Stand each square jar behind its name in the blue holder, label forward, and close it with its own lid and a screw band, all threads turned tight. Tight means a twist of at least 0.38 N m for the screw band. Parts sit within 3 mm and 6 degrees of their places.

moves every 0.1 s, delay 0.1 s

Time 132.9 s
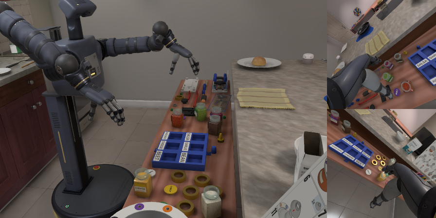C523 R446601473500600500597500477096t515488623i521606624m504606625r487607622l472604602e359513505 L520590569500600500403500523096t515512623i521394624m504394625r487393622l472396602e486569651

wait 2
Li501500500r500511501l500502501
Li502500500m501500500r500542494l502524507
Li502500500m502500500r502563467l506554496
Lr503549448l507560468
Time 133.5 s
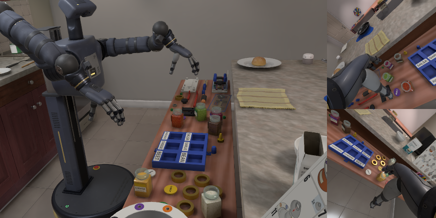C523 R446601473500600500597500477096t515488623i521606624m504606625r487607622l472604602e359513505 L520590569500600500403500523096t515512623i523395624m505394625r487425619l473412608e486569651

Lr502521458l505537455
Ll501510466
hold
Lr500500498l500498495
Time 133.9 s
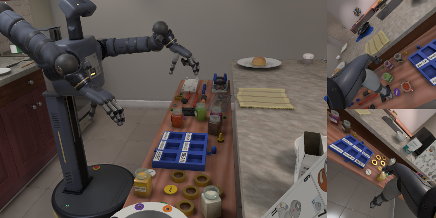C523 R446601473500600500597500477096t515488623i521606624m504606625r487607622l472604602e359513505 L520590569500600500403500523096t515512623i523394624m506394625r490460570l478462564e486569651

Lr500500498l500499497
Ri501500500r500489501l500498501 Lr500500498l501500498
Ri502500500m501500500r500458494l502476507 Lr500500498
Rm502500500r502437467l506446496
Rm502500500r503451448l507440468
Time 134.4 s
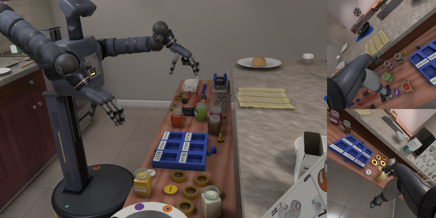C523 R446601473500600500597500477096t515488623i522605624m504606625r487598623l472602604e359513505 L520590569500600500403500523096t515512623i523394624m506394625r490461568l479461560e486569651

Ri501500500l505463455 Lr500499499
Rl501490466
Rl500501485
Rr500500498l501500496
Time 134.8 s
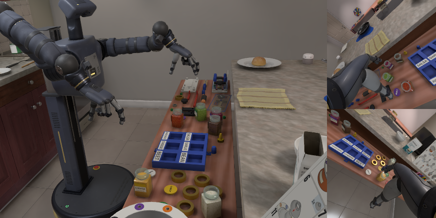C523 R446601473500600500597500477096t515488623i524605624m506606625r490539571l479538566e359513505 L520590569500600500403500523096t515512623i523394624m506394625r490460567l479461560e486569651

Rr500501496l500501497 B500500497
Rr500500498l500500499 B500500489
Rr500500498l500501499 B500500477
R499500499 B500500466
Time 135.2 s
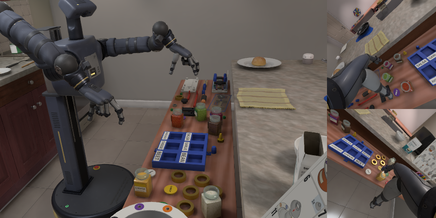C523 R444601472500600500597500476096t515488623i524605624m506606625r490540568l479539560e358513505 L519590568500600500403500524096t515512623i523394624m506394625r490460567l479461560e487569649

R498500499 L498500498 B500500455
Rr500501499 B500500446
R498500500 B500500438
B500500432
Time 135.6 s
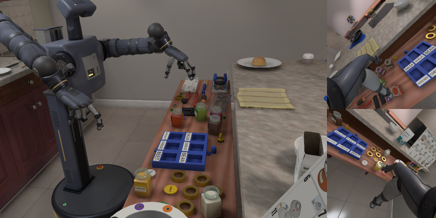C523 R426601464500600500593500464096t515488623i524605624m506606625r490540567l479539560e344513508 L512590549500600500407500536096t515512623i523394624m506394625r490460567l479461560e490569635

L500499499 B500500427
L499499499 B500500423
B500500420
B500500419
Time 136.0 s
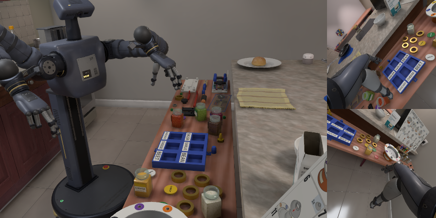C523 R392601457500600500584500445096t515488623i524605624m506606625r490540566l479539560e322513517 L495590522500600500416500555096t515512623i523394624m506394625r490460567l479461560e492569610

B500500420
B500500423
B500500428
B500500434
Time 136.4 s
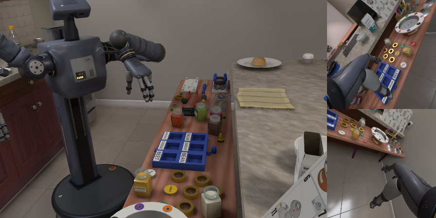C523 R354601458500600500568500427096t515488623i524605624m506606625r490540566l479539560e300513532 L469590496500600500432500573096t515512623i523394624m506394625r490460567l479461560e487569582

L501500501 B500500441
B500500449
B500500459
B500500469
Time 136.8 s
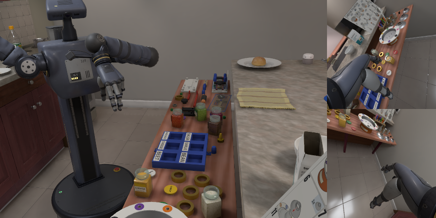C523 R327601464500600500554500416096t515488623i524605624m506606625r490540566l479539560e287513547 L447590481500600500446500584096t515512623i523394624m506394625r490460567l479461560e480569563

R502499500 L502500500 B500500481
B501500492
R502500499 L503500501 B507500499
B520500500
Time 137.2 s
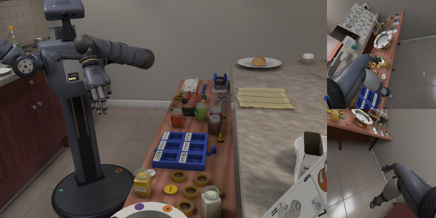C523 R317601467500600500549500413096t515488623i524605624m506606625r490540566l479539560e283513553 L438590477500600500451500587096t515512623i523394624m506394625r490460567l479461560e476569556

B535500500
R502502496 B547500500
B556500500
B560500500
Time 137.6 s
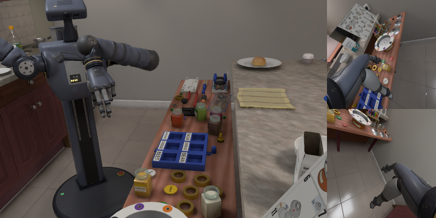C523 R324601456500600500549500413096t515488623i524605624m506606625r490540566l479539560e289513541 L445589466500600500451500587096t515512623i523394624m506394625r490460567l479461560e483569545

B558500500
B552500500
B542500500
B529500500
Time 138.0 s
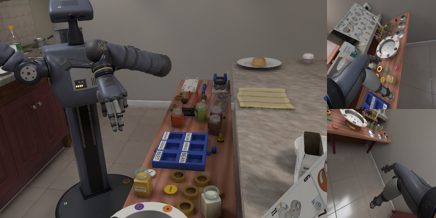C523 R336601434500600500549500413096t515488623i524605624m506606625r490540566l479539560e301513520 L457590444500600500451500587096t515512623i523394624m506394625r490460567l479461560e495569524

B514500500
L498497504 B503500505
B499500515
B499500529
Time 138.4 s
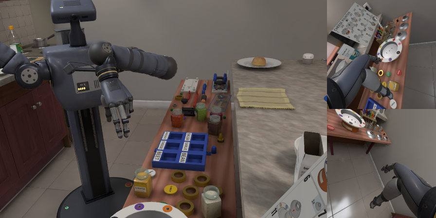C523 R340601427500600501549500413096t515488623i524605624m506606625r490540566l479539560e305513512 L461590437500600500451500587096t515512623i523394624m506394625r490460567l479461560e499569517

R503501499 L503501499 B500500542
R504501498 B500500554
L503501501 B500500563
B500500569
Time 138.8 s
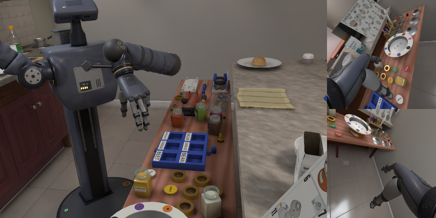C523 R357602422500600500559500419096t515488623i524605624m506606625r490540566l479539560e313513502 L476590446500600500441500581096t515512623i523394624m506394625r490460567l479461560e505569529

R500499501 B500500574
R501500500 B500500577
B500500578
B500500575
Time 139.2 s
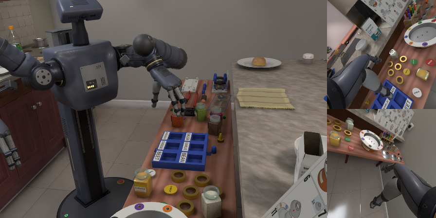C523 R392601417500600500575500433096t515488623i524605624m506606625r490540566l479539560e331513486 L502590466500600500425500567096t515512623i523394624m506394625r490460567l479461560e512569554

L500499501 B500500571
B500500564
B500500556
L499500499 B500500545
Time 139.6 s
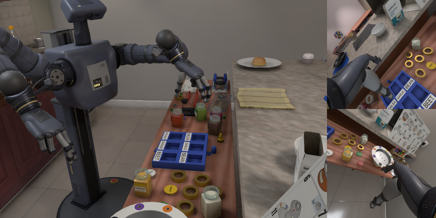C523 R425601419500600500587500451096t515488623i524605624m506606625r490540566l479539560e351513474 L523590491500600500413500549096t515512623i523394624m506394625r490460567l479461560e514569579

B500500533
R498499499 B500500520
L499499499 B500500508
R498500499 L498499498
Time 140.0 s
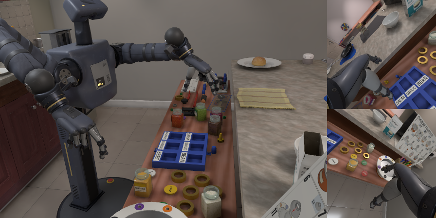C523 R442601423500600500592500460096t515488623i524605624m506606625r490540566l479539560e362513470 L532590505500600500408500540096t515512623i523394624m506394625r490460567l479461560e513569591

hold
L500500500
R500500501
hold
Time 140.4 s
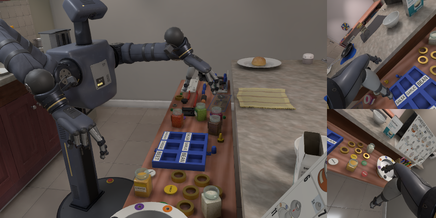C523 R441601423500600500592500460096t515488623i524605624m506606625r490540566l479539560e362513469 L531590504500600500408500540096t515512623i523394624m506394625r490460567l479461560e513569591

hold
L500501501500501500500t500499500i500502501m500501500
L503504505500505500500t500491501i500512501m500509500
L507509512500509500500t500488501i500514501m500512500
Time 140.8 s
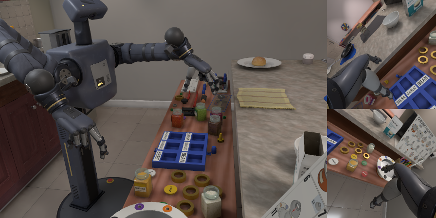C523 R441601423500600500592500460096t515488623i524605624m506606625r490540566l479539560e362513470 L531590505500600500409500541096t515511623i523396625m506395625r490460567l479461560e513569591

L513517521500513500500t500486501i501511500m500512500
L517524527500517500500t500489500i501510500m500512500
L519530531500518500500t500490500i500504500m500511500
L520533533500518500500t500495500i500504500m500505500
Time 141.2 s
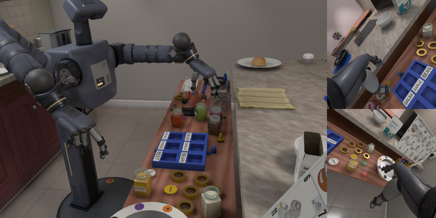C523 R441601423500600500592500460096t515488623i524605624m506606625r490540566l479539560e362513470 L537598514500600500419500559068t515495624i524413626m506411625r490460567l479461560e517576603

L521533534500518501500t500499500i500499500m501500500
L521533535500518501500t500489499i500506499m500505499r500500498l500499499
L521534535500518500500t500498500i500502500m500503500r500500499l500499500e498517542
L521534534500518500500t501488499i499506500m500507499r500500499l500500499
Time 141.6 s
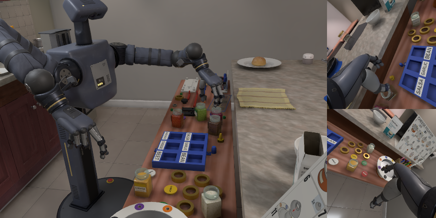C523 R441601423500600500592500460096t515488623i524605624m506606625r490540566l479539560e362513470 L545613529500600500438500578055t515486624i524417625m506417625r490460566l479461559e518586622

L520531531500517500500t500504500i500499500m500499500r500500501l500500501
L517528527499517500500i500499500
L513522521500515500500m500497501
L508516514500512500500
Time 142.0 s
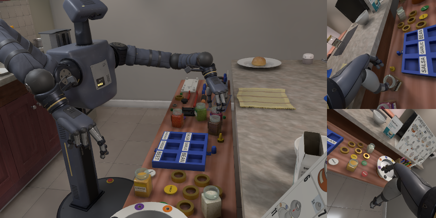C523 R441601423500600500592500460096t515488623i524605624m506606625r490540566l479539560e362513470 L553625542500600500459500591056t515488624i524417625m506417625r490460566l479461560e515593636

L504508506500507500500
L501502502
hold
hold
L499507500
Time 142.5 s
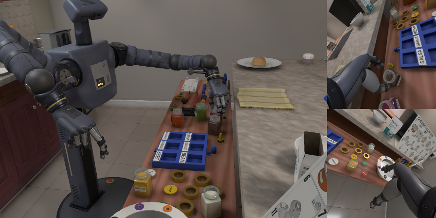C523 R441601423500600500592500460096t515488623i524605624m506606625r490540566l479539560e362513470 L554628544500600500467500595058t515489624i524417625m506417625r490460566l479461560e514595638

L498514499
L498518499
L499517500
L500515500
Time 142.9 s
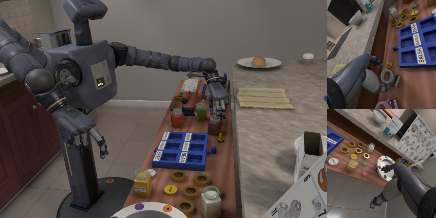C523 R441601423500600500592500460096t515488623i524605624m506606625r490540566l479539560e362513470 L553633544500600500467500595058t515489624i524417625m506417625r490460566l479461560e513597638

L500511500
L500505500
hold
hold
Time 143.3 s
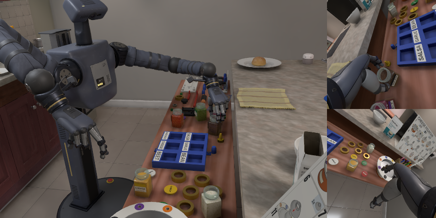C523 R441601423500600500592500460096t515488623i524605624m506606625r490540566l479539560e362513470 L553638544500600500467500595058t515489624i524417625m506417625r490460566l479461560e513599638

Lt500495500i500504500m500504500
Lt500494500i500505500m500505500
Lt500494500i500505500m500505500
Lt500496500i500505500m500505500
Lt500496500i500505500m500505500
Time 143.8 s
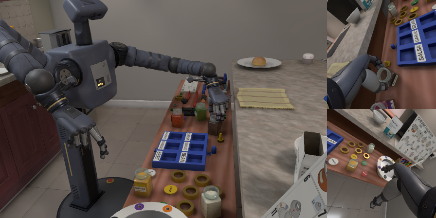C523 R441601423500600500592500460096t515488623i524605624m506606625r490540566l479539560e362513470 L553638544500600500467500595048t515484624i524421626m506421626r490460566l479461560e513599638

Li500505500m500505500
Lt500502500i500505500m500505500
Lt500499500i500501500m500501500
Lt501490499i500504499m500503499r500500498l500500498
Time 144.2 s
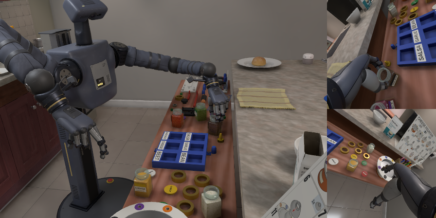C523 R441601423500600500592500460096t515488623i524605624m506606625r490540566l479539560e362513470 L553638544500600500467500595042t515483624i524427626m506427626r490460566l479461560e513599638

Lt501481497i499506499m500506498r500500497
L500499500t502477495i499510498m500509497r500500497l501500497
L500494500500499500500m500510497r500500497
L500487500500497500500t502478495i499512497m500512496r500500497l501499497
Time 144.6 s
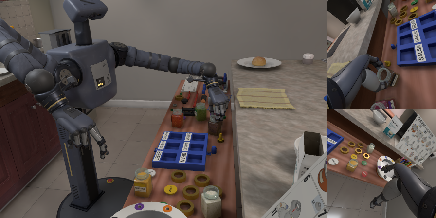C523 R441601423500600500592500460096t515488623i524605624m506606625r490540566l479539560e362513470 L553638544500600500467500595039t515480624i524427626m506427626r490460564l479461558e513599638

L500476500500495500500r500500497
L499470498500494500500r500500497l500500498
L494468489500494500500r500500497l500500498e505485492
L487472477500495500500e506486483
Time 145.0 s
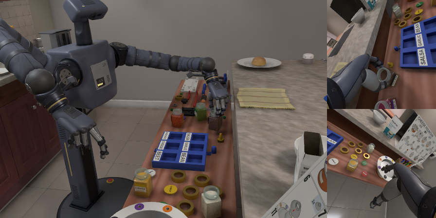C523 R442601423500600500592500460096t515488623i524605624m506606625r490540566l479539560e362513470 L554631544500600500462500593038t515481624i524428625m506428625r490460561l479460555e514596638

L481481465500495500500r500499498l500499498e506490472
L477491457500494500500e504496466
L475495453500494499500e503496459
L474495454500494499500r500499499l500499499
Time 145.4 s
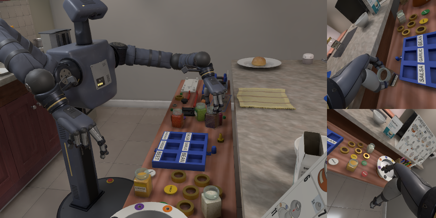C523 R441601423500600500592500460096t515488623i524605624m506606625r490540566l479539560e362513470 L547622530500600500454500589038t515481624i524428625m506428625r490459558l478459552e516592627

L475495454500494500500
L475496454500494500500
L475497454500494500500r499499499l500500499
L475498455500494500500
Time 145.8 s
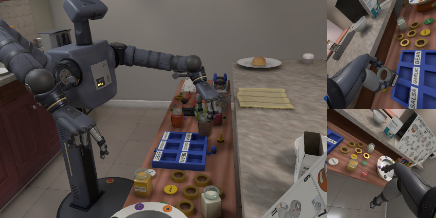C523 R441601423500600500592500460096t515488623i524605624m506606625r490540566l479539560e362513470 L537621510500600501446499584038t515481624i524428625m506428625r490458557l478458551e516590609

L476502457500494500500
L478505460499494499500e486495461
L482510467499494499500
L486513476500494500500
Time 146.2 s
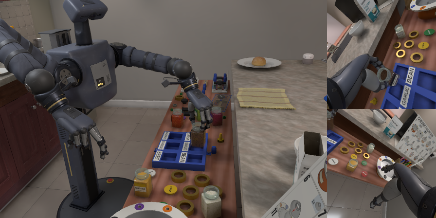C523 R441601423500600500592500460096t515488623i524605624m506606625r490540566l479539560e362513470 L528622491500600501439499579038t515481624i524428625m506428625r490458556l478458551e511589590

L491515486500495500500
L496512493499496499500
L499506498
L500501501
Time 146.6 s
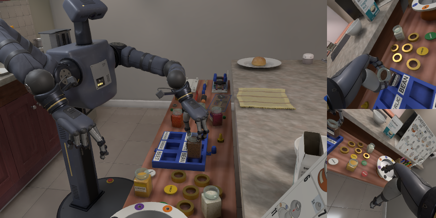C523 R441601423500600500592500460096t515488623i524605624m506606625r490540566l479539560e362513470 L524628483500600500433500574038t515481624i524428625m506428625r490458556l478458551e508591582

L500499501
hold
hold
L500501501501499501500
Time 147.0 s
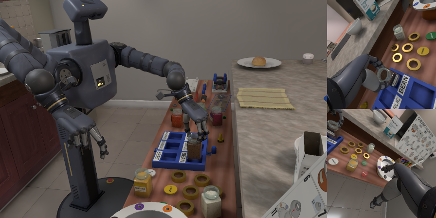C523 R441601423500600500592500460096t515488623i524605624m506606625r490540566l479539560e362513470 L524628483500600500432500574038t515481624i524428625m506428625r490458556l478458551e507591582

L500504501
L499507501
L499508500
L500510500
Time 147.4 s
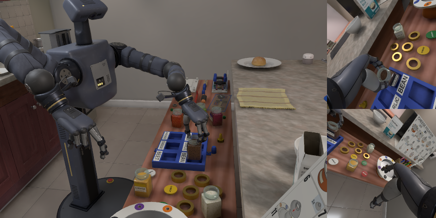C523 R441601423500600500592500460096t515488623i524605624m506606625r490540566l479539560e362513470 L524630483499600501432499573038t515481624i524428625m506428625r490458556l478458551e507592582

L500511501
L500509501
L500506500
hold
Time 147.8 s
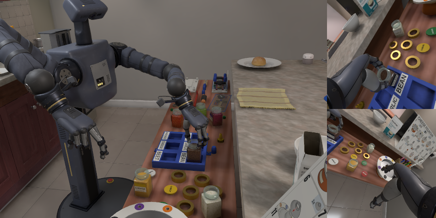C523 R441601423500600500592500460096t515488623i524605624m506606625r490540566l479539560e362513470 L524635484499600501432499573038t515481624i524428625m506428625r490458556l478458551e507594582

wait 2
L500499501
hold
L500499501
hold
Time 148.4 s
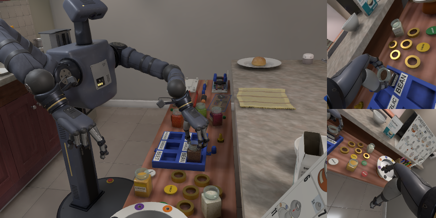C523 R441601423500600500592500460096t515488623i524605624m506606625r490540566l479539560e362513470 L524636484500600501432499573038t515481624i524428625m506428625r490458556l478458551e506595582

hold
L500500501t501488498i499506499m500505499
L500501501t501500500i500501500m500501500
Lt500501500i500498500m500499500
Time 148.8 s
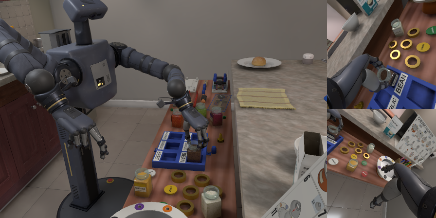C523 R441601423500600500592500460096t515488623i524605624m506606625r490540566l479539560e362513470 L524636484500600501432499573038t515481624i524428625m506428625r490458556l478458551e506595582

Lt500502500i500497500m500497500
Lt500503500i500496500m500496500
Lt500507500i500493500m500492500r500501502l500501501
Li500493500m500492500r501503503l501503503
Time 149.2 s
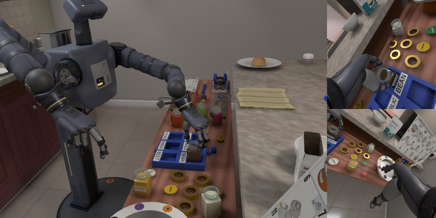C523 R441601423500600500592500460096t515488623i524605624m506606625r490540566l479539560e362513470 L524636484500600501432499573046t515485624i524423625m506424626r490458556l478458551e507595582

L500499501t500504500m500495500r500501506l500501504
L501493503t500501500i499498500r500501504l501501503
L503486508r500500503l501500505
L509482519r500500502
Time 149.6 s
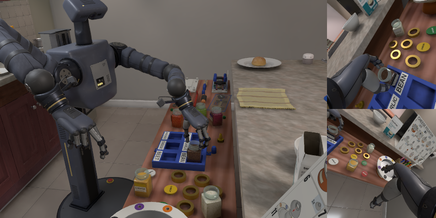C523 R441601423500600500592500460096t515488623i524605624m506606625r490540566l479539560e362513470 L524635485500600501432499573057t515490624i524418625m506417626r490460562l478460555e507595583

L514482531r500500502l500500504e516492529
L519485541500499500500r500500502l500500502
L521490546r500500502
L522495548r500500502
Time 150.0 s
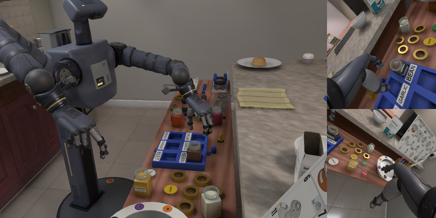C523 R441601423500600500592500460096t515488623i524605624m506606625r490540566l479539560e362513469 L530628499500600500431500573057t515490624i523417625m506417626r490460564l478461559e512592594

L522498548
L522499548e508499547
L522499548
L522500549
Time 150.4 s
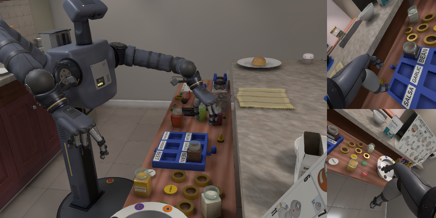C523 R441601423500600500592500460096t515488623i524605624m506606625r490540566l479539560e362513469 L538627517500600500431500573057t515490624i523417625m506417626r490460566l479461560e516593614

L522500548
L523500548
L522501548
L522500548e492495543
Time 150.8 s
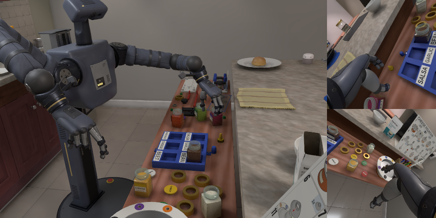C523 R441601423500600500592500460096t515488623i524605624m506606625r490540566l479539560e362513470 L548627541500600501431500573057t515490624i523417625m506417626r490460566l479461560e515593634

L522501548500499500500e490495541
L521501545e489495537
L518502540
L514502531
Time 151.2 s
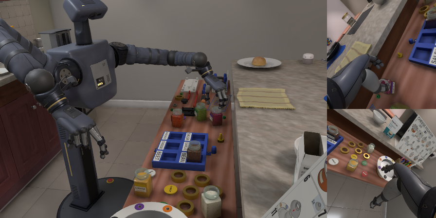C523 R441601423500600500592500460096t515488623i524605624m506606625r490540566l479539560e362513469 L556627561500600500431500572057t515490624i523417625m506417626r490460566l479461560e511592651

L510502521
L505501510
L502500503
hold
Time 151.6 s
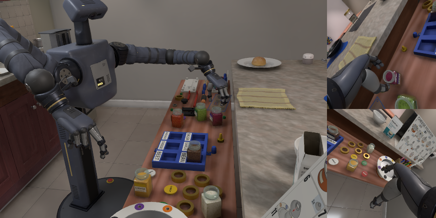C523 R441601423500600500592500460096t515488623i524605624m506606625r490540566l479539560e362513469 L559628569500600500431500572057t515490624i523417625m506417626r490460566l479461560e508591657

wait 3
L500500499
hold
L500500499
hold
hold
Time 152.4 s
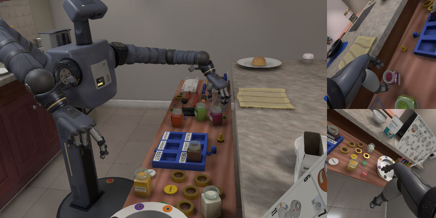C523 R441601423500600500592500460096t515488623i524605624m506606625r490540566l479539560e362513469 L559628568500600500431500572057t515490624i523417625m506417626r490460566l479461560e508591657

L500506500
L500513500
L500518500
L499519500
L499516500
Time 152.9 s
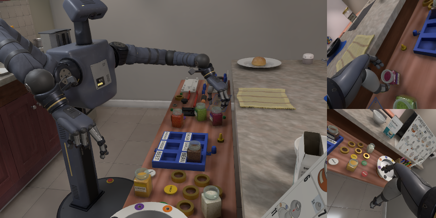C523 R441601423500600500592500460096t515488623i524605624m506606625r490540566l479539560e362513469 L559633568500600501431500572057t515490624i523417625m506417626r490460566l479461560e507593657

L500511500
L500505500
hold
hold
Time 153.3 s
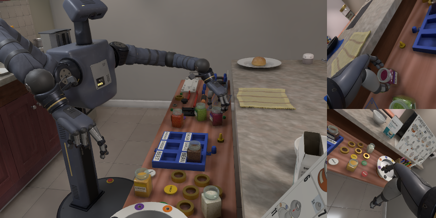C523 R441601423500600500592500460096t515488623i524605624m506606625r490540566l479539560e362513469 L559638568500600500431500572057t515490624i523417625m506417626r490460566l479461560e507595657

Lt500496500i500504500m500505500
Lt500495500i500505500
L500500500t500495500i500505500m500506500
Lt500496500i500505500m500506500
Lt500496500i500505500m500506500
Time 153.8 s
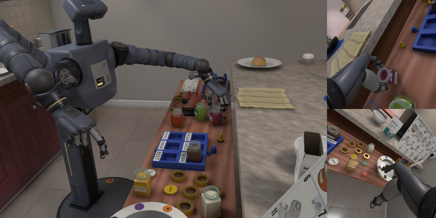C523 R441601423500600500592500460096t515488623i524605624m506606625r490540566l479539560e362513469 L559638568500600500431500572048t515485625i523422625m506422626r490460566l479461560e507595657

Lt500496500i500505500m500506500
Lt500496500i500505500m500501500
Li500501500m500503499
Lt500488498i500504499m500506498r500499498l500500498
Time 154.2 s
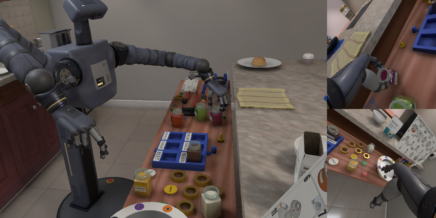C523 R441601423500600500592500460096t515488623i524605624m506606625r490540566l479539560e362513469 L559638568500600500431500572041t515483625i524427626m506427626r490460566l479461560e507595657

Lt501481496i499508498m500510497r500500497l501500497
L500499500i499509498r500500497
L499493500499501500500t502480496i499510498m499512497r500500497l501499497
L499485498499503500500r500500497
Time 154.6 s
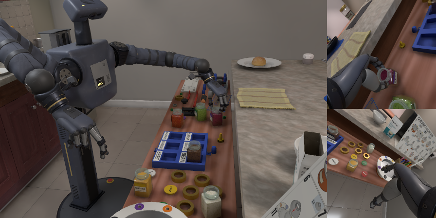C523 R441601423500600500592500460096t515488623i524605624m506606625r490540566l479539560e362513469 L559638568500600500431500572039t515481624i524428625m507428626r490460563l479461557e507595657

L496476495500504500500t502479495i499511498r500500497l500500498
L492469490500504500500t501477495m500512496r500500497l500500498
L484467481500504500500l500500498
L477469472500504500500r500499497l500499498e510489482
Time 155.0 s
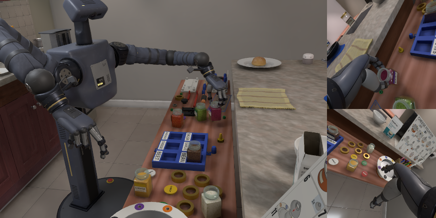C523 R441601423500600500592500460096t515488623i524605624m506606625r490540566l479539560e362513469 L557627565500600500435500576038t516481625i524428625m506429626r490460559l479460554e508592656

L471476465500505500500l500499498e511491477
L468483460500505500500e511495472
L466489458500504500500r500499499l500499499e510499468
L465494458500504500500e509500465
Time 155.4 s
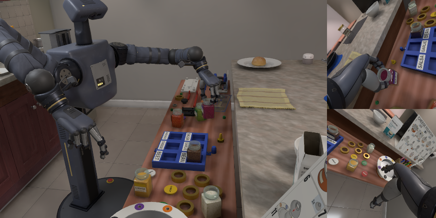C523 R441601423500600500592500460096t515488623i524605624m506606625r490540566l479539560e362513470 L545618549500600500440500580038t515481625i524428625m506429626r490459557l478459551e513589647

L465497458500505500500e508499462
L465498457500505500500r499498499
L465498457500504500500
L465499458500504500500
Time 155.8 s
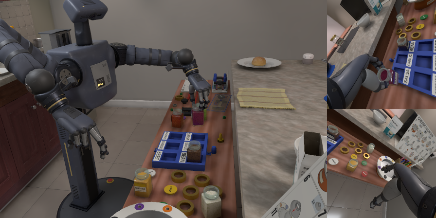C523 R441601423500600500592500460096t515488623i524605624m506606625r490540566l479539560e362513470 L530618530500600500446500584038t515481625i524428625m506429626r490457556l478458551e516589631

L465499458499505500500
L465500458499505500500
L465501458500504500500e494499455
L465502458500504500500e492497456
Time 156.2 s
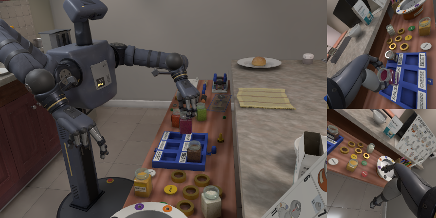C523 R441601423500600500592500460096t515488623i524605624m506606625r490540566l479539560e362513470 L518618514500600500451500587038t515481625i524428625m506429626r490457556l478458551e517590613

L466505459499505500500e490498459
L469508462499505500500
L474512469500504500500
L480515477500504500500
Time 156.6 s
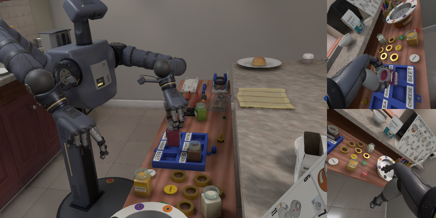C523 R441601423500600500592500460096t515488623i524605624m506606625r490540566l479539560e362513470 L503621494500600500457500590038t515481625i524428625m506429626r490457556l478458551e513589595

L488515486499504500500
L494513494499503500500
L498508498
hold
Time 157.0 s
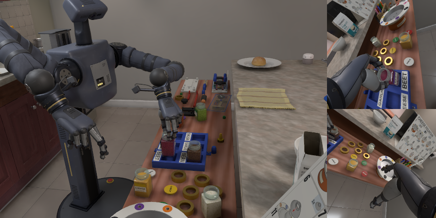C523 R441601423500600500592500460096t515488623i524605624m506606625r490540566l479539560e362513470 L499627488500600500462500592038t515481625i524428625m506429626r490457556l478458551e510593588

hold
hold
hold
hold
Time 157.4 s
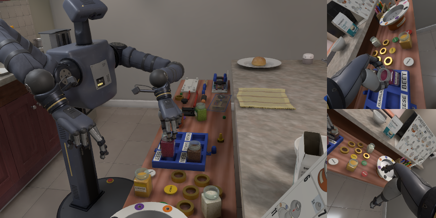C523 R441601423500600500592500460096t515488623i524605624m506606625r490540566l479539560e362513470 L499628488500600500462500592038t515481625i524428625m506429626r490457556l478458551e510593588

L500498502
hold
hold
L500499500
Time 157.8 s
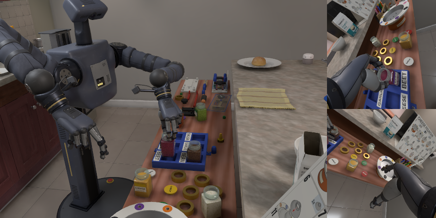C523 R441601423500600500592500460096t515488623i524605624m506606625r490540566l479539560e362513470 L499628489500600500462500592038t515481625i524428625m506429626r490457556l478458551e510593589

hold
hold
L500501500
L500504499501500499500
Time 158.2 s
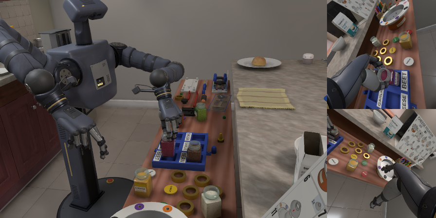C523 R441601423500600500592500460096t515488623i524605624m506606625r490540566l479539560e362513470 L499628489500600500462500592038t515481625i524428625m506429626r490457556l478458551e510593589

L500507499
L500509500t502477495i498511498
L500511501
L501512501
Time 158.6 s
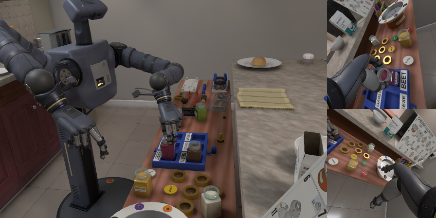C523 R441601423500600500592500460096t515488623i524605624m506606625r490540566l479539560e362513470 L499632488501600501462499592038t516481625i524428626m506429626r490457556l478458551e510595588

L500510500
L500507500
hold
hold
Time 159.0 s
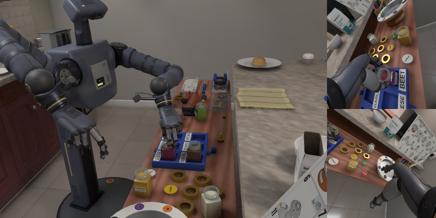C523 R441601423500600500592500460096t515488623i524605624m506606625r490540566l479539560e362513470 L499636488500600501462499592038t516481625i524428626m506429626r490457556l478458551e509597589

hold
L500500501t501488498i499506499m500506498
L500501501t501500500i500501500m500501500
L500501500t500501500i500499500m500499500
Lt500502500i500497500m500497500
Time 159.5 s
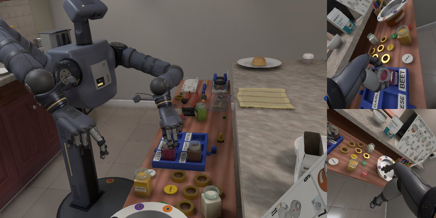C523 R441601423500600500592500460096t515488623i524605624m506606625r490540566l479539560e362513470 L499636488501600501462500592041t516483625i524427626m506428626r490457556l478458551e509598589

Lt499503500i500496500m500496500
Lt499507500i500492500m500491500r500501502l500501501
Li500492500m500491500r501504503l501502505
L499499501t500503499m500494499r500501505l500501503
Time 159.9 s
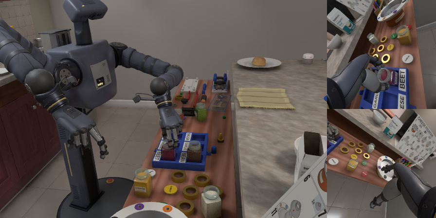C523 R441601423500600500592500460096t515488623i524605624m506606625r490540566l479539560e362513470 L499636488501600501462500592053t515488625i524421626m506421626r490458557l478459552e509598589

L500492502r500501503l501502503
L501483506t500499500r500499505l501502503
L503476517e509488513
L505474529r500499503e514486526
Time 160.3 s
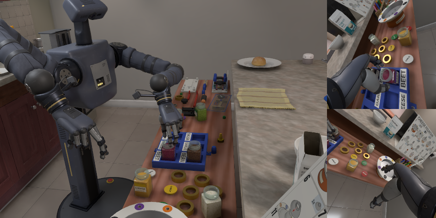C523 R441601423500600500592500460096t515488623i524605624m506606625r490540566l479539560e362513470 L499632490501600501462500592058t515489624i524417626m506417625r490459563l479461557e510596589

L508478541r500500502l500500502
L510486550
L511494554500499501500r500501501
L510499554r500501501l500499501
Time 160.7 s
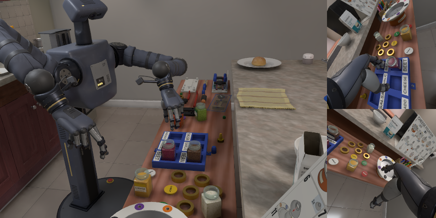C523 R441601423500600500592500460096t515488623i524605624m506606625r490540566l479539560e362513469 L502623508501600500461500592057t515489625i524417626m506417625r490459565l479462559e515592604

L510502554
L510503554e500499556
L510504554e496497558
L510504554
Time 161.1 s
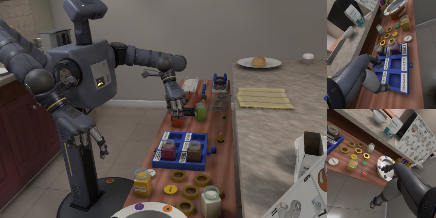C523 R441601423500600500592500460096t515488623i524605624m506606625r490540566l479539560e362513469 L505624532500600500461500592057t515489625i524417626m506417625r490460566l479461560e516593628

L510505554
L510505553501499500500
L509504550
L508504545
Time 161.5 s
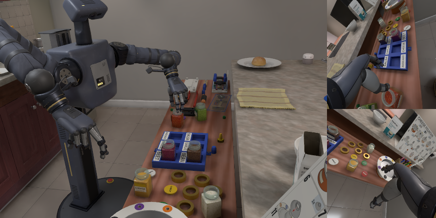C523 R441601423500600500592500460096t515488623i524605624m506606625r490540566l479539560e362513469 L509626552500600500460500592057t515489625i524417626m506417625r490460566l479461560e509592653

L506504534
L504504523500500501500
L503503511
hold
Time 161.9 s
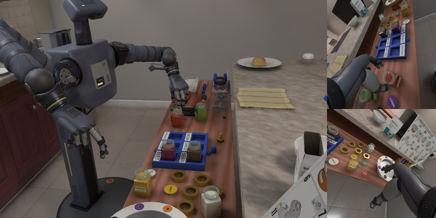C523 R441601423500600500592500460096t515488623i524605624m506606625r490540566l479539560e362513469 L511628568500600500460500592057t515489625i524417626m506417625r490460566l479461560e500589669

hold
L500500500
hold
L500506500
L500513500
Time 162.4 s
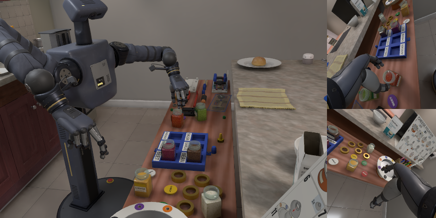C523 R441601423500600500592500460096t515488623i524605624m506606625r490540566l479539560e362513469 L511628568500600500460500592057t515489625i524417626m506417625r490460566l479461560e499589670

L500518500
L500519500
L500516500
L500511500
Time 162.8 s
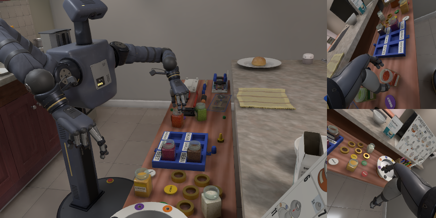C523 R441601423500600500592500460096t515488623i524605624m506606625r490540566l479539560e362513469 L511635568500600500460500592057t515489625i524417626m506417625r490460566l479461560e499592671

L500505500500500499500
hold
hold
Lt500496500i500503500m500504500
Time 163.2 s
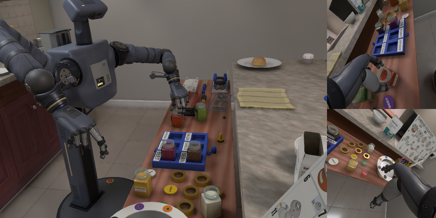C523 R441601423500600500592500460096t515488623i524605624m506606625r490540566l479539560e362513469 L511638568500600500460500592057t515489625i524417626m506417625r490460566l479461560e498593671

Li500504500m500505500
Lt500496500i500504500m500505500
Lt500496500i500505500m500505500
Lt500496500i500506500m500505500
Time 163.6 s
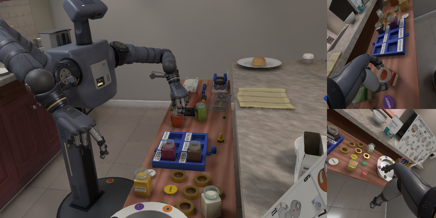C523 R441601423500600500592500460096t515488623i524605624m506606625r490540566l479539560e362513469 L511638568500600500460500592050t515485625i524421626m506421625r490460566l479461560e498593671

Lt500496500i500506500m500505500
Lt499496500i500507500m500505500
Lt499500500i500502500m500501500
Lt500492499i499505499m500503499r500500499l500500499
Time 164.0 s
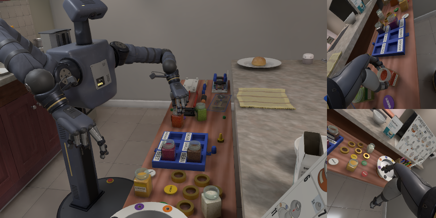C523 R441601423500600500592500460096t515488623i524605624m506606625r490540566l479539560e362513469 L511637568500600500460500592041t515483625i524427626m506426626r490460566l479461560e498593671

Lt502483497i499508498m500507498r500500497l501500497
L500499500t502477495i499511497m500510497
L500494500500499500500r500500497l501499497
L500487499500497500500t502477494i499513497m500511496r500500497
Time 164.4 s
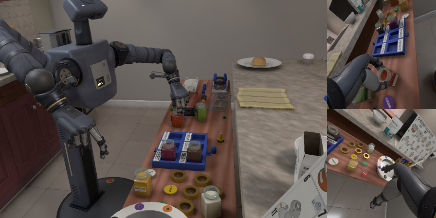C523 R441601423500600500592500460096t515488623i524605624m506606625r490540566l479539560e362513469 L511638568500600500460500592039t515481625i524428626m506427625r490460564l479461557e498593671

L502479494500496500500r500500497l500500498e508492493
L505472488500496500500m500511497r500500497l500500498
L509471479500495500500
L513473470500495500500r500499497l500499498
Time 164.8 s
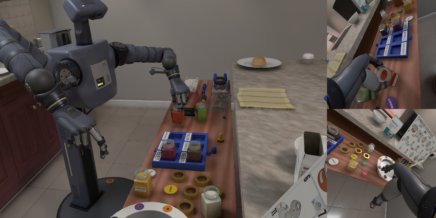C523 R441601423500600500592500460096t515488623i524605624m506606625r490540566l479539560e362513470 L512630566500600500455500589038t515481624i525428626m506428625r490460560l479460555e501590668

L517479461500495500500
L520484456500495500500
L521490454500495500500t503477495r499499499l500499498
L520494454500496499500
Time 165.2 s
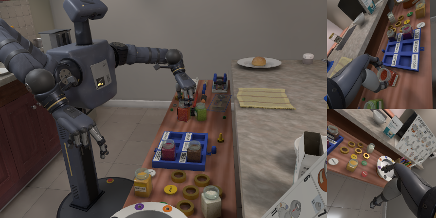C523 R441601423500600500592500460096t515488623i524605624m506606625r490540566l479539560e362513470 L520621551500600500449499586038t515481624i525428626m507428625r491459557l479459553e511590650

L519499455500496499500
L518504459499495499500r500499499e506499460
L515510467499495499500
L511514477499495499500
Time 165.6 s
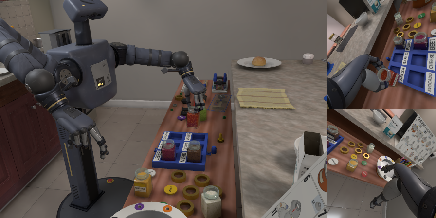C523 R441601423500600500592500460096t515488623i524605624m506606625r490540566l479539560e362513470 L529621532500600501443499582038t516481624i525428626m507428625r490458557l478458551e516590631

L506515487499496500500
L503513495499497500500
L501507499
hold
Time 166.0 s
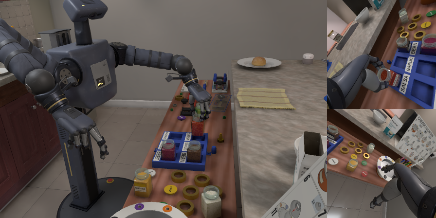C523 R441601423500600500592500460096t515488623i524605624m506606625r490540566l479539560e362513469 L532627525500600500438500579038t516481624i525428626m507428625r490458556l478458551e516593624

L499499500
hold
hold
hold
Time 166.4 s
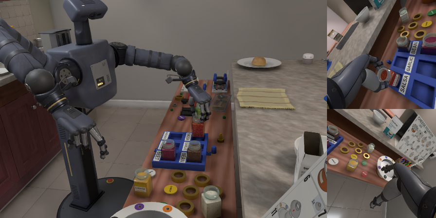C523 R441601423500600500592500460096t515488623i524605624m506606625r490540566l479539560e362513469 L532628525500600500438500579038t516481624i525428626m507428625r490458556l478458551e516593624

L500501500501499499500
L500503500
L500506500
L500509500
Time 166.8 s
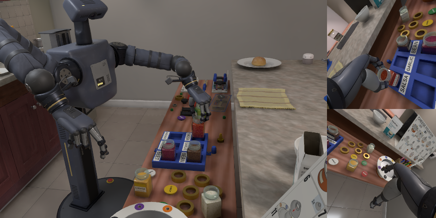C523 R441601423500600500592500460096t515488623i524605624m506606625r490540566l479539560e362513469 L532629525501600501437500578038t516481624i525428626m507428625r490458556l478458551e516594624

L500511501
L499511500t504477494i497513497m499511496r500499500
L500509500
L500506500
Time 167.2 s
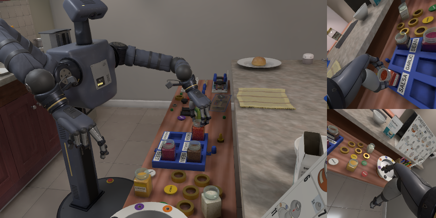C523 R441601423500600500592500460096t515488623i524605624m506606625r490540566l479539560e362513469 L532634525501600501437500578038t516481624i524428626m506428625r490457556l478458551e515596624

L500502500
Lt500477495
hold
hold
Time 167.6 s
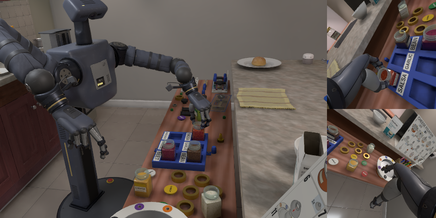C523 R441601423500600500592500460096t515488623i524605624m506606625r490540566l479539560e362513469 L532636525501600501437500578038t518481624i523428626m506428625r490457556l478458551e515597624

hold
hold
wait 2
L499501500t500488498i499506499m500505499
Lt501500500i500501500m500501500
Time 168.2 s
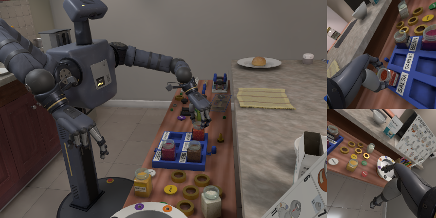C523 R441601423500600500592500460096t515488623i524605624m506606625r490540566l479539560e362513469 L532636525501600501437500578038t517481625i523428626m506428625r490457556l478458551e515597624

Lt500501500i500498500m500499500
Lt500502500i500497500m500497500
Lt500503500i500496500m500496500
L500501500t500507500i500492500m500492500r500501502l500501501
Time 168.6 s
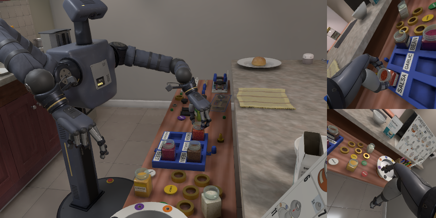C523 R441601423500600500592500460096t515488623i524605624m506606625r490540566l479539560e362513469 L532636525501600501437500578043t517484625i523426626m506426625r490457556l478458551e515597624

Lt499506500i500492500m500492500r500500504l501503503
L500499501t499503500r500501504l500502505
L500491502m501498500
L501482506500499500500t499500500r500503504l500500502
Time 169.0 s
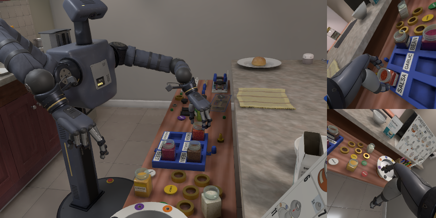C523 R441601423500600500592500460096t515488623i524605624m506606625r490540566l479539560e362513469 L532636525501600501437500578058t516490625i523417626m506417625r490458560l478461555e515597624

L503475518500498500500r500502504l500499503
L506473531500498500500r500501504
L509479544500498501500l501500502e499485541
L510488552500498501500r500500502
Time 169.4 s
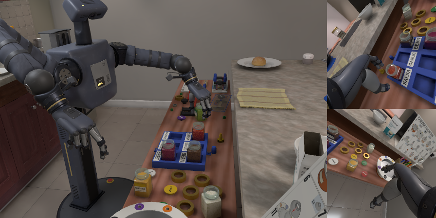C523 R441601423500600500592500460096t515488623i524605624m506606625r490540566l479539560e362513469 L534625534501600501436500576058t515490625i523417626m507417625r490460565l478460558e516593630

L511496556500498500500l501500501
L511501556500498500500l500500501
L511505556
L511506555500498501500
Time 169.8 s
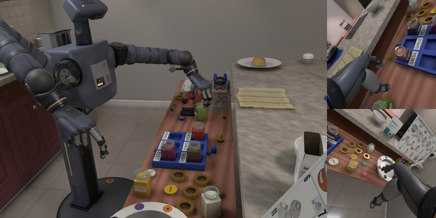C523 R441601423500600500592500460096t515488623i524605624m506606625r490540566l479539560e362513470 L537624558501600500433501574058t515490625i523417626m507417625r490460566l479460559e510590652

L510506553
L509505548500498500500
L507505537
L505505525500499500500
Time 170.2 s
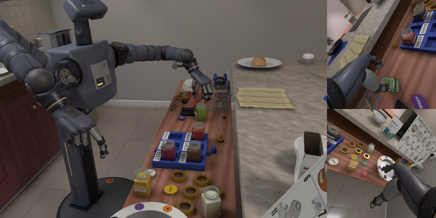C523 R441601423500600500592500460096t515488623i524605624m506606625r490540566l479539560e362513470 L540626578501600500432500573058t515490625i523417626m507417625r490460566l479460559e499588672

L503503512
L501501503
L500500500
hold
L500501500
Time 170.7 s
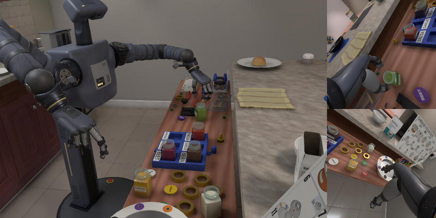C523 R441601423500600500592500460096t515488623i524605624m506606625r490540566l479539560e362513470 L542628584501600500431500572058t515490625i523417626m507417625r490460566l479460559e495586677

L500507500
L500514500500499501500
L500518500
L500519500e500501499
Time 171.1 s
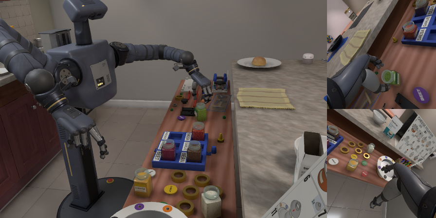C523 R441601423500600500592500460096t515488623i524605624m506606625r490540566l479539560e362513470 L542632584500600500430500572058t515490625i523417626m507417625r490460566l479460559e495587677

L500515500
L500510500
L500505500
L500502500
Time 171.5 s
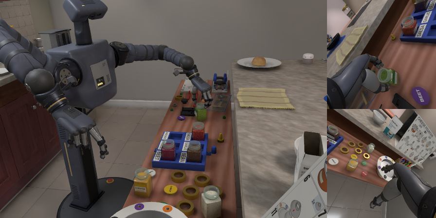C523 R441601423500600500592500460096t515488623i524605624m506606625r490540566l479539560e362513470 L542637584500600500430500572058t515490625i523417626m507417625r490460566l479460559e494588677

hold
hold
Lt500497500i500504500m500504500
Lt500496500m500505500
Lt500496500i500504500m500505500
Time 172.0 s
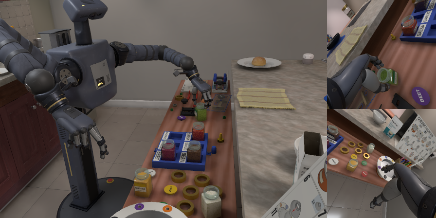C523 R441601423500600500592500460096t515488623i524605624m506606625r490540566l479539560e362513469 L542637584500600500430500572055t515489625i523419626m507419625r490460566l479460559e494588676

Lt500496500i500505500m500505500
Lt500496500i500505500m500505500
Lt500496500i500506500m500505500
Lt500496500i500506500m500505500
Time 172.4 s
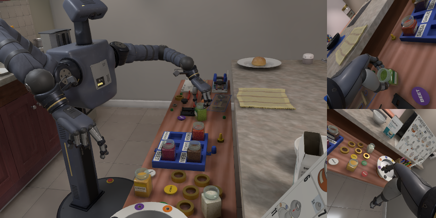C523 R441601423500600500592500460096t515488623i524605624m506606625r490540566l479539560e362513470 L542637584500600500430500572044t515484625i523425626m507425626r490460566l479460559e494588676

Lt500495500i500506500m500500499
Lt500496499i500503499m500502499
Lt501487497i500506498m500506498r500500498l500500498
Lt501484497i499508498m499509498r500500497
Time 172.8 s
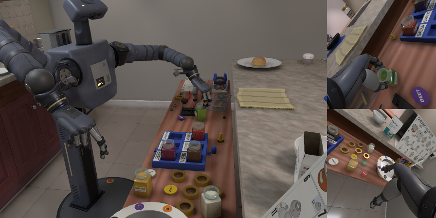C523 R441601423500600500592500460096t515488623i524605624m506606625r490540566l479539560e362513470 L542637584500600500430500572041t515483625i524428626m507426625r490460566l479460559e494588676

Lr500500497l501500497
L499498500t501484497r500500497
L499493500500502500500m500508498r500500497l501499498
L499486499500504500500i499508498r500500497l500500498
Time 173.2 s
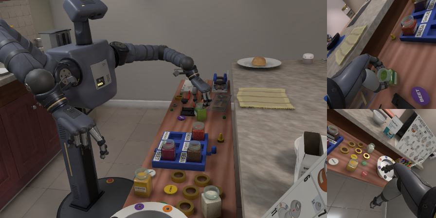C523 R441601423500600500592500460096t515488623i524605624m506606625r490540566l479539560e362513470 L541637584500600500431500572039t515482624i524428625m506428625r490460562l479460556e494588677

L497476495500505500500t501482496i499509498m500509497r500500497l500500498
L493469489500506500500t501480496i499510498m500510497r500500497l500500498
L486467479500507500500t502478495i499511498m500511497r500499497l500499498
L480470469500507500500l500499498
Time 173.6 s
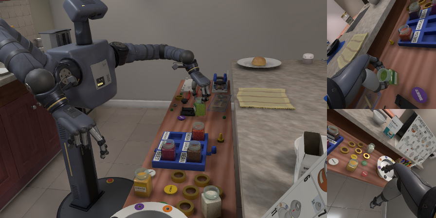C523 R441601423500600500592500460096t515488623i524605624m506606625r490540566l479539560e362513470 L540627581500600500436500577038t515481624i524429625m506428625r490460559l479460553e496586676

L474479462500507500500l500499498
L471487457500507500500r499499499
L469495455500507500500
L469499454500507500500e520505461
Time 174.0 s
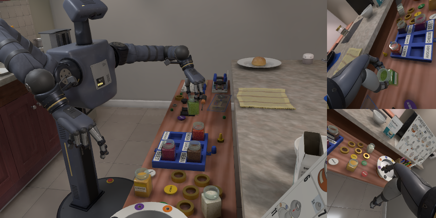C523 R441601423500600500592500460096t515488623i524605624m506606625r490540566l479539560e362513470 L529620564500600500445500584038t515481624i524429626m506428626r490459557l478459551e504587665

L468502455500507500500r500498499e518504458
L468503455500507500500e516504456
L470504456500507500500
L472504459500507500500
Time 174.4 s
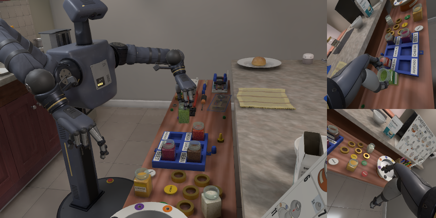C523 R441601423500600500592500460096t515488623i524605624m506606625r490540566l479539560e362513470 L516621544500600501454499589038t515481624i524429626m506428626r490457556l478459551e513589647

L476506466499507500500
L481508473499506500500
L488511484500505500500
L495511493500505500500
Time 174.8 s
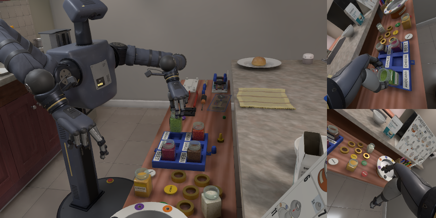C523 R441601423500600500592500460096t515488623i524605624m506606625r490540566l479539560e362513470 L508624531500600501462499592038t515481624i524429626m506428626r490457556l478459551e516592631

L498507499
hold
hold
hold
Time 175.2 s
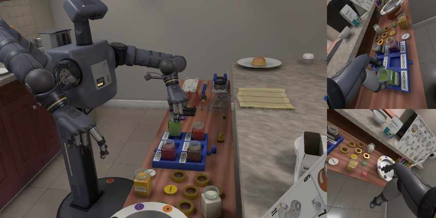C523 R441601423500600500592500460096t515488623i524605624m506606625r490540566l479539560e362513470 L507628529500600501466499594038t515481624i524429626m506428626r490457556l478459551e516594629

L500501500499500499500
L501504500
L501507501
L500509501
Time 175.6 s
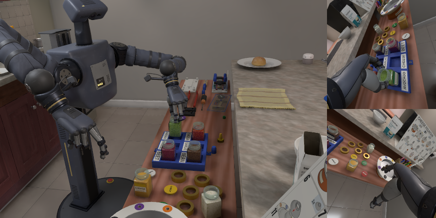C523 R441601423500600500592500460096t515488623i524605624m506606625r490540566l479539560e362513470 L507629529501600500466500594038t515481624i524429626m506428626r490457556l478459551e515595630

L500511500
L500511500
L500509500
L500506501
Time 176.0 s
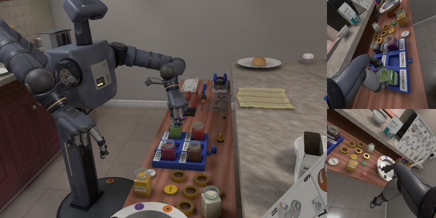C523 R441601423500600500592500460096t515488623i524605624m506606625r490540566l479539560e362513470 L507634529500600500466500594038t515481624i524429626m506428626r490457556l478459551e514598631

L500502500i498512497m500511496
L499500500
L499499500
hold
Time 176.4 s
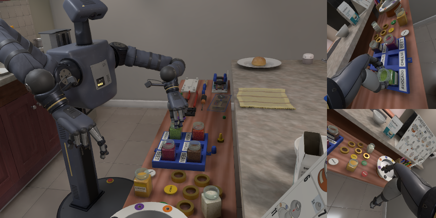C523 R441601423500600500592500460096t515488623i524605624m506606625r490540566l479539560e362513470 L507636529501600500466500594038t515481624i523429626m506428625r490457556l478459551e514599631

L500500500t501483497i499509498m500508498
L500501500t500494499i500503499m500503499
Lt500501500i500499500m500499500
Lt500502500i500498500m500498500
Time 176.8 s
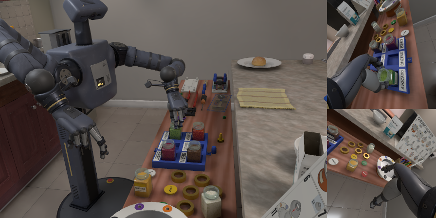C523 R441601423500600500592500460096t515488623i524605624m506606625r490540566l479539560e362513470 L507636529501600500466500594040t515482624i524428625m506428626r490457556l478459551e514599631

L500501501t500503500i500497500m500497500
Lt500504500i500496500m500496500
Lt500510500i500487500m500488500r500502503l500500503
Lt500508500r500502506l500501503
L500498500501499500500t500505500r500500505l501502506
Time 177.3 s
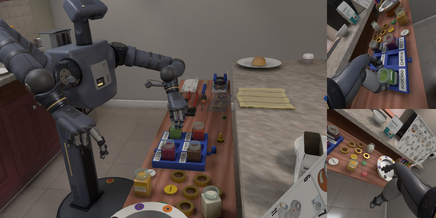C523 R441601423500600500592500460096t515488623i524605624m506606625r490540566l479539560e362513470 L507636529501600500466500594053t515488624i524421626m506421626r490458557l478459552e514599631

L501492503500496500500t500501500r500500503
L504484507500493500500r500500502l500500503
L511477518500490500500r500500502l500500502
L518473529500488500500r500500502l500500502e501482525
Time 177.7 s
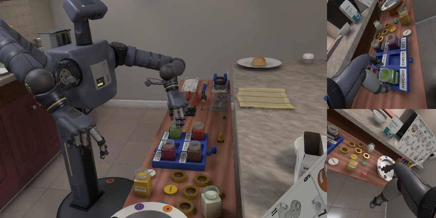C523 R441601423500600500592500460096t515488623i524605624m506606625r490540566l479539560e362513470 L508633531500600500461500592065t515493624i524414626m506414626r490459562l479461557e514598631

L524476539500487500500r500500502e497483536
L527479544500487500500e493485540
L528484546500487500500r500501501e490485543
L528485546500487500500r500501501
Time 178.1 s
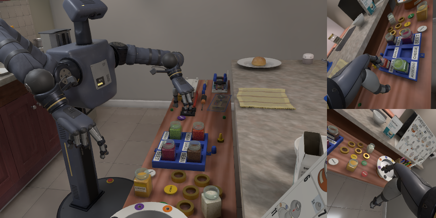C523 R441601423500600500592500460096t515488623i524605624m506606625r490540566l479539560e362513469 L517623546501600500444500583065t515493624i524414626m506414626r490459565l478461559e513591645

L529486547500487500500
L528488547500487500500
L528489547501487500500
L529488547501487500500
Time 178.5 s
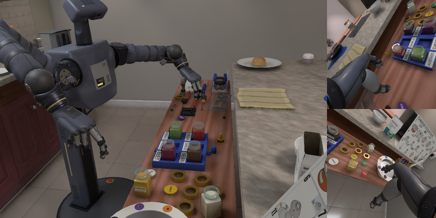C523 R441601423500600500592500460096t515488623i524605624m506606625r490540566l479539560e362513470 L528617566501600499429501571065t515493624i524414626m506414626r490460566l478461559e505586663

L530488547500487500500
L529489546500487501500
L527490544500487500500
L524491541500488500500
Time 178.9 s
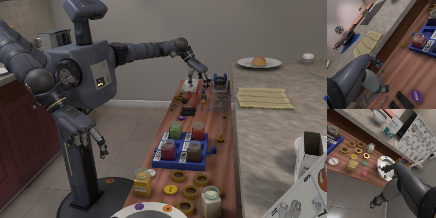C523 R441601423500600500592500460096t515488623i524605624m506606625r490540566l479539560e362513470 L540612587500600500417500556065t515493624i524414626m506414626r490460566l478461559e496582676

L519494532501489500500
L514497521501491500500
L507499510500495500500
hold
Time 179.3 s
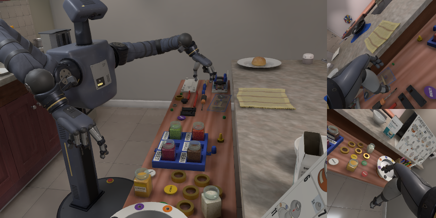C523 R441601423500600500592500460096t515488623i524605624m506606625r490540566l479539560e362513470 L548609601500600500409500542065t515493624i524414626m506414626r490460566l478461559e490580682

hold
hold
hold
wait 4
R502500500500499499500
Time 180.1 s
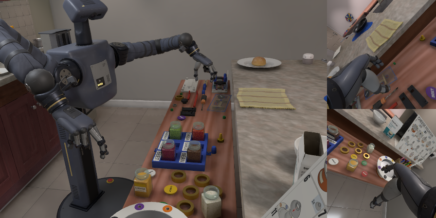C523 R441601423500600500592500460096t515488623i524605624m506606625r490540566l479539560e362513470 L548609602500600500409500540065t515493624i524414626m506414626r490460566l478461559e490580682

R505499500499498497500
R508498500499498495500e497504496
R511497500498497493500e497505495 L500500500
R515496499497496492500e494509493
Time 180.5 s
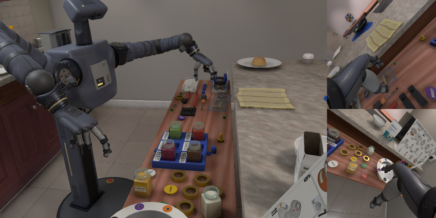C523 R444601423505600499593495463096t515488623i524605624m506606625r490540566l479539560e361515469 L548609602500600500409500541065t515493624i524414626m506414626r490460566l478461559e490580682

R517495499497495490500e492513491
R519493498496495488500e491515489
R521492496494496487500e490517488
R522491495493496486500e490520486
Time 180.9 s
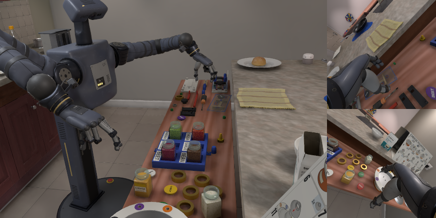C523 R452598422521598495593479470096t515488623i524605624m506606625r490540566l479539560e358519465 L548609602500600500409500540065t515493624i524414626m506414626r490460566l478461559e490580682

R523490494493497485500e490523485
R523488492492499485500e490525485
R521488491491500486500
R520489490491502488500
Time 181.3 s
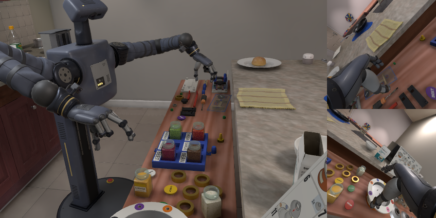C523 R462594420539591488588459476096t515488623i524605624m506606625r490540566l479539560e355528459 L548610602500600500409500540065t515493624i524414626m506414626r490460566l478461559e490579682

R518491489491504489500e495531483
R517493488491505491500e496534483
R515497489492505494500e498536483
R514501491493505497500e501537483
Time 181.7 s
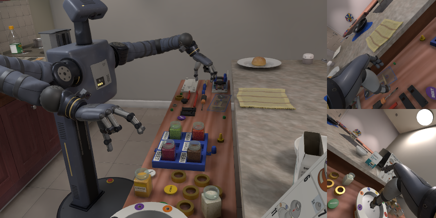C523 R470590415552581475579442478096t515488623i524605624m506606625r490540566l479539560e352541452 L548609602500600500409500540065t515493624i524414626m506414626r490460566l478461559e490579682

R514505494495505500500e505538483
R514509498496504503500e509537484
R512514502497503507500e509536486
R509520504499502511500e513535487
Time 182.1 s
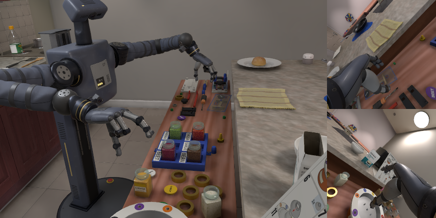C523 R477592412550579464577441477096t515488623i524605624m506606625r490540566l479539560e354557445 L548609602500600500409500540065t515493624i524414626m506414626r490460566l478461559e490579682

R506525504500500515500e515533488 L500500500
R503527506501497518500e516530490
R503527512502493519500
R504525519503489520500
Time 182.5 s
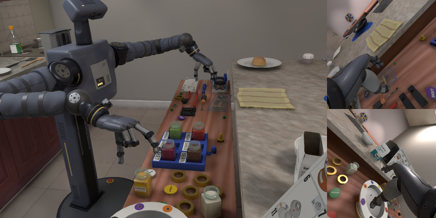C523 R479602414534587464587457477096t515488623i524605624m506606625r490540566l479539560e361571440 L548609602500600500409500540065t515493624i524414626m506414626r490460566l478461559e490579682

R504523523504486520500
R501519518504484519500
R498515512505483518500
R497511511506481516500
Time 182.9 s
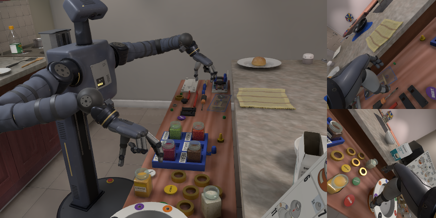C523 R479612423514595473599484494096t515488623i524605624m506606625r490540566l479539560e370582437 L548610602500600500409500540065t515493624i524414626m506414626r490460566l478461559e490580682

R498508515507479513500
R499504519508477511500 L500500500
R499501521507476508500e522516499
R500498520507476506500e522513499
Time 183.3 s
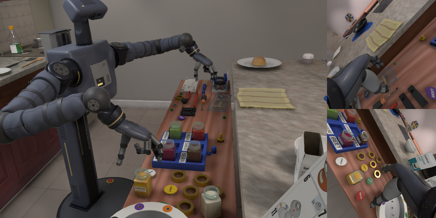C523 R477616431499599486596505528096t515488623i524605624m506606625r490540566l479539560e379588436 L548609602500600500409500540065t515493624i524414626m506414626r490460566l478461559e490580682

R499497519507476504500e521509499
R500495517506478502500e518508500
R500495516506480500500
R499494513505483499500
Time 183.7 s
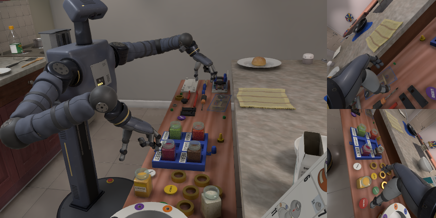C523 R477614439498600494580505559096t515488623i524605624m506606625r490540566l479539560e387593436 L548609602500600500409500540065t515493624i524414626m506414626r490460566l478461559e490579682

R499494510504486499500
R500496508503489499500
R500497505502493499500
R500498503501496500500
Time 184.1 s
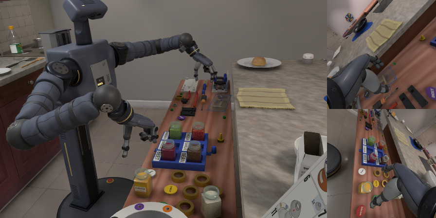C523 R476612443500600499567500574096t515488623i524605624m506606625r490540566l479539560e392594436 L548610602500600500409500540065t515493624i524414626m506414626r490460566l478461559e490579682

hold
hold
R499508500t500502501i500497501m500498500
R499517500t500510501i500487501m500490500
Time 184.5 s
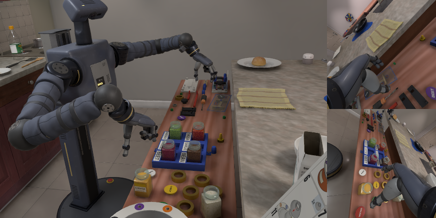C523 R476612444500600500566500576096t515488623i524605624m506606625r490540566l479539560e393595436 L548610602500600500409500540065t515493624i524414626m506414626r490460566l478461559e490579682

R499528499t500511501i500486501m500488500
R499533499500501500500t500513501i500489500m500488500
R499530500t500512500i500490500m500488500
R500522500t500511500i500496500m500489500
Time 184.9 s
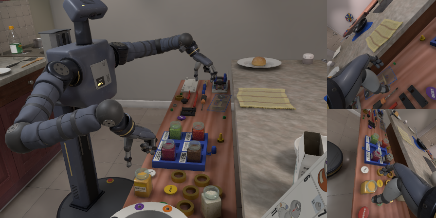C523 R476624443500600500566500575074t515502625i524590626m506592625r490540566l479539560e390597437 L548609602500600500409500540065t515493624i524414626m506414626r490460566l478461559e490579682

R500511500t500504500i500496500m500495500
Rt500503500i500499500
R500500500t501517498i499491499m500493498r500500498l500500498
Rt500504500i500498500m500497500r499500500l500500499
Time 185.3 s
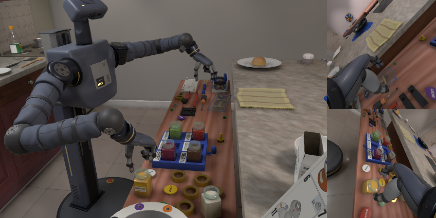C523 R476628443500600500566500575059t515510625i524584626m506585625r490540566l479539560e388599438 L548609602500600500409500540065t515493624i524414626m506414626r490460566l478461559e490579682

R500501500t501518497i500490499m500490498r500500498l500500498
R501506501t499492500i501503500m500503501r500500501l500500501
R501513502m500504501
R500517501t499488501
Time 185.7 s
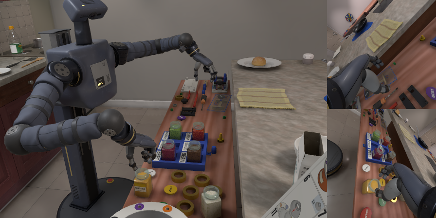C523 R476630444500600500566500575046t515519624i524579625m506580625r490540565l479539559e388599438 L548609602500600500409500540065t515493624i524414626m506414626r490460566l478461559e490579682

R500518500i500502500
R500515500
R500511500
R500505500
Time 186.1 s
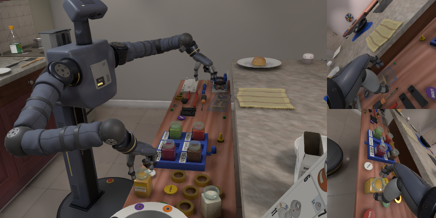C523 R476637444500600500566500575057t515510624i524583625m506583625r490540566l478539560e387601439 L548609602500600500409500540065t515493624i524414626m506414626r490460566l478461559e490579682

hold
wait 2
Rt500506500i500495500m500495500
hold
Rt500505500i500495500m500495500
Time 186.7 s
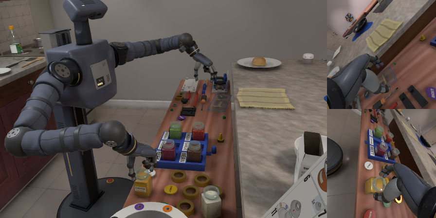C523 R476638444500600500566500575055t515512624i524582625m506582625r490540566l478539560e387602439 L548609602500600500409500540065t515493624i524414626m506414626r490460566l478461559e490579682

Rt500504500i500495500m500495500
Rt500504500i500495500m500495500
Rt500504500i500495500m500495500
Rt500499500i500498500m500499500
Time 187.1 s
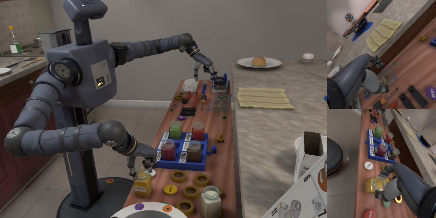C523 R476638444500600500566500575042t515517624i524575625m506575626r490540566l478539560e387602439 L548609602500600500409500540065t515493624i524414626m506414626r490460566l478461559e490579682

Rt501507499i499497500m500496499r500500499l500500499
Rt501516497i499493499m500493498r500500497l501500497
Rt502522495i499490498m500490497
R500496500500502500500r500500497l501501497
R500490501500507500500t502522495i499488497m500488496r500500497
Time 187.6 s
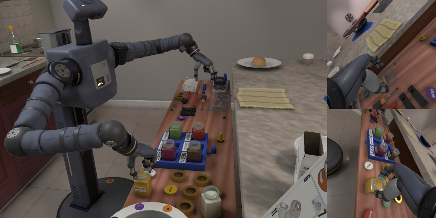C523 R476638444500600500566500575039t515519624i524573625m506573625r490540564l479539557e387602439 L548609602500600500409500540065t515493624i524414626m506414626r490460566l478461559e490579682

R502481505500513500500r500500497l500500498
R504473510500517500500r500500497l500500498
R507467517500519499500i498489498m500489497r500500497l500500498
R512465526500520499500
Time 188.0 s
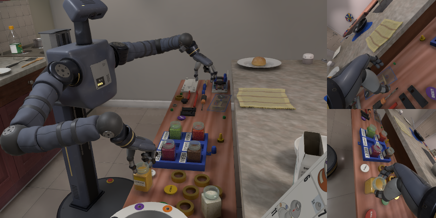C523 R477631446499600500578501563038t515519624i525572625m506572625r490540560l479540555e384599438 L548609602500600500409500540065t515493624i524414626m506414626r490460566l478461559e490579682

R516465534500520500500r500501498l500501498
R518467540501520500500
R519471543501520500500
R520474545500520500500r499501499l500501499
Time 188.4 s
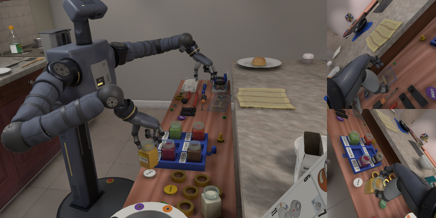C523 R483617459500600500593500538038t515519624i524572625m506573625r490541558l478541552e388597437 L548609602500600500409500540065t515493624i524414626m506414626r490460566l478461559e490579682

R520476546500520500500
R521477546501520500500
R521481548501520500500r500501499
R522486549500520500500
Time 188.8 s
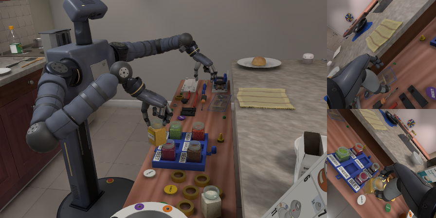C523 R491607479500600500600500509038t515519624i524572625m506573625r490542557l478542551e408598439 L548609602500600500409500540065t515493624i524414626m506414626r490460566l478461559e490579682

R522496548500520500500e559495520
R521509547500520500500e550488519
R517524539500520500500e537488516
R512536528500520499500e525499515
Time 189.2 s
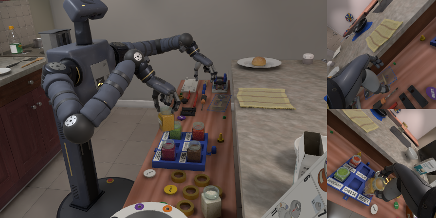C523 R499606500500600500598500480038t515519624i524572625m506573625r490542556l478542551e432596448 L548610602500600500409500540065t515493624i524414626m506414626r490460566l478461559e490580682

R507540517501520499500e516504512
R503537509501520500500e512504510
R501529504500518500500e510500507
R500521502500515500500e508496504
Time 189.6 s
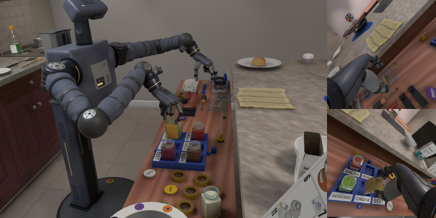C523 R503622508500600500588500452038t515519624i524572625m506573625r490542556l478542551e440596454 L548609602500600500409500540065t515493624i524414626m506414626r490460566l478461559e490579682

R500512501500510500500e506494502
R500505500
R500500499500501500500
hold
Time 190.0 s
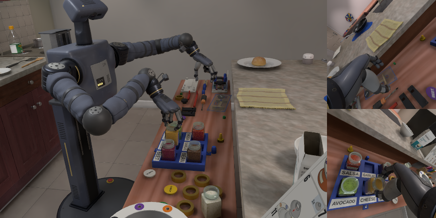C523 R503628509500600500579500439038t515519624i524572625m506573625r490542556l478542551e443594455 L548610602500600500409500540065t515493624i524414626m506414626r490460566l478461559e490580682

hold
R499501501500501500500e501497500
R499504502e502496501
R500506502500501500500e502494500
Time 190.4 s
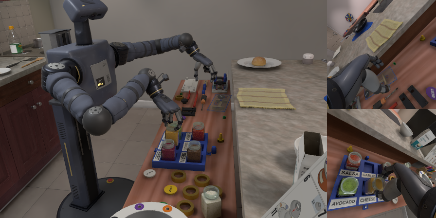C523 R503629509500600500579500439038t515519624i524572625m506573625r490542556l478542551e443594455 L548609602500600500409500540065t515493624i524414626m506414626r490460566l478461559e490580682

R500509501e501496500
R500510500e498501498
R500511499e497503498
R500509499
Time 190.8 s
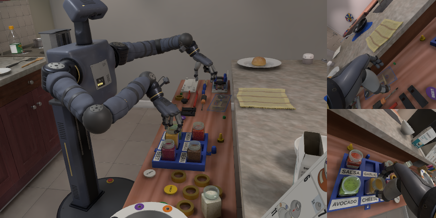C523 R503632509500600500578500438038t515519624i524572625m506573625r490542556l478542551e443593455 L548610602500600500409500540065t515493624i524414626m506414626r490460566l478461559e490580682

R499507500
hold
hold
hold
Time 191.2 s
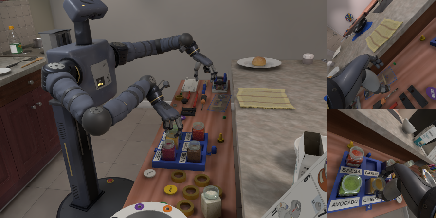C523 R503636509500600500578500438038t515519624i524572625m506573625r490542556l478542551e442594455 L548610602500600500409500540065t515493624i524414626m506414626r490460566l478461559e490580682

R500499500
R500500500t501517497i499492499m500492498
R500501500t500506499i500497499m500497499
R500501500t500499500i500501500m500501500
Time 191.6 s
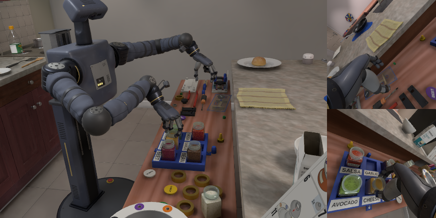C523 R503636509500600500578500438038t515519624i524573626m506573626r490542556l478542551e442595455 L548610602500600500409500540065t515493624i524414626m506414626r490460566l478461559e490580682

Rt500498500i500502500m500502500
Rt500497500i500503500m500503500
Rt500496500i500504500m500504500
Rt500493500i499508500m500508500r500500503l501498502
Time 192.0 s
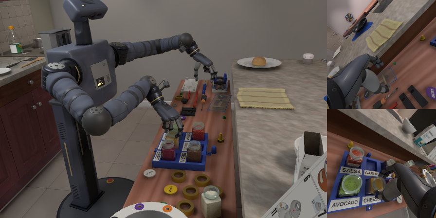C523 R503636509500600500578500438045t515516624i524576626m506576626r490542556l478542551e442595455 L548610602500600500409500540065t515493624i524414626m506414626r490460566l478461559e490580682

Rt500495500r500499504l500499502
R499499500r500500505l500498505
R500491498r500500504l500500504
R501482494r500500504l500500502
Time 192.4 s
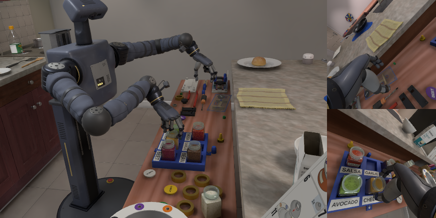C523 R503636509500600500579500438057t515511624i524583626m506583626r490542561l478540555e442595455 L548610602500600500409500540065t515493624i524414626m506414626r490460566l478461559e490580682

R504476483500501500500r500500502l500500502
R507474470r500500502
R511478457
R513486449r500499501l501500501
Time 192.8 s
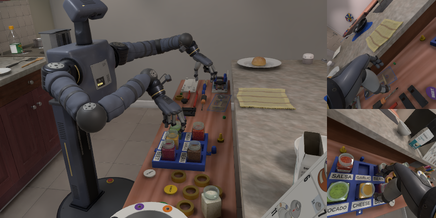C523 R505626500500600500578500437058t515510624i523583626m506583626r490542564l478540558e440590452 L548610602500600500409500540065t515493624i524414626m506414626r490460566l478461559e490580682

R513494446500501500500r500499501l501500501e475491484
R513498445e476493486
R513501445500501500500r500499501l500500501e479496489
R513502445l500499501e483498492
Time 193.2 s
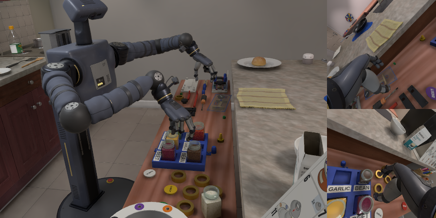C523 R512623477499600500577501437058t515510624i523583626m506583626r490541565l479540559e430586444 L548610602500600500409500540065t515493624i524414626m506414626r490460566l478461559e490579682

R513503445500501499500e487497494
R513503446
R514503446
R514503446499501500500
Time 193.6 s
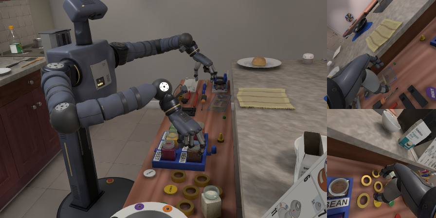C523 R519625454500600501577501436058t515510624i523583626m506583626r490540566l478539560e424585441 L548610602500600500409500540065t515493624i524414626m506414626r490460566l478461559e490580682

R514504446
R513504447500501499500
R512504449500501499500
R512504454
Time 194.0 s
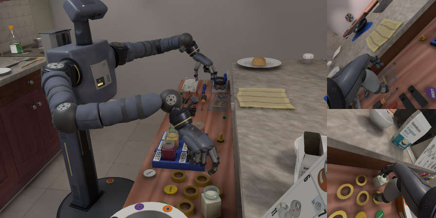C523 R525626431499600501576501435058t515510624i523583626m506583626r490540566l478539560e425585442 L548610602500600500409500540065t515493624i524414626m506414626r490460566l478461559e490580682

R510503465499501499500
R507504477
R504502489
R501501497
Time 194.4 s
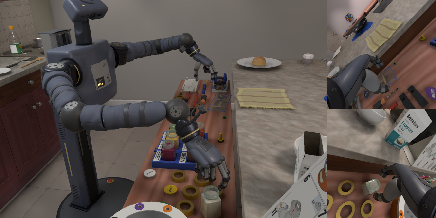C523 R529628418500600501575500434058t515510624i523583626m506583626r490540566l478539560e430585444 L548610602500600500409500540065t515493624i524414626m506414626r490460566l478461559e490580682

hold
hold
R501506500
R501513500
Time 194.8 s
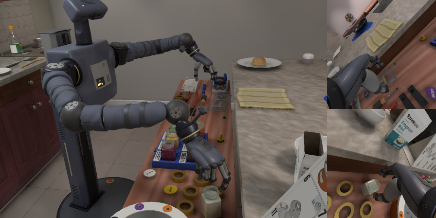C523 R529628417500600500575500434058t515510624i523583626m506583626r490540566l478539560e431585445 L548609602500600500409500540065t515493624i524414626m506414626r490460566l478461559e490580682

R500518500e501503500
R500518500
R500515500
R500511501
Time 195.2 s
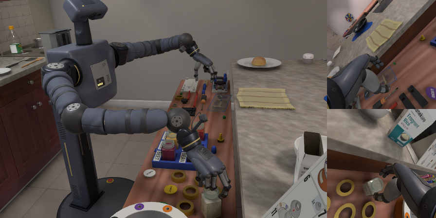C523 R529635417500600500575500434058t515510624i523583626m506583626r490540566l478539560e431587445 L548610602500600500409500540065t515493624i524414626m506414626r490460566l478461559e490580682

R499505500
hold
R500500500
R500500500
Rt500505500i500496500m500495500
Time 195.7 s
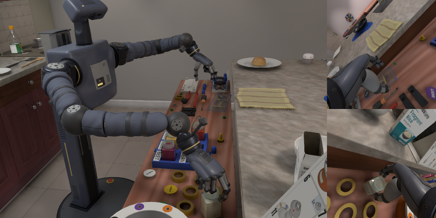C523 R529638417500600500575500434058t515510624i523583626m506583626r490540566l478539560e431588445 L548609602500600500409500540065t515493624i524414626m506414626r490460566l478461559e490580682

hold
Rt500505500i500495500m500494500
Rt500504500i500495500m500494500
Rt500504500i500495500m500494500
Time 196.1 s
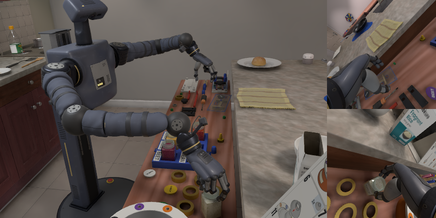C523 R529638417500600500575500434047t515515624i523578626m506577626r490540566l478539560e431589445 L548609602500600500409500540065t515493624i524414626m506414626r490460566l478461559e490580682

Rt500504500i500494500m500494500
Rt500504500i500494500m500499500
Rt500501500i500499500m500498499
Rt501509499i500496499m500495498r500500499l501500499
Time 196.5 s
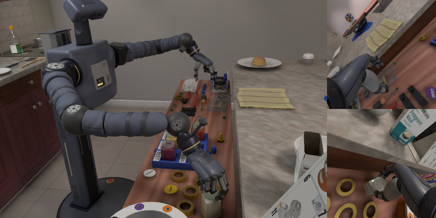C523 R529638417500600500575500434041t515517625i524573626m506573626r490540566l478539560e431588445 L548610602500600500409500540065t515493624i524414626m506414626r490460566l478461559e490580682

Rt501517497i499492498m500491497r500500497l501500497
R500499500t502522495i499489497m500489496
R500493501500497500500r500500497l501500497
R500484503500493500500t502522495i499489498m499488497r500500497l501501497
R500474509500489500500r500500497
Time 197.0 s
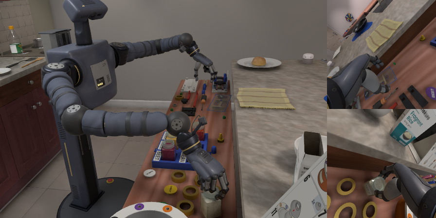C523 R529636417500600500577500437038t515519624i524572625m507572625r490540562l479539556e430588445 L548610602500600500409500540065t515493624i524414626m506414626r490460566l478461559e490580682

R500468517500487500500r500500497l500500498
R501465528500486500500r500501497l500500498
R501465537500486500500
R501469545500486500500
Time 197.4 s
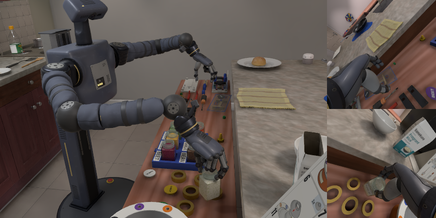C523 R529624426500600500588500452038t515519624i524572626m506571626r490540559l479540553e428584443 L548609602500600500409500540065t515493624i524414626m506414626r490460566l478461559e490580682

R501472550500486500500r500501498l500501499
R500475552500486500500e499490499
R500478553501486500500
R500479553501486500500r499501499l500501499
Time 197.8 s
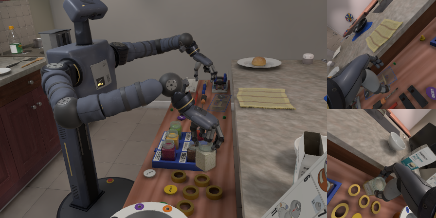C523 R529614444500600499595500469038t515519624i524572626m506571626r490541557l479541552e427581442 L548609602500600500409500540065t515493624i524414626m506414626r490460566l478461559e490580682

R501481554501486501500
R501481554500486501500
R501482554500486500500
R501485555501486500500e515494508
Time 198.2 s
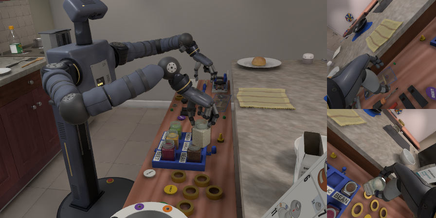C523 R528605470500600499600500492038t515519624i524572626m506571626r490542556l478541551e431579444 L548610602500600500409500540065t515493624i524414626m506414626r490460566l478461559e490580682

R501492555501486500500e516496509
R501505553500486500500e515501509
R501519550500486500500
R501531539500486500500
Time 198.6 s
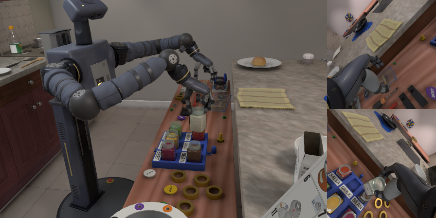C523 R528603490500600500599500510038t515519624i524572626m506571626r490542556l478542551e438578448 L548610602500600500409500540065t515493624i524414626m506414626r490460566l478461559e490580682

R500540527501486500500
R499541515501486500500
R499536507500486500500
R500527502500488500500
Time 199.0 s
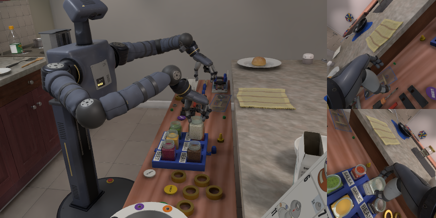C523 R528621503500600500594500533038t515519624i524572626m506571626r490542556l478542551e440586451 L548610602500600500409500540065t515493624i524414626m506414626r490460566l478461559e490580682

R500519501500491500500
R500509501
hold
hold
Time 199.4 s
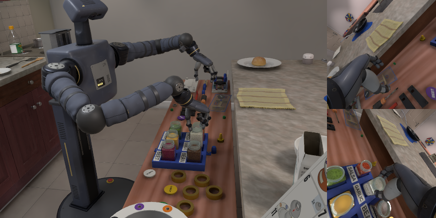C523 R528628504500600500590501543038t515519624i524572626m506571626r490542556l478542551e439591451 L548610602500600500409500540065t515493624i524414626m506414626r490460566l478461559e490580682

R499498500
hold
R500500500
R501502499501501500500
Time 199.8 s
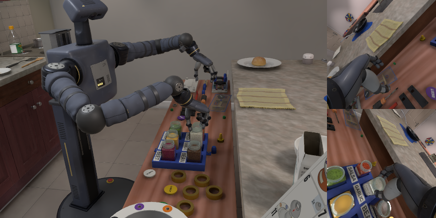C523 R528628504500600500590501543038t515519624i524572626m506571626r490542556l478542551e439591451 L548610602500600500409500540065t515493624i524414626m506414626r490460566l478461559e490580682

R501505499501502501500
R501507500
R500510501e501501501
R500511500t501523494i498488497m501489496r500501500
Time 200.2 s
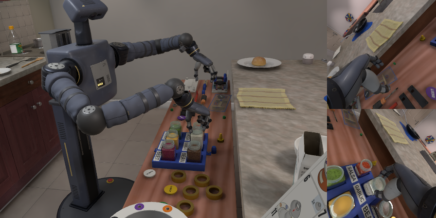C523 R528631504499600501591501541038t515519624i524572626m506571626r490542556l478542551e440592452 L548610602500600500409500540065t515493624i524414626m506414626r490460566l478461559e490580682

R499510499
R499508500
R500505500
R500501500
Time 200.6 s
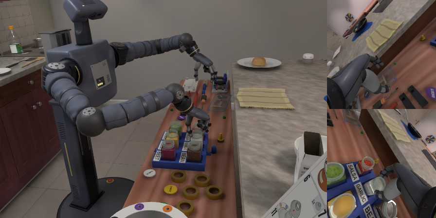C523 R528636504499600501591501541038t515519624i524572625m507571626r490543556l478542551e439594452 L548610602500600500409500540065t515493624i524414626m506414626r490460566l478461559e490580682

hold
hold
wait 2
R500501500t501517497i498492498m500492498
Rt500506499i499497499m500497499
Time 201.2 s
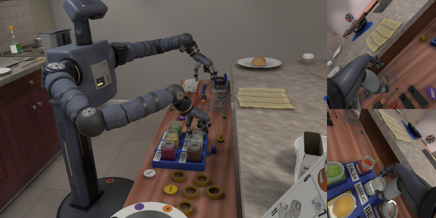C523 R528636504499600501591501541038t515519624i524572625m507571626r490543556l478542551e439594452 L548610602500600500409500540065t515493624i524414626m506414626r490460566l478461559e490580682

Rt500499500i500501500m500501500
Rt500498500i500502500m500502500
Rt500497500i500503500m500503500
Rt500497500i500504500m500504500
Rt500494500i500507500m500508500r500499502l500500503
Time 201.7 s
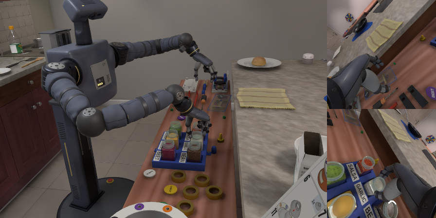C523 R528636504499600501591501541043t515516624i524574625m507573626r490543556l478542551e439594452 L548610602500600500409500540065t515493624i524414626m506414626r490460566l478461559e490579682

R499499500t500497500r500498506l500499503
R498492500500502500500r500499504l501498506
R496484497500504500500l500499503
R487477491500506500500r500500502l500500503
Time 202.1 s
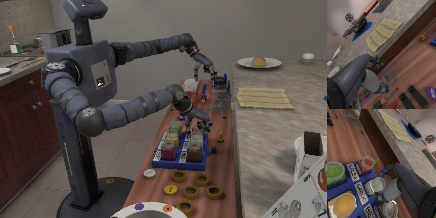C523 R528635504499600501591501540055t515512624i524581625m507582626r490541561l478540555e439594452 L548610602500600500409500540065t515493624i524414626m506414626r490460566l478461559e490580682

R476475484500508500500t500501500l500500502
R465480477500508500500r500500502
R458489472500508500500r500500502
R455498471500508500500r500500502l501500501e451494479
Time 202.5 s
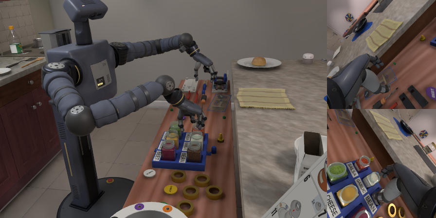C523 R519625497499600500595500531054t515512624i524581625m507582626r490541563l478540558e430590445 L548610602500600500409500540065t515493624i524414626m506414626r490460566l478461559e490580682

R455503470500508500500r500500502e448494482
R455507471500508500500e447494486
R455511471500508501500r500499501l500499501
R457516472500508501500r500499501
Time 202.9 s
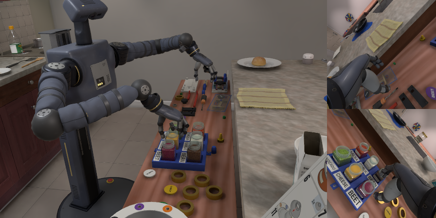C523 R500626484500600500598500519054t515512624i524581625m507582626r490541565l479540559e408587437 L548610602500600500409500540065t515493624i524414626m506414626r490460566l478461559e490580682

R460521473500508500500
R466527477500508500500
R474531483500508500500
R485529491500507500500
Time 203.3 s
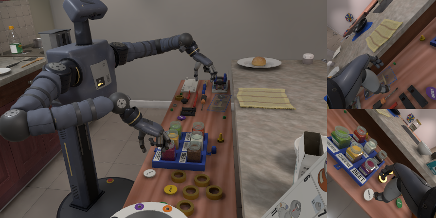C523 R484635472500600500600500507054t515512624i524581625m507582626r490540566l478539560e387586435 L548609602500600500409500540065t515493624i524414626m506414626r490460566l478461559e490580682

R494522496500506501500
R499512499
R500504500500501500500
hold
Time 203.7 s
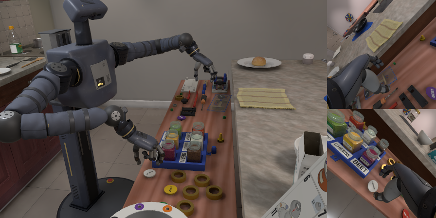C523 R480644469500600500600500498054t515512624i524581625m507582626r490540566l478539560e383587435 L548610602500600500409500540065t515493624i524414626m506414626r490460566l478461559e490580682

hold
R500508500
R500517500
R500523500
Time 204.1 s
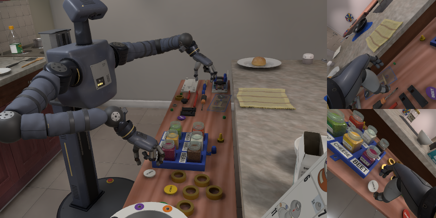C523 R480645469500600501600500498054t515512624i524581625m507582626r490540566l478539560e383587435 L548609602500600500409500540065t515493624i524414626m506414626r490460566l478461559e490580682

R500523500
R500519499
R500513500
R500507500499500500500
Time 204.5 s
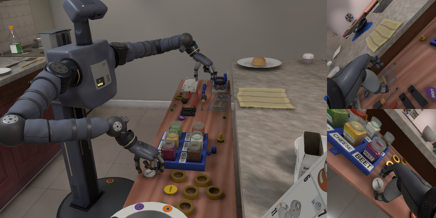C523 R480655469500600501600500498054t515512624i524581625m507582626r490540566l478539560e384590436 L548609602500600500409500540065t515493624i524414626m506414626r490460566l478461559e490580682

hold
Rm499500500
hold
Rt500504500i500496500m499495500
Rt500505500i500495500m500495500
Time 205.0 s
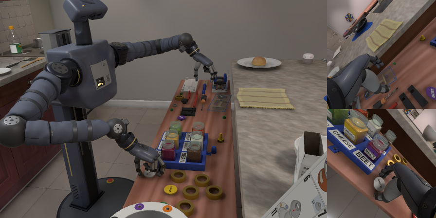C523 R480656469500600500600500498054t515512624i524581625m506581625r490540566l478539560e384591436 L548610602500600500409500540065t515493624i524414626m506414626r490460566l478461559e490580682

Rt500505500i500495500m500495500
Rt500504500i500495500m500495500
Rt500504500i500495500m500495500
Rt500504500i500495500m500495500
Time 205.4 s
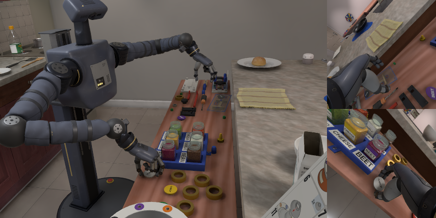C523 R480656469500600500600500498044t515516624i524575625m506575625r490540566l478539560e384591436 L548609602500600500409500540065t515493624i524414626m506414626r490460566l478461559e490580682

Rt501500500i500499500m500495500
Rt500503500i500499500m500499500
Rt501511498i499496499m500497498r500500498l501501498
Rt501518497i499492499m500494498r500500497l501500497
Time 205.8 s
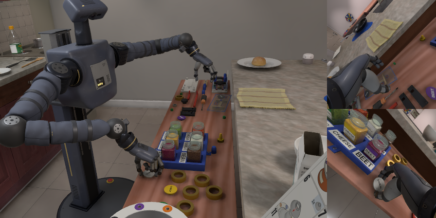C523 R480656469500600500600500498041t515516625i524573626m506572626r490540566l478539560e384591436 L548610602500600500409500540065t515493624i524414626m506414626r490460566l478461559e490580682

R500500500t501519496i499492498m500493497r500500497l501500497
R500494500501500500500i499490498m500491498r500500497l501500497
R501485500r500500497
R502473501501499500500r500500497l500500498
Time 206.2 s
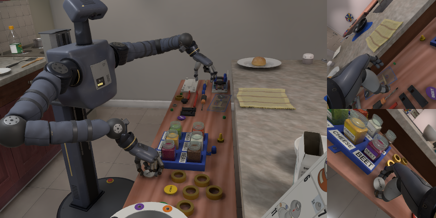C523 R480656469500600500600500498038t515519624i524573625m506572625r490540562l479539556e384591436 L548610602500600500409500540065t515493624i524414626m506414626r490460566l478461559e490580682

R504464503502498500500r500500497l500500498
R510458506502498500500
R516456510502499500500r500501497l500501498e518491497
R524460516502499500500
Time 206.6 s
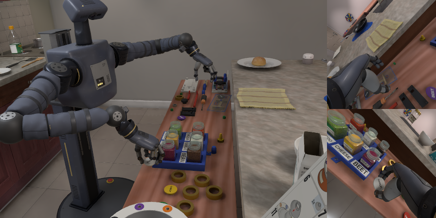C523 R482641470500600503600500500038t515519624i524572625m506572625r490540559l479539554e385587435 L548609602500600500409500540065t515493624i524414626m506414626r490460566l478461559e490580682

R532467521502499500500
R538479524502499501500m500491497r500501499l500501499
R541488526502498500500
R542496528502498500500
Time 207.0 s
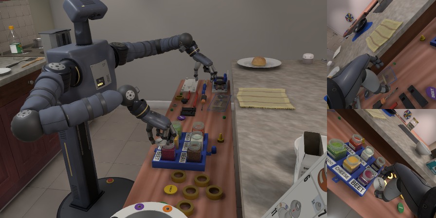C523 R492628478500600505600500502038t515519624i524572625m506572625r490541557l479540552e401587435 L548609602500600500409500540065t515493624i524414626m506414626r490460566l478461559e490580682

R543500528502499499500t501518497r499501499l500501499
R543504528502499500500
R542505528502499500500e545504518
R538504525502499499500
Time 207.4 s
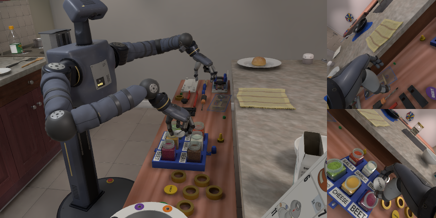C523 R512627492499600509600501504038t515518624i524572625m506571625r490542556l478542551e422591442 L548609602500600500409500540065t515493624i524414626m506414626r490460566l478461559e490580682

R532503521502499499500
R523504516502499499500
R516504511
R508503505
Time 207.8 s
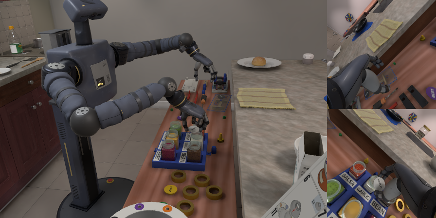C523 R526629502499599512600501506038t515518624i524572625m506571625r490542556l478542551e436592449 L548610602500600500409500540065t515493624i524414626m506414626r490460566l478461559e490580682

hold
R500499500
hold
hold
hold
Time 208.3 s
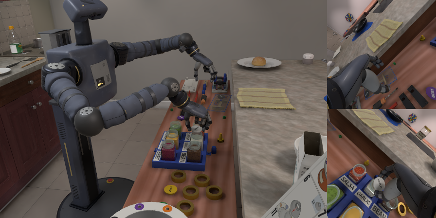C523 R528629503499599512600500506038t515518624i524572625m506571625r490542556l478542551e438593451 L548609602500600500409500540065t515493624i524414626m506414626r490460566l478461559e490580682

R499503500
R499506501
R499507501
R500505501
R500503499499499500500
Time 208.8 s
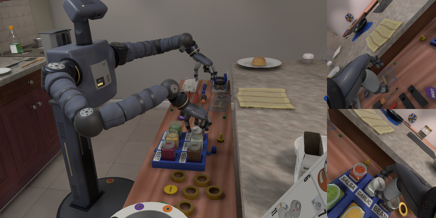C523 R528631504499599512600500506038t515518624i524572625m506571625r490542556l478542551e438594451 L548609602500600500409500540065t515493624i524414626m506414626r490460566l478461559e490580682

R500502498498499500500
R500502499495500500500
R499502501493501500500
R499503502493500500500
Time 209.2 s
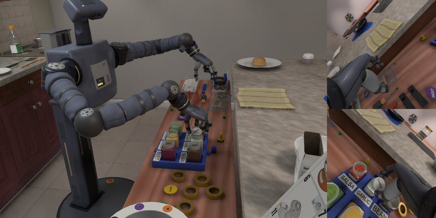C523 R528632503500600508600500507038t515518624i524572625m506571625r490542556l478542551e438594451 L548609602500600500409500540065t515493624i524414626m506414626r490460566l478461559e490580682

R500503502494500500500
hold
hold
hold
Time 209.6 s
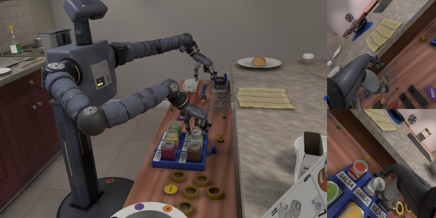C523 R528633504500600500600500506038t515518624i524572625m506571625r490542556l478542551e440593452 L548610602500600500409500540065t515493624i524414626m506414626r490460566l478461559e490580682

R499501500t500509499i500495499m500496499
R499502500t500499500i500499500m500499500
Rt500499500i500502500m500501500
R500501500t500498500i500503500m500503500
Rt500497500i500504500m500504500
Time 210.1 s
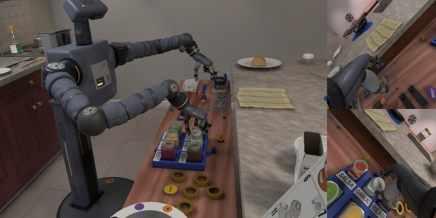C523 R528634504500600500600500506041t515516625i524573625m506572625r490542556l478542551e440593452 L548609602500600500409500540065t515493624i524414626m506414626r490460566l478461559e490580682

R500499500t500494500i500507500m500508500r500499502l500499501
R499493499500505500500t500497500r500498506l501497503
R498486497500510500500r500499505l500499504
R494481489500515500500l500499503
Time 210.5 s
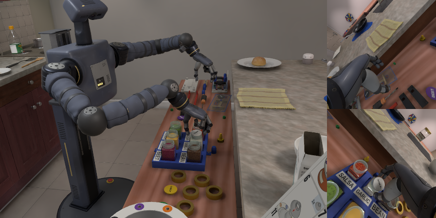C523 R528633503500600500600500503053t515512625i524580625m506580625r490541558l478540552e440593452 L548610602500600500409500540065t515493624i524414626m506414626r490460566l478461559e490580682

R489479479500519500500r500500502l500501504e493487492
R483485468500520500500r500500502
R479495461500520500500r500500502
R478503457500520500500r500500502l501500501
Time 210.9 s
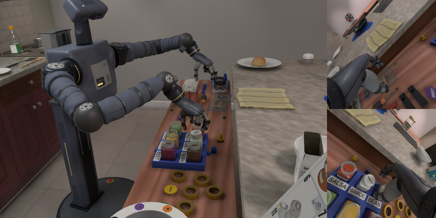C523 R524626495500600501598500478054t515512625i524581625m506581625r490540562l478540557e437589449 L548610602500600500409500540065t515493624i524414626m506414626r490460566l478461559e490580682

R478508457499519500500r500500502
R478512458499519501500r500500502l500499501
R478514459500520501500r500500502l500499501e476501490
R479514460500520500500e477500491
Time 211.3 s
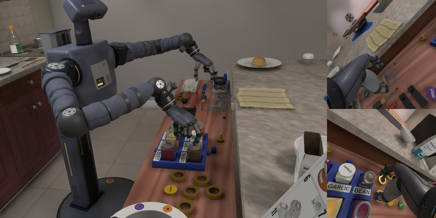C523 R515628476500600500587500451054t515512625i524581625m506581625r490540565l478540558e426590443 L548609602500600500409500540065t515493624i524414626m506414626r490460566l478461559e490580682

R479515459500520500500e478503493
R479517460500520500500l501500501e479504494
R479517461500520500500e481502495
R481518465500519501500
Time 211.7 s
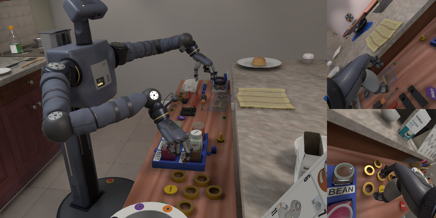C523 R506635459501600501569500427054t515512625i524581625m506581625r490540566l478539559e416591440 L548609602500600500409500540065t515493624i524414626m506414626r490460566l478461559e490580682

R484517470499519501500
R490516480499517500500
R494513488500513500500
R497508495500507500500
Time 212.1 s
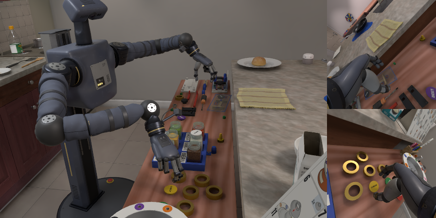C523 R500642446500600500546500411054t515512625i524581625m506581625r490540566l479539560e412593439 L548609602500600500409500540065t515493624i524414626m506414626r490460566l478461559e490580682

hold
hold
hold
R500508500
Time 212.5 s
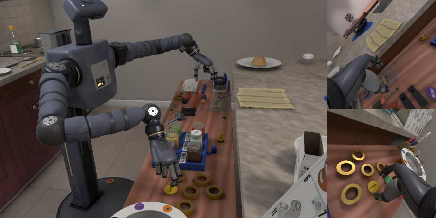C523 R499644445500600500541500409054t515512625i524581625m506581625r490540566l479539560e413594439 L548609602500600500409500540065t515493624i524414626m506414626r490460566l478461559e490580682

R500517500
R500523500
R500523500
R500519501
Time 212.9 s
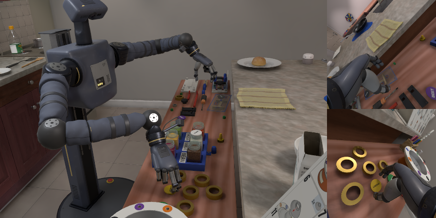C523 R499652445500600500541500409054t515512625i524581625m506581625r490540566l479539560e413597440 L548609602500600500409500540065t515493624i524414626m506414626r490460566l478461559e490580682

R499513500
R499507500
hold
hold
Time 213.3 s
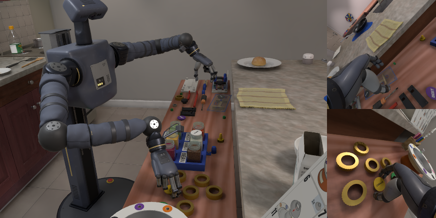C523 R499656445500600500541500409054t515512625i524581625m506581625r490540566l479539560e412599441 L548609602500600500409500540065t515493624i524414626m506414626r490460566l478461559e490580682

Rt500505500i500495500m500495500
hold
Ri500495500m500495500
Rt500505500i500495500m500495500
Ri500495500m500495500
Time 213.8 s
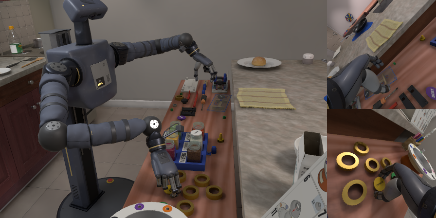C523 R499656445500600500541500409046t515515625i524576625m506576625r490540566l479539560e412599441 L548609602500600500409500540065t515493624i524414626m506414626r490460566l478461559e490580682

Rt500505500i500495500m500495500
Rt500501500i499499500m500499500
Rt501508499i499497499m500498499r500500499l500500499
Rt501515497i499494498m500495498r500500497l500500497
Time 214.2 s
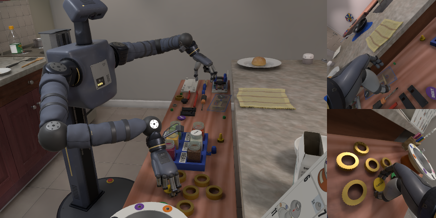C523 R499656445500600500541500409042t515515625i524572626m506572625r490540566l479539560e412599441 L548609602500600500409500540065t515493624i524414626m506414626r490460566l478461559e490580682

Rt501520496i499492498m500493497
R500497500500498500500t501518497m500493498r500500497l501500497
R500489501501495500500t501518497i499491499m500491498r500500497
R501478504501491500500l501501498
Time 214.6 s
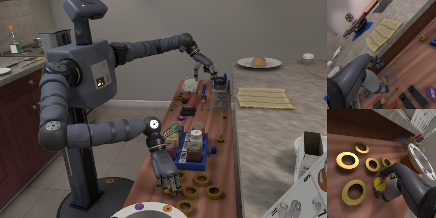C523 R499656445500600500542500409039t515518624i524572625m506572625r490540563l479540557e412599440 L548610602500600500409500540065t515493624i524414626m506414626r490460566l478461559e490580682

R501469510501488499500r500500497l500500498e493484494
R502464519502486499500
R503462529502486499500r500501497l500500498
R503466537502486499500
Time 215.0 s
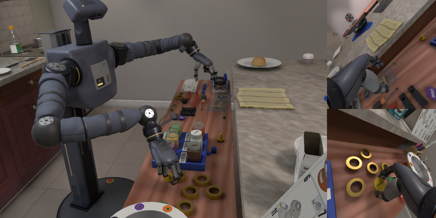C523 R499644449501600502556501417039t515518624i524572626m507572625r490540560l479540554e410593438 L548610602500600500409500540065t515493624i524414626m506414626r490460566l478461559e490580682

R504471543502485499500
R504477546502485499500r500501498l500501498
R505481549502486499500e517495503
R504484550502486499500e520496505
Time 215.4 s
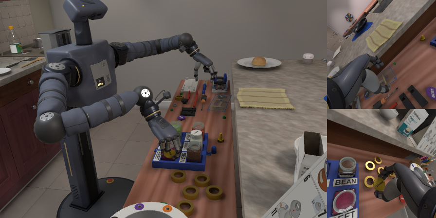C523 R500631467502600505572502431039t515518624i524572626m507572625r490541558l479540552e413591438 L548609602500600500409500540065t515493624i524414626m506414626r490460566l478461559e490580682

R504486551502486499500r499501499l500501500e521499506
R505489551502486498500e523500508
R505492552502486498500
R504498549502486498500
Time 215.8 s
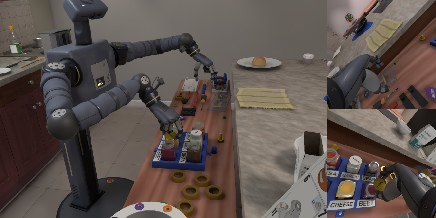C523 R502625489502600508585502448039t515518624i524572626m507572625r490542556l478542551e422590441 L548609602500600500409500540065t515493624i524414626m506414626r490460566l478461559e490579682

R504504543502486498500
R503510532502487498500
R501513518501489498500
R500512507501493499500
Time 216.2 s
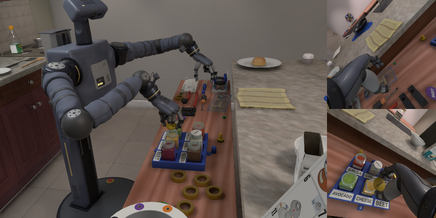C523 R503627507503599511594501466039t515518624i524572626m507572625r489542556l478542551e430593446 L548610602500600500409500540065t515493624i524414626m506414626r490460566l478461559e490579682

hold
R500501500500499500500
hold
hold
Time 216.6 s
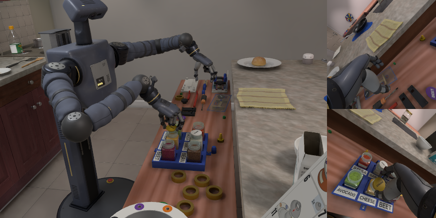C523 R503630509503599511596500472039t515518624i524572626m507572625r489542556l478542551e429595446 L548610602500600500409500540065t515493624i524414626m506414626r490460566l478461559e490579682

R501503501
R502505501
R501506501
R500505500
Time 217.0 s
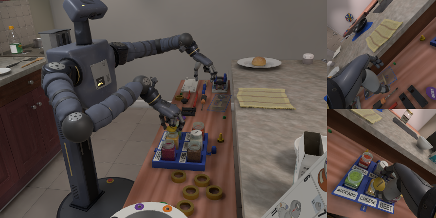C523 R503631509503599511596500472039t515518624i524572626m507572625r489542556l478542551e429595446 L548610602500600500409500540065t515493624i524414626m506414626r490460566l478461559e490579682

R499504499
R499502498498500500500
R500502499495500501500
R501502501493500502500
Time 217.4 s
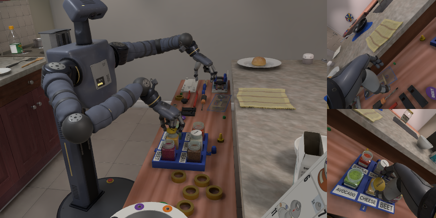C523 R503633509503600509596500472039t515518624i524572626m507572625r489542556l478542551e429596446 L548609602500600500409500540065t515493624i524414626m506414626r490460566l478461559e490579682

R501502503493500503500e514493505
R500502503494500502500
hold
hold
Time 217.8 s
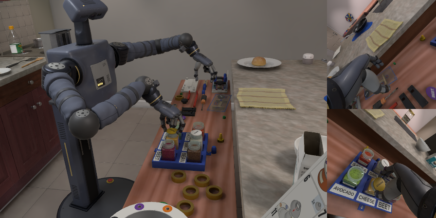C523 R503634509500600500596500473039t514518624i524572626m507572625r489542556l478542551e434594448 L548610602500600500409500540065t515493624i524414626m506414626r490460566l478461559e490580682

hold
R500501500t501509499i499495499m500495499
R500502500t500499500i500499500m500499500
R500502500t500499500i500502500m500502500
Rt500498500i500503500m500503500
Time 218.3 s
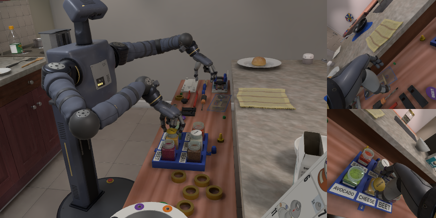C523 R503634509500600500596500472040t514517625i524572626m507572625r489542556l478542551e434594449 L548610602500600500409500540065t515493624i524414626m506414626r490460566l478461559e490580682

Rt500497500i500504500m500504500
R500499499t500494500i500508500m500508500r500499502l500499501
R499492496500503500500t501496500r501497503l501498505
R498485489500506500500t501499500m500504500r500499506l500499503
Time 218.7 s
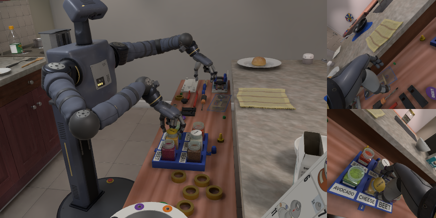C523 R503634509500600500596500473049t514513625i524577626m507577625r489542557l478542551e434594449 L548610602500600500409500540065t515493624i524414626m506414626r490460566l478461559e490580682

R496485475500508500500r500499504l501498503
R493489460500509500500t500501500l501498503
R491495449500509500500r500500502
R490501445500510500500r500500502
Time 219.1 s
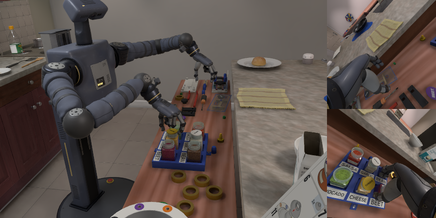C523 R502629499500600500593500462055t515512624i524581626m507581625r490540562l478539556e429591445 L548610602500600500409500540065t515493624i524414626m506414626r490460566l478461559e490580682

R490506444500510500500r500500502l500500502e462494486
R491508444500510500500r500500502
R491509444500510500500r500500502l500501501
R490510445500510500500l500501501
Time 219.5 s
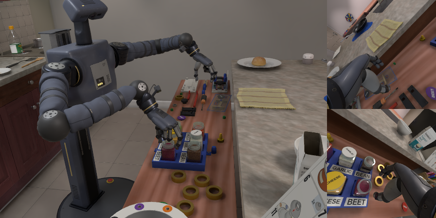C523 R499630475500600500586500449054t515512625i524581626m507581625r490540565l478538559e413589438 L548609602500600500409500540065t515493624i524414626m506414626r490460566l478461559e490579682

R490510445500510500500
R491510445500510500500
R491511445499510500500l501500500e479494497
R491512446499510500500
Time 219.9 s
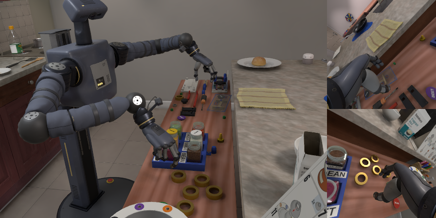C523 R495635451500600501578501437054t515512625i524581626m507581625r490540566l478539560e401589436 L548609602500600500409500540065t515493624i524414626m506414626r490460566l478461559e490579682

R491513449500510500500
R492515454500510500500
R494516467499508500500
R497514480499506500500
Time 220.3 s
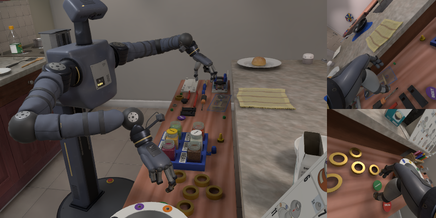C523 R493640429500600501568501426054t515512625i524581626m507581625r490540566l479539559e395588435 L548609602500600500409500540065t515493624i524414626m506414626r490460566l478461559e490580682

R499508491500504500500
R500503497
R500500500
hold
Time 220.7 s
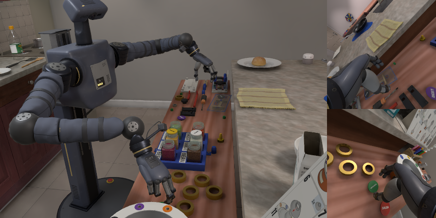C523 R492644424500600501563501422054t515512625i524581626m507581625r490540566l479539559e396589435 L548610602500600500409500540065t515493624i524414626m506414626r490460566l478461559e490580682

hold
hold
R500508500
R499517501499500499500
R499523501
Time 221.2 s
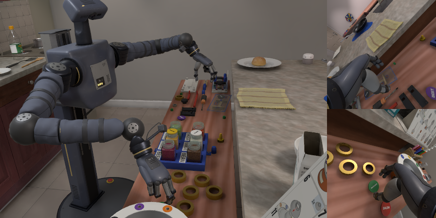C523 R492647424500600500563500422054t515512625i524581626m507581625r490540566l479539559e396589435 L548609602500600500409500540065t515493624i524414626m506414626r490460566l478461559e490580682

R500524500500500500500
R500519500
R500513500
R500506500
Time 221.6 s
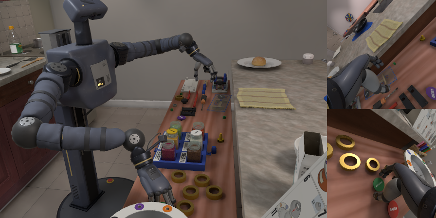C523 R492655424500600500563500422054t515512625i524581626m507581625r490540566l479539559e396593436 L548610602500600500409500540065t515493624i524414626m506414626r490460566l478461559e490580682

hold
hold
Rt500504500i500496500m500496500
Rt500505500i500495500m500495500
Ri500495500m500495500
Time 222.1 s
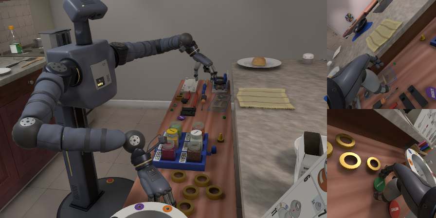C523 R492656424500600500563500422051t515513625i524580626m507579625r490540566l479539559e396593436 L548609602500600500409500540065t515493624i524414626m506414626r490460566l478461559e490580682

Rt500505500i500494500m500495500
Ri500494500m500495500
Rt500505500i500494500m500495500
Rt500500499i500493500m500499500
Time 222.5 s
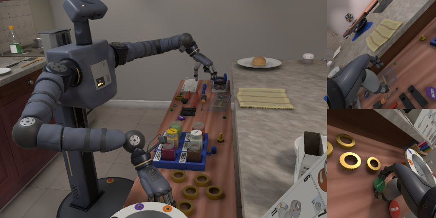C523 R492656424500600500563500422042t515516625i524573626m507573625r490540566l479539559e396593436 L548609602500600500409500540065t515493624i524414626m506414626r490460566l478461559e490580682

Rt500504499i499497499m500498499
Rt501511498i499495498m500496498r500501498l500500498
Rt502519497i499493498m500493498r500500497
R500499500t502519497i499492498m500493498r500500497l501500497
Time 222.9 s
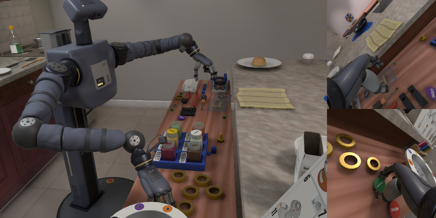C523 R492656424500600500563500422040t515517624i524571625m507572625r490540565l479539558e396593436 L548610602500600500409500540065t515493624i524414626m506414626r490460566l478461559e490580682

R500492501500497500500i499491498m499492498r500500497
R500483503501494500500r500500497l501501498
R501472509501492500500r500500497l500500498
R503464517501491500500m500492498r500500497l500500498e496484497
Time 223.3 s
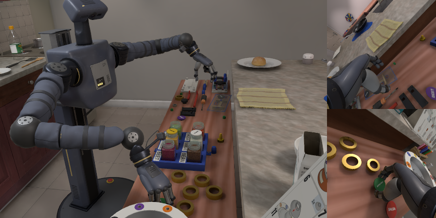C523 R492652425500600501567501426038t515518624i524571625m506572625r490540561l479540555e395592436 L548610602500600500409500540065t515493624i524414626m506414626r490460566l478461559e490580682

R506463529502490500500e500487498
R507466539502489499500t501518497r500501497l500501498e503492499
R509474547502489499500e507495499
R509479549501490500500
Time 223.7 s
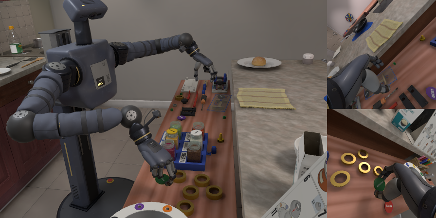C523 R494637439501600503578501437038t515518624i524571625m506572625r490540558l479540553e394587435 L548610602500600500409500540065t515493624i524414626m506414626r490460566l478461559e490579682

R510485552502490500500r500501499l500501499
R510488553502490500500
R510490553502489500500
R510491554502489499500r499501499l500501499
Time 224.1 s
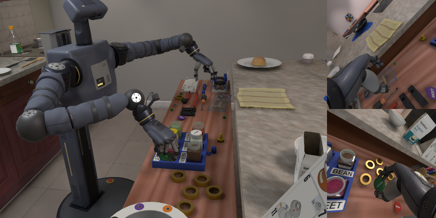C523 R497631461500600505586502449038t515518624i524571625m506572625r490541557l478541552e401587435 L548609602500600500409500540065t515493624i524414626m506414626r490460566l478461559e490580682

R509492554502490499500
R509492553501490499500e529501506
R510491553501489499500e532500508
R510491554502489500500e535502511
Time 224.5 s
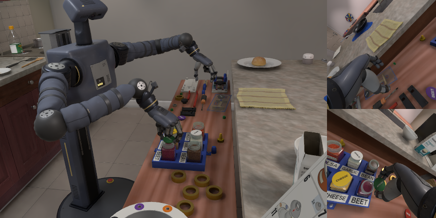C523 R500627484501600507593502464038t515518624i524571625m506572625r490542556l478542551e413589438 L548609602500600500409500540065t515493624i524414626m506414626r490460566l478461559e490580682

R510492554502490500500e537501513
R510493553502490499500
R510495554502490499500
R509498553502489499500
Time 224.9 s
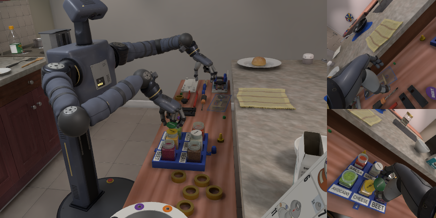C523 R504624507500600509598502478038t515518624i524571625m506572625r490542556l478542551e428589444 L548610602500600500409500540065t515493624i524414626m506414626r490460566l478461559e490580682

R509504548502489498500
R507510541502490498500
R505515528501492499500
R502515514501493499500
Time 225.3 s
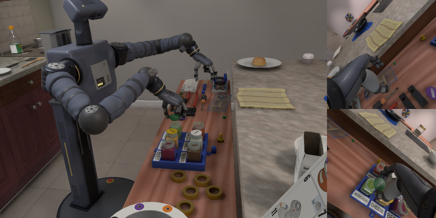C523 R507626527500599512600500493038t515518624i524571625m506572625r490542556l478542551e441592453 L548610602500600500409500540065t515493624i524414626m506414626r490460566l478461559e490580682

R501510505
hold
hold
hold
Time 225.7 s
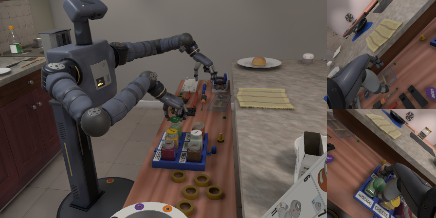C523 R507630529501599512600500498038t515518624i524571625m506572625r490542556l478542551e442595454 L548609602500600500409500541065t515493624i524414626m506414626r490460566l478461559e490580682

R500502500
R499505501e500499500
R499506501
R500505500
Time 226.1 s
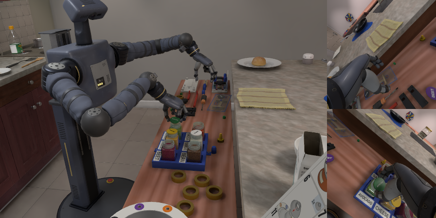C523 R507631530501599512600500498038t515518624i524571625m506572625r490542556l478542551e442595454 L548609602500600500409500540065t515493624i524414626m506414626r490460566l478461559e490580682

R500504499499500500500
R500502498497500500500
R500502500495500501500
R500502501493500501500
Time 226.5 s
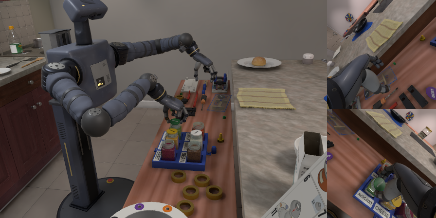C523 R507632529501600510600500498038t515518624i524571625m506572625r490542556l478542551e442596455 L548610602500600500409500540065t515493624i524414626m506414626r490460566l478461559e490580682

R500503502493500500500
R500502502494500500500
hold
R500500501498500500500
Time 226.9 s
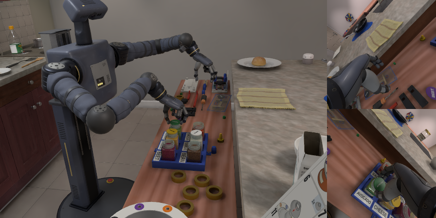C523 R507633530500600500600500498038t515518624i524571625m506572625r490542556l478542551e445594457 L548610602500600500409500540065t515493624i524414626m506414626r490460566l478461559e490580682

hold
R500500500500500500500
Rt500513498i499493499m500494498r500501500
R499501500t500504500i500498500m500498500
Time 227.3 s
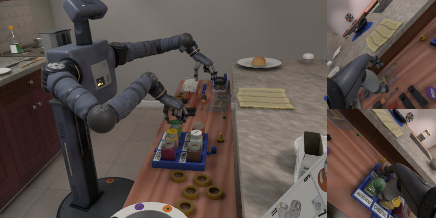C523 R507634530500600500600500498038t515518624i524571625m506572625r490542556l478542551e446594458 L548610602500600500409500540065t515493624i524414626m506414626r490460566l478461559e490580682

R499502500t500499500i500501500m500501500r500499500
Rt500498500i500502500m500502500r500499500
R500502500t500497500i500503500m500503500
R500501500t500496500i500504500m500504500
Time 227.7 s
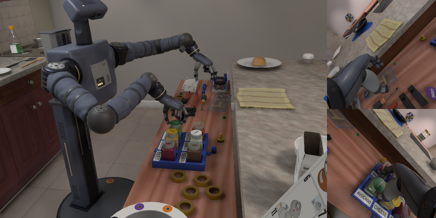C523 R507634530500600500600500498043t514516624i524573625m506574625r490542556l478542551e446594458 L548609602500600500409500540065t515493624i524414626m506414626r490460566l478461559e490580682

R500499499t501496500i500507500m500507500r500499502l501498503
R499492497500498500500t501498500r500499506l500499503
R496485491500496500500i499504500l501498505
R491482478500494500500l500499503
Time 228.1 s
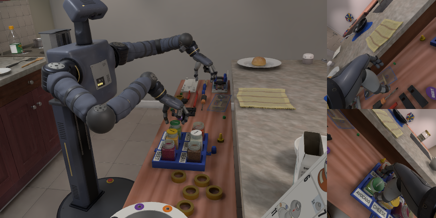C523 R507632529500600500600500500053t515512625i524580625m506581625r490541560l478541554e445594457 L548610602500600500409500540065t515493624i524414626m506414626r490460566l478461559e490580682

R486484465500493500500r500500502
R483490455500493500500r500500502l500500502
R481496450500493500500r500500502e447490470
R480500449500493500500r500500502e444490474
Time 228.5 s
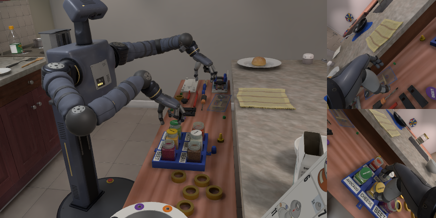C523 R501627513500600500600500510054t515512625i523581625m506581625r490541563l478540557e433590447 L548609602500600500409500541065t515493624i524414626m506414626r490460566l478461559e490580682

R480502448500493500500r500500502l501500502e444491480
R480504449500492501500r500500502
R480504449500492501500
R481504449500493500500
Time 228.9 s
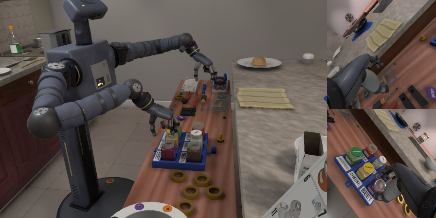C523 R494628493500600499598500519054t515512625i523581625m506581625r490540565l479540559e409586437 L548610602500600500409500540065t515493624i524414626m506414626r490460566l478461559e490580682

R481505448500493500500
R480505448500493500500
R480505449500492500500
R481505449500492500500
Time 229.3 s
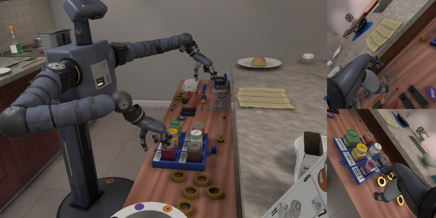C523 R486630468500600500595500531054t515512625i523581625m506581625r490541566l479540559e390583434 L548609602500600500409500540065t515493624i524414626m506414626r490460566l478461559e490580682

R481505449500493500500
R480506449500493500500
R480506449499492500500
R481509450499492500500
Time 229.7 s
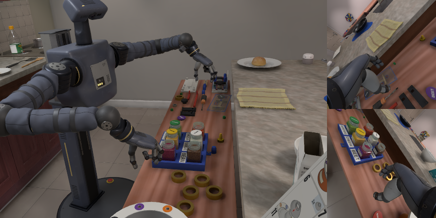C523 R478632446501600500591499541054t515512625i523581625m506581625r490541566l479540559e379581435 L548609602500600500409500540065t515493624i524414626m506414626r490460566l478461559e490580682

R481512451500492501500
R483516455500492501500
R486520462499493500500e506503499
R491521475499494500500e507503499
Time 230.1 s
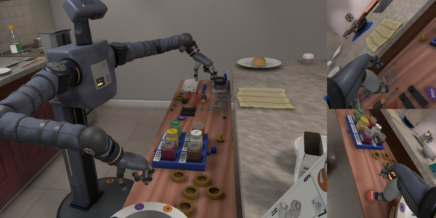C523 R471638426500600501586500551054t515512625i523581625m506581625r490541566l479540559e378582435 L548609602500600500409500540065t515493624i524414626m506414626r490460566l478461559e490580682

R495518486499495500500
R498512495
hold
hold
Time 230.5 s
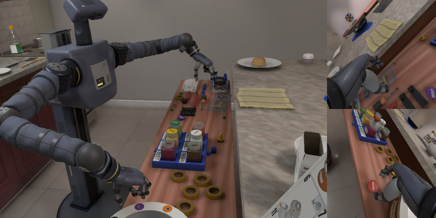C523 R470644420500600500583500556054t515512625i523581625m506581625r490541566l479540559e380584435 L548610602500600500409500540065t515493624i524414626m506414626r490460566l478461559e490580682

hold
hold
R500508501
R501517501500499500500
R501523501
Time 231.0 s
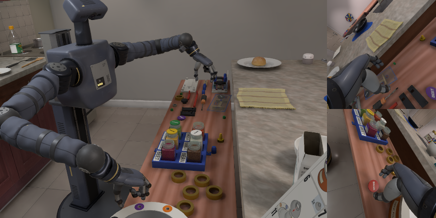C523 R470647421500600500583500556054t515512625i523581625m506581625r490541566l479540559e380584435 L548609602500600500409500540065t515493624i524414626m506414626r490460566l478461559e490580682

R500523500
R500519500
R500513500
R500507500
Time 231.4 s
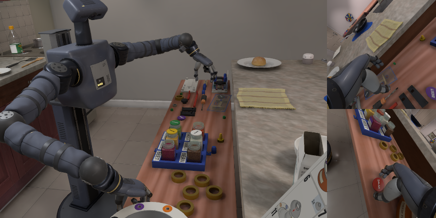C523 R470655421500600500583500556054t515512625i523581625m506581625r490541566l479540559e382587435 L548609602500600500409500540065t515493624i524414626m506414626r490460566l478461559e490580682

hold
hold
Rt500504500i500496500m500496500
Rt500505500i500495500m500495500
Rt500505500m500495500
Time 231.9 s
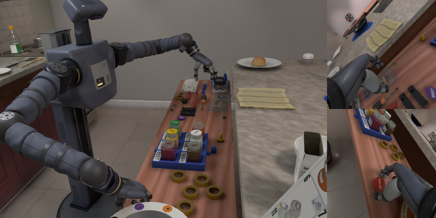C523 R470656421500600500583500556051t515513625i523579625m506579625r490541566l479540559e383588435 L548609602500600500409500540065t515493624i524414626m506414626r490460566l478461559e490580682

Rt500505500i500495500m500495500
Rt500504500i500495500m500495500
Rt500504500i500495500m500495500
Rt500500499i500494500m501500500
Rt500504499i500498499m500499499
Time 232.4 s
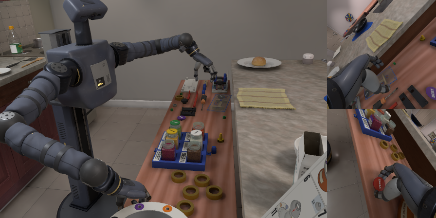C523 R470656421500600500583500556041t515517625i524574626m506573625r490541566l479540559e383587435 L548609602500600500409500540065t515493624i524414626m506414626r490460566l478461559e490580682

Rt501511498i500496499m500496498r500500498l500500499
Rt501518497i499494498m500493498r500500497l500500497
R500499500t501518497i499492499m500492498r500500497
R500491501501502500500i499491498r500500497l501501498
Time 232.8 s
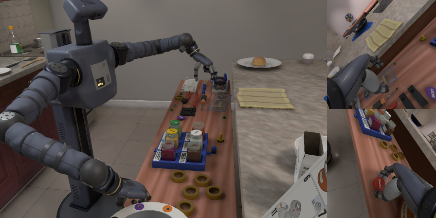C523 R470656421500600500583500556039t515519624i524573625m506572625r490541564l479540558e383588435 L548609602500600500409500540065t515493624i524414626m506414626r490460566l478461559e490580682

R502482502501503500500m500491498r500500497l501501498
R505471508501503500500l501501498
R510464516501504500500r500500497l500500498
R517463526501505501500
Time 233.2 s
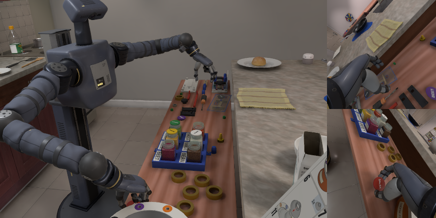C523 R471649422500600501585499553038t515519624i524573625m506572625r490541561l479541555e381585435 L548609602500600500409500540065t515493624i524414626m506414626r490460566l478461559e490580682

R523467535501505501500r500501497l500500498
R527474541502504500500e509494498
R528481544502504500500
R529486545502505500500r500501498l500501498
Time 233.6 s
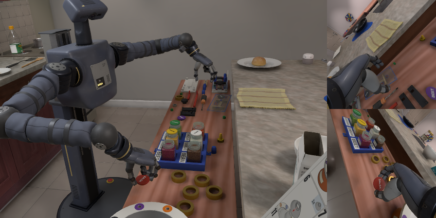C523 R479636436499600503588499547038t515519624i524573625m506572625r490541558l479541553e382583435 L548609602500600500409500540065t515493624i524414626m506414626r490460566l478461559e490580682

R530490546501505500500
R530491547501505500500
R530492547502505500500
R530492546502505500500
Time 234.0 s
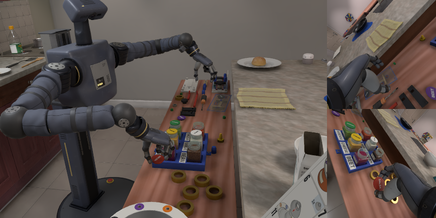C523 R491631456499600504591499541038t515519624i524573625m506572625r490542556l478542551e392583434 L548609602500600500409500540065t515493624i524414626m506414626r490460566l478461559e490580682

R530492546502505500500e538500503
R530492547502505501500e541498505
R530491547501505500500e541499507
R530492547501504500500e543500510
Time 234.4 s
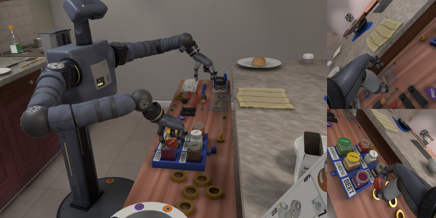C523 R503627477499600507594499534038t515519624i524573625m506572625r490542556l478542551e407584436 L548609602500600500409500540065t515493624i524414626m506414626r490460566l478461559e490580682

R530493546501504500500
R530493546502505501500
R530493547502505500500
R530495546501505500500
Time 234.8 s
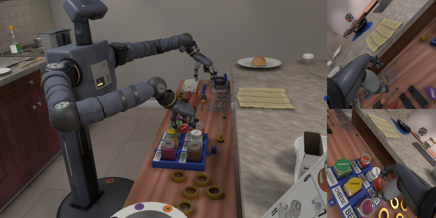C523 R516624497498600509596499528038t515519624i524573625m506572625r490542556l478542551e426584442 L548610602500600500409500540065t515493624i524414626m506414626r490460566l478461559e490580682

R529499546501505500500e543497526
R527505542501505500500
R523510536501504500500
R515515524501504500500
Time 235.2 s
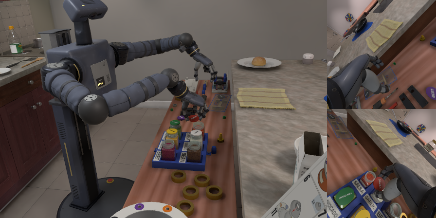C523 R527624517498599511598500521038t515519624i524573625m506572625r490542556l478542551e444584454 L548609602500600500409500540065t515493624i524414626m506414626r490460566l478461559e490579682

R508516512501503500500
R503511504501502500500
hold
hold
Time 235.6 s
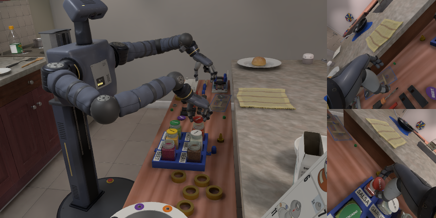C523 R532630524498599512599500517038t515519624i524573625m506572625r490542556l478542551e449587459 L548610602500600500409500540065t515493624i524414626m506414626r490460566l478461559e490579682

hold
R500502500
R500505501
R500506501
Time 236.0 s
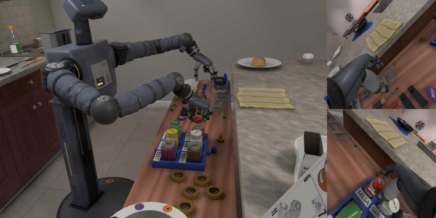C523 R532630524498599512599500517038t515519624i524573625m506572625r490542556l478542551e449587459 L548610602500600500409500540065t515493624i524414626m506414626r490460566l478461559e490579682

R500505500
R500503499499500500500
R500502498497500500500
R500502499495500499500t502517497r499501500
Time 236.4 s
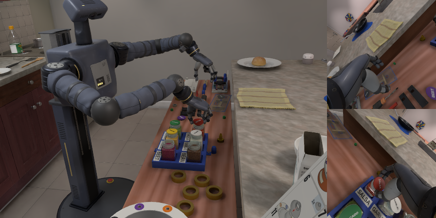C523 R532632524498599511599500517038t515519624i524573625m506572625r490542556l478542551e449588460 L548610602500600500409500540065t515493624i524414626m506414626r490460566l478461559e490579682

R500502501493500499500
R499502503493500499500
R499502503494500499500
hold
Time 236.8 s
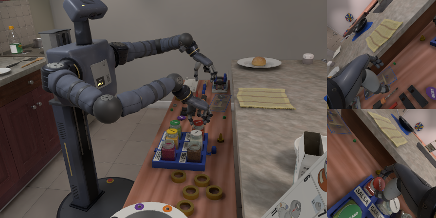C523 R532633525500600502599500517038t516519624i524572625m506572625r490543556l478542551e451587461 L548610602500600500409500540065t515493624i524414626m506414626r490460566l478461559e490579682

hold
R500500500
hold
Rt501513498i499494499m500494498 L501500501t500496500i500504500m500504500
R500501500t500504500i500498500m500498500 L504502507500499500500t500495500m500505500
R500502500t500499500i500501500m500501500 L508505514i500504500
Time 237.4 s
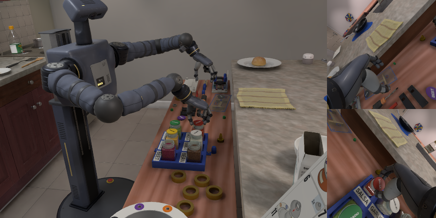C523 R532633525500600500599500517039t516518624i524573625m506572625r490543556l478542551e452587462 L548610602500600500409500541063t515492624i524414626m506415626r490460566l478461559e490579682

Rt500498500i500502500m500502500 L513510523500498500500t500495500m500503500
R499501500t500497500i500503500m500504500 L519515531500498500500t500499500m500501500
Rt500496500i500504500m500504500 L523518538500497500500
R500499499t500491500i500511500m500512500r500500503l500499504 L524519541m500499500
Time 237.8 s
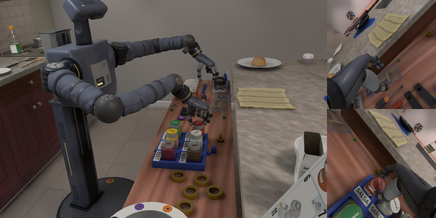C523 R532634525500600500599500517044t516516624i524575625m506574625r490543556l478542551e452587462 L553614611500600500408500538053t515487624i524418626m506419626r490460566l478461559e485579686

R499492497499502500500r500499504l500499503 L524520542500498499500
R496485493499505500500r500498507l501498505 L525520542500497499500
R490479483500507500500r500499504l500500503e491487489 L525520541500497500500
R485478472501508500500r500501503l500500503e482486481 L525521541501497500500
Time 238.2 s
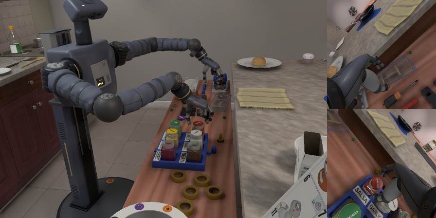C523 R531631523500600499599500513063t516507625i524585625m507586625r490541561l478540554e451586461 L564622629500600500406500535055t515488625i524418626m506419626r490460566l478461559e479577690

R480480462500508500500t499500500r500500502l500500502e474488476 L525521541
R477484457500508501500r500500502e468491474 L525521540500497499500
R476487455500509501500l501500501e467491476 L524522540500497499500
R475490454500509500500r500499501l501500501 L523523540500497500500e508506495
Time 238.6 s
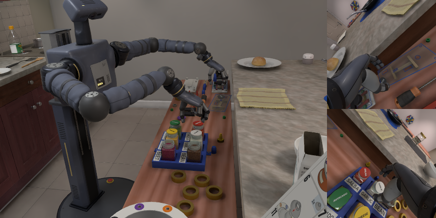C523 R524622508500600500600500501064t515507624i524586625m507586625r490541564l478540558e441581451 L574631647500600500405500531055t515488625i524418626m506418626r490460566l478461559e479578690

R475492454500508500500 L522523537500497500500e509506493
R476492454500508500500r500499501 L519521531
R475493454500508501500l500499501 L513520522501498499500
R475493453500509501500 L508516513
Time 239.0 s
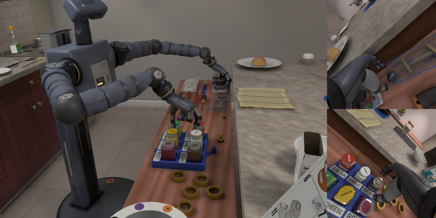C523 R514619488501600500599499489064t515507624i524586625m507586625r490540565l479540559e425578441 L582641663499600500404500528055t515488625i524418626m506419626r490460566l478461559e483581687

R475493453500509500500 L503509506
R475494454500508500500 L501502501
R475494454500508501500
R475493454500509501500
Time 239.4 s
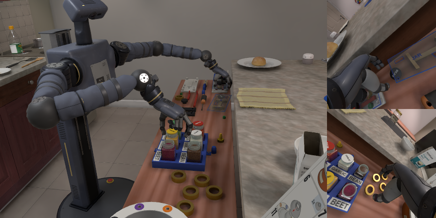C523 R504616468501600500597500476064t515507624i524586625m507586625r490540566l478539560e409577436 L585646667500600500404500526055t515488624i524418626m506419626r490460566l478461559e484583686

R475493454500509500500
R475493453499508500500
R475493453499508500500e469493499
R476494454500509500500 L500500500
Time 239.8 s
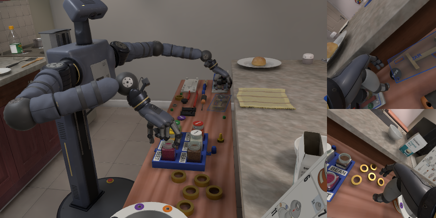C523 R494613448500600500593500464064t515507624i524586625m507586625r490540566l478539560e394577434 L585645667500600500404500526055t515488625i524418626m506419626r490460566l478461559e484583686

R476493454500509500500
R476494454500508500500
R477495457500508500500
R479495461500509500500
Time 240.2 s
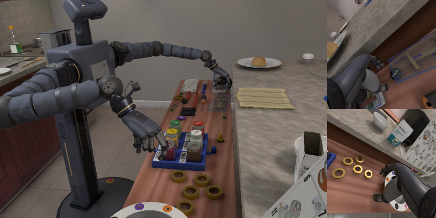C523 R484610428500600500588500453064t515507624i524586625m507586625r490540566l478539560e383575434 L585646667500600500404500526055t515488625i524418626m506419626r490460566l478461559e484583686

R484497470500508501500
R489499480500506501500
R494500490499503500500
hold
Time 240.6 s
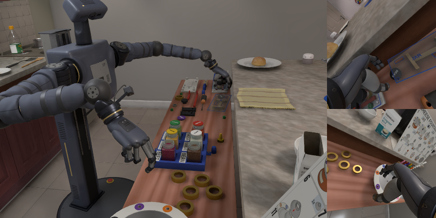C523 R478609414500600501582501443064t515507624i524586625m507586625r490540566l478539560e378575435 L585645667500600500404500526055t515488625i524418626m506419626r490460566l478461559e484583686

R500500500
hold
hold
hold
L500507499
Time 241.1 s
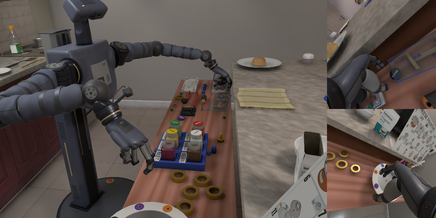C523 R477609413500600500582500442064t515507624i524586625m507586625r490540566l478539560e378575435 L585646667500600500404500526055t515488625i524418626m506419626r490460566l478461559e484583686

L500514499500499501500
L499519499
L499519500500500500500
L499516499
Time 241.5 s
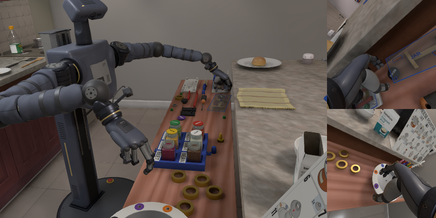C523 R477609413500600500582500442064t515507624i524586625m507586625r490540566l478539560e378575435 L585650667499600500403499526055t515488625i524418626m506419626r490460566l478461559e485585685

L499511498
L499506496
L498503494
L496501492
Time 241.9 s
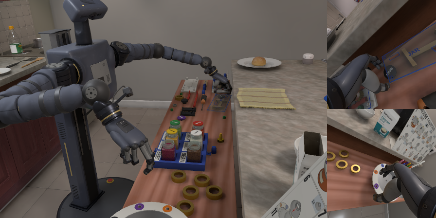C523 R477609413500600500582500442064t515507624i524586625m507586625r490540566l478539560e378575435 L584656666500600500403500526055t515488625i524418626m506419626r490460566l478461559e486586685

L496500492
L497500494
Li500501500
L500500500
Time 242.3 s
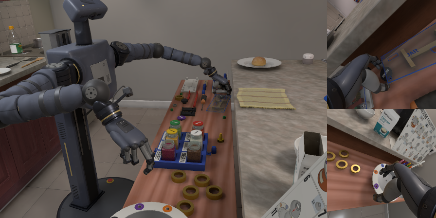C523 R477609413500600500582500442064t515507624i524586625m507586625r490540566l478539560e378575435 L583656663500600500403500526055t515488624i524418626m506419626r490460566l478461559e485586685

hold
L500500499
L499500497
L498501494
L497501494
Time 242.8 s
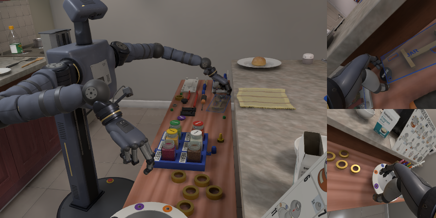C523 R477609413500600500582500442064t515507624i524586625m507586625r490540566l478539560e378575435 L583656662500600500403500526054t515488624i524419626m506419626r490460566l478461559e485586685

L498501496
L499501498
hold
hold
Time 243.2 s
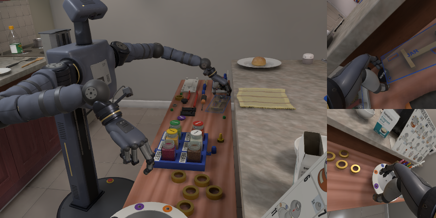C523 R477609413500600500582500442064t515507624i524586625m507586625r490540566l478539560e378575435 L582656660500600500403500526054t515488624i524419626m506419625r490460566l478461559e485586685

hold
Lt500495500i500505500m500505500
hold
Li500505500m500505500
Lt500496500i500505500m500505500
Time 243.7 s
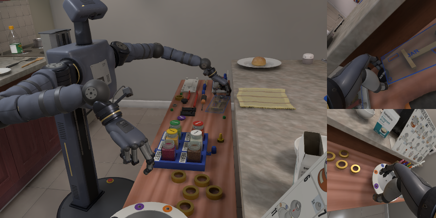C523 R477609413500600500582500442064t515507624i524586625m507586625r490540566l478539560e378575435 L582656660500600500403500526047t515484625i524423626m506423625r490460566l478461559e485586685

Lt500496500i500506500m500505500
Lt500496500i500506500m500505500
Lt499500500i500501500m500501500
Lt500493499i500503499m500503499
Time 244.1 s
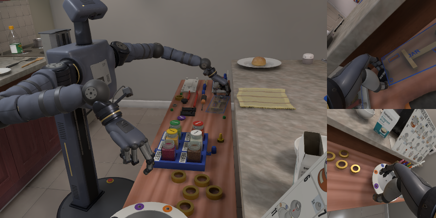C523 R477609413500600500582500442064t515507624i524586625m507586625r490540566l478539560e378575435 L582656660500600500403500526041t515483625i524427626m506427626r490460566l478461559e485586685

Lt501486497i499506498m500506498r500500497l500500497
Lt501481496i499508498m500508497l501500497
L501501502r500500497
L502500504i499509499m500509498r500500497l501499498
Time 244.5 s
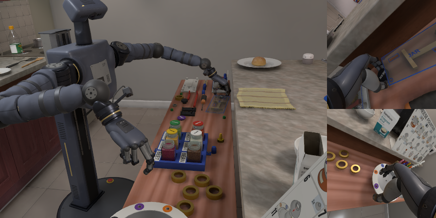C523 R477609413500600500582500442064t515507624i524586625m507586625r490540566l478539560e378575435 L582656660500600500403500526039t515481624i524428625m506427625r490460563l479461557e485586685

L503499507l501500498
L504499510r500500497l500500498
L504498510i499509498r500500497l500500498
L503497507
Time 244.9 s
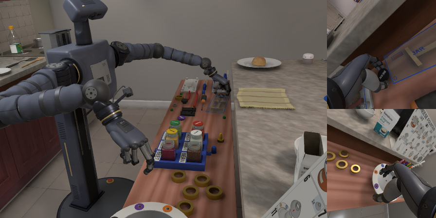C523 R477609413500600500582500442064t515507624i524586625m507586625r490540566l478539560e378575435 L583656663500600500403500526039t515481624i524428626m506427625r490460560l479460554e485586685

L502492504r500499498l500499498
L501484502
L500473501
L500461500r499499499l500499499
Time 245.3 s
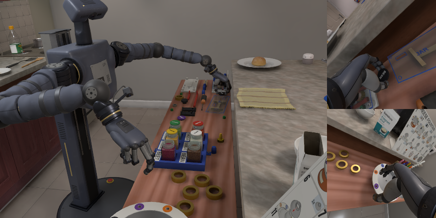C523 R477609413500600500582500442064t515507624i524586625m507586625r490540566l478539560e378575435 L584651665500600500403500526039t515481624i524428625m506427625r490459558l479459552e485586685

L499452499
L499446497
L497446490t501482496r500499499
L493449481
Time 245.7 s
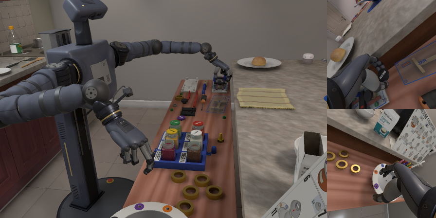C523 R477609413500600500582500442064t515507624i524586625m507586625r490540566l478539560e378575435 L584631664500600500403500526039t515481624i524428625m506427626r490458557l478458551e483581687

L488460469500502501500e501491501
L484476457499504501500
L482491450499505501500
L481500447499505501500
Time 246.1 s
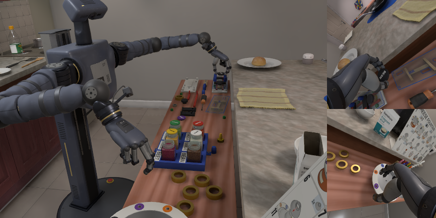C523 R477609413500600500582500442064t515507624i524586625m507586625r490540566l478539560e378575435 L579616649500600500404500529039t515481624i524428625m506427626r490458556l478458551e483578688

L481502446499506501500
L480503446499506501500
L480503447499506501500
L481503447499506501500
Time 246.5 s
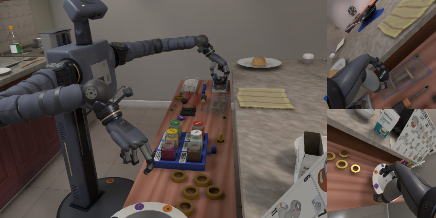C523 R477609413500600500582500442064t515507624i524586625m507586625r490540566l478539560e378575435 L571617626498600499407499537039t515481624i524428625m506427626r490458556l478458551e486579685

L481503447499506501500e517503484
L481503447499506501500
L480502447499506501500
L480503447499506501500
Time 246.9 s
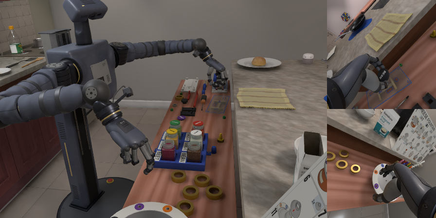C523 R477609413500600500582500442064t515507624i524586625m507586625r490540566l478539560e378575435 L564618603497600498411498545039t515481624i524428625m506427626r490458556l478458551e493581679

L480502447499506501500
L481503447499506501500
L481502446499506501500e520505469
L480502447499506501500e519504467
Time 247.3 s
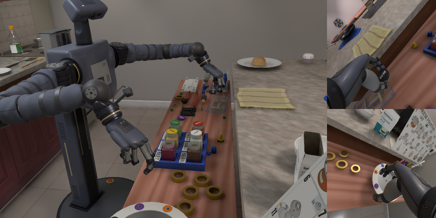C523 R477609413500600500582500442064t515507624i524586625m507586625r490540566l478539560e378575435 L556620580495600497415498553039t515481624i524428625m506427626r490458556l478458551e502585668

L480502447499505500500e518505464
L480503447499505500500e517505460
L481503447498506501500
L481503447498506501500
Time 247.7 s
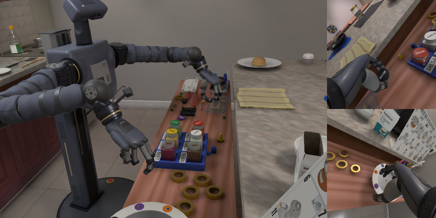C523 R477609413500600500582500442064t515507624i524586625m507586625r490540566l478539560e378575435 L548621556495600496420498560039t515481624i524428625m506427626r490458556l478458551e511587652

L480503447499506501500
L480502447499506500500
L481502447499506500500
L481503447499506500500e503500454
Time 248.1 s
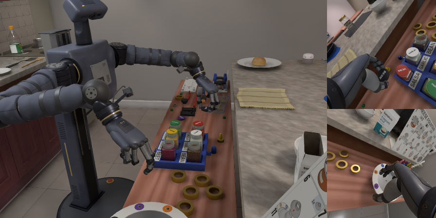C523 R477609413500600500582500442064t515507624i524586625m507586625r490540566l478539560e378575435 L541622533493600495426498567039t515481624i524428625m506427626r490458556l478458551e516589634

L480503447498505500500e500499454
L480502448498505500500e497500454
L480503448498506501500e494501453
L481505447498506501500t502482497m500509497e491501452
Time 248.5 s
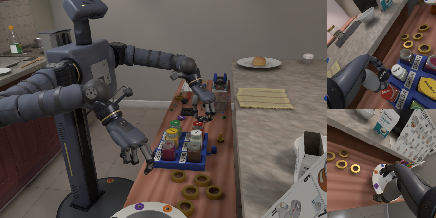C523 R477609413500600500582500442064t515507624i524586625m507586625r490540566l478539560e378574435 L533623510492600494431499573039t515481624i524428625m506427626r490458556l478458551e517589613

L481506449499506500500
L483508454499506500500
L486509463498505500500
L491512475498504500500
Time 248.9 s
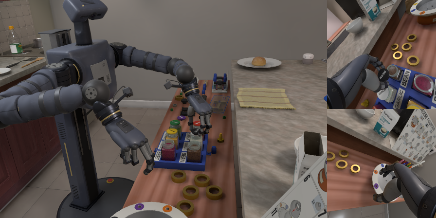C523 R477609413500600500582500442064t515507624i524586625m507586625r490540566l478539560e378575435 L526626489490599494438499579039t516481624i524428625m506428625r490458556l478458551e513590593

L495510487
L498505495499501500500
hold
hold
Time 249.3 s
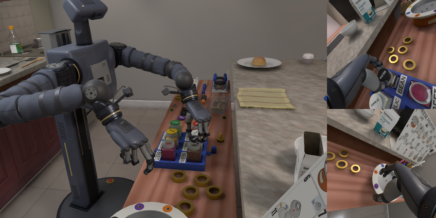C523 R477609413500600500582500442064t515507624i524586625m507586625r490540566l478539560e378575435 L524629483490599493441500581039t516481624i524428625m506428625r490458556l478458551e510592587

hold
hold
L501500501
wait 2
L500499501
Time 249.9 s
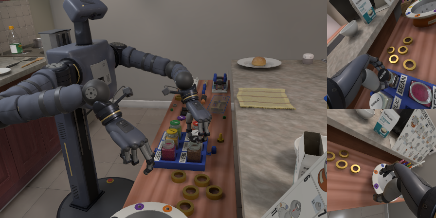C523 R477609413500600500582500442064t515507624i524586625m507586625r490540566l478539560e378575435 L524629484490599492441500581039t516481624i524428625m506428625r490458556l478458551e510592587

hold
hold
L499503499
L497505499
L497506499t500482496m500508497
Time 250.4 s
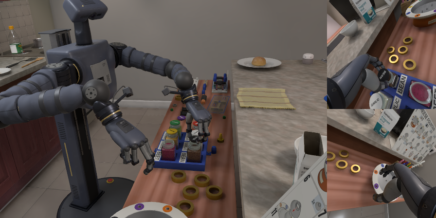C523 R477609413500600500582500442064t515507624i524586625m507586625r490540566l478539560e378575435 L524630484490599492441500581039t516481624i524428625m506428625r490458556l478458551e510592587

L499505500
L501504501501500499500
L502503502502500498500
L501502501503500496500
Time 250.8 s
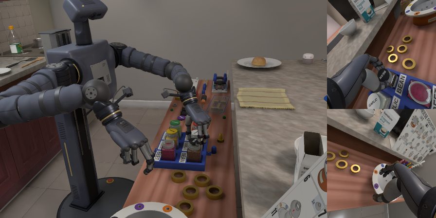C523 R477609413500600500582500442064t515507624i524586625m507586625r490540566l478539560e378575435 L524632484491599493441500581039t515481624i524428625m506428625r490458556l478458551e509593587

L499502499504500494500
L498502499504500494500
L498502499503500495500
L499501499502500497500
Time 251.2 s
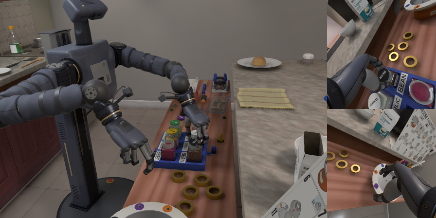C523 R477609413500600500582500442064t515507624i524586625m507586625r490540566l478539560e378575435 L524633484498600499441500581039t515481624i524428625m506428625r490458556l478458551e509592585

hold
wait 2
L499501500t500491499i499504499m500504499
L499502500t500501500i500501500m500501500
Lt500502500i500499500m500499500
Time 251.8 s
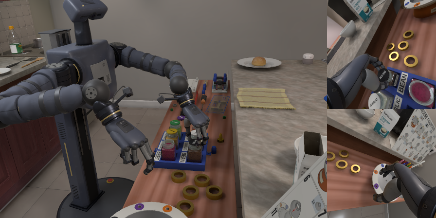C523 R477609413500600500582500442064t515507624i524586625m507586625r490540566l478539560e378575435 L524633483500600500441500581039t515481624i524428625m506427625r490458556l478458551e508591584

L500501501t500502500i500497500m500497500
Lt500503500i500496500m500496500
L500499501t500505500i500492500m500493500r500501502l500501501
L500492502500499500500t500504500i500494500r500503503l500502504
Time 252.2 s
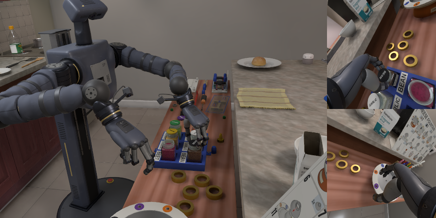C523 R477609413500600500582500442064t515507624i524586625m507586625r490540566l478539560e378575435 L524634484500600500441500581045t515485624i524425625m506424625r490458556l478458551e508592584

L500484505500498500500t500502500r500501506l500501503e504489504
L500477516500497500500r500501504l501501506
L500475528500497500500l501501504
L499482541500497500500t500499500r500500502l501501504
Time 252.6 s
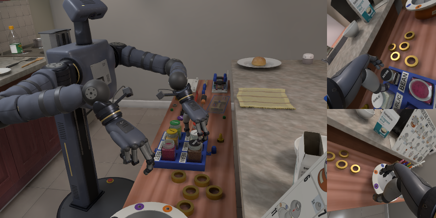C523 R477609413500600500582500442064t515507624i524586625m507586625r490540566l478539560e378574435 L524628486500600500439500579055t515488624i524419625m506419625r490460562l478460556e510588587

L499489549500496500500r500500502
L498497552500496500500r500500502
L498502553501496501500r500500502e510503547
L498505553501497501500r500500502e507503547
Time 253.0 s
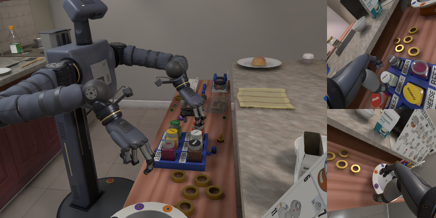C523 R477609413500600500582500443064t515507624i524586625m507586625r490540566l478539560e378574435 L522623506501600499435501576054t515488625i524419625m506419625r490460564l479461559e516588604

L499506553501497500500e504503549
L499508553501496500500e501504550
L498508553500496501500e497503550
L498508552500496501500
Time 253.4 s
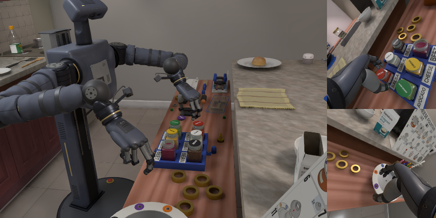C523 R477609413500600500582500442064t515507624i524586625m507586625r490540566l478539560e378575435 L521625528501600500430501572054t515488625i524419625m506419625r490460566l479461560e517590625

L498507552500497500500
L498508552501497500500
L498508552501496501500
L499509552501496501500
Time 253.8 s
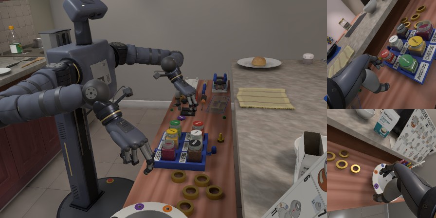C523 R477609413500600500582500443064t515507624i524586625m507586625r490540566l478539560e378575435 L519628548501600499427501569054t515488625i524419625m506419625r490460566l479461560e512591647

L499510552501496500500
L498512551500497500500
L498515549500497500500
L499519544500496500500
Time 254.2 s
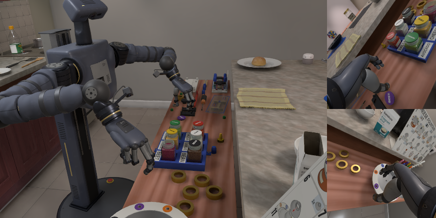C523 R477609413500600500582500443064t515507624i524586625m507586625r490540566l478539560e378575435 L518633572500600500423500564054t515488625i524419625m506419625r490460566l479461560e500589670

L499521536501496501500
L499521524501497501500
L500518512500498500500
L500511504
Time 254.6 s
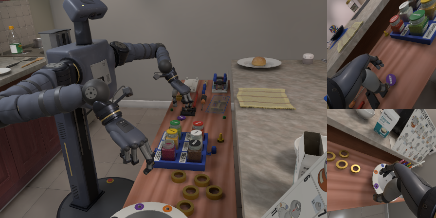C523 R477609413500600500582500442064t515507624i524586625m507586625r490540566l478539560e378575435 L517640587500600500420500560054t515488625i524419625m506419625r490460566l479461560e488586683

L500504501500499500500
hold
hold
L500508500
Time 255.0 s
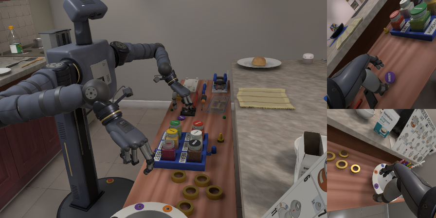C523 R477609413500600500582500442064t515507624i524586625m507586625r490540566l478539560e378575435 L517644589500600500419500559054t515488625i524419625m506419625r490460566l479461560e487586684

L500517500
L500523501
L500523500e502505497
L500520500
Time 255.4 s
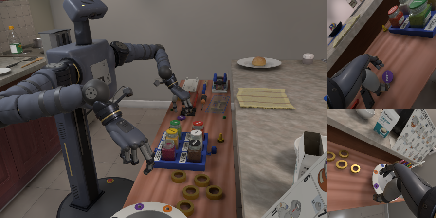C523 R477609413500600500582500442064t515507624i524586625m507586625r490540566l478539560e378575435 L517650589500600500419500559054t515488625i524419625m506419625r490460566l479461560e487588683

L501513500
L500507500
hold
hold
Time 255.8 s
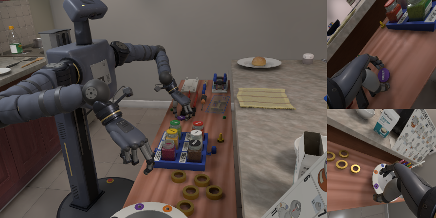C523 R477609413500600500582500442064t515507624i524586625m507586625r490540566l478539560e378574435 L517656589500600500419500559054t515488625i524419625m506419625r490460566l479461560e488590682

Lt500496500i500504500m500504500
Lt500495500i500505500
Li500505500m500505500
Lt500495500i500505500m501505500
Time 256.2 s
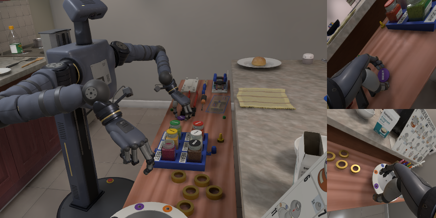C523 R477609413500600500582500442064t515507624i524586625m507586625r490540566l478539560e378574435 L517656589500600500419500559047t515485625i524423625m506422625r490460566l479461560e488590682

Li500505500
Lt500496500i500505500m500504500
Lt500499500i500501500m499500500
Lt500492498i499503499m500502499r500500499l500500499
Lt501485497i499506498m500505498r500500497l500500497
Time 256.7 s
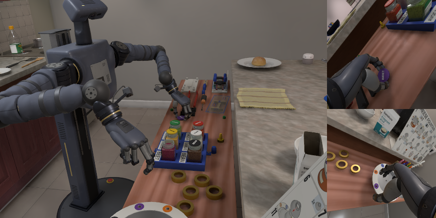C523 R477609413500600500582500442064t515507624i524586625m507586625r490540566l478539560e378574435 L517656589500600500419500559042t515483625i524427626m506427625r490460566l479461560e488590682

Lt501482496i499508498m500508498l501500497
L500499500t501484497i499509499r500500497
L500492500500502500500t501484497i499510499m500509498r500500497l501499497
L500483498500503500500
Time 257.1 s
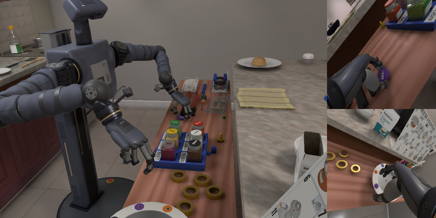C523 R477609413500600500582500442064t515507624i524586625m507586625r490540566l478539560e378574435 L517656589500600500419500559039t515481624i524427625m506427625r490460563l479461557e488590682

L499472495499504501500m500508498r500500497l500500498
L498463489499504502500t501483497i499509498r500499497l500500498
L496459479499505501500
L493461469500505501500
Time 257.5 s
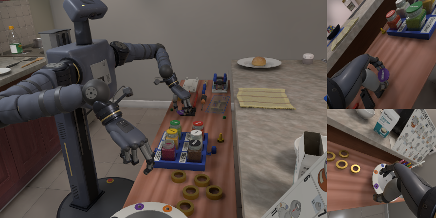C523 R477609413500600500582500442064t515507624i524586625m507586625r490540566l478539560e378574435 L516645587499600499422499563039t515481624i524427626m506427625r490460559l479460554e488587683

L491468460500505501500t502483497r500499498l500499499e532502465
L491476454499505502500
L490483450499505502500
L489489449499504501500r499499499l500499499
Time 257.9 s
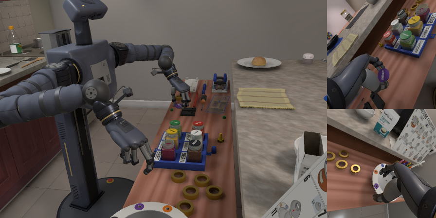C523 R477609413500600500582500442064t515507624i524586625m507586625r490540566l478539560e378575435 L514631571497600498427499569039t515481624i524428625m506427625r490459557l479459552e501587670

L489493448499504501500
L489496448499505501500
L489497448498505501500
L489497448498505501500e511501447
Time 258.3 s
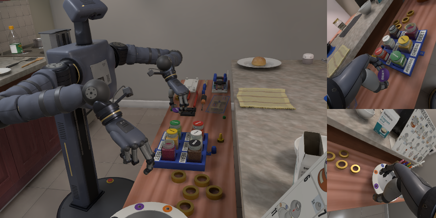C523 R477609413500600500582500442064t515507624i524586625m507586625r490540566l478539560e378575435 L510628548495600498432498573039t515481624i524428625m506427625r490458556l478458551e512591646

L489497448499505501500
L489497448499504501500
L489497448498504501500
L489498448498505500500
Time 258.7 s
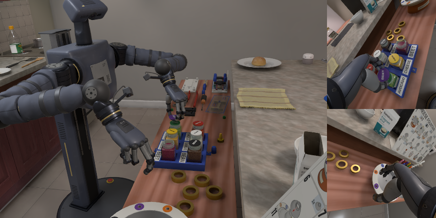C523 R477609413500600500582500442064t515507624i524586625m507586625r490540566l478539560e378575435 L506627526493600497437498578039t515481624i524428625m506427625r490458556l478458551e517592623

L489499448498505500500
L489500448498505501500e491497453
L490502453498505501500
L492504459498504501500
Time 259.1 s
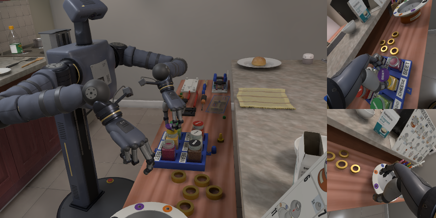C523 R477609413500600500582500442064t515507624i524586625m507586625r490540566l478539560e378575435 L502626503491600496443499582039t515481624i524428625m506427625r490458556l478458551e515592602

L495507471498503501500
L497509482498503500500
L499507492499502500500
hold
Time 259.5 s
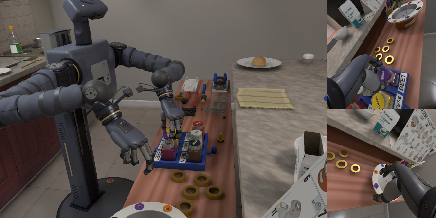C523 R477609413500600500582500442064t515507624i524586625m507586625r490540566l478539560e378575435 L499629489490599494448500585039t515481624i524428625m506427625r490458556l478458551e511593591

hold
hold
L498502500
L497505500499500500500
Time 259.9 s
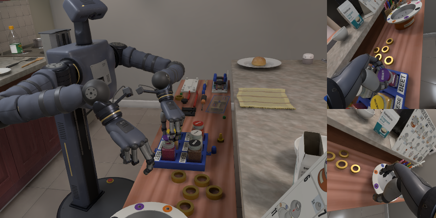C523 R477609413500600500582500442064t515507624i524586625m507586625r490540566l478539560e378575435 L499630489490599494449500586039t515481624i524428625m506427625r490458556l478458551e511593591

L498506500
L500505501
L502503501501500499500
L502502501501500498500
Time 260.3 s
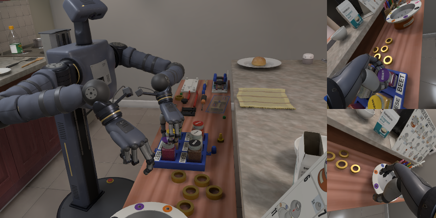C523 R477609413500600500582500442064t515507624i524586625m507586625r490540566l478539560e378575435 L499632489490599493449500586039t515481624i524428625m506427625r490458556l478458551e511595591

L501501500502500496500
L499501500503500494500
L498502499504500493500
L498503499503500494500
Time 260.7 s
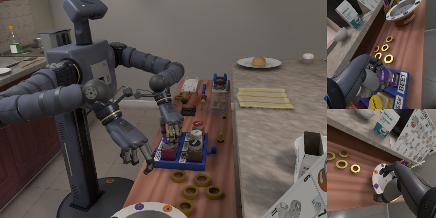C523 R477609413500600500582500442064t515507624i524586625m507586625r490540566l478539560e378575435 L499633489496600497449501586039t515481624i524428625m506427625r490458556l478458551e510594589

L498502499502500497500
hold
L500500501
hold
R501500501t500501500 Lt502487498i499507499m500506499r500499500
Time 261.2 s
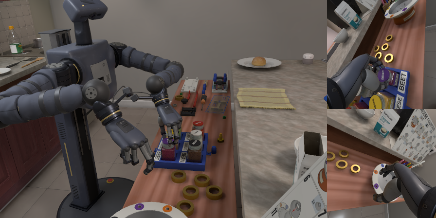C523 R477609413500600500582500442064t515507624i524586625m507586625r490540566l478539560e378575435 L499633489500600500449500586039t515481624i524428625m506427625r490458556l478458551e510593587

R506503504500501500500 L500501500t500496500i500502500m500502500
R512508508500502500500 L500502500t500501500i500499500m500499500r500501500
R520515513500503500500 Lt500502500i500498500m500498500r500501500
R527520517500504500500 Lt500503500i500497500m500497500
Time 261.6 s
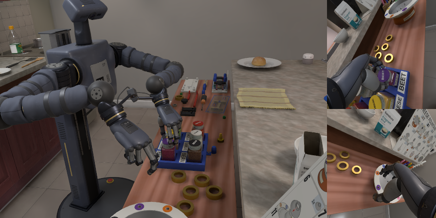C523 R481611415500600500581500441063t515508624i524586625m507586625r490540566l478539560e380575435 L499634488500600500449500586042t515483624i524427626m506426625r490458556l478458551e510593587

R533525521500504500500 Lt500504500i500496500m500496500
R536527523500504500500e535505498 L500499501t500510500i500488500m500489500r500500503l500500503
R537528524500504500500 L501492502500498500500t500508500r500501504l500501503
R537528524500504500500 L503483505500496500500r500501507l501502506e503489501
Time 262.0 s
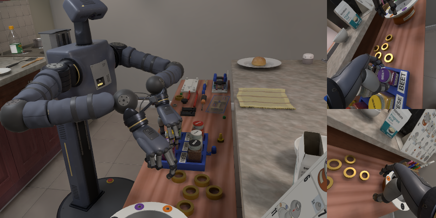C523 R494622425500600500577500436063t515508624i524586625m507586625r490540566l478539560e393578434 L499634489500600500448500586058t515490625i524417626m506418625r490459558l478459553e509593587

R535530524500504500500 L506474513500495500500e507484508
R534530523500504500500 L511470524500494500500r500500504l500500503e511484518
R531529520500504500500 L516473535500493500500r500500502l500500502e514487529
R527528517499504500500 L520478542500493500500r500500502
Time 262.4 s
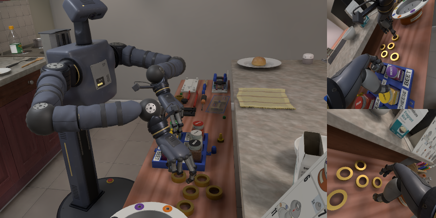C523 R509635435499600501573501432063t515508624i524586625m507586625r490540566l478539560e409582436 L502623496500600500442500581064t515493624i524413626m506414625r490460564l478460558e512588591

R518523512499504499500 L522484546500493501500
R510517507500503499500 L523489548500493501500
R503509503 L522492548501494500500
R501503501 L522494548501494500500e505495546
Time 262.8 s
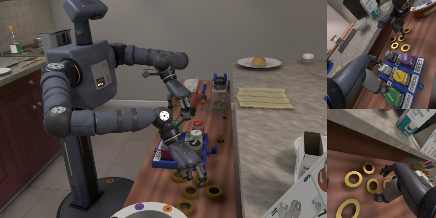C523 R516644440500600500570500428063t515508624i524586625m507586625r490540566l478539560e419587440 L511617516500600499433501575065t515493624i524413626m506414625r490460566l478461559e517585609

L523495548501493500500
L523495549500493500500
L523496549500494500500
L523496548501494500500
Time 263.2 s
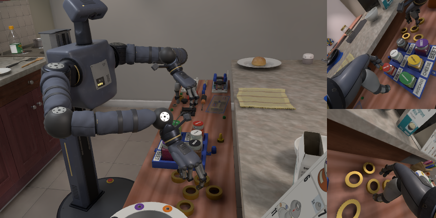C523 R516644440500600500570500428063t515508624i524586625m507586625r490540566l478539560e420588440 L520614537500600499426501568065t515493624i524413626m506414625r490460566l478461559e517584629

L523495548501493500500
L523495548500493500500e487493548
L523495548500493501500
L523495548501494500500
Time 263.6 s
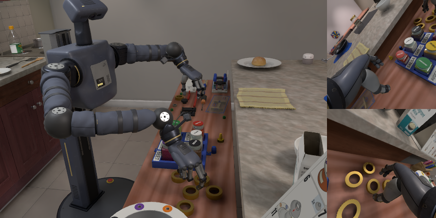C523 R516644440500600500570500428063t515508624i524586625m507586625r490540566l478539560e420588440 L529613558500600499420501560065t515493624i524413626m506414625r490460566l478461559e512583650

L523495548501494500500
L523495548500493500500
L523496548500493500500
L523496548500493500500e475492533
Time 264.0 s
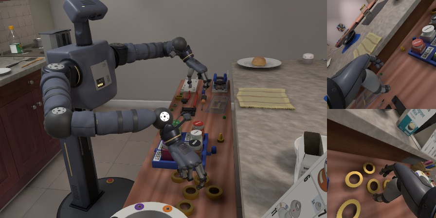C523 R516644440500600500570500428063t515508624i524586625m507586625r490540566l478539560e419588440 L538610579500600500415500552065t515493624i524413626m506414625r490460566l478461559e503581668

L522496545500493500500e476491529
L519497541500493500500
L515500532501494500500
L511500521501496500500
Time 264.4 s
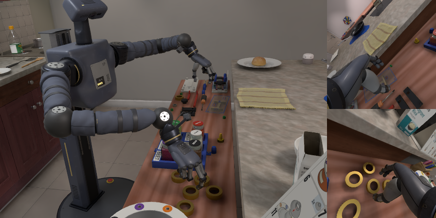C523 R516644440500600500570500428063t515508624i524586625m507586625r490540566l478539560e420587440 L546609598500600500410500543065t515493624i524413626m506414625r490460566l478461559e492578680

L505500510500498500500
hold
hold
L500500500
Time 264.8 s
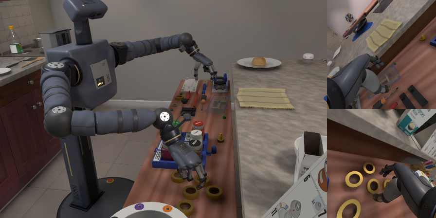C523 R516644440500600500570500428063t515508624i524586625m507586625r490540566l478539560e420587440 L548609602500600500409500541065t515493624i524413626m506414625r490460566l478461559e489578683

R500501500
R500508500
R500515501
R499521501
R500522500
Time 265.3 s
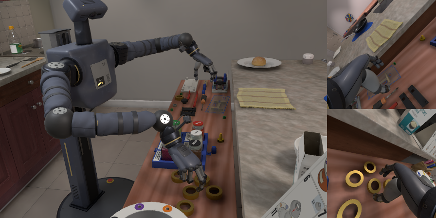C523 R516647440500600500570500428063t515508624i524586625m507586625r490540566l478539560e420589440 L548609602500600500409500541065t515493624i524413626m506414625r490460566l478461559e489578683

R500518500
R500512500
R499506500500501500500
hold
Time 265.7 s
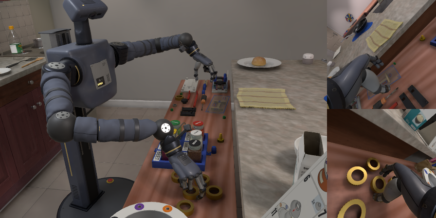C523 R516655440500600500570500428063t515508624i524586625m507586625r490540566l478539560e420592441 L548609602500600500409500541065t515493624i524413626m506414625r490460566l478461559e489578683

R500500500
hold
Rt500504500i500495500m500496500
Ri500494500m500495500
Rt500504500m500495500
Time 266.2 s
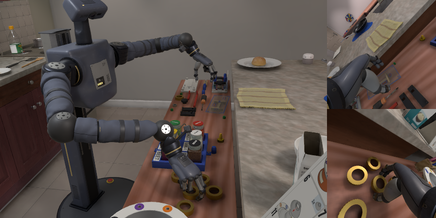C523 R516656440500600500569500428059t515510625i524583625m506584625r490540566l478539560e420592441 L548609602500600500409500541065t515493624i524413626m506414625r490460566l478461559e489578683

Rt500504500i500495500m500495500
Rt500504500i500495500m500495500
Rt500504500i500495500m500495500
Rt500499500i499501500m500498500
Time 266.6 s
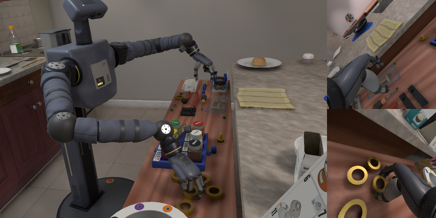C523 R516656440500600500569500428050t515512625i524578625m506578625r490540566l478539560e420592441 L548609602500600500409500541065t515493624i524413626m506414625r490460566l478461559e489578683

Rt501508499i499497500m500497499r500500499l501500499
Rt501517498i499493499m500494498r500500497l501500497
Rt501523496i499489498m500491497
R500499500500499500500r500500497l501500497
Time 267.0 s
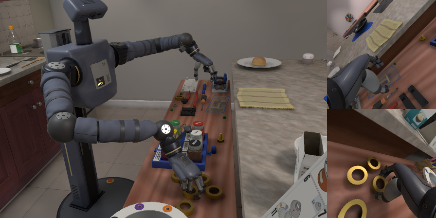C523 R516656440500600500569500428048t515514624i524577625m506577625r490540564l479539558e420592441 L548609602500600500409500541065t515493624i524413626m506414625r490460566l478461559e489578683

R500496500500495500500t501523496i499488498m499489498r500500497l501501497
R500492500500490500500
R500488501500486500500t502522496r500500497l500500498
R500485503500483500500l500500498
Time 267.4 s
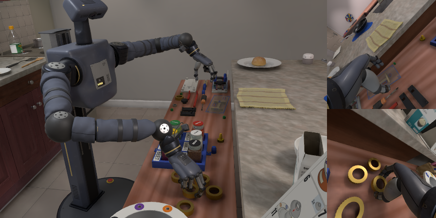C523 R516653440500600500576500435047t515514624i524577625m506577625r490540561l479540554e419591441 L548609602500600500409500541065t515493624i524413626m506414625r490460566l478461559e489578683

R501481505500481500500m500489497r500501497l500500498
R502478508500481500500
R503476512500481500500e494486496
R503475516500481500500r500501499l500501499
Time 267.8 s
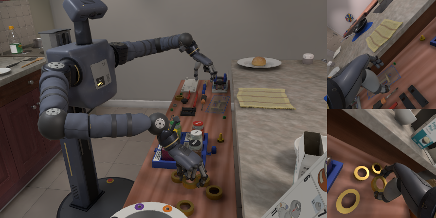C523 R516645443500600500591500458047t515514624i524577625m506577625r490541558l479540552e415588439 L548609602500600500409500541065t515493624i524413626m506414625r490460566l478461559e489578683

R504477520500481500500
R505479523500481500500
R506481525501481500500r500501499l500501499
R506483526501481500500
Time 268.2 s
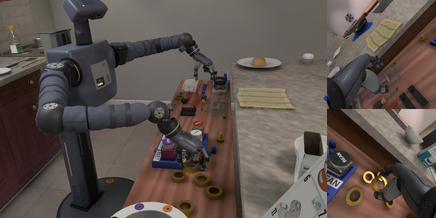C523 R518636452500600499599500485047t515514624i524576625m506577625r490541557l478541551e415583438 L548609602500600500409500541065t515493624i524413626m506414625r490460566l478461559e489578683

R506485527500481500500
R506487528500481500500
R506489529500481500500
R506490529500481500500
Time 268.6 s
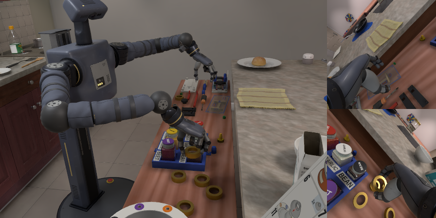C523 R520629464500600500599500513047t515514624i524576625m506577625r490542556l478541551e419582439 L548609602500600500409500541065t515493624i524413626m506414625r490460566l478461559e489578683

R506490530500481500500
R507491530501481500500e517496506
R507492530501482500500
R506493530500482500500
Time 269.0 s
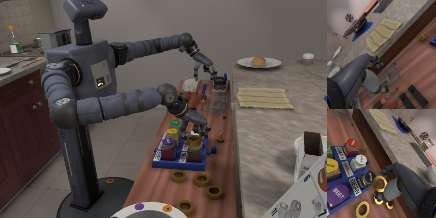C523 R523625476500600500591500541047t515514624i524576625m506577625r490542556l478541551e425581441 L548609602500600500409500541065t515493624i524413626m506414625r490460566l478461559e489578683

R506494530500481500500
R507494530500481500500
R507496530500481500500
R506499530500481500500
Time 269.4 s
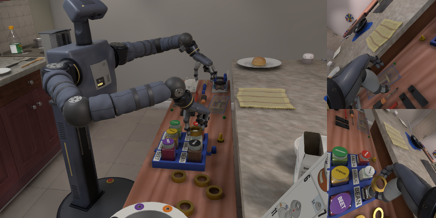C523 R525623490500600500577500564047t515514624i524576625m506577625r490542556l478541551e433582445 L548609602500600500409500541065t515493624i524413626m506414625r490460566l478461559e489578683

R506502527501481500500
R505504524500482500500
R504507518500482500500
R502509513500482500500
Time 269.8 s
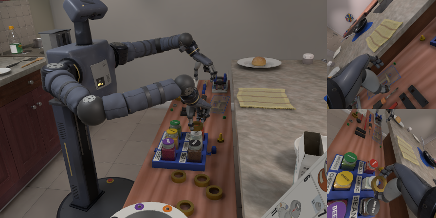C523 R527624501500600500556500583047t515514624i524577625m506577625r490542556l478541551e441584452 L548609602500600500409500541065t515493624i524413626m506414625r490460566l478461559e489578683

R501510507500484500500e512503510
R500509503500487500500
R500504500500493500500
hold
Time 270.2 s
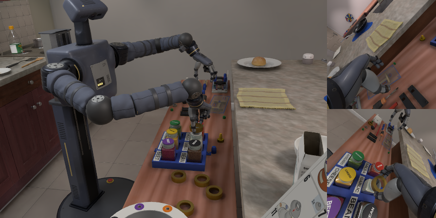C523 R527628504500600500537500593047t515514624i524576625m506577625r490542556l478541551e447586456 L548609602500600500409500541065t515493624i524413626m506414625r490460566l478461559e489578683

hold
R500500500
hold
R501503501500500501500
R501506501500500502500
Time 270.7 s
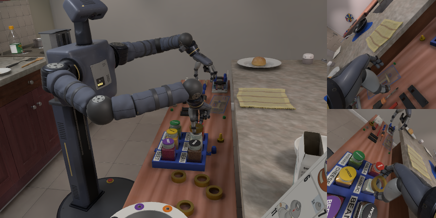C523 R528628503500600500536500593047t515514624i524576625m506577625r490542556l478541551e447586457 L548609602500600500409500541065t515493624i524413626m506414625r490460566l478461559e489578683

R500507501
R500507500
R500507499
R500507499
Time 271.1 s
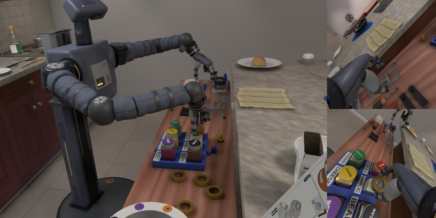C523 R528631504498600500536501593047t515514624i524576625m506577625r490542556l478541551e448587458 L548609602500600500409500541065t515493624i524413626m506414625r490460566l478461559e489578683

R500506500
R500506500
hold
R499502499
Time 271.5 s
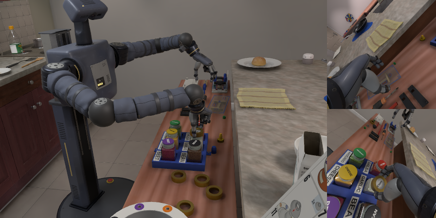C523 R528633504498600500536500593047t515514624i524576625m506577625r490542556l478541551e448588458 L548609602500600500409500541065t515493624i524413626m506414625r490460566l478461559e489578683

hold
hold
R500502499500511500500
R500502499499524500500
R499502498499534500500
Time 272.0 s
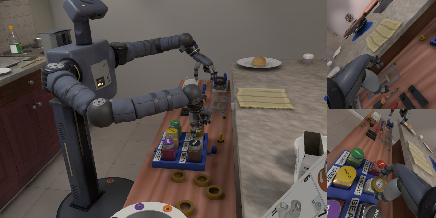C523 R528633504499600500542500591047t515514624i524576625m506577625r490542556l478541551e447589457 L548609602500600500409500541065t515493624i524413626m506414625r490460566l478461559e489578683

R499502498499540500500e482488484
R499503499500542500500
R499502499500542500500e493493494
R499502499500543500500
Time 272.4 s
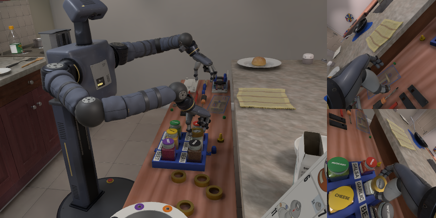C523 R528633504499600500587501550047t515515624i524577625m506577625r490542556l478541551e440585451 L548609602500600500409500541065t515493624i524413626m506414625r490460566l478461559e489578683

R499503499499545500500
R499502500499547500500
R499502500499548501500
R500502500499548501500
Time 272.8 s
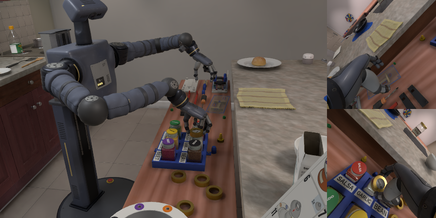C523 R528633504499600500599501486047t515515624i524576625m506577625r490542556l478541551e442584452 L548609602500600500409500541065t515493624i524413626m506414625r490460566l478461559e489578683

R500502500499549500500e529502526
R499502500499549500500
R499502500499549500500
R499502500500549501500e529498535
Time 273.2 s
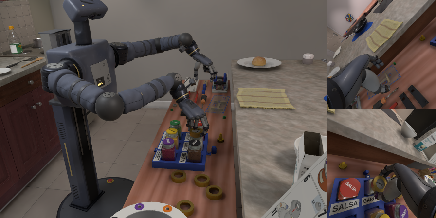C523 R528633504500600500567500425047t515514624i524576625m506577625r490542556l478541551e453586463 L548609602500600500409500541065t515493624i524413626m506414625r490460566l478461559e489578683

R499502500500549501500e528483535
R499502501499549501500e526472536
R499502501499548501500e524469538
R500501501500545501500e520478536
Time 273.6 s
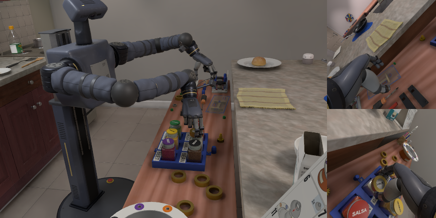C523 R528634504500600500501500400047t515514624i524576625m506577625r490542556l478541551e464580477 L548609602500600500409500541065t515493624i524413626m506414625r490460566l478461559e489578683

R500501501500539500500
R499501500500528500500
R499501500500514500500
hold
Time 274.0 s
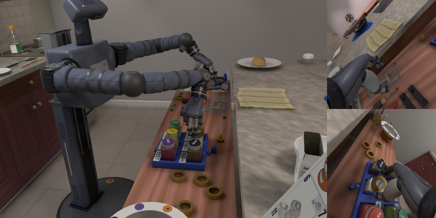C523 R528634504500600500453500411047t515514624i524576625m506577625r490542556l478541551e469576490 L548609602500600500409500541065t515493624i524413626m506414625r490460566l478461559e489578683

hold
Rt501519497i498490499m500491498r499501500
R500500500t500508499i499496499m500496499r500501500e501497501
Rt500499500i500501500m500501500r500499500e501496501
R500500501501497500500t500498500i500502500m500502500r500499500
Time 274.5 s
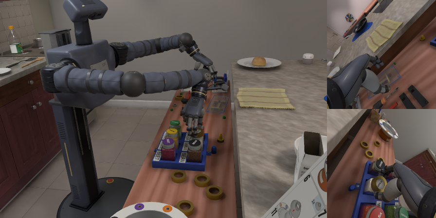C523 R528634504500600499452500412048t515514624i524576625m506577625r490543556l478542551e470576491 L548609602500600500409500541065t515493624i524413626m506414625r490460566l478461559e489578683

R500499501501487500500t500497500i500503500m500503500e496487492
R500498500500475500500t500496500i500503500m500504500
R499497499500462500500t500497500i500505500m500505500r500500503l500499503
R499498499500453500500t500499500m500503500r500499504e483484467
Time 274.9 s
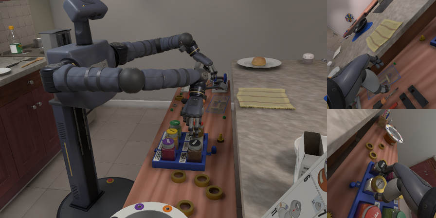C523 R528633504500600500470500405055t515510624i524580625m506581625r490542556l478541551e468571487 L548609602500600500409500541065t515493624i524413626m506414625r490460566l478461559e489578683

R499498499500450500500i500502500r500497504l501498506
R499499499500449500500r500499506l501499504
R500499500500449500500l500500502
R500499500500449500500l500500502
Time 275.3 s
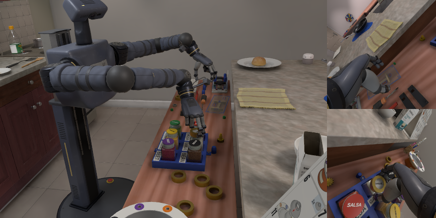C523 R528633504500600500540500408059t515509624i524584625m506583625r490539562l479539556e461566473 L548609602500600500409500541065t515493624i524413626m506414625r490460566l478461559e489578683

R500500499500449500500r500500502
R500500499501449500500e469500469
R500500499501450501500r500500501l500500502
R500499499500452500500e477500481
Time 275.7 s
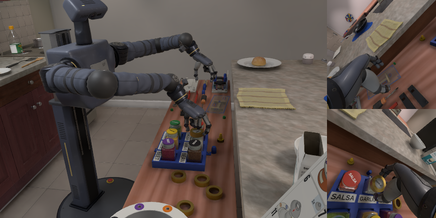C523 R528633504500600500592500461059t515509624i524584625m506583625r490540566l478539558e449565458 L548609602500600500409500541065t515493624i524413626m506414625r490460566l478461559e489578683

R501499500501456499500
R501499500501461500500l501500500
R501500499501465500500
R502500499501466500500
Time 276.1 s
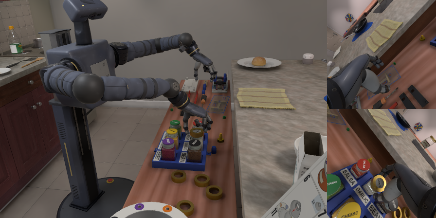C523 R527632504499600499597501525059t514509624i524584625m506583625r490540566l478539560e441566451 L548609602500600500409500541065t515493624i524413626m506414625r490460566l478461559e489578683

R501500499500466500500
R501500500500465500500e506529503 Le500499500
R500500500500461500500
R500501500500457500500
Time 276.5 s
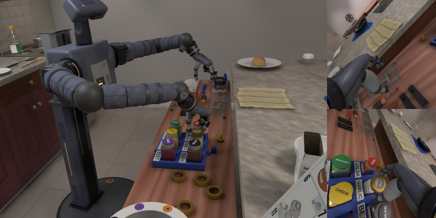C523 R528632504500600500573500569059t514509624i524584625m506583625r490540566l479539559e442574451 L548609602500600500409500541065t515493624i524413626m506414625r490460566l478461559e489578683

R500500501500453500500
R500501501500450500500
R500500501500448500500e539499543
R500501501500448500500
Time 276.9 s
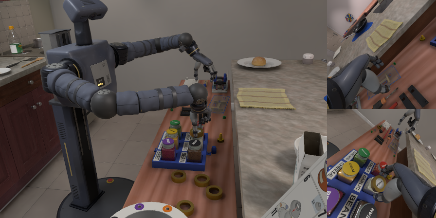C523 R528632504499600500514500599059t515509624i524584625m506583625r490540566l479539559e452582461 L548609602500600500409500541065t515493624i524413626m506414625r490460566l478461559e489578683

R500500501499454499500
R500502501499463500500
R500501499499477500500
R500500499498490500500
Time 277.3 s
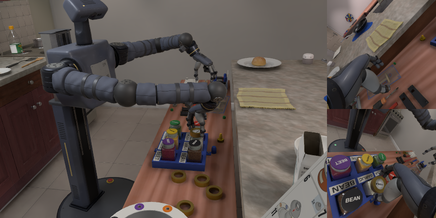C523 R528633505500600501450499587059t515509624i524584625m506583625r490540566l479539559e467581483 L548609602500600500409500541065t515493624i524413626m506414625r490460566l478461559e489578683

hold
hold
R500500499
hold
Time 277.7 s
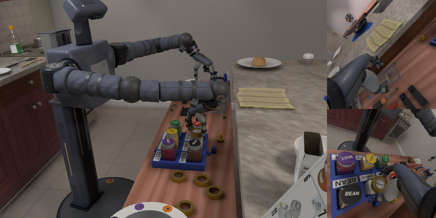C523 R528633504500600500443500582059t514509624i524584625m506583625r490540566l479539559e468580488 L548609602500600500409500541065t515493624i524413626m506414625r490460566l478461559e489578683

Rt500506500i500495500m500495500
hold
R500501500i500495500m500495500
Rt500504500i500495500m500500501
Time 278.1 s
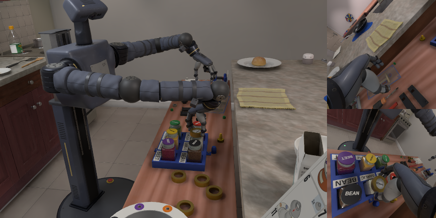C523 R528633504500600500443500582051t515514624i524579625m506580625r490540566l479539559e468580488 L548609602500600500409500541065t515493624i524413626m506414625r490460566l478461559e489578683

Rt500501500i500499500m500499500
Rt501510499i499496500m500495499r500500499l500500499
R500501499500504500500t501519497i499492499m500491498r500500497l500500497
R500501499500514500500t502523495i499489498m500489497
R500501499500526500500t502522496r500500497l501500497
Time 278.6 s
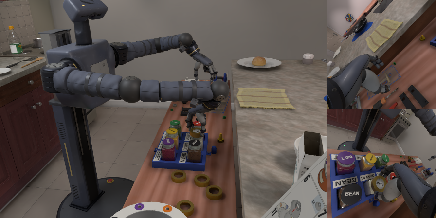C523 R528633504500600500444500583048t515515624i524578625m506579625r490540565l479539558e468580487 L548609602500600500409500541065t515493624i524413626m506414625r490460566l478461559e489578683

R500501499500537500500t502523495i498487498m499488497r500500497e470503451
R499501499501544499500r500500497l501501498
R499501499501547499500r500500497l500500498
R500501499501547500500e464498461
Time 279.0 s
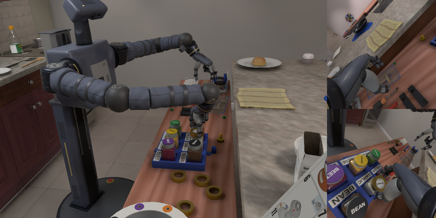C523 R528633504500600499491501600047t514516624i524578625m506578625r490540561l479540555e457582468 L548609602500600500409500541065t515493624i524413626m506414625r490460566l478461559e489578683

R501501499500547500500i499487498r500501497l500500498
R500501499500546499500
R500501500500543499500e480476482
R500501499500539500500r499501499l500501499
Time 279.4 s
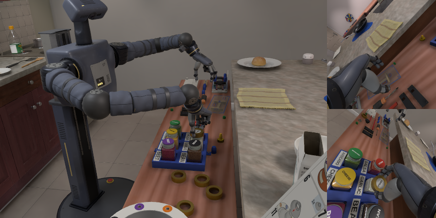C523 R528633504500600499556501583047t514516624i524578625m506578625r491541558l479540553e444579453 L548609602500600500409500541065t515493624i524413626m506414625r490460566l478461559e489578683

R500501499501536500500
R500501500501535500500e500472502
R500501499500535500500r500501499l500501499
R500501499500536500500
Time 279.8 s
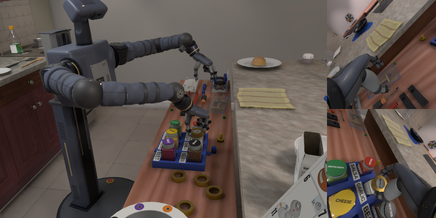C523 R528634504500600500591500543047t514516624i524578625m506578625r490541557l478541552e441567451 L548609602500600500409500541065t515493624i524413626m506414625r490460566l478461559e489578683

R500501500500538500500
R500501499500541500500e517495514
R500501499500545500500
R500501499500547500500e526497524
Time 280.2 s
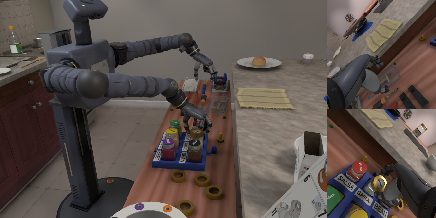C523 R527634504500600500599500489046t514516624i524578625m506578625r490542556l478542551e445563455 L548609602500600500409500541065t515493624i524413626m506414625r490460566l478461559e489577683

R500501500500548500500
R500501500500548501500
R500501500500548501500e528504533
R500501500499548500500
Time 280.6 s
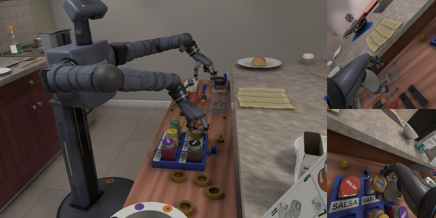C523 R528634504500600501570500428047t514516624i524577625m506578625r490542556l478542551e455563466 L548609602500600500409500541065t515493624i524413626m506414625r490460566l478461559e489578683

R499501500499547500500
R499501500500547500500
R500501500500547500500e520514534
R499501500500543501500
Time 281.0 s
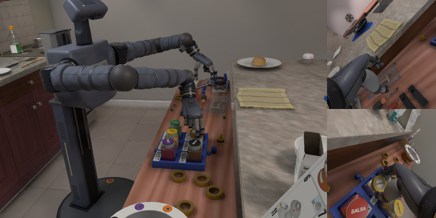C523 R528634504500600500507500400047t514516624i524577625m506578625r490542556l478542551e465568480 L548609602500600500409500541065t515493624i524413626m506414625r490460566l478461559e489578683

R499500500500536500500
R499501500500525500500
R500501500500512500500
hold
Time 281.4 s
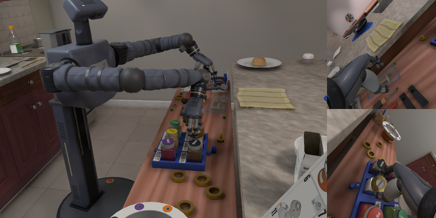C523 R527634504500600500455500411047t514516624i524577625m506578625r490542556l478542551e470573490 L548609602500600500409500541065t515493624i524413626m506414625r490460566l478461559e489577683

hold
R499500500t502519497i498490499m501491499r500501500
R499499500t501507500i499496500m500497500
Rt500499500i500501500m500501500r500499500
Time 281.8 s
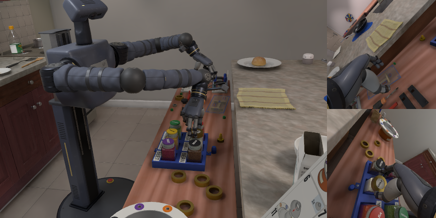C523 R527634504500600500453500412047t515516624i524577625m506578625r490542556l478542551e470573491 L548609602500600500409500541065t515493624i524413626m506414625r490460566l478461559e489577683

R500500500500498500500t500498500i500502500m499502500r500499500
R500499500500487500500t500498500i500503500m500503500e498490494
R500498500500475500500t500497500i500504500m500504500
R500497499500462500500t500496500i500504500m500504500r500498502l500499501
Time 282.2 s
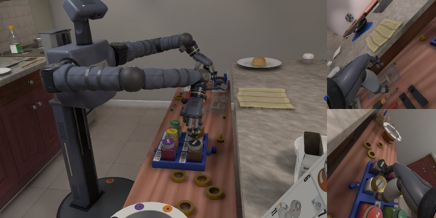C523 R528634504500600500464500407053t515513624i524580625m506581625r490542556l478542551e469571490 L548609602500600500409500541065t515493624i524413626m506414625r490460566l478461559e489578683

R500498499500453500500m500502500r500499506l501498505e483480469
R499498499500450500500t500499500r500499505l500499504e479486464
R499499499500449500500l500499503
R500500500500449500500r500500502l500500502
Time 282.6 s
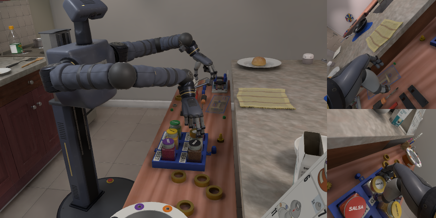C523 R527633504500600500531500405059t515510624i524584625m506584625r490540561l478540555e463564477 L548609602500600500409500541065t515493624i524413626m506414625r490460566l478461559e489577683

R500499500500449500500r500500502e471492465
R500499499501449500500r500500502l500500502
R500500499501449500500r500500502e469497469
R500500499501450500500r500500502l500500502
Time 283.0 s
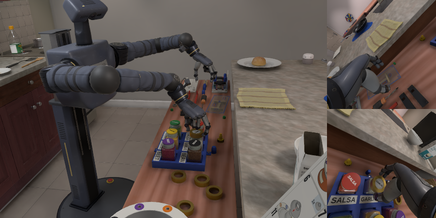C523 R527633504499600500583500445059t515510624i524584625m506584625r490540563l478540557e452562462 L548609602500600500409500541065t515493624i524413626m506414625r490460566l478461559e489578683

R500500499500452500500r500500502
R501500500501458500500l501500501
R502499500501463500500l501499501e490503492
R502499499501466500500
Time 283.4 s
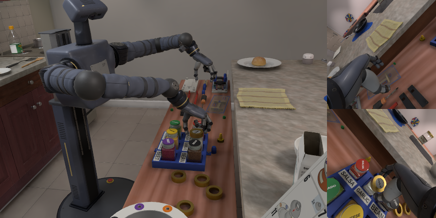C523 R527633504499600500598501517059t515510624i524584625m506584625r490540566l479540559e442563453 L548609602500600500409500541065t515493624i524413626m506414625r490460566l478461559e489578683

R501500499500467499500
R500500500500467499500e500527497
R500500500500467500500
R500501499500463501500
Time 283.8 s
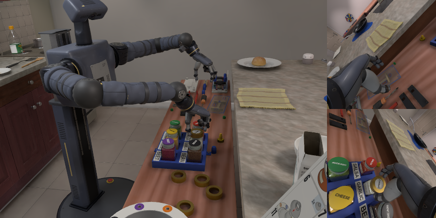C523 R528633504500600500579500561059t515510624i524584625m506584625r490540566l479539560e441569451 L548609602500600500409500541065t515493624i524413626m506414625r490460566l478461559e489578683

R500500500500458500500
R500500501500454500500
R500500501500451500500
R501501501500449500500
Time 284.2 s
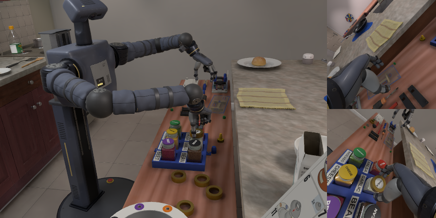C523 R528633504500600500528500596059t515510624i524584625m506584625r490540566l479539560e448580456 L548609602500600500409500541065t515493624i524413626m506414625r490460566l478461559e489578683

R500502501500449500500e541499549
R500502501500452500500
R500501500499460500500
R499501500498472500500
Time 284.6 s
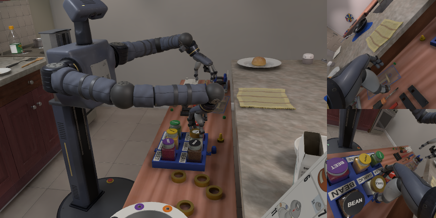C523 R528633504500600502459498591059t515510624i524584625m506584625r490540566l479539560e463581476 L548609602500600500409500541065t515493624i524413626m506414625r490460566l478461559e489577683

R500500499498486500500
hold
hold
hold
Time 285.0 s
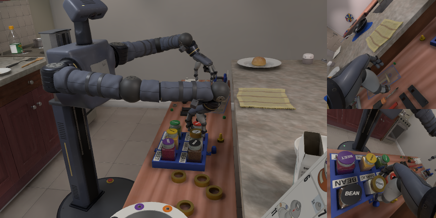C523 R528634504500600500443499582059t515510624i524584625m506584625r490540566l479539560e469580488 L548609602500600500409500541065t515493624i524413626m506414625r490460566l478461559e489577683

R500500500t500506500i499495500m501495500
R500501500
Ri500495500m500495500
Rt500504500i501500500m500495500
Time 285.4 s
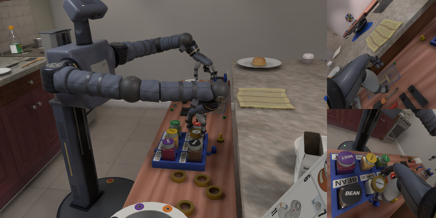C523 R528634504500600500443500582051t515514624i523580625m507580626r490540566l479539560e469580488 L548609602500600500409500541065t515493624i524413626m506414625r490460566l478461559e489577683

Rt501507499i500497499m500496499
R500500500500502500500t502524495i499488498m500489497r500501498l500501498
R500501500500511500500t504539488i498480496m499481494r500500497l501500497
R500501500500522500500t504543485i498477496m499479493l501500497
R499500499500534499500t505544484i497476495m499477492r500500497l501500497e473502450
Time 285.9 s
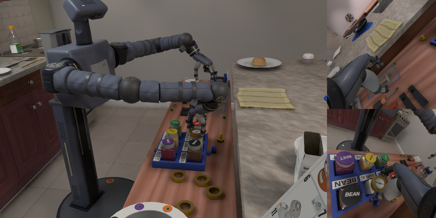C523 R528634504500600499448500586046t515517624i524579625m506577625r490540564l479539558e467581485 L548609602500600500409500541065t515493624i524413626m506414625r490460566l478461559e489577683

R499501499500540499500t505544484r500500497
R499501499501537500500r500500497l500500498
R500501500501530500500r500500497l500500498
R500501500501517500500
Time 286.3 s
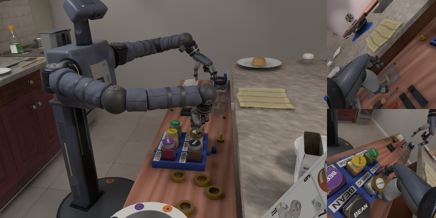C523 R528634504500600500497500600045t514517624i524578625m506577625r491540561l479539555e456582466 L548609602500600500409500541065t515493624i524413626m506414625r490460566l478461559e489578683

Rr499501498l500501498
hold
hold
R499501500499515500500t507544483r500501498l500501499e488496488
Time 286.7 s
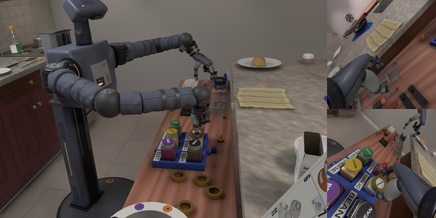C523 R528634504499600500512500599045t513517624i524578625m506577625r490541558l479540552e453582462 L548609602500600500409500541065t515493624i524413626m506414625r490460566l478461559e489578683

R499501500499530500500
R499501500500532499500e478491479
R499501500501526499500r500502499l500501499
R499501500501515500500
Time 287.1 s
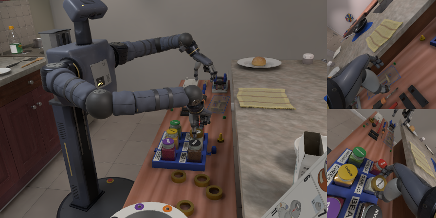C523 R528634504499600499538501592045t514517624i524578625m506577625r490541556l478541551e446580455 L548609602500600500409500541065t515493624i524413626m506414625r490460566l478461559e489577683

hold
R500501500500501500500
hold
R499501501500503500500
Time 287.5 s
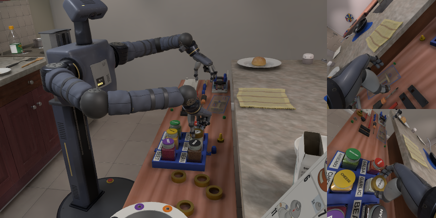C523 R528634504500600500555500584045t514517624i524578625m506577625r490543556l478542551e444579453 L548609602500600500409500541065t515493624i524413626m506414625r490460566l478461559e489577683

R499501500499515500500
R500501500499528500500e491482492
R499501500500530500500
R499501501501526499500
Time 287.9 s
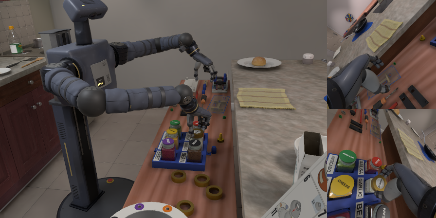C523 R528634504500600499571501571045t514517624i524578625m506577625r490543556l478542551e442575451 L548609602500600500409500541065t515493624i524413626m506414625r490460566l478461559e489577683

R500501501500515500500
R500500501500505500500
R500501500500501500500
hold
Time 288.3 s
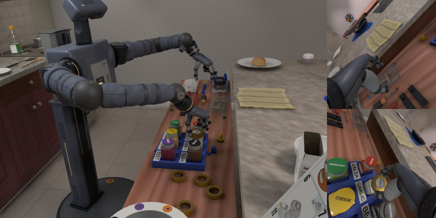C523 R528634504500600500586500552045t514517624i524578625m505577625r490543556l478542551e441571450 L548609602500600500409500541065t515493624i524413626m506414625r490460566l478461559e489577683

hold
R500501500500514500500
R500501501500527500500e502492502
R500501501499530500500
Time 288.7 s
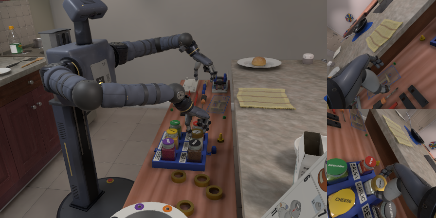C523 R528634504500600500589500545045t514517624i524578625m505577625r490543556l478542551e440569450 L548609602500600500409500541065t515493624i524413626m506414625r490460566l478461559e489577683

R500501500500527500500
R500500500500518500500
hold
hold
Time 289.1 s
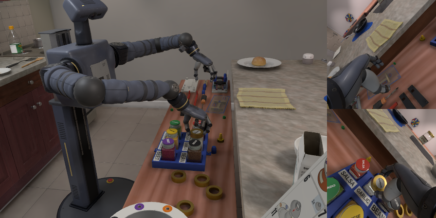C523 R528634504500600500599500510045t514517624i524578625m505577625r490543556l478542551e442568452 L548609602500600500409500541065t515493624i524413626m506414625r490460566l478461559e489577683

hold
R500501500500516500500
R500501500500530500500
R500501501499532500500
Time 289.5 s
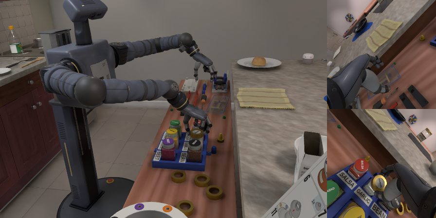C523 R528634504500600500600500507045t514517624i524578625m506577625r490543556l478542551e443568452 L548609602500600500409500541065t515493624i524413626m506414625r490460566l478461559e489577683

R501501500499526500500
R500501499500516500500
Rt515544483i497477494
hold
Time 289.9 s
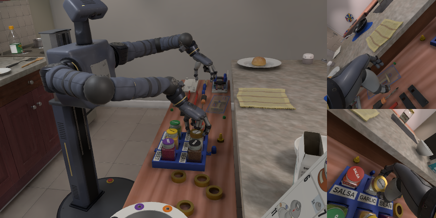C523 R528634505500600500594500466044t506518623i525576625m507578625r490543556l478542551e448569457 L548609602500600500409500541065t515493624i524413626m506414625r490460566l478461559e489577683

Rt518544483
hold
R500500498500506501500t519545483i495477494m498476492
R500500498500509501500
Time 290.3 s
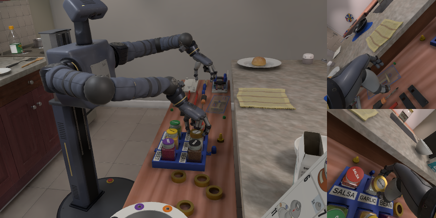C523 R528634505500600500594500465044t507518623i525576625m507578625r490543556l478542551e448569457 L548609602500600500409500541065t515493624i524413626m506414625r490460566l478461559e489577683

R500501498499507500500t520545483
hold
R499500498500503500500t521546482
hold
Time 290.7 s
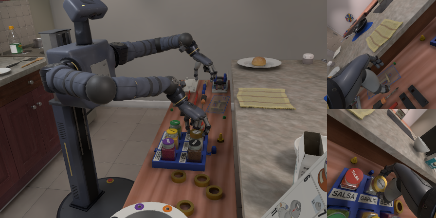C523 R528634505501600500592499460045t507517623i524576625m507578625r490543556l478542551e449569458 L548609602500600500409500541065t515493624i524413626m506414625r490460566l478461559e489577683

Rt517535490i497482496m498482495
R499500498500500501500t506513499i499494499m499494499
R500501498500497501500t500499500i500501500m500501500
R500501498500496500500t500498500i500502500m500502500
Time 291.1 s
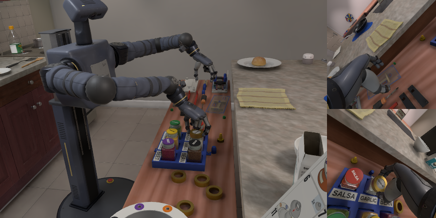C523 R528634505500600500592500461046t507517624i525577625m507578625r490543556l478542551e449569457 L548609602500600500409500541065t515493624i524413626m506414625r490460566l478461559e489577683

R499501498500495500500t500498500i499503500m500503500e497496498
R499500499500496500500t500497500i499504500m500504500e497495498
R500499500500497500500t504489500i499511500m500509500r500498504l500498503e499500499
Rt506492500i500508500m499506500l500499503e499500499
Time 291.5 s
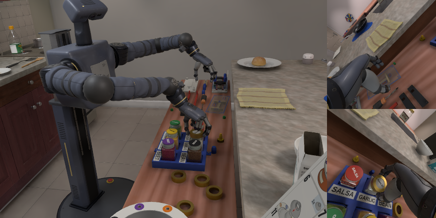C523 R528635504500600500594500467053t507513624i524580625m507582625r490543556l478542551e447568456 L548609602500600500409500541065t515493624i524413626m506414625r490460566l478461559e489578683

R500499500500499500500t506496500i500502500m499501500r500498507l501498506
R499492499500496500500t504501500l501499503
R497484494500492500500r500500504l500500502
R490479482500488500500r500500502l500500502
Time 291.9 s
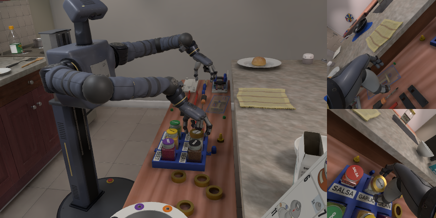C523 R528634504500600500595500469066t513506624i524587625m506587625r490540562l478540556e447567456 L548609602500600500409500541065t515493624i524413626m506414625r490460566l478461559e489578683

R483479470500485500500r500500502
R478483460500484500500r500500502
R475489454501484500500l500500501e452496475
R474496452501484500500l500500501
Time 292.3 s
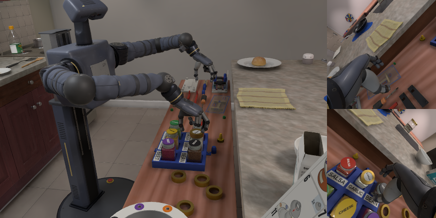C523 R522625492500600499600500491064t515507624i524586625m506586625r490540565l478540558e433565446 L548609602500600500409500541065t515493624i524413626m506414625r490460566l478461559e489578683

R474503453500484500500
R475515455500484501500
R478525459500484500500l501499501
R484534470500484500500
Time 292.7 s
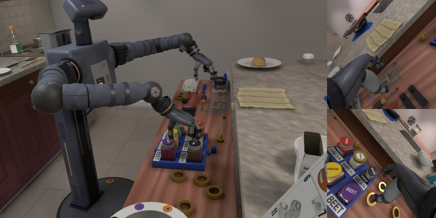C523 R511626472500600500599500514064t515507624i524586625m506586625r490540566l478540559e414567438 L548609602500600500409500541065t515493624i524413626m506414625r490460566l478461559e489578683

R490538481499484500500
R496533491499486500500e502514500
R499524497500489500500e505510501
R499512500500494500500e504506501
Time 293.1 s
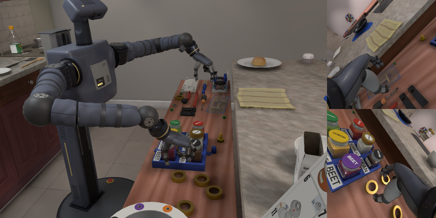C523 R507640463500600500594500533064t515507624i524586625m506586625r490540566l479539560e409575436 L548609602500600500409500541065t515493624i524413626m506414625r490460566l478461559e489578683

R499504500e501501500
hold
hold
R500507500
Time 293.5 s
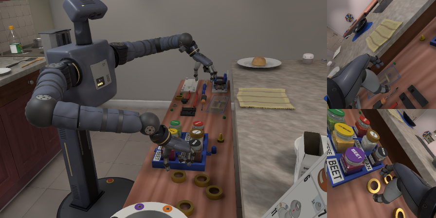C523 R507644462500600500591500540064t515507624i524586625m506586625r490540566l479539560e410576436 L548609602500600500409500541065t515493624i524413626m506414625r490460566l478461559e489578683

R500516500
R499521500
R500521501
R500518501
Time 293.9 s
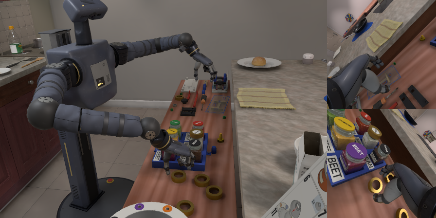C523 R507650462500600500592500540064t515507624i524586625m506586625r490540566l479539560e411578436 L548609602500600500409500541065t515493624i524413626m506414625r490460566l478461559e489578683

R500513500
hold
R500502500
hold
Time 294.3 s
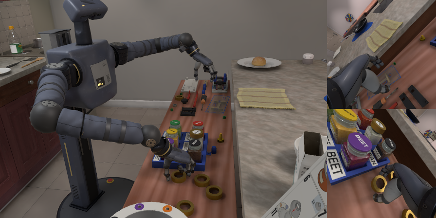C523 R507655462500600500592500540064t515507624i524586625m506586625r490540566l479539560e412581437 L548609602500600500409500541065t515493624i524413626m506414625r490460566l478461559e489578683

hold
Rt500506501i500496500m500496500
Rt500507501i500495500m500495500
Ri500495500m500495500
Rt500504500i500495500m500495500
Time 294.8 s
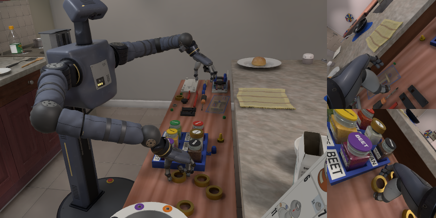C523 R507656462500600500592500540054t515513625i524582625m506582626r490540566l479539560e412581437 L548609602500600500409500541065t515493624i524413626m506414625r490460566l478461559e489578683

Rt500503500i500495500m500495500
Rt500499500i500495500m500499500
Rt500503499i499499500m500498499
Rt501513498i499496499m500495498r500500498l500501498
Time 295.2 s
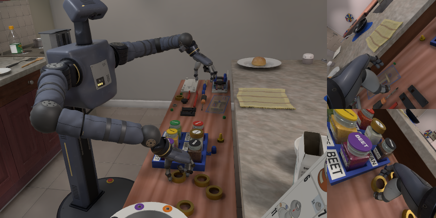C523 R507656462500600500592500540051t515512625i524577625m506579626r490540566l479539560e412581437 L548609602500600500409500541065t515493624i524413626m506414625r490460566l478461559e489578683

Rt502521497i499493499m500491498r500500497l500500497
Rt502522497i499490499m500490498l501500497
R499499500499499500500t501522496i499488498m500488497r500500497l501500497
R500495500500495500500r500500497
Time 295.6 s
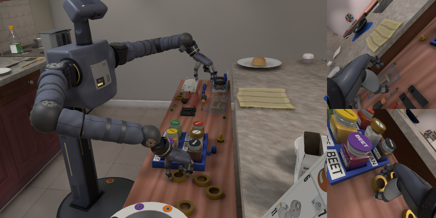C523 R507656462500600500592500540047t515516624i524578625m506578625r490540564l479539557e412581437 L548609602500600500409500541065t515493624i524413626m506414625r490460566l478461559e489578683

R500491500500490500500r500500497l500500498
R500485500500486500500r500500497l500500498
R500480500500484500500
R500474501500482500500r500501497l500501498
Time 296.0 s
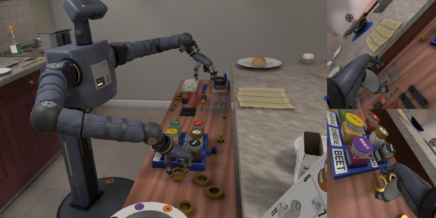C523 R507652462500600500586500552047t515516624i524577625m507578625r491540560l479539554e412581437 L548609602500600500409500541065t515493624i524413626m506414625r490460566l478461559e489578683

R499469502500482500500e508492501
R499465502500482500500e507489501
R500463503500482500500r499501499l500501499e511490502
R499464504500482501500e512488502
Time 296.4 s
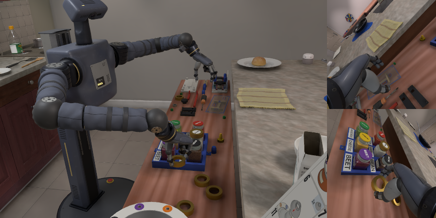C523 R506637463500600499567500575047t515516624i524577625m507578625r491541557l479540552e414578437 L548609602500600500409500541065t515493624i524413626m506414625r490460566l478461559e489577683

R499463505500482501500
R498464507500482500500r500501499l500501499
R497465511500482500500
R495472518500482501500
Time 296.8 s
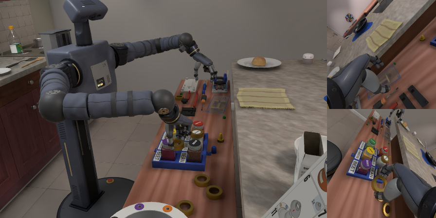C523 R506622466501600500544500590047t515516624i524577625m507578625r490542556l478542551e419574439 L548609602500600500409500541065t515493624i524413626m506414625r490460566l478461559e489578683

R494481524500482501500
R493498528500482500500
R492513529500482500500
R492521528500482501500e510507504
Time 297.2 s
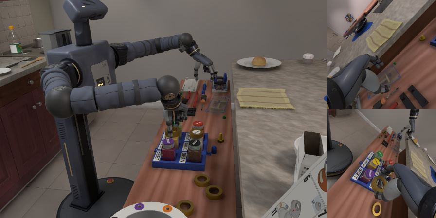C523 R503617476500600499519501598047t515516624i524577625m507578625r490542556l478542551e424572441 L548609602500600500409500541065t515493624i524413626m506414625r490460566l478461559e489578683

R493520525500482501500e513505506
R494518521501482500500e513506506
R495515517501483500500
R497512512500485500500
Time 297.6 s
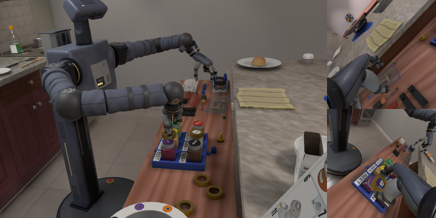C523 R499625486500600500492500600047t515516624i524577625m507578625r490542556l478542551e429574443 L548609602500600500409500541065t515493624i524413626m506414625r490460566l478461559e489577683

R498509507500488500500
R499504503500493500500
R499501501
hold
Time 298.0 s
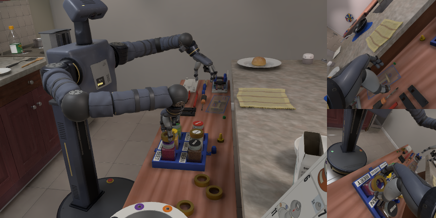C523 R499628489500600500477500597047t515516624i524577625m507578625r490542556l478542551e433577445 L548609602500600500409500541065t515493624i524413626m506414625r490460566l478461559e489577683

hold
R500503500501500501500
R501506500
R501507500
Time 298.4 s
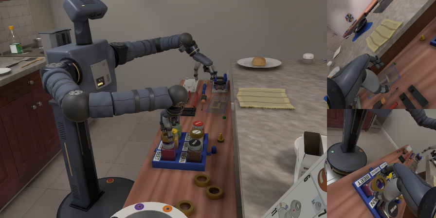C523 R498629489499600501477499597047t515516624i524577625m507578625r490542556l478542551e433577445 L548609602500600500409500541065t515493624i524413626m506414625r490460566l478461559e489577683

R500506499
R499507499
R500507500
R500506500
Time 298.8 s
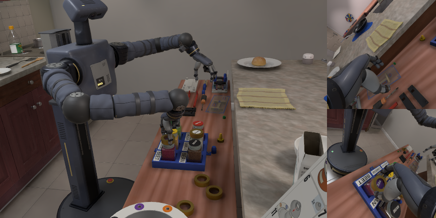C523 R499632489499600501477499597047t515516624i524577625m507578625r490542556l478542551e433579445 L548609602500600500409500541065t515493624i524413626m506414625r490460566l478461559e489577683

R500504500
R500502500
hold
R500501500
hold
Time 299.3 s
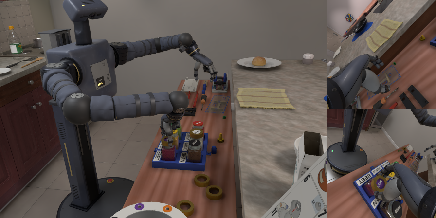C523 R499633489499600500477499597047t515515624i524577625m507578625r490542556l478542551e433579446 L548609602500600500409500541065t515493624i524413626m506414625r490460566l478461559e489577683

R500501500500502500500
R500501500500512500500
R500501500500524500500e481496490
R499501499500536500500
R499501499500545500500
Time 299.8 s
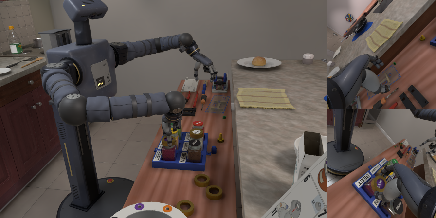C523 R499633489499600500494500600047t514515624i524577625m507578625r490542556l478542551e429579443 L548609602500600500409500541065t515493624i524413626m506414625r490460566l478461559e489577683

R500501498500548500500e464492487
R500501499500547500500
R500501499500544500500
R500501499500540499500t503522496i499490499m499488498r500501500
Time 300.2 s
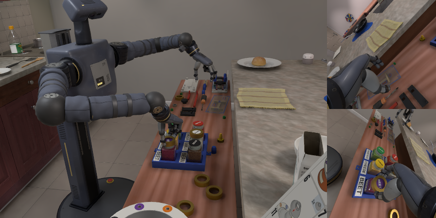C523 R499633489499600500557501582047t514515624i524577625m507578625r490542556l478542551e415575438 L548609602500600500409500541065t515493624i524413626m506414625r490460566l478461559e489577683

R500501499500537499500
R499501499500536500500
R499501499500536501500
R500502499500539501500
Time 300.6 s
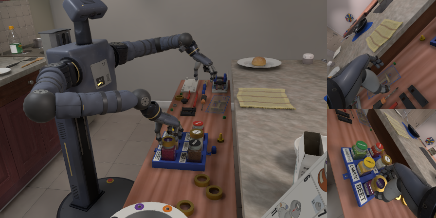C523 R499633489500600500592500539047t515516624i524577625m506578625r490543556l478542551e410572436 L548609602500600500409500541065t515493624i524413626m506414625r490460566l478461559e489577683

R500502499499542500500
R500501499499545500500
R500502499500547500500e535502511
R500502499500548501500
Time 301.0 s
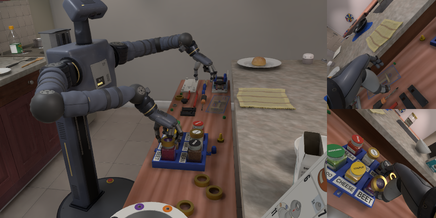C523 R498633488500600500598500481047t515516624i524577625m506578625r490543556l478542551e416573438 L548609602500600500409500541065t515493624i524413626m506414625r490460566l478461559e489577683

R499501499500549501500
R499502500500549501500e544505520
R499502500499549501500
R499501500499544501500e538493523 Le500501501
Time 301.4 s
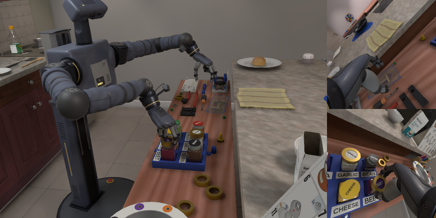C523 R498633488501600501562500421047t516515624i524577625m506578625r490543556l478542551e432575445 L548609602500600500409500541065t515493624i524413626m506414625r490460566l478461559e489577683

R499502501500536501500e529480520
R499501500500525501500e521479517
R499501500500512501500
hold
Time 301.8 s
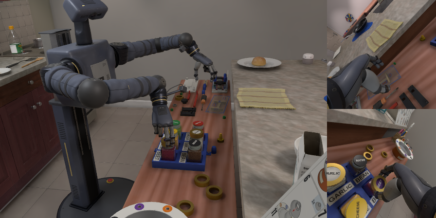C523 R498634488501600500517500401047t516515624i524577625m506578625r490543556l478542551e444569454 L548609602500600500409500541065t515493624i524413626m506414625r490460566l478461559e489577683

hold
hold
R499500500t500511499i499495500m500494499e500497500
Rt499500500i500499500m500499500e500493501
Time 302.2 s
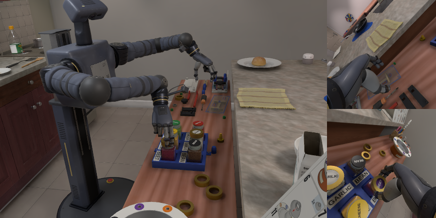C523 R498634488500600499511499401047t516515624i524577625m506578625r490543556l478542551e445569454 L548609602500600500409500541065t515493624i524413626m506414625r490460566l478461559e489578683

Rt500499500i500501500m500501500
R500500500500498500500t500498500i500503500m500503500
R500499500500487500500t500497500i500504500m500504500e493491495
R500498499500474500500t500496500i500505500m500505500r500499502l500499501
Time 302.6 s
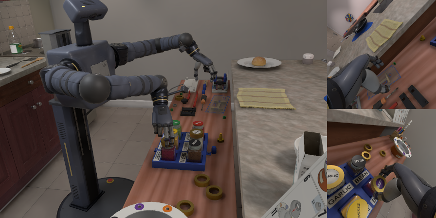C523 R498634488500600500514500401052t516513625i524580626m506580626r490543556l478542551e445567454 L548609602500600500409500541065t515493624i524413626m506414625r490460566l478461559e489578683

R499497499501461500500t499497500r500500504l501497503
R499498500501453500500i499502500m500502500r500499504l500499504
R500498500500449500500t499500500r500497504l500499503
R501499500500448500500r500497504l500499505
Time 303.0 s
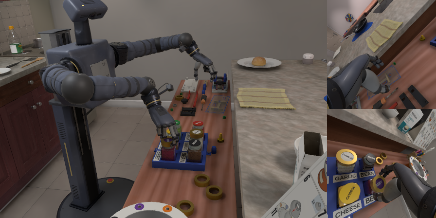C523 R498633488499600500567500426060t515509625i524584626m506584626r490542560l478540554e435564447 L548609602500600500409500541065t515493624i524413626m506414625r490460566l478461559e489577683

R500499500500447500500r500499505e453499481
R500499499500448500500l501500504
R500499500501454499500
R501499500501460500500
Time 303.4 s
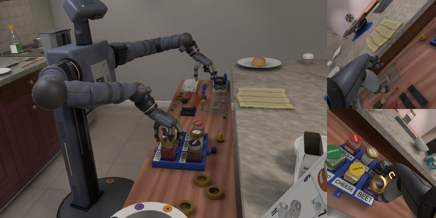C523 R498633488499600499600501493060t515509625i523584626m506584626r490540565l479539559e417564439 L548609602500600500409500541065t515493624i524413626m506414625r490460566l478461559e489578683

R501499499501463500500
R501499499501465500500e495497499
R501499499501467499500
R501499500500467499500e503514499
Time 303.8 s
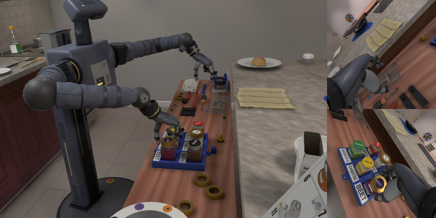C523 R498632488499600500590501544059t515510625i523584626m506584626r490540566l479539560e411563437 L548609602500600500409500541065t515493624i524413626m506414625r490460566l478461559e489577683

R501500500500464500500e507528499
R500500501500461500500e513532501
R500500501500457500500
R500500501500452500500
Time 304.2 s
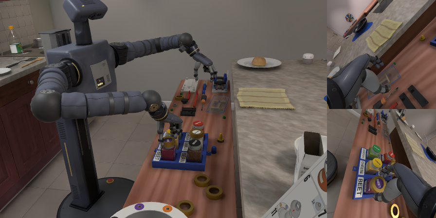C523 R499632488500600499554501584059t515510625i523584626m506584626r490540566l479539560e414572437 L548609602500600500409500541065t515493624i524413626m506414625r490460566l478461559e489577683

R500500501500449500500
R500501501500447500500e542506518
R500502501500451500500
R501502500500459500500
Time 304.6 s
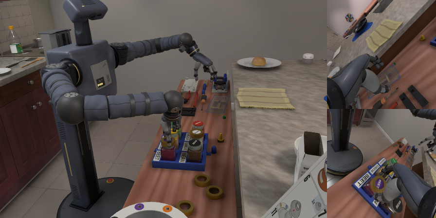C523 R499633489500600500483500599059t515510625i523584626m506584626r490540566l479539560e429578443 L548609602500600500409500541065t515493624i524413626m506414625r490460566l478461559e489578683

R500501500499472501500e525497515
R499500500499486501500
hold
hold
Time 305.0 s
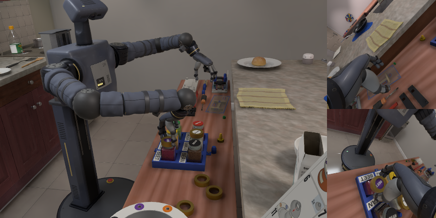C523 R499633489499600500451500587059t515510625i523584626m506584626r490540566l479539560e440578450 L548609602500600500409500541065t515493624i524413626m506414625r490460566l478461559e489578683

hold
R501501500t500504500i500496500m500495500
R500501500
R500501500t500504500i500495500m500495500
Rt500504500i500495500m500494500
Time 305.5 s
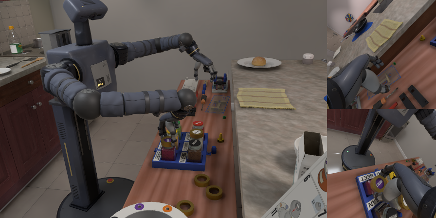C523 R499633489499600500451500587055t515511625i523582626m506582626r490540566l479539560e440578450 L548609602500600500409500541065t515493624i524413626m506414625r490460566l478461559e489578683

Rt500504500i500495500m500494500
R500500500500502500500i500498500m500498499
R500500499500512499500t501513498i500495499m500495498r500500498l500500498
R500501499500523499500t502522496i499491498m499491497r500500497
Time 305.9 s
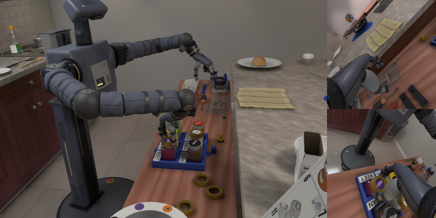C523 R499633489500600500454500589050t515513625i524578626m507578626r490540566l479539560e440578450 L548609602500600500409500541065t515493624i524413626m506414625r490460566l478461559e489578683

R499501499500535500500t502523496i499489498m499489497l501500497
R499500499500543500500t503524495i499487498m500486496r500500497e463496481
R499500499500547500500r500500497l501501498
R499500499500547500500r500500497l500500498
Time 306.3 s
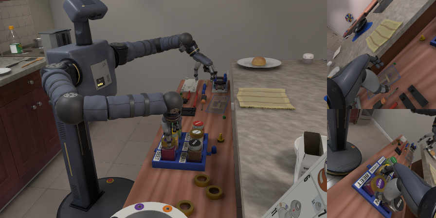C523 R499633488500600499505501600047t514516624i524577625m506578625r490540562l479539556e429578443 L548609602500600500409500541065t515493624i524413626m506414625r490460566l478461559e489578683

R499500499500547499500r500500497l500500498e463490487
R499501499500547499500
R499501499500543500500i498487498r500501497l500501498
R499500500500539500500
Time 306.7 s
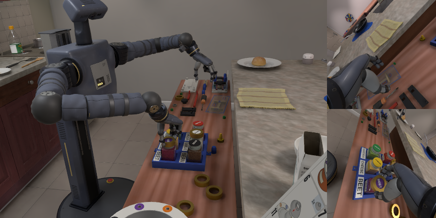C523 R499634488500600500567501574047t514516624i525577625m507578625r490540559l479540554e414574437 L548609602500600500409500541065t515493624i524413626m506414625r490460566l478461559e489577683

R499501500500537500500
R499501500500536500500t504523496m499487497r499501499l500501498e496499499
R498501500499536500500e500513499
R499501500499539500500
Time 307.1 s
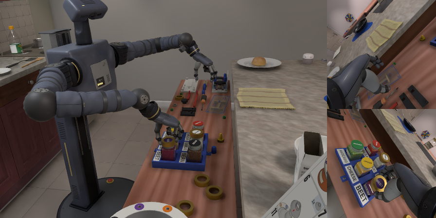C523 R499634488499600501596501529047t514515624i524577625m506577625r490541557l478541552e410571436 L548609602500600500409500541065t515493624i524413626m506414625r490460566l478461559e489577683

R499501499499543500500r500501499
R500501500499546500500
R500501500499548500500
R499501500499548500500e542503515
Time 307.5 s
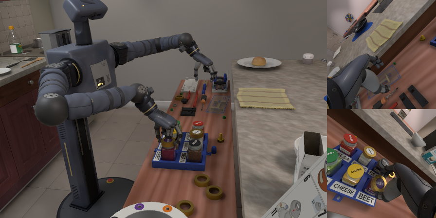C523 R499634488500600501594500467047t515515624i524577625m506577625r490542556l478541551e416576438 L548609602500600500409500541065t515493624i524413626m506414625r490460566l478461559e489577683

R499501501499548501500e546497519
R500501500499548501500
R499501501499547501500e542496523
R499500501499542501500e536486523 Le500499500
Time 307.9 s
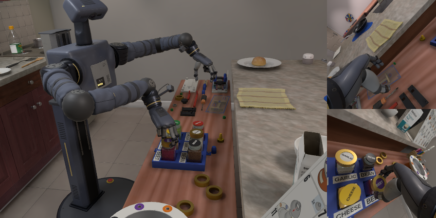C523 R498634488500600501551501414047t515515624i524577625m506577625r490542556l478541551e433577445 L548609602500600500409500541065t515493624i524413626m506414625r490460566l478461559e489578683

R500500501499534501500e529482521
R500500501499522501500e518486514
hold
hold
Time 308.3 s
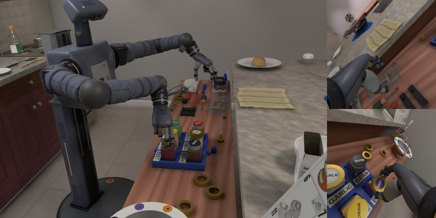C523 R498634489500600500511500401047t515515624i524577625m506577625r490542556l478541551e444571453 L548609602500600500409500541065t515493624i524413626m506414625r490460566l478461559e489578683

hold
Rt502522496i498489498m500489497r500501500
R500499500t501510499i499495499m500495499e501494501
Rt500499500i500501500m500501500r500499500e500493500
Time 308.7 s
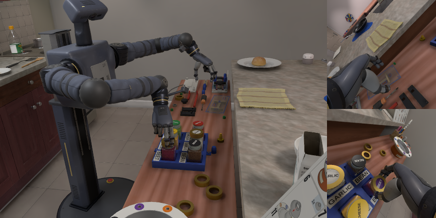C523 R498634488500600500511500401047t515515624i524577625m506577625r490543556l478541551e445570454 L548609602500600500409500541065t515493624i524413626m506414625r490460566l478461559e489578683

R500499500500498500500t500498500i500502500m500502500r500499500
R500499500500488500500t500498500i500503500m500503500e493491495
R500498499500475500500t500497500i500503500m500503500
R499497499500461500500t500496500i500504500m500504500r500499502l500499502e473488483
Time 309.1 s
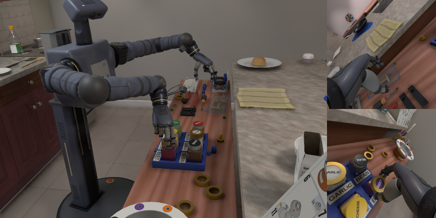C523 R499634489499600500519500402052t515512625i524580625m506580625r490542556l478541551e444567453 L548609602500600500409500541065t515493624i524413626m506414625r490460566l478461559e489577683

R499498500500452500500t500497500r500499506l500498505
R499498499500449500500t500499500r500499506l500499504
R500499499501448500500r500499503
R500499500501448500500r500500502l501500502
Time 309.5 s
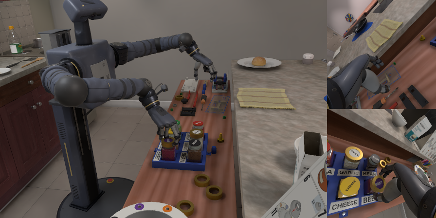C523 R498633488499600499580501440059t515509625i524584625m506583625r490541562l478540555e430564444 L548609602500600500409500541065t515493624i524413626m506414625r490460566l478461559e489577683

R500500500501449499500r500500502
R500500500501454499500l500500502e469500491
R500500499501459500500r500500502l500500502
R501499499500462500500r500500502
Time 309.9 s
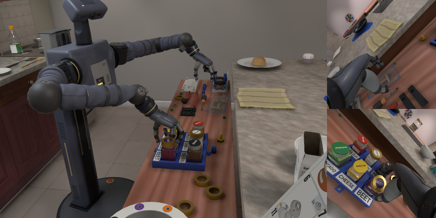C523 R498633488499600500600501507059t515509625i524584625m506583625r490540564l478540557e414566438 L548609602500600500409500541065t515493624i524413626m506414625r490460566l478461559e489577683

R501500499500465500500
R501500499500466499500l500500501
R501500500501465499500e505515500
R500500500501462500500e509529500
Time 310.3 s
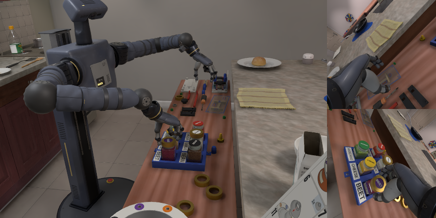C523 R499633488500600499583501556059t515509625i524584625m506583625r490540566l478540559e411565437 L548609602500600500409500541065t515493624i524413626m506414625r490460566l478461559e489577683

R500500501500460500500e515530502
R500500500500456500500
R500500501500451500500
R500500501500448500500
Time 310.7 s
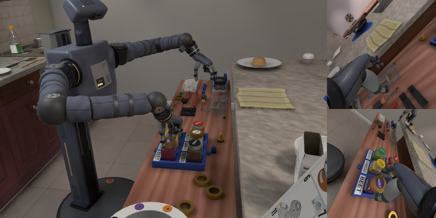C523 R499633488500600500536500593059t515509625i524584625m506583625r490540566l478540559e418576438 L548609602500600500409500541065t515493624i524413626m506414625r490460566l478461559e489578683

R500502501500447500500e545506520
R500502501500452500500
R500502501500461500500
R499502500499475500500
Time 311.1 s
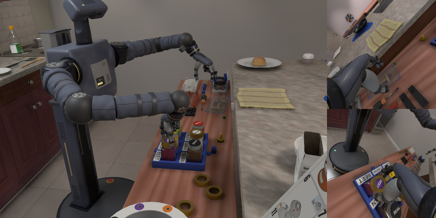C523 R499633489500600501465499594059t515509625i524584625m506583625r490540566l478540559e434579446 L548609602500600500409500541065t515493624i524413626m506414625r490460566l478461559e489577683

R500500500499489500500
R500500499
hold
Rt500501500i500499500m500499500
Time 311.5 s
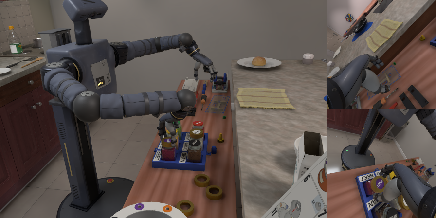C523 R499633489500600500451500587059t515509625i524584625m506583625r490540566l478540559e439580450 L548609602500600500409500541065t515493624i524413626m506414625r490460566l478461559e489577683

Rt500505500i500495500m500495500
R500501500
Rt500505500i500495500m500495500
Rt500504500i500495500m500495500
Rt500499500i500499500m501500500
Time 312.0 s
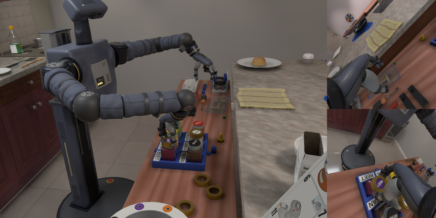C523 R499634489500600500451500587050t515513625i524579625m506579626r490540566l478540559e439580450 L548609602500600500409500541065t515493624i524413626m506414625r490460566l478461559e489577683

Rt501518497i499493499m500492498r500500499l501500499
R500500500500507500500t502535491i498485497m500485495r500500497l501500498e494497496
R500500500500518500500t504545485i498478495m499479493l501500497
R499500499500530500500m499479493r500500497
R499500499500539500500t505544484i497476494m499476492r500500497l500500498e467497482
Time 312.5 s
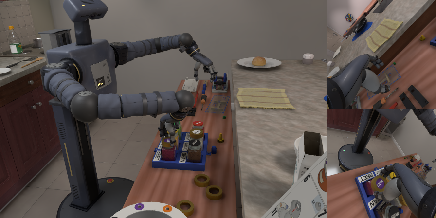C523 R499634489500600500462500592046t515516624i525577625m506577625r490540563l479540557e437579448 L548610602500600500409500541065t515493624i524413626m506414625r490460566l478461559e489577683

R500500499500544500500l500500498
R500500500500546500500r500500497l500500498
R500501499500546499500
R500501499500546499500i497476494r500501497l500501498e467488489
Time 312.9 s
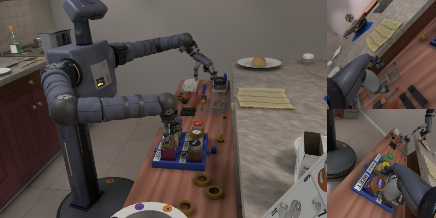C523 R499634488499600500522501597045t515517624i524577625m505577625r491540560l479540554e423578440 L548609602500600500409500541065t515493624i524413626m506414625r490460566l478461559e489578683

R500500499500544500500
R500501499500540500500
R500501499500537500500r499501499l500501498
R499501499500537500500
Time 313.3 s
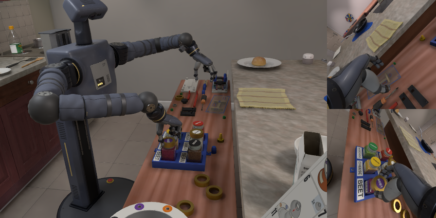C523 R499634488500600500576500565045t515517624i524577625m505577625r491541557l479541552e412573437 L548609602500600500409500541065t515493624i524413626m506414625r490460566l478461559e489577683

R499501499500537500500
R499501499500539500500r500501499
R500501500500542500500
R500501500500544500500
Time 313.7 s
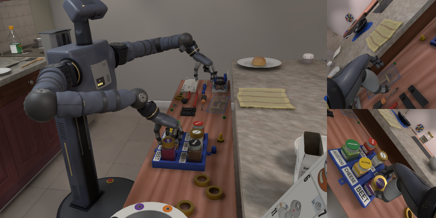C523 R498634488500600500599500517045t515517624i524577625m505577625r490542557l478542551e411572436 L548609602500600500409500541065t515493624i524413626m506414625r490460566l478461559e489577683

R500501500500546500500
R500501499499545500500
R500501500499542500500e538503514
R500501500500537500500
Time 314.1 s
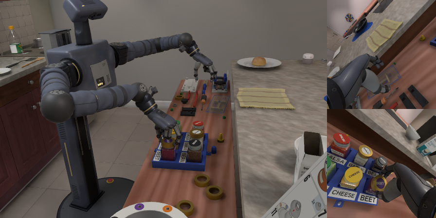C523 R498634488500600500589500454045t515517624i524577625m505577625r490543556l478542551e422574440 L548609602500600500409500541065t515493624i524413626m506414625r490460566l478461559e489577683

R500501500500532500500
R500500499500526501500
R500500499500521501500e518502510
R499501499500517500500
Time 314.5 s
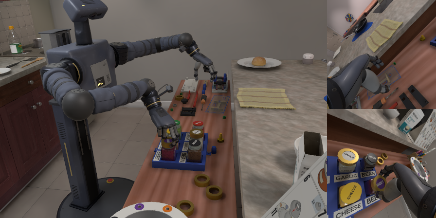C523 R499634489500600500558500418045t512517624i525576625m506577625r490543556l478542551e434576446 L548609602500600500409500541065t515493624i524413626m506414625r490460566l478461559e489577683

R498501499500514500500t512544484
R498501499500510501500t516544484
R498501499500506501500
Rt520544483i495478494m499475491
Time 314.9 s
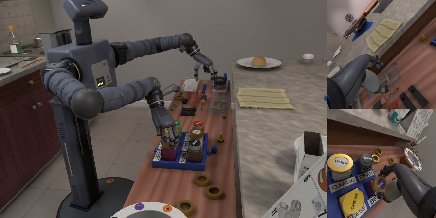C523 R499634489501600500541500409044t505517623i526575625m507578625r490543556l478542551e439577449 L548609602500600500409500541065t515493624i524413626m506414625r490460566l478461559e489577683

hold
Rt521545483
R498501499500500501500t512524496i497488498m498487497
R498501499500498501500t499500500i500499500m499500500
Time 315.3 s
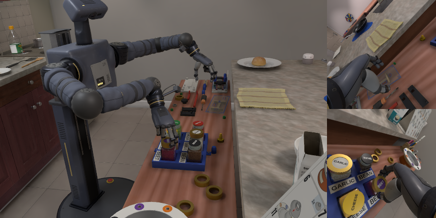C523 R499634489500600499541499409044t506517623i526575625m508578625r490543556l478542551e439577449 L548609602500600500409500541065t515493624i524413626m506414625r490460566l478461559e489577683

R498501499501496501500t498499500i500501500m500501500
R498501499501494500500t497499499i500502500m500503500
R499501500500494500500t499498499i500503500m500503500
R499500500500496500500t502492500i499508500m500507500r500499502l500499501
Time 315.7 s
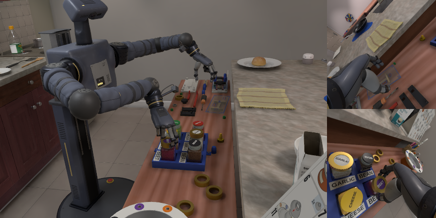C523 R499634488500600500547500412050t506514623i527577625m508581625r490543556l478542551e437577448 L548609602500600500409500541065t515493624i524413626m506414625r490460566l478461559e489577683

R500500500t505491501i499512500m499509500r500497503l500498505
Rt507495501i498507500m499504500r500498506l500499504
R500497500500497500500i498501500m499499500r500499504l501498504
R500493500500492500500t504502500l501499504e494491496
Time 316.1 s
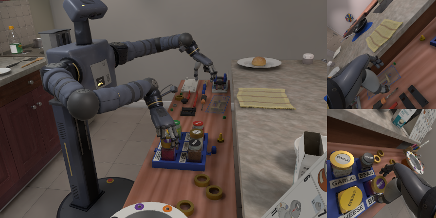C523 R499635488500600500549500413067t512506624i525588625m507588625r490540561l478540555e436577447 L548609602500600500409500541065t515493624i524413626m506414625r490460566l478461559e489577683

R502487498500488500500r500500502l501500504
R504482495500484500500r500500502
R509482489500482500500r500500502
R515486481500482500500r500500502l500500501
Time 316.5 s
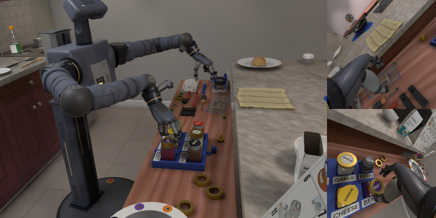C523 R500629487500600499565500424063t514508624i524586625m507586625r490540564l479539559e432573445 L548609602500600500409500541065t515493624i524413626m506414625r490460566l478461559e489577683

R520493474500482500500r500500502
R522502471501482500500
R523509471501482500500
R522513471500482499500e491505497
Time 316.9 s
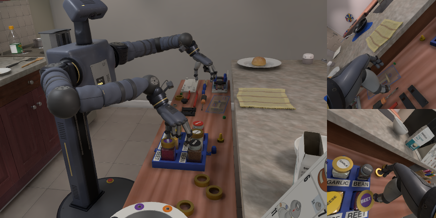C523 R509627477499600500583501444063t514508624i524586625m507586625r490540566l479539560e425572441 L548609602500600500409500541065t515493624i524413626m506414625r490460566l478461559e489577683

R522516472500482499500e492504497
R521517473500482499500
R520518474500482500500
R520519475500482500500
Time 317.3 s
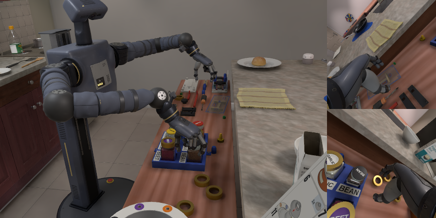C523 R519633465500600500595500469063t514508624i524586625m507586625r490540566l479539560e422574440 L548609602500600500409500541065t515493624i524413626m506414625r490460566l478461559e489577683

R518519478500481500500
R514518482500481500500
R510516488500483499500
R506513493500486499500
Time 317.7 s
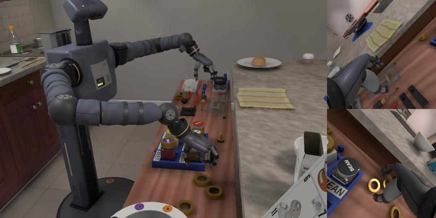C523 R525640457499600500600501492063t514508624i524586625m507586625r490540566l479539560e424578441 L548609602500600500409500541065t515493624i524413626m506414625r490460566l478461559e489577683

R502508496499491499500
R501503499499496499500
R500501500500499500500
hold
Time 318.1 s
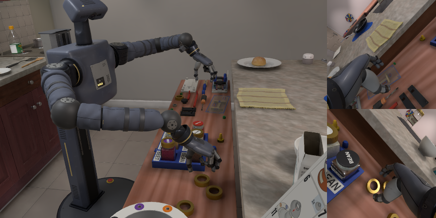C523 R527644455500600500600500506063t514508624i524586625m507586625r490540566l479539560e425581442 L548609602500600500409500541065t515493624i524413626m506414625r490460566l478461559e489577683

hold
R499508501
R499516501
R499522500e504507502
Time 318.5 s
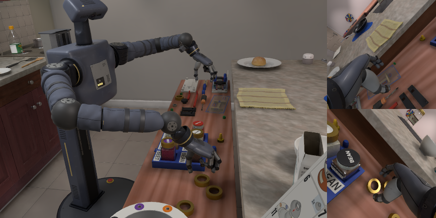C523 R527645455500600500600500506063t514508624i524586625m507586625r490540566l479539560e426582442 L548609602500600500409500541065t515493624i524413626m506414625r490460566l478461559e489577683

R500522500e502505502
R500518500
R500512500
R500506500
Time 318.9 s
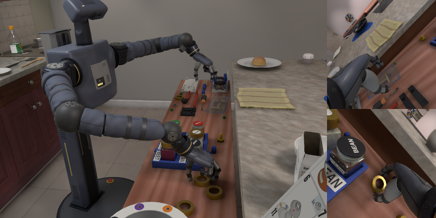C523 R527655455500600500600500506063t514508624i524586625m507586625r490540566l479539560e427584443 L548609602500600500409500541065t515493624i524413626m506414625r490460566l478461559e489577683

hold
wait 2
Rt501506500i500495500m500495500
hold
Rt500505500i500495500m500495500
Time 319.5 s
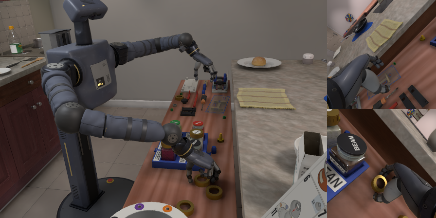C523 R527656456500600500600500506061t515509624i524585625m507584626r490540566l479539560e427585443 L548609602500600500409500541065t515493624i524413626m506414625r490460566l478461559e489577683

Rt500504500i500495500m500495500
Rt500504500i500495500m500495500
Rt500499500i500495500m500495500
Rt500507500i499497500m500497499l500500499
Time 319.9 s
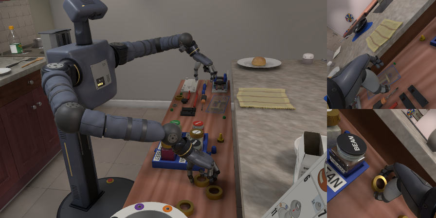C523 R527656456500600500600500506050t515513624i524579625m507578626r490540566l479539560e427585443 L548609602500600500409500541065t515493624i524413626m506414625r490460566l478461559e489577683

Rt501517498i499495499m500494498r500500497l500500497
Rt502525496i499492499m499492498l501500497
Rt502522496i499491498m499491497r500500497
R500498500500497500500t501522496i499488498m500488497r500500497l501501498
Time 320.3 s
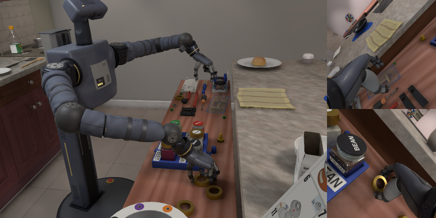C523 R527656456500600500600500506047t515515624i524578625m506578625r490540563l479539557e427585443 L548609602500600500409500541065t515493624i524413626m506414625r490460566l478461559e489577683

R500495500500492500500l501500498
R500491500500488500500r500500497l500500498
R499488500500485500500r500500497l500500498
R499484501500482500500
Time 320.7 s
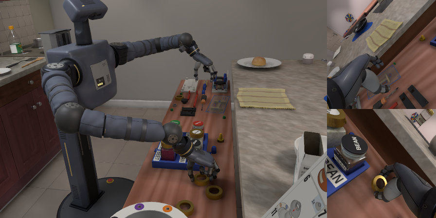C523 R527654456500600500599500517047t515516624i524578625m506577625r490540560l479540555e427586443 L548609602500600500409500541065t515493624i524413626m506414625r490460566l478461559e489577683

R500480501500481500500r500501498l500501498
R500477503500481500500
R500474505500481500500
R500472507500481500500r499501499l500501499
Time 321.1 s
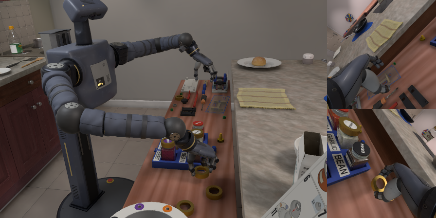C523 R527646456500600500591500542047t515516624i524578625m506577625r490540558l479541552e428586443 L548609602500600500409500541065t515493624i524413626m506414625r490460566l478461559e489577683

R500471509500482500500
R499472512500482500500e512489504
R498475517500481501500r500501499e512487505
R498478521500481501500
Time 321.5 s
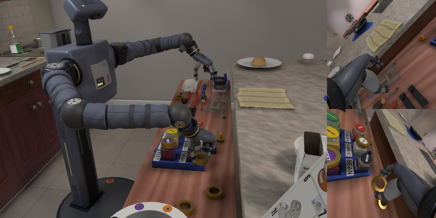C523 R527634460500600500576500565047t515516624i524578625m506577625r490541557l478542552e432582445 L548609602500600500409500541065t515493624i524413626m506414625r490460566l478461559e489577683

R498484524500482500500
R498488526500482500500
R497493528500482500500
R498496527501482500500
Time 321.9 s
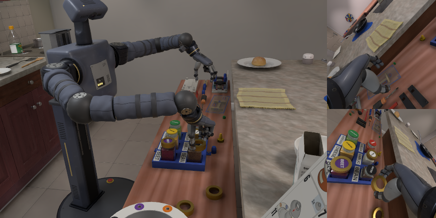C523 R525626470500600499555500583047t515516624i524578625m506577625r490542556l478542551e436580447 L548609602500600500409500541065t515493624i524413626m506414625r490460566l478461559e489577683

R498498525501481501500
R498501521500481501500
R499504517500482500500
R499506511500484500500
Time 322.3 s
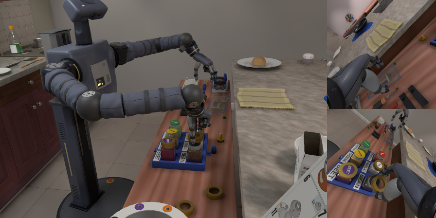C523 R524625480500600500530500595047t515516624i524578625m506577625r490542556l478542551e442580452 L548609602500600500409500541065t515493624i524413626m506414625r490460566l478461559e489577683

R499507506500486500500
R500506502500490500500
hold
hold
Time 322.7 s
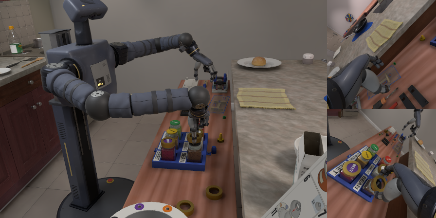C523 R524628484500600500510500600047t515516624i524578625m506577625r490542556l478542551e447582456 L548609602500600500409500541065t515493624i524413626m506414625r490460566l478461559e489577683

hold
R500502500
R501505500500500499500e498498499
R501507501e497499499
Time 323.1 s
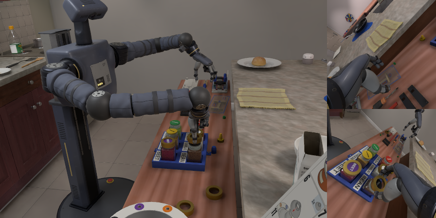C523 R524629484500600500509500600047t515516624i524578625m506577625r490542556l478542551e448582457 L548609602500600500409500541065t515493624i524413626m506414625r490460566l478461559e489577683

R500507500e499503500
R499507500
R500507500
R500506500
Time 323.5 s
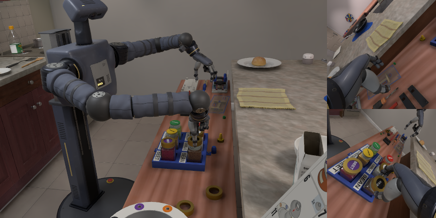C523 R524632484501600500509500600047t515516624i524578625m506577625r490542556l478542551e447583456 L548609602500600500409500541065t515493624i524413626m506414625r490460566l478461559e489577683

R500505500
hold
hold
R500502500501512500500
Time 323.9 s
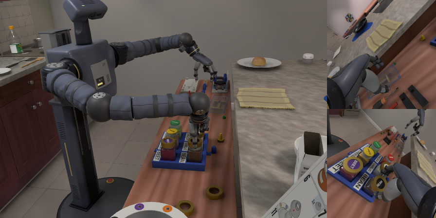C523 R524633484501600500509500600047t515516624i524578625m506577625r490542556l478542551e447584457 L548609602500600500409500541065t515493624i524413626m506414625r490460566l478461559e489577683

R500502499501524500500
R499502499500535500500e469499477
R499502498500543500500
R499502498501545500500e467489479
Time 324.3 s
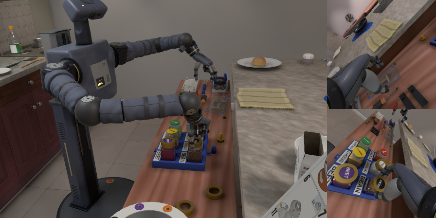C523 R524633484501600499546500589047t514515624i524577625m507577625r490542556l478542551e440584451 L548609602500600500409500541065t515493624i524413626m506414625r490460566l478461559e489577683

R500502498501544500500
R500502499501542500500
R499502499501540499500
R499502499500539500500
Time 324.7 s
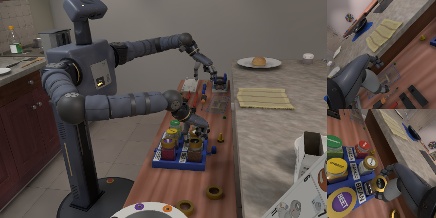C523 R524633483500600500589500545047t514515624i524577625m507577625r490542556l478542551e430578444 L548609602500600500409500541065t515493624i524413626m506414625r490460566l478461559e489577683

R499502499500539500500
R499502499500540500500
R499502498500542500500
R499502498500545500500
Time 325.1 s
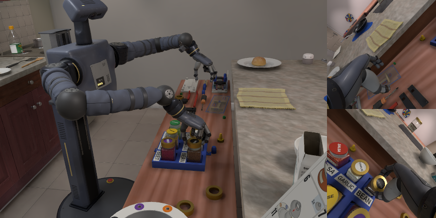C523 R524633483500600500600500490047t514516624i524577625m507577625r490542556l478542551e430575443 L548609602500600500409500541065t515493624i524413626m506414625r490460566l478461559e489577683

R499502499500548500500
R499502499500548500500
R498502499499548500500e532503522
R498501499499548500500
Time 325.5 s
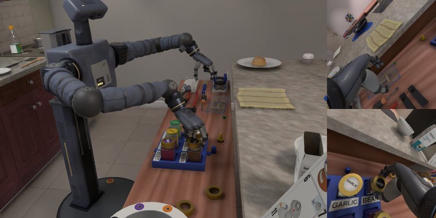C523 R523633483500600501571500430047t515515624i524577625m507577625r490542556l478542551e440576450 L548609602500600500409500541065t515493624i524413626m506414625r490460566l478461559e489577683

R498501500499548501500
R499502500500547501500e530505529
R499502500500540501500t502523496m500490498r500501499l500500499e525497526
R498501500499532501500e520490522
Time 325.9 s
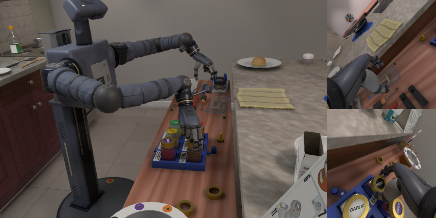C523 R523634483500600501511501401047t515515624i524577625m507577625r490542556l478542551e453578461 L548609602500600500409500541065t515493624i524413626m506414625r490460566l478461559e489577683

R498501500499519501500
hold
R499501499500501500500
hold
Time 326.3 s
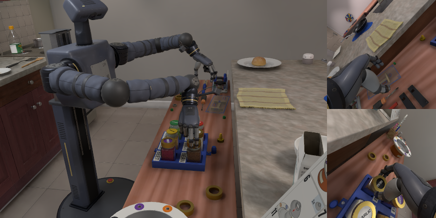C523 R523633483500600500488500401047t515515624i524577625m507577625r490543555l478542551e458576468 L548609602500600500409500541065t515493624i524413626m506414625r490460566l478461559e489578683

Rt502519497i498491499m499491498
Rt501507499i499497499m500497499e499496499
Rt500499500i500501500m500501500
R500500500t500498500i500502500m500502500
R500500500500499500500t500497500i500503500m500503500e500494501
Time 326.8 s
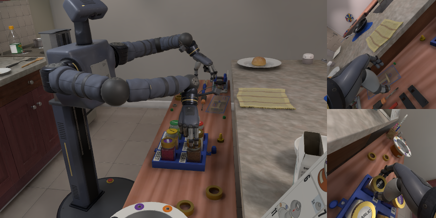C523 R523633483500600500488500401049t515514624i524578625m507578625r490543555l478542551e458575468 L548609602500600500409500541065t515493624i524413626m506414625r490460566l478461559e489577683

R500499500500488500500t499497500i500504500m500504500e495489494
R500498499500474500500t499496500i500504500m500505500r500499502l500499501
R499497499500460500500t500498500m500503500r500498506l501498505e478489476
R499497499500451500500r500499505l501499504
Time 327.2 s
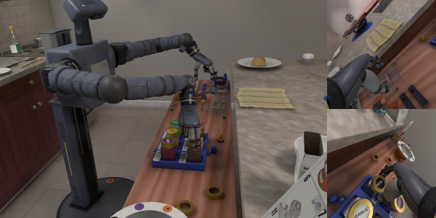C523 R523633483500600500507500400057t515510624i524583625m507583625r490542556l478541551e455572465 L548610602500600500409500541065t515493624i524413626m506414625r490460566l478461559e489577683

R500498499501447500500r500499507l501499506
R500499500501446500500
R500499500500445500500r500499504l500499504
R500499500500445500500r500500502l500500502
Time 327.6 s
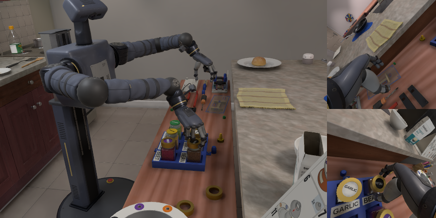C523 R523633483499600500573501432059t515509624i524584625m507584625r490540564l479539558e442569451 L548609602500600500409500541065t515493624i524413626m506414625r490460566l478461559e489577683

R501499499501451499500e472502484
R501500499501457499500
R501500499501461500500
R501500500501462500500
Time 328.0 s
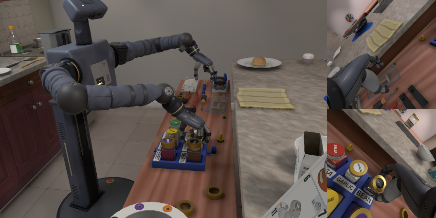C523 R523632483499600499600501498059t515509624i524584625m507584625r490540566l479539560e430570444 L548609602500600500409500541065t515493624i524413626m506414625r490460566l478461559e489577683

R501499499501463499500
R501499500500463499500e506512502
R501499500500462500500e512510506 Le500499501
R501500501500461500500
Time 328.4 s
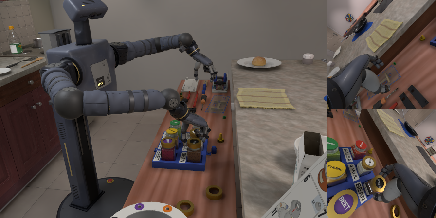C523 R523632483500600500586500550059t515509624i524584625m507584625r490540566l479539560e429574443 L548609602500600500409500541065t515493624i524413626m506414625r490460566l478461559e489577683

R500500501500458500500
R500500500500452500500
R501500500500447500500e545508532
R501501501500445500500 Le500504499
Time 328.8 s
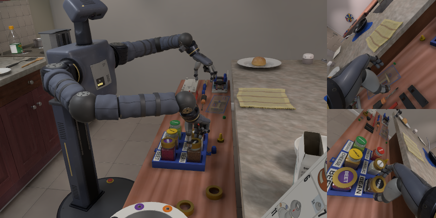C523 R523632483500600500541500591059t515509624i524584625m507584625r490540566l479539560e439580450 L548609602500600500409500541065t515493624i524413626m506414625r490460566l478461559e489577683

R500501502500448500500
R500502502499456500500
R500501500499468500500
R499500499498484501500
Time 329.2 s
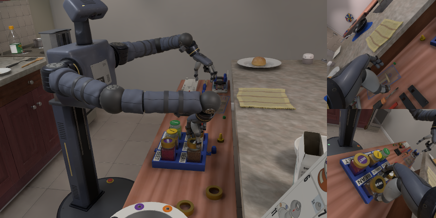C523 R524633484500600501469499595059t515509624i524584625m507584625r490540566l479539560e458581468 L548609602500600500409500541065t515493624i524413626m506414625r490460566l478461559e489578683

hold
hold
hold
R500501500t500505500i500495500m500495500
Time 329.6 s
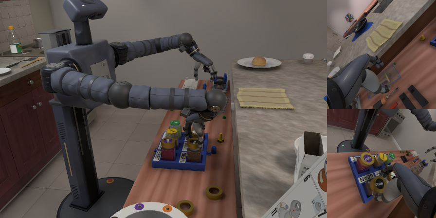C523 R523633484500600500456500590059t515509624i524584625m507584625r490540566l479539560e462580474 L548609602500600500409500541065t515493624i524413626m506414625r490460566l478461559e489578683

hold
R500501500t500505500i500495500m500495500
Rt500499500i500495500m500495500
Rt500499500i500495500m500499500
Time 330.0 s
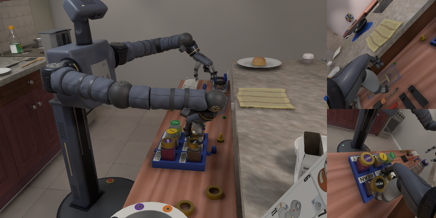C523 R524633484500600500456500590051t515513624i524579625m507579626r490540566l479539560e462580474 L548609602500600500409500541065t515493624i524413626m506414625r490460566l478461559e489578683

R500500500500502500500t500505500i499499500m500498499
R500500499500512500500t501516498i499496499m499495498r500500498l500500498
R500501499500524499500t502524496i499492499m499490497r500500497l501500497e476499467
R499501498500537499500t502524496i499490499m499489498r500500497
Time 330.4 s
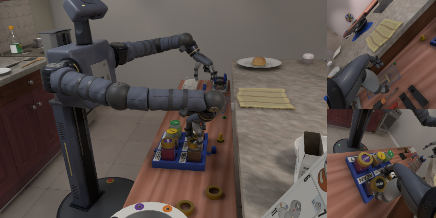C523 R524633484500600499467500594048t515515624i524578625m506578625r490540565l478539558e460580472 L548609602500600500409500541065t515493624i524413626m506414625r490460566l478461559e489578683

R499500498500545500500i499488498m500487497r500500497l501501497
R499500499501549500500r500500497
R499501499500550499500r500500497l500500498e456496465
R499501499500549499500t503523495r500500497l500500498
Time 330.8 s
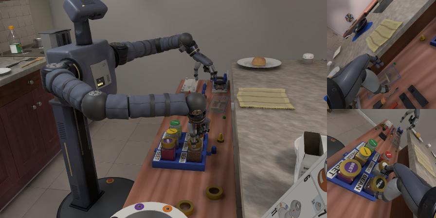C523 R524633484499600499531501595047t514516624i524577625m506578625r490540561l479540555e445581454 L548609602500600500409500541065t515493624i524413626m506414625r490460566l478461559e489578683

R499501499500548499500e467480479
R499501499500543499500r500501497l500501498
R499500499500538499500e486475493
R499500499500535500500
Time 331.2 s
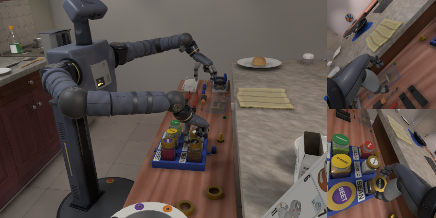C523 R524633483500600500583500556047t514516624i525577625m506578625r490541558l479541553e431574444 L548609602500600500409500541065t515493624i524413626m506414625r490460566l478461559e489578683

R499501499500534500500t504523496r499501499l500501499e498476501
R499501499500533500500e503478504
R499501499500534500500
R500501499499538500500i498487498r500502499
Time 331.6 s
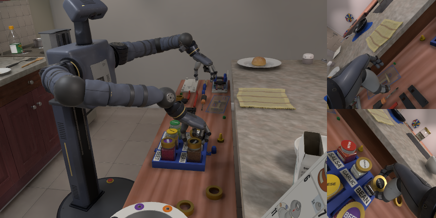C523 R523634483500600501599500511047t515516624i525577625m506578625r490542557l478542551e430564444 L548609602500600500409500541065t515493624i524413626m506414625r490460566l478461559e489578683

R500501499499541500500e517495510
R500501499499545500500
R499501500499548501500e530496520
R500501500500550501500
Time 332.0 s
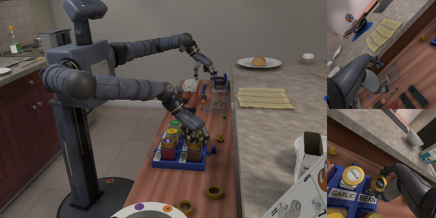C523 R523634483500600500587500451047t516516624i524577625m506577625r490543556l478542551e437562449 L548609602500600500409500541065t515493624i524413626m506414625r490460566l478461559e489578683

R500501500500550500500
R499501500499550500500e533503529
R499501500499549500500
R500501500499544500500t500524495i498488498m500488497
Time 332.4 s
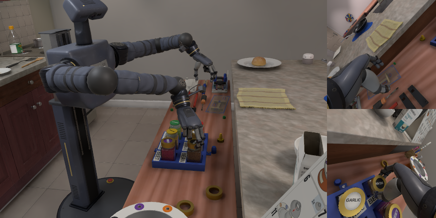C523 R523634483500600500532500405047t516515625i524577625m506577625r490543556l478542551e450563460 L548609602500600500409500541065t515493624i524413626m506414625r490460566l478461559e489578683

R500501500500536500500
R499500500500522501500
R499500500500509501500
hold
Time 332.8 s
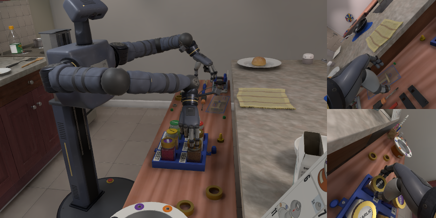C523 R523634484500600500488500401047t515515624i524577625m506577625r490543556l478542551e459567469 L548609602500600500409500541065t515493624i524413626m506414625r490460566l478461559e489578683

hold
Rt502521496i498489499m500489498
Rt501510499i499495500m500495499
Rt500499500i500501500m500501500
R499499500500498500500t500498500i500502500m500502500
R499499500500487500500t500498500i500503500m500503500e492491492
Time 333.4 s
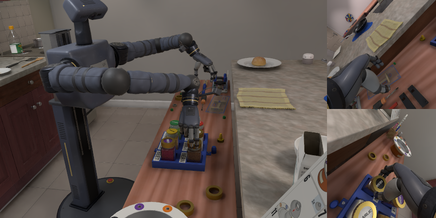C523 R523634484499600500488500401050t515514625i524578625m506579626r490543556l478542551e459567470 L548609602500600500409500541065t515493624i524413626m506414625r490460566l478461559e489578683

R500498499500473499500t500497500i500503500m500503500
R500497499500459500500t499495500i500504500m500504500r500499502l500499501
R500498499500450500500t500497500r500498506l500500503e470491470
R500499499500446500500t500499500r500499504l500499503
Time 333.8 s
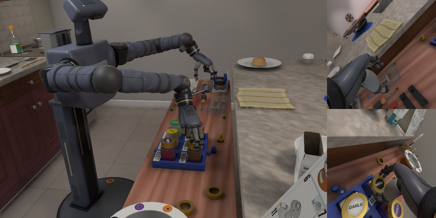C523 R523633483499600500534500406058t515509625i524583625m506583626r490543557l478541552e453563463 L548609602500600500409500541065t515493624i524413626m506414625r490460566l478461559e489578683

R500499499501445500500r500498506l501497504e460495468
R500499500501445500500r500499505l501498504
R500499500501447499500r500498503l501499503e465501477
R500499500501453499500r500500502e474497485
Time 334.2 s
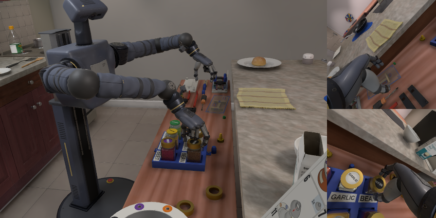C523 R523633483499600500591501459059t515509625i524583625m506584626r490540564l479539557e439561450 L548609602500600500409500541065t515493624i524413626m506414625r490460566l478461559e489578683

R500499499500460500500l500500502
R501499499500464500500
R502500499501466500500
R501500499501468499500
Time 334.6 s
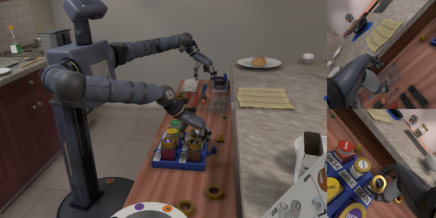C523 R523633483499600499599501517059t515509625i524583625m506584626r490540566l479539559e431561445 L548609602500600500409500541065t515493624i524413626m506414625r490460566l478461559e489578683

R500500499500468499500e498525496
R500500500500466500500
R500500500500462500500
R501500501500459500500
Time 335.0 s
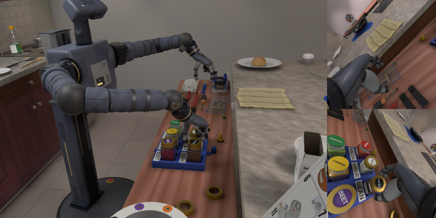C523 R523633483499600500579501561059t515509625i524583625m506584626r490540566l479539559e431570444 L548609602500600500409500541065t515493624i524413626m506414625r490460566l478461559e489578683

R501501501500454500500
R500501501500448500500e540512527
R500501501500445500500
R500501501500445500500
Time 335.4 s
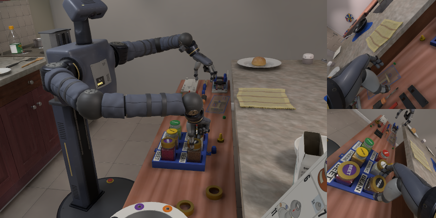C523 R524633483500600500521500598059t515509625i524583625m506584626r490540566l479539559e442579452 L548609602500600500409500541065t515493624i524413626m506414625r490460566l478461559e489577683

R500502501499452500500
R500501501499462500500
R499500500499476500500
R499500499
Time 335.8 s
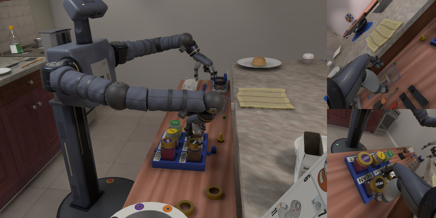C523 R524634484500600501463499593059t515509625i524583625m506584626r490540566l479539559e460580471 L548609602500600500409500541065t515493624i524413626m506414625r490460566l478461559e489577683

hold
hold
Rt500502500i499497500m500497500
R501501500t500505500i499495500m500495500
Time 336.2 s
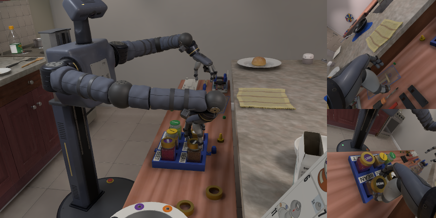C523 R523634484500600501456499590059t515509625i524583625m506584626r490540566l479539559e462580474 L548609602500600500409500541065t515493624i524413626m506414625r490460566l478461559e489577683

Ri500495500m500495500
Rt500504500i500495500m500495500
Rt500504500i500500499m500495500
R499500500499502500500t500508499i500497499m500496499
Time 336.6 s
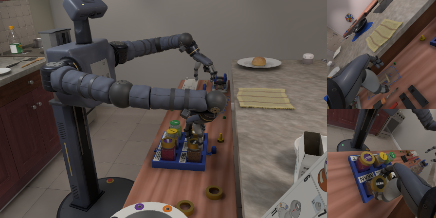C523 R524634484500600500456500590050t515513625i524578626m506578626r490540566l479539559e462580475 L548609602500600500409500541065t515493624i524413626m506414625r490460566l478461559e489577683

R500500499499511500500t502525495i499488498m500489496r500500498l500501498
R500500499500522500500t504540488i498480497m499482494r500500497l501500497
R499500499501533500500t505544485i498478496m499479493r500500497l501501497
R499500499501541500500t505544484i498475494m499476492r500500497l501501498e459501457
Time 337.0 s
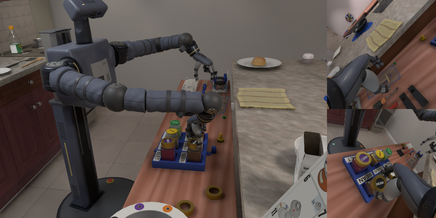C523 R524634484500600499476501597046t515516624i524578625m506577625r490540563l479539557e458580469 L548609602500600500409500541065t515493624i524413626m506414625r490460566l478461559e489577683

R499500499500544499500t505544484r500500497l500500498
R499500499500545499500i497475494r500500497l500500498
R499500499500545500500r500500497l500500498
R499500499501545500500
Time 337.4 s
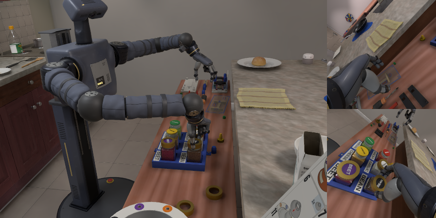C523 R524634483500600499539501592045t514517624i524577625m506577625r490540560l479540554e442581452 L548609602500600500409500541065t515493624i524413626m506414625r490460566l478461559e489577683

R499500499500543499500t506544484r500501497l500501498e473486483
R499500499500541499500
R499500500500538499500
R499500500500536499500r499501499l500501499e494480497
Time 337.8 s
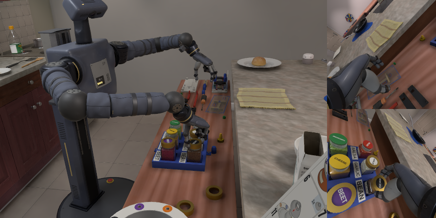C523 R524634483500600500585500553045t515517624i524577625m506577625r490541557l478541552e431576444 L548609602500600500409500541065t515493624i524413626m506414625r490460566l478461559e489577683

R499501500500535500500e498489499
R498501500500537501500e501507500
R499501500500540500500r500502499
R499501500500543500500
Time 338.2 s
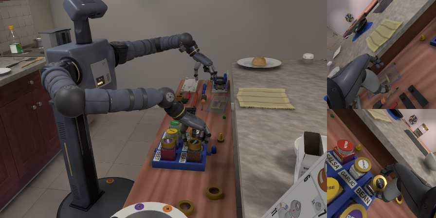C523 R523634483500600500600500503045t515517624i524578625m505577625r490542556l478542551e429572443 L548610602500600500409500541065t515493624i524413626m506414625r490460566l478461559e489577683

R499501500500544500500
R499501500499542500500
R500501500499539500500
R500500500500534500500
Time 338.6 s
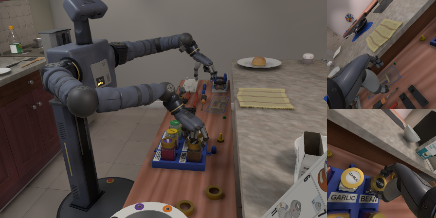C523 R523634483500600500583500445045t516516624i524577625m505576625r490543556l478542551e436574447 L548609602500600500409500541065t515493624i524413626m506414625r490460566l478461559e489577683

R500500500500529500500
R500500500500523501500e517499513
R499500500500519501500
R499500499500516500500e511495509
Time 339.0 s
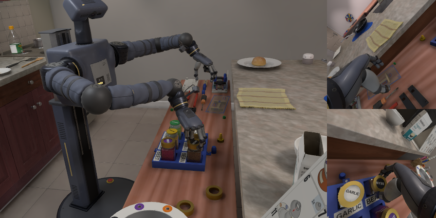C523 R524634484500600500556500417045t511517624i524577625m506577625r490543556l478542551e445575454 L548609602500600500409500541065t515493624i524413626m506414625r490460566l478461559e489577683

R499500499500513500500t512544484
R498500499500509501500
Rt516545484
R498500499500502500500
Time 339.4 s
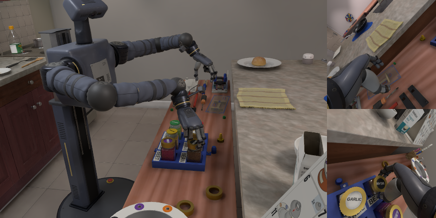C523 R524634484500600500543500410045t507517624i526576625m507578625r490543556l478542551e449574457 L548609602500600500409500541065t515493624i524413626m506414625r490460566l478461559e489577683

Rt518545483m499475491
hold
hold
R499500499500505501500t519545483
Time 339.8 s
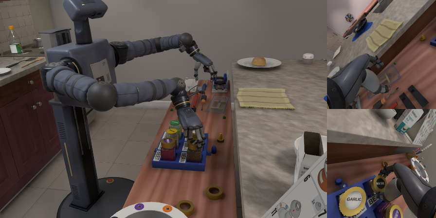C523 R524634484501600500543499410045t508517624i526576625m507578625r490543556l478542551e449575457 L548609602500600500409500541065t515493624i524413626m506414625r490460566l478461559e489577683

R499500499500509501500
R499500499500508500500t520546482
hold
R498500499501503500500
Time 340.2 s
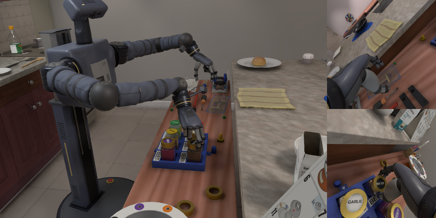C523 R524634484500600499537499407045t510516624i526575625m508578625r490543556l478542551e450575459 L548609602500600500409500541065t515493624i524413626m506414625r490460566l478461559e489577683

hold
Rt516539488i495480495m498479493
R499500499500500500500t507515498i498493499m499492498
R498500499500497500500t500499500i500501500m500501500
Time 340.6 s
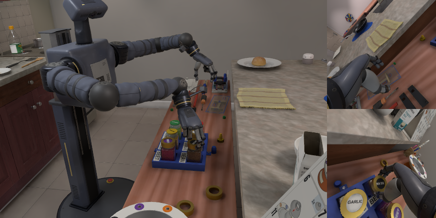C523 R524634484500600500537500407046t510516624i526576625m508578626r490543556l478542551e450575459 L548609602500600500409500541065t515493624i524413626m506414625r490460566l478461559e489577683

R498500499500495500500t500498500i500502500m500502500
R499500500500494501500t501498500i500503500m500503500
R499500500500495501500t501497500i500504500m500503500
R500500500500497500500t503490500i499511500m499509500r500499502l500500502
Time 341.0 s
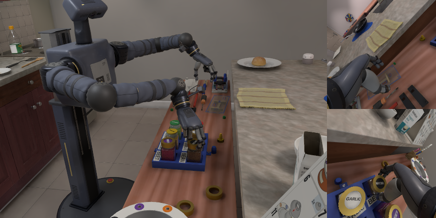C523 R523634483500600500545500410052t510513624i527579625m508581626r490543556l478542551e449575457 L548609602500600500409500541065t515493624i524413626m506414625r490460566l478461559e489577683

R500500500t504493500i498509500m499506500r500498506l501498505
R500500500500499500500t504497500i498503500m499502500r500498504l500499503
R500495500500495500500i498499500r500498506l501498505
R500489499500490500500t501501500i499498500r500499505e492489494
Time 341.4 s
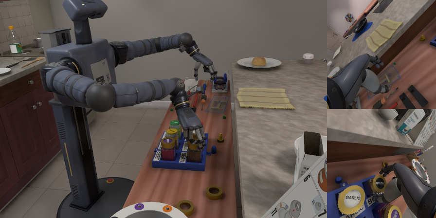C523 R523634483500600499547500412066t514506624i525587625m507587626r490541561l478540555e448575457 L548609602500600500409500541065t515493624i524413626m506414625r490460566l478461559e489577683

R501482495500485500500t501501500
R502478489501482500500r500500502l500500502
R504478479501481500500
R507481469500480500500r500500501
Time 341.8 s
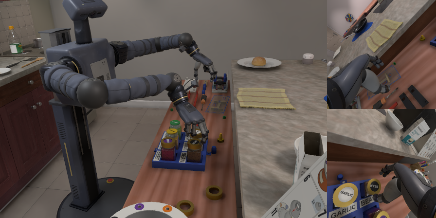C523 R524628481500600500563500422064t515507624i524586625m507586626r490540565l479539559e443570452 L548609602500600500409500541065t515493624i524413626m506414625r490460566l478461559e489577683

R508489462500480500500
R508497459500480500500
R509503459500480499500
R509505459500480500500
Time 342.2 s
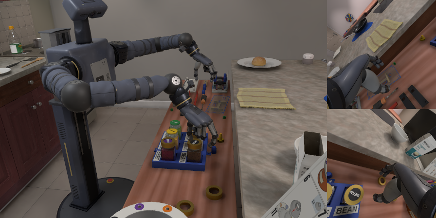C523 R528623464499600500585500447064t515507624i524586625m507586626r490540566l478539560e434569446 L548609602500600500409500541065t515493624i524413626m506414625r490460566l478461559e489577683

R508506460500480500500e490505495
R508507461500480500500e493506497
R507507465500480499500e498508499 Le500499501
R507506470500481499500
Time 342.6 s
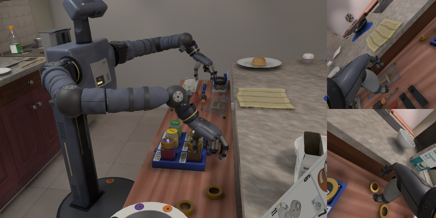C523 R533626448499600500597501474064t515507624i524586625m507586626r490540566l478539560e430572443 L548609602500600500409500541065t515493624i524413626m506414625r490460566l478461559e489576683

R505505478499483499500
R503504485499486500500
R501503493499491500500
R500501498
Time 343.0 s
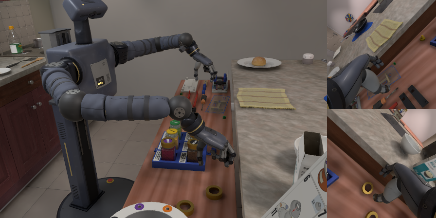C523 R535628439500600500600500496064t515507624i524586625m507586626r490540566l478539560e431576444 L548609602500600500409500541065t515493624i524413626m506414625r490460566l478461559e489576683

hold
R500499500
R500500500
R500505500
R501511501
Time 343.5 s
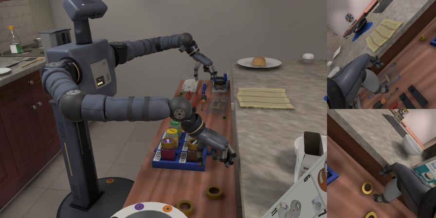C523 R535628439500600500600500498064t515507624i524586625m507586626r490540566l478539560e432576444 L548609602500600500409500541065t515493624i524413626m506414625r490460566l478461559e489576683

R501520501
R500528500
R499535499
R500537499e502516504
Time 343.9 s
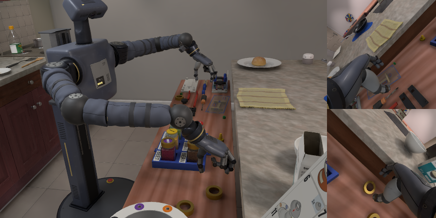C523 R535636439500600500600500498064t515507624i524586625m507586626r490540566l478539560e432580445 L548609602500600500409500541065t515493624i524413626m506414625r490460566l478461559e489576683

R500536500e504513504
R500533501
R500525500
R500516500
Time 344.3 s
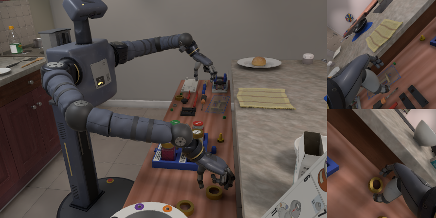C523 R535651439500600500600500498064t515507624i524586625m507586626r490540566l478539560e434587447 L548609602500600500409500541065t515493624i524413626m506414625r490460566l478461559e489576683

R500508500
hold
hold
hold
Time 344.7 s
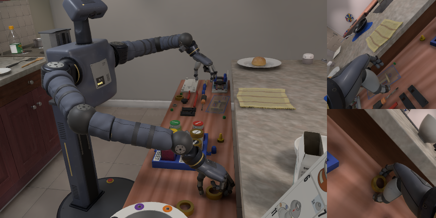C523 R535656439500600500600500498064t515507624i524586625m507586626r490540566l478539560e434589448 L548609602500600500409500541065t515493624i524413626m506414625r490460566l478461559e489576683

hold
Rt500504500i500497500m500496500
Rt500506500i500495500m500495500
Ri500495500m500495500
Rt500505500i500495500m500495499
Rt500504500i500495500m500494499
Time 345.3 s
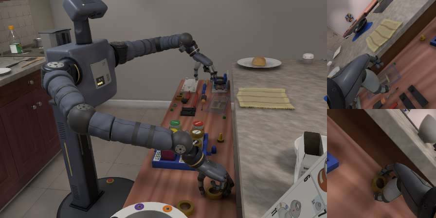C523 R535656439500600500600500498056t515511624i524582625m507582626r490540566l478539560e434589448 L548609602500600500409500541065t515493624i524413626m506414625r490460566l478461559e489576683

Rt500504500i500495500m500495500
Rt500502500i500499500m500499500
Rt501511499i499496499m499497499r500500498l501500499
Rt501520497i499492499m499493498r500500497l501500497
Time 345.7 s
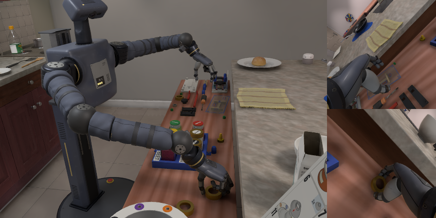C523 R535656439500600500600500498050t515513624i524578626m507578625r490540566l478539560e434589448 L548609602500600500409500541065t515493624i524413626m506414625r490460566l478461559e489576683

Rt502522496i499490498m500490497r500500497
R500499500t502522496i499488498m500489497r500500497l501500497
R500492501501496500500i499487498r500500497
R499482502501491500500t501522496r500500497l500500498
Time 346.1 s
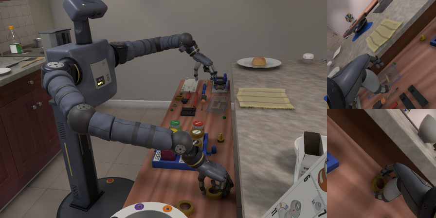C523 R535656439500600500600500498047t515516624i524578625m506577625r490540563l479539556e434589448 L548609602500600500409500541065t515493624i524413626m506414625r490460566l478461559e489576683

R498470504500487500500r500500497l500500498
R498460508500484500500
R496454517500482500500r500501497l500501498
R493454526500482500500e493480494
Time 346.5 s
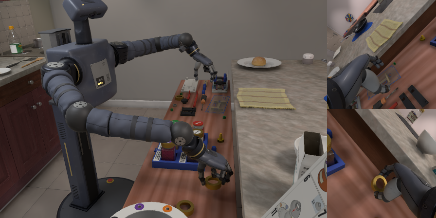C523 R535644441500600500599500515047t515515624i524577625m506577625r490540559l479539554e433586447 L548609602500600500409500541065t515493624i524413626m506414625r490460566l478461559e489576683

R489461536500482500500
R487470545500482501500r500501499l500501499
R486481550500482501500
R486489553501482500500
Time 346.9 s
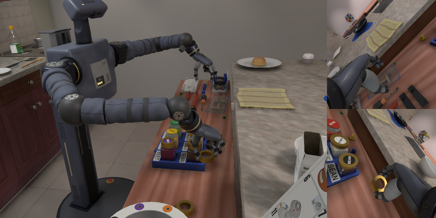C523 R530627455500600499591500541047t515515624i524577625m506577625r490541557l478541552e430579444 L548609602500600500409500541065t515493624i524413626m506414625r490460566l478461559e489576683

R485497555501482500500r499501499l500501499e499499499
R484501555501482501500
R485502555500482501500
R485502555500482500500
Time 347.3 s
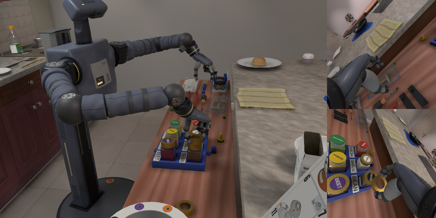C523 R523625478500600500577500564047t515515624i524577625m506577625r490542556l478542551e429578443 L548609602500600500409500541065t515493624i524413626m506414625r490460566l478461559e489576683

R485502555501483500500
R485502555501483500500e513502507
R485503555501482500500e516501509
R485503554500482500500e518502511 Le501502500
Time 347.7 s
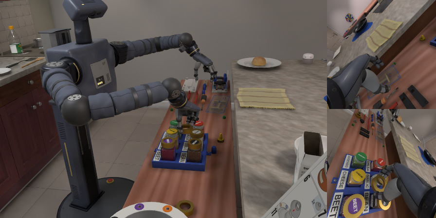C523 R515626501500600500558500582047t515515624i524577625m506577625r490542556l478542551e433580445 L548609602500600500409500541065t515493624i524413626m506414625r490460566l478461559e489576683

R486503551500482500500e519504512
R488503546500482500500e519504513
R490503535501485501500
R493503524501488501500
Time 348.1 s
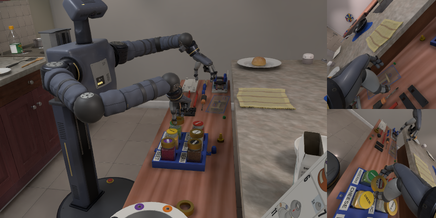C523 R509627523501600499534500594047t515515624i524577625m506577625r490542556l478542551e441581451 L548609602500600500409500541065t515493624i524413626m506414625r490460566l478461559e489576683

R497502512500493500500
R499501504
hold
hold
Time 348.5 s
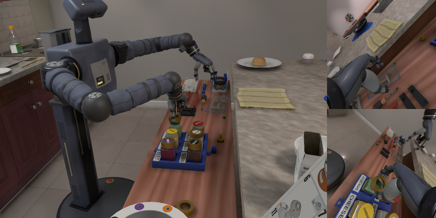C523 R507628529500600500523500597047t515515624i524577625m506577625r490542556l478542551e444582454 L548609602500600500409500541065t515493624i524413626m506414625r490460566l478461559e489576683

R500502499501500500500
R501505500
R501507500501500499500
R500507500
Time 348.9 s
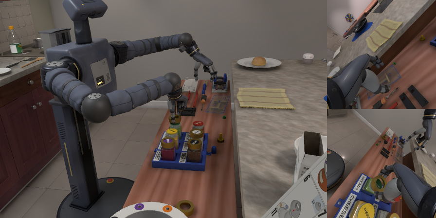C523 R507629529500600500523500597047t515515624i524577625m506577625r490542556l478542551e444583454 L548609602500600500409500541065t515493624i524413626m506414625r490460566l478461559e489576683

R499507500
R500507500
R500506500
R500504500
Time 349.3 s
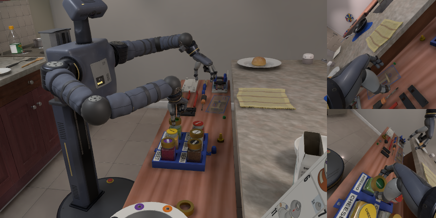C523 R507632529501600501523499597047t515515624i524577625m506577625r490542556l478542551e444585454 L548609602500600500409500541065t515493624i524413626m506414625r490460566l478461559e489576683

R500502500
hold
hold
R500501499500512500500
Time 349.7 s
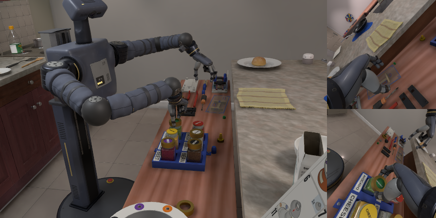C523 R507633529501600501523499597047t515516624i525577625m506577625r490542556l478542551e444586454 L548609602500600500409500541065t515493624i524413626m506414625r490460566l478461559e489576683

R500501499500524500500
R499501499500533500500e488487489
R499501499501537500500
R499501499501539501500e493497495
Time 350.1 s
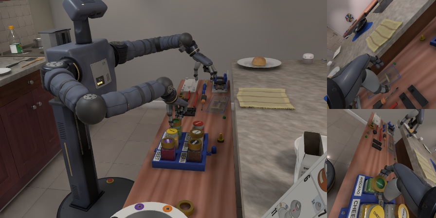C523 R507633529501600500556500583047t514516624i525577625m506577625r490542556l478542551e441583451 L548609602500600500409500541065t515493624i524413626m506414625r490460566l478461559e489576683

R499502499500540501500t504522496i497488498m500489498r500501500
R500502499500542500500
R499501499500545500500
R499501499500547500500
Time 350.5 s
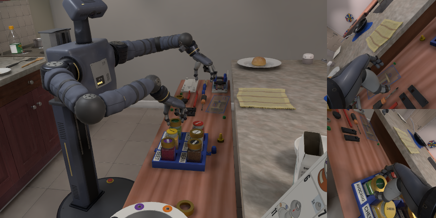C523 R507633529500600501593500537047t515516624i523578625m506577625r490543556l478542551e440582451 L548609602500600500409500541065t515493624i524413626m506414625r490460566l478461559e489576683

R500501500500547500500
R500501500500546500500e529508527
R499501500500546501500
R499501500499547501500e530506533
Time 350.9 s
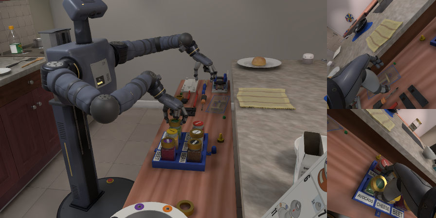C523 R507633529500600501595500470047t516515624i523578625m506577625r490543556l478542551e449586459 L548609602500600500409500541065t515493624i524413626m506414625r490460566l478461559e489576683

R499501500499547501500t500523496e530492534
R499501500499546500500e529475534
R499501500500546500500e525468532
R499501500500547501500e521471532
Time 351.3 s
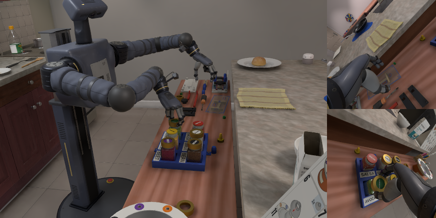C523 R506633529500600500555500417047t515515624i523578625m506577625r490543556l478542551e461583474 L548609602500600500409500541065t515493624i524413626m506414625r490460566l478461559e489576683

R499501500500547501500e518474531
R499501501500543500500e513476528 Le500499500
R499501501500535500500e509481522
R499500501500524500500e506487516
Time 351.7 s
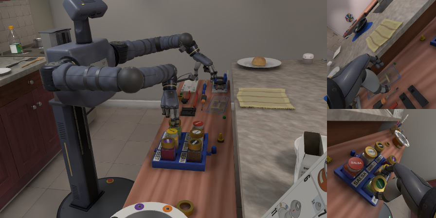C523 R506633529500600500500500400047t515515624i523578625m506577625r490543556l478542551e468571487 L548609602500600500409500541065t515493624i524413626m506414625r490460566l478461559e489576683

R499500501500512500500
R499501500
hold
hold
R500500500t501513499i499493500m500494499
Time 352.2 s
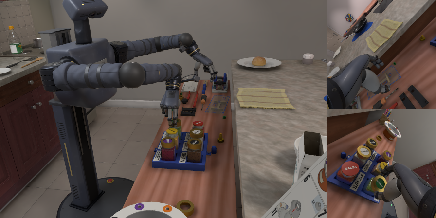C523 R506633530500600500477500403047t515515624i523578625m506577625r490543556l478542551e469568491 L548609602500600500409500541065t515493624i524413626m506414625r490460566l478461559e489576683

Rt500501500i500499500m500499500
Rt500499500i500501500m500501500
R499499500500498500500t500498500i500503500m500503500e500495501
R499499500500488500500t500497500i500504500m500504500e498487498
R500498500500475500500t500496500i500505500m500505500r500499502l500499501
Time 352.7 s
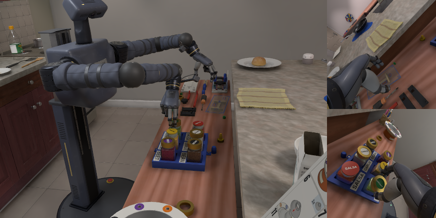C523 R506633529500600500478500402051t515513625i523580625m506579625r490543556l478542551e469567491 L548609602500600500409500541065t515493624i524413626m506414625r490460566l478461559e489576683

R500497499500462500500i500503500r500497503l501498503
R500498499500454500500i500501500r500498506l501498506e488483478
R500498499500451500500r500499505l500499503
R500499500500450500500t500501500r500499504l500500502
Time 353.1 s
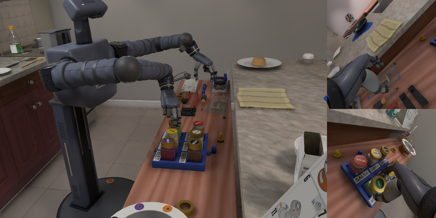C523 R506633529500600500529500404059t515509625i523584625m506583625r490540560l478540554e466560485 L548609602500600500409500541065t515493624i524413626m506414625r490460566l478461559e489576683

R500499500500450500500r500499503l500500502e478488467
R500499499500450500500r500500502
R500500499501450500500r500500502e471492465
R500500500501450500500l501500502
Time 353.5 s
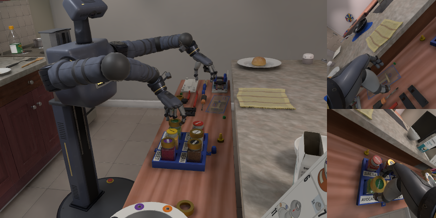C523 R506632529500600500586500449059t515510625i523584625m506584625r490540564l478540557e458556471 L548609602500600500409500541065t515493624i524413626m506414625r490460566l478461559e489576683

R500499500500450500500r500500501
R501499499500451500500e473496475
R501500499501457500500
R502500499501464500500
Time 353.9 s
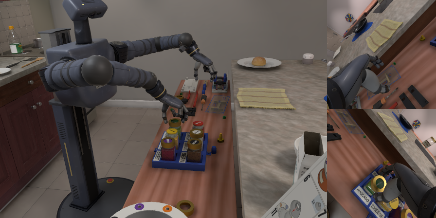C523 R506632529499600499598501520059t515510625i523584625m506584625r490540566l479540559e447554458 L548609602500600500409500541065t515493624i524413626m506414625r490460566l478461559e489576683

R501500500501468500500
R501499500501471500500
R502499499500473499500
R502499499500473499500e497530489
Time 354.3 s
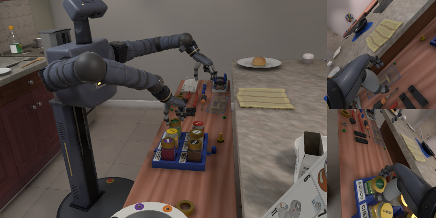C523 R506632530499600500577501564059t515510625i523584625m506584625r490540566l479540559e443551456 L548609602500600500409500541065t515493624i524413626m506414625r490460566l478461559e489576683

R500500500500472500500e498549487
R499501500500466500500e504559494
R500501500500460500500 Le501503498
R500502500500454500500
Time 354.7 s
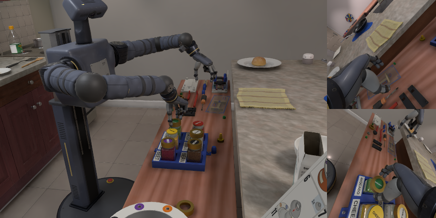C523 R507632529500600500550500587059t515510625i523584625m506584625r490540566l479540559e443568452 L548609602500600500409500541065t515493624i524413626m506414625r490460566l478461559e489576683

R500501501500451500500
R501500502500455500500
R500502501500463500500
R499501500500477500500
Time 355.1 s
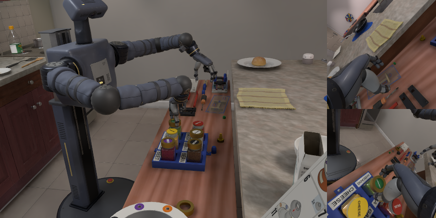C523 R507632530499600500478499598059t515510625i523584625m506584625r490540566l479540559e452579461 L548609602500600500409500541065t515493624i524413626m506414625r490460566l478461559e489577683

R499500500500491500500
R500500499
hold
hold
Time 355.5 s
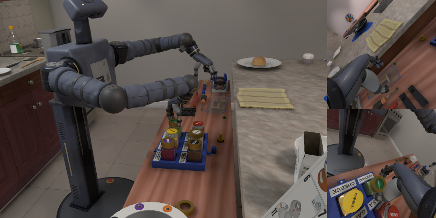C523 R507633530499600501459499591059t515510625i523584625m506584625r490540566l479540559e456580466 L548609602500600500409500541065t515493624i524413626m506414625r490460566l478461559e489577683

hold
R500501500t500505500i500495500m500495500
hold
R499501500i500495500m500495500
Rt500504500i500495500m500495500e501495500
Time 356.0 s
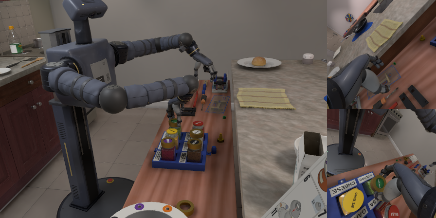C523 R507633530499600500459499591051t515514625i523580626m506579625r490540566l479540559e456580466 L548609602500600500409500541065t515493624i524413626m506414625r490460566l478461559e489577683

Rt500499500i501500500m500495500
R500500500500501499500t501505499i500498499m500498499
R500500500500511500500t501515498i499494499m500495498r500501498l500500498
R500500499500523500500t502524496i499490499m500491497r500500497
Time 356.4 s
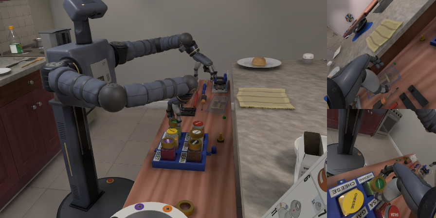C523 R507633530500600500461500592049t515513624i524578625m506577625r490540566l479540559e456579465 L548609602500600500409500541065t515493624i524413626m506414625r490460566l478461559e489577683

R500500499500534500500t503524496i499490499m500490498r500500497l501500497
R499500499500542500500t503524495i499488498m500488497r500500497e476490476
R499500499500546500500i499487498r500500497l501501498 Le500498500
R499500499500545500500r500500497l500500498
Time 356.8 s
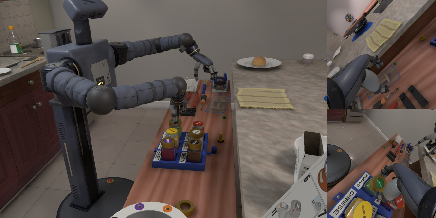C523 R507633530500600500513500599047t514516624i524578625m507577625r490540562l479540556e448577457 L548609602500600500409500541065t515493624i524413626m506414625r490460566l478461559e489578683

R499500500500540500500r500500497l500500498e487468491
R499500500500535500500
R499501500500533500500r500501497l500501498
R498501500500532500500e498493500
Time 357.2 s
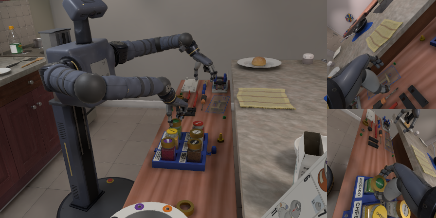C523 R507633529499600500564500577047t514516624i524578625m507577625r490540559l479540553e442565452 L548609602500600500409500541065t515493624i524413626m506414625r490460566l478461559e489577683

R498501500499532500500e499518497
R499501500499535500500t505523495r500501499l500501499e503527499
R500501500500541500500
R500501500499545500500
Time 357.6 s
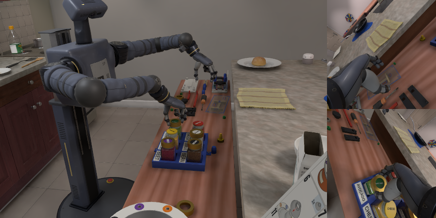C523 R507634529500600501593500537047t514516624i524578625m507577625r490541557l478542552e442569452 L548609602500600500409500541065t515493624i524413626m506414625r490460566l478461559e489577683

R500500501499547500500t504523496m499488497r499501499l500500499
R499500501499547500500e530506527
R499501501499547500500e532501533
R500501501499547500500e531500534
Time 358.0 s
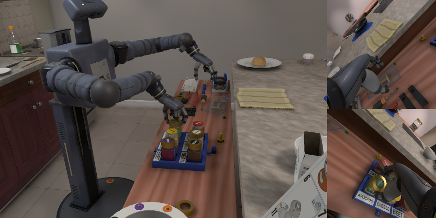C523 R506634529500600501596500471047t515516624i524578625m506577625r490542556l478542551e451573460 L548609602500600500409500541065t515493624i524413626m506414625r490460566l478461559e489577683

R500500501499546501500e529503536
R500501501499546501500e526495537 Le500501500
R500501501499547501500e523482537
R500501501499547501500e520472539
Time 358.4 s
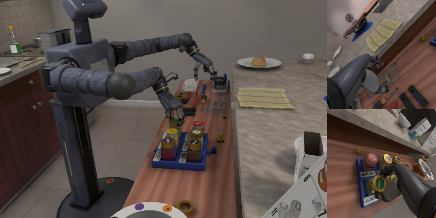C523 R506634529500600501556501417047t515515624i524577625m506577625r490542556l478542551e462572474 L548609602500600500409500541065t515493624i524413626m506414625r490460566l478461559e489577683

R500501501499547501500e516470539
R500500500499544500500e512484532
R501500500500537500500e508506518
R500500500500526501500t502524495r500501500e505520507
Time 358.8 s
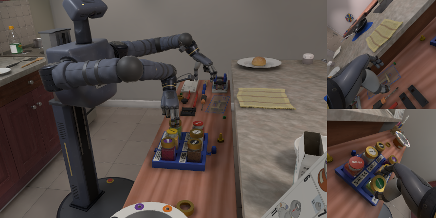C523 R506634530501600500495500400047t516515624i524577625m506577625r490542556l478542551e468562489 L548609602500600500409500541065t515493624i524413626m506414625r490460566l478461559e489577683

R500500500500513501500
hold
hold
Rt502521496i499490498m500491498
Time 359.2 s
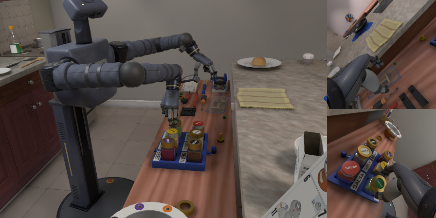C523 R506634530500600500478500403047t515515624i524577625m506577625r490543556l478542551e470567491 L548609602500600500409500541065t515493624i524413626m506414625r490460566l478461559e489577683

R500499500t501509499i499496499m500496499
Rt500499500i500501500m500501500
R500499500500498500500t500498500i500502500m500502500
R500498500500488500500t500497500i500503500m500503500e498488498
R500498499500475500500t500497500i500503500m500504500e495477494
R500498499500463500500t500496500i500504500m500504500r500498503l500499503
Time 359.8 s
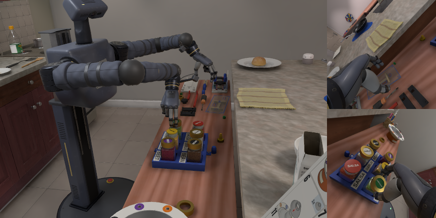C523 R507633530500600500490500401053t515512624i524581625m506580625r490543556l478542551e469566491 L548609602500600500409500541065t515493624i524413626m506414625r490460566l478461559e489577683

R500498499500454500500m500503500r500497504e488480480
R499499499500450500500t500499500i500501500r500498506l501498506
R499499499500450500500l501499504e481492466
R500499500501450500500l500500503
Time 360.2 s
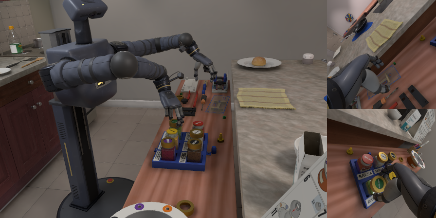C523 R506633530500600500554500416059t515509624i524584625m506583625r490540561l478540556e465557483 L548609602500600500409500541065t515493624i524413626m506414625r490460566l478461559e489577683

R500500499501450500500r500500502l500500502e475495465
R500500499500450500500r500500502
R500499500500450500500r500500502e470496466
R500500500500450500500r500500502l501500501
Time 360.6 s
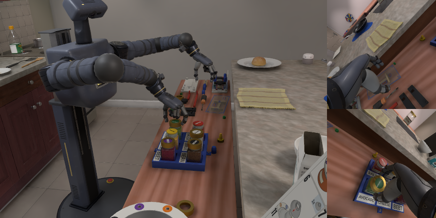C523 R507633529499600500597501475059t515509624i524584625m506583625r490540564l478540558e455555468 L548609602500600500409500541065t515493624i524413626m506414625r490460566l478461559e489577683

R501500499501451500500e473496475
R501500499501458500500
R501499499501466500500e488489493
R501500500501469500500
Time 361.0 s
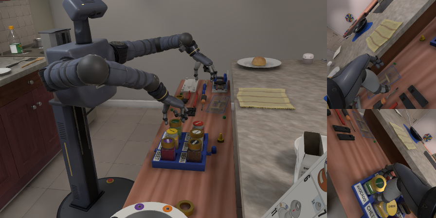C523 R506633530499600500592501540059t515509624i524584625m506583625r490540566l479540559e445553457 L548609602500600500409500541065t515493624i524413626m506414625r490460566l478461559e489577683

R501499500501471500500
R502499499500473499500e498510495
R501500499500473499500e498532489
R500501500500472500500e498547487
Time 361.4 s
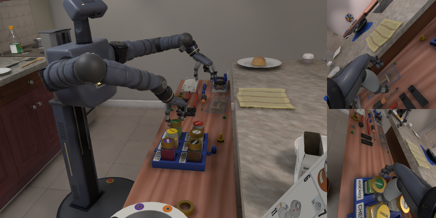C523 R507632530500600500568500574059t515509624i524584625m506583625r490540566l479540559e443552456 L548609602500600500409500541065t515493624i524413626m506414625r490460566l478461559e489577683

R500501500500467500500e501557492
R500500500500460500500 Le500499500
R500501500500455500500e517535513
R500501501500451500500
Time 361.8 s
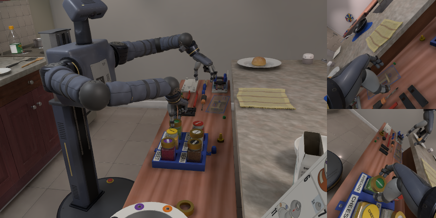C523 R507633529499600500530500595059t515509624i524584625m506583625r490540566l479540559e445572453 L548609602500600500409500541065t515493624i524413626m506414625r490460566l478461559e489578683

R499503501500454500500
R500501501500462500500e524504525
R500501500500476500500
R500500500500489500500
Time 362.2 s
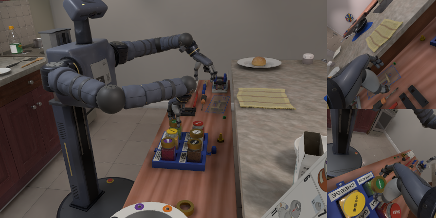C523 R507633530499600501463499593059t515509624i524584625m506583625r490540566l479540559e454579464 L548609602500600500409500541065t515493624i524413626m506414625r490460566l478461559e489577683

hold
hold
Rt500501500i500499500m500499500
Rt500505500i500495500m500495500
R500501500i500495500
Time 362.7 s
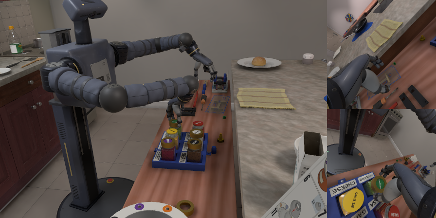C523 R507633530499600501458499591059t515509624i524583625m506583625r490540566l479540559e456579466 L548609602500600500409500541065t515493624i524413626m506414625r490460566l478461559e489577683

Rt500505500i500495500m500495500
Rt500504500i500495500m500495500
Rt500499500i500500501m501500500
R500500500500502500500t501516498i499493499m500493498r500500499l500500499
R500500499500511500500t502534492i498485497m500485496r500500497l500500497
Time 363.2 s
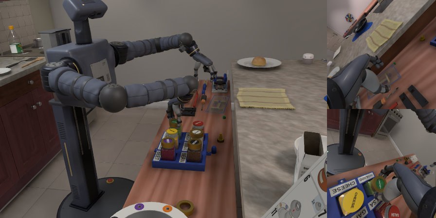C523 R507634530499600501458499591050t515513625i524578626m506578625r490540566l479540559e456580466 L548609602500600500409500541065t515493624i524413626m506414625r490460566l478461559e489577683

R500501499500522499500t504545485i498478495m499479493
R500500499500533499500r500500497l501500498e478494477
R500500499500540500500t505545484i497476494m499476492r500500497l501501498
R500501500500543500500t505544484l501501498
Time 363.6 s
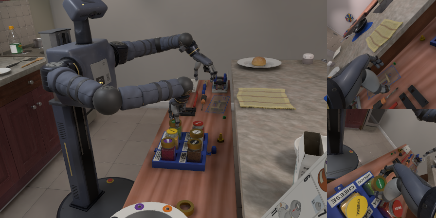C523 R507634530500600500487500599045t515517624i525577625m506577625r490540563l479540556e451579460 L548609602500600500409500541065t515493624i524413626m506414625r490460566l478461559e489577683

R500501500500543500500r500500497l500500498e480479483 Le500501500
R500500499500540500500l500500498e488468491
R500501499500536500500r500501497l500500498
R500501499500533500500e497471501
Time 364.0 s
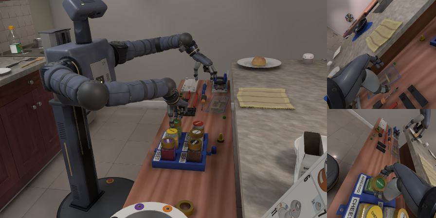C523 R507634530500600500546500589045t515517624i524577625m505577625r490540559l479540553e443570452 L548609602500600500409500541065t515493624i524413626m506414625r490460566l478461559e489577683

R499501499500532501500m500477493l500501498e498485501
R500501499500532501500e500502500
R500501499500535500500r500501499
R500501499500540500500
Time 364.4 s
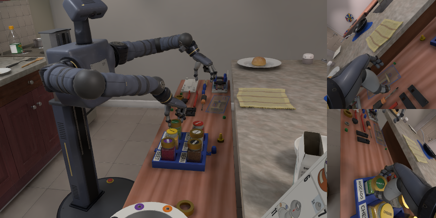C523 R507634530499600500581500558045t515517624i524577625m505577625r490541557l478541551e442563452 L548609602500600500409500541065t515493624i524413626m506414625r490460566l478461559e489578683

R500501499500543500500
R500501500500544500500m500477492r500501499e523507519
R500501500500545500500
R500501500500545501500e529503529
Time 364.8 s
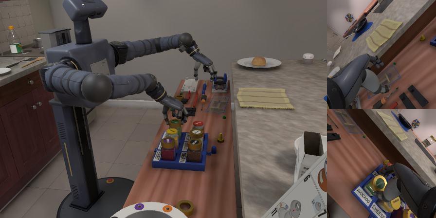C523 R506634530500600501600500502045t515517624i524577625m505577625r490542556l478541551e448567457 L548609602500600500409500541065t515493624i524413626m506414625r490460566l478461559e489577683

R500501499500543501500
R500501499499540501500
R500501500499536501500
R499501500500531501500
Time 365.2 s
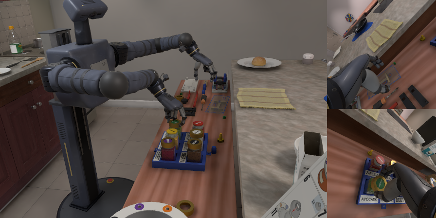C523 R507634530500600501586500449045t515517624i524577625m505577625r490542556l478541551e458569469 L548609602500600500409500541065t515493624i524413626m506414625r490460566l478461559e489578683

R499501500500525500500
R499501500500520500500e509499514
R499501499500517501500t510544484r499501500e508491514
R498501499500515501500t513544484m499475492e507486514
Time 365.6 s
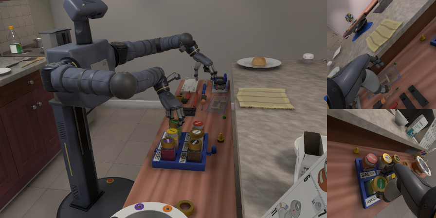C523 R507634530501600501555500417045t509517624i525576625m506578625r490542556l478541551e464572477 L548609602500600500409500541065t515493624i524413626m506414625r490460566l478461559e489577683

R498501499500511501500t517544484i496477494
hold
Rt521544483m498474491
hold
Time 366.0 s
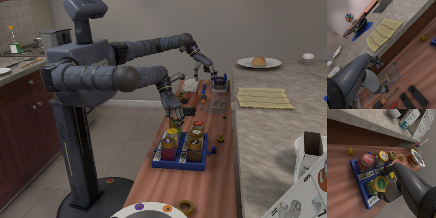C523 R507634530500600500544500410044t504518623i526574625m508578625r490543556l478541551e466568481 L548609602500600500409500541065t515493624i524413626m506414625r490460566l478461559e489577683

Rt523545483
R497501499501501501500t513524496i497488498m498486497
R497501499501498501500t499500500i499500500m499500500
R498501499500496500500t498499499i500501500m500501500
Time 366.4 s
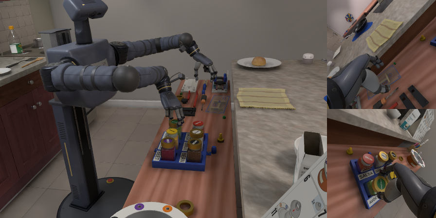C523 R507634530500600500544500410045t507517624i527575625m508578625r490543556l478541551e465568481 L548609602500600500409500541065t515493624i524413626m506414625r490460566l478461559e489577683

R498501499500495500500t498498499i500502500m500503500e498495497
R499501499501495501500t499498499i500503500m500503500
R499501500501496501500t502492500i499507500m500507500r500499502l500499501
R500500500500497500500t505491501i499512500m499508500r500500504l501497503
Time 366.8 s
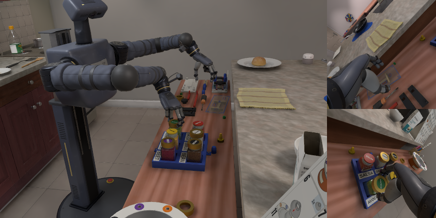C523 R507634530500600500550500414051t505514623i527578625m508581625r490543556l478541551e465567479 L548609602500600500409500541065t515493624i524413626m506414625r490460566l478461559e489577683

Rt507494501i498507500m499504500r500499504l501498505
R500495499500497500500t506499501i498502500m499499500r501497504
R500487499501493500500i498498500m499498500r500497504l500500502
R500478493501488500500t503501500r500499505l500500502
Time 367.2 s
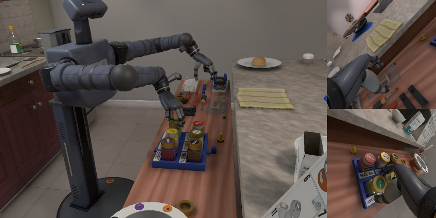C523 R507634529500600500554500416066t512506624i525587625m507587625r490541561l479539555e464566479 L548609602500600500409500541065t515493624i524413626m506414625r490460566l478461559e489577683

R499470482500483500500t502501500
R499471469500481500500l501500502
R499479457500481500500e460484457
R500490450500481500500l500500502
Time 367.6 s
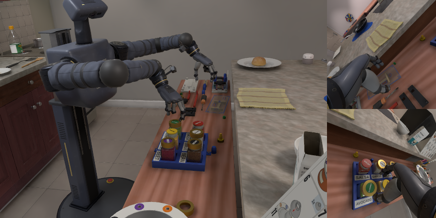C523 R507623523500600500571500430064t515507624i524586625m506586625r490540566l479539558e456559468 L548609602500600500409500541065t515493624i524413626m506414625r490460566l478461559e489577683

R500499447500481500500
R499506446500481500500
R499510447500481500500e449510467
R499511448500481500500e452509474
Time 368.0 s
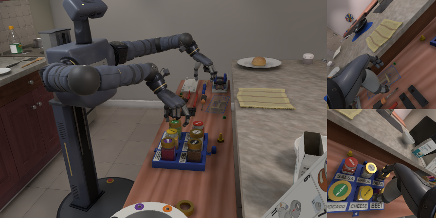C523 R508621503500600500586500449064t515507624i524586625m506586625r490540566l478539559e436559449 L548609602500600500409500541065t515493624i524413626m506414625r490460566l478461559e489577683

R500511447500481500500e455511479
R499512447500480500500e459511484
R499513447500480499500e465508489
R500512448500481499500e472510492
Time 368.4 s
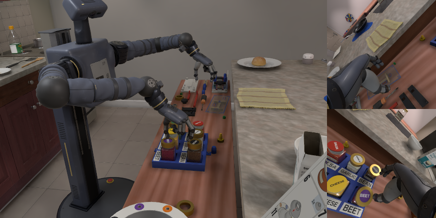C523 R508626478499600501598501479064t515507624i524586625m506586625r490540566l478539559e418564439 L548609602500600500409500541065t515493624i524413626m506414625r490460566l478461559e489577683

R500511448500481499500e481509495
R500512448499480500500e488509497
R499512447499480500500
R499513448500480500500
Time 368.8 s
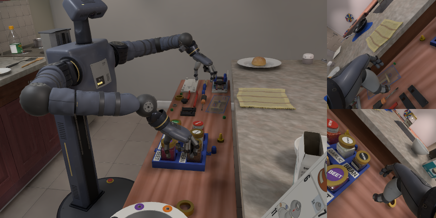C523 R509632455499600501600501507064t515507624i524586625m506586625r490540566l478539559e408567436 L548609602500600500409500541065t515493624i524413626m506414625r490460566l478461559e489577683

R500514449500480499500
R500516452499480499500
R500517455499480500500
R500517464499482500500
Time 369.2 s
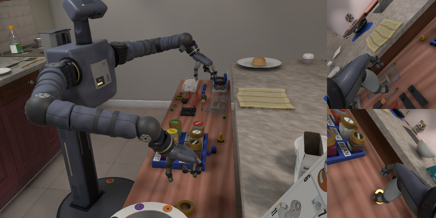C523 R509638434500600501594500535064t515507624i524586625m506586625r490540566l478539559e412576436 L548609602500600500409500541065t515493624i524413626m506414625r490460566l478461559e489578683

R500515476500485500500
R499511487499490500500
R499505495499495500500
hold
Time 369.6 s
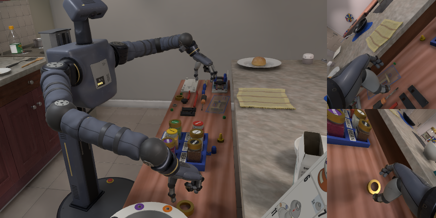C523 R510644423499600501584500555064t515507624i524586625m506586625r490540566l478539559e422583440 L548609602500600500409500541065t515493624i524413626m506414625r490460566l478461559e489578683

hold
hold
R500508499
R500516499
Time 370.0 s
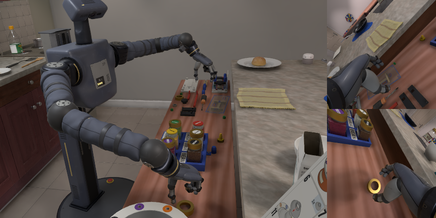C523 R510644422500600500583500556064t515507624i524586625m506586625r490540566l478539559e423583441 L548609602500600500409500541065t515493624i524413626m506414625r490460566l478461559e489578683

R500521500e503508504
R501521500e505507504
R500518500
R500513500
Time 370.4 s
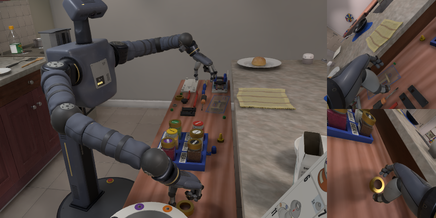C523 R510652422500600500583500556064t515507624i524586625m506586625r490540566l478539559e425586442 L548609602500600500409500541065t515493624i524413626m506414625r490460566l478461559e489577683

R500506500500500499500
hold
hold
hold
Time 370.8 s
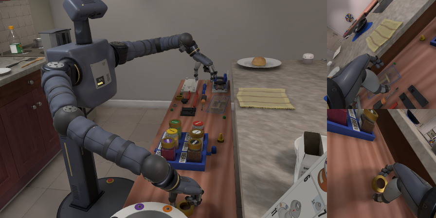C523 R510656422500600500583500556064t515507624i524586625m506586625r490540566l478539559e425588443 L548609602500600500409500541065t515493624i524413626m506414625r490460566l478461559e489577683

Rt500505500i500496500m500496500
R500500500i500495500m500495500
Rt500505500i500495500m500495500
Rt500504500i500495500m500495500
Rt500504500i500495500m500495500
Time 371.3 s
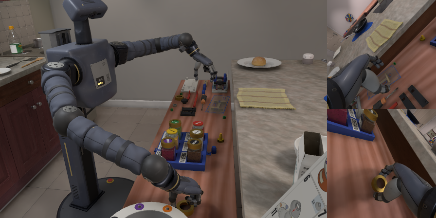C523 R510656422500600500583500556054t515512624i524581625m506582626r490540566l478539559e425588443 L548609602500600500409500541065t515493624i524413626m506414625r490460566l478461559e489578683

Rt500504500i500495500m500495500
Rt500503500i500499500m500498500
Rt501512499i499496500m500495499r500500498l501501498
Rt501520497i499492499m500492498r500500497
Rt501522496i499490498m500490497r500500497l501501497
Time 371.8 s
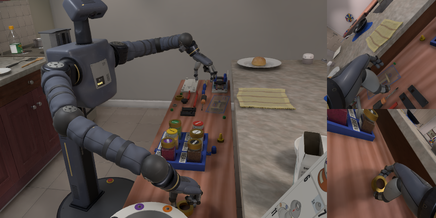C523 R510656422500600500583500556049t515514624i524578626m506578626r490540565l478539559e425588443 L548609602500600500409500541065t515493624i524413626m506414625r490460566l478461559e489578683

R500499500t501523496i499488498m500488497r500500497
R500492501500496500500i499488498r500500497l500500498
R500484503500490500500r500500497l500500498
R500476510500485500500r500500497l500500498
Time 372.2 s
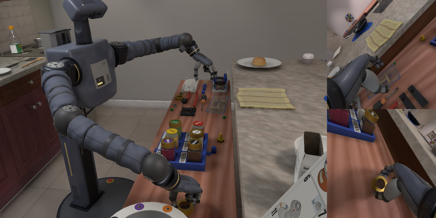C523 R510654422500600500581500559047t515515624i524577625m507578626r490540561l479540555e426588443 L548609602500600500409500541065t515493624i524413626m506414625r490460566l478461559e489578683

R499471519500483500500
R498469530500482500500t502523496m499488497r500501497l500501498
R497471538500481500500e493483495
R498475544500481500500
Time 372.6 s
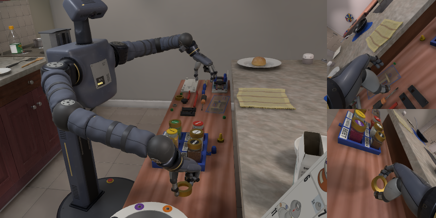C523 R509642432501600500563500578047t515515624i524577625m506578626r490541558l478541553e426583442 L548609602500600500409500541065t515493624i524413626m506414625r490460566l478461559e489578683

R498479547500482501500r500501499l500501498
R498483549500482501500
R498485549501482500500
R498485550501481500500r499501499e506491502
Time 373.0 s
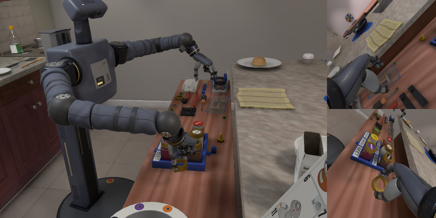C523 R507633452500600499540500592047t515515624i524577625m506577626r490542557l478542551e424578441 L548609602500600500409500541065t515493624i524413626m506414625r490460566l478461559e489577683

R498486550500481500500 Le500498500
R498487550500482501500
R498487550501482500500
R497489549501482500500
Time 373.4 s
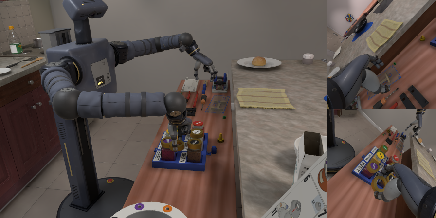C523 R506628471500600499516501599047t515515624i524577625m506577626r490542556l478542551e428574442 L548609602500600500409500541065t515493624i524413626m506414625r490460566l478461559e489577683

R498489550500481500500
R498492551500481500500
R498495550500482501500
R498501545501482501500
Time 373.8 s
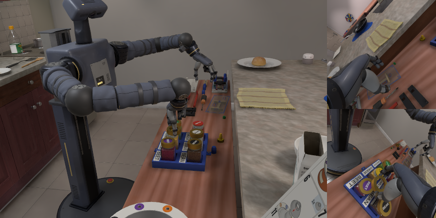C523 R504623495500600499485501599047t515515624i524577625m506577626r489542556l478542551e436573447 L548609602500600500409500541065t515493624i524413626m506414625r490460566l478461559e489577683

R498506538501482500500e523503516
R499512524501484500500e517502513
R499513512500488500500e513503510
R500509504500494500500e506505505 Le500502500
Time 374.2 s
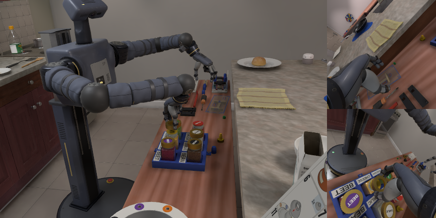C523 R503627509500600500461500592047t515515624i524577625m506577626r489542556l478542551e445574454 L548609602500600500409500541065t515493624i524413626m506414625r490460566l478461559e489577683

hold
hold
R499500500500500500500
hold
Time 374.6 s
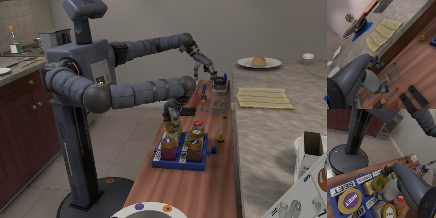C523 R503628509500600500458500591047t515515624i524577625m506577626r489542556l478542551e446575455 L548609602500600500409500541065t515493624i524413626m506414625r490460566l478461559e489577683

R500503500
R500506500
R500507500
R500507500
R500507500
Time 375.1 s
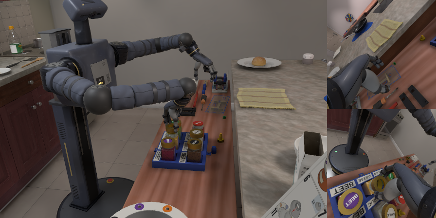C523 R503630509500600500458500591047t515515624i524577625m506577626r489542556l478542551e447576455 L548609602500600500409500541065t515493624i524413626m506414625r490460566l478461559e489577683

R500506500
R500506500
R500505500
hold
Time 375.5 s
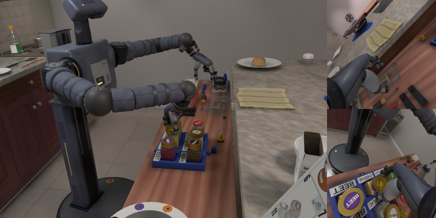C523 R503633509500600500458500591047t515515624i524577625m506577626r489542556l478542551e447578455 L548609602500600500409500541065t515493624i524413626m506414625r490460566l478461559e489577683

hold
R500501500500511500500
R500502500500525500500
R500502499500537500500e473495480
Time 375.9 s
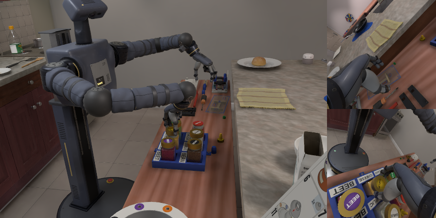C523 R503633509500600500464500593047t515515624i524577625m506577625r489542556l478542551e445578454 L548609602500600500409500541065t515493624i524413626m506414625r490460566l478461559e489577683

R500502499500545500500
R500502498500549500500
R500502498501549500500e470486483
R500501499501544500500e479476490
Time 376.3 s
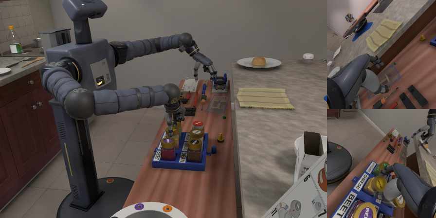C523 R503633509500600499523501597047t515515624i524577625m506577625r489542556l478542551e433575445 L548609602500600500409500541065t515493624i524413626m506414625r490460566l478461559e489577683

R500501499500538499500
R500501499500534499500
R500502499500533500500
R499502499500533501500e500500500
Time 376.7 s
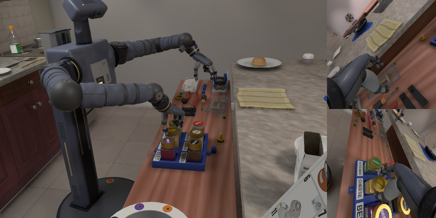C523 R503633509500600500573500568047t515515624i524577625m506577625r489542556l478542551e427566442 L548609602500600500409500541065t515493624i524413626m506414625r490460566l478461559e489577683

R499502499500534500500
R499502498500538500500
R499502498500541500500
R500502499500545500500e525505512
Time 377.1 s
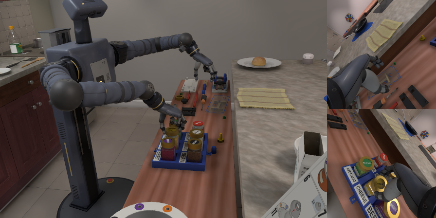C523 R503633509500600500595500532047t515515624i524577625m506577625r489542556l478542551e428567443 L548609602500600500409500541065t515493624i524413626m506414625r490460566l478461559e489577683

R500502499500548500500
R499502499499549501500
R499502499499550501500e539506526
R499502499499550501500
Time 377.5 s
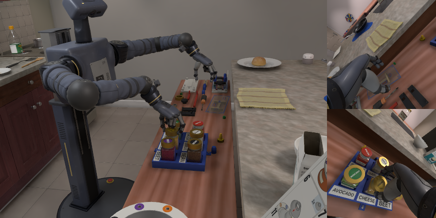C523 R503633509500600501591500458047t515515624i524577625m506577625r489542556l478542551e439570449 L548609602500600500409500541065t515493624i524413626m506414625r490460566l478461559e489576683

R498501500499549501500e536499532
R498502500500543501500e530483531
R498501500499535501500e524474529
R498501500499521501500e513482517
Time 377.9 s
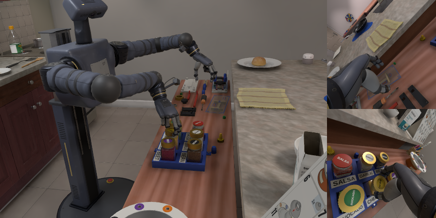C523 R503634509501600501544500410047t515515624i524576625m506577625r489542556l478542551e453568462 L548609602500600500409500541065t515493624i524413626m506414625r490460566l478461559e489577683

R499501500500508501500
hold
hold
R499500500t502520497i499490499m500490498r500501500
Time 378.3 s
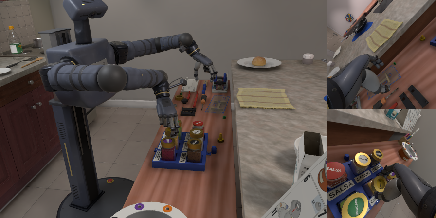C523 R503634509501600500526500403047t515515624i524576625m506577625r489542556l478542551e457563467 L548609602500600500409500541065t515493624i524413626m506414625r490460566l478461559e489577683

Rt501508499i499496499m500496499
Rt500499500i500501500m500501500r500499500
R499500500500498500500t500498500i500502500m500502500r500499500
R499499500500488500500t500497500i500503500m500503500
R499498500500475500500t500496500i500503500m500504500
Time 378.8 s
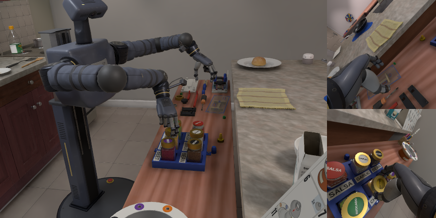C523 R502634509500600500527500404051t515513625i524578625m506579626r490542556l478542551e456563467 L548609602500600500409500541065t515493624i524413626m506414625r490460566l478461559e489577683

R500498499500462500500i500505500m500504500r500500503l500499503e479488480
R500498499500454500500r500499504
R500498499500450500500i500502500r500498507l501498506
R500499500500449500500r500499505l501499503e461496470
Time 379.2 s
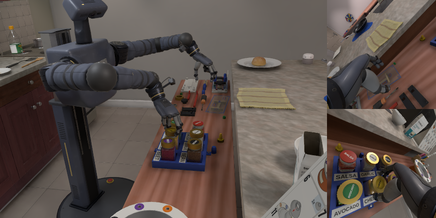C523 R502633509500600500570500429059t515509625i524584625m506583626r490542559l478541553e448559459 L548609602500600500409500541065t515493624i524413626m506414625r490460566l478461559e489577683

R500499500500449500500r500500504l501498503
R500499500501450500500t500501500r500500502l501499503e463496478
R500499500501455499500r500500502
R501499500501460499500e481486493
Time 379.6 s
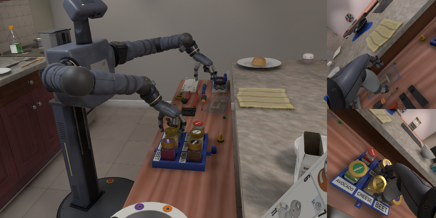C523 R502633509499600499600501496060t515509625i524584625m506584626r490540564l479539558e433558447 L548609602500600500409500541065t515493624i524413626m506414625r490460566l478461559e489577683

R501500500500463500500r500500501
R502499499500467500500
R501499499500471500500l500500501e496503497
R501499499500472499500e495522492
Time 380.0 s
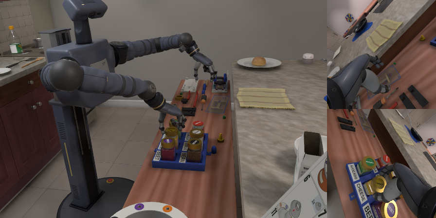C523 R502633509499600500587501549059t515510625i524584625m506584626r490540566l479539559e428553446 L548609602500600500409500541065t515493624i524413626m506414625r490460566l478461559e489577683

R500500500501469500500e498541491
R500500500501466500500e502549494
R500500500500463500500e509547500
R500500500499458500500
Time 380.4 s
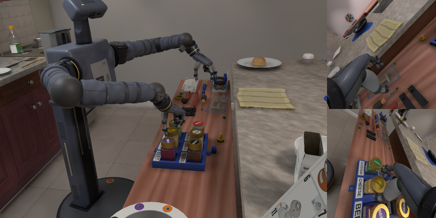C523 R503632509500600500558500582059t515510625i524584625m506584626r490540566l479539560e428567443 L548609602500600500409500541065t515493624i524413626m506414625r490460566l478461559e489577683

R500501501500452500500
R501501501500449500500
R500502501500450500500
R500501501500456500500e533503525
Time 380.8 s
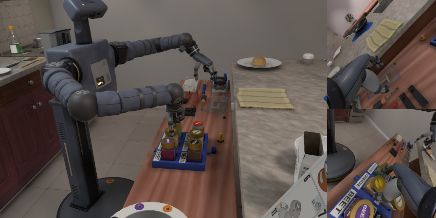C523 R503632509500600500495500600059t515510625i524584625m506584626r490540566l479539560e438578449 L548609602500600500409500541065t515493624i524413626m506414625r490460566l478461559e489577683

R499501501500465500500
R499501500499480500500
R499501500499493500500
R500500499
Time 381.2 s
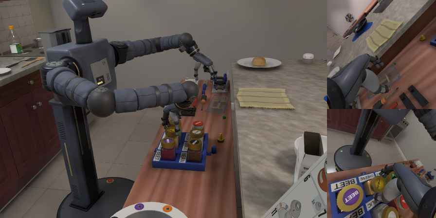C523 R503633509500600501447499585059t515510625i524584625m506584626r490540566l479539560e449580458 L548609602500600500409500541065t515493624i524413626m506414625r490460566l478461559e489577683

hold
Rt500503500i500497500m500496500
R500501500t500505500i500495500m500495500
Ri500495500m500495500
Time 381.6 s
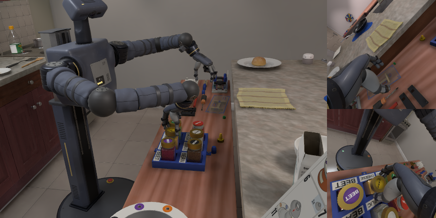C523 R503633509500600500446500584059t515510625i524584625m506584626r490540566l479539560e449579458 L548609602500600500409500541065t515493624i524413626m506414625r490460566l478461559e489577683

Rt499504500i500495500m500495500
Rt499499500i500495500m500495500
Rt500503500i499498500m500498500
R500501500500501500500t501513498i499495499m500495498r500500498l500501498
R500501499500510500500t502523496i499492498m500492497r500500497l501500497
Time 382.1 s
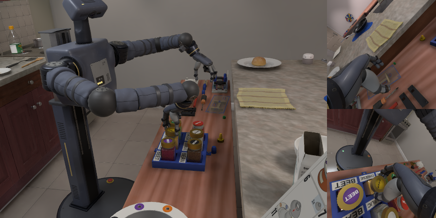C523 R503633509500600500446500584050t515513625i524578626m506577626r490540566l479539560e449580458 L548609602500600500409500541065t515493624i524413626m506414625r490460566l478461559e489577683

R500500499500521500500t502524495i499490498m500490497r500500497l501500497e485499487
R500500499500533500500t502524495i499487498m500488497r500500497l501501497
R499500499500541500500m500487497r500500497l501500497e468494476
R499500499500545499500r500500497l500500498
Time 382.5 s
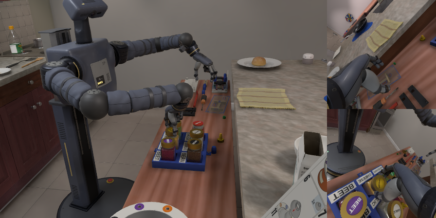C523 R503633509500600500480500598047t514516624i524578625m506577625r490540562l479540556e443579453 L548609602500600500409500541065t515493624i524413626m506414625r490460566l478461559e489577683

R499500499500546499500t504523496r500500497l500500498
R499500499501545500500
R499500499501543500500r500501497l500501498e477483488
R499501499500540500500
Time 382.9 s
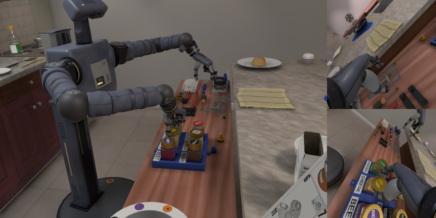C523 R503634509500600500537500593047t514516624i524578625m506577625r490540559l479540553e430576444 L548609602500600500409500541065t515493624i524413626m506414625r490460566l478461559e489577683

R499501500499538500500
R498501500500536500500r500501499l500501499e494493498
R498501500500536500500e496512498
R499501500500538500500e502520500 Le499500501
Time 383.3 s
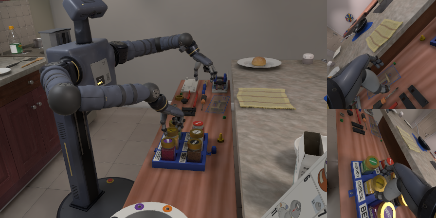C523 R503634509500600500584500554047t515516624i524578625m506577625r490541557l478541551e426570441 L548609602500600500409500541065t515493624i524413626m506414625r490460566l478461559e489577683

R500501500500542500500r499501499
R499501500499544500500
R499501500499546500500
R500501501499547500500e535506519
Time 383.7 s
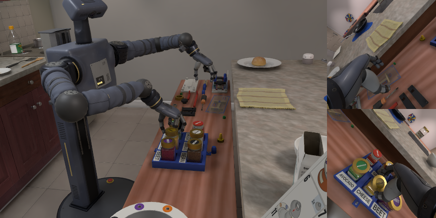C523 R502634509500600500600500496047t515516624i524578625m506577625r490542556l478541551e429576443 L548609602500600500409500541065t515493624i524413626m506414625r490460566l478461559e489577683

R500501501500547500500
R499501500499546500500e539499527
R499501501499546501500
R500501501499546501500e537491532
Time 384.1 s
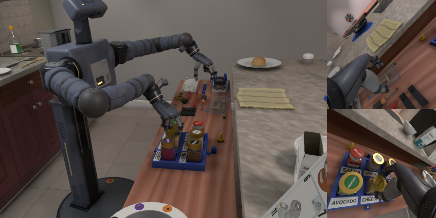C523 R502634509501600501575500434047t516515624i525577625m506577625r489542556l478541551e443578452 L548609602500600500409500541065t515493624i524413626m506414625r490460566l478461559e489577683

R500501501499541501500e531481528
R499500501499534500500e523478524 Le500500500
R499500500499521500500e514486516
R500500500500509501500
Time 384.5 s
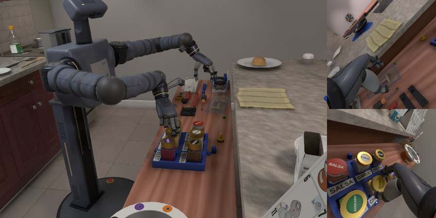C523 R502634509501600500529500404047t515515624i525577625m506577625r489542556l478541551e455572464 L548609602500600500409500541065t515493624i524413626m506414625r490460566l478461559e489577683

hold
R500500500500500500500t504524495r500501500
hold
Rt503522496i498489499m499490498
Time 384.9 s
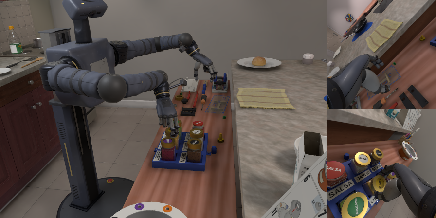C523 R502634509500600500526500403047t516515624i524577625m506577625r490542556l478541551e456571466 L548609602500600500409500541065t515493624i524413626m506414625r490460566l478461559e489576683

Rt501510499i499495500m500495499
R500499500t500499500i501500500m501500500r500499500e501492502
Rt500498500i500501500m501502500
Rt500497500i500503500m500503500
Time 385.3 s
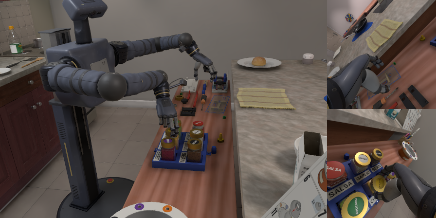C523 R502634509500600500526500403050t516513625i525579625m507578625r490542556l478541551e456570466 L548609602500600500409500541065t515493624i524413626m506414625r490460566l478461559e489577683

R500499500500491500500t500497500i500504500m500504500e497489498
R500499500500479500500t500496500i500505500m500505500r500499502l500499502
R500498499500466500500t499498500i499503500r500499504l500499503
R500498499500456500500i499501500
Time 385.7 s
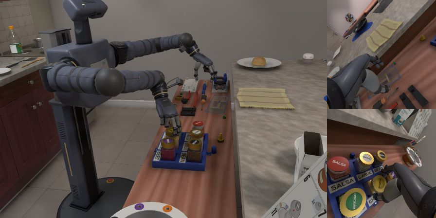C523 R502634509500600500545500411058t516510625i525584626m507583626r490541558l478541552e455566464 L548609602500600500409500541065t515493624i524413626m506414625r490460566l478461559e489577683

R500498499500450500500r500499506l501499505
R499499499500449500500
R500499499500449500500r500500504l501499504
R500499500501449500500r500500502e461497476
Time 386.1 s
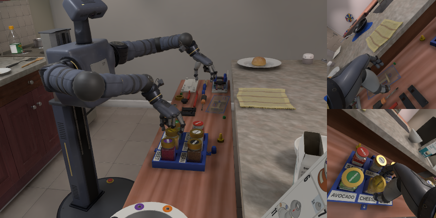C523 R502633509499600499593500463059t515509625i524584626m507584625r490540564l479539558e442564452 L548609602500600500409500541065t515493624i524413626m506414625r490460566l478461559e489577683

R500499500501453499500
R500499499501458499500r500500501l500500501
R500501499501461500500
R501500499501464500500
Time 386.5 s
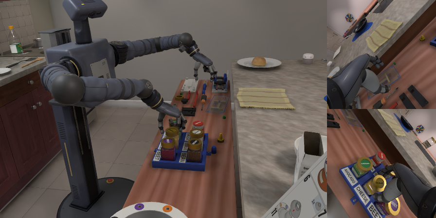C523 R502633509500600500596500529059t515509625i524584626m507584625r490540566l479539559e429562444 L548609602500600500409500541065t515493624i524413626m506414625r490460566l478461559e489577683

R502499500500467500500
R502499500500468500500
R501500500500467500500e501528497
R500500500500465500500e504544498
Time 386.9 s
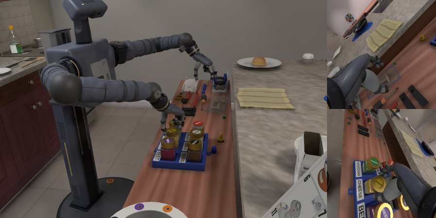C523 R503633509500600500571500571059t515509625i524584626m507584625r490540566l479539560e427562443 L548609602500600500409500541065t515493624i524413626m506414625r490460566l478461559e489577683

R499501500500462500500e509543503
R500501500500456500500
R500500501500451500500
R500500501500449500500
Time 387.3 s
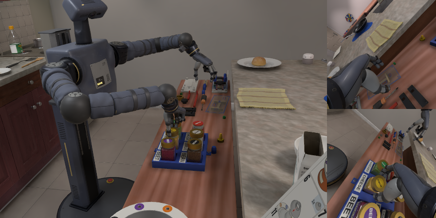C523 R503633509500600500519500598059t515509625i524584626m507584625r490540566l479539560e432578445 L548609602500600500409500541065t515493624i524413626m506414625r490460566l478461559e489577683

R500502501500451500500e536503525
R500502501500458500500
R500501500500468500500
R500501500499482500500
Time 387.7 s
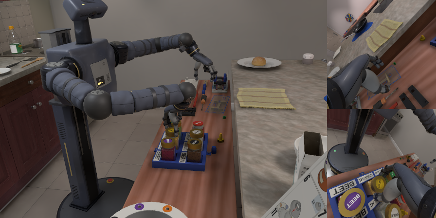C523 R503633509500600501455499589059t515509625i524584626m507584625r490540566l479539560e446581455 L548609602500600500409500541065t515493624i524413626m506414625r490460566l478461559e489577683

hold
hold
hold
Rt500505500i500495500m500495500
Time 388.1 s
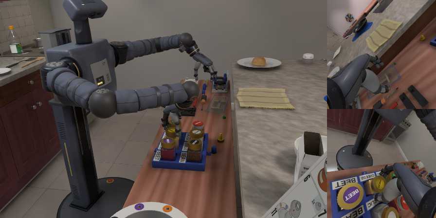C523 R503634509500600500446500584059t515509625i524584626m507584625r490540566l479539560e449581458 L548609602500600500409500541065t515493624i524413626m506414625r490460566l478461559e489577683

R500501500
Ri500495500m500495500
Rt500504500i500495500m500495500
Rt500499500i500499500m500498500
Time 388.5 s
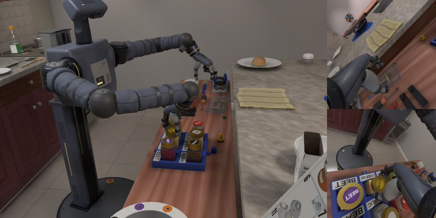C523 R503634509500600500446500584051t515513625i524579626m507579626r490540566l479539560e449581458 L548609602500600500409500541065t515493624i524413626m506414625r490460566l478461559e489577683

R500500500500502500500t501516498i499493499m499493498r500500499l500500499
R500501499500512500500t503533492i498485497m499485495r500500497l501500497
R500501499500523500500t504545485i498478495m499479493
R500500499500535499500i498478495r500500497l501501497e474499479
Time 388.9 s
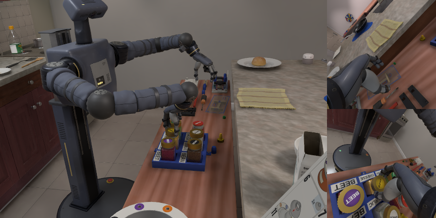C523 R503634509500600500456500590046t515516624i524578625m506577625r490540564l479539558e448581457 L548609602500600500409500541065t515493624i524413626m506414625r490460566l478461559e489577683

R500500499500543499500t504544484i498475494m500477492r500500497l501501497
R499500499501546500500i497475494e466494477
R500501499501546500500r500500497l500500498
R500501500500544499500
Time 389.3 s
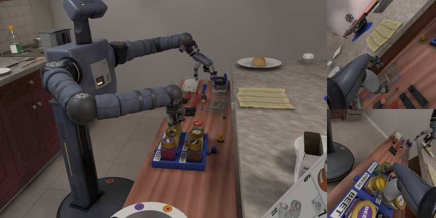C523 R503634509499600500516500599045t514517624i525577625m506577625r490540561l479540554e436580447 L548609602500600500409500541065t515493624i524413626m506414625r490460566l478461559e489577683

R500501499500542499500t506544484r500501497l500500498e477484488
R500501499500540500500
R500501499500538500500e490490495
R499501500500537500500r500501498l500501499
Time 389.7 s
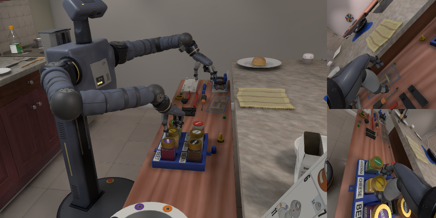C523 R503634509500600499570500572045t515517624i525577625m507577625r490541558l479540552e426574442 L548609602500600500409500541065t515493624i524413626m506414625r490460566l478461559e489577683

R499501499500537500500
R500501499500538500500
R500501500500542500500r499502499l500501499
R500501500500546500500
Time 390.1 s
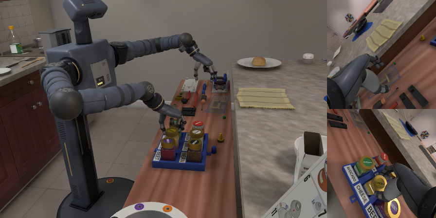C523 R503634509500600500597500525045t515517624i525577625m506577625r490542556l478541551e426574442 L548609602500600500409500541065t515493624i524413626m506414625r490460566l478461559e489577683

R500501499500547500500
R500501499500547500500e534505519
R500501500500545500500
R500501500500542500500
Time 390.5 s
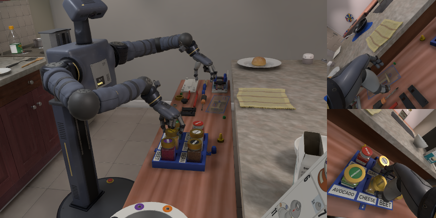C523 R502634509500600500591500459045t515517624i525577625m506577625r490543556l478542551e437577448 L548609602500600500409500541065t515493624i524413626m506414625r490460566l478461559e489577683

R500501500500537500500
R499501500499531500500e523501519
R499500500499525501500t508544483e519492516
R499501499499520501500e515488513
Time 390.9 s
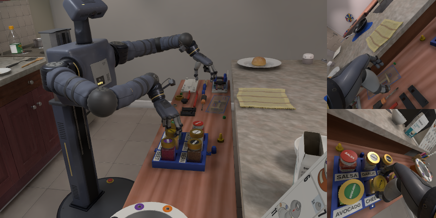C523 R503634509501600501563500422045t512517624i525577625m507577625r490543556l478542551e448580457 L548609602500600500409500541065t515493624i524413626m506414625r490460566l478461559e489577683

R499501499500516500500e512486511 Le500500500
R499500499500514500500t514545483m498476492e510485509
R498500499500510501500
Rt519545484m497475492
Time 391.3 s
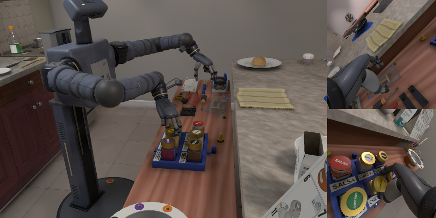C523 R503634509501600500542499409044t506517623i526575625m509578625r490543556l478542551e454574462 L548609602500600500409500541065t515493624i524413626m506414625r490460566l478461559e489577683

Rt521545483
hold
Rt519542486i496479494m497477492 Lt500499500i499501500
R498501499501500500500t510520497i497490498m498489497e499493499 L498500502500496500500
R498500499501498500500t499500500i499500500m500501500e498491498 L497501505500492500500
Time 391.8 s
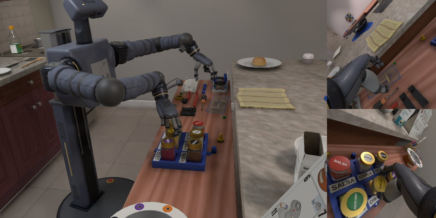C523 R503634509501600499541499409045t507517624i526575625m509578625r490543556l478542551e454573463 L548609602500600500408500540064t515493624i524414626m506414625r490460566l478461559e489577683

R498500499500496501500t498499499i500501500m500502500e498490498 L495502508500487500500
R499501499500494501500t499498499i500503500m500503500e497490497 L494504511500483500500
R499501500501495501500t500497500i500503500m500503500 L493506515500482500500
R499500500501497500500t503490500i499509500m500508500r500499502l500499501 L491508517500482500500
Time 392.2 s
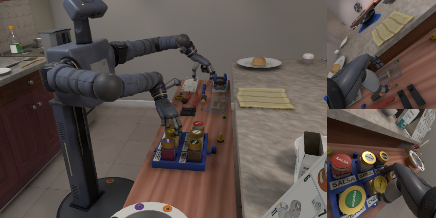C523 R503635509500600500548500412051t506514623i526579625m509581625r490543556l478542551e454569462 L546611606500600499402500520064t515493624i523414626m506414625r490460566l478461559e488576684

R500500500500498500500t506491501i498509500m499508500r500498506l501498506 L490510520501481500500
Rt507495501i498505500m498503500r500499504l500499504 L489511523501481500500
R500494499500499500500t505500501m498499500r501497504l500499503 L489512524500482500500
R499485497500497500500t503502500r500498504l500500502 L489512525500482500500
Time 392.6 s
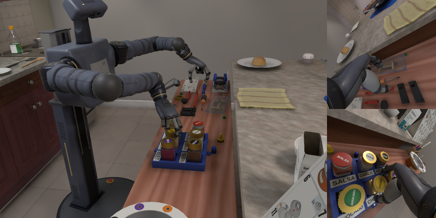C523 R503635509500600500550500413067t512505624i524587625m507588625r490542560l478540555e453568462 L541615615500600500400500493064t515493624i523414626m506414625r490460566l478461559e484576687

R496476490500496500500r500498503 L488511525500482500500
R493471479500495500500t501501500r500500502l501500502e478480483 L488511525500481500500
R490472467500494500500t501500500r500500502e467480476 L488512524501481501500
R487476458500494500500l500500502e457487470 L488512524501482501500
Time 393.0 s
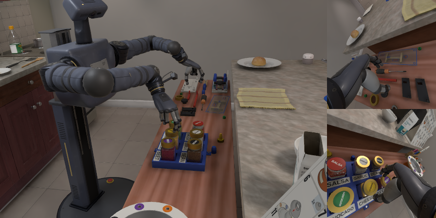C523 R501624503500600500555500417064t514507624i524587625m506586626r490539564l478540557e448563457 L536620626501600499406500466064t515493624i523414626m506414625r490460566l478461559e478575691

R486481453501495500500r500501501l500500502e451494469 L488512524500482500500
R485486451501495500500r500501501e448497472 L488512525500481500500
R485489450500494500500e447506475 L488512524500482500500
R485492450499494500500e447509479 L489512525501482500500
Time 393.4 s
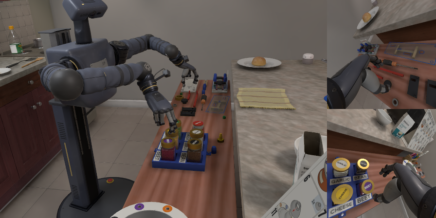C523 R496617482500600501562501422064t515507624i524587625m506586626r490540566l478540559e428559444 L531626636500600499419500441064t515493624i523414626m506414625r490460566l478461559e473573693

R485494449499494500500e448508484 L489513524501481500500
R485494449500495500500e450505489 L489513524500481501500
R484494449500495500500 L489513524500482501500
R484494449500494500500 L489513525500482500500
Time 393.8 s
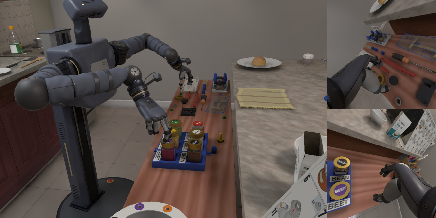C523 R490614460500600500568500427064t515507624i524587625m506587626r490540566l478540560e406562436 L526631646500600500438500422064t515493624i523414626m506414625r490460566l478461559e469572695

R485494449500494500500 L489514524500482500500
R485494449500494500500 L489514523501481500500
R485494450499494500500 L490514521501481500500
R485494450499495500500 L491514519500481500500
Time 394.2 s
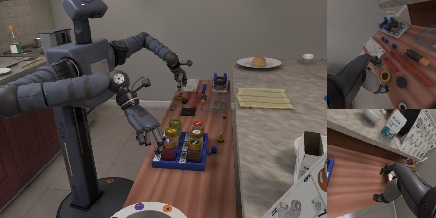C523 R485612441500600501574501433064t515507624i524587625m506586626r490540566l478540560e389566434 L521636655500600500458500409064t515493624i523414626m506414625r490460566l478461559e466571697

R485495452500495500500 L493513516500482500500
R486496455500494500500 L495511512500482501500
R489498464499495500500 L497510508500484501500
R493499474499496500500 L498508505500486500500
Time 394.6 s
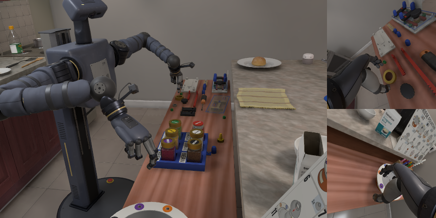C523 R479609418500600500580501440064t515507624i524587625m506587626r490540566l478540560e379569435 L518642662500600500488500401064t515493624i523414626m506414625r490460566l478461559e466571697

R496499486 L499506502500491500500
R498500495500499500500
hold
hold
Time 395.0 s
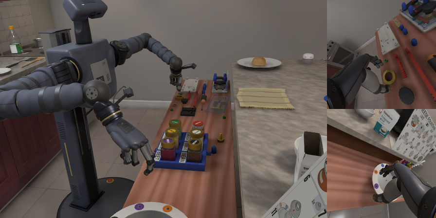C523 R477609413500600500582500442064t515507624i524587625m506586626r490540566l478540560e378569435 L517644663500600500499500400064t515493624i523414626m506414625r490460566l478461559e468572696

L500507500
L500516501
L500521501
L501521500
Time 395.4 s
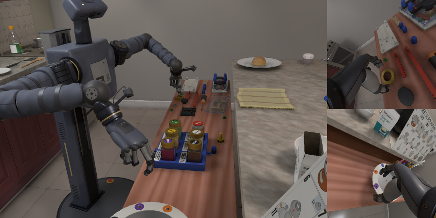C523 R477609413500600500582500442064t515507624i524587625m506586626r490540566l478540560e378569435 L517649664500600500498500400064t515493624i523414626m506414625r490460566l478461559e469573696

L500518500
L500512500
L500506499
L500502500
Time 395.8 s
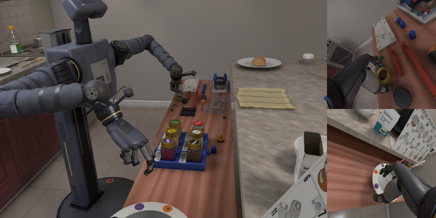C523 R477609413500600500582500442064t515507624i524587625m506586626r490540566l478540560e378569435 L517655663500600500498500400064t515493624i523414626m506414625r490460566l478461559e471575695

hold
hold
Lt500496500i500503500m500504500
Lt500495500i500504500m500505500
Li500504500m500505500
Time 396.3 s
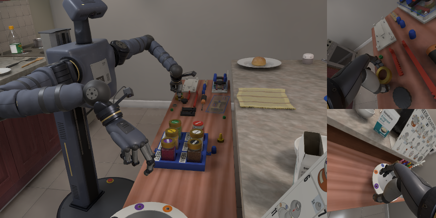C523 R477609413500600500582500442064t515507624i524587625m506586626r490540566l478540560e378569435 L517656663500600500498500400060t515491624i523416626m506416625r490460566l478461559e471575694

Lt500496500i500504500m500505500
Lt500496500i500504500m500505500
Lt500496500i500505500m500505500
Lt500501500i500505500m500500499
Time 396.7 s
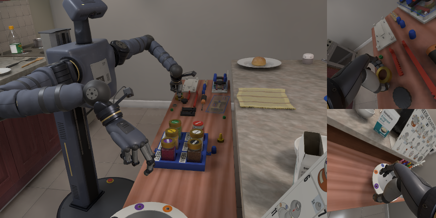C523 R477609413500600500582500442064t515507624i524587625m506586626r490540566l478540560e378569435 L517656663500600500498500400050t515487625i523421626m506422626r490460566l478461559e471575694

Lt500497500i500501500m500502500
Lt501487498i500504499m500505498r500500498l501500499
Lt501478497i499508499m500510498r500500497l501500497
L500499500t501478496i499510498m500511497r500500497
L500491498500501500500t501478496i499512498m500512497r500500497l501500498
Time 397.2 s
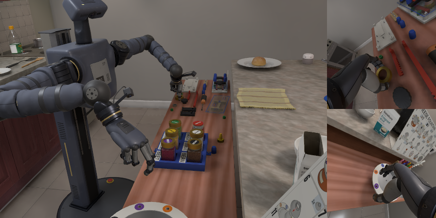C523 R477609413500600500582500442064t515507624i524587625m506586626r490540566l478540560e378569435 L517656663500600500498500400048t515485624i524422626m506423625r490460564l479460557e471575694

L500482495500502500500r500500497l500500498
L500474485500503500500l500500498
L501470473500504500500t502478496r500500497l500500498
L503472460500504500500
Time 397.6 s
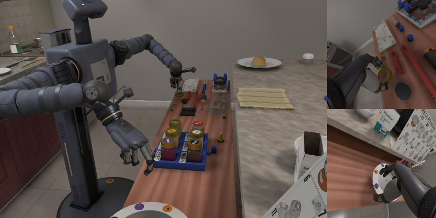C523 R477609413500600500582500442064t515507624i524587625m506586626r490540566l478540560e378569435 L518647659500600500495500400047t515485624i524423625m506423625r490460560l479460554e471574695

L504478454500503500500r500499497l500499498
L503486461500502500500e531507480
L502492471500502500500e525496483
L502494478500502500500r500499499l500499499e521490485
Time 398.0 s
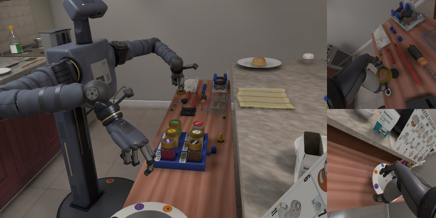C523 R478609413500600500582500442064t515507624i524587625m506586626r490540566l478540560e378569435 L520639642500600500491500400047t515485624i524423625m506423625r490459557l478459552e482579688

L501496479e520491484
L501495476500501500500e521492482
L502494464500502500500r499499499e529491472
Re500499501 L503493451499504501500e536487459
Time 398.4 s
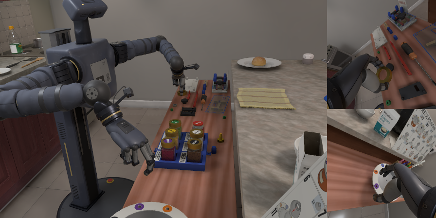C523 R477609413500600500582500442064t515507624i524587625m506586626r490540566l478540560e378569435 L520637632500600501489501401047t515485624i524423625m506423625r490458557l478459551e491575681

L504493444499504501500e537481451
L504493444500504500500e533476446
L503493444500504500500e528470441
L503493445500503500500e521466440
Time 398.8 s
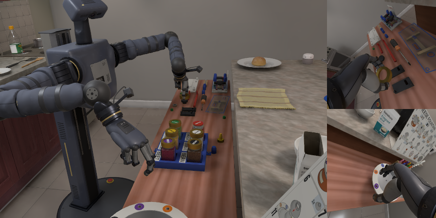C523 R477610413500600500582500442064t515507624i524587625m506586626r490540566l478540560e377569435 L523634609500600500483500402047t515485624i524423625m506423625r490458556l478459551e507567662

L503492444499503500500e514464437
L504492445499504500500e508472440
L504492444500504500500e506488444
L503493445500504500500e505503450
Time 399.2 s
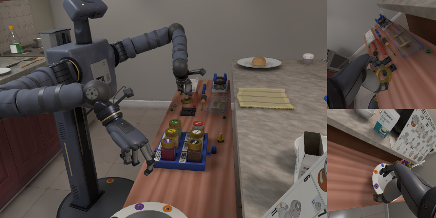C523 R477609413500600500582500442064t515507624i524587625m506586626r490540566l478540560e378569435 L525631585500600500478500402047t515485624i524423625m506423625r490458556l478459551e514553635

L503494445499504500500
L504493445499504500500
L503493444499503500500
L503493444500503500500
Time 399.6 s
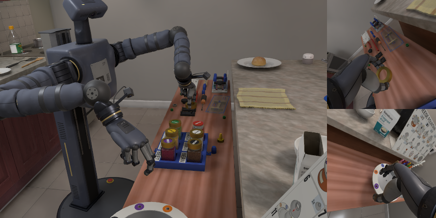C523 R477609413500600500582500442064t515507624i524587625m506586626r490540566l478540560e378569435 L528628561500600500473500404047t515485624i524423625m506423625r490458556l478459551e516555614

L503495445500504500500
L504496446499504500500e484504450
L503498449499504499500
L503500455499504499500
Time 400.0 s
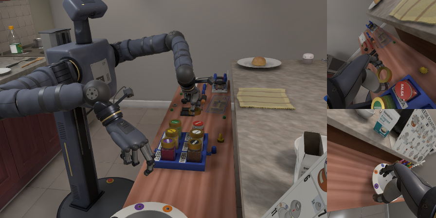C523 R477609413500600500582500442064t515507624i524587625m506586626r490540566l478540560e377569435 L530626538499600500468500405047t515485624i524423625m506423625r490458556l478459551e512557592

L502505467e488521471
L502508480500502499500e493522483
L502507492e497513493
L502502498499501500500
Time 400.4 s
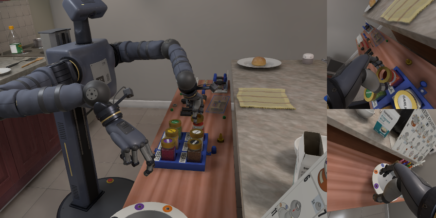C523 R477610413500600500582500442064t515507624i524587625m506586626r490540566l478540560e377569435 L531628525500600501464501407047t515485624i524423625m506423625r490458556l478459551e506564578

hold
hold
L500503501500500498500
L500506501e501506499
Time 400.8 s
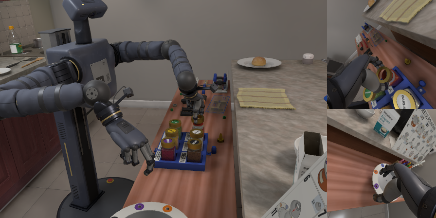C523 R477609413500600500582500442064t515507624i524587625m506586626r490540566l478540560e377569435 L531628525500600500464500407047t515485624i524423625m506423625r490458556l478459551e506565577

L500507501e502511501
L500507501e502511501
L500507501e501509499
Re501498500 L500507500e501511500
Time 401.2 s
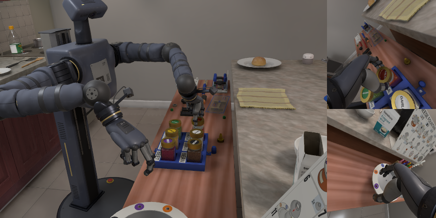C523 R477609413500600500582500442064t515507624i524587625m506586626r490540566l478540560e377569435 L531631525501600500464501407047t515485624i524423625m506423625r490458556l478459551e507568578

L500506500e501510499
L500505500e501509500
hold
hold
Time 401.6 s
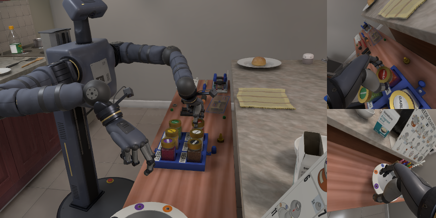C523 R477609413500600500582500442064t515507624i524587625m506586626r490540566l478540560e377568435 L531633525501600500464501407047t516485624i524423625m506424625r490458556l478459551e507572578

hold
L500501500501512500500
L500501500501524500500e506486511
L500501501501536500500e509476518
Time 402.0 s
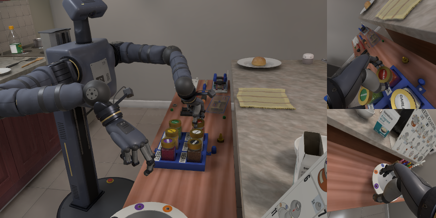C523 R477609413500600500582500442064t515507624i524587625m506586626r490540566l478540560e377568435 L531633525501600500454501411047t516485624i524423625m506424625r490458556l478459551e508572579

L500502501501543500500t499478495r500499499l500500499
L501502501501546500500
L501501501501547501500
L500501500501547501500
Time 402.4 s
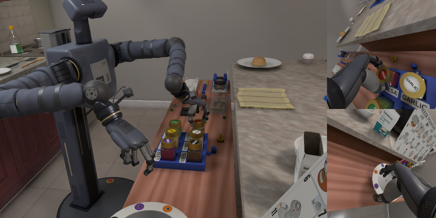C523 R477609413500600500582500442064t515507624i524587625m506586626r490540566l478540560e377568435 L532633525502600500411502455047t516485624i524423625m506424625r490457555l478458551e512564589

L500501500500547500500
L500501500500547500500
L500501500501547500500e508496540
L500501500501547501500
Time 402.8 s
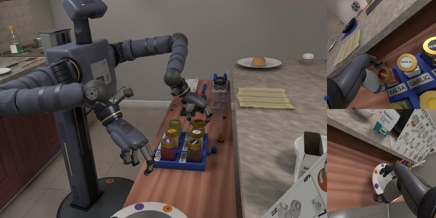C523 R477609413500600500582500442064t515507624i524587625m506586626r490540566l478540560e377568435 L532633525501600501402501522047t515485624i524423625m506423625r490457555l478458550e516562605

L500501500500547501500e504499537
L500501500500545501500
L499502500500543501500
L499502500500539501500e500500514
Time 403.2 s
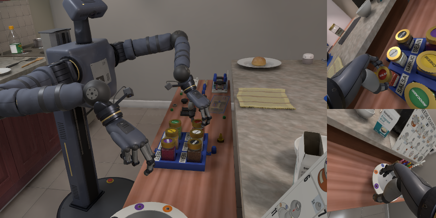C523 R477609413500600500582500442064t515507624i524587625m506586626r490540566l478540560e377568435 L532633525501600501437500578047t515485624i524423625m506423625r490457555l478458550e518561620

L499501500500535501500
L500501499500532500500t502478496m500512497
L500501499500533500500e503529505
L500501500500534500500e503542501
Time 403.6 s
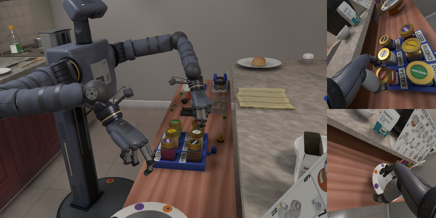C523 R477609413500600500582500442064t515507624i524587625m506586626r490540566l478540560e377569435 L532633524502600500484500599047t514485624i524423625m506423625r490457555l478458550e518563624

L500502500500536501500e501544493
L499501500501540501500
L499501500501543500500
L499502499500546500500
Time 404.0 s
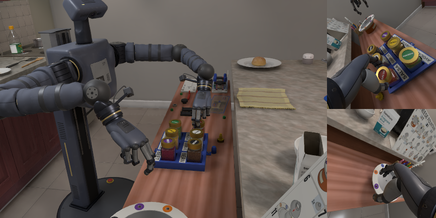C523 R478609413500600500582500442064t515507624i524587625m506586626r490540566l478540560e377568435 L532634524501600500538500593047t515485624i524423625m506424625r490457555l478458550e518578621

R500500500 L499501500500546500500
L498501500501540500500
L498501500501531500500
L499501500501518500500
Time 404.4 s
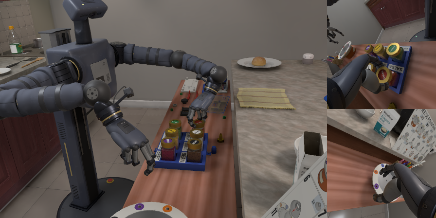C523 R478609413500600500582500442064t515507624i524587625m506586626r490540566l478540560e378568435 L531634524500600499584500555047t515486624i524424625m506424625r490457555l478458550e517583605

L499501500
hold
hold
L500500500t502484498i499507499m500507498
Lt500495500i500502500m500502500
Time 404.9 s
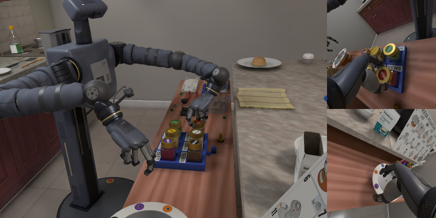C523 R478609413500600500582500442064t515507624i524587625m506586626r490540566l478540560e378568435 L531634524500600499589500546047t515486624i524424625m506424625r490457555l478458550e515583599

Lt500501500i500499500m500499500
L500500500500498500500t500502500i500498500m500498500
L500499500500487500500t500502500i500496500m500496500e504497517
L500498501500474500500t500503500i500495500m500495500
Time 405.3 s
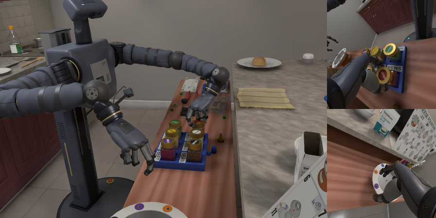C523 R477609413500600500582500442064t515507624i524587625m506586626r490540566l478540560e378568435 L531634524500600500589500547051t515489624i524422625m506423625r490457555l478458550e515583599

L500498501500462499500t500503500i500495500m500495500r500501502l500501501
L500498501500454500500t500501500r500502506l501502505e507494547
L500498501499453500500m500498500r500501504l501501504
L500498500499455500500t500499500r500501506l501501506e503477533
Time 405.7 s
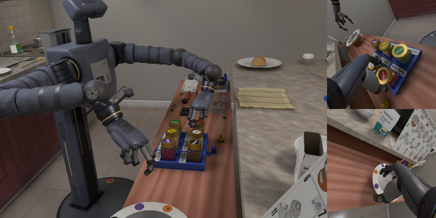C523 R478609413500600500582500442064t515507624i524587625m506586626r490540566l478540560e378568435 L531633524501600501554499584060t515491624i524417625m506417625r490458558l478460552e518581615

L499499499499459500500r500501505
L500499499499463500500r500501505l501501504
L500499500499465500500r500500502
L500499500500465501500r500500501e499484502
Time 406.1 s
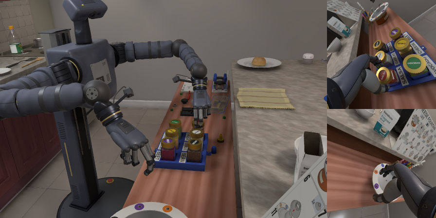C523 R477609413500600500582500442064t515507624i524587625m506586626r490540566l478540560e378569435 L531633524501600500497500600059t515491624i524416625m506417625r490460565l479461558e518572625

L500499500500464501500e500496496
L500500499500462500500
L500500499500457500500
L501500500500452500500
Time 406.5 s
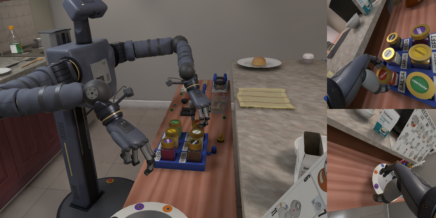C523 R478609413500600500582500442064t515507624i524587625m506586626r490540566l478540560e378568435 L531633524500600500447500585059t515491624i524416625m506416625r490460566l479461559e518568624

L501499499500449499500e498500465
L500499499500448499500
L501499500500448500500e493501456
L501500501500448500500
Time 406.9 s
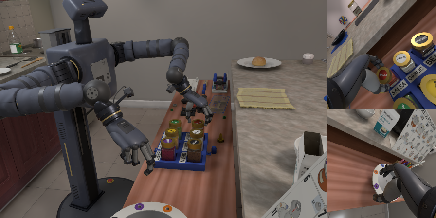C523 R478609413500600500582500442064t515507624i524587625m506586626r490540566l478540560e378568435 L531632524500600500404500529059t515491624i524416625m506416625r490460566l479461559e518569611

L501500501501448500500
L499501500501448501500e485508455
L499501500501448501500e482498456
L500501501500449500500
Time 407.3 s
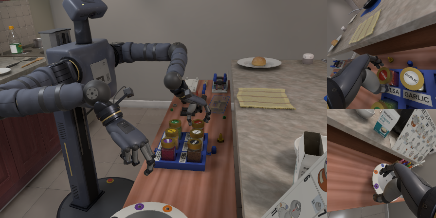C523 R478609413500600500582500442064t515507624i524587625m506586626r490540566l478540560e378568435 L532632524500600499407500463059t515490624i524416625m506416625r490460566l479461559e514572593

L500501501500455500500
L500502501500464500500e488509477
L500501501500479500500
L500500501500492500500
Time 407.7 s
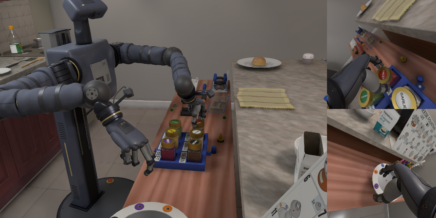C523 R477609413500600500582500442064t515507624i524587625m506586626r490540566l478540560e378569435 L532633524500600500452500412059t515490624i524416625m506416625r490460566l479461559e508574579

hold
L500500500
hold
hold
L500501500t500494500i500505500m500505500
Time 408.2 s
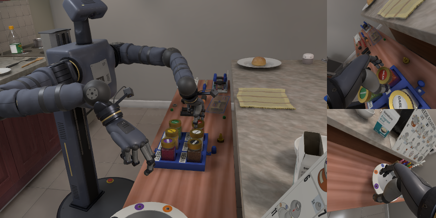C523 R478609413500600500582500442064t515507624i524587625m506586626r490540566l478540560e378569435 L532633525500600500464500407059t515490624i524416625m506416625r490460566l479461559e507574578

hold
L500501500t500495500i500505500m500505500
Lt500501500i500505500m500505500
Li500505500m500499500
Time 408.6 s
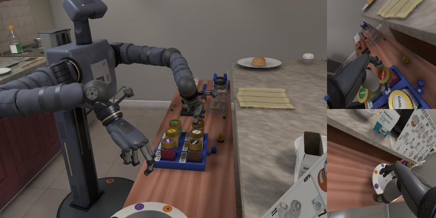C523 R478609413500600500582500442064t515507624i524587625m506586626r490540566l478540560e378569435 L532633525500600500464500407050t515487624i524422625m506421625r490460566l479461559e507574578

L500500500500502500500t501495500i500501500m500501500
L499500500500511500500t501484498i499504499m500505499r500500498l500499498
Re499500500 L500500500500523500500t502476496i499509499m500510498r500500497l501500497e507486512
L500500500500535500500i499512498m500511497r500500497l501500497e510477518
L500500501500543500500t500477496i499514498m500513497r500500497l501500497
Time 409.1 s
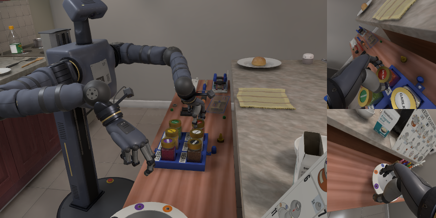C523 R478609413500600500582500442064t515507624i524587625m506586626r490540566l478540560e378569435 L532634524500600500449500414048t516484624i524422625m506421625r490460564l479461558e508572580

L499500500500546500500r500500497
L499500500500546500500r500500497l500500498
L499500500500547500500r500499497l500500498
L499500500500547500500
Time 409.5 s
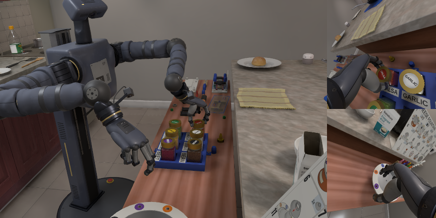C523 R478609413500600500582500442064t515507624i524587625m506586626r490540566l478540560e378568435 L532634524500600500407500463047t516484624i524423625m506422625r490460560l479461555e514565593

L499500500500546500500r500499498l500499498
L499501500500546500500e507495538
L499501500500547500500r500499498
L499501500500547500500
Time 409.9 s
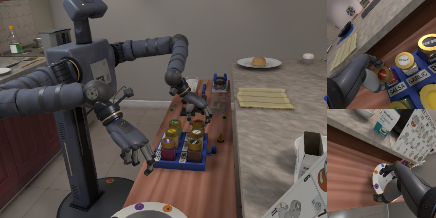C523 R478609413500600500582500442064t515507624i524587625m506586626r490540566l478540560e378568435 L532634524500600500405500531047t515484624i524423625m506422625r490459558l479460552e517563610

L499501501500545501500t501477495i499512498l500499499
L499501501500543501500r499499499e501500522
L499501500500540500500
L500501500500536500500
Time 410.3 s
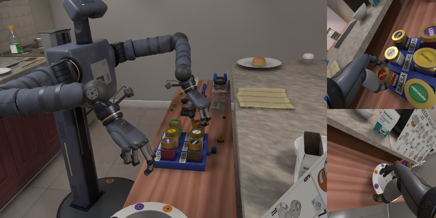C523 R478609413500600500582500442064t515507624i524587625m506586626r490540566l478540560e378568435 L531634525500600500444500583047t514484624i524423625m506422625r490458556l478459551e518563623

L500501500500534500500
L500501500500533500500e502524501
Re499502500 L500501500500534500500e502536500
L500500501500536500500e500542492
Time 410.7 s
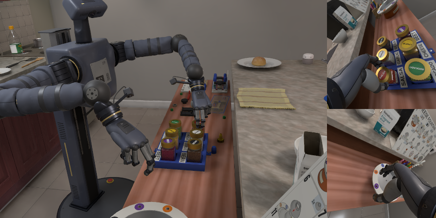C523 R477609413500600500582500442064t515507624i524587625m506586626r490540566l478540560e377568435 L531634525500600500486500599047t514484624i524423625m506422625r490457556l478459551e518568625

L499500501500541500500
L500501501500545500500
L499501500500547500500
L499501500500545500500
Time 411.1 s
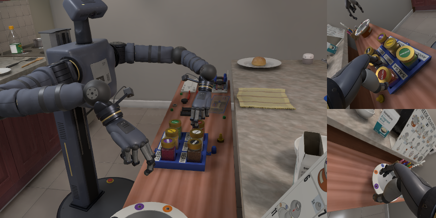C523 R478609413500600500582500442064t515507624i524587625m506586626r490540566l478540560e378568435 L531634525500600500548500588047t514484624i524423625m506422625r490457556l478459551e518582618

L499501500500539500500t503476495l500499500
L499501500500529499500
L499500500500515499500
hold
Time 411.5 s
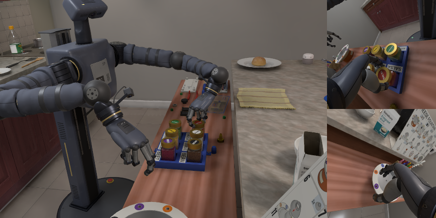C523 R478609413500600500582500442064t515507624i524587625m506586626r490540566l478540560e378568435 L531634525500600499587501550047t515485624i524424625m506423625r490457556l478458551e516584601

hold
Lt502478496i499510499m500510498
L500499501501500499500t501490499i499504499m500504499
Lt500501500i500499500m500499500
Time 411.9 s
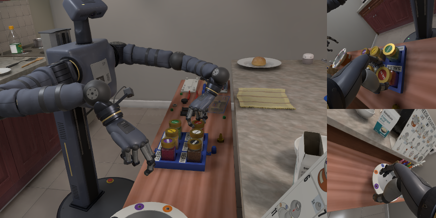C523 R478609413500600500582500442064t515507624i524587625m506586626r490540566l478540560e378568435 L531634525500600499589501546047t515485624i524424625m506423625r489457556l478458551e515584600

L500500500500498500500t500502500i500498500m500498500
L501499500500487500500t500502500i500497500m500497500e504499514
L501498501500475500500t500503500i500496500m500496500
L500498501500462499500t500503500i500495500m500496500r500502502l500501501e509496542
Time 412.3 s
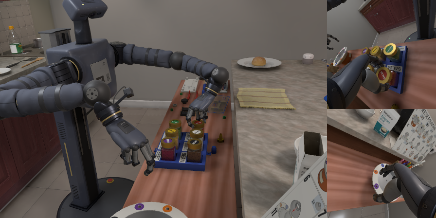C523 R478609413500600500582500442064t515507624i524587625m506586626r490540566l478540560e378568435 L531634525500600500585500552052t515488624i524421625m506420625r489457556l478458551e516583602

L500498501500453499500r500502506l501502505
L500498501499452500500t500501500r500500505l501501503
L499498500499455500500r500500503l501501505e503481532
L499499499499459500500r500500502l501501504
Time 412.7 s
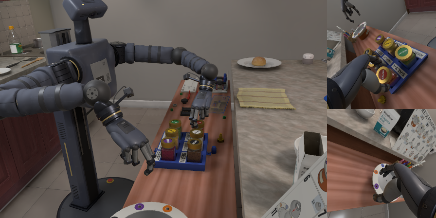C523 R478609413500600500582500442064t515507624i524587625m506586626r490540566l478540560e378568435 L531633525501600501539499592059t515491624i524417625m506417625r490459561l478460555e518581620

L500499499499463500500r500500502
L500499499499465501500t500499500r500500502l500500502e500475504
Re499498500 L500499500499465501500r500500502e499472498
L499500500500465500500r500500502
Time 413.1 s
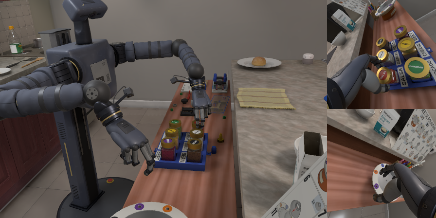C523 R478609413500600500582500442064t515507624i524587625m506586626r490540566l478540560e378568435 L531633525500600500484500599059t515491624i524417625m506416625r490459563l479461559e518571626

L499502500500464500500
L501499498500459500500r500501501
L501499500500453500500
L501499499500449500500e498500465
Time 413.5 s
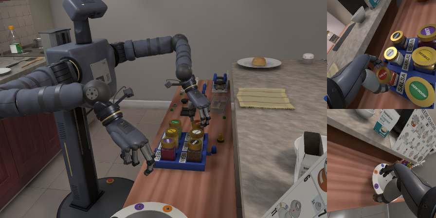C523 R478609413500600500582500442064t515507624i524587625m506586626r490540566l478540560e378568435 L531633525500600500435500576059t515490624i524417625m506416625r490459565l478460559e518566622

L500500499500448500500
L500500499500448500500e493502455
L500500500500448500500
L501500500501448500500e488508455
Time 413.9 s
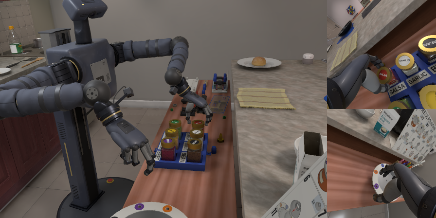C523 R477609413500600500582500442064t515507624i524587625m506586626r490540566l478540560e378568435 L531633524500600499401500512059t515490624i524417625m506416625r490460566l478460559e517567606

L500501501501448500500
L499501500501448500500e484510460
L499502501501448501500e481501461
L500502500500454500500
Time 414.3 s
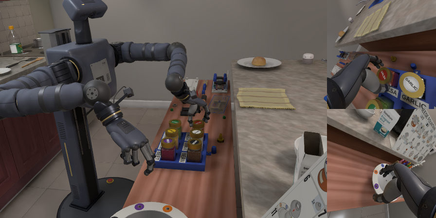C523 R478609413500600500582500442064t515507624i524587625m506586626r490540566l478540560e378568435 L532633525501600500420500440059t515490624i524417625m506416625r490460566l478460559e512571588

L500501500500463500500e488515477
L499501501500478500500
L500501501500491500500
hold
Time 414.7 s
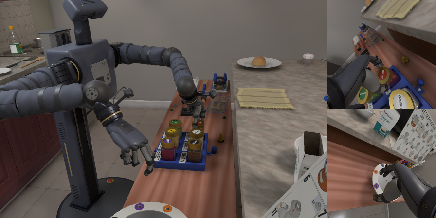C523 R477610413500600500582500442064t515507624i524587625m506586626r490540566l478540560e378569435 L532634525500600500462500407059t515490624i524417625m506416625r490460566l478460559e507574578

hold
hold
hold
L500501501t500495500i500505500m500505500
hold
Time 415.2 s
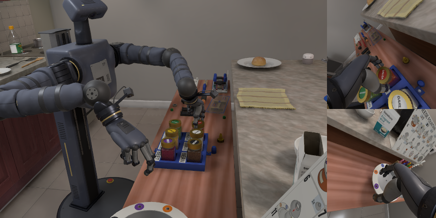C523 R478609413500600500582500442064t515507624i524587625m506586626r490540566l478540560e378569435 L532634524501600500464500407059t515490624i524417625m506416625r490460566l478460559e507574578

Lt500495500i500505500m500505500
L500500500t500501500i500505500m500505500
Li500501500m500501500
L500500500500502500500t501483498i499507499m500507498r500500499l501500499
L500500500500512500500t503465492i498514498m500514496r500500497l501500498
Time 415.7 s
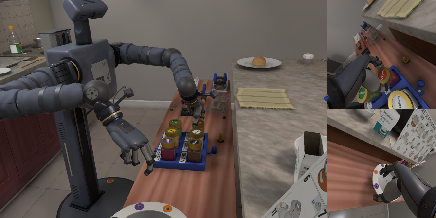C523 R478609413500600500582500442064t515507624i524587625m506586626r490540566l478540560e378569435 L532634525501600500464500407051t515488624i524423625m506422625r490460566l478460559e507575578

Re499500500 L500500500500524500500t504454484i498521495m499520493l501500497e508487513
L500500500500536500500t503457485i498522495m499521493r500500497e511479520
L500500500500544500500t503456484i498525494m499524492r500500497l501500498
L499500500500547501500l500500498
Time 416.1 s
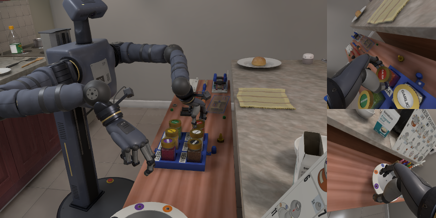C523 R478609413500600500582500442064t515507624i524587625m506586626r490540566l478540560e378569435 L532634524501600500436501423046t516483624i524423625m505422625r490460563l479460556e510570583

L499501500500548501500r500500497l500500498
L499501500500548500500
L499501500500548500500r500499497l500499498
L499501500500548500500e509493541
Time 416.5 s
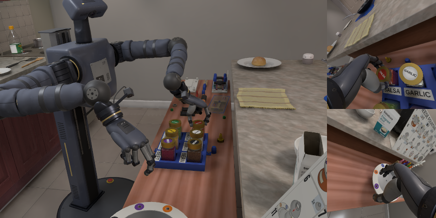C523 R478609413500600500582500442064t515507624i524587625m506586626r490540566l478540560e378568435 L532634525500600500401500483046t516483624i524423625m505423625r490460559l479460554e515565598

L499501500500547500500
L499501500500545500500t503456484r500499499l500499498
L499501500500542501500e503499532
L499501500500535500500
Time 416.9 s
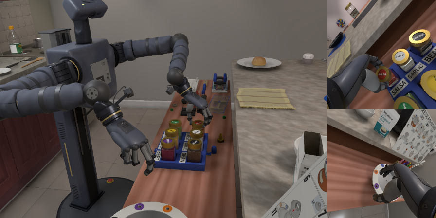C523 R478609413500600500582500442064t515507624i524587625m506586626r490540566l478540560e378569435 L531634525501600500413500550046t515483624i524423625m505422625r490459557l478459552e518564615

L500501500500528500500t503456484r500499499
L500500500500523500500
L499500500500519500500
L499501500500516500500t498456484m502522493r499499499e500499505
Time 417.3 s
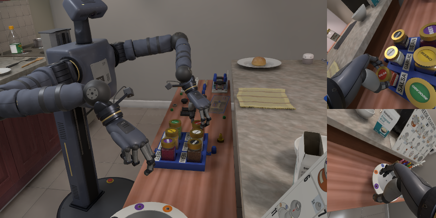C523 R478609413500600500582500442064t515507624i524587625m506586626r490540566l478540560e378569435 L532634525501600500442500582046t519484625i523423625m504424625r490458556l478459551e518563622

L498501500500513501500t495455483m502521493
L498500500500508501500
L497501499t492455483m501520493
hold
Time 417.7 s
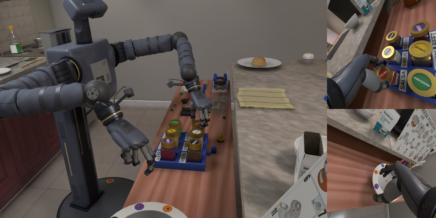C523 R478609413500600500582500442064t515507624i524587625m506586626r490540566l478540560e378569435 L532634525500600500456500590045t523484625i523422625m505425625r489457556l478458551e518563624

Lt490455483
Lt496465490i499519496m501515495
L496500499500500500500t496488498i500507499m500505499
L497500499500497500500t500501500i500499500m500499500
L497501499500495500500t499502500i500498500m500498500
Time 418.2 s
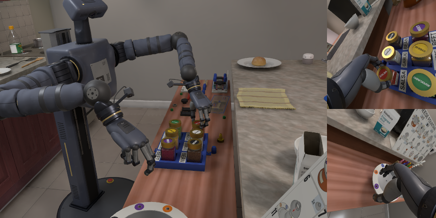C523 R478609413500600500582500442064t515507624i524587625m506586626r490540566l478540560e378569435 L532634525500600500455501589046t523484625i523422625m505424625r489457556l478458551e518563624

L497501499500494500500t499503500i500497500m500497500
L498501500501495500500t500503500i500496500m500496500
L500500500501497500500t497511500i501489500m501488500r500502504l501501504
Lt495510500i501491500m502485500r500501503l500501503
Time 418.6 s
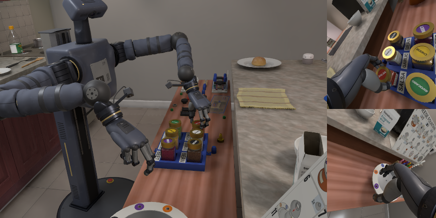C523 R477609413500600500582500442064t515507624i524587625m506586626r490540566l478540560e378569435 L531635525500600500448500586054t523488625i523418625m504420625r489457556l478458551e518563623

L500498500500499500500t494506500i501496500m501492500r500501506l501502505
L500493501500495500500m501500500l500501503
L500486503500491500500t497499500l500500503e498488499
L499476507500487500500r500500502l500500503
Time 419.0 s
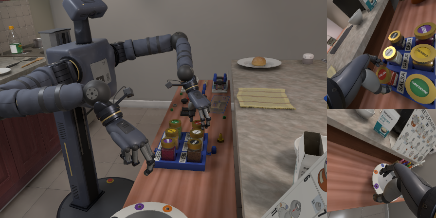C523 R477609413500600500582500442064t515507624i524587625m506586626r490540566l478540560e378569435 L531634525500600500445500584072t517497625i524410626m506409625r490459562l478461556e518563623

L498469513500484500500r500500502l501500502
L496464521500483500500r500500502
L496464528500483500500r500500502l501500501
L495465533500483500500
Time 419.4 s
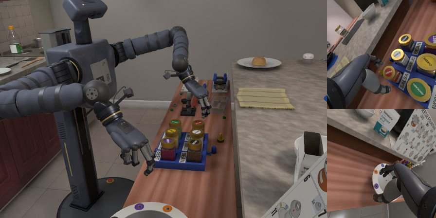C523 R477609413500600500582500442064t515507624i524587625m506586626r490540566l478540560e378569435 L530621530500600500428500570070t515496625i524411626m507410625r490459564l478461558e516555627

L495467535501483500500r500501501e491478525
L495471533501483500500e490478521
L496476529500484500500
L496483523501486501500
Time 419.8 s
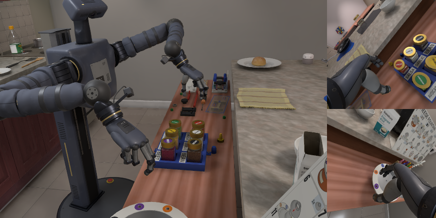C523 R478609413500600500582500442064t515507624i524587625m506586626r490540566l478540560e378569435 L528609542501600500415501552070t515496625i524411626m507411625r490460566l479461559e512546637

L498489516501489501500
L499495508501493500500
hold
L500500500500500500500
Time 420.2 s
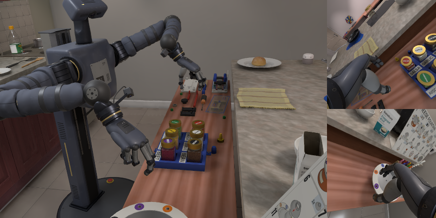C523 R478609413500600500582500442064t515507624i524587625m506586626r490540566l478540560e378569435 L526602551501600500406501535070t515496625i524411626m507411625r490460566l479461559e510543641

L500500500
hold
hold
hold
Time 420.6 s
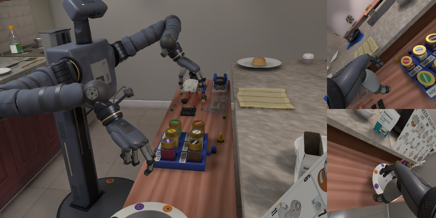C523 R478609413500600500582500442064t515507624i524587625m506586626r490540566l478540560e378569435 L526602551501600500406501534070t515496625i524411626m507411625r490460566l479461559e510543640

hold
hold
hold
hold
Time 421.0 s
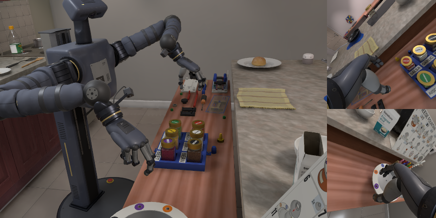C523 R478609413500600500582500442064t515507624i524587625m506586626r490540566l478540560e378569435 L526602551501600500406500535070t515496625i524411626m507411625r490460566l479461559e510543640

hold
hold
hold
hold
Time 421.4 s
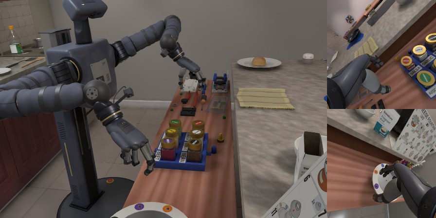C523 R478609413500600500582500442064t515507624i524587625m506586626r490540566l478540560e378569435 L526602551501600500406500535070t515496625i524411626m507411625r490460566l479461559e510543640

done
